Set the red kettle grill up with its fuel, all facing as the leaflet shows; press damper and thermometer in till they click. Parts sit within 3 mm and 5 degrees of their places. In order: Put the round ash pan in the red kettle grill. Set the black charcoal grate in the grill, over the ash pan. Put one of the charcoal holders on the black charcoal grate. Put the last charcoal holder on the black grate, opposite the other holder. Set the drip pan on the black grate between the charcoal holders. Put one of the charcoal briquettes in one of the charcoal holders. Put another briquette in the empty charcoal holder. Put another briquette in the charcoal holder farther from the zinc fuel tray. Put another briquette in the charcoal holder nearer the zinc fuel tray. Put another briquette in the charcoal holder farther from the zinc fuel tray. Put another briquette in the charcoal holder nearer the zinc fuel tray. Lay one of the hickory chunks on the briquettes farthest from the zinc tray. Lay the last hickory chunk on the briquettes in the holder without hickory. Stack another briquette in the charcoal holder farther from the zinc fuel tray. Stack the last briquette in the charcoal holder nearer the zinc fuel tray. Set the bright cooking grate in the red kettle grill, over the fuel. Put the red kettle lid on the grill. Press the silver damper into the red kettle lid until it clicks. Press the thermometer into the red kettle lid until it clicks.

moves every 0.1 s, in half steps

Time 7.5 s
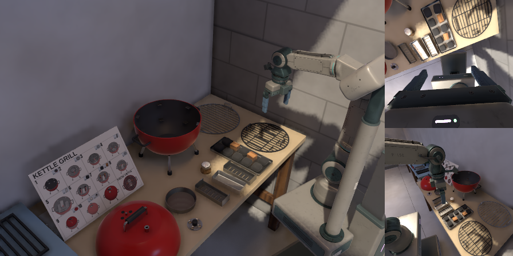C537 R592727592499600500584501554110e651660529

hold
hold
Re500494500
R500502500e499486501
Re499478501
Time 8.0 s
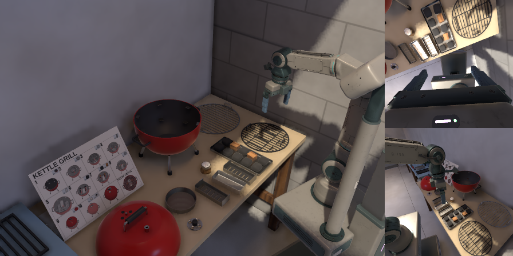C537 R592727592499600500584500554110e651659529

Re497474503
Re497470503
Re496464504
Re493460504
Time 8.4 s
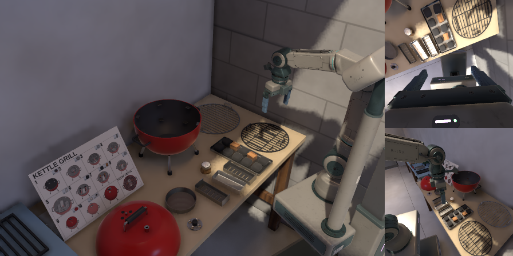C537 R592727592499600500584500554110e651653530

Re493458504
R501502499e492458506
Re493456507
Re492456509
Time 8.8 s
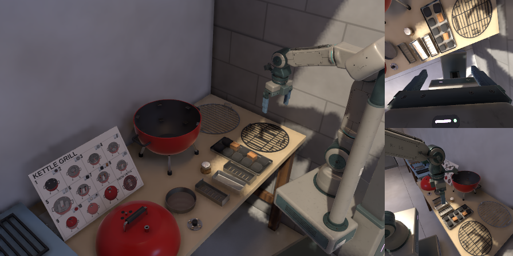C537 R592728592499600500584500554110e649644531

Re489456509
R501498501e489456509
Re488458510
Re490464510
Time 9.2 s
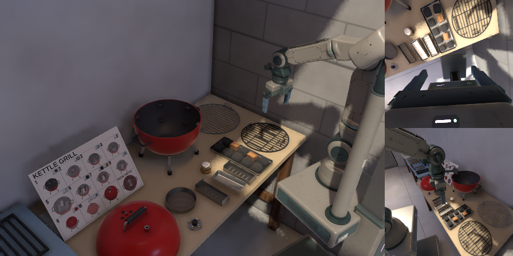C537 R592728592500600500584500554110e647635533

Re492470509
Re492476506
R501498499
Re497488503
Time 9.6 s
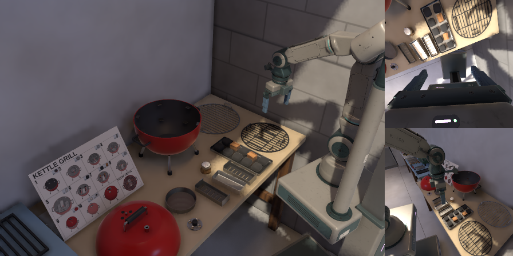C537 R592728592500600500584500554110e645630535

R500498500
hold
hold
hold
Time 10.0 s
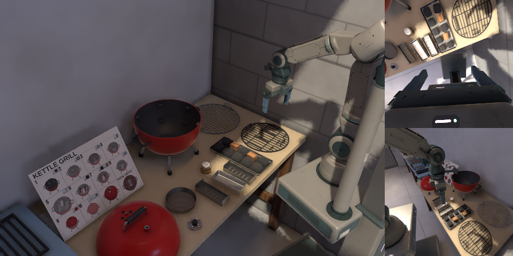C537 R592727592500600500584500554110e645629535

hold
B500500505
B500500514
B500500525
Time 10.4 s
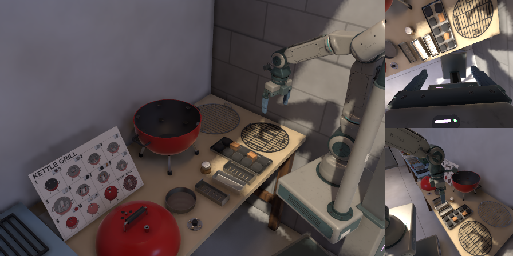C537 R591727591499600500583500556110e645629535

B500500536
R499500499 B500500545
B500500554
B500500561
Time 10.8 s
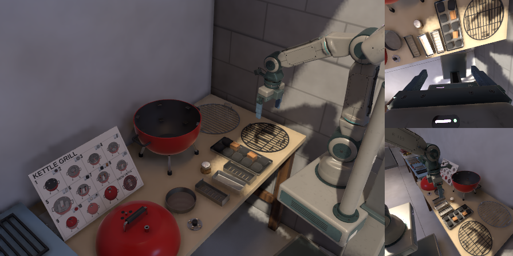C537 R581727582499600500575500566110e643629533

B500500568
B500500574
R499498498 B500500580
B500500583
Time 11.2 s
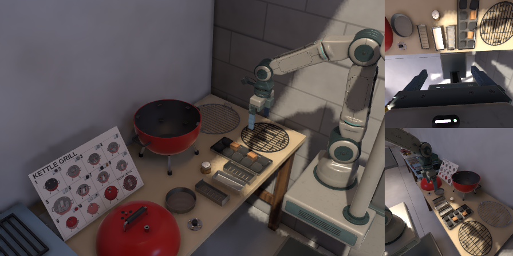C537 R569727564500600500559500581110e640629530

B500500586
B500500587
B500500588
B500500586
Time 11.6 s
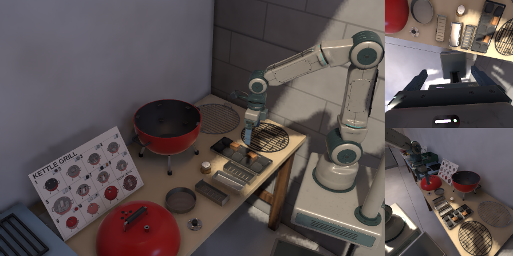C537 R561727542500600500538500593110e637629526

B500500583
B500500579
B500500574
B500500567
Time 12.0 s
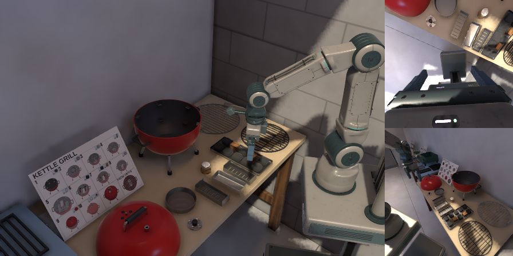C537 R558727520500600500517500599110e636629521

B500500559
R500500502 B500500551
B500500543
B500500533
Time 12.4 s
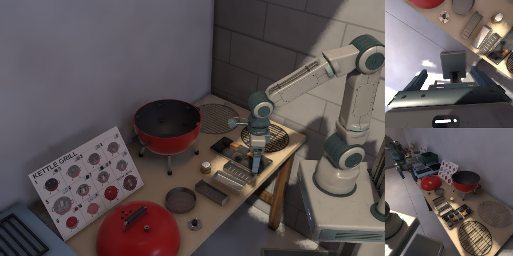C537 R558727506500600500503500600110e636629518

R500500502 B500500523
B500500512
B504500508
R500500502 B514500515
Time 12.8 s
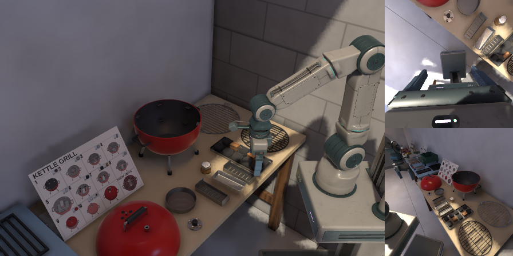C537 R558727503499600500499500600110e635629517

B529501531
R496502499 B544502548
R497502497 B555503560
B561504566
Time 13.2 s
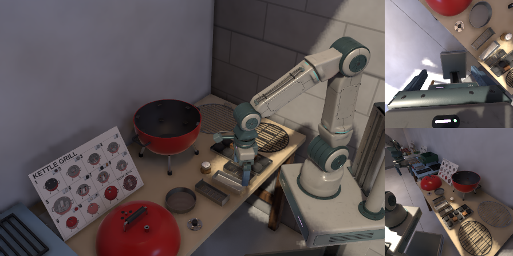C537 R543727488500600499485500599110e620629514

R499500497 B561504567
B557503562
B549502551
B536502539
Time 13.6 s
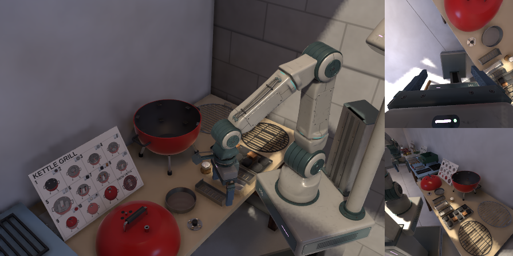C537 R527727467500600500469500595110e598629505

B520501522
R505498503 B506500504
R504498505 B500500488
B499500478
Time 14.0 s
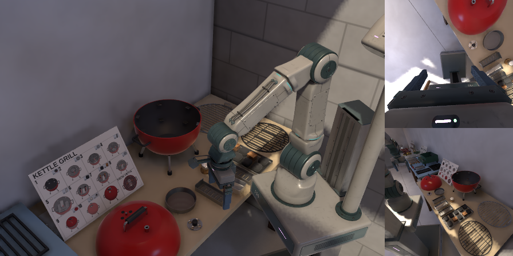C537 R525727466500600500468500595110e593629503

R497500501 B500500468
R497500501 B500500458
B500500448
R499500502 B500500440
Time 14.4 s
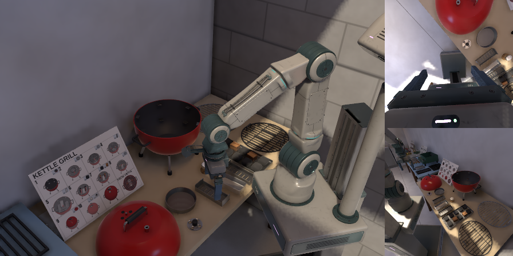C537 R520727477500600500480500598110e592629505

B500500432
B500500426
B500500420
R499500502 B500500417
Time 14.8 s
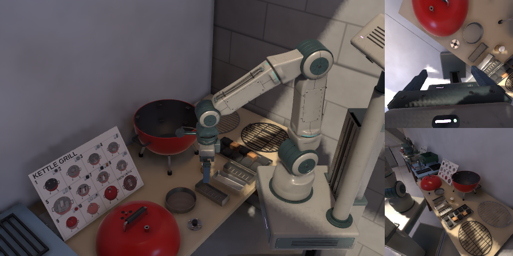C537 R515727498500600500501500600110e592629509

B500500414
B500500414
B500500414
B500500416
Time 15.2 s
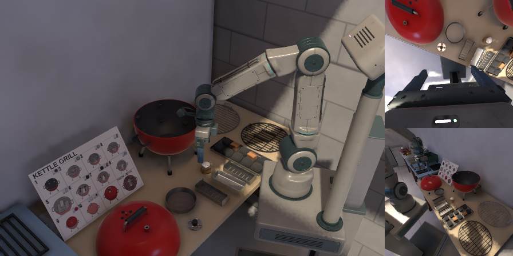C537 R515727522500600500525500597110e592629514

B500500420
B500500425
B500500432
B500500439
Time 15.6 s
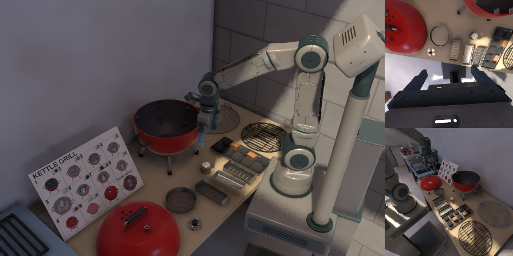C537 R519727542500600500544500590110e594629519

B500500449
B500500458
R501500497 B500500469
B500500479
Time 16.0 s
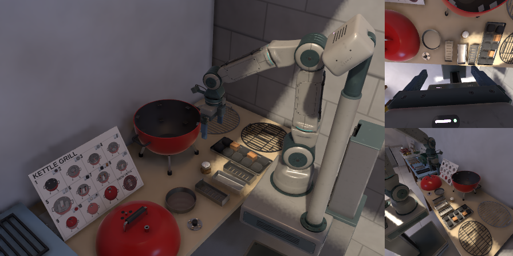C537 R523727552499600500554500584110e595629521

R499500498 B500500490
hold
hold
hold
R491522499498496501493 B500500500
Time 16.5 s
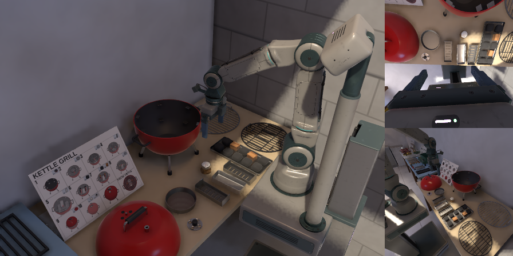C537 R524727553499600500555500584110e595629521

R482548499496492502480
R470578500496490500500
R463596500494486500487
R458606498494484502500
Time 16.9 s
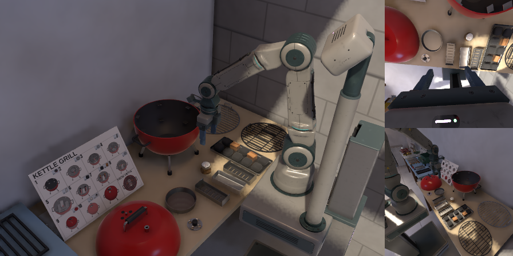C537 R518741552499600497549503587077e582631525

R458608498493484503487
R460606497493484503500
R458606498493484503487
R458606498493484505500
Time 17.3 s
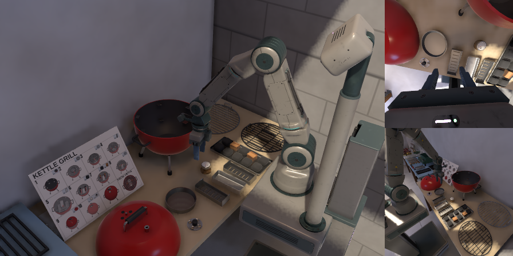C537 R510763552499600492539508592051e562638533

R458606498493484505487
R458606498493484505500
R458606498493484505490
R460604497495486504500
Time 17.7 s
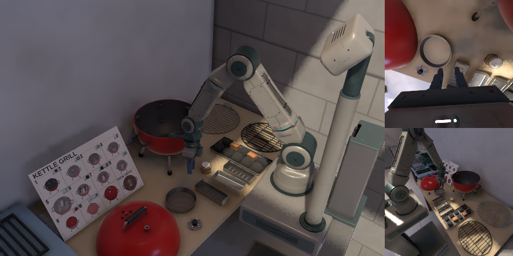C537 R501785552498599487527513595028e544652544

R465598500495488504500
R476576499497492503500
R487550501499496503500
R496522500
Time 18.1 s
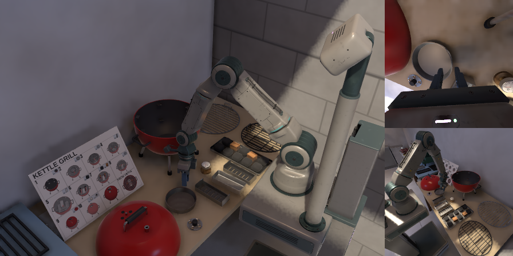C537 R496801552497599485521515597028e534665551

R499508498501500502497
R500500500498500501497
hold
R500498500500500500500
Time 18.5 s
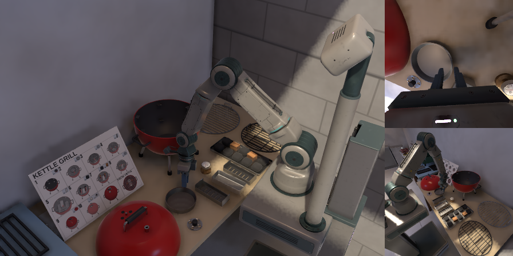C537 R495802552497599484521516596025e533665552

hold
hold
R501500502
hold
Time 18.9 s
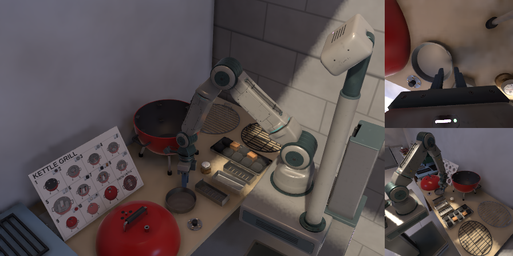C537 R496802552497599485521516597025e533665552

R501504502
R499522507499500498500
R497540512
R498548512497500499500
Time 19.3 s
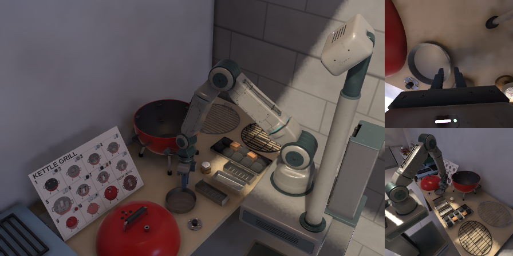C537 R495806553498599484521516596025e531669554

R500540504
R500524500
hold
hold
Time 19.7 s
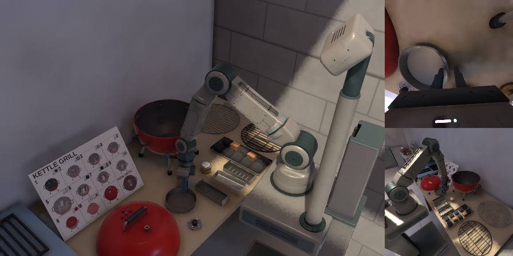C537 R495812554498599483521517596025e529674557

R501500502500500500475
hold
hold
hold
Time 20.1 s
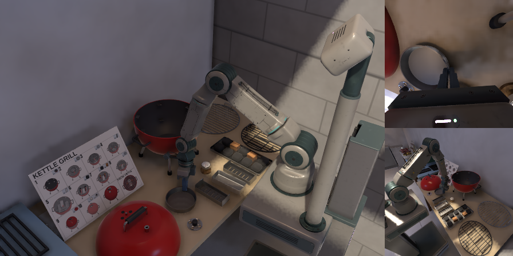C537 R495812554498598483521517596004e529674557

R500500500
hold
hold
hold
R500480500
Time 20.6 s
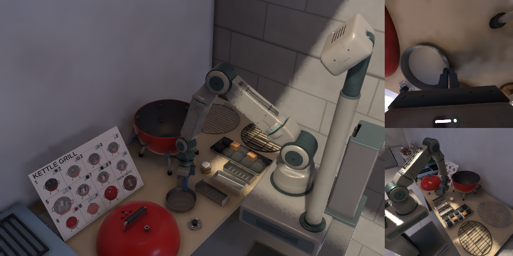C537 R495812554498598483521518596004e529674557

R501452502
R499420503
R498400505
R497390508
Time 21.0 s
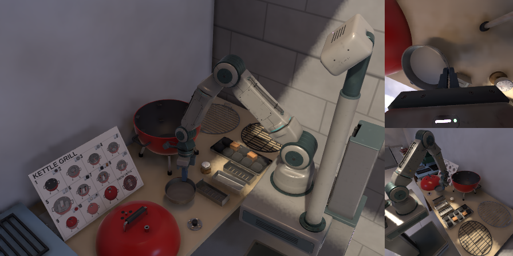C537 R495795555498599484521517596004e536663552

R497388512
R496390521
R493392529e548450471
R489396540e543460478
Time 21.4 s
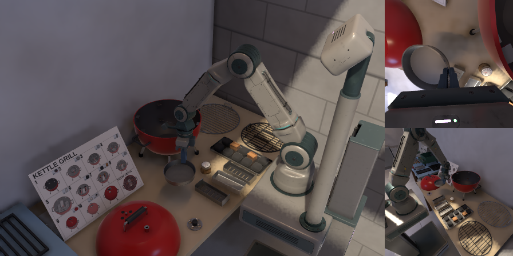C537 R494772559498599483521517596004e547650546

R486400545e538470488
R487406556
R485410563500500500500
R483424577
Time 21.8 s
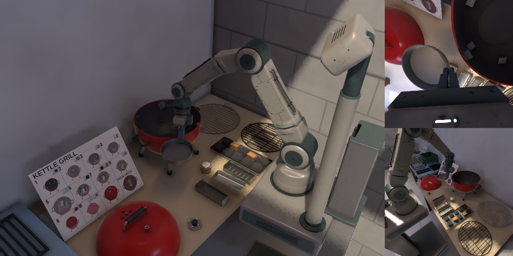C537 R491753571498599483521517596004e554645545

R479440589
R478468601
R475486606501500502500
R474498609
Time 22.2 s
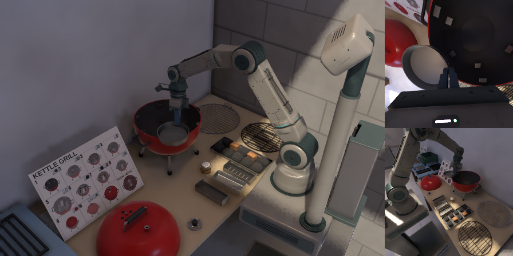C537 R486747591498599484521516596004e552650553

R475500610
R475504610
R475512606
R479536594501500502500
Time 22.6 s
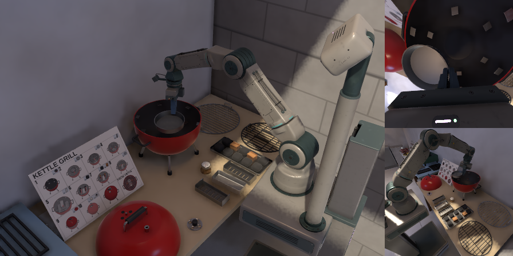C537 R481748613498599484520516597004e545662565

R482562581
R486582569
R486592560501502502500
R488594553
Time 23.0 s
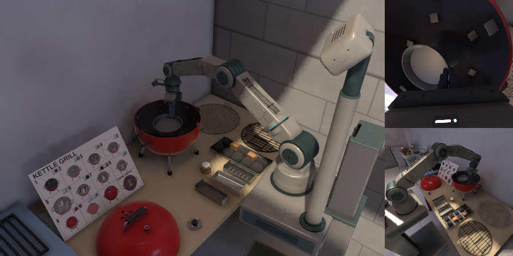C537 R478765627497599484521516596004e540679577

R491590545
R493570529
R495548513
R497520503
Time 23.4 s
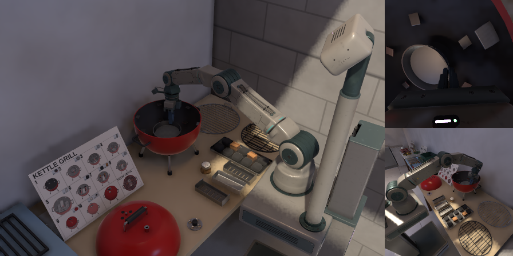C537 R477778632497599484521516597004e537692582

hold
hold
R502500499498500501500
hold
R502502499
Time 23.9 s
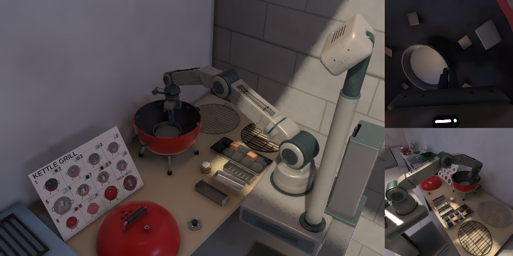C537 R477778633497599484521516596004e537693583

R501514497
R503530497498498501500
R505554496
R505564496496498502500
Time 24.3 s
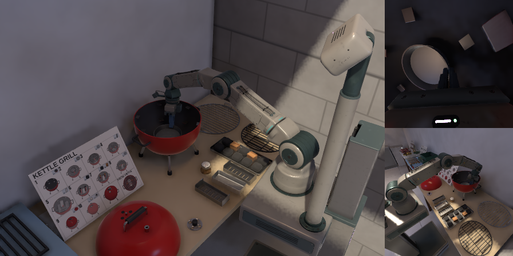C537 R477784632496599483520517597004e537696584

R503554497
R502534499
R500516500
hold
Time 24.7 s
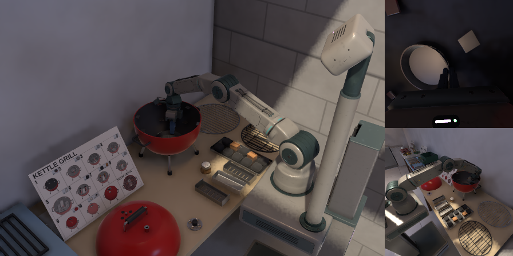C537 R478791632496598481519519596004e537701585

hold
R500496500
R500488500
R502490499504498498500
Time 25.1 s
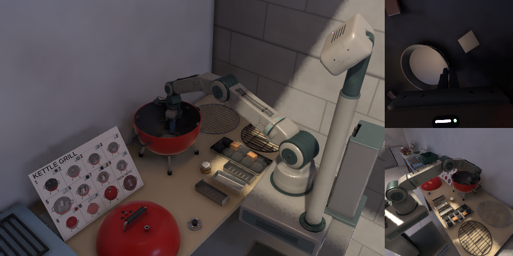C537 R478791632496598482519518596004e537699585

R503502497
R503512497
R502516499
hold
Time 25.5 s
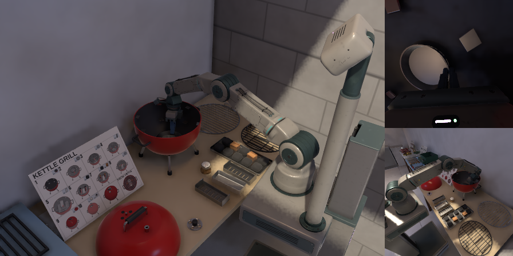C537 R478791631496598482519519596004e537699585

hold
R500496500
R500488500
R498492501
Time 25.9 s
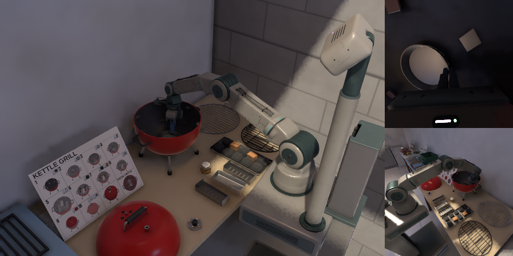C537 R478791631497598482519518597004e537698585

R496502502
R497512503
R499514503503500501500
R501512502
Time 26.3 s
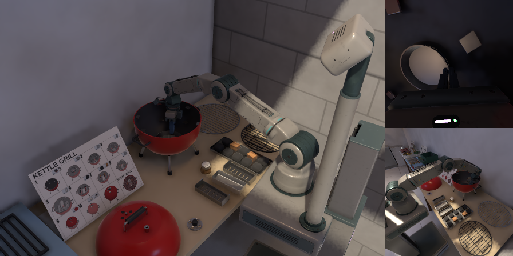C537 R478791632496598482518518597004e536700585

hold
hold
R500496500
R500488500
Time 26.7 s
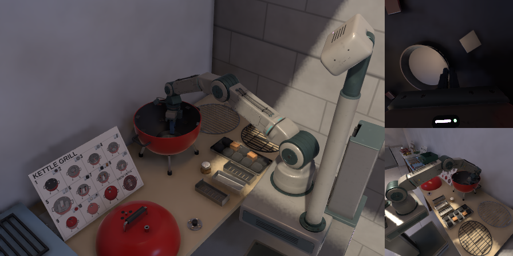C537 R478791632496598483518518597004e536699585

R498492501502502499500
R498502501
R500512500499502498500
R501514502
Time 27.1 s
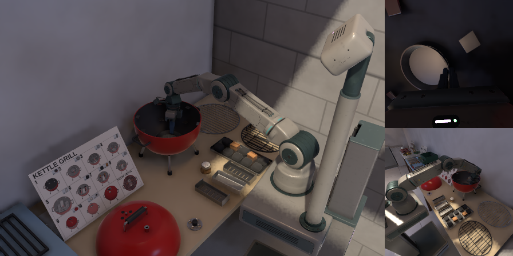C537 R477791632496598482519518596004e536699585

R501512502
hold
hold
R500496500
R499488498
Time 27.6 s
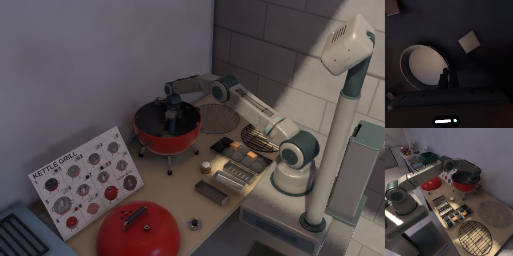C537 R477791632496598482520518596004e536700585

R498492496
R498504494502502499500
R499512498
R500514500
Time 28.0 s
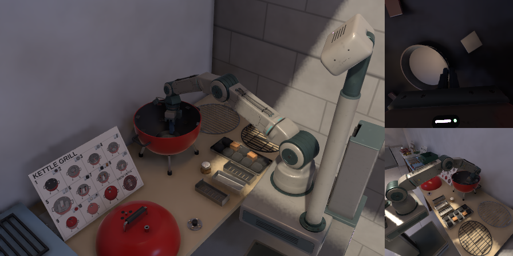C537 R477791631497598483520517596004e536699584

R500512500
hold
hold
R502506504
R502504506
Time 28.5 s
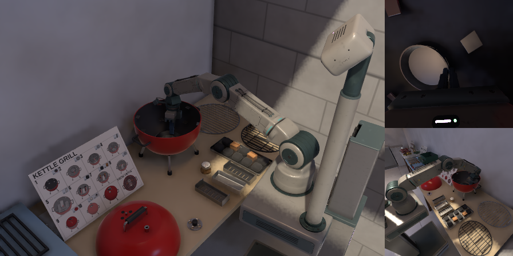C537 R477791631496598483520518596004e536700584

hold
R502506504502500499510
hold
hold
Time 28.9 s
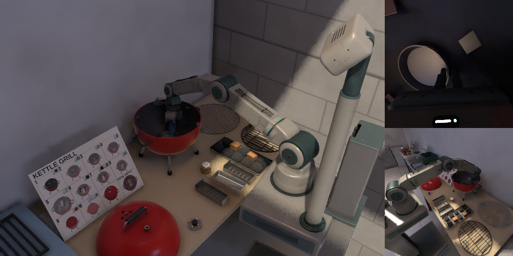C537 R477792632497598483520517596014e536700585

hold
hold
hold
R502500504
R502498506
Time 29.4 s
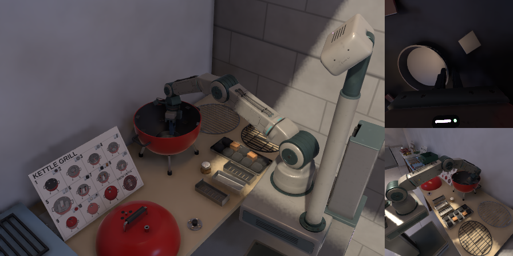C537 R477792632497599484520517596014e536700585

R503500507
R503500507
hold
hold
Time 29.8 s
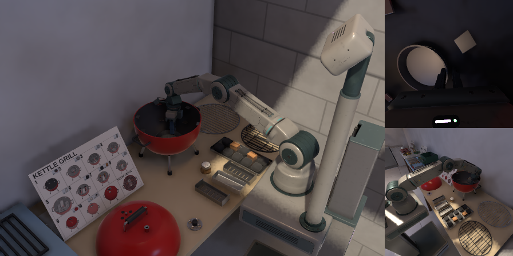C537 R478792633497599483520517596014e536701585

R498500496
R498500494
hold
hold
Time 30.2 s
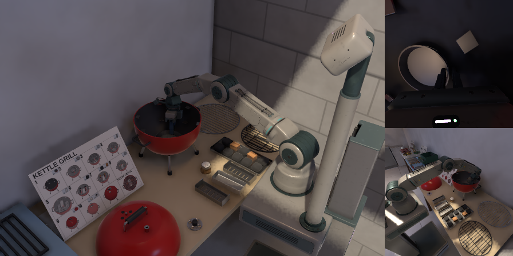C537 R478792632497599484520517596014e536700585

R499500498
hold
hold
hold
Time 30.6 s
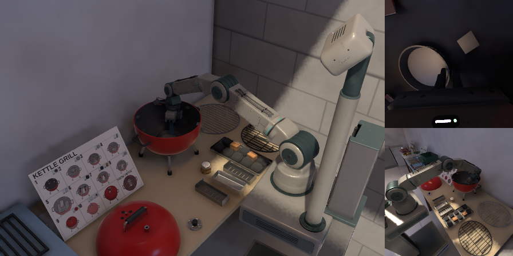C537 R477792632497599483520517596014e536700585

R501476502
R501450502
R500416500
R502398499500500500503
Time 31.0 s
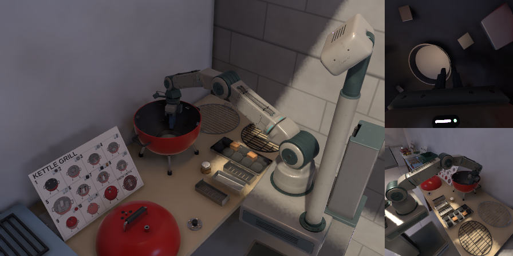C537 R478780632497599484520517596016e537695584

R507386501
R517388504502502499505
R528392505501504497500
R544400507501506497514
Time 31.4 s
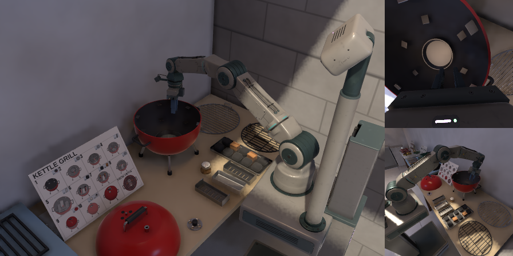C537 R482758633497599485522516596035e541682581

R571428513501508497500
R595458519504510498513
R608486519503512497500e550436485
R612500518503512497513e547446487
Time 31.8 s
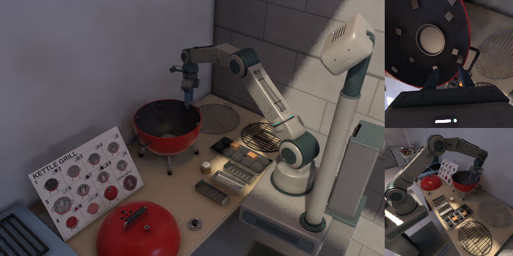C537 R501750637497599487530513594061e551668578

R610510519503512497500
R611514520506512498508
R611524520506512498500
R608536519503512497500
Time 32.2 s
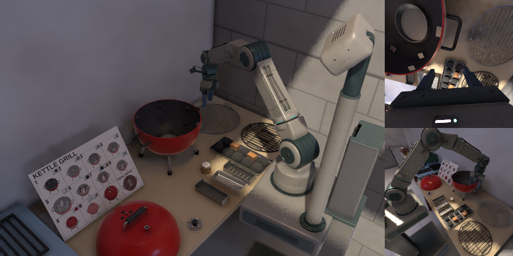C537 R524754641497599490538510592070e561660576

R603548517503512497500
R597554518503510497503
R596558516504510498500
R596560516504512498500
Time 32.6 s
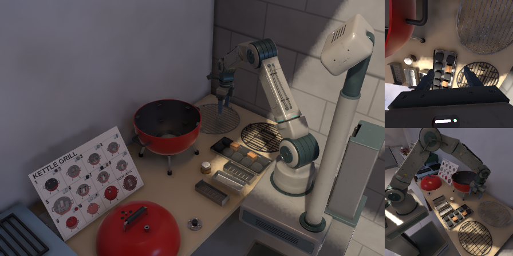C537 R544766644498600492545508589073e568659580

R597560518504512498500
R594560517506510498503
R594560517504510498500
R596560516504512498500
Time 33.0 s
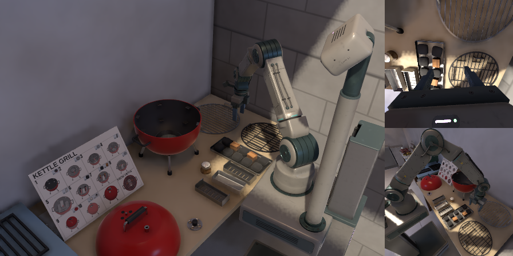C537 R563778648499600495552505585076e574662585

R597560518504512498500
R596560516504510498500
R596560516504510498500
R596560516504512498504
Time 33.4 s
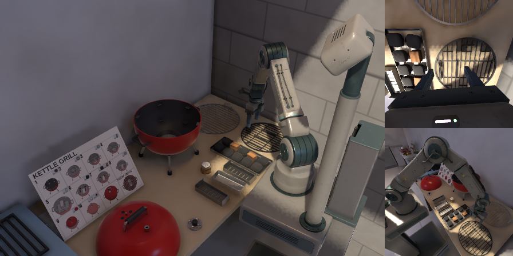C537 R583791651500600498559502581077e583667593

R592558517504512498500
R585554516504510500500
R566542511504506500500
R544528505504504498500
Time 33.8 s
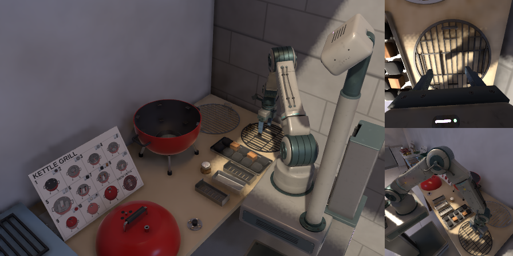C537 R599801654500600500564500577080e592674599

R519512503
hold
R501500502500502500500
hold
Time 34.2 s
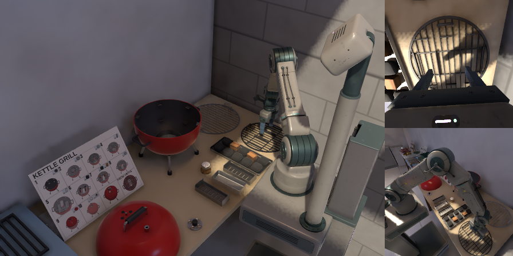C537 R600802655500600501565499576080e593675600

hold
R500512500
R500528500
R498548501498500501500
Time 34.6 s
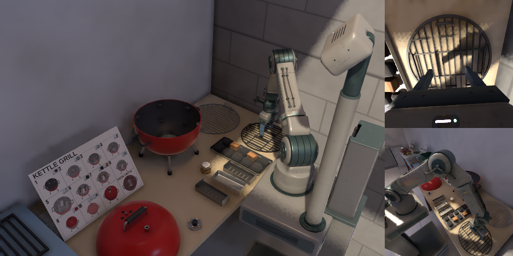C537 R600805655500600500565499576080e593677601

R499558503
R500550500
R502532499
hold
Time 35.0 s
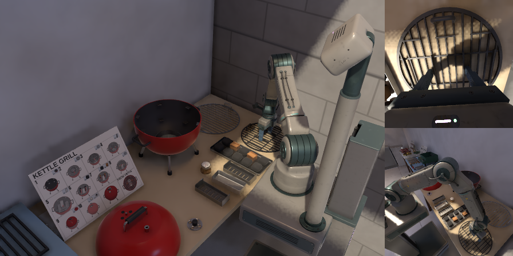C537 R600814655500600500565500576080e594685605

R500504500
hold
R500500500500500500460
R500498500500500500460
R500500500500500500460
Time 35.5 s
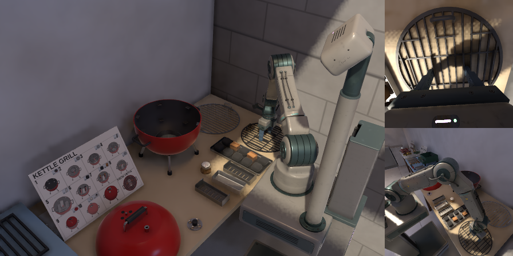C537 R600814655500600500565500576076e594685605

R500500500500500500490
R500500500500500500490
R500500500500500500490
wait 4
R500478500
R493452499
R473426492
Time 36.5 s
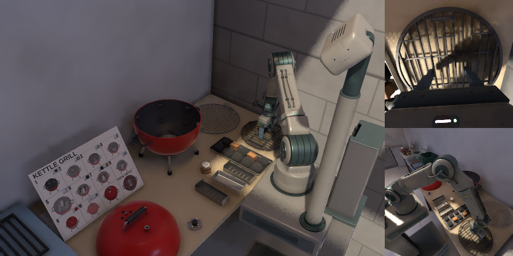C537 R599809655500600500565500576076e594682604

R448414485
R431412481500498500500
R425414477e447440451
R424418476
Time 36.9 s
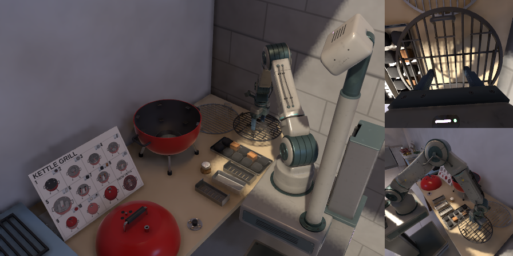C537 R586792651500600500564500577076e585669595

R423420476
R423422478
R423420478
R423420478
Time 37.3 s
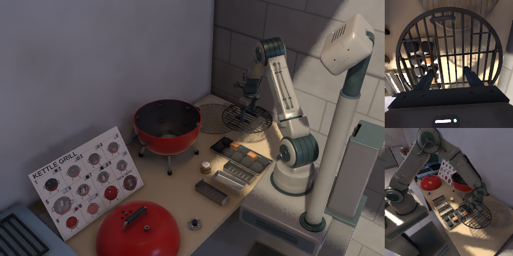C537 R570776646500600500564500576076e577659584

R425420477499498498500
R425422477
R423422478
R418426476
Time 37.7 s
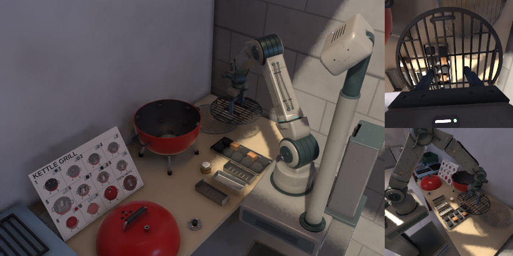C537 R554760641500600500564500577076e571652573

R415432473
R408450472
R401468470
R395486468
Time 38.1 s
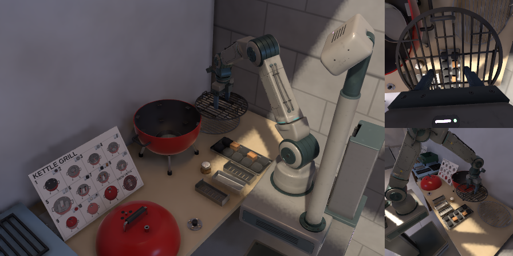C537 R535751635500600500564500577076e566649566

R393494467
R393498467
R395498468
R395498468
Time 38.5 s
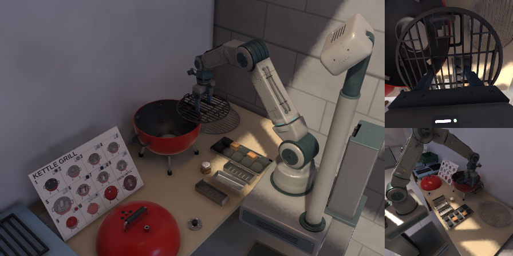C537 R513751628501600499564500577076e556653564

R395498466
R395498466
R395498466
R395500468
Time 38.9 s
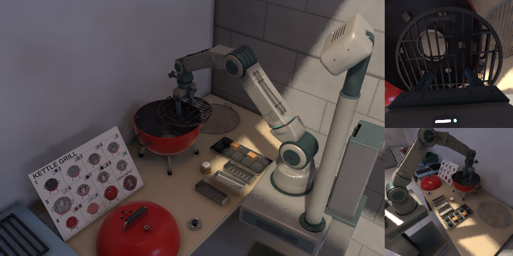C537 R492751622501600499564500577076e546659562

R398506469
R410528473
R430554478
R461578486
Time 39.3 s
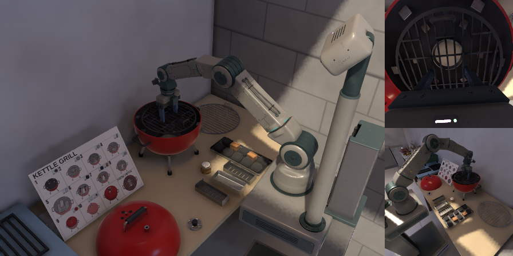C537 R474759616501600500564500577076e536669562

R485588495
R502572499
R503546501
R502518499
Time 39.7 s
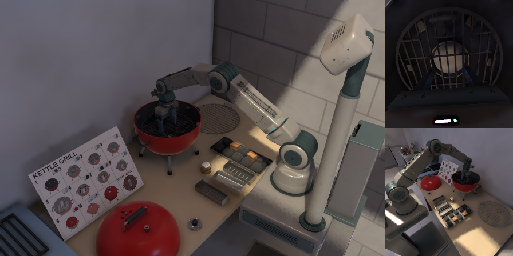C537 R474773616500600500564500577076e532676564

hold
hold
hold
hold
R503514503
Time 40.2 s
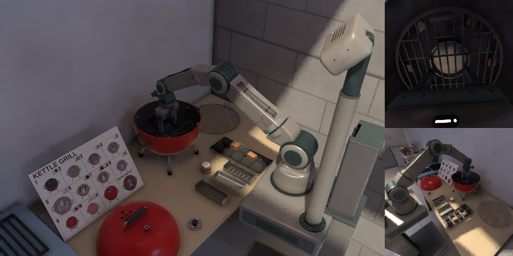C537 R474773616500600500564500577076e532676564

R505530507501502502500
R504538505
R502530504
R500516500
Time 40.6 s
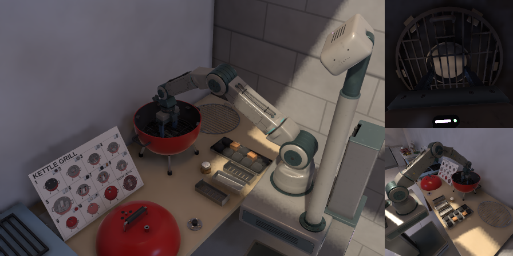C537 R474780617499600500564500577076e531679566

hold
hold
R502502499500500500510
R502502499500500500504
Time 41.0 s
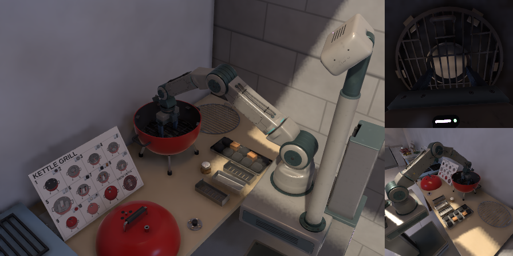C537 R474780617499600500564500577084e531679566

hold
hold
R500500500
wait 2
R503478497
R507454491
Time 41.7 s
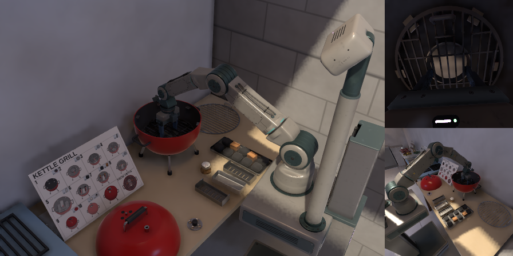C537 R474780617500600500564500577080e531679565

R518430475
R531422456
R544420440
R550426433499498498497
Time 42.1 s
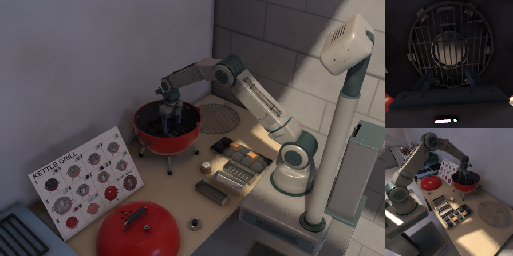C537 R480765609499600500565501576080e538664558

R554434427
R557444424
R561458418
R564474414e552444439
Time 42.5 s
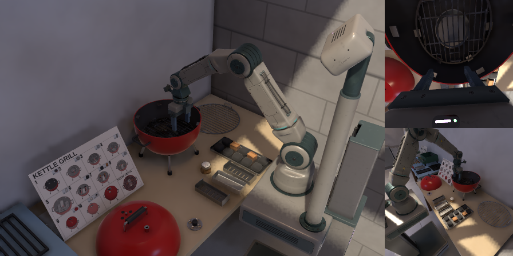C537 R492753594499600500564501577077e549649547

R564498414
R563520417
R558548426499498498500
R551568435
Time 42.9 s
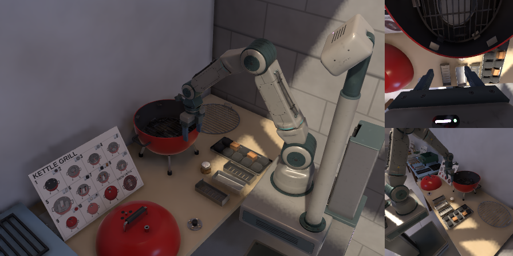C537 R505757577499600500564501577077e557641537

R545582442
R542586445
R543588447
R541586448
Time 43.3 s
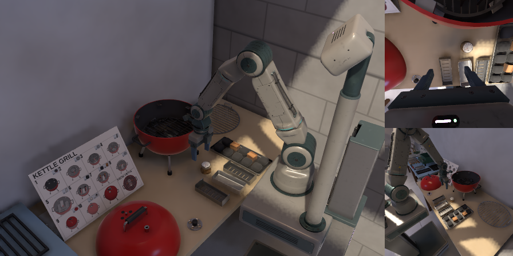C537 R513775566500600500563500577077e553644537

R540586446
R540586446
R539584449
R537578454
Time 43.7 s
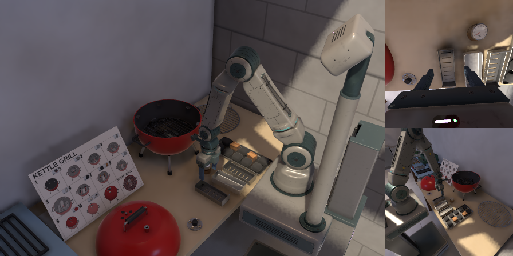C537 R521792555500600500563500577077e544651541

R528560464
R518538475
R508518488
hold
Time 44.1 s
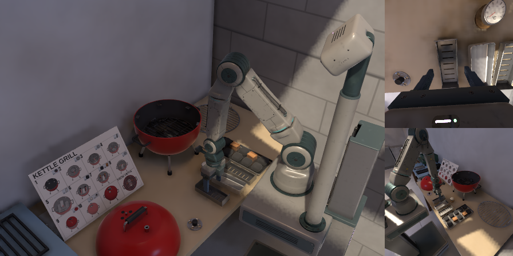C537 R526802550500600500563500577077e538657544

R502500499497500499500
hold
R501500502500500500500
R498500501
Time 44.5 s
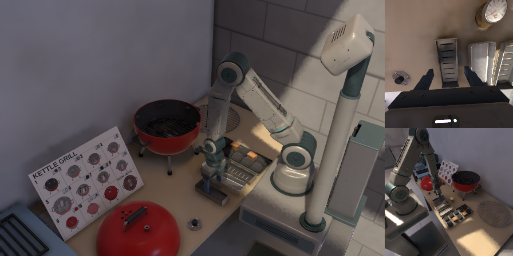C537 R526802550500600499563501577077e538657544

hold
R500502500
R500512500
R501526497502500499500
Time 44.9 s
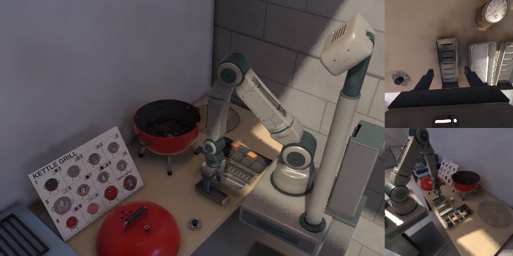C537 R526803549500600499563500577077e537658545

R498540496
R499546498
R502538499
R502526499
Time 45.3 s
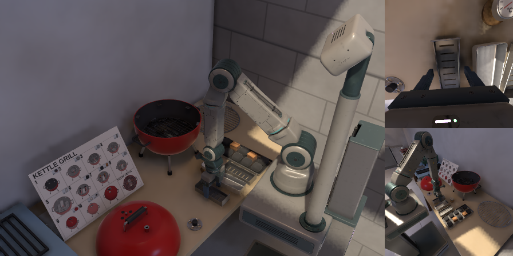C537 R526811549501600500563499577077e531665547

R499514498
hold
hold
R500498500500502500460
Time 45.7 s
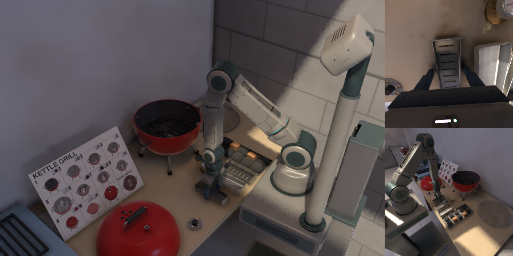C537 R526813549501600500563499578077e530667548

R500500500500502500460
R500500500500500500460
R500500500500500500490
R500500500500500500490
R500500500500500500490
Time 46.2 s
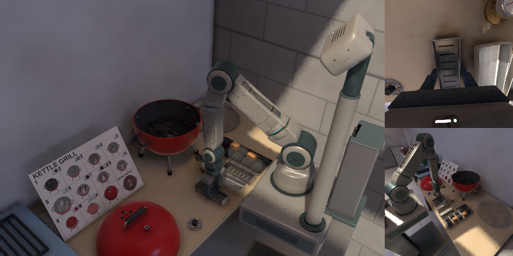C537 R525813549501600500564499577057e530667548

hold
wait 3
R501476502
R499448503
R491416508
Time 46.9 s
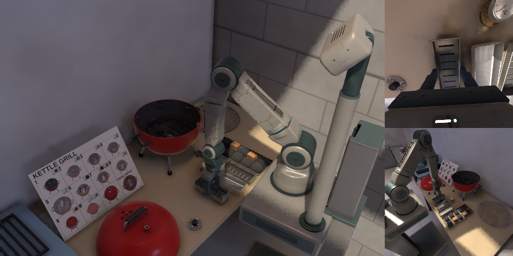C537 R525806549501600500564500577057e533662546

R485398515
R477388523
R475388524
R472390525
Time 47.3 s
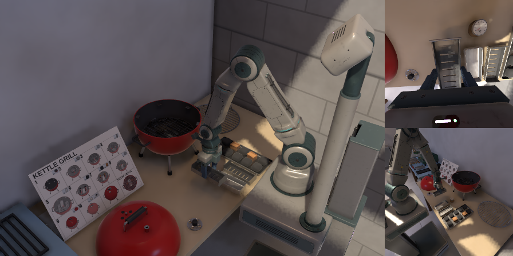C537 R521783553500600500564500577057e548646536

R472390525502500499500
R472390525
R472390525
R472390527
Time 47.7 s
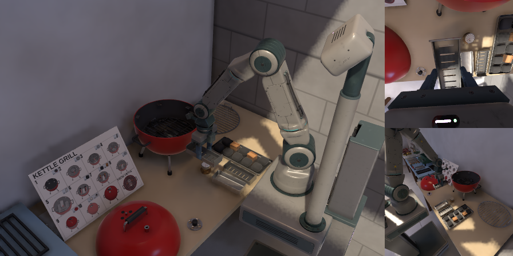C537 R515761558501600500564499577057e563637529

R467396529
R451422543
R432454559
R418482574
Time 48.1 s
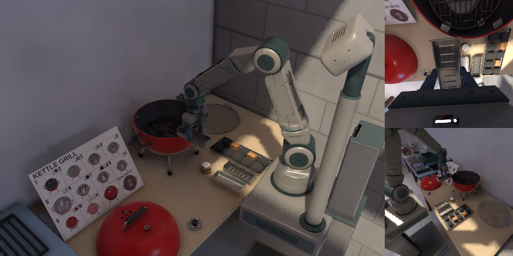C537 R504746568501600500564499577057e565636529

R414496578
R412500579
R411502577
R412502579
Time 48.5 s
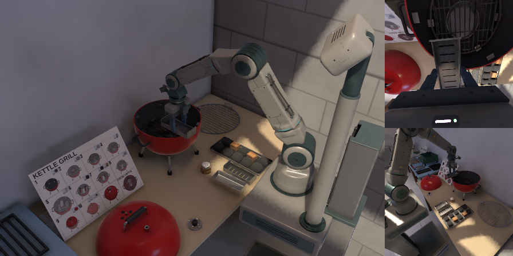C537 R486746584501600500564499577057e550646538

R414502578
R414500578501502502500
R416506574
R429534563
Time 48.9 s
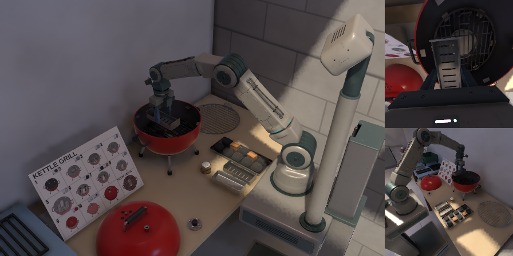C537 R469747599501600500564499577057e536660548

R449568548
R470594528
R489598509e467550514
R498580501
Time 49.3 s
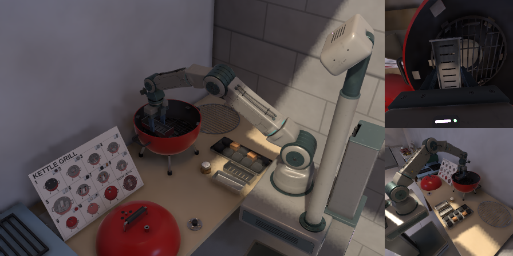C537 R463765604501600500564499577057e528674555

R501552497
R502526499
hold
hold
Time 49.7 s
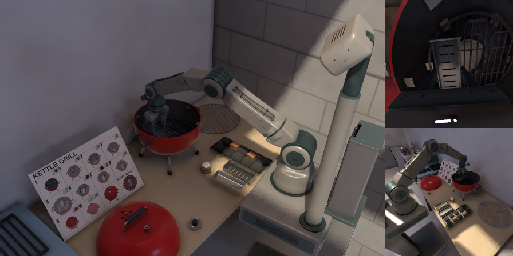C537 R463770604501600501564499577057e526677555

hold
R499512498498500501500
R498526496
R498532496
R499526498
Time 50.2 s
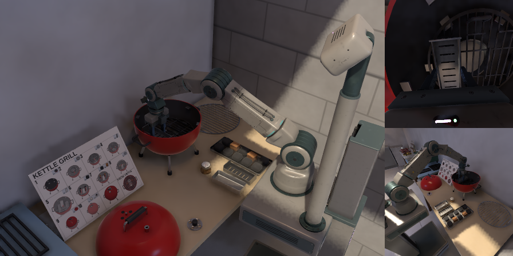C537 R463775604501600500564500577057e525679556

R500514500
hold
hold
hold
R500498500500500500510
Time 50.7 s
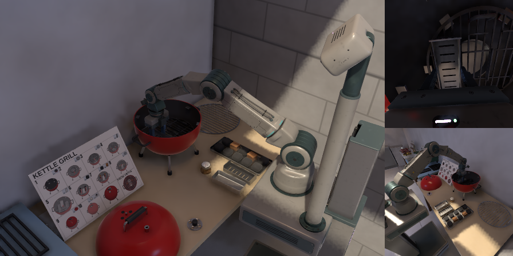C537 R463777604500600500564500577057e525680556

R500498500500500500506
hold
hold
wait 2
R502480499
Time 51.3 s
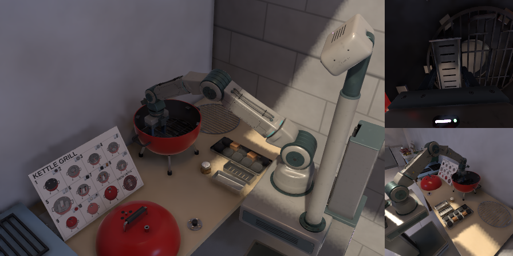C537 R463776604500600500564500577063e525680556

R506454500
R524428494
R545418489
R571428483
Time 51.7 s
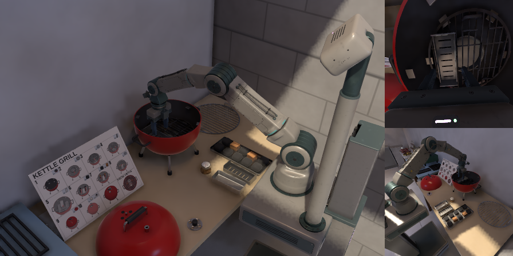C537 R467764603500600500564500577063e530670553

R589446480
R599460478
R602464479500500500503
R604470478
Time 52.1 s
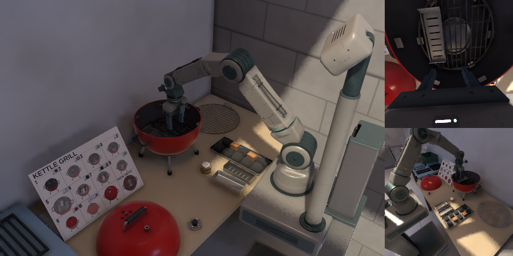C537 R487755598500600500564500577066e544654548

R605476477
R607488476
R607502476
R601522477
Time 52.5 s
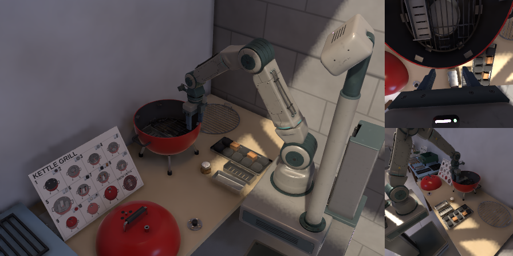C537 R509752593499600500564500576066e558643543

R595542479
R585562481
R579572482
R575578483
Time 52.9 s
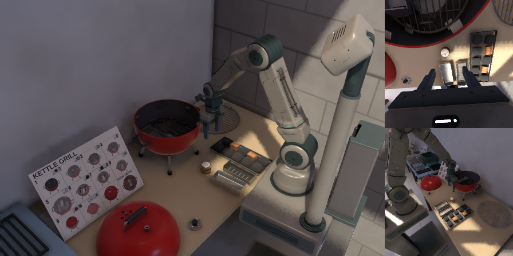C537 R526764590500600500564500576066e563641544

R574580484
R574580484500498500500
R573580482
R573580482
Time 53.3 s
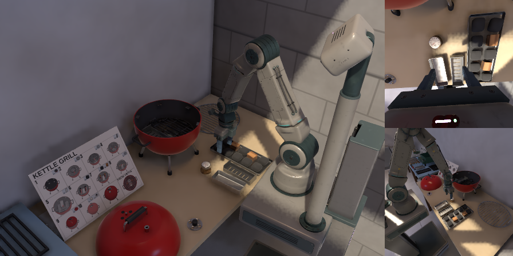C537 R541781586500600500564500577066e562644553

R571578483
R569576484
R565570485
R549554488
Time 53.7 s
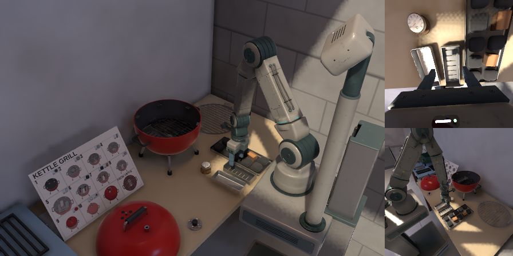C537 R556797583500600500564500577066e563652569

R531534491
R513516495
R506506498
hold
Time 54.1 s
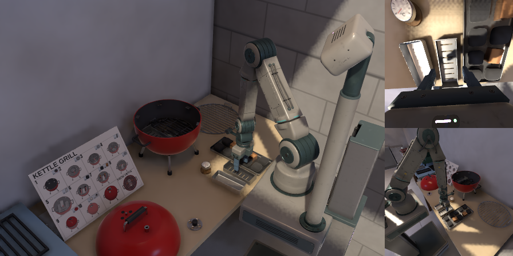C537 R560801582500600500564500577066e565656574

hold
R499512498
R497528499498502501500
R497544499
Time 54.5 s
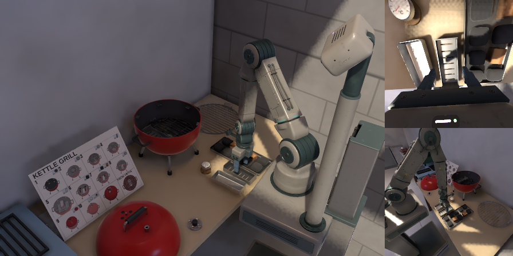C537 R560804582500600500564500577066e564658577

R497548499
R499540498
R499528498
R500514500
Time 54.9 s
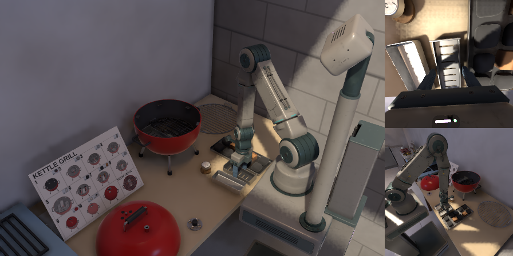C537 R560812582500600499564500577066e562666584

hold
hold
R500498500500500500460
R500500500500500500460
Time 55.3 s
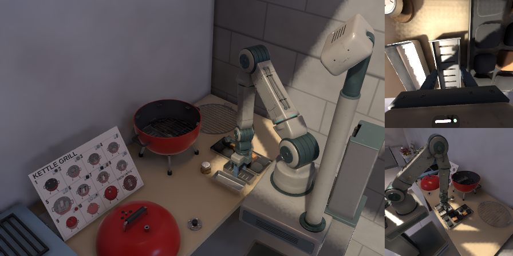C537 R560813582500600499564500577057e562667584

R500500500500500500460
R500500500500500500490
R500500500500500500490
R500500500500500500490
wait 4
R500478500
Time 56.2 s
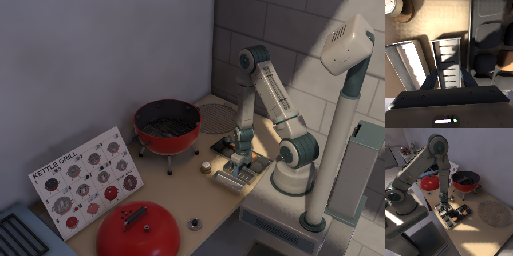C537 R560813582500600499564501577057e562667584

R501452502
R499422503
R493402505
R480394515
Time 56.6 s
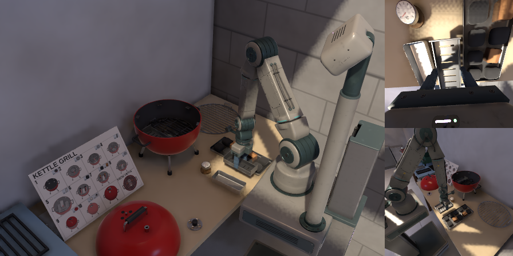C537 R559796582500600499564501577057e566654572

R468398522e504430392
R460402528502498499500e501446400
R456402529e511456413
R457402531e522464430
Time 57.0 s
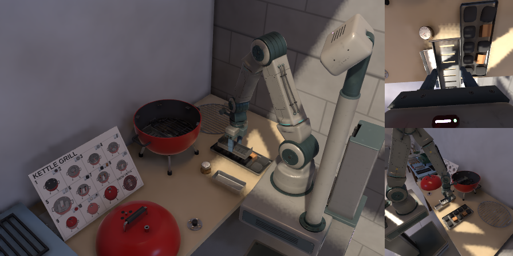C537 R550775588499600500564500577057e568641552

R457404531
R456404529
R456404529
R452406531
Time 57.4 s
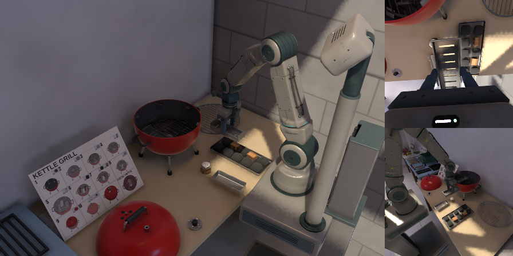C537 R542755593499600500564501577057e574636542

R446416536500502500500
R430444545
R417476555
R408496561
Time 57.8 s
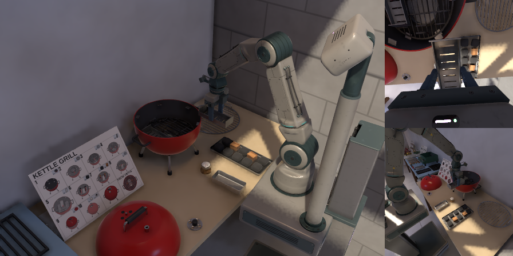C537 R527745603500600500564500576057e570637543

R407500561
R408500561
R407500561
R407502561
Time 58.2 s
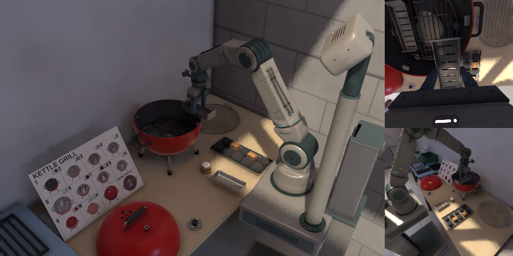C537 R508745616500600500564500577057e556647552

R408502561
R408502561
R412508559501502502500
R431538547
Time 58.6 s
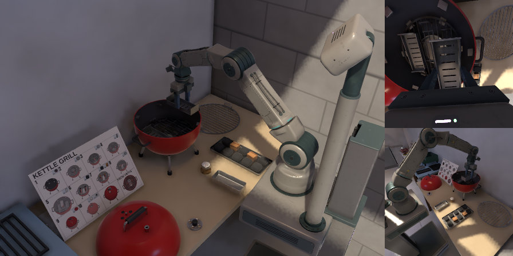C537 R489747627500600500565500576057e544661563

R454572530
R478594514
R493594505
R502574499
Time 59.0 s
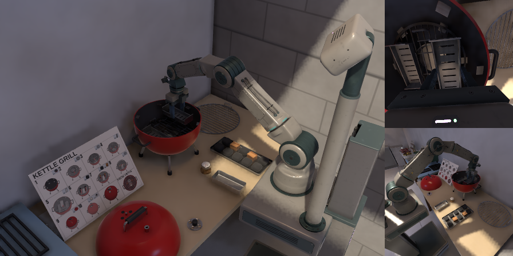C537 R485765630500600500565500576057e538673569

R502548499
R502522499
hold
hold
hold
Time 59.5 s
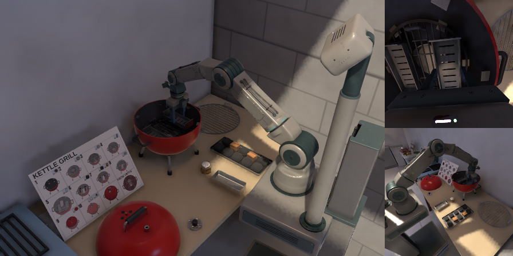C537 R485769630500600500565500576057e537675570

hold
R499516498
R499532498
R499538498
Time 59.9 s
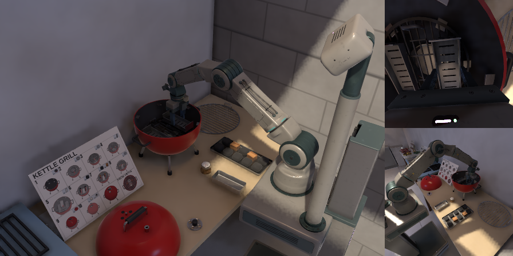C537 R485774630500600500565500576057e536676570

R497530499
R499516498
R500506500
hold
hold
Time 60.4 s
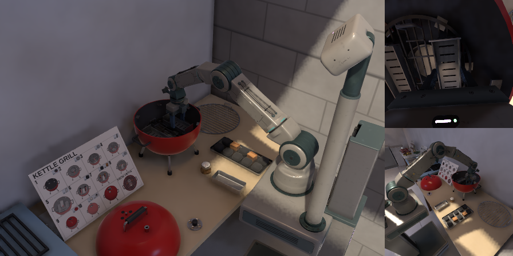C537 R485777630500600500565500576057e535678571

R500502500500500500510
R500502500500500500506
hold
hold
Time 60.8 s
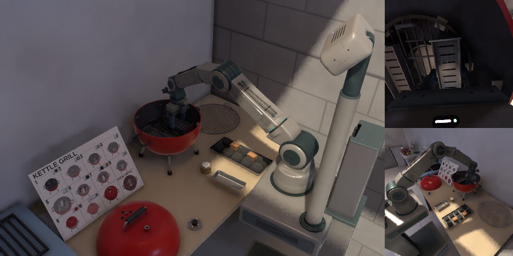C537 R485777630500600500565500576063e535679571

hold
hold
R500474500
R500446500
R503414497
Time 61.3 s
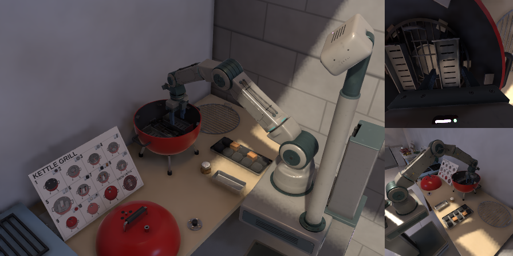C537 R485770630500600500565500576063e536676570

R511400489500498500505
R530406468
R553428445499498498504e539418442
R568456425499496498500
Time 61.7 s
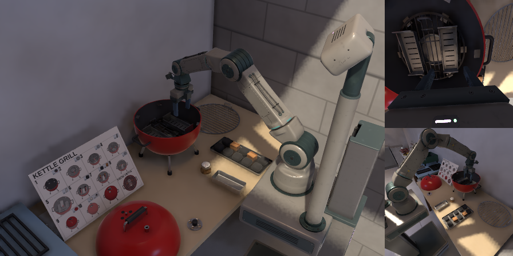C537 R492753622499600500564500577072e543662562

R576478418499496498505
R582492416499496498500
R581498414499496498503
R581508414500496500500
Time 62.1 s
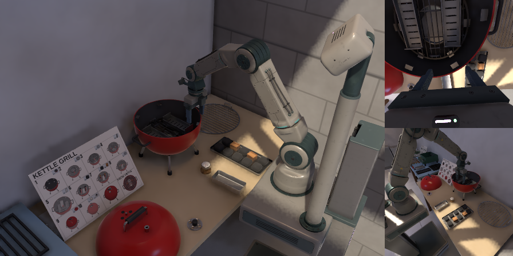C537 R508752605500600500561500579080e554647550

R578520417500496500500
R572540424
R564560431499498498500
R558578436499496498500
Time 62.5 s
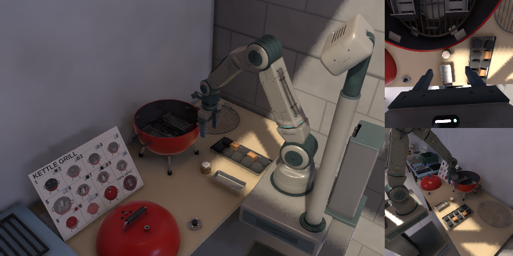C537 R523761590500600500560500580080e562640543

R554586442
R555588444
R553588445500498500500
R553588445
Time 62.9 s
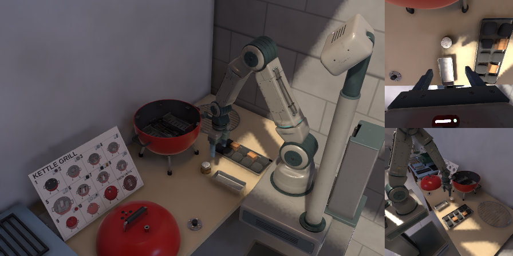C537 R534780578500600500558500581080e559643546

R551588446500498500500
R551586446498498501500
R547580447498498501500
R537560460500498500500
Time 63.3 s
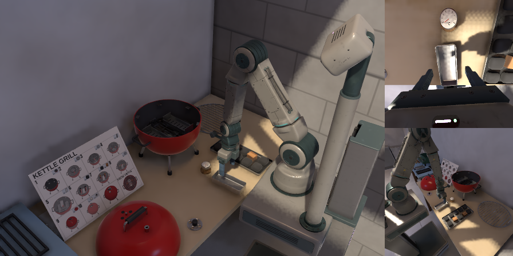C537 R544797568500600500557500582080e554651557

R523540473500498500500
R512518486
R505506496
hold
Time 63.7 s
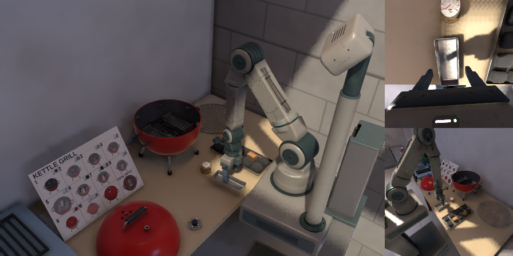C537 R546801566500600500557500582080e552655562

hold
R497520499
R497540499499502498500
R497546499
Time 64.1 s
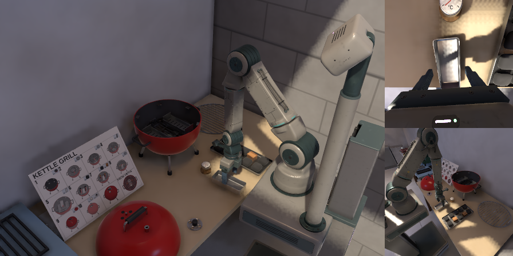C537 R545806565501600500557500582080e549659565

R497536499
R499520498
R500508500
hold
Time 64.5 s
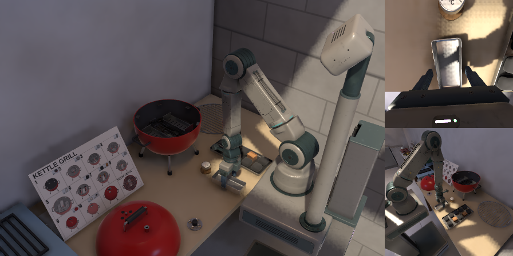C537 R545810565501600500557500582080e546664568

hold
R500500500500500500460
R500500500500500500460
R500500500500500500460
R500500500500500500490
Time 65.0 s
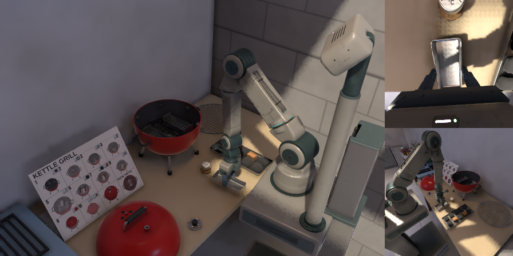C537 R545810565501600500557500582063e546664568

R500500500500500500490
R500500500500500500490
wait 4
R500476500
R499450503
R491420508
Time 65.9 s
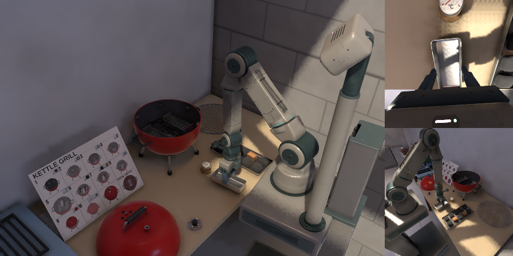C537 R545805566501600500557500582063e548659565

R480404515
R472396521
R469396524
R468396527502502499500
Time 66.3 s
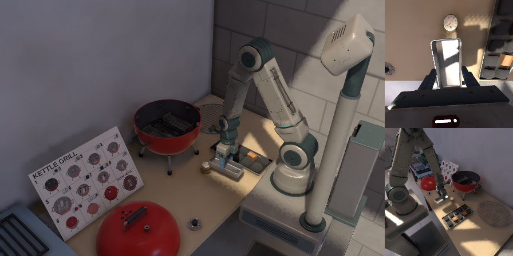C537 R540784569500600500557500582063e559644547

R464396528
R465396526
R465396526
R466396527
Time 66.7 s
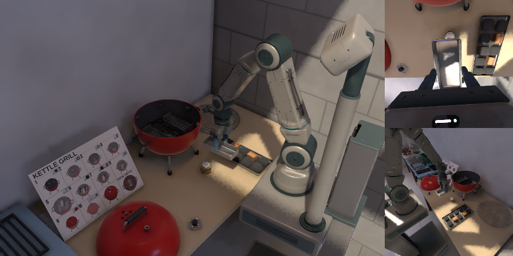C537 R533763574500600500558500581063e570635535

R462398529500502500500
R452412536
R440430543500502500500
R423462554499502498500
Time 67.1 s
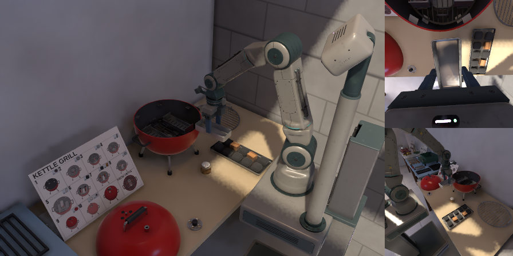C537 R524744581500600500559500581063e574634533

R414488563500504500500
R407504568
R409504567501504502500
R409502567e421550540
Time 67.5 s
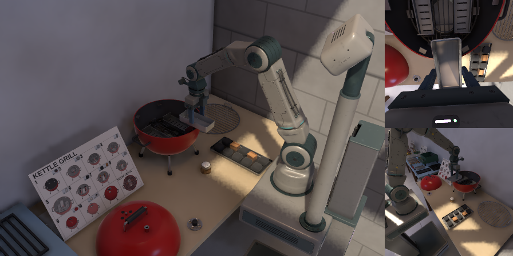C537 R506743594501600500561500579063e559641541

R409502567501502502500
R407506568501502502500
R411514566501504502500
R419536560
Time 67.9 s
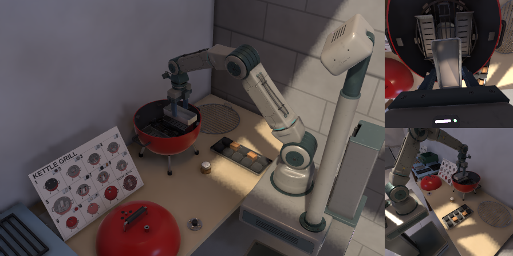C537 R487743608501600500563500578063e544654550

R430562551500502500500
R445582540500502500500
R460588530501502502500
R478572516
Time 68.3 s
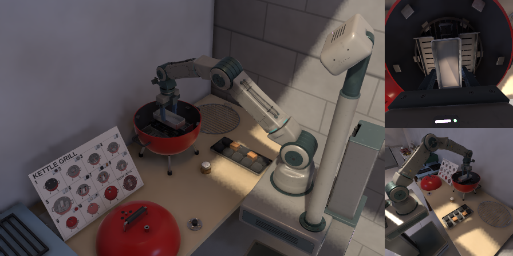C537 R475758616501600500564499577063e533670559

R493548505
R500522500
R502508499
hold
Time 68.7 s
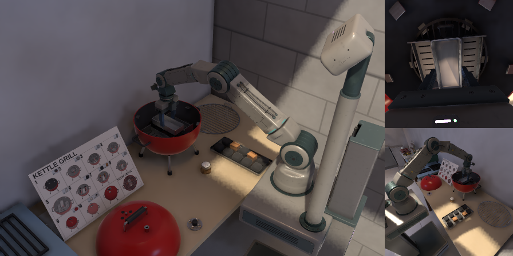C537 R474765617500600500564500577063e532673561

hold
R502510499
R502522499
R502534499
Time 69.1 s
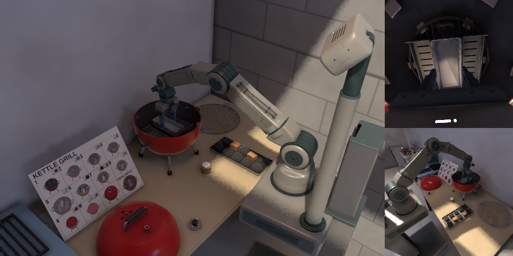C537 R474768617501600500564500577063e531674561

R500536500
R500532500
R500522500
R500510500
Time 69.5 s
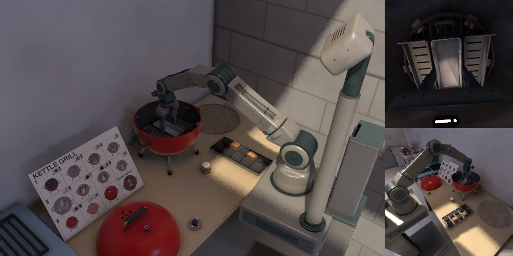C537 R474773617501600500564500577063e530677562

hold
hold
R500500500500500500510
R500500500500500500506
hold
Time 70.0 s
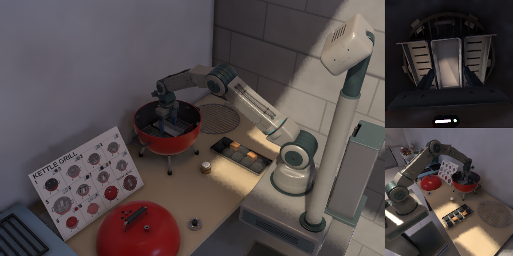C537 R474773617501600500564499577069e530677562

hold
hold
hold
R507478501
R518454501500502500495
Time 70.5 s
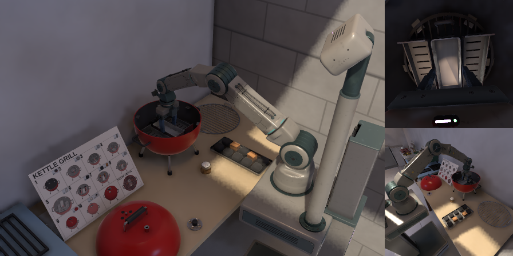C537 R475771617501600500564499577069e530676562

R542432502
R568426502500502500492
R588430502
R598440502500502500497
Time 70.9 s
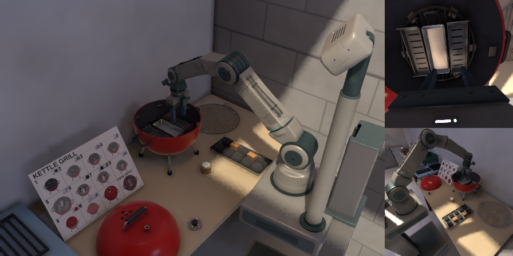C537 R489757617500600500565500576056e539663559

R604454504
R608468504
R613482504499502498500
R614496504499502498496e551462487
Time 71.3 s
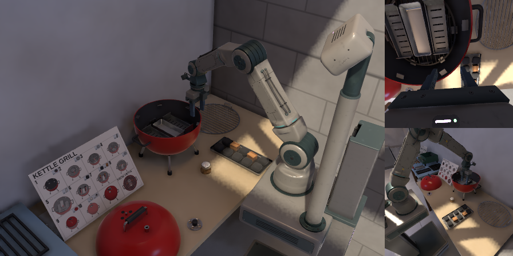C537 R512751618500600500566500575052e552651556

R610514503
R603534502498502501500
R586560503
R568584502500502500500
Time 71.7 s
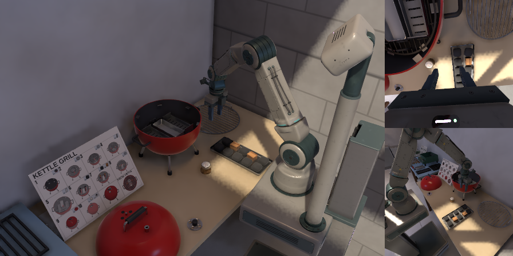C537 R531760619499600500567501575052e560647557

R554600499499502498500
R548604499
R546604500
R544604501
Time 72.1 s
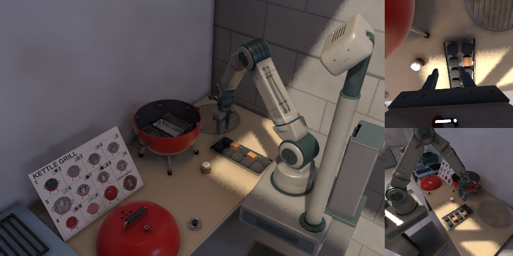C537 R541782619500600499567501574052e558654567

R543602499
R541594500501502502500
R530572500
R520546500
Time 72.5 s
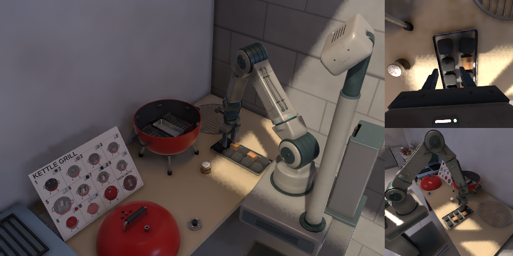C537 R548799619500600499568501574052e559663579

R509522501
hold
hold
hold
R496518495500496500500
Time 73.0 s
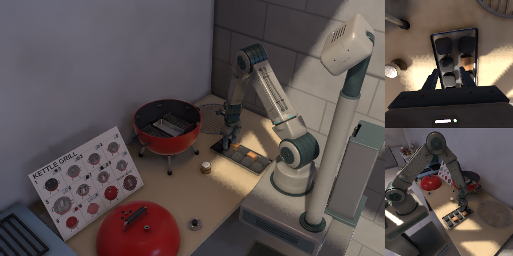C537 R549801619500600500568501574052e559665581

R492536491499492498500
R492542491
R494534496502496499500
R498520496
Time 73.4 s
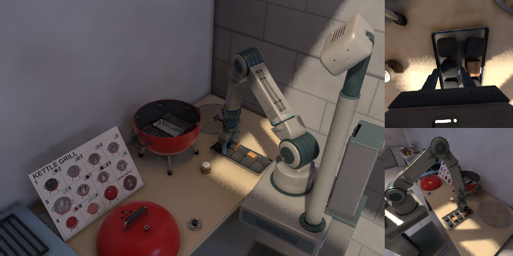C537 R548809618501600500565500576052e557670584

hold
hold
hold
R503498501500500500460
R500500500500500500460
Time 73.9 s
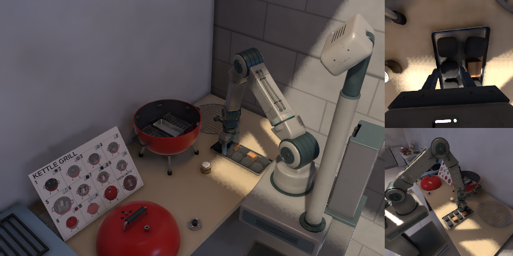C537 R548809618501600500564500576040e557671584

R500500500500500500460
R500500500500500500490
R500500500500500500490
R500500500500500500490
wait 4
R498476501
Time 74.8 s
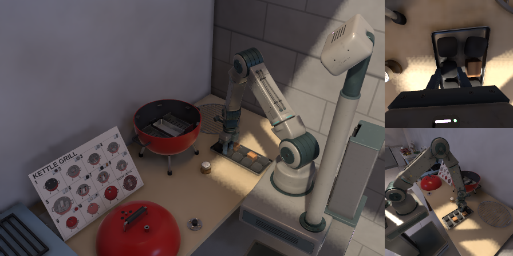C537 R548809618501600500564500576039e557671584

R494450500
R482418499
R471402499
R461392499e494440429
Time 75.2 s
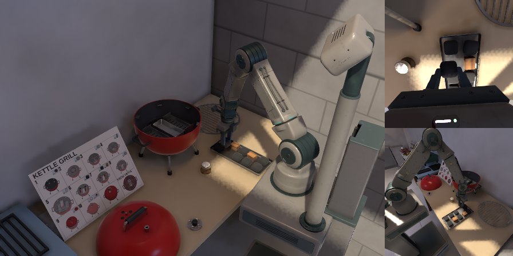C537 R543792618500600500565500576039e558661575

R455394497e494448429
R451396497
R452396499
R450396500
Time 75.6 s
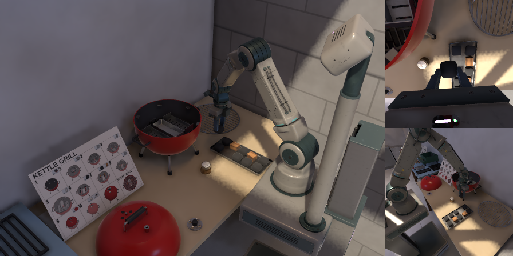C537 R534770617500600500565500576039e558651562

R449396498
R449398498
R446402497
R427430496
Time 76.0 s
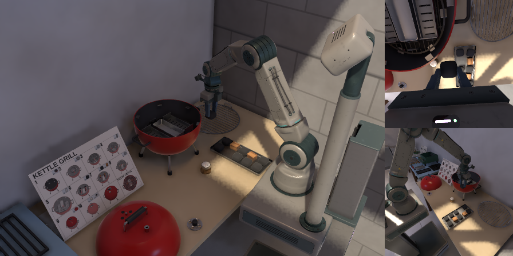C537 R523749616500600500565500576039e560645553

R406462494
R391494494
R386510492
R386520492
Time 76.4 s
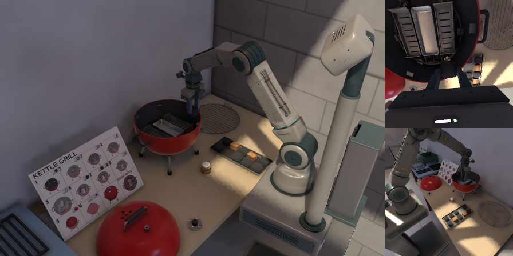C537 R501748614501600500565500576039e551650553

R388526491
R388530493
R388532493
R388532493
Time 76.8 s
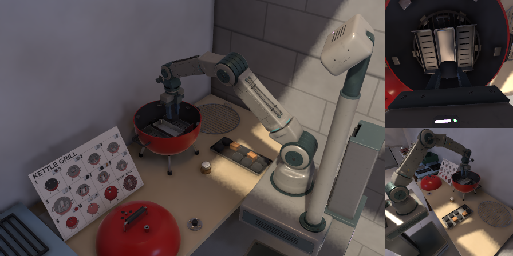C537 R478754613501600500564500576039e538663556

R390532492
R395534492
R404536493
R431536497
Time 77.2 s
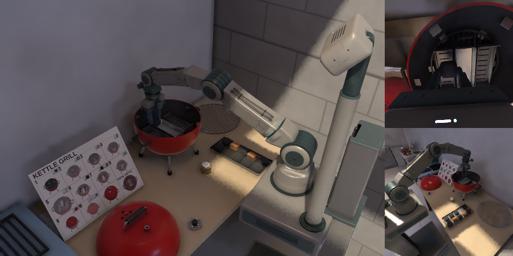C537 R457761611501600500564499577039e526681559

R462532499
R487518499
hold
R500500500
hold
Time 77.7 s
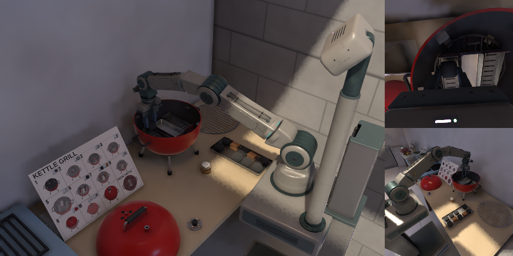C537 R454764611500600500564500577039e523688560

R501502502
R500512500502500499500
R499524498
R501534497
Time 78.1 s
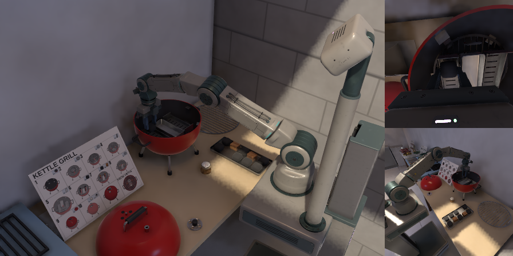C537 R454767611501600501564499577039e522689560

R502538499
R502534499500498500500
R500524500
R500512500
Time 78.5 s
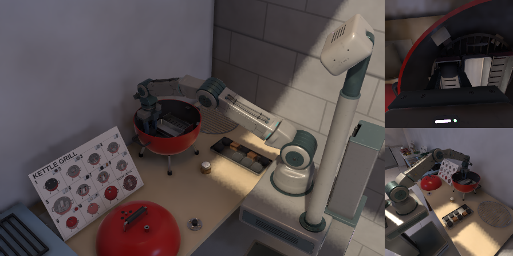C537 R454773611501600501564499577039e521691560

hold
hold
R500504500500500500510
R500504500500500500507
hold
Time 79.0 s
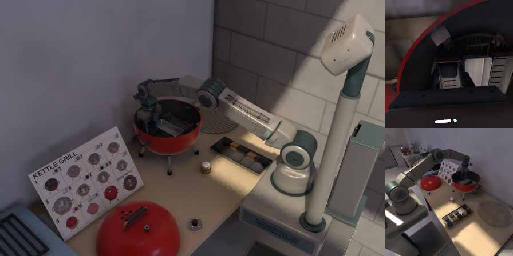C537 R454774611501600501564499577046e521691561

hold
hold
hold
R505476502
R517452504
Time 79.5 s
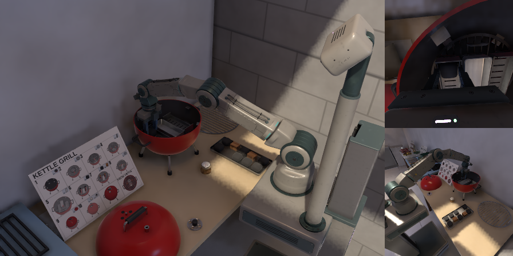C537 R454773611501600501564499577046e522691560

R545434509
R575436514500500500503
R597446520e550408485
R609458521
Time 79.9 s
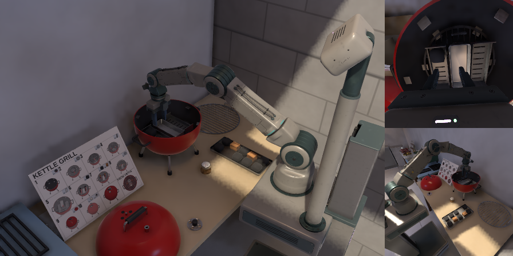C537 R467760614500600501564499577049e530674558

R609466521
R609466521
R611468520
R611472520499500498503
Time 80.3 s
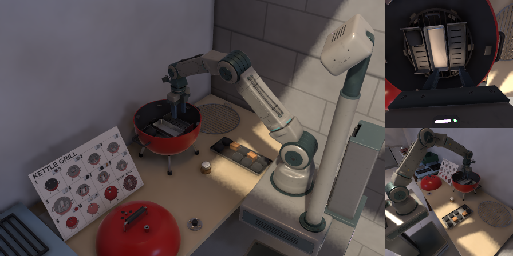C537 R490754618500600501564499577049e542660557

R612480522
R612488522
R613500521
R609516521
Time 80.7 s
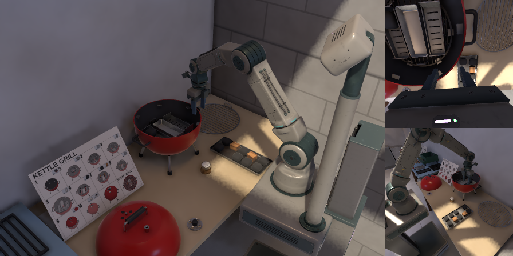C537 R513751622500600501564499577052e553651557

R592548517
R571580513
R550602509
R535610507498500501500
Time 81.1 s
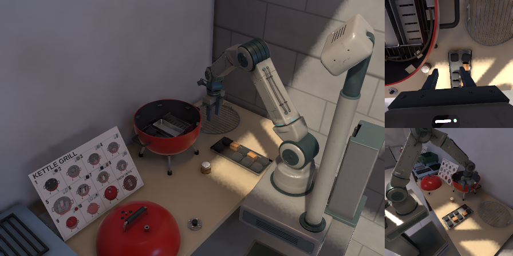C537 R528765626501600500564499577052e556653564

R529612503
R528612504
R528608504
R526602504
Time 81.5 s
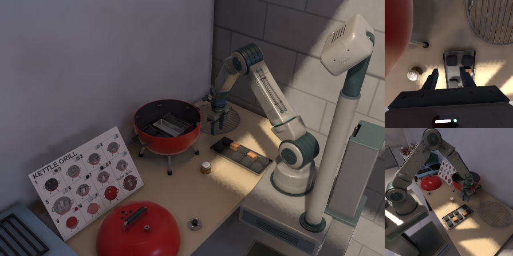C537 R534788627500600500564500577052e554663575

R519578503
R512552502
R504524500
hold
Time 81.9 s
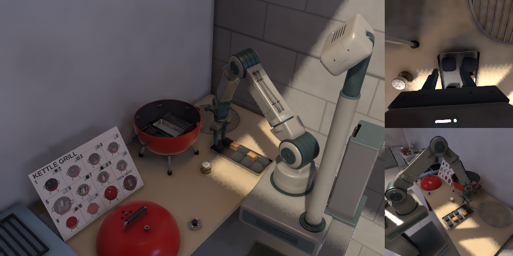C537 R537801627500600500564500577052e553670581

hold
hold
hold
R500518500500504500500
R500536500e488526512
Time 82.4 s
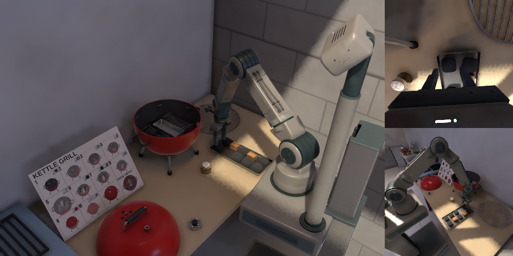C537 R537803627500600500565500576052e553671581

R500544500500504500500e487532516
R501536502e493524514
R502520499e498514510
Re499506503
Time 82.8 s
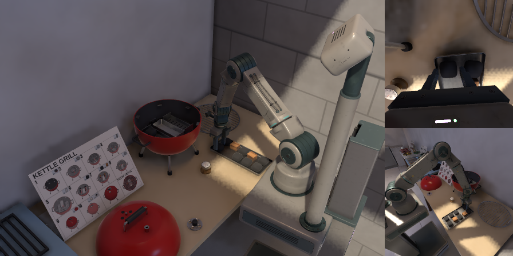C537 R537809627500600500566500575052e551676584

hold
hold
hold
R500500500500500500460
R500500500500500500460
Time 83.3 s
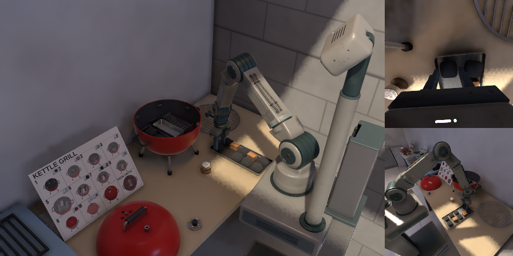C537 R537809627500600500566500575040e551676584

R500500500500500500490
R501500502500500500490
R500500500500500500490
R500500500
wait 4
R498476501
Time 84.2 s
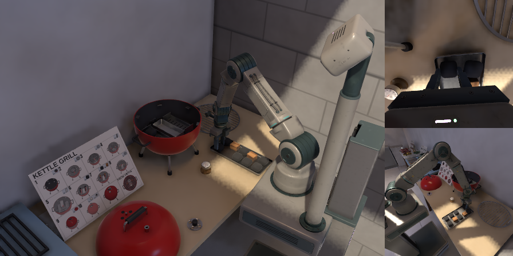C537 R537809627500600500566500575040e551676584

R496448502
R492416501
R486398502
R480388504
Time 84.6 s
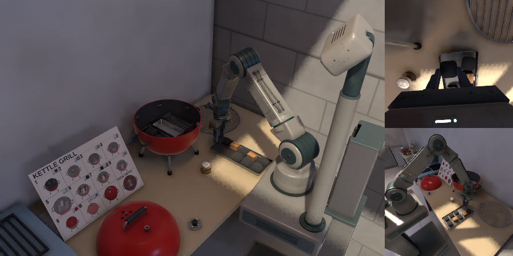C537 R535794628500600500566500575040e553666577

R476388506
R473388507
R468390507
R464392507
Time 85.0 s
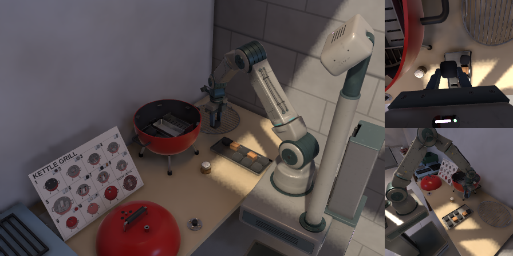C537 R530771629500600500566500575040e556656568

R459394506
R454396509
R446404510
R425438512500498500500e471512493
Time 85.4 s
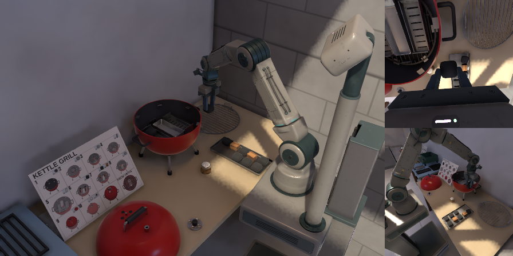C537 R521750630500600500566500575040e557651562

R400476516
R388508517
R389522519
R394536517
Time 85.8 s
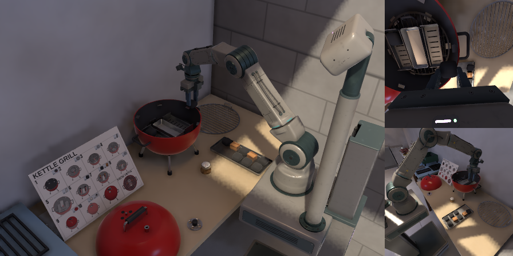C537 R500748633501600500565500576040e546662565

R397548518
R403556517
R415558514
R443552509
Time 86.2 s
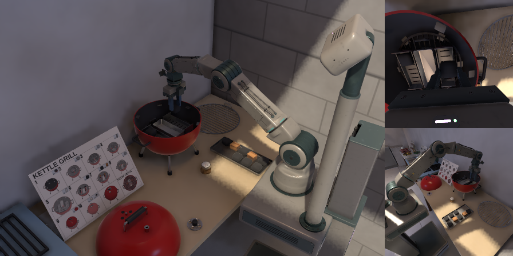C537 R480758636501600500565500576040e535680572

R469540504
R488520503
hold
hold
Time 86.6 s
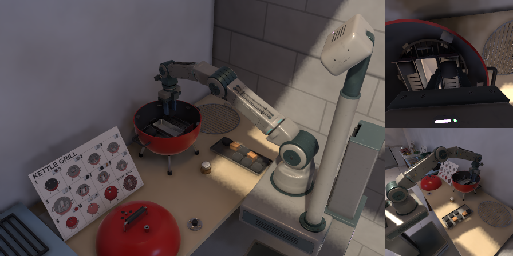C537 R475764637500600500565500576040e532686573

R502500499
hold
hold
R500512500502500499500
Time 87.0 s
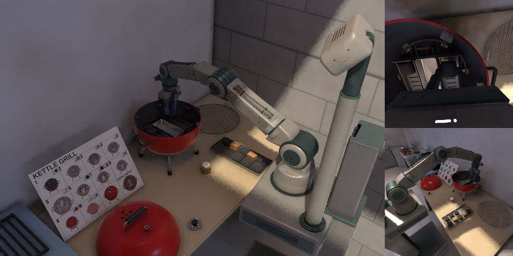C537 R476764637500600500565500576040e532686573

R502526499
R502538499
R502540499
R502534499
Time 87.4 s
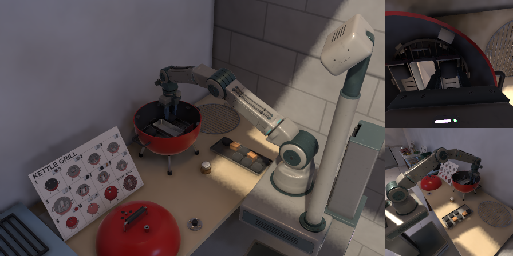C537 R476771637501600501565499576040e531688574

R500526500
R500514500
hold
hold
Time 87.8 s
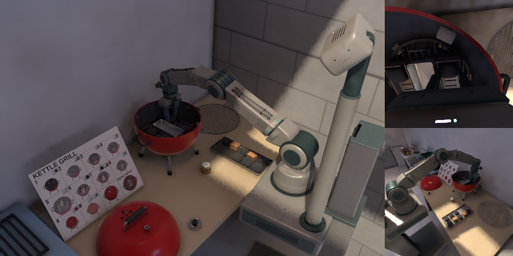C537 R476773637500600501565499576040e531689574

R500504500500500500510
R500504500500500500507
R500502500
hold
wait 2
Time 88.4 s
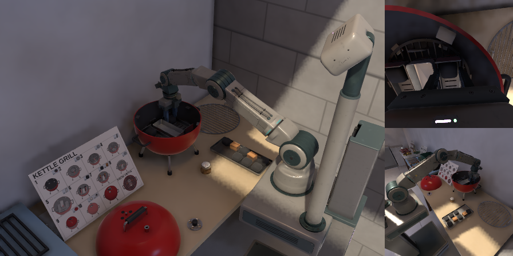C537 R476774637500600501565499576047e531689574

R503476501
R507450501
R522420501500502500500
R541410500500504500503
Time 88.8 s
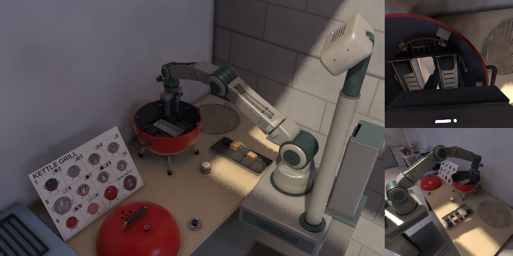C537 R479763637500600501566499576047e533684573

R568416502500504500500
R590436501499506498500
R603462502497508499500
R610482503497510499500
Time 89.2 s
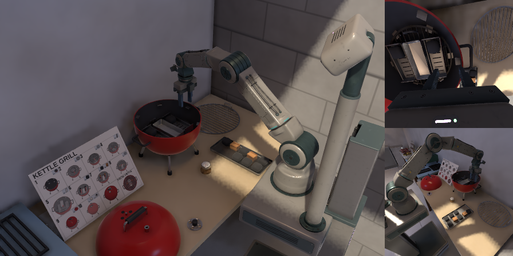C537 R497751637500600500569500572050e543668569

R614496502499510498500e546446485
R614502502500510500500e544452486
R607520500500508500503
R601540503499508498500
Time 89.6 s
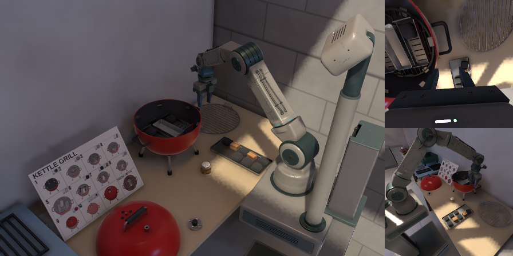C537 R520754638500600500574500568053e552658567

R586568503499506498500
R567586500500506500500
R556598498500504500500
R552602500500504500500
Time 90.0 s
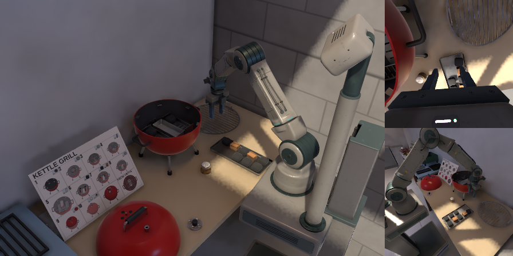C537 R533772638500600500576500565053e555659572

R552602500500504500500
R552602500500506500500
R550598500
R546592500500504500500
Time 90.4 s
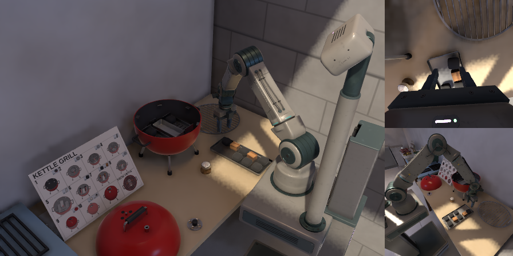C537 R544792639500600500578500562053e556668581

R535570500
R523546499500502500500
R511520500
R504508498
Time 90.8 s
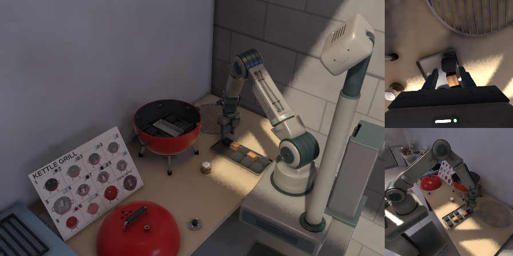C537 R548801639500600500579500561053e558673587

R500500500
hold
R500502500
R500516500500502500500
R499532498
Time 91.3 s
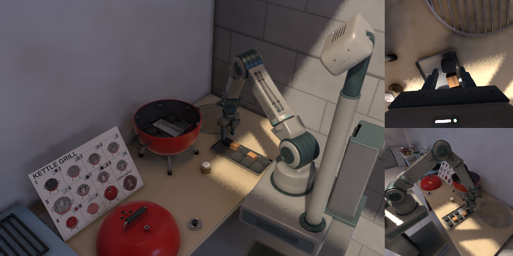C537 R548803639500600500579500561053e557674587

R499538498
R501534497
R502520499
hold
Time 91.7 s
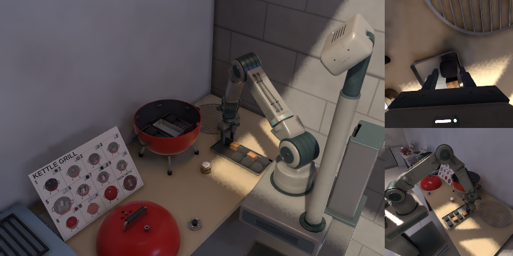C537 R548809638500600500579500561053e557678590

hold
R498498501501502502460
R500500500500502500460
R500500500500500500460
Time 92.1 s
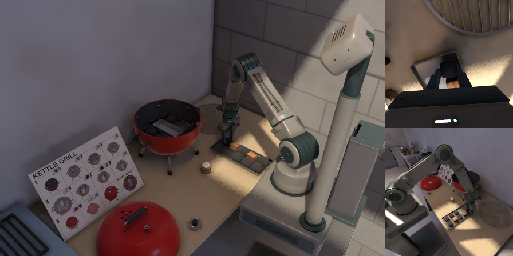C537 R548809638500600500580500560039e557678590

hold
hold
hold
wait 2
R500476500
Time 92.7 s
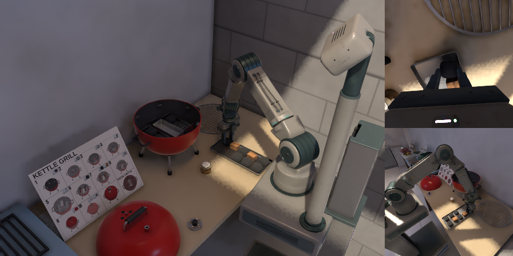C537 R548809638500600500580500560039e557678590

R497450499
R488420497
R477404492500498500500e491442447
R464396487500496500500e489440439
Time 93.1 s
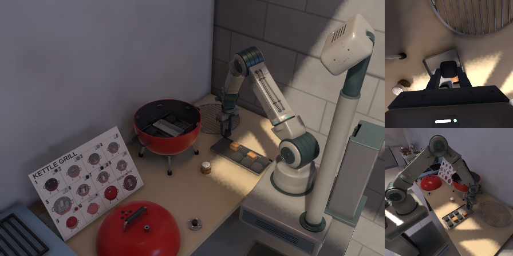C537 R545792637499600500579500561039e557669583

R455398482
R450402480499496498500
R448402479
R446404480500496500500
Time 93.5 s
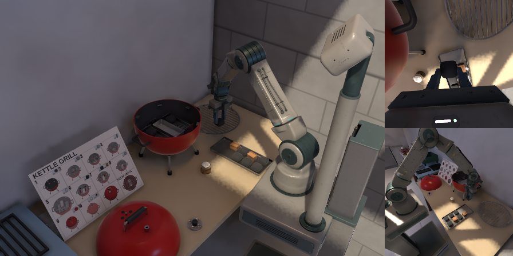C537 R535771633500600500578500563039e556658571

R447402481500496500500
R448404481500496500500
R446406480500496500500
R434422473500494500500
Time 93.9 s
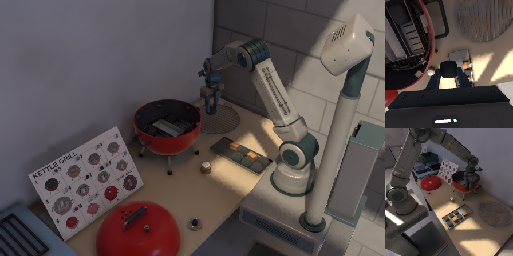C537 R524752628500600501576500565039e556651561

R421442468500494500500
R408472463500492500500
R400496460500492500500
R400516458500492500500
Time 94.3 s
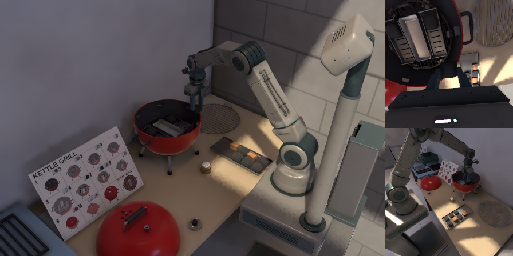C537 R505747621500600501572500569039e551652556

R398526459500492500500
R400532458500492500500
R400534460500494500500
R403536461500494500500
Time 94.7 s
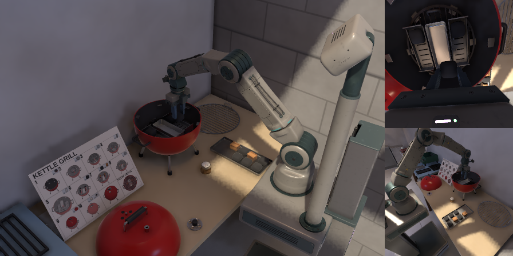C537 R485753612501600501569499573039e541659554

R403538461501492502500
R405538460501492502500
R413538463501494502500
R439534474500496500500
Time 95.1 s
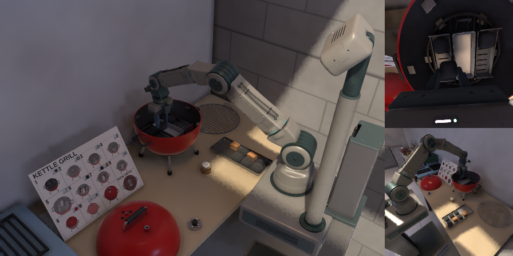C537 R466761604500600501565499576039e530670553

R463528485
R487514495499498503500
hold
hold
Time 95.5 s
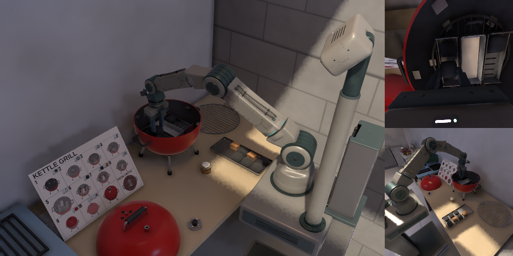C537 R463764603500600500564500577039e527674553

hold
R498512501
R498526501
R500536500
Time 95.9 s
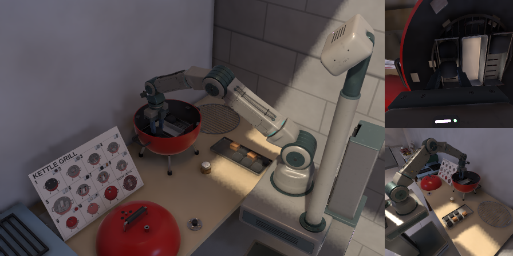C537 R463767603500600500564500577039e527675554

R501538502
R500532500
R500524500
R502514499
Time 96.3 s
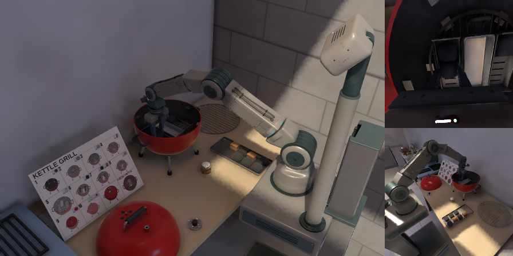C537 R463773603500600501564500577039e525678555

hold
hold
R500502500499500498510
R500502500499500498507
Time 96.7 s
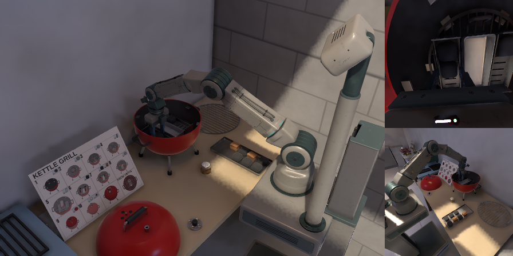C537 R463774603500600500564500577049e525678555

hold
hold
hold
hold
R506476500
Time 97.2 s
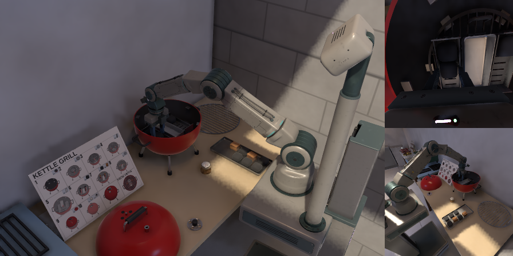C537 R463774603500600500564500577046e525678555

R518452501e515466483
R546436502e533440480
R577438502
R598442506
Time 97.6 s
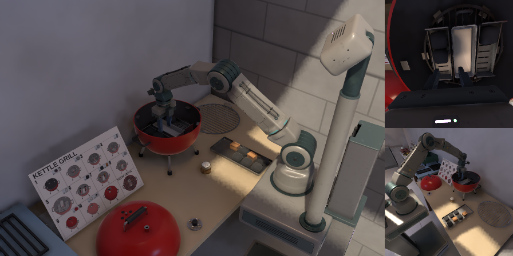C537 R474762604500600500564500577046e531668552

R607450507500500500503
R609458506
R609462506
R612468507
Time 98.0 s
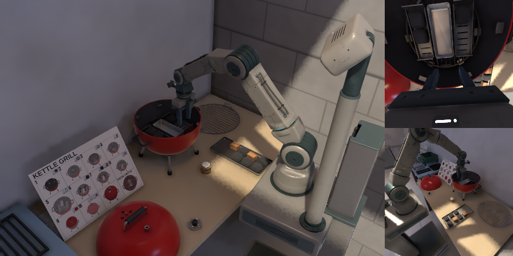C537 R496753605499600500564500577049e546653549

R613478504
R615492505
R613506506
R607530507
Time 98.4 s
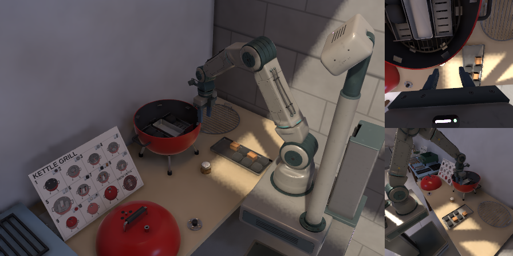C537 R520753606499600500564500577049e558644548

R597552504
R584574504
R573586504
R569594503
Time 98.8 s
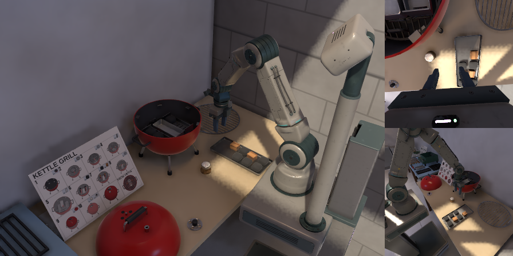C537 R536768607500600500564500577049e562644553

R569594503
R568594502
R566592502
R564590503
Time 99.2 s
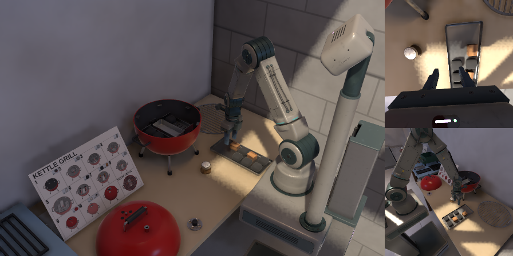C537 R550788608500600500564500577049e562651566

R562584502
R548566501
R530544500
R513520501
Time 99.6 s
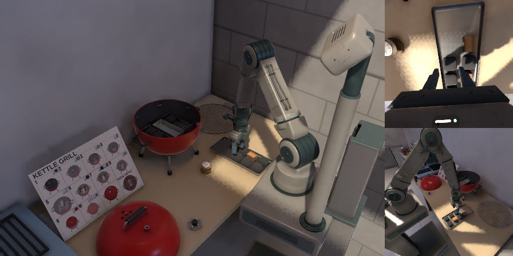C537 R559800608500600500564500577049e565659579

hold
hold
hold
R498520501498502501500
R498538501
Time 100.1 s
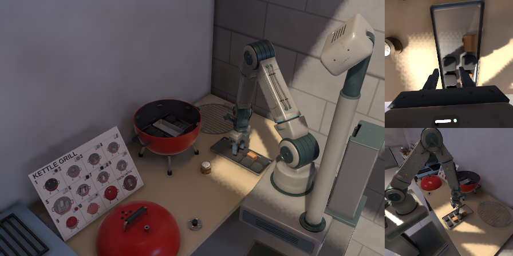C537 R559801609500600500564500576049e565661580

R498546501
R500538500
R499522498
R500508500
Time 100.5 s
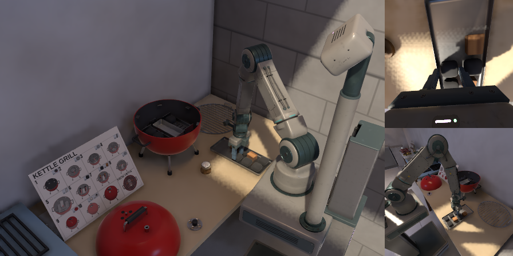C537 R559809609500600499565500576049e565667586

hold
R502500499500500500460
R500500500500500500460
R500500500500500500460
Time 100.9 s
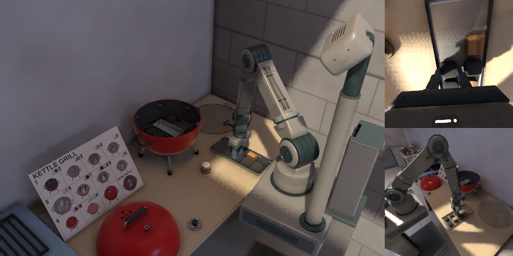C537 R559809609500600500565500576039e565667586

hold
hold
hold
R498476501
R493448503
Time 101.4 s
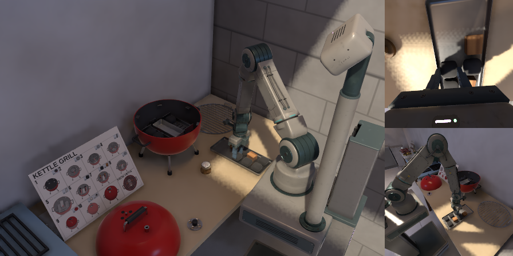C537 R559806609500600500565500576039e565666585

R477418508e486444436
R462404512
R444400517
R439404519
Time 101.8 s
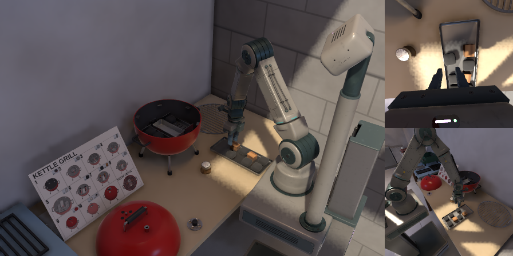C537 R550787611499600500565501576017e562654571

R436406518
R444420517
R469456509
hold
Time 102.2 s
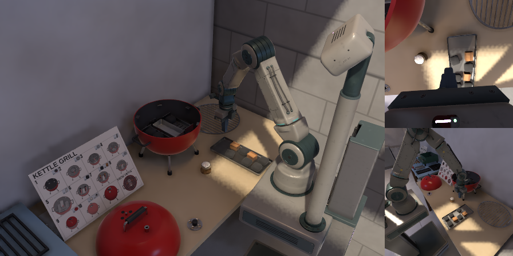C537 R541774614500600499565501576000e561649561

hold
R506506500500494500510
R513520499500486500529
R524554501500478500500
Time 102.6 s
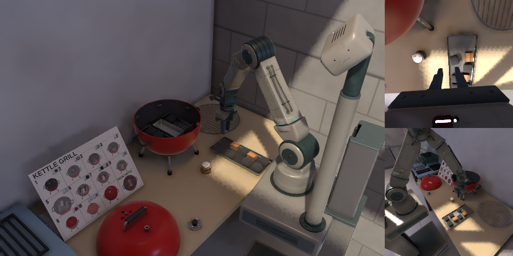C537 R543777614500600499560501580029e561649562

R529588501500472500517
R530604498500470500500
R528598499501472502506
R522574500501480502500
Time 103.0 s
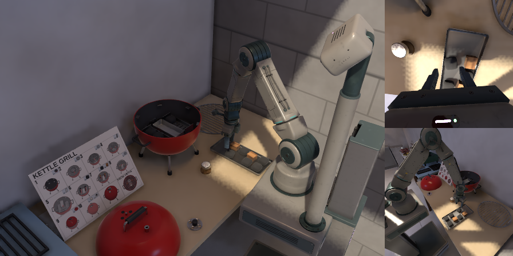C537 R549797614500600499543500590052e561659576

R513548501501488502500
R504524500502494499500
R502508499
hold
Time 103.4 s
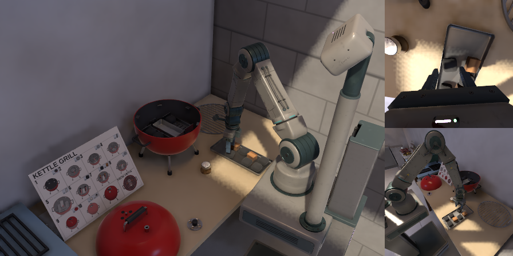C537 R550801614500600500539500592052e561663580

hold
R503516501
R503534503498502501500
R503540503
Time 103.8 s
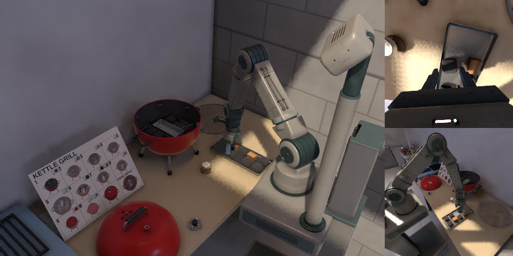C537 R550806614500600499540501592052e561666582

R502532504
R500518500
hold
R500500500
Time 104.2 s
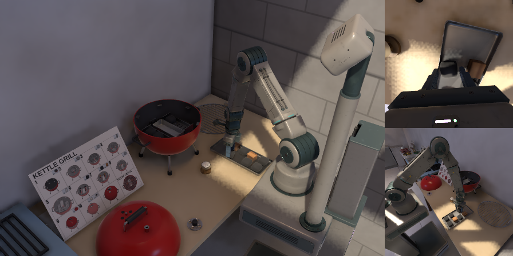C537 R550809615500600499540501592052e560669585

R500500500500502500460
R500500500500502500460
R500500500500500500460
hold
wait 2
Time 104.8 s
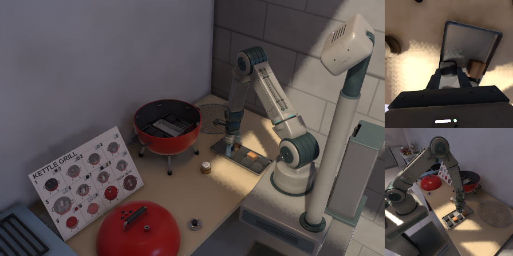C537 R550809615500600499540501592039e560669585

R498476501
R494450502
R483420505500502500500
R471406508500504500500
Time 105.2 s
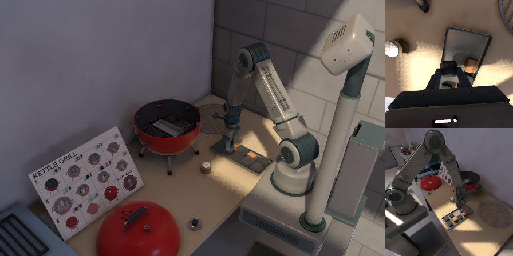C537 R548797615500600500541501591039e561663580

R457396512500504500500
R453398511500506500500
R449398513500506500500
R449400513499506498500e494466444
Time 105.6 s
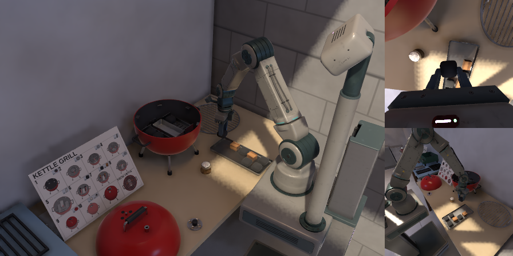C537 R538776617499600500545501589040e561652567

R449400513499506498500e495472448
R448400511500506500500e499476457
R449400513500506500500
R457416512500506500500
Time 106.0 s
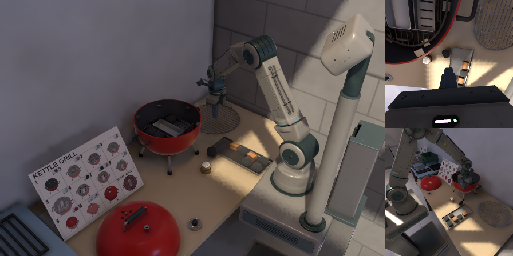C537 R528756620500600500549501587000e561647558

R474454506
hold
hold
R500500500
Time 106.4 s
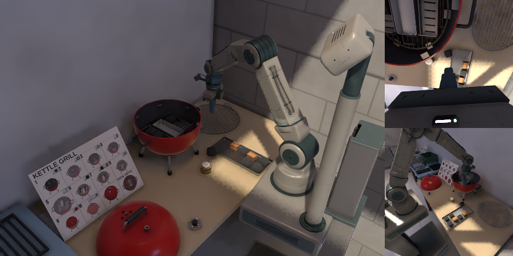C537 R526752620500600500550501587000e561646556

R500502500500498500510
R501510497501492502509
R501524497502486504526
R502542495500476506500
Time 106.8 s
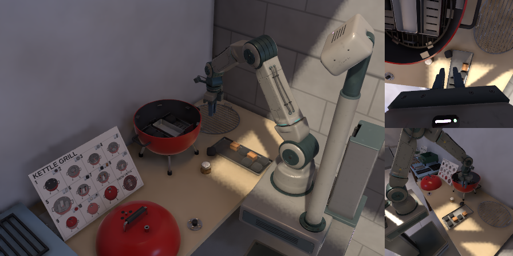C537 R526755620498600500543501590026e561646557

R504556494501470508524
R504566494504466509500
R504572494504468509514
R501584493503470507500
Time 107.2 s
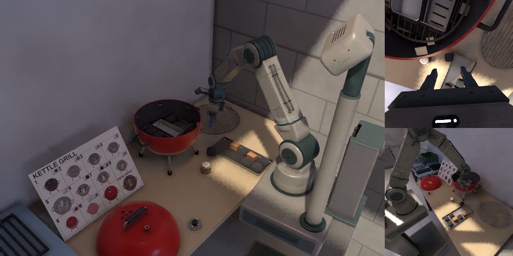C537 R527769619492600501522501598058e562649563

R500594496503474507500
R500600496502484506500
R503598497501492502500
R501596497
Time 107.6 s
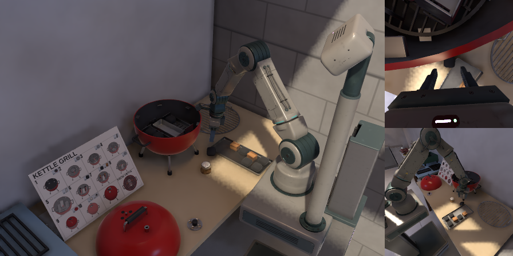C537 R527790618490600501511500599058e560658574

R499584498500500500503
R500562500
R502536499
R500516500501500502500
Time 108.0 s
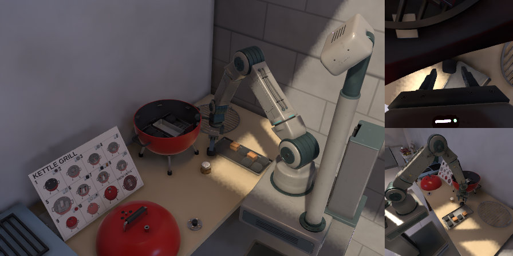C537 R527801618490600501511500599061e557667581

hold
hold
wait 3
R501518497
R500534496
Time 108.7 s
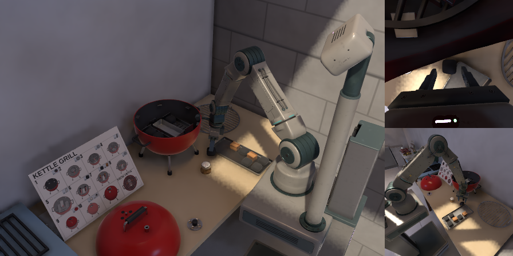C537 R527802618489599501511500599061e557668582

R501540493
R501532491
R500522485
R497512484
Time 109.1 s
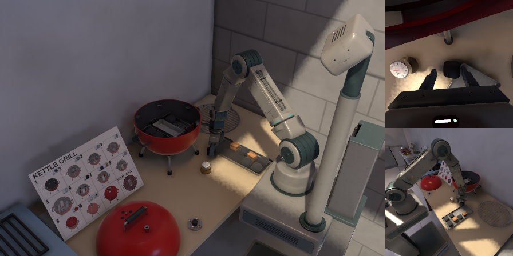C537 R527809616490599501511500599061e555672585

R497506484
R498504486
R498502490
R498500496
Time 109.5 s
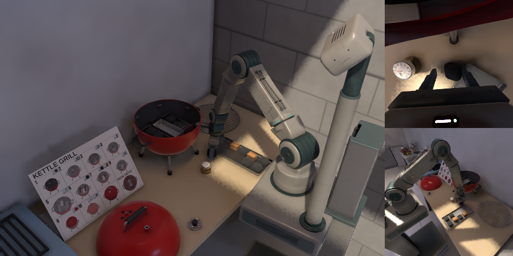C537 R526810613489599501511500599061e555673584

R502500506
R503500512
hold
hold
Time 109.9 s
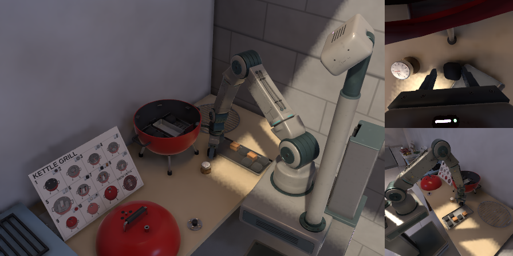C537 R527810615489599501511500599061e555673585

R500500500
hold
R500500500502500499497
R501500502508500499497
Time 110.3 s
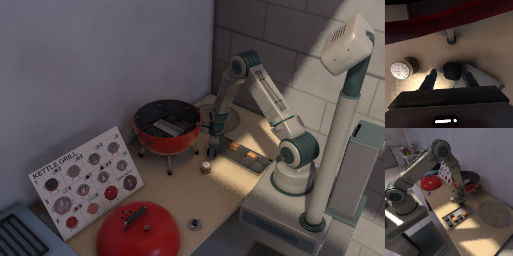C537 R527810615490599501511500599058e555673585

R502500504516498496500
R502502506527496493500
R505504507535496490495
R505502507539496490500
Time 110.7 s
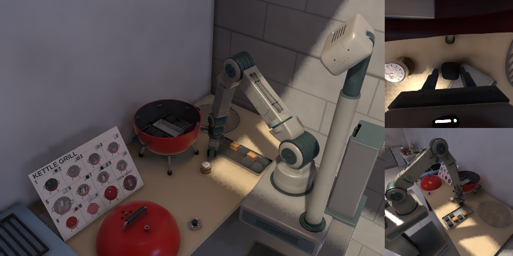C537 R527811616494598518509483598053e546672577

R506500508537496489500
R505498507529496492500
R502498504519498494500
hold
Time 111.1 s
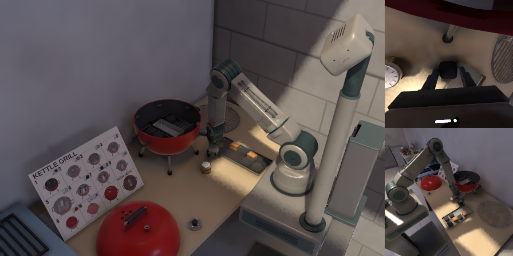C537 R528810617498593537505463593053e533675565

hold
hold
R500500500500500500460
R500500500500500500460
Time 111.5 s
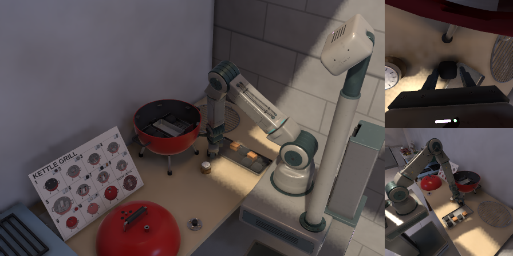C537 R528810617498592538505462592044e532675564

R500500500500500500460
R500500500500500500490
R500500500500500500490
R500500500500500500490
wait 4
R500494494497504503500
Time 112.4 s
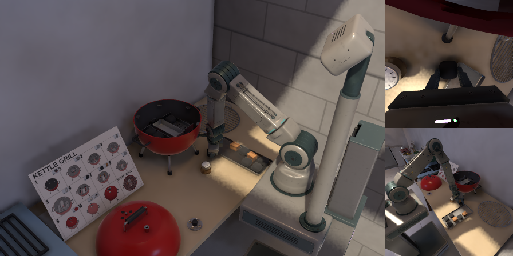C537 R528810617498592538505462592042e532675564

R501488487492510506500
R503490481483516511500
R506496478478522514500
R508500479473524514500
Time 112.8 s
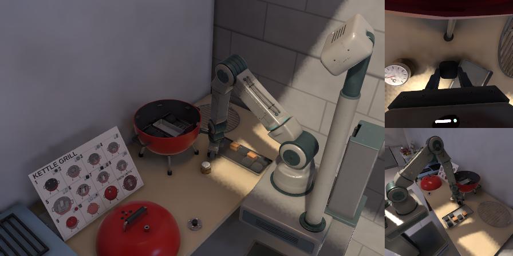C537 R529809613495596527519474595042e539671569

R510502476473526514500
R508502477473526514500
R510502476474526511500
R508502479473524509500
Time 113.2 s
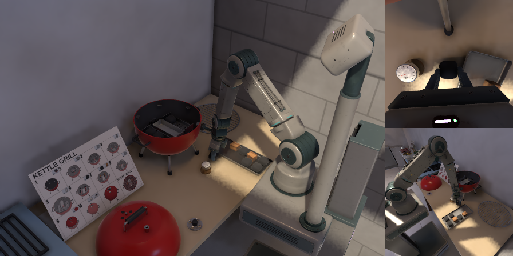C537 R530810608491599510538494592042e551669578

R507504480475522508500
R505510485481518506500
R504514490488510503500
R502510495494504502500
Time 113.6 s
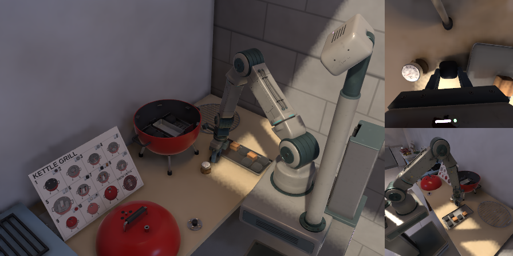C537 R532812606488599500547506588042e557671585

R501504497498502501510
hold
R500500500
hold
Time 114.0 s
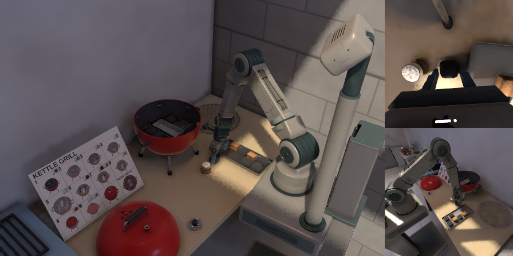C537 R532812606488599500548506588052e558671585

R501500502501500497500
R500498500501500487500e442500460
R496494502501500476500
R494492500500500480500
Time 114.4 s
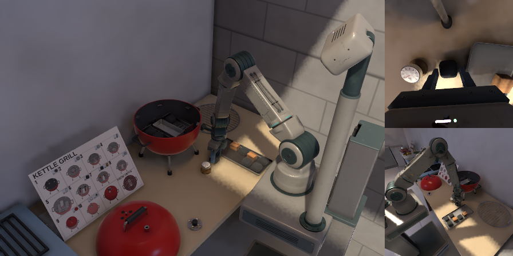C537 R531811606498600500548501588052e548671578

hold
R503498503501502497500
hold
hold
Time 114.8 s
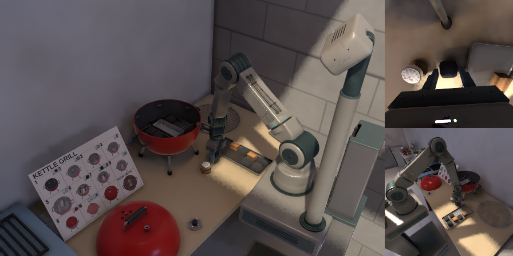C537 R531811606500600500549500587052e544672575

hold
hold
hold
R500500500500500500460
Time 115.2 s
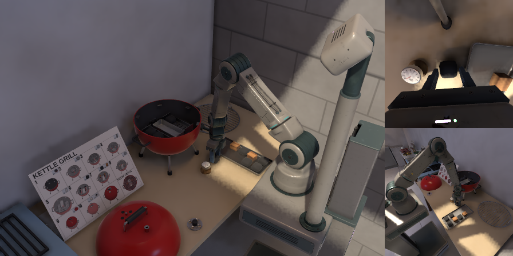C537 R531811606500600500549500587052e544672575

R500500500500500500460
R500500500500500500460
R500500500500500500490
R500500500500500500490
R500500500500500500490
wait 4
R500478500
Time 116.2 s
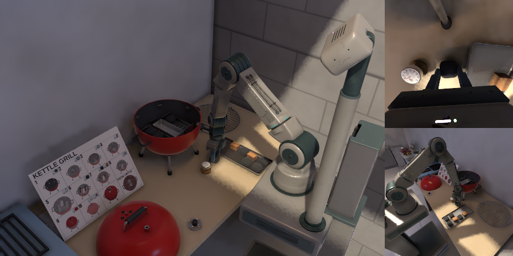C537 R531811606500600500549500587040e544672575

R500452500
R499418503
R496400502
R495390504
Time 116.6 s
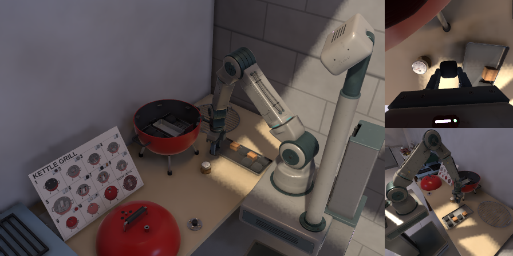C537 R531796606500600501549500587040e547662567

R493388505
R490388507
R486390508499502498500
R481392510
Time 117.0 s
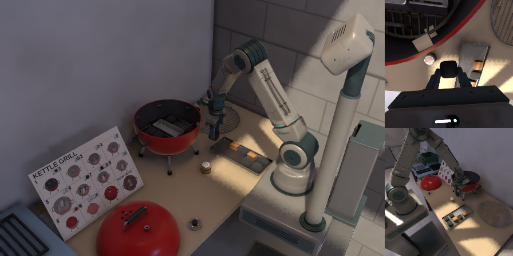C537 R529773607500600500550500587040e554649555

R477392512500502500500
R474392515500502500500
R468400518500504500500
R443432529500506500500
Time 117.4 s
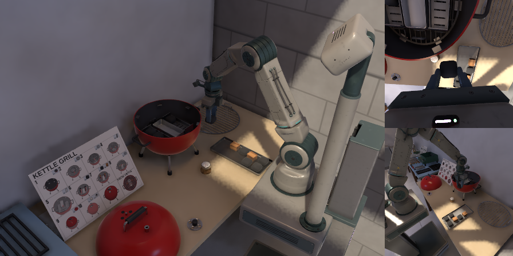C537 R524752610500600500551500586040e559643548

R418468541500508500500
R404502549499510498500
R402520550500510500500e429564537
R407536548501510502500e429572539
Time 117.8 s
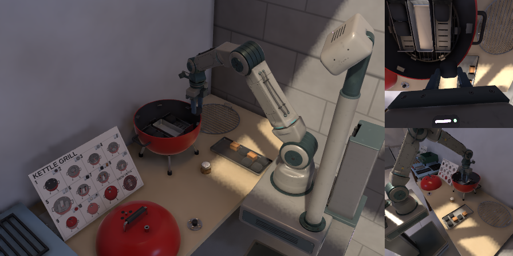C537 R506749619501600500557500582040e548652553

R413550546501508502500
R420562542501508502500
R429564537501508502500
R450552526
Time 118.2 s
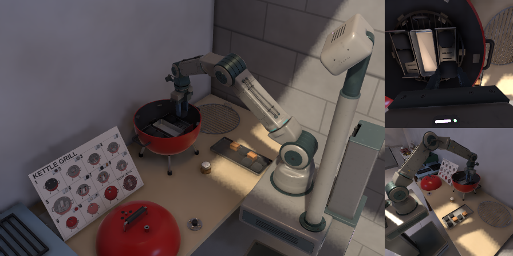C537 R489759627501600500561500579040e536668562

R471538514501504502500
R488520507
hold
hold
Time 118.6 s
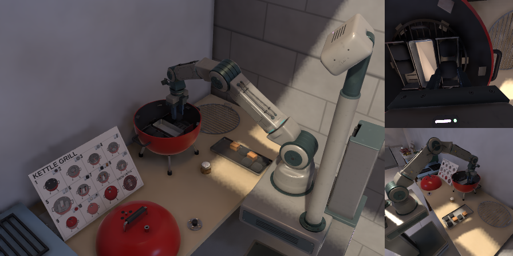C537 R485765629500600500563500578040e534674564

hold
R502512499
R501526497502500499500
R501536497
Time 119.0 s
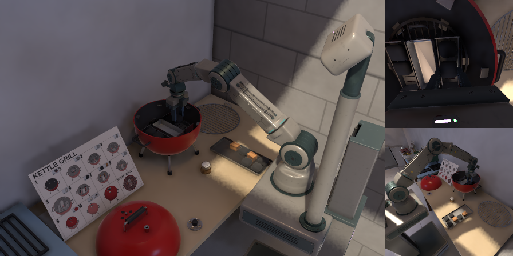C537 R485768629500600501563499578040e533675565

R502538499
R502532499
R502524499
R500512500
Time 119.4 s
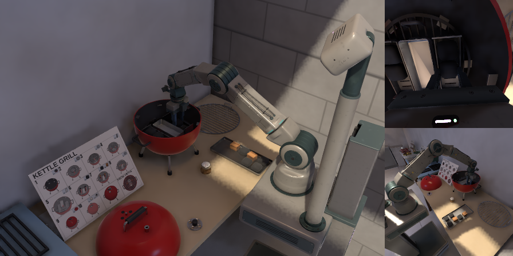C537 R485774629500600501563499578040e532677565

hold
hold
hold
R500502500500500500510
R500502500500500500507
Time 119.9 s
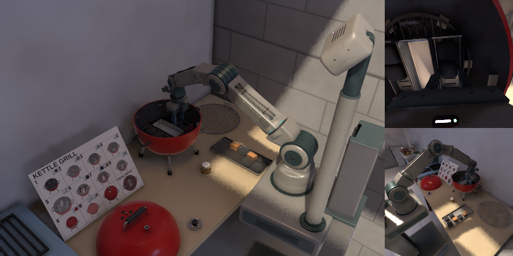C537 R485774629500600501563499578050e532677566

hold
hold
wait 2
R502480499
R506456500
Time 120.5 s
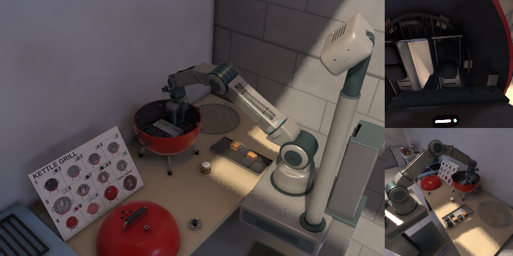C537 R485773629500600501563499578047e532677565

R521426498
R538414497
R560416494
R579432492499500498503
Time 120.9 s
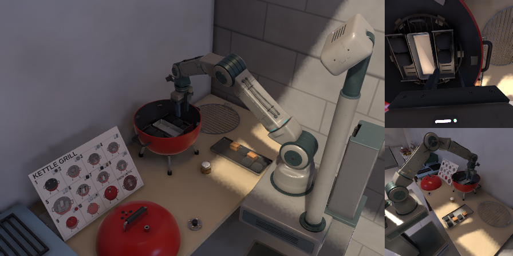C537 R493757628500600501563499578047e539666562

R594456491
R602478489500500500503e550446479
R606494490500502500500e549454482
R608504489e547460487
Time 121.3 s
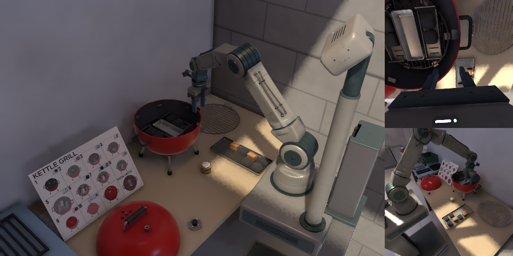C537 R513752626500600501563499578051e549654557

R604520489
R598540491
R586560492497500499500
R577572491
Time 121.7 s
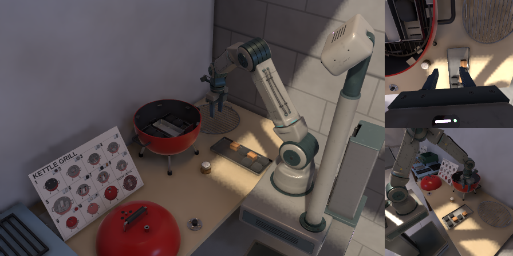C537 R533759624500600500563500577051e557649558

R572580491
R570582492500502500500
R570582492
R570582492
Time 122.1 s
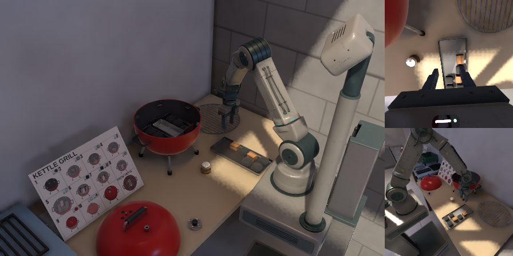C537 R547776623500600500564500577051e559653566

R570582492
R568580491
R566578492
R562572493
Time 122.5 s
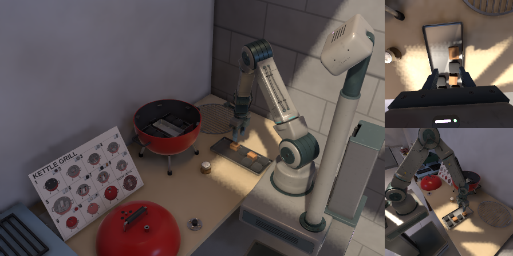C537 R561793621500600500564500577051e564659578

R547556493500502500500
R531536496
R514516496
hold
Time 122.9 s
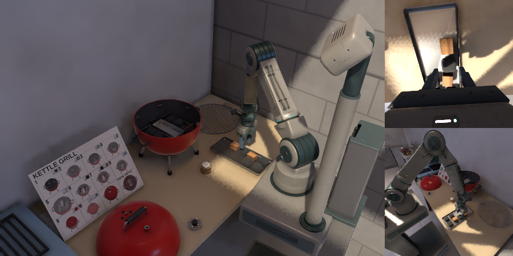C537 R569801621500600500565500576051e568664585

hold
hold
hold
R500518500
R498538501499498503500
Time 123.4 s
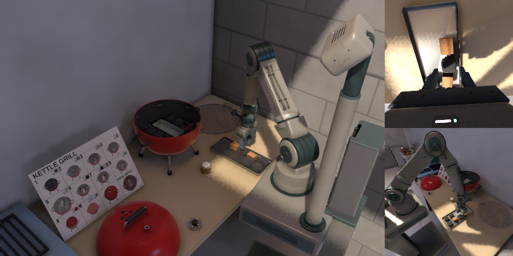C537 R569803620500600500565500576051e568664585

R498544501
R500536500
R499520498
hold
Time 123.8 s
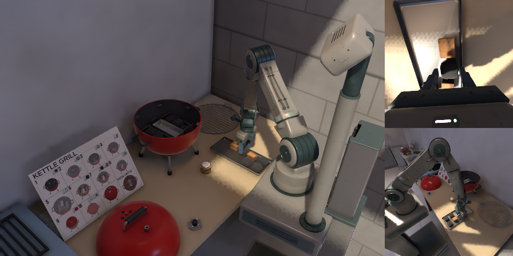C537 R568810621499600499564501577051e569670590

hold
R500500500500500500460
R500500500500500500460
R500500500500500500460
R500500500500500500490
R500500500500500500490
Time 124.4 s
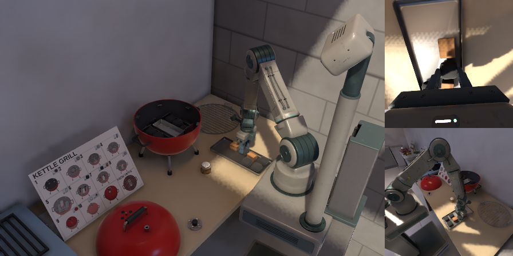C537 R568810621499600499564501577040e570670590

R500500500500500500490
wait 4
R499476498
R495452498e485464465
R479422496e475446441
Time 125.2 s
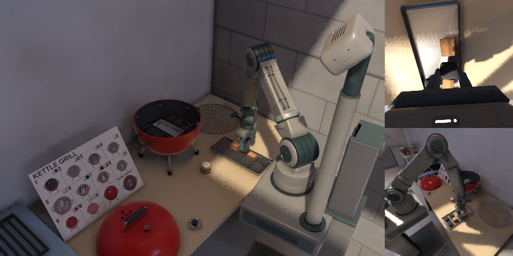C537 R568803620499600500564501577040e569666587

R464410491
R445406488
R435414484499500498500
R425418482
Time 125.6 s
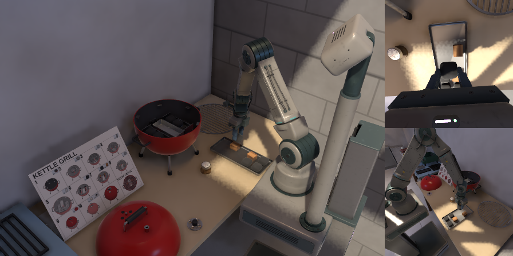C537 R556785617499600499564501577040e563655572

R422420481
R423420483
R423420483
R423420483502498499500
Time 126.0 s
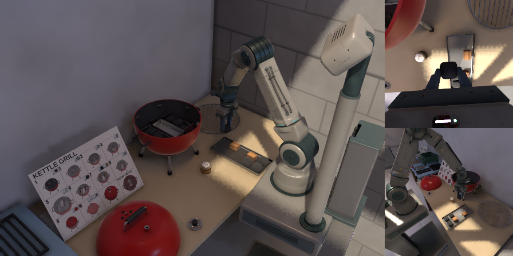C537 R540768613499600499564501577040e559648558

R422420481
R422422481500500500500
R422426481
R415436479
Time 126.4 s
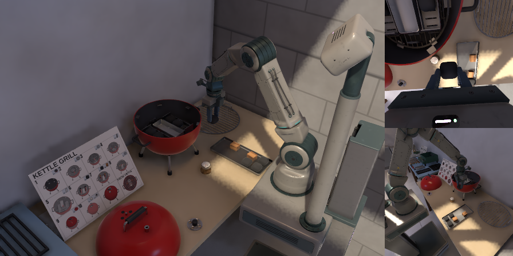C537 R524753609500600500564500577040e558644548

R405450475
R396474475
R393498474
R393518474
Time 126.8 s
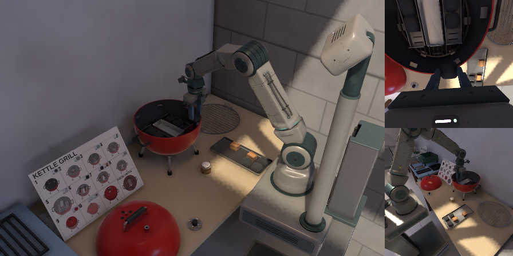C537 R503748604500600500564500577040e552646544

R396530475
R398540474
R400544475
R405548475e436556497
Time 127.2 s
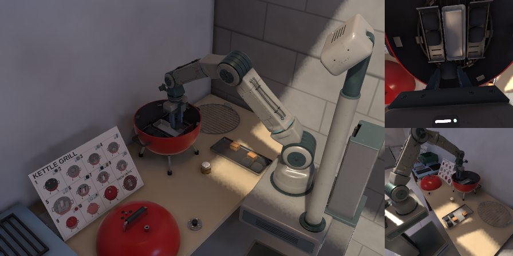C537 R482756598500600500564500577040e539656545

R415550479
R442546486
R471536493
R490518498
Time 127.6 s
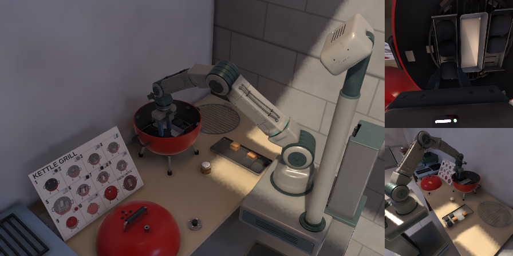C537 R472765596500600500564500577040e530665545

R497506499
hold
hold
R503512501
R501524502
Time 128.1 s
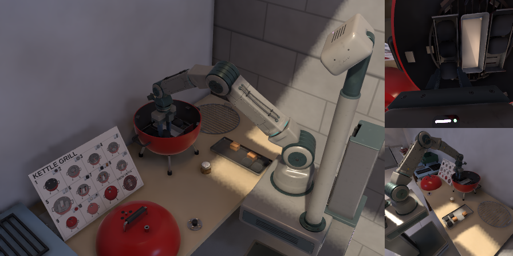C537 R472765596500600500564500577040e529666545

R500536500
R500536500
R502532499
R502524499
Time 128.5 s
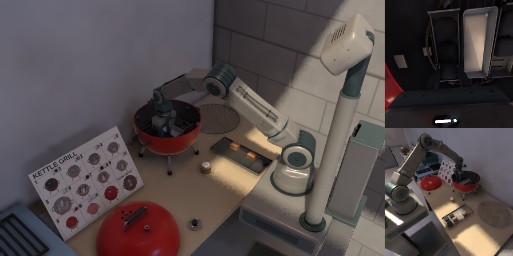C537 R472772596500600500564500577040e527669546

hold
R500504500
hold
hold
R501500502500500500510
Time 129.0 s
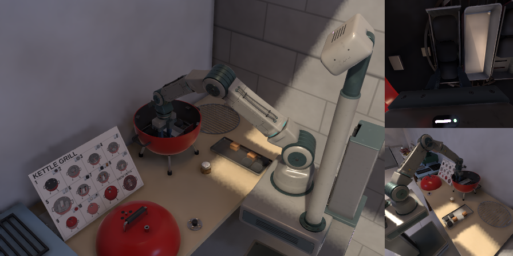C537 R472774596500600500564500577040e527670546

R501500502500500500507
hold
hold
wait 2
R502478499500498500500
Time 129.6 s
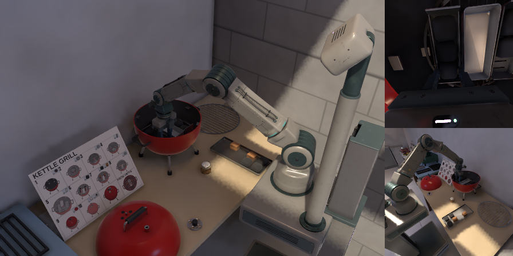C537 R472774596500600500564500577047e527670546

R509452501500496500500
R531428502501488502500
R555418503500480500500
R578422504500470500500
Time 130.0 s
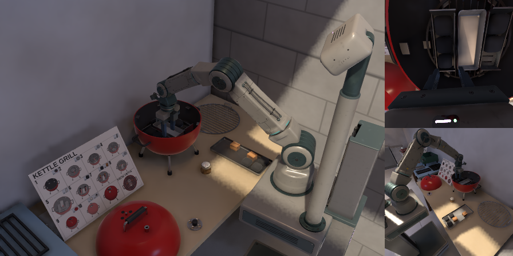C537 R478762596499600500557500582047e534661545

R588434504500466500500
R597456504500462500500
R600474505499462498500
R602490505499462498500
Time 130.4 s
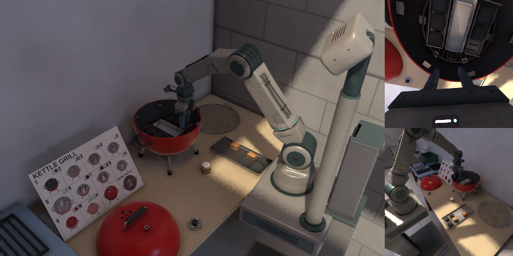C537 R497752597499600500535500594047e549648544

R602498505499462498500e558466497
R604508506500460500500e554472499
R603518506500460500500
R600534505499462498500
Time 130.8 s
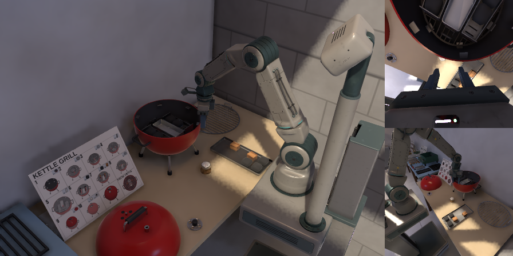C537 R518754598499600500507500600047e561641544

R597548504499464498500
R595558503500464500500
R595562503500464500500
R596564505500464500500
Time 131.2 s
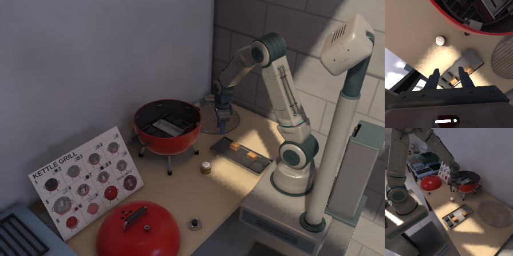C537 R538765599499600500482500598047e567641550

R593564504500466500503
R593564504500466500500
R593564504500464500500
R593564504500464500500
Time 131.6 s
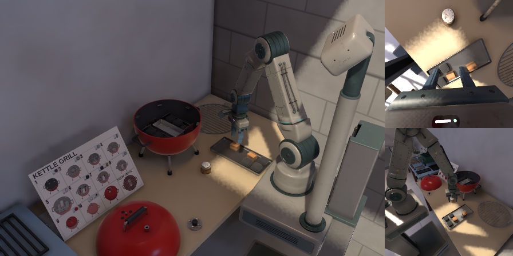C537 R557778600500600500458500591050e572644561

R591564505500464500500
R591564505500466500500
R591564505500466500500
R590562503501466502500
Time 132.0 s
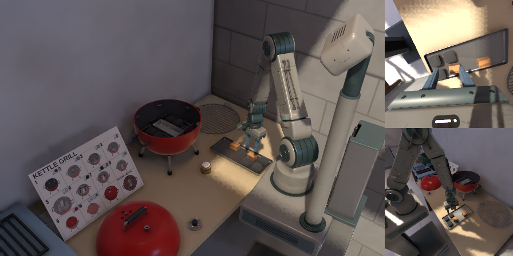C537 R576792602500600500437500577050e582650575

R583556502501468502500
R564544503500476500500
R540528503502484499500
R520514502502492499500
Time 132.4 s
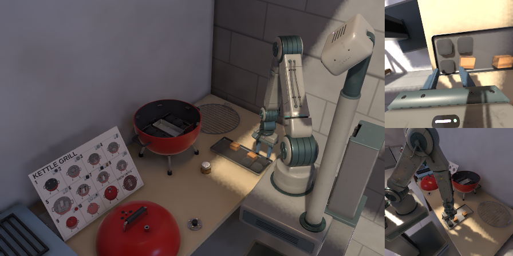C537 R589801602500600500424500565050e593657585

hold
hold
hold
R500518500497500499500
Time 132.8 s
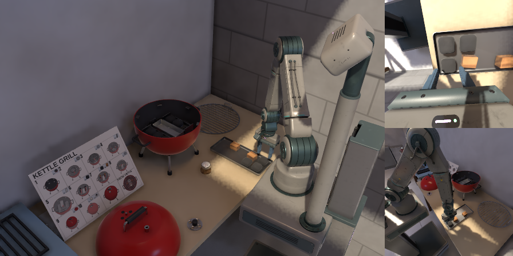C537 R590802602500600500423500564050e594657586

R503536501497498499500
R501542502497498499500
R500534500
R499520498
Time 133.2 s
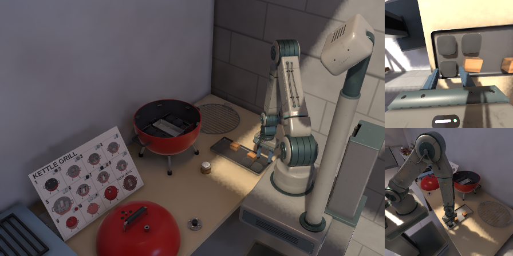C537 R591809603501600498422502563050e592664592

hold
hold
R500498500500500500460
R500500500500500500460
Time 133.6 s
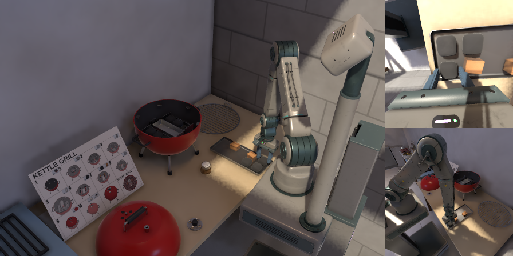C537 R591810602501600498422502563040e592665592

R500500500500500500460
hold
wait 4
R496478502500502500500
R488454503500506500500
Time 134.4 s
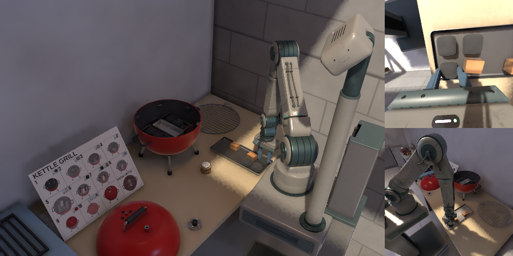C537 R591809602501600498423502563040e592664591

R468430507502514499500
R448420511502524499500
R431422516499532498500e446446429
R425430517499536498500e440460434
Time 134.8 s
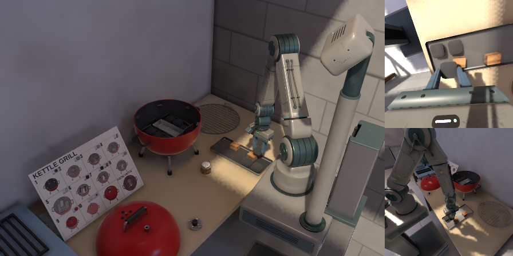C537 R581793604501600499433501574040e586652579

R418436517500538500500e442468440
R418438517500538500500
R420438516500538500500
R421438518502538499500
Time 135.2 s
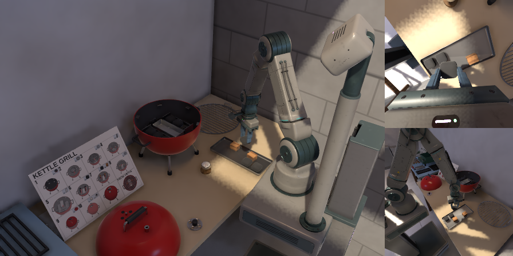C537 R564780608500600499456501590040e575646567

R421438518502538499500
R419438519500538500500
R418438517500538500500
R418436517500538500500
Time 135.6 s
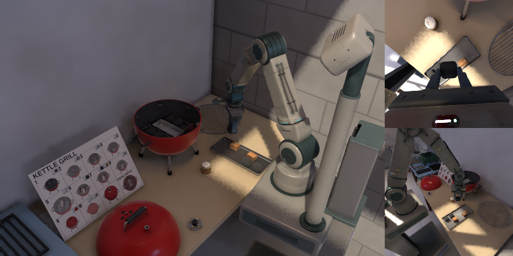C537 R548767611500600499481501598040e568643558

R418436517502538499500
R418438517500538500500
R418442517500538500500
R419446519500538500500
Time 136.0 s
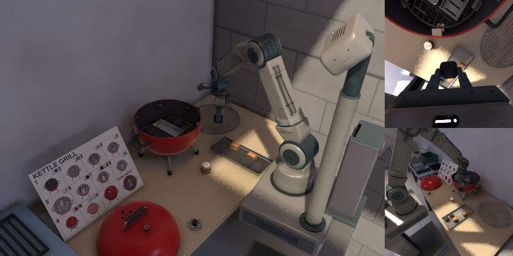C537 R531754614500600500508500600040e563644553

R419456519502538499500
R418470517500538500500
R420486516500538500500
R420500516501538502500
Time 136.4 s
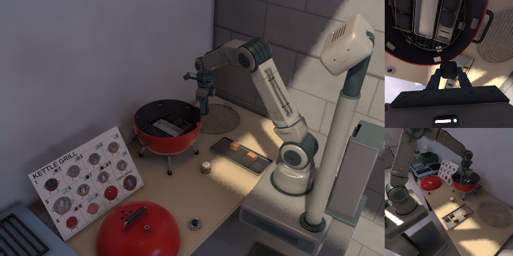C537 R514747618501600500535500594040e555648553

R420518516503538501500
R422538516501538502500
R428562515501532502500
R443574513501526502500
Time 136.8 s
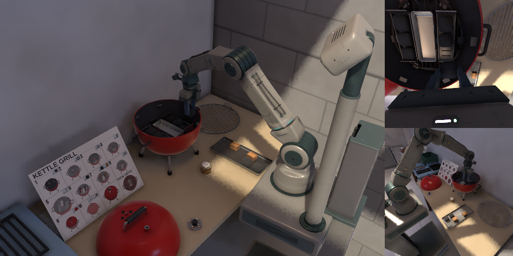C537 R498754621500600500558500582040e543658556

R465566509500518500500
R482546503500510500500
R494522500
hold
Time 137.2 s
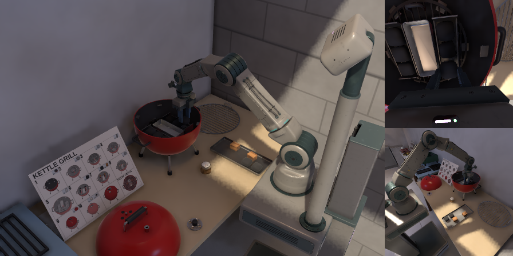C537 R493764622500600500565500576040e538665559

R502500499
hold
R502502499
R502512499
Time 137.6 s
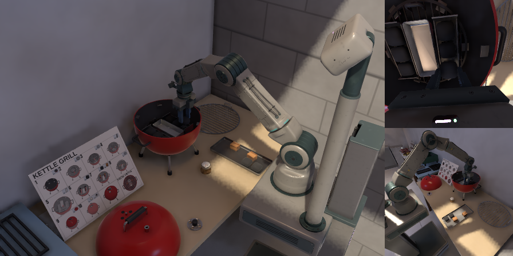C537 R493765622500600500565500576040e538665559

R504524498e491510499
R502534499
R502538499
R502534499
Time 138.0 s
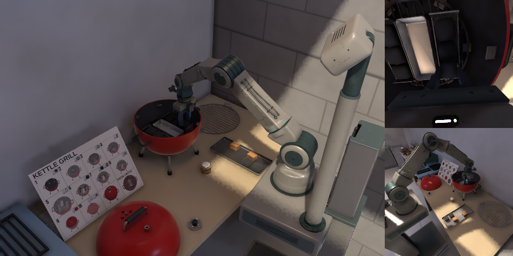C537 R494771622500600500564500576040e536668560

R502524499
R500512500
hold
hold
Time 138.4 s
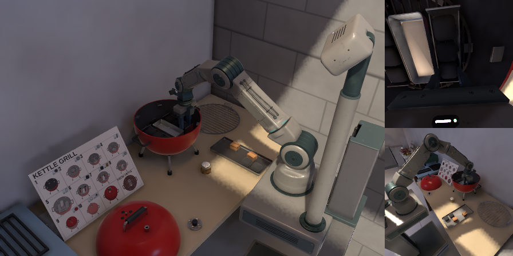C537 R494774622500600500564500576040e535669561

R500502500500500500510
R500502500500500500507
hold
hold
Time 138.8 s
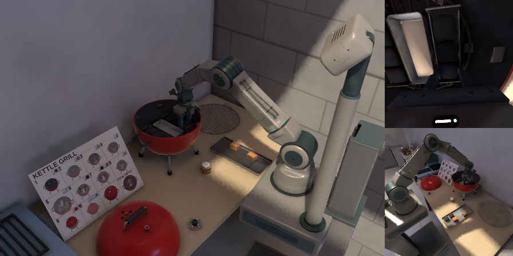C537 R494774622500600500564500576047e535669561

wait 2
R501480502
R503454501
R507424501
R518408501500500500497
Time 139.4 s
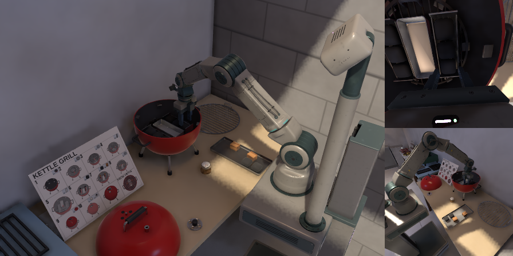C537 R495766622500600500565500576047e538665559

R542412506
R569430510
R592460513
R601486514499498498496
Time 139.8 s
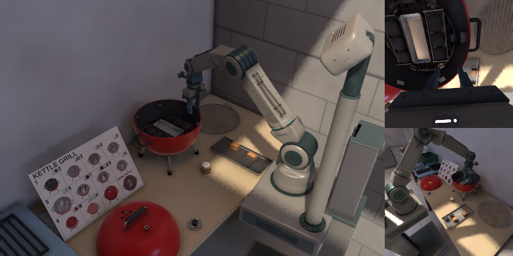C537 R507752624499600500565500576044e547655556

R602512511
R601528512e530484509
R589552510
R576570509
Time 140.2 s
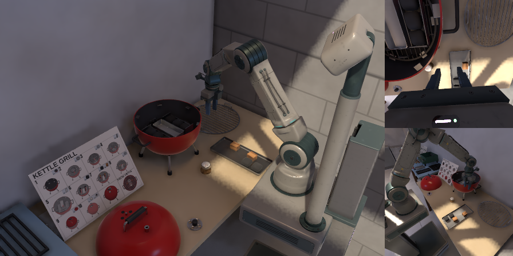C537 R527757626500600500564500577040e554651558

R564584508
R561588507
R559590506498500501500
R560590507
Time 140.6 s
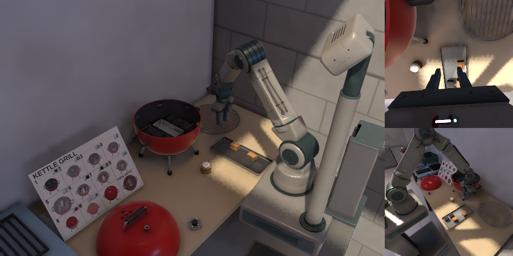C537 R540775628500600499564500577040e555656567

R558590508
R559588506
R556584504
R552578504
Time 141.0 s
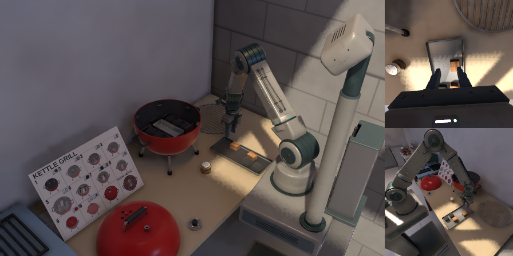C537 R552793629500600499564501577040e558664579

R539560505
R525538502
R512518502500500500500
hold
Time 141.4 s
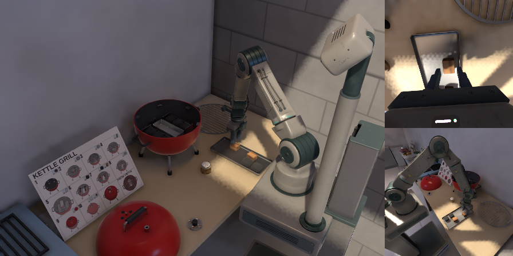C537 R558802630500600499564501577040e561669586

hold
hold
R499516498502502499503
R498534496503502501500
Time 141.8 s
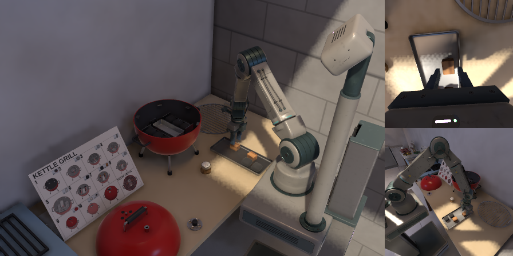C537 R558805630501600500564500577043e560670586

R498542496
R500532500e495524515
R500518500
hold
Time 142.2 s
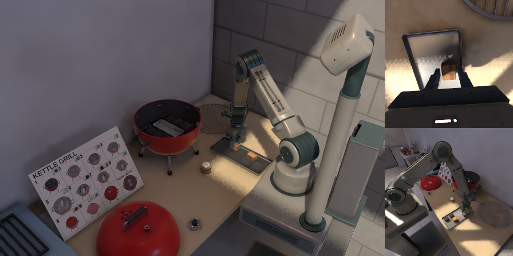C537 R557810630500600500564500576043e560675589

hold
R502500499500500500460
R500500500500500500460
R500500500500500500466
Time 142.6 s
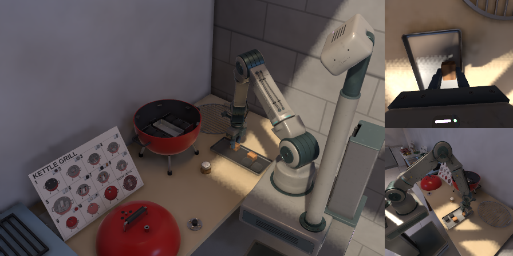C537 R558810630500600500564500576033e560675589

hold
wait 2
R496476500
R490450498
R474420494
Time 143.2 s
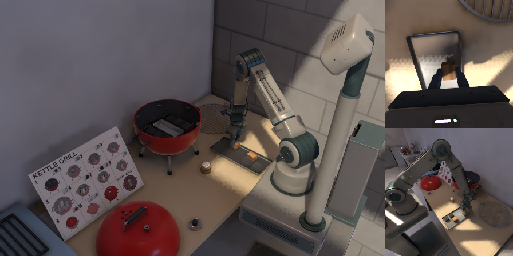C537 R557806630500600500564500577033e559671587

R459406491
R448400490
R443402489
R441402488
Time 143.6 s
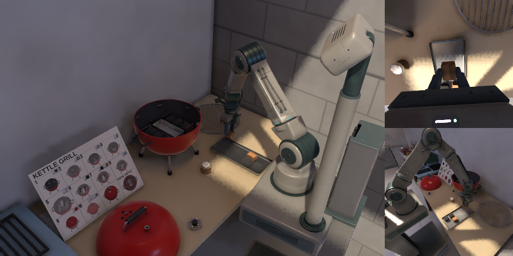C537 R547786627500600500565500576033e556660573

R439402489
R438402487
R438402487
R438404487
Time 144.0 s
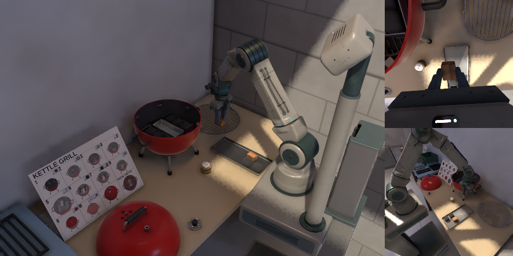C537 R535766624500600500565500576033e556652561

R434408489e492480451
R422422485501500497500e483490459
R407442481e474502470
R397470478e464514483
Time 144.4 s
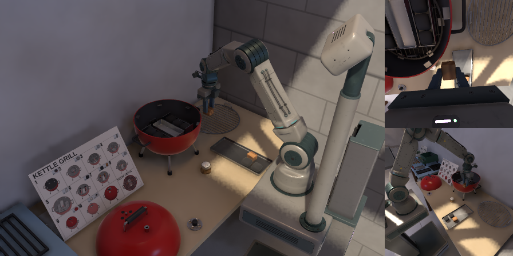C537 R519749621501600501565499576033e553649553

R392494476e455528491
R388512476e446536497
R388522476e445544497
R390530475e444550500
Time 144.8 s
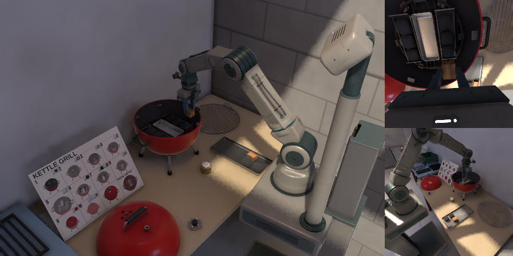C537 R497750616501600500565499576033e542656552

R392534476e444556500
R395536477
R394536475
R395536477
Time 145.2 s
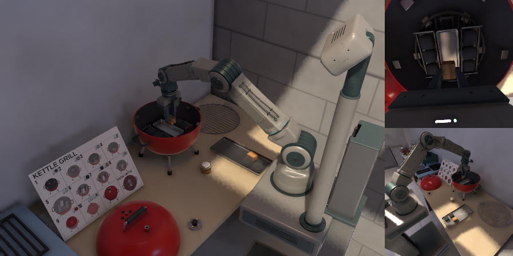C537 R475757611501600500565499576033e531669552

R402532479
R426526484
R452516490
R477506497
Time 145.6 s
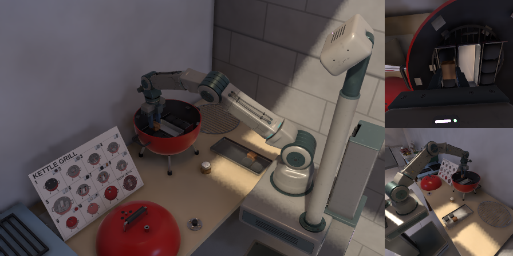C537 R459762607501600501564499576033e523681553

hold
hold
hold
R500500500
R500502500
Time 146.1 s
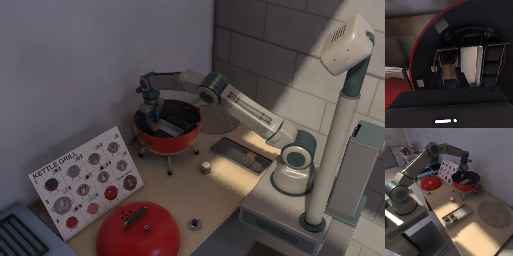C537 R457763607501600501564499576033e522682554

R500510500500498500500
R500520500
R498526501
R500522500
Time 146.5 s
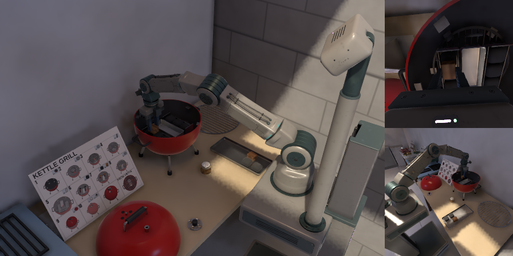C537 R457767607501600501564499577033e522684554

R500512500
hold
R501508502500500500500
hold
hold
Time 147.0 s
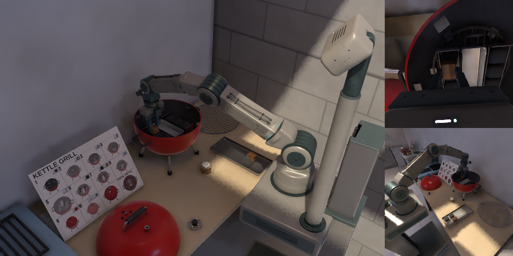C537 R457767607500600501564499577033e522684554

R503502501
R503498501
R503500501
hold
hold
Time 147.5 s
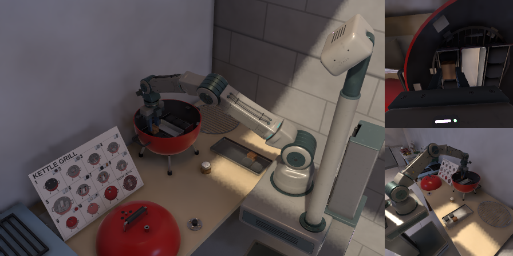C537 R457767608500600501564499577033e522683554

R502502499500500500510
R502502499500500500508
R500500500
hold
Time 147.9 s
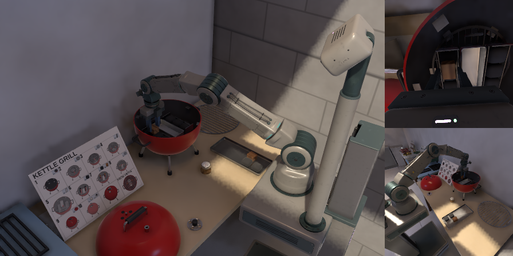C537 R458767607500600501564499577041e522683554

hold
hold
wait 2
R506478500
R517458499
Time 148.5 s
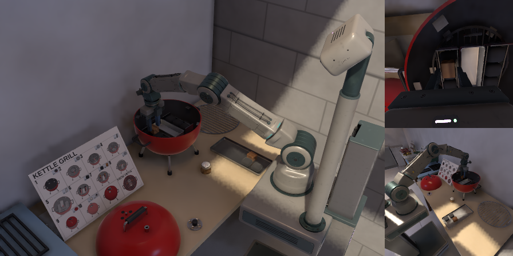C537 R458764608500600501564499577041e522682554

R548446501
R579452501500502500500
R599462504500504500500
R607472502500504500500
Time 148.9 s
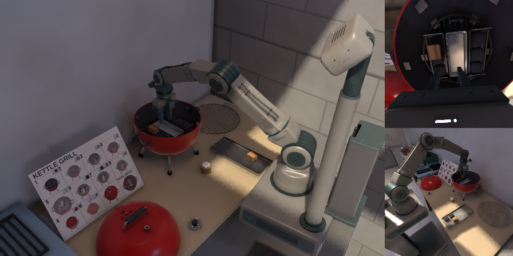C537 R475756608500600501565500576041e531668551

R609478502499504498500e552432480
R609480502499504498500
R607482502499504498500
R611486505500504500500
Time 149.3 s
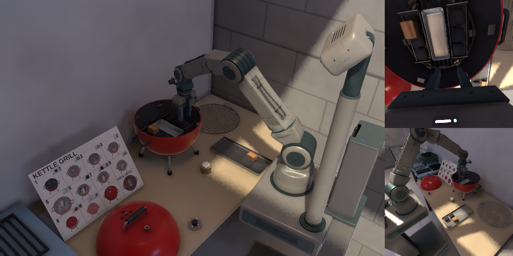C537 R497752609500600500567500574041e542654547

R611490505500504500500
R609494502499504498500
R607506502499504498500
R607522502499504498500
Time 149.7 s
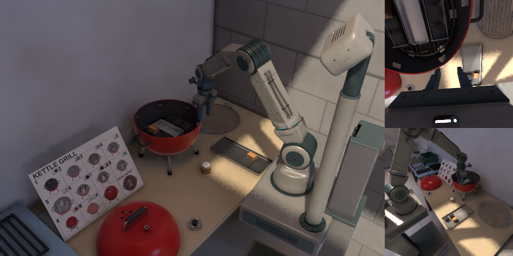C537 R519752609500600500569500572041e554646546

R601542503
R592556502500504500500
R585568501
R583572502500504500500
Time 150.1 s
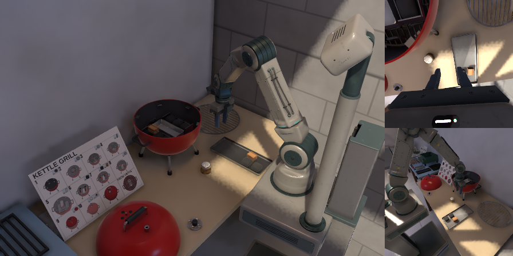C537 R538765610500600500571500570041e559644550

R581576502e500518541
R581576501500502500500
R581574501499504498500
R581572501
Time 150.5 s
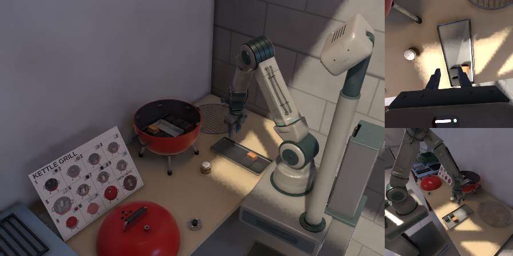C537 R555780610500600500573500569041e560649560

R581574501498504501500
R581574501
R579572501501502502500
R572566500500502500500
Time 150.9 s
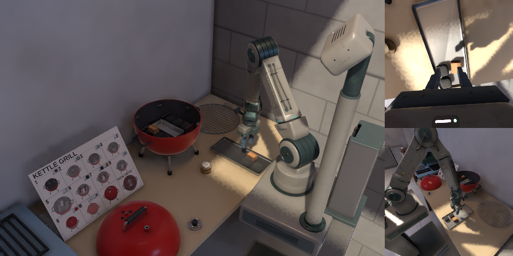C537 R571795611500600500574501567041e568655576

R555550501500502500500
R535534500500502500500
R517516499
hold
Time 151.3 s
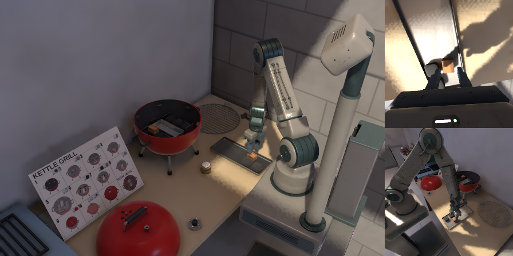C537 R578801611500600499575501567041e575660584

hold
hold
R499520498
R498540494501502502500
R498546496
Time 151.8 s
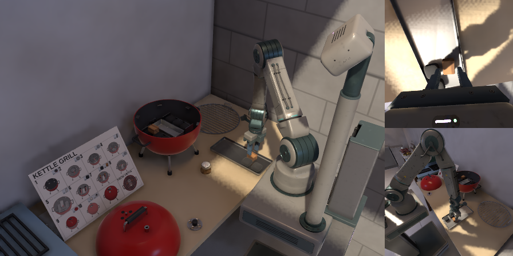C537 R577805610500600500575501566041e576663587

R499538498
R499522498
hold
hold
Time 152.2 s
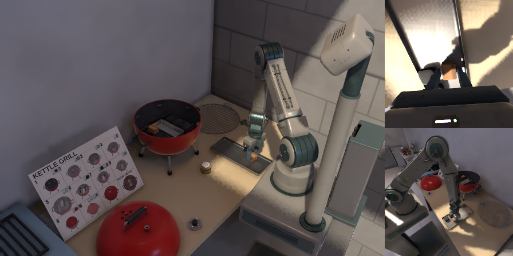C537 R577811610499600500575501566041e577667591

hold
R500500500500500500460
hold
hold
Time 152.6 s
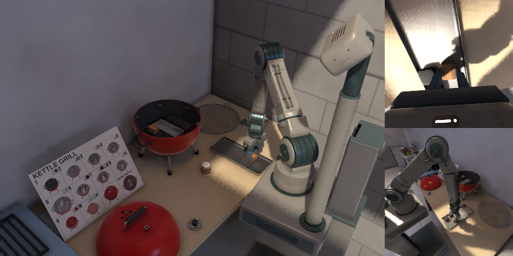C537 R577811610499600500575501566033e578667591

hold
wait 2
R498478501
R494452502
R481424506
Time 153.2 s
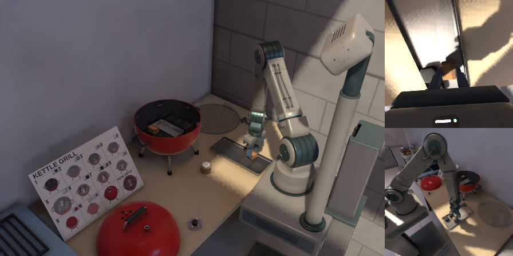C537 R577806610499600500575501566033e576663588

R465412509501498497500
R443412515
R429420517499496498500
R422426520500496500500
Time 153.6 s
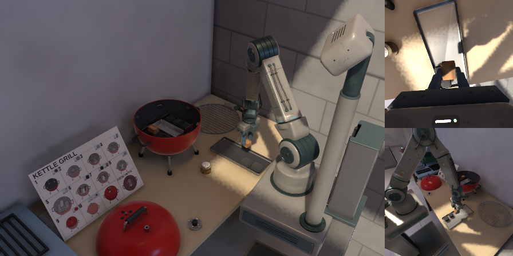C537 R566789613500600500574500567033e566653572

R420428521500496500500
R420428521500496500500e466482445
R420426521500496500500
R420428521500496500500
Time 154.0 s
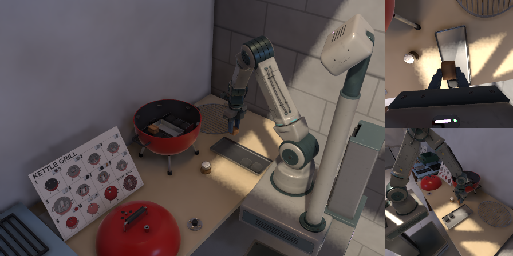C537 R550773617500600500572500569033e560649560

R420428521500496500500
R418428522500496500500
R418428522
R415432521500496500500
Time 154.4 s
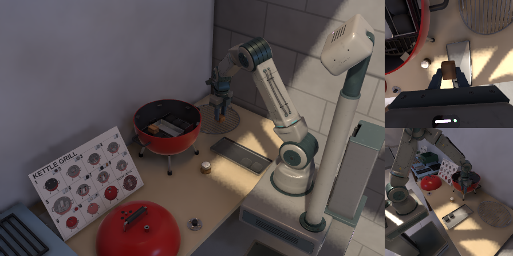C537 R533758621500600500571500571033e556648555

R414438521
R405454523500496500500
R400472525500494500500
R395494525
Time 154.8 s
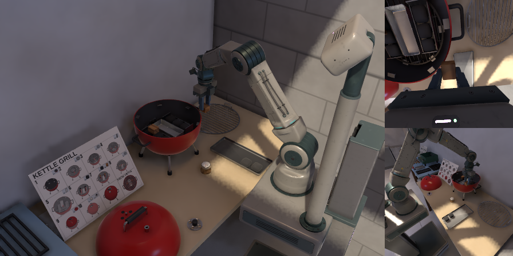C537 R514748625500600500568500573033e550652555

R396512527501496502500
R398530526501496502500
R402544526501494502500
R410554523
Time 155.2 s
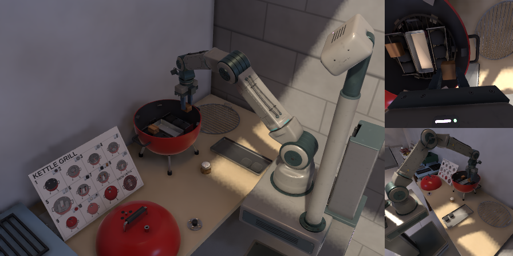C537 R493753630500600500566500575033e539666562

R420554521501496502500e452582529
R440542517
R461528510
R481512506
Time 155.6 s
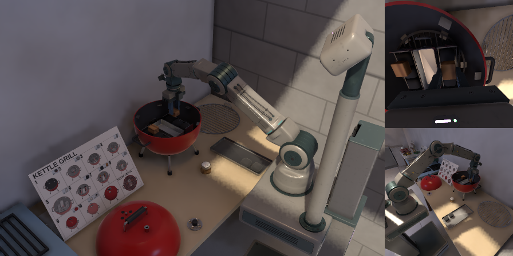C537 R480762633500600500564499577033e532679567

hold
hold
hold
R504512498
R503526497
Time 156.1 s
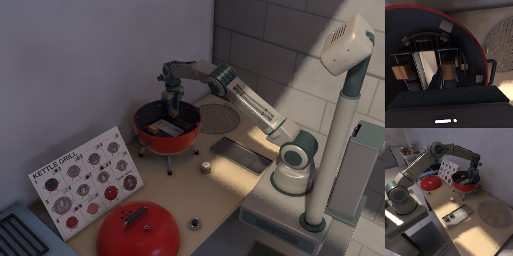C537 R480763634500600501564500577033e531680567

R503530497
R502524499
R502514499
hold
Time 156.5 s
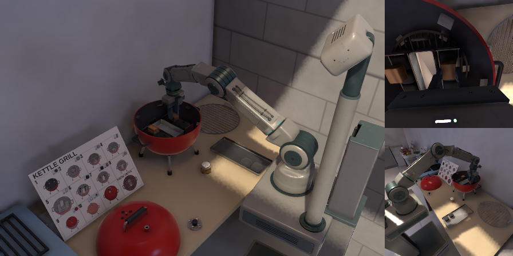C537 R480768633500600501564500577033e531682568

hold
hold
R500502500500500500510
R500502500500500500508
hold
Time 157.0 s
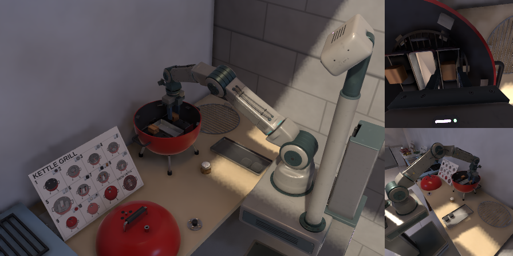C537 R480768633500600501564500577041e531682568

hold
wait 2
R504476500
R512452497
R536432487
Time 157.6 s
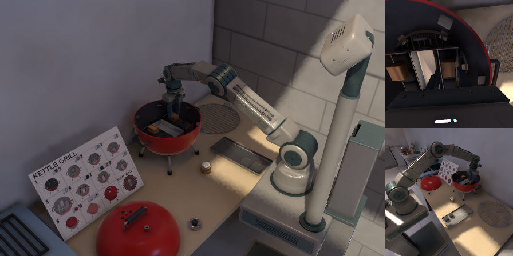C537 R481763633500600501564500577041e532679567

R562432476499500498504
R584442467
R597462463500498500500
R603480461
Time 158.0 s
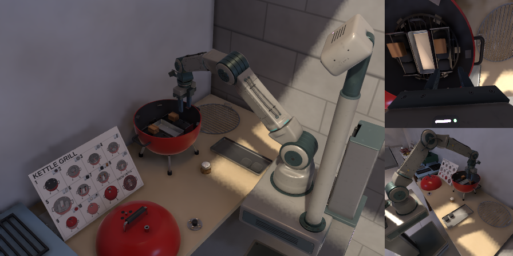C537 R496752627500600501564500577045e541662559

R605490460499500498503
R607498459499500498500e551444466
R605504460e550450468
R603520461e545460479
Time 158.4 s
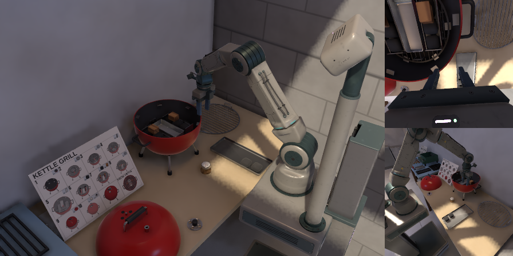C537 R518752619499600501564500577048e552649552

R598538465e537472491
R588560467
R578572469497498499500
R574580471
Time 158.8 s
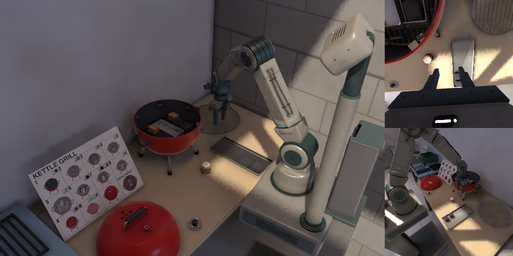C537 R536763612500600500564500577048e558646552

R573580473
R573580473
R573580471
R573580471
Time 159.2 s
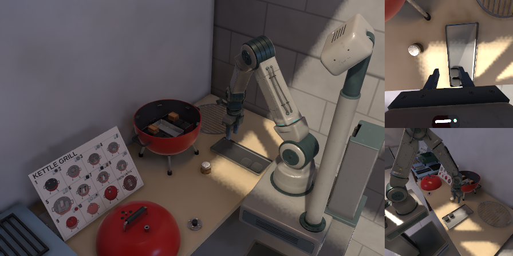C537 R551780607500600500563500577048e561648560

R573580471
R571578472
R567572474
R551554481
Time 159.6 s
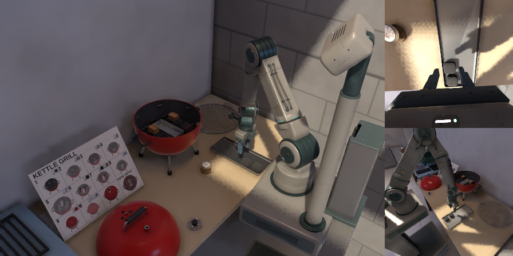C537 R566796602500600500563500577048e567655575

R533536486
R514518492
hold
hold
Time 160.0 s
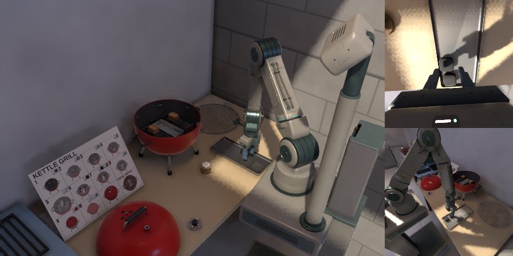C537 R570801600500600500563500577048e571657580

hold
R497520497499504503500
R492540492499506503500
R495548493
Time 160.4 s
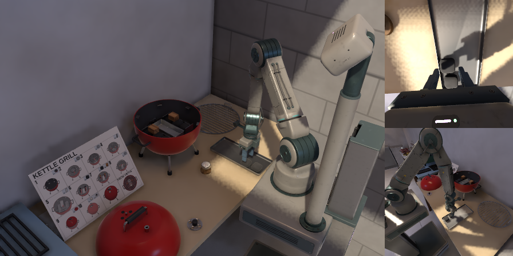C537 R570805599499600499565501576048e573661584

R494538496500502500500
R499522498
hold
hold
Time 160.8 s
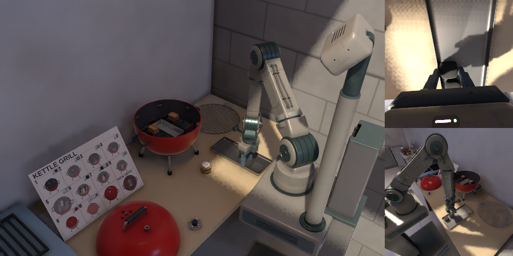C537 R569810599499600499566501576048e573665588

hold
R500500500500500500460
R500500500500500500460
R500500500500500500490
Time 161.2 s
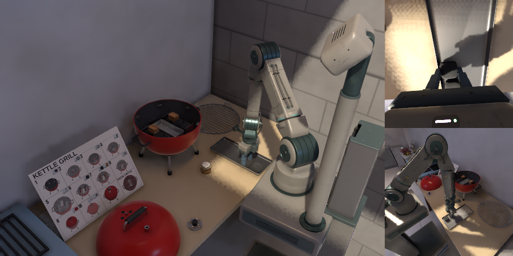C537 R569810599499600499566501576040e573665588

R500500500500500500490
R500500500500500500490
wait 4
R496478500
R489452500
R474426500
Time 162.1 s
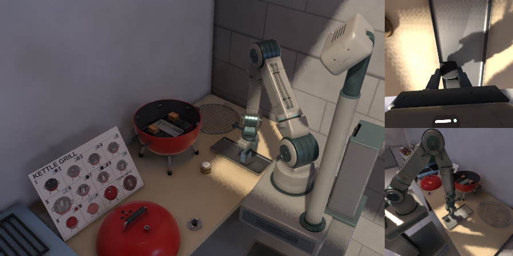C537 R568804599499600499566501575040e572661584

R457414501e445440402
R438412502e439444391
R425416502e447456394
R423418502501500497500e462464405
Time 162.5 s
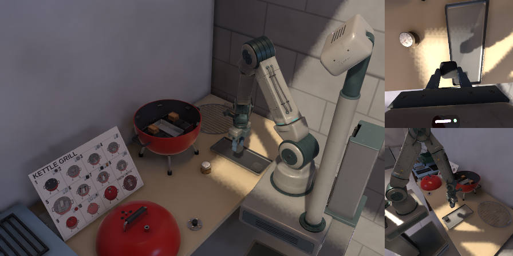C537 R554786599499600499566501575040e561650564

R423420502e476468417
R423420502e487472427
R422420500500498500500
R422420500
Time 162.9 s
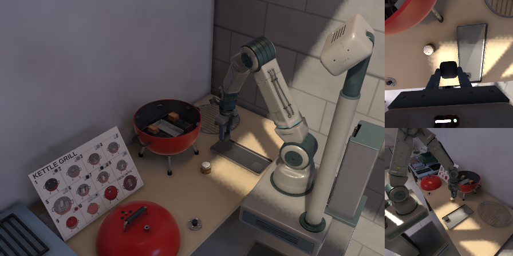C537 R539769599499600500565501576040e558644548

R422420500
R421420503
R419424504
R412434503
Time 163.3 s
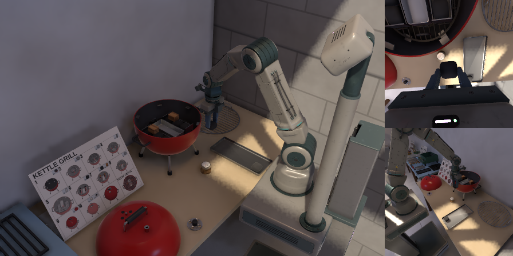C537 R522753599499600499565501576040e558642540

R404448499
R396472501500498500500
R392494500
R390512501
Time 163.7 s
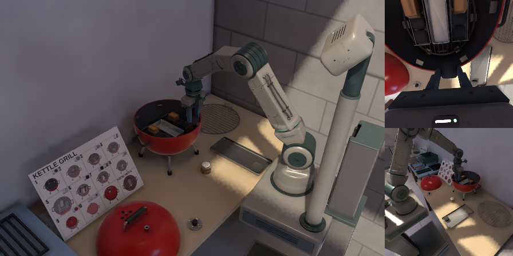C537 R501748599500600499564500576040e550646540

R390520501
R390524501
R392528500e431564507
R399536502
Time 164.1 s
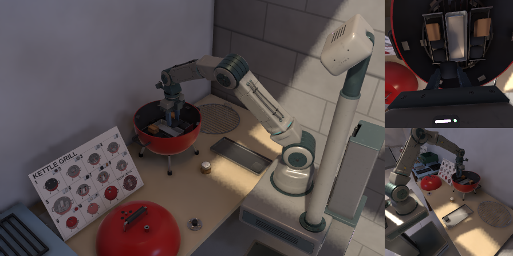C537 R479753599500600499564500577040e536658542

R410544499501498502500
R440542502
R470536502
R492520501
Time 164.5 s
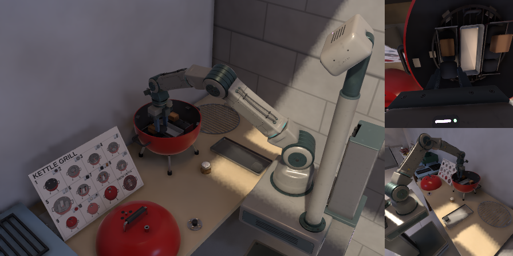C537 R468761599500600500564500577040e527669545

hold
R503500501
hold
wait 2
R500514500
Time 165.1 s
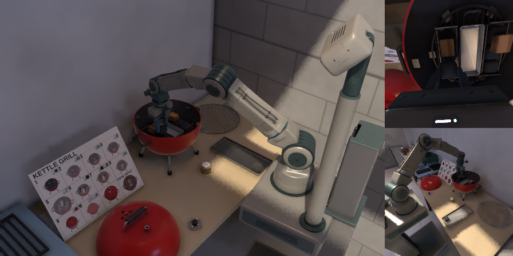C537 R468761599499600500564500577040e527669545

R500526500
R500532500
R499526503
R500514500
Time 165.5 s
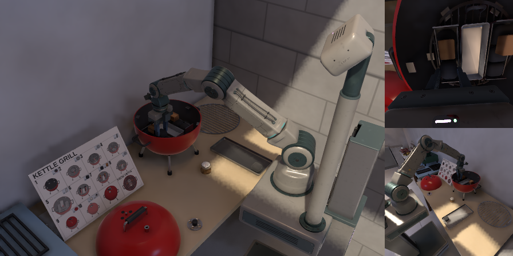C537 R468767599500600500564500577040e526671546

R500506500
hold
hold
R500502500500502500510
R500502500500502500507
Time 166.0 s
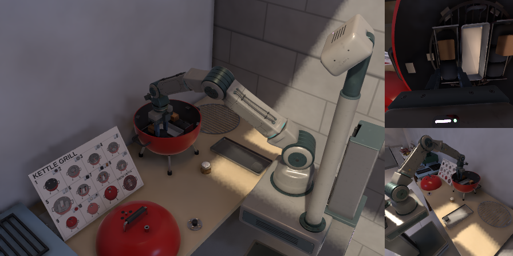C537 R468767599499600500564500577050e526672546

hold
hold
hold
hold
R506480498500496500500
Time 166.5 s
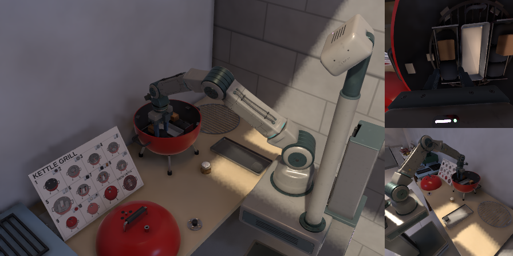C537 R468767599499600500564500577047e526672546

R514458498500494500500
R540440496500484500500
R568440495500472500500
R588450493500464500500
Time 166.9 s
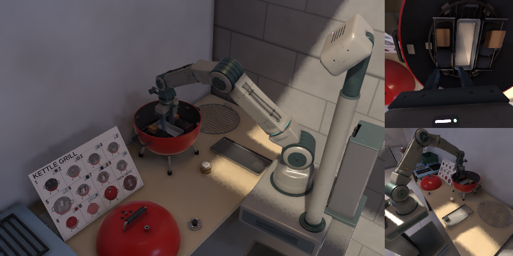C537 R477756598499600500553500585047e533662544

R595464493499462498500
R595476493499462498500
R593482493500464500500
R595488493500462500500
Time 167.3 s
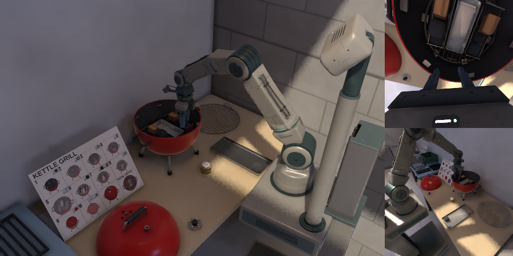C537 R497752597499600500529500596047e547650542

R596494492499462498500
R595502493499462498500e553466493
R595508493500464500500
R595522493500464500500
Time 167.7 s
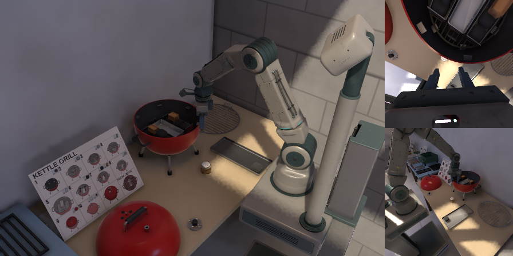C537 R516753595499600500502500600047e558642541

R595536494500464500500
R591552494499464498500
R588562493499464498500
R586568492500466500500
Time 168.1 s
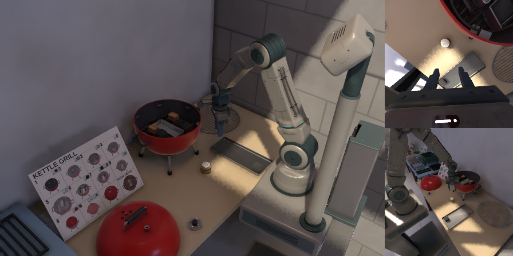C537 R535764594500600500477500597047e565640545

R586568492500466500500
R586566492500466500500
R586566492500466500500
R586566494500466500500
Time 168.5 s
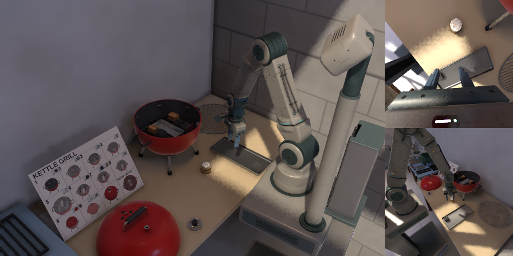C537 R552778593500600500454500589047e569642554

R586568494500466500500
R584568493500466500500
R584568493500466500500
R581564492501468502500
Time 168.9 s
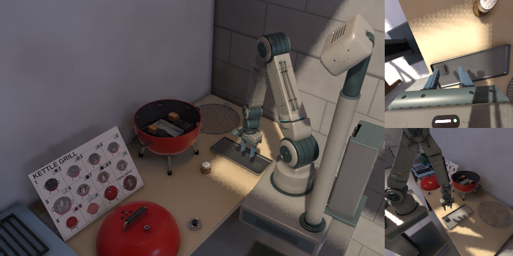C537 R570792591500600500434500575047e575648569

R576560494501470502500
R559544495500478500500
R536530498500486500500
R516514497500492500500
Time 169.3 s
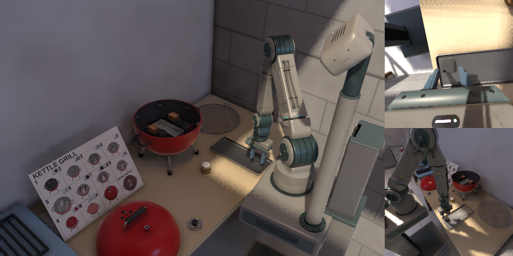C537 R580801591500600500424500565047e584655581

hold
hold
hold
R503520501499500498500
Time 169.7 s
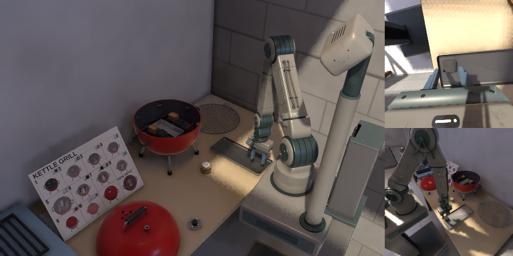C537 R581801591500600500423500564047e584655582

R503542503
R501550502
R499540503
R499522498
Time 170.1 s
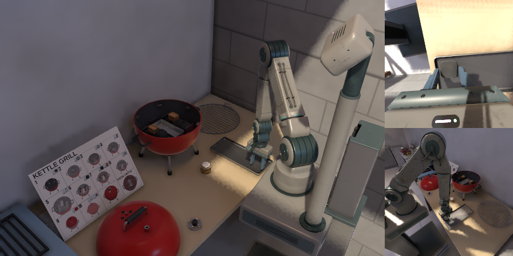C537 R581810591501600499423501564047e582663589

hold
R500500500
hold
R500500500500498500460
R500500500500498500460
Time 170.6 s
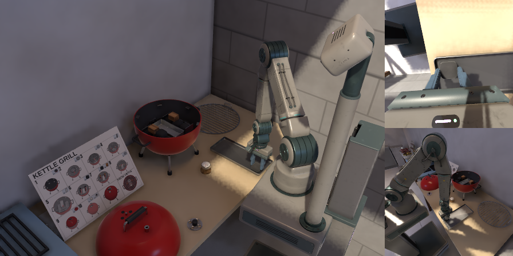C537 R581810591501600499423501564040e581664590

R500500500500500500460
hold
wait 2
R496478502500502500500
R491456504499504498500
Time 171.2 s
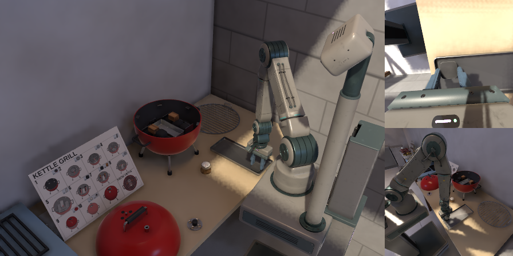C537 R581809591501600499423501564040e582663589

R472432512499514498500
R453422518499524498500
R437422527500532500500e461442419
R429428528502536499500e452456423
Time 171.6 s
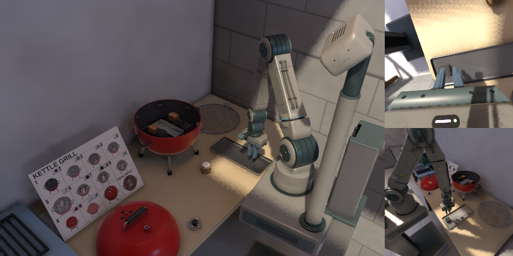C537 R573794594501600499434501575002e577651575

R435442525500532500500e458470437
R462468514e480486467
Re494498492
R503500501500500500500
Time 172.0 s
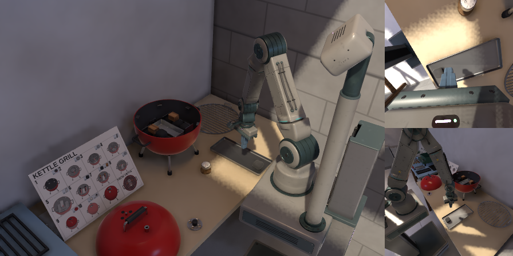C537 R564786597501600499445501584000e572647566

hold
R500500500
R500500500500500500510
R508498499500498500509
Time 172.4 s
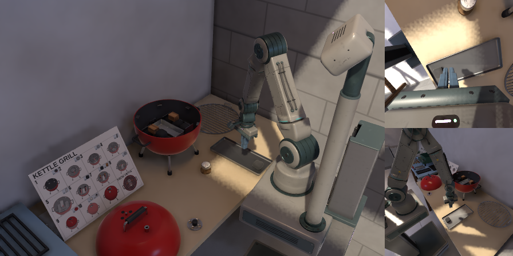C537 R564786597501600499445501584010e572647566

R521496498500492500518
R539514494501484502500
R558542493501478502534
R566562492501476502500
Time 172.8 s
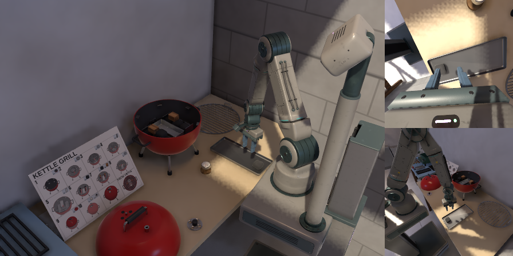C537 R571790597500600500437501578044e577648571

R563566491501476502505
R551554492501480502500
R534538494500486500500
R519520499
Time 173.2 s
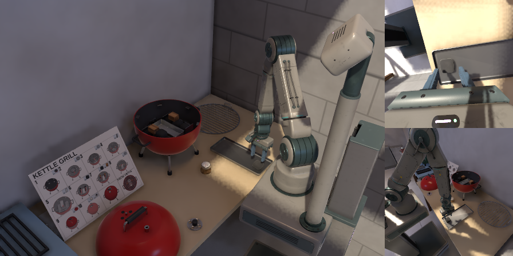C537 R582801595500600499427500568049e585656583

R506508500502498499500
hold
hold
R500502500
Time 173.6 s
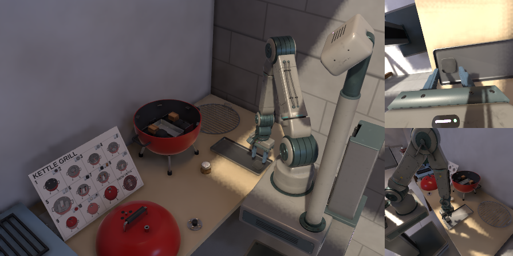C537 R583802595500600500426500568049e586657584

R500520500497498499500
R503540501
R501546502497498499500
R500540500
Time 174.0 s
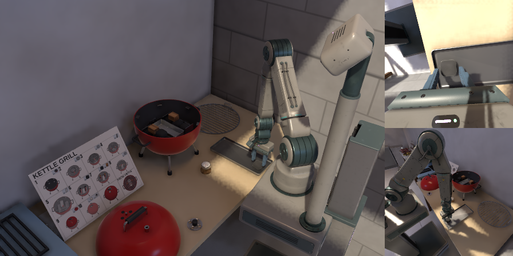C537 R583809595501600499426502567049e585663589

R500522500
R500508500
hold
hold
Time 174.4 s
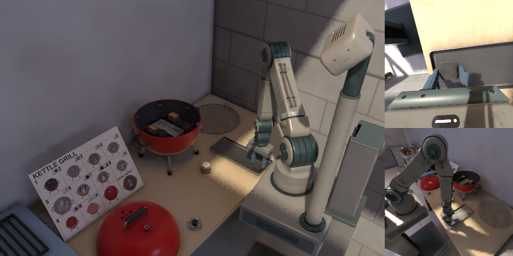C537 R583811595501600499425502567049e584666592

R499500498500500500460
R500500500500500500460
R502500499500500500460
R500500500500500500490
R500500500500500500490
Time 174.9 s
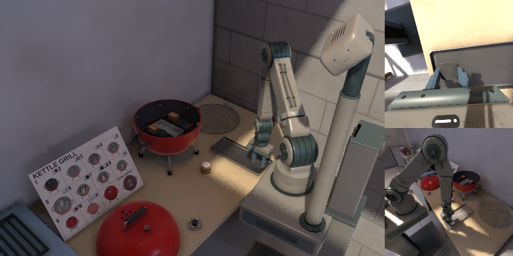C537 R583811595501600499425502567041e584666592

R500500500500500500490
hold
hold
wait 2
R494478502500502500500
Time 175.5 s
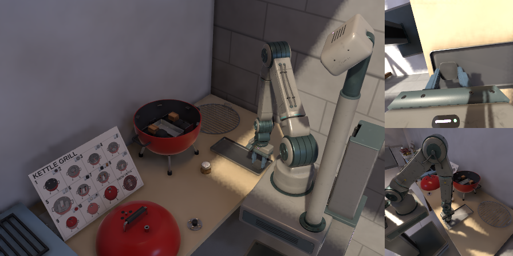C537 R583811595501600499425502567041e584666592

R484454504500506500500
R462430512500518500500
R441422519500528500500
R425420528500536500500
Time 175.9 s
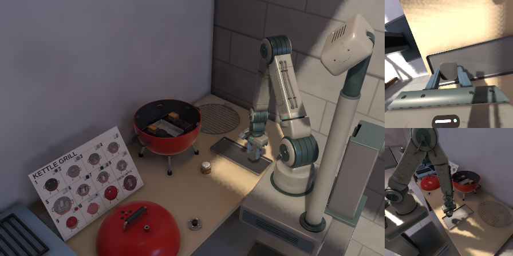C537 R574797598500600499436501577041e580655581

R420424527499538498500e435456419
R418426528501540497500
R416426527502538499500
R418426528502538499500
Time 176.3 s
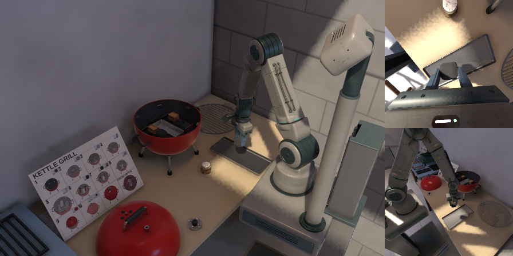C537 R557781603500600499459501591041e568647565

R419426530500540500500
R417426529500540500500
R416426527500538500500
R418426526502538499500
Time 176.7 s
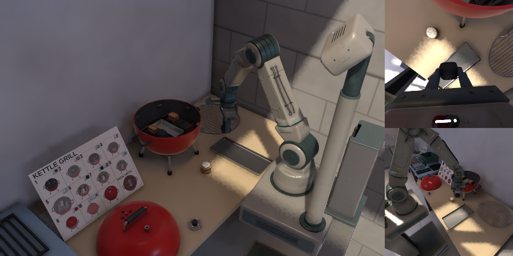C537 R540766609500600499486501599041e563644554

R418428528502540499500
R418430528500540500500
R418436528500540500500
R418450528500538500500
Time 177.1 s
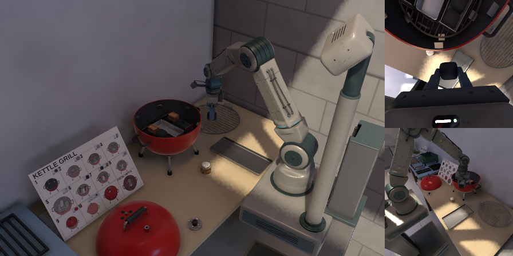C537 R524752614500600500515500599041e557645550

R416466527500538500500
R416486527500540500500
R418502528501540502500
R418516528501540502500
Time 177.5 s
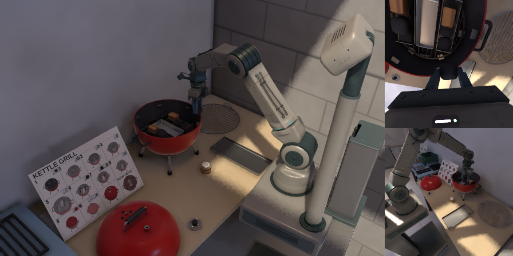C537 R507749620500600499541501591041e548652552

R420528525503538501500e437560516
R421544525502536499500
R430554523500534500500
R452552516501524502500
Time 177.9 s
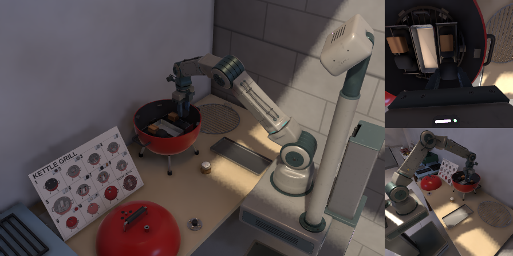C537 R491758625501600500563500578041e535666556

R478542509501512502500
R494522500
hold
hold
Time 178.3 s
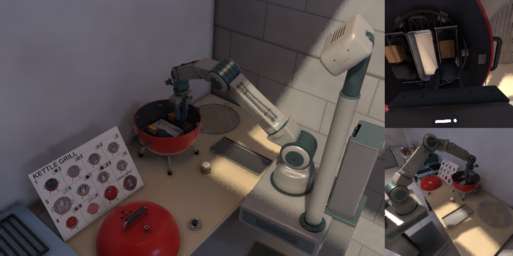C537 R489762625500600500565500576041e533670558

hold
hold
R501514502
R503526501
R503532501
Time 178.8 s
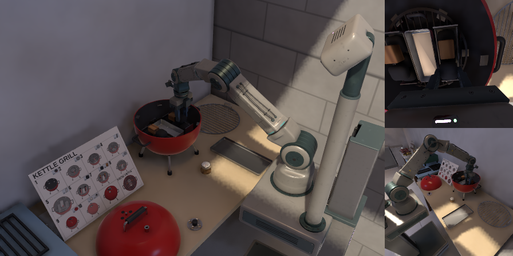C537 R490766625500600500565500576041e532671558

R500524500
R500514500
R500506500
hold
hold
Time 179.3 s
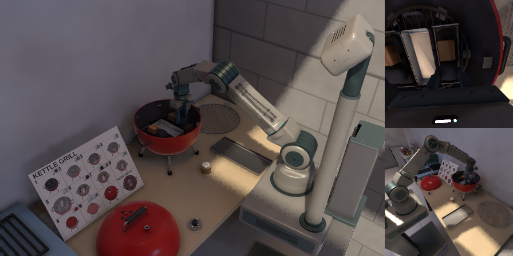C537 R490768625500600500565500576041e532672559

R501502502500500500510
R501502502500500500506
hold
R500498500
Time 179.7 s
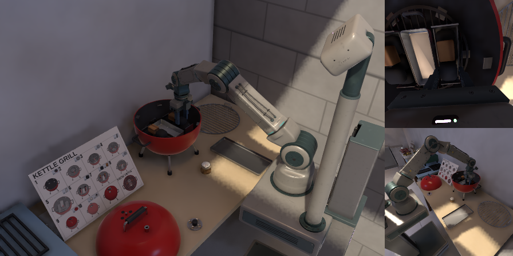C537 R490769625500600500565500576047e532672559

hold
hold
hold
R500482500
R502464504502500499473
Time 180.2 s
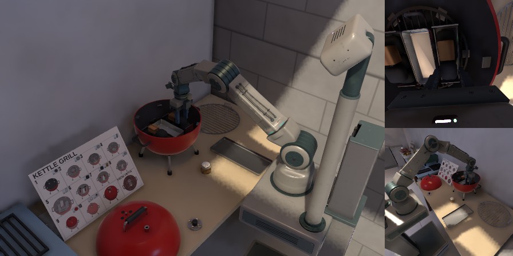C537 R490766625500600500565500576046e532672559

R509460531509500492500
R516472558516500487467
R514500570519498483500
R515526561515498485500
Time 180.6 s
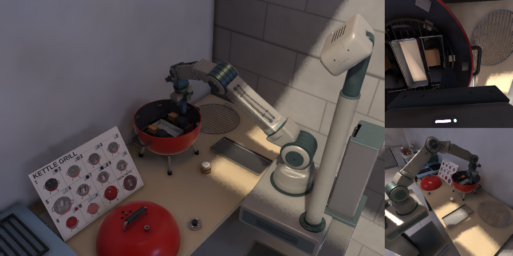C537 R492763636509599511564486576000e531674560

R510548535511500491500
R506556515
R503550501
R500536500
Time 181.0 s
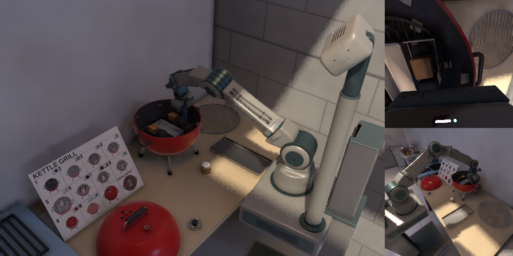C537 R493773639511598514563482575000e528681562

R500518500
R499506498
hold
R500500500
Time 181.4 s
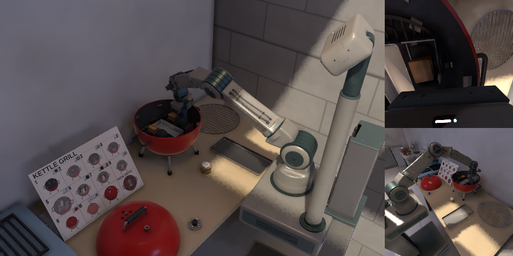C537 R493774639511598514563482575000e527682562

R500502500e495504498
R500508500e494508500
R497514499e494510502
R498518501498498501500e497510503
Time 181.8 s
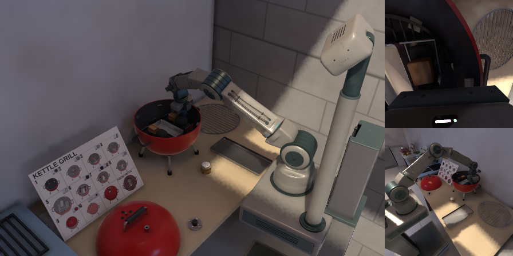C537 R493776639511598514563482575000e526683562

R500516500
R499510498
R496506495
R496500495
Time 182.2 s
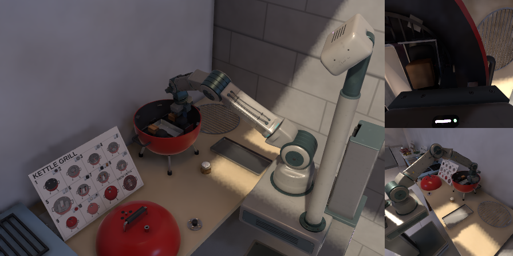C537 R492778639511598514563483576000e526684563

R497500497
hold
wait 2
R499500498
R498500496
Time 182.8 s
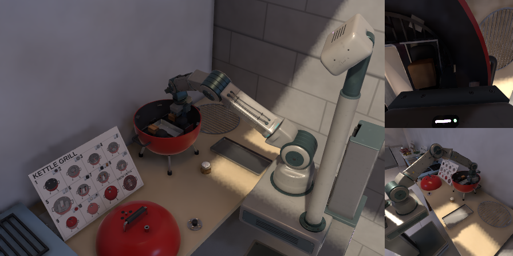C537 R492778638511598513563483576000e526684562

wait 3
R498500496
hold
hold
R498500496
hold
hold
R498498494
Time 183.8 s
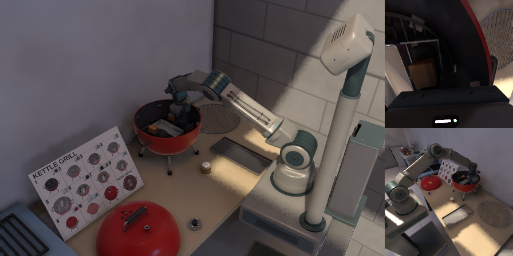C537 R492778638511598514563482576000e525684562

hold
R496500495
hold
hold
R501500502
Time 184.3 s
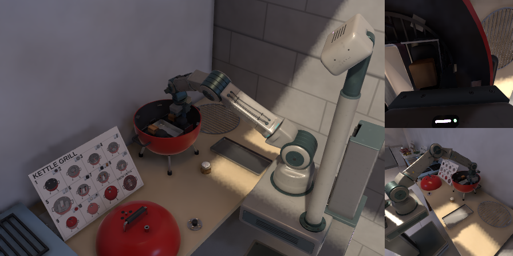C537 R492778638511598514563482576000e525684562

R504496505501500502500
R504480505
R503458503
R501432502
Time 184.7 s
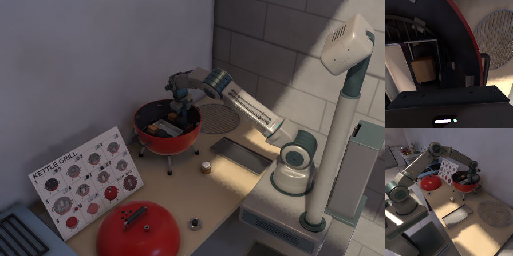C537 R492773638510598514563483576000e527682561

R499418503
R500430500
R500454500
R500480500
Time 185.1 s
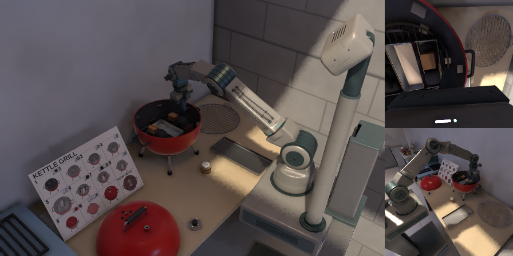C537 R492760638510599514563483576000e529676560

hold
hold
hold
R499480503500498500510
R500460504498496501540
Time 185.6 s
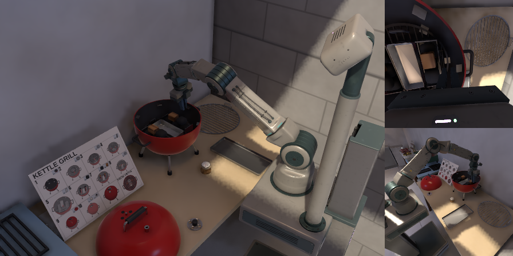C537 R492758639510598514562483576023e530675560

R499454513493486503536
R500466522489476505527
R500482530487468505500
R499492529485466506515
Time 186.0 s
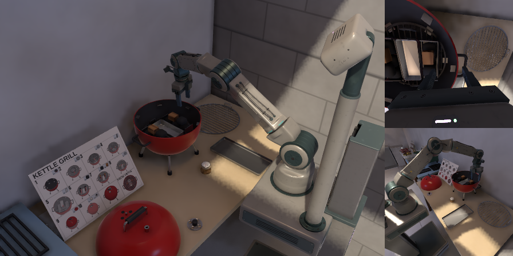C537 R492751643505600508548490587078e534674565

R498498527485468506500
R500498526488472507505
R500500520492478506500
R500498511495486504500
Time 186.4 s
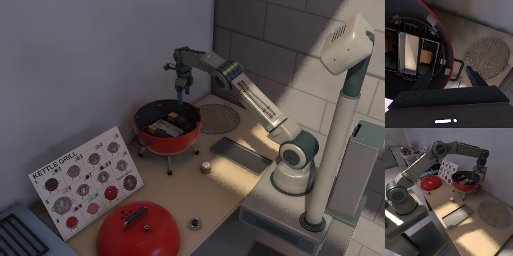C537 R492751648501600501532499595085e538679574

R500500504497494503500
hold
R500500500500500500500
hold
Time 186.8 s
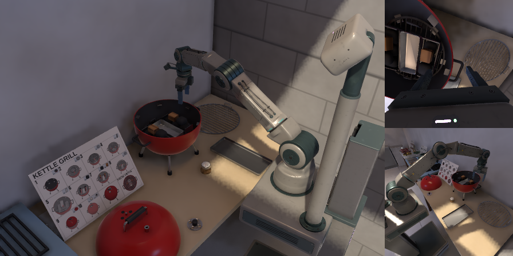C537 R492751648500600500530500595085e539679576

B500500499
B503500491
B509500475
R502502504 B517499456
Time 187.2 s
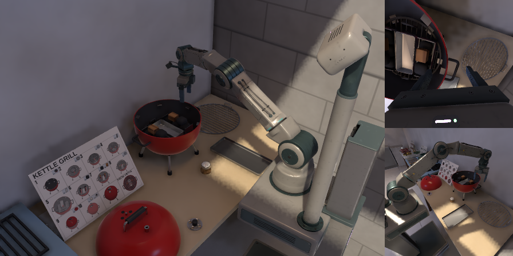C537 R495751653500600500534500594085e539679578

B522499441
R503502505 B526498432
R503500501 B527498429
B526498431
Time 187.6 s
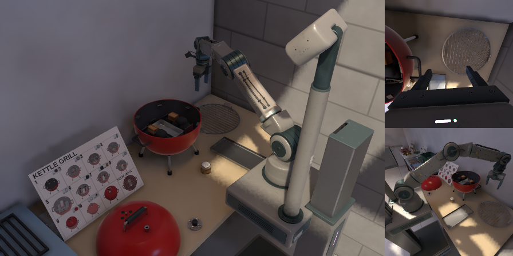C537 R518751681500600500551500586085e545679597

B523499439
B519499451
R499498498 B513499466
R497498500 B506500484
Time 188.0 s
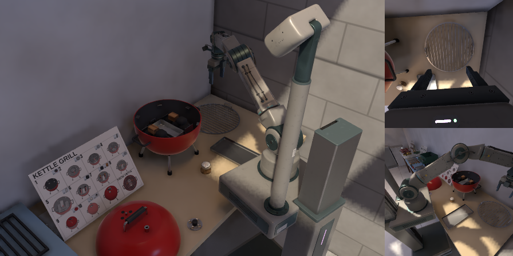C537 R535751696500600500562500579085e552679611

R496498496
hold
hold
hold
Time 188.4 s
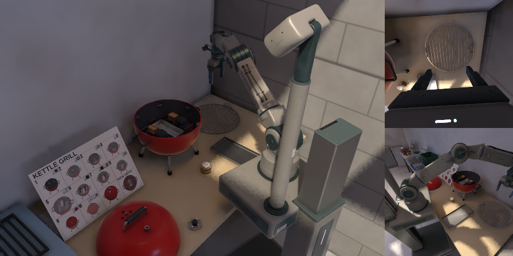C537 R534751695500600500562500579085e552679611

R501500501
hold
hold
R500520500
R500542500
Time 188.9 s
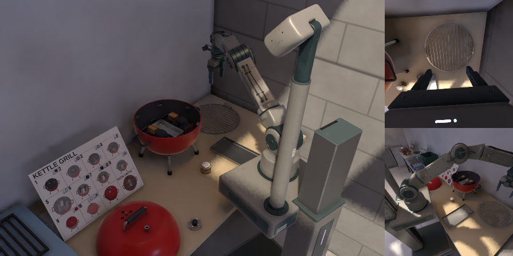C537 R534752695500600500562500579085e552680611

R500572500
R500590500
R501604499
R501604501
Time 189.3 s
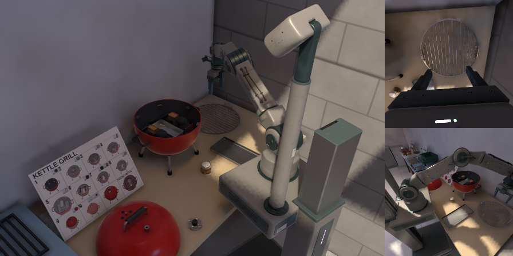C537 R534769695500600500562500579085e551686614

R501604501
R500602500
R500600500
R500592500
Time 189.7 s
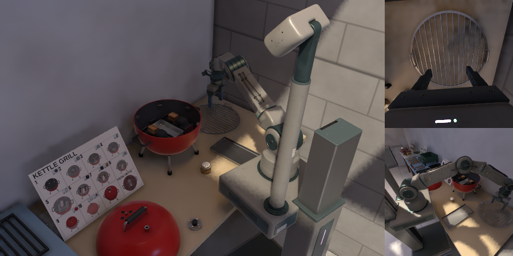C537 R534791696500600500562500579085e550697618

R500570500
R500544500
R500518500
hold
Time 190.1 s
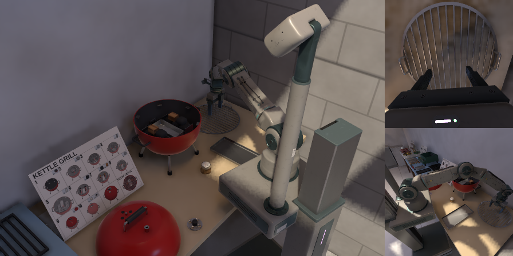C537 R534801696500600500562500579085e550703620

hold
hold
hold
R499514501500502500500
R497530503
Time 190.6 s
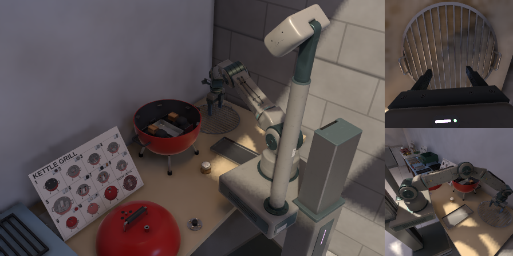C537 R534802696500600500562500579085e550704620

R497550506500504500500
R496558507e496554507
R498550504
R499532501500502500500
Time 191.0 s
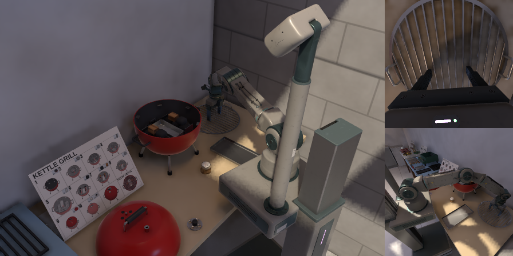C537 R533812697500600500563500578085e549713621

R500514500
hold
hold
R500498500
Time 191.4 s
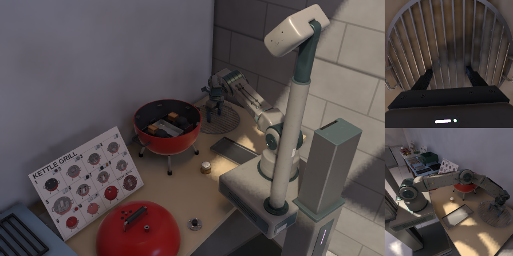C537 R533814697500600500564500577085e549715622

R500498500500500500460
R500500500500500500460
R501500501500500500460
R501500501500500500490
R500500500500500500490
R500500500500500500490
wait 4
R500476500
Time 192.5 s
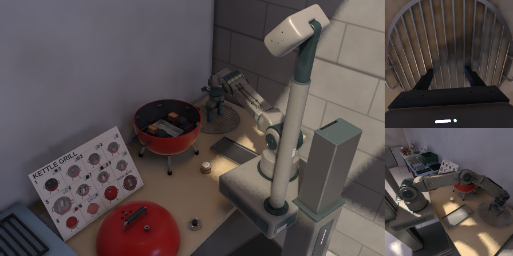C537 R533814697500600500564500577080e549715622

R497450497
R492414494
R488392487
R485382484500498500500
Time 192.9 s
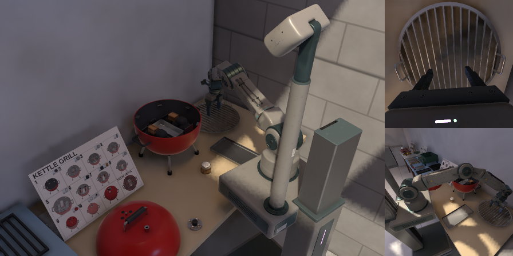C537 R532799696500600500564500577080e548703619

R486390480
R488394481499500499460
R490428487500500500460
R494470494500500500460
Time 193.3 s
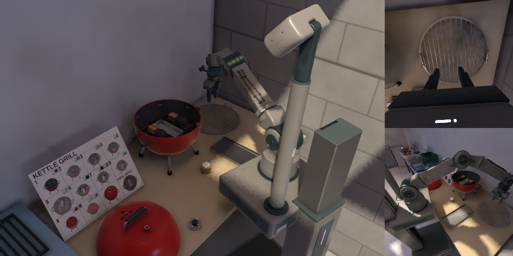C537 R529779692500600501564499577031e547688613

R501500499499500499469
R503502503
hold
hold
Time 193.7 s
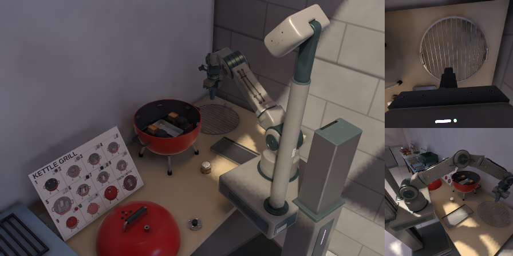C537 R529779692500600500564499577000e547688613

R503516503500500500514
R504534504500500500540
R508560509500500500533
R510578513500502500535
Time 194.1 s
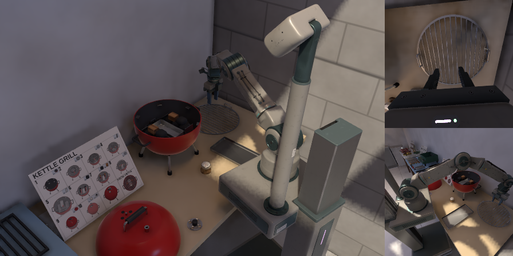C537 R530785693501600500564499577047e547692615

R512584513
R511578512500502503510
R508556509
R506536506
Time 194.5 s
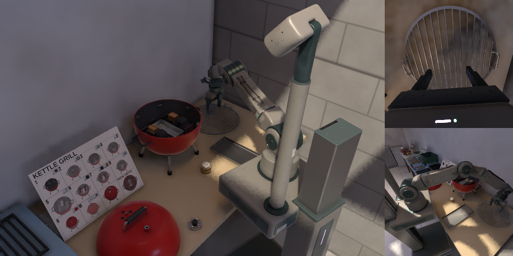C537 R532801696500600500565500576085e549703619

R501516501
hold
R500500500
hold
R500502500
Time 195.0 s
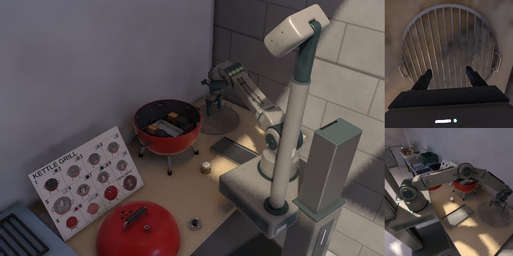C537 R532803696500600500565500576085e549705620

R500512500
R500528500
R499546501500498497500
R500554503
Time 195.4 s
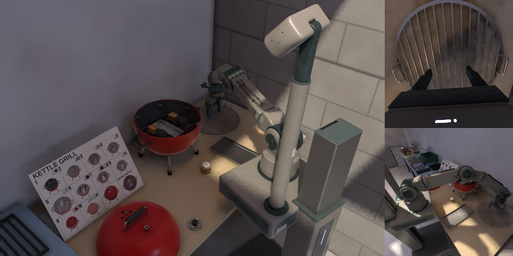C537 R532809696501600500564500577085e549709621

R500548500
R501530499
R500512500
R500504500
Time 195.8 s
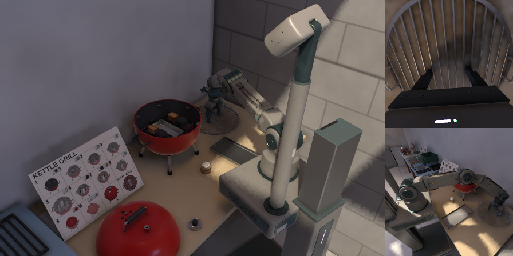C537 R532814696501600500564499577085e549714622

R500504500500500500460
R500504500500500500460
R500504500500500500490
R500504500500500500490
R500504500500500500490
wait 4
R499480499
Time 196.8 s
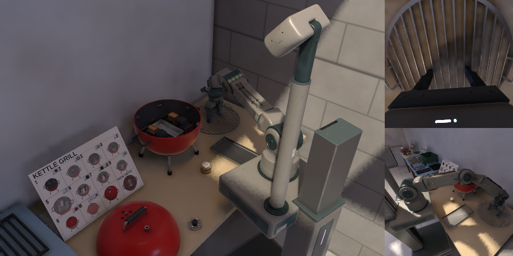C537 R532814696501600500564499577080e549714622

R496454496
R492416494
R490390487
R488380484e487412471
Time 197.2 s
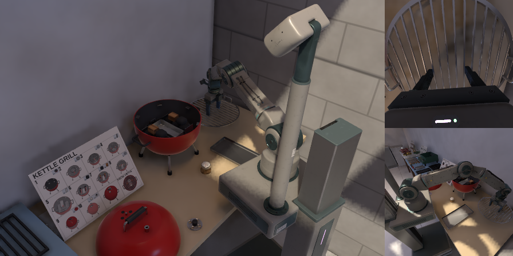C537 R531798694501600500564499577080e548703619

R485382481e487420469
R483386483
R486386483
R485384481
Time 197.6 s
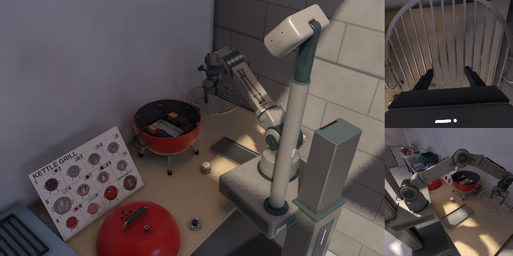C537 R528775690501600500564499577080e547687612

R482386478
R474392467
R466404455
R451428436500498500500
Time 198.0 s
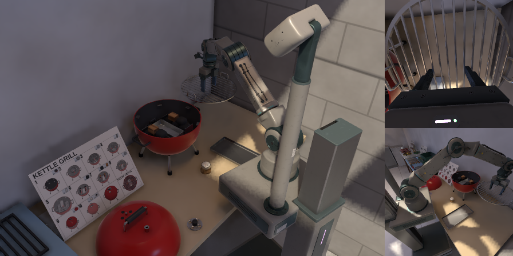C537 R522755683500600500564499577080e546674604

R441456421
R434480411e468454434
R434490408
R433494409
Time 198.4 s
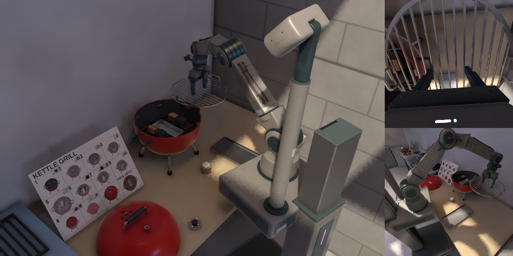C537 R509752665500600501564499577080e540664590

R434494411
R433496409
R434496408
R434496408500500500500
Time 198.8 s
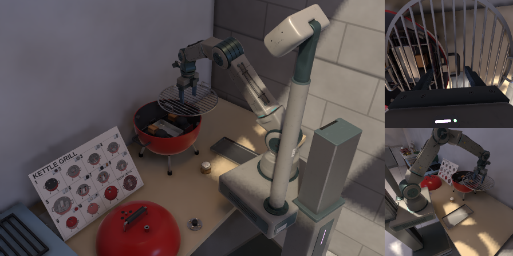C537 R496752646500600500564499577080e536658579

R433494409
R434496408e477488444
R433496409
R436496412
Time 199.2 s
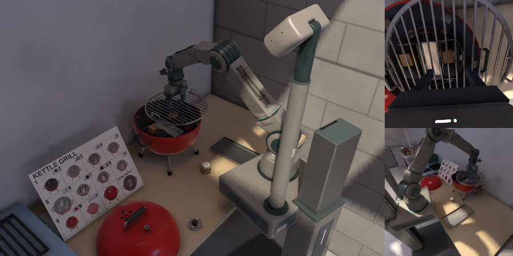C537 R482752628500600501564499577080e532656568

R441498418
R456500437
R471500458
R488500481
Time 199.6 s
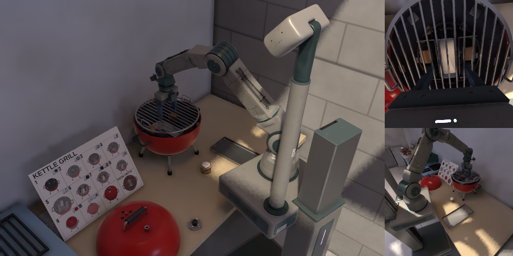C537 R474752616500600501564499577080e529655561

hold
hold
hold
hold
R503514503
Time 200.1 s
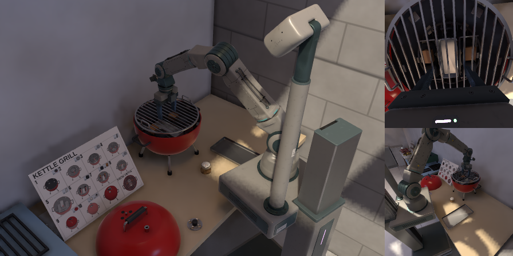C537 R474753616500600500564500577080e529655561

R504534504
R504542502
R503534500
R501516499
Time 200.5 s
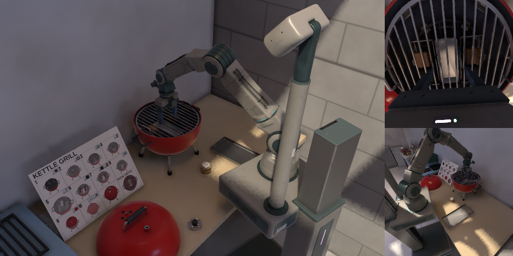C537 R474761616500600500564500577080e527658562

hold
R500496500
hold
R500500500500500500510
R500500500500500500505
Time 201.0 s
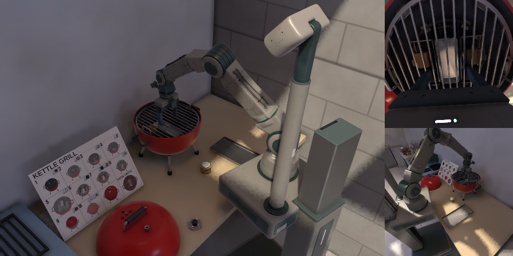C537 R474761616500600500564500577089e526658563

hold
hold
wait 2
R499478493500496500500
R496456479500492500490
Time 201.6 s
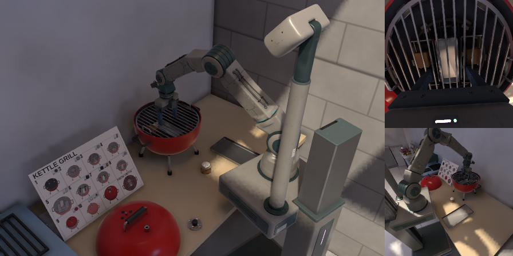C537 R474760616500600500563500577085e527658562

R490446446500482500500
R487452416500472500491
R481464396500464500500e524466444
R480476389500460500491e520472445
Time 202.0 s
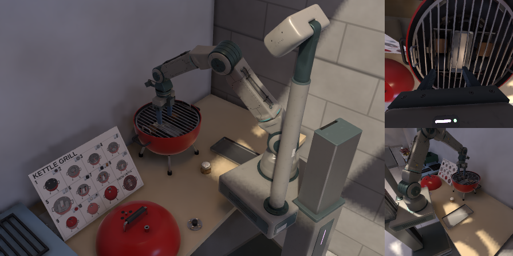C537 R471750601500600500549500587066e532651554

R479492388500460500500
R480502389500460500492
R480506389499460499500
R482508388499460499493
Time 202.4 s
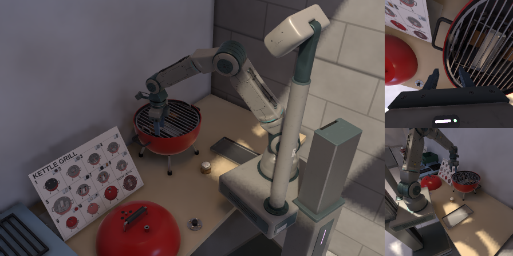C537 R467750578500600500522500598049e534647545

R479510388500462500500
R480514389500462500500
R482518388499462501500
R480522389499460501500
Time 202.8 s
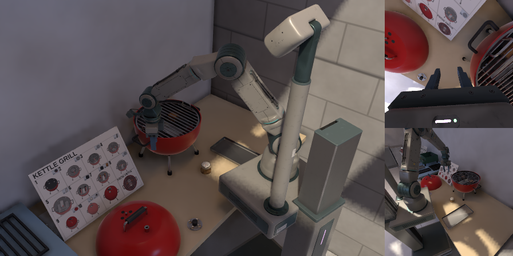C537 R463753555500600501495499600042e534647538

R480524389500460500500
R482526391499462499500
R482528391499462499500e480518458
R482528391499462501500
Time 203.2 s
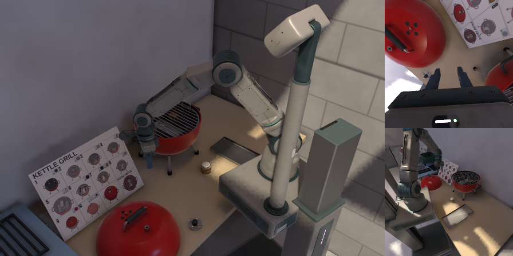C537 R459758533500600500467500595042e531650530

R480528389499462501500
R482528391500462500500
R482528393500462500500
R482528391499460501500
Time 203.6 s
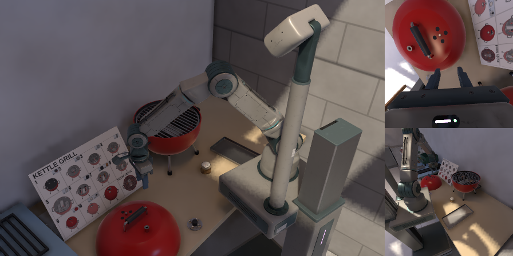C537 R455764510500600501443500582042e526655522

R482528393499462501500
R484530402500466500500
R488526426500474500500
R491522453499484501500
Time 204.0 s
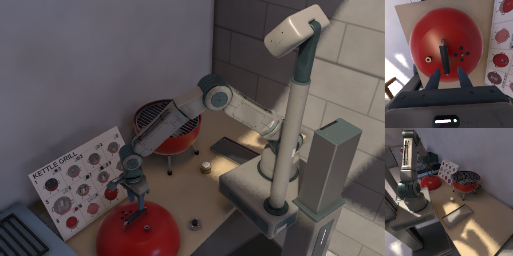C537 R452770491500600501425500566042e520663514

R496512482
R499504496499498501500
R500498500
hold
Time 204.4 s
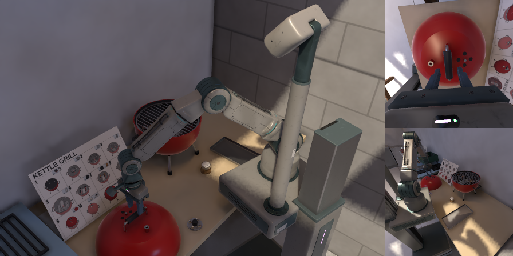C537 R451772488500600500423500564042e519664513

hold
R500500500
R499506499
R499520496501502499500
R497534494
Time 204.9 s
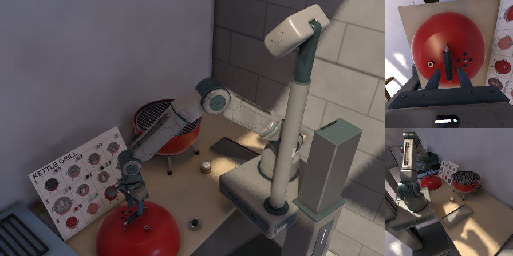C537 R451773488500600500423500564042e519665513

R499546496501502499500
R500544500
R501536501
R501520501
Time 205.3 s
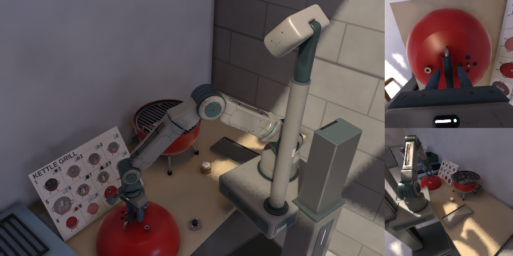C537 R451781487500600501424500565042e515670511

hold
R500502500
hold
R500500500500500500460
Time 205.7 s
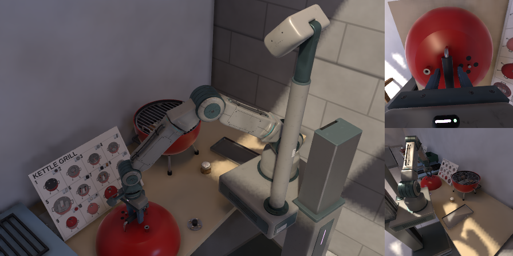C537 R451783487500600501424500565042e515671511

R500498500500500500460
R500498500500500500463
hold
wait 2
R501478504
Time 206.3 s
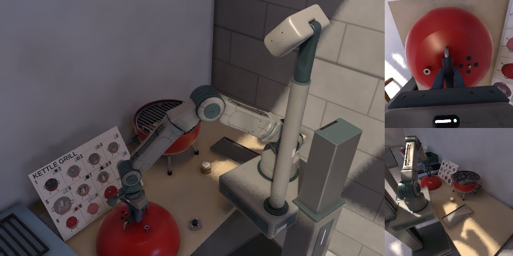C537 R451783487500600501424500565022e515671511

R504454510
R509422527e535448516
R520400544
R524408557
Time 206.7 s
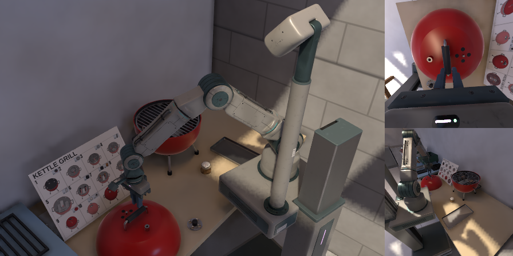C537 R454767494500600501424499565000e521661514

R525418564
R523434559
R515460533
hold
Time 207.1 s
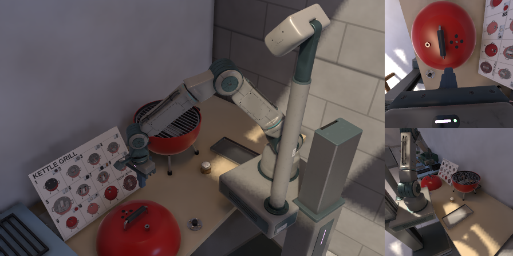C537 R457756503500600500424500565000e529652521

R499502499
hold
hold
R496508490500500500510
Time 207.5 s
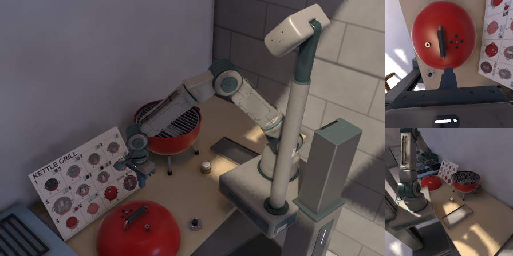C537 R457756503500600501424500565000e529652521

R492520477500500500524
R486538459
R480550447500500500513
R477554444
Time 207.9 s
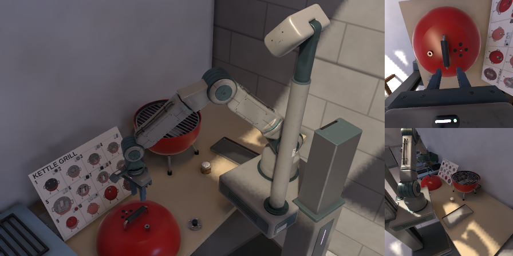C537 R454764494501600501424500565037e524657517

R480548453500500503503
R488536467
R493524481
R497514491
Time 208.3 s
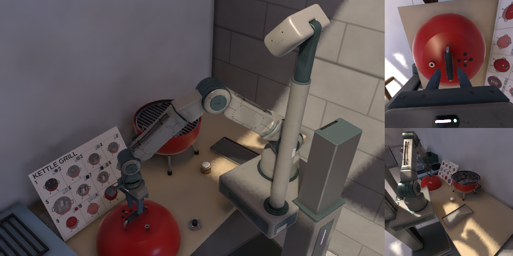C537 R451771488500600501424499565040e520664513

hold
hold
hold
R500514506
R500532508
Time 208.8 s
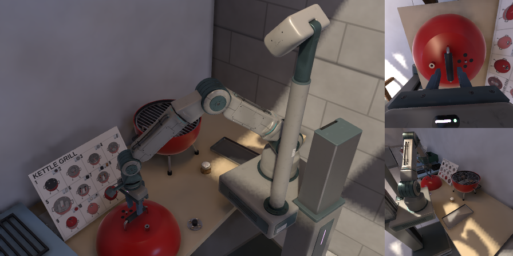C537 R451772488499600501424499565040e519665512

R501548507
R501552501
R501546499500502500500
R500534500
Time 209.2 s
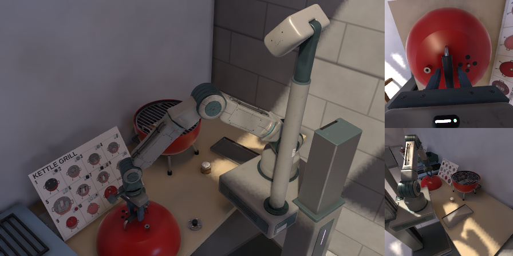C537 R451782489500600501424499565040e515669512

R500518500
hold
hold
R500498500500500500460
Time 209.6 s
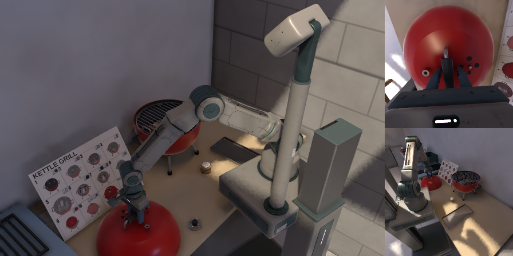C537 R451785489500600501424499565040e515671511

hold
hold
R500498500500500500500
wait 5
R500496500
hold
hold
R499486501
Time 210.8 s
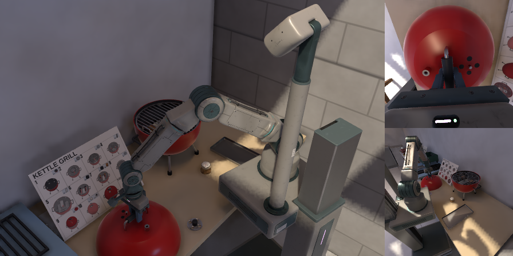C537 R451785489500600501424499565022e515671511

R499476501
R500468500
R503470500
R503474500
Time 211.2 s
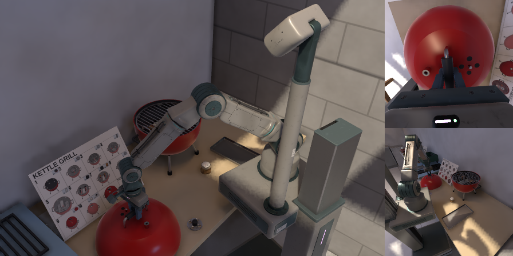C537 R451780489500600501424499565022e516669512

R500482500
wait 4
R501494501
hold
hold
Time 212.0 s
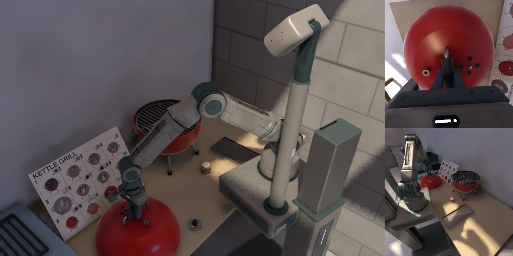C537 R451779489500600501424499565022e516668512

R504470504
R507444513
R513416531
R521406551
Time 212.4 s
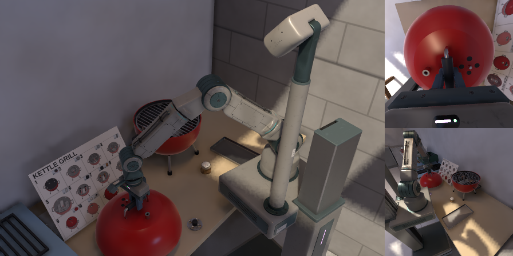C537 R453769493500600501424500565022e520662515

R525402564e551436537
R528406570e556440535
R529408571
R529408574
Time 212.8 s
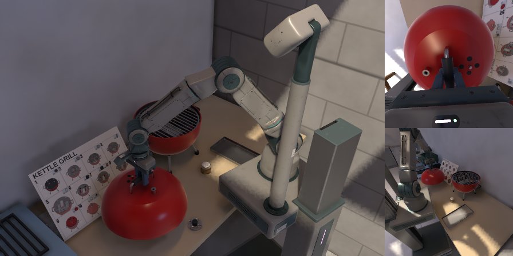C537 R458750507500600501424500565022e531650523

R528406573
R528406573
R528408573
R529410574
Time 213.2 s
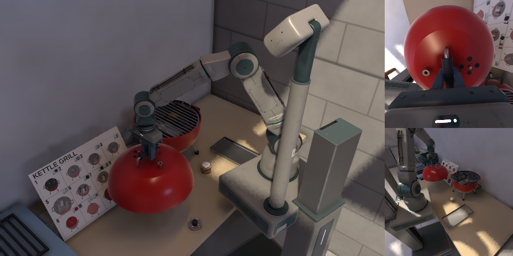C537 R464733522500600500424500565022e543641530

R531416579
R533424584
R537440594
R540456600500500500500
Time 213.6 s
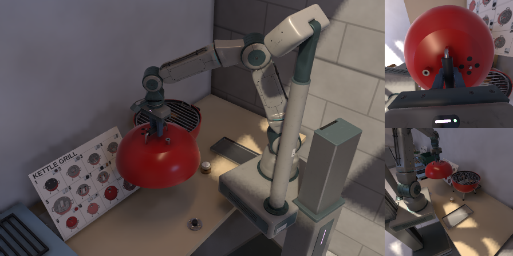C537 R471720539500600500424500565022e554636536

R543472606
R544480607
R544486607501500501500
R544490607
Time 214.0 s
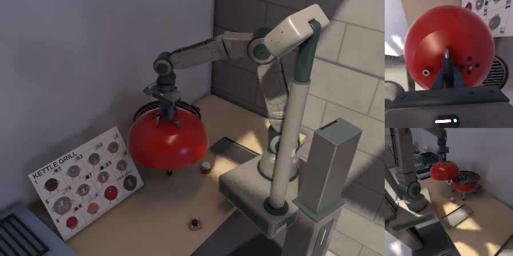C537 R480717561500600500423500564022e561633541

R544494607
R544494607
R544494604
R541494599500502500500
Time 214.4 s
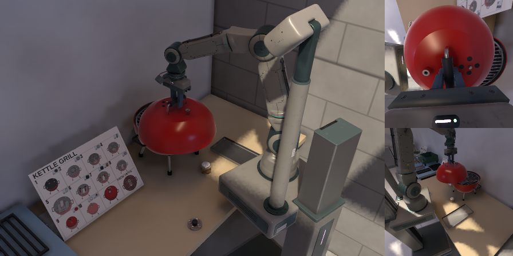C537 R489717583500600500423500564022e564633545

R532498574
R520500547
R508500520
R503496506
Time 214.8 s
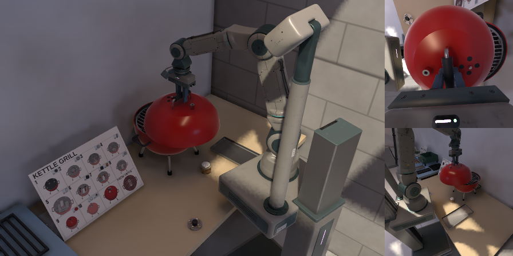C537 R492718592500600500424500564022e563633548

hold
hold
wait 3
R500494497
hold
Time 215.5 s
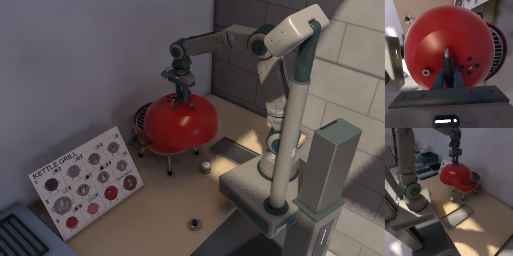C537 R492718592500600500424500565022e563633548

hold
hold
R490494518e480506502
R475494538
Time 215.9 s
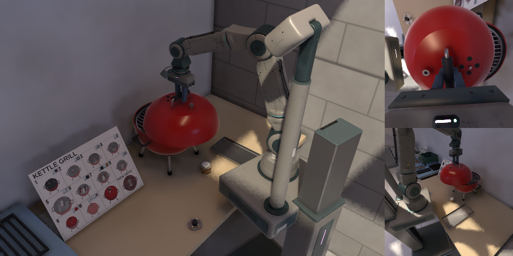C537 R491718594500600500424500564022e562634548

R456496564500500500500
R444498581500500500500
R440500590
R441506586500500500500
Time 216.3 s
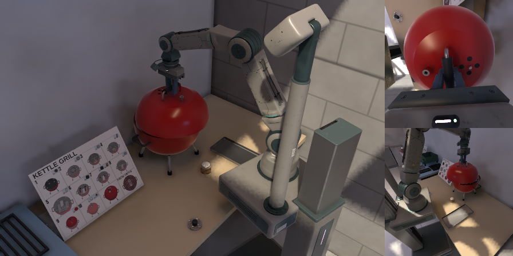C537 R479719610501600499423501564022e549641557

R456522564
R475536538
R491536514
R500526503
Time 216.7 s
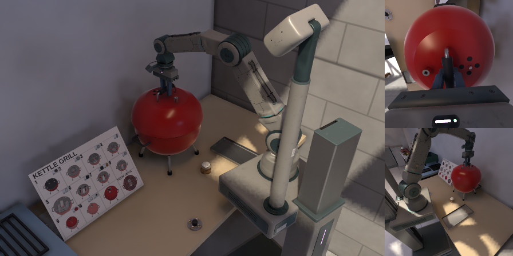C537 R474726617501600500423501564022e540648564

R503520497
R504518499
R501508499
hold
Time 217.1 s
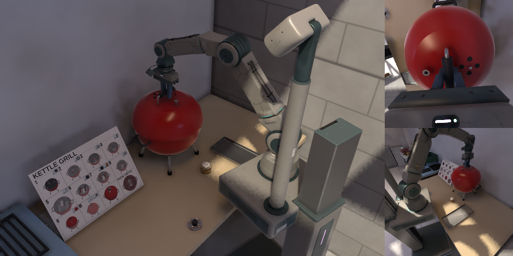C537 R474730617501600500423501564022e540648564

hold
R501504499499500501516
hold
hold
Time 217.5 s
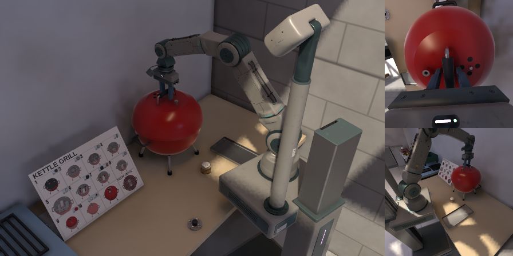C537 R474730617500600499423500564038e540648564

R500500500499500499500
hold
hold
hold
hold
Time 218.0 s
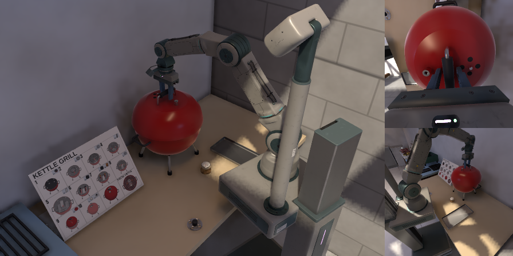C537 R474730617500600499423501564038e539648565

R501476501
R500448500
R502418493500502500500
R506408480500506500500
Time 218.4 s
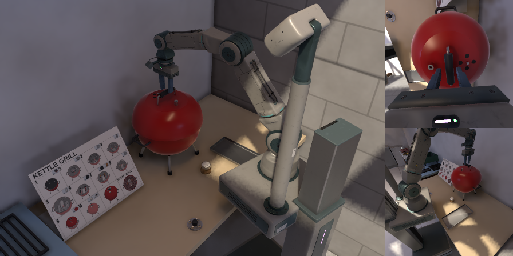C537 R475718616500600499424501565038e541647564

R516432447501518499500e531468454
R526470412501530499500
R530506389501536499500
R531524393500538500500
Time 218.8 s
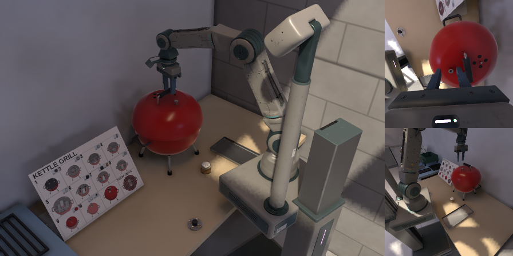C537 R480714598500600500439500579038e550639553

R529544400499536499500
R529556406499534499500
R528564407500532500500
R528564407500532500500
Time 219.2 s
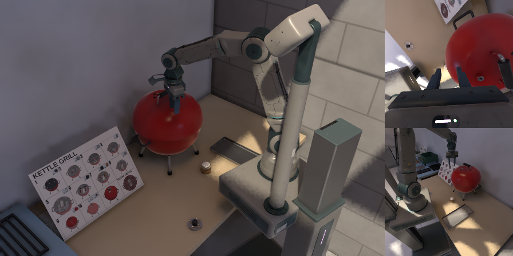C537 R486726579500600499460501592038e558635545

R528564407501532499500
R526564409500532497500
R526566409499532499500
R528564410500532500500
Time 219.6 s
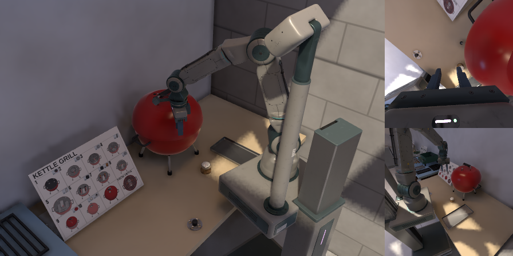C537 R491739560501600499482501598038e560633540

R528564407500530500500
R528564407500530500500
R528564410500532500500
R528564410500532500500
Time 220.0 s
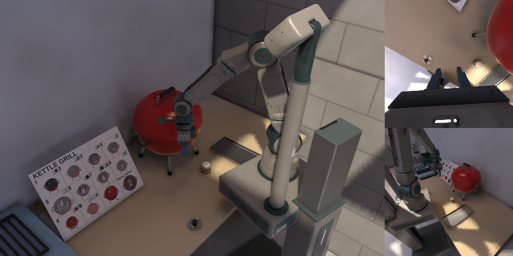C537 R496753542501600500504500600038e559634535

R528564407500532500500
R528566407500532500500e470514457
R528564407500532500500
R528566410500532500500
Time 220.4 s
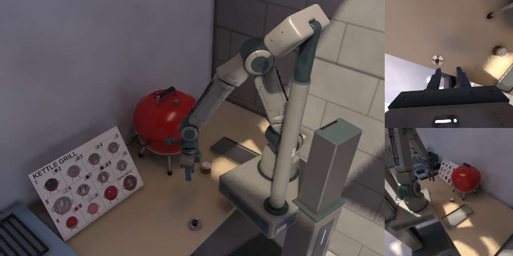C537 R502766523501600500527500596038e554636527

R526570417499530499500
R522578427497526500500
R517594451499518501500
R511606473500510500500
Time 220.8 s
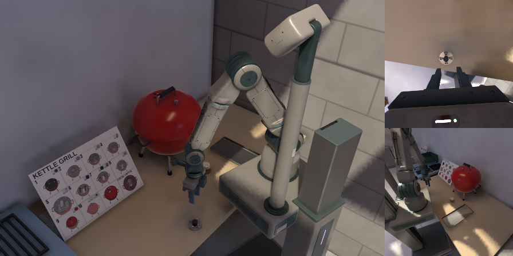C537 R506784510501600500542500591038e542644517

R505610487
R502604493497502500500
R503580497499502501500
R503552500
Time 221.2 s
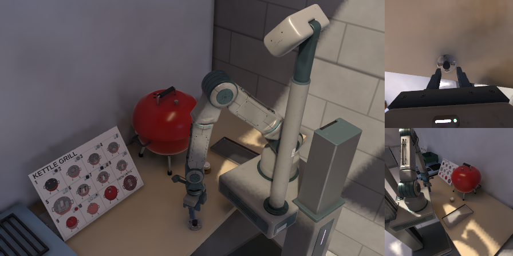C537 R506803509501600500543500590038e525658513

R501524499
hold
hold
hold
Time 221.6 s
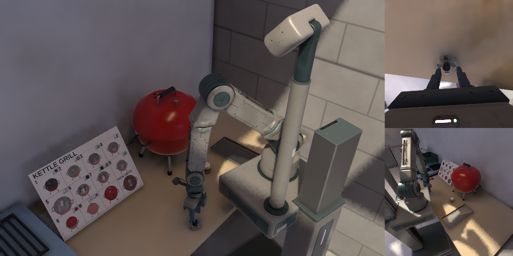C537 R506805509501600499543500590038e522661513

R499520493501502501500
R499540487503506503500
R499548487
R500540494
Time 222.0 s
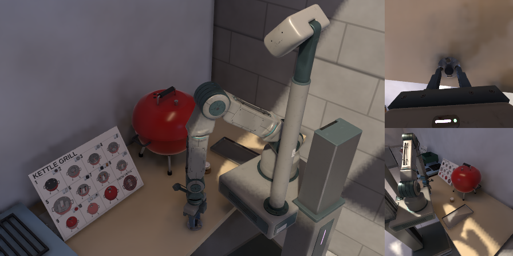C537 R506812506500600501546499589038e519666509

R500524500
hold
R500500500
R501498501500500500462
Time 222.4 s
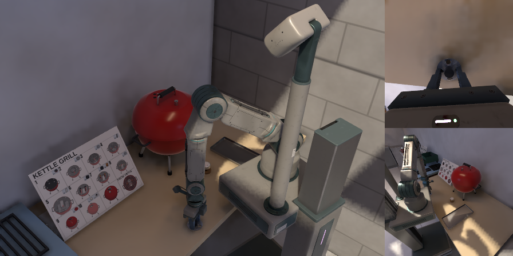C537 R506814507500600501546500589038e517669509

hold
hold
R500500500
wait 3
R498478507
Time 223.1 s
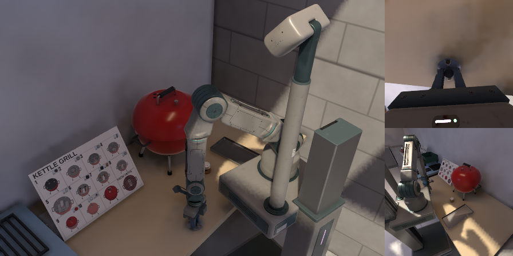C537 R506814507500600501546499589022e517669509

R494452517
R486428538500502500500
R480416557500504500500
R476412570
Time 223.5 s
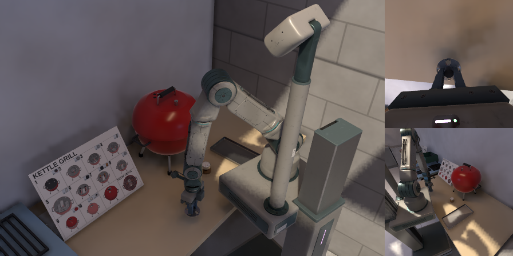C537 R503799515499600500547500588022e524658516

R473414573500504500500
R473416573
R473416573501504499500
R473414576500504500500
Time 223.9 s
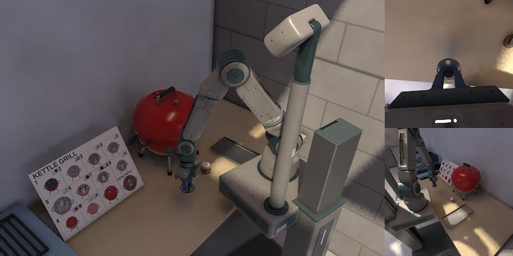C537 R498781530500600500549500587022e536646526

R473414576500504500500
R474416574500504500500
R473416573501504499500
R473416573501504499500
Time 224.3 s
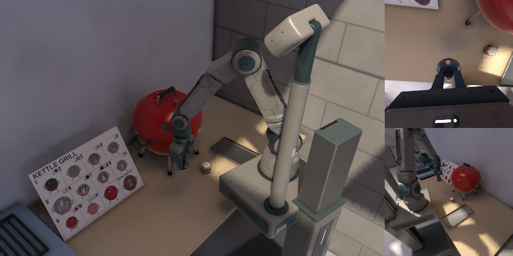C537 R492764545500600500552500586022e546639534

R471416574500504500500
R473416573500504500500
R473416576500504500500
R473416576500504500500
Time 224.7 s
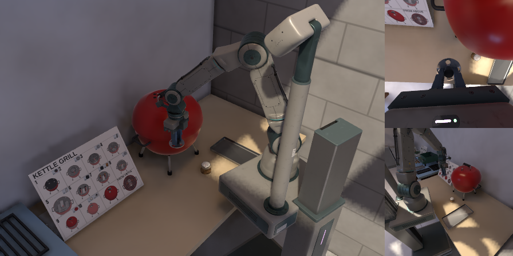C537 R487746561500600500554500584022e553636538

R473418576499506499500
R473422579e495502513
R470426581500504500500
R467430584500504500500
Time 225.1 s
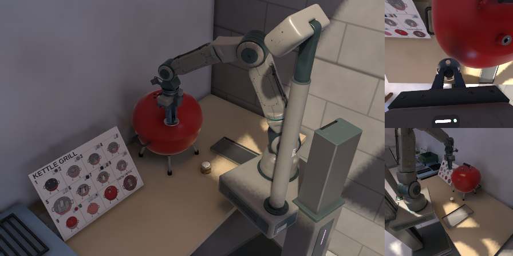C537 R481730577500600499557501582022e553636542

R468432588500506500500
R468436591500506500500
R468442594500506500500
R465456600500506500500
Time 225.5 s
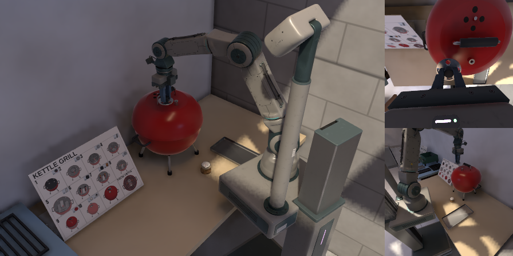C537 R474717595500600499560501580022e547640548

R463472604500506500500
R462490608500506500500
R463504609500506500500
R466526598
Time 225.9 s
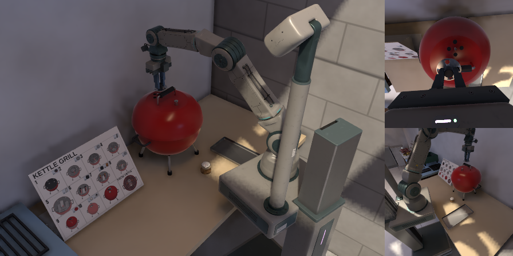C537 R467715617501600499563500577022e535650561

R472546581500504503500
R483552549
R494542522501502501500
R498524504
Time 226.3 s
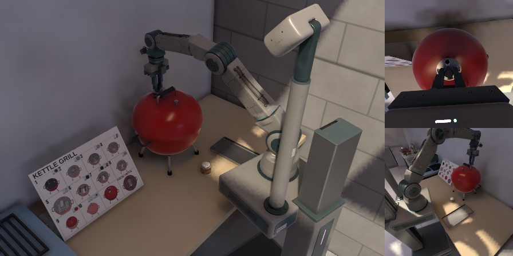C537 R464724626500600499564501576022e529659569

hold
hold
hold
R500510497500504500500
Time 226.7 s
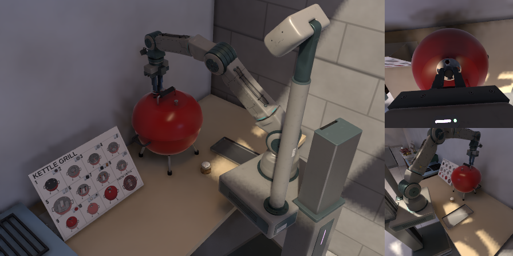C537 R463725626500600499565501576022e528659569

R500520494503508500500
R500524497503508500500
R500520497
R500516500
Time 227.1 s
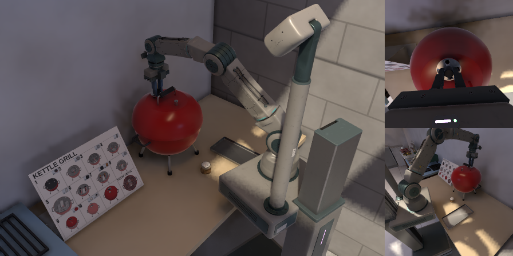C537 R463730625500600500568500574022e528659568

R500516500
hold
hold
hold
R500506500e496502493
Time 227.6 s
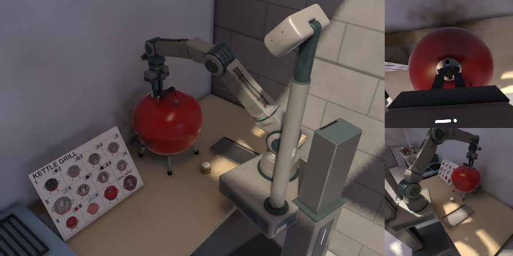C537 R463731625500600500568500574022e528659568

R500512500
R501518499
R501524499
R501530499
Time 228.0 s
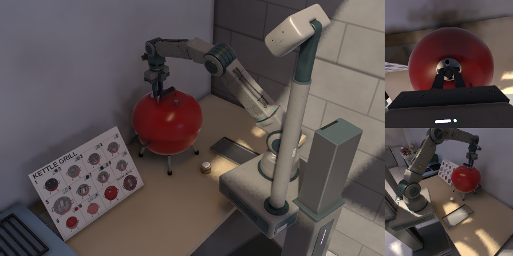C537 R463732625499600501568500573022e527659567

R501534499499500499500
hold
hold
hold
R500512497
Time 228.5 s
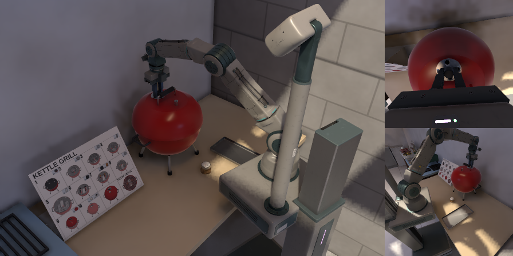C537 R463733625499600501568500573022e527659567

R501498499500500500500
R501496499
R501494499
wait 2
R500496500
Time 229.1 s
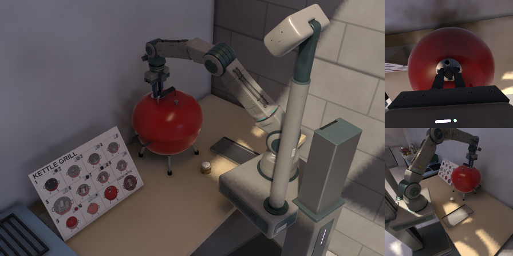C537 R463733625499600501568500573022e528659567

R500498500500500500510
R500498500500500500508
hold
hold
hold
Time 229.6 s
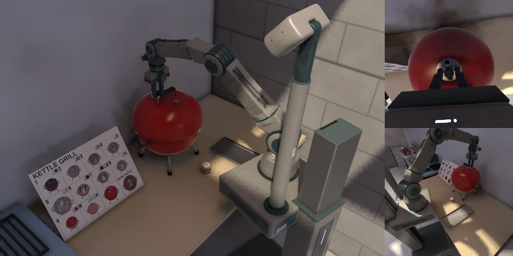C537 R463732625499600501568500573030e527659567

hold
hold
hold
R500502500
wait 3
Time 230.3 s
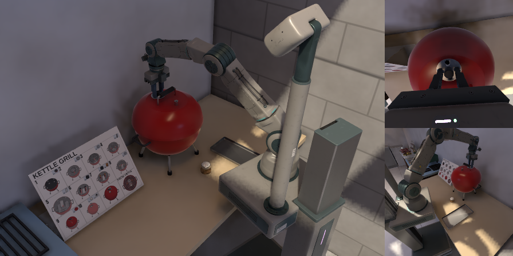C537 R463733625499600501568500573030e527659567

R500478500
R504454499500500500504
R513426493
R526416484501500501513
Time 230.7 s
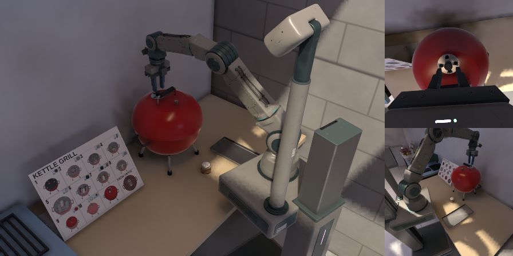C537 R465722625499600501568500573044e529657566

R550432466503498503500
R573460450504498504508
R586488440506498506500
R586508440506498506505
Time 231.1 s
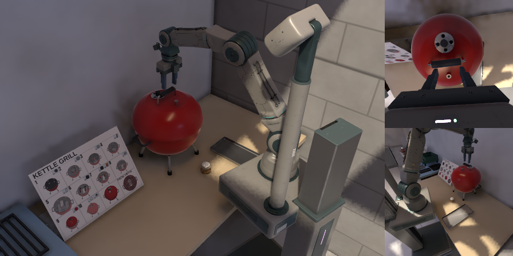C537 R480716614495600504567500574058e544643556

R584528443504498504500
R582540444504498504500
R579548447504498504500
R576552447503498503500
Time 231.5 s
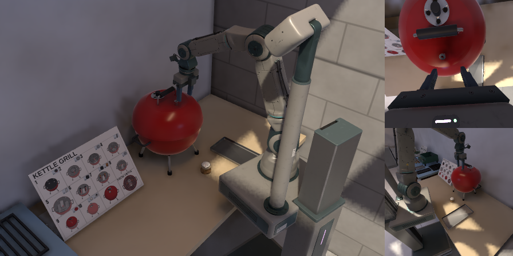C537 R496724603491599507566500575058e561634548

R573558450503498503500
R572562451503498503503
R569566454504498504500
R563574456
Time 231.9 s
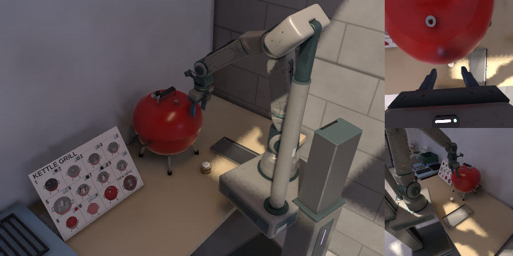C537 R511738594488599510565501576061e573630544

R549586467501498501500
R536596477501500501500
R524604485
R520606486501500501500
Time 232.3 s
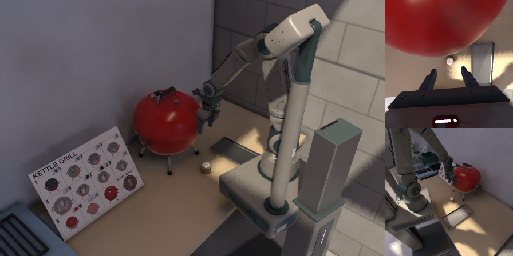C537 R517758589487599511565500576061e568632546

R514608489
R510608493
R506608497
R503606497
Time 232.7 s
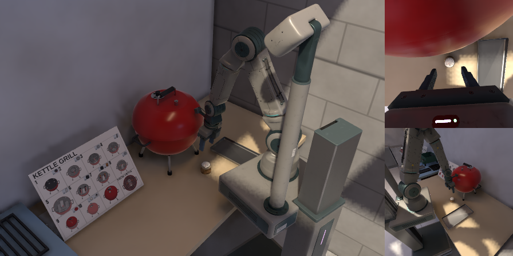C537 R519780588487599511565500576061e552639558

R501602499
R500594497499500501500
R499572499
R499548499
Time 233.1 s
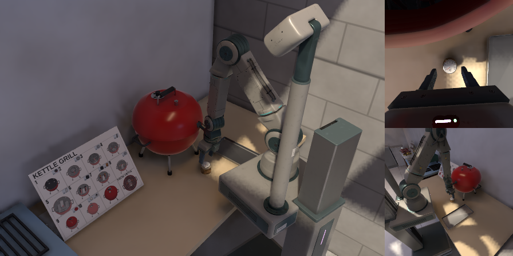C537 R519798588487599511564500576061e540653575

R501522499
hold
hold
hold
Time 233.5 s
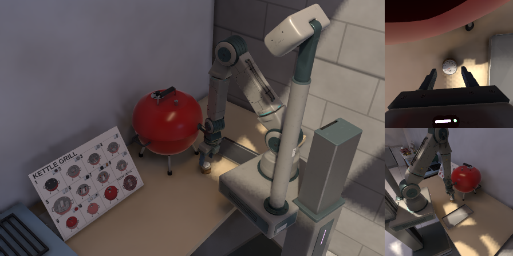C537 R519799588487599511564500576061e539655577

R500520500e497518523
R503538503e486536538
R503546503e482542539
R499536501
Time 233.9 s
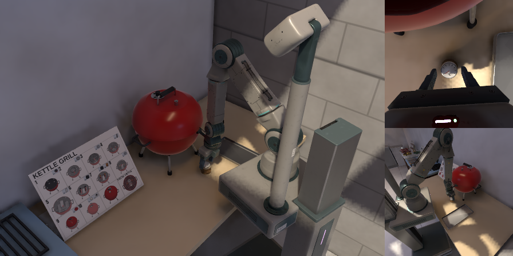C537 R519806588487599511564500577061e537661583

R500520500
hold
hold
R500500500
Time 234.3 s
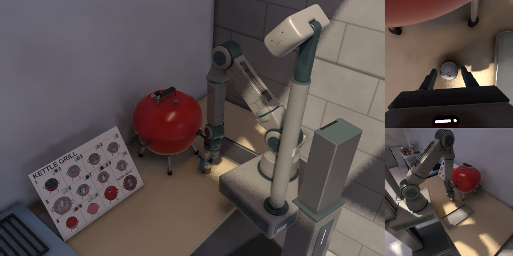C537 R519808588487599511564500577061e535663585

R500500500500500500460
R500500500500500500460
R500500500500500500460
R500500500500500500490
R500500500500500500490
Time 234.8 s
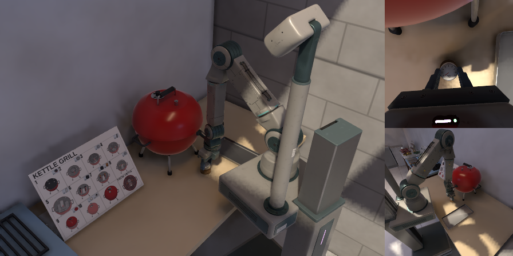C537 R519808588487599511564500577042e535663585

R500500500500500500490
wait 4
R500476500
R501448501
R503416500
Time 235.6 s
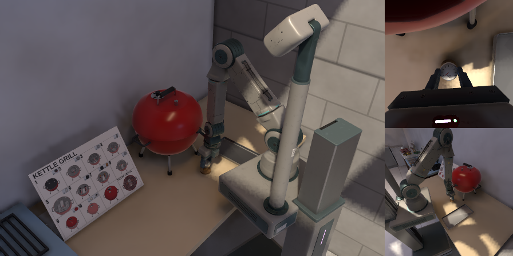C537 R519803588487599511564500577042e538659582

R501398501
R500386500501500499500
R500384500
R499384501
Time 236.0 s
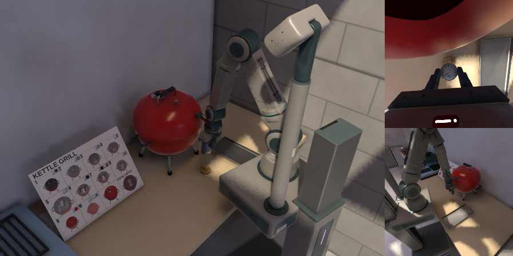C537 R519781588487598511564500576042e550642561

R496386504
R493386507
R490384507501500499500
R487386510
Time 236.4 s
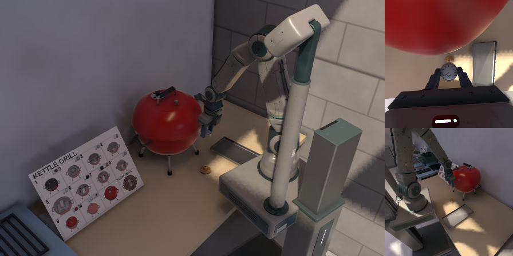C537 R518758589486598511564500576042e567632545

R478388515501498499500
R463396524
R444406531500498500500
R430420539500496500500
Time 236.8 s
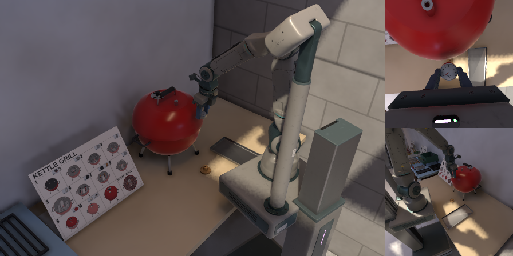C537 R512736593487598511564500577042e577630542

R421430545500496500500
R415438547500496500500
R414442549501496501500
R415448550501496501500
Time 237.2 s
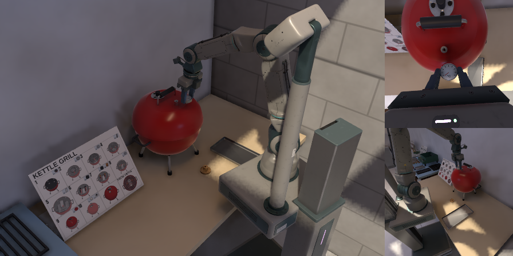C537 R495722602487598511561500579042e566632544

R418454547501494501500
R437476538
R460496524
R483504511
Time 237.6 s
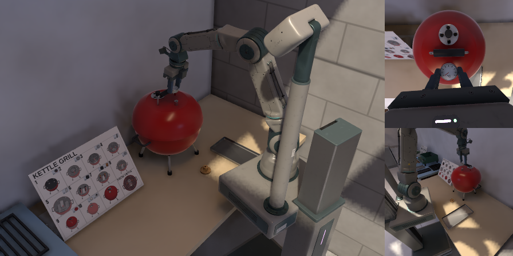C537 R482716610486598511559499581042e554637548

hold
hold
hold
R516512491497500500500
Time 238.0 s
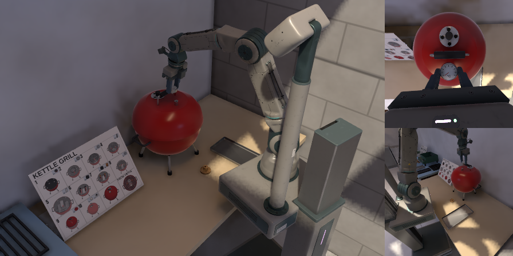C537 R481717610486598511559499581042e554637548

R529526481
R526534484
R513536490
R503532497
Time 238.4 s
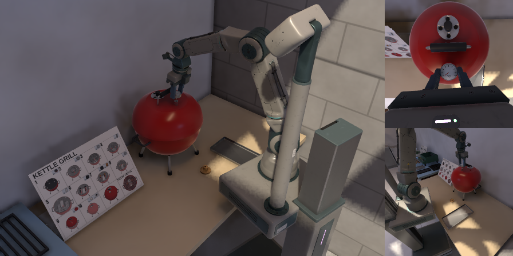C537 R485723607486598510559500581042e556636548

R500524500
R501510501
hold
hold
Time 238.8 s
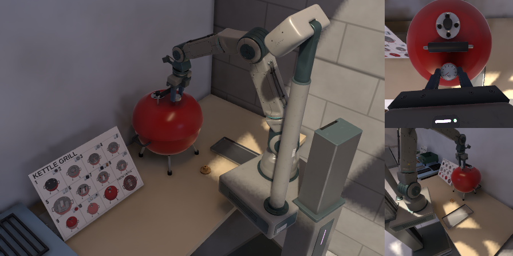C537 R485726607485598510559500581042e555636548

R501510499
R501516499
R500522500
R500520500
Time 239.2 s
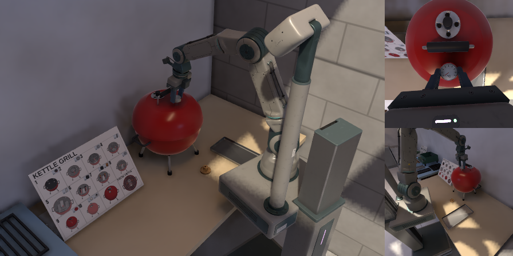C537 R485727607485598510559500581042e555637548

R500524500
R500528500
hold
hold
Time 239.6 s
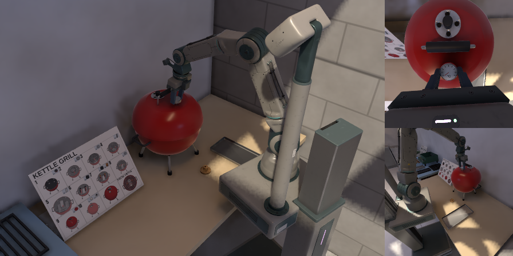C537 R485728607485598511559500581042e554637549

hold
R500508500499500499500
R500498500500500500500
R500496500
hold
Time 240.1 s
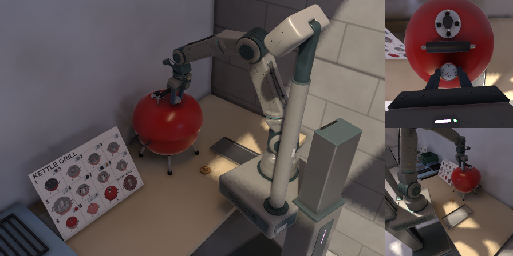C537 R485728607485598511559500581042e555637548

hold
R500498500
R500500500500500500510
hold
hold
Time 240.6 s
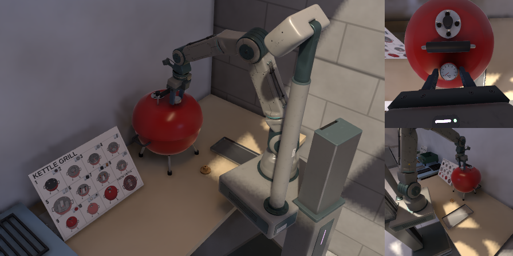C537 R485728607485598511559500581052e554637548

hold
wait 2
R500480500500500500505
R500456500500500500515
R500428500
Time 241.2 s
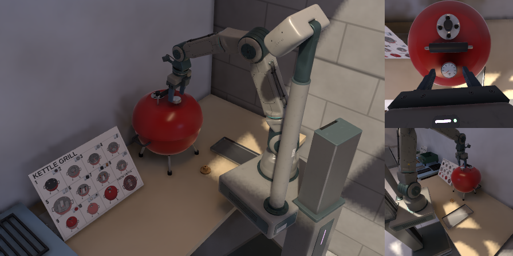C537 R485723607485598511559500581067e556636548

R500418500500500500503
R500428500
R501454501
R500478500
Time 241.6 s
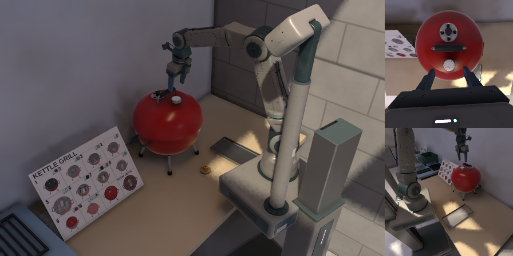C537 R486710607485598511559500581070e560634547

hold
hold
hold
hold
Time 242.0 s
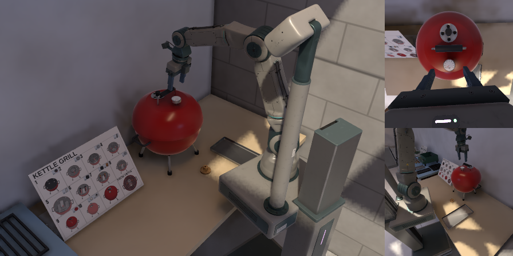C537 R485710607485598511559500581070e560634547

hold
hold
hold
hold
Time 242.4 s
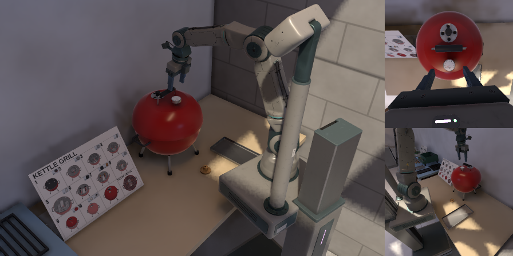C537 R485710607485598511559500581070e560634547

done
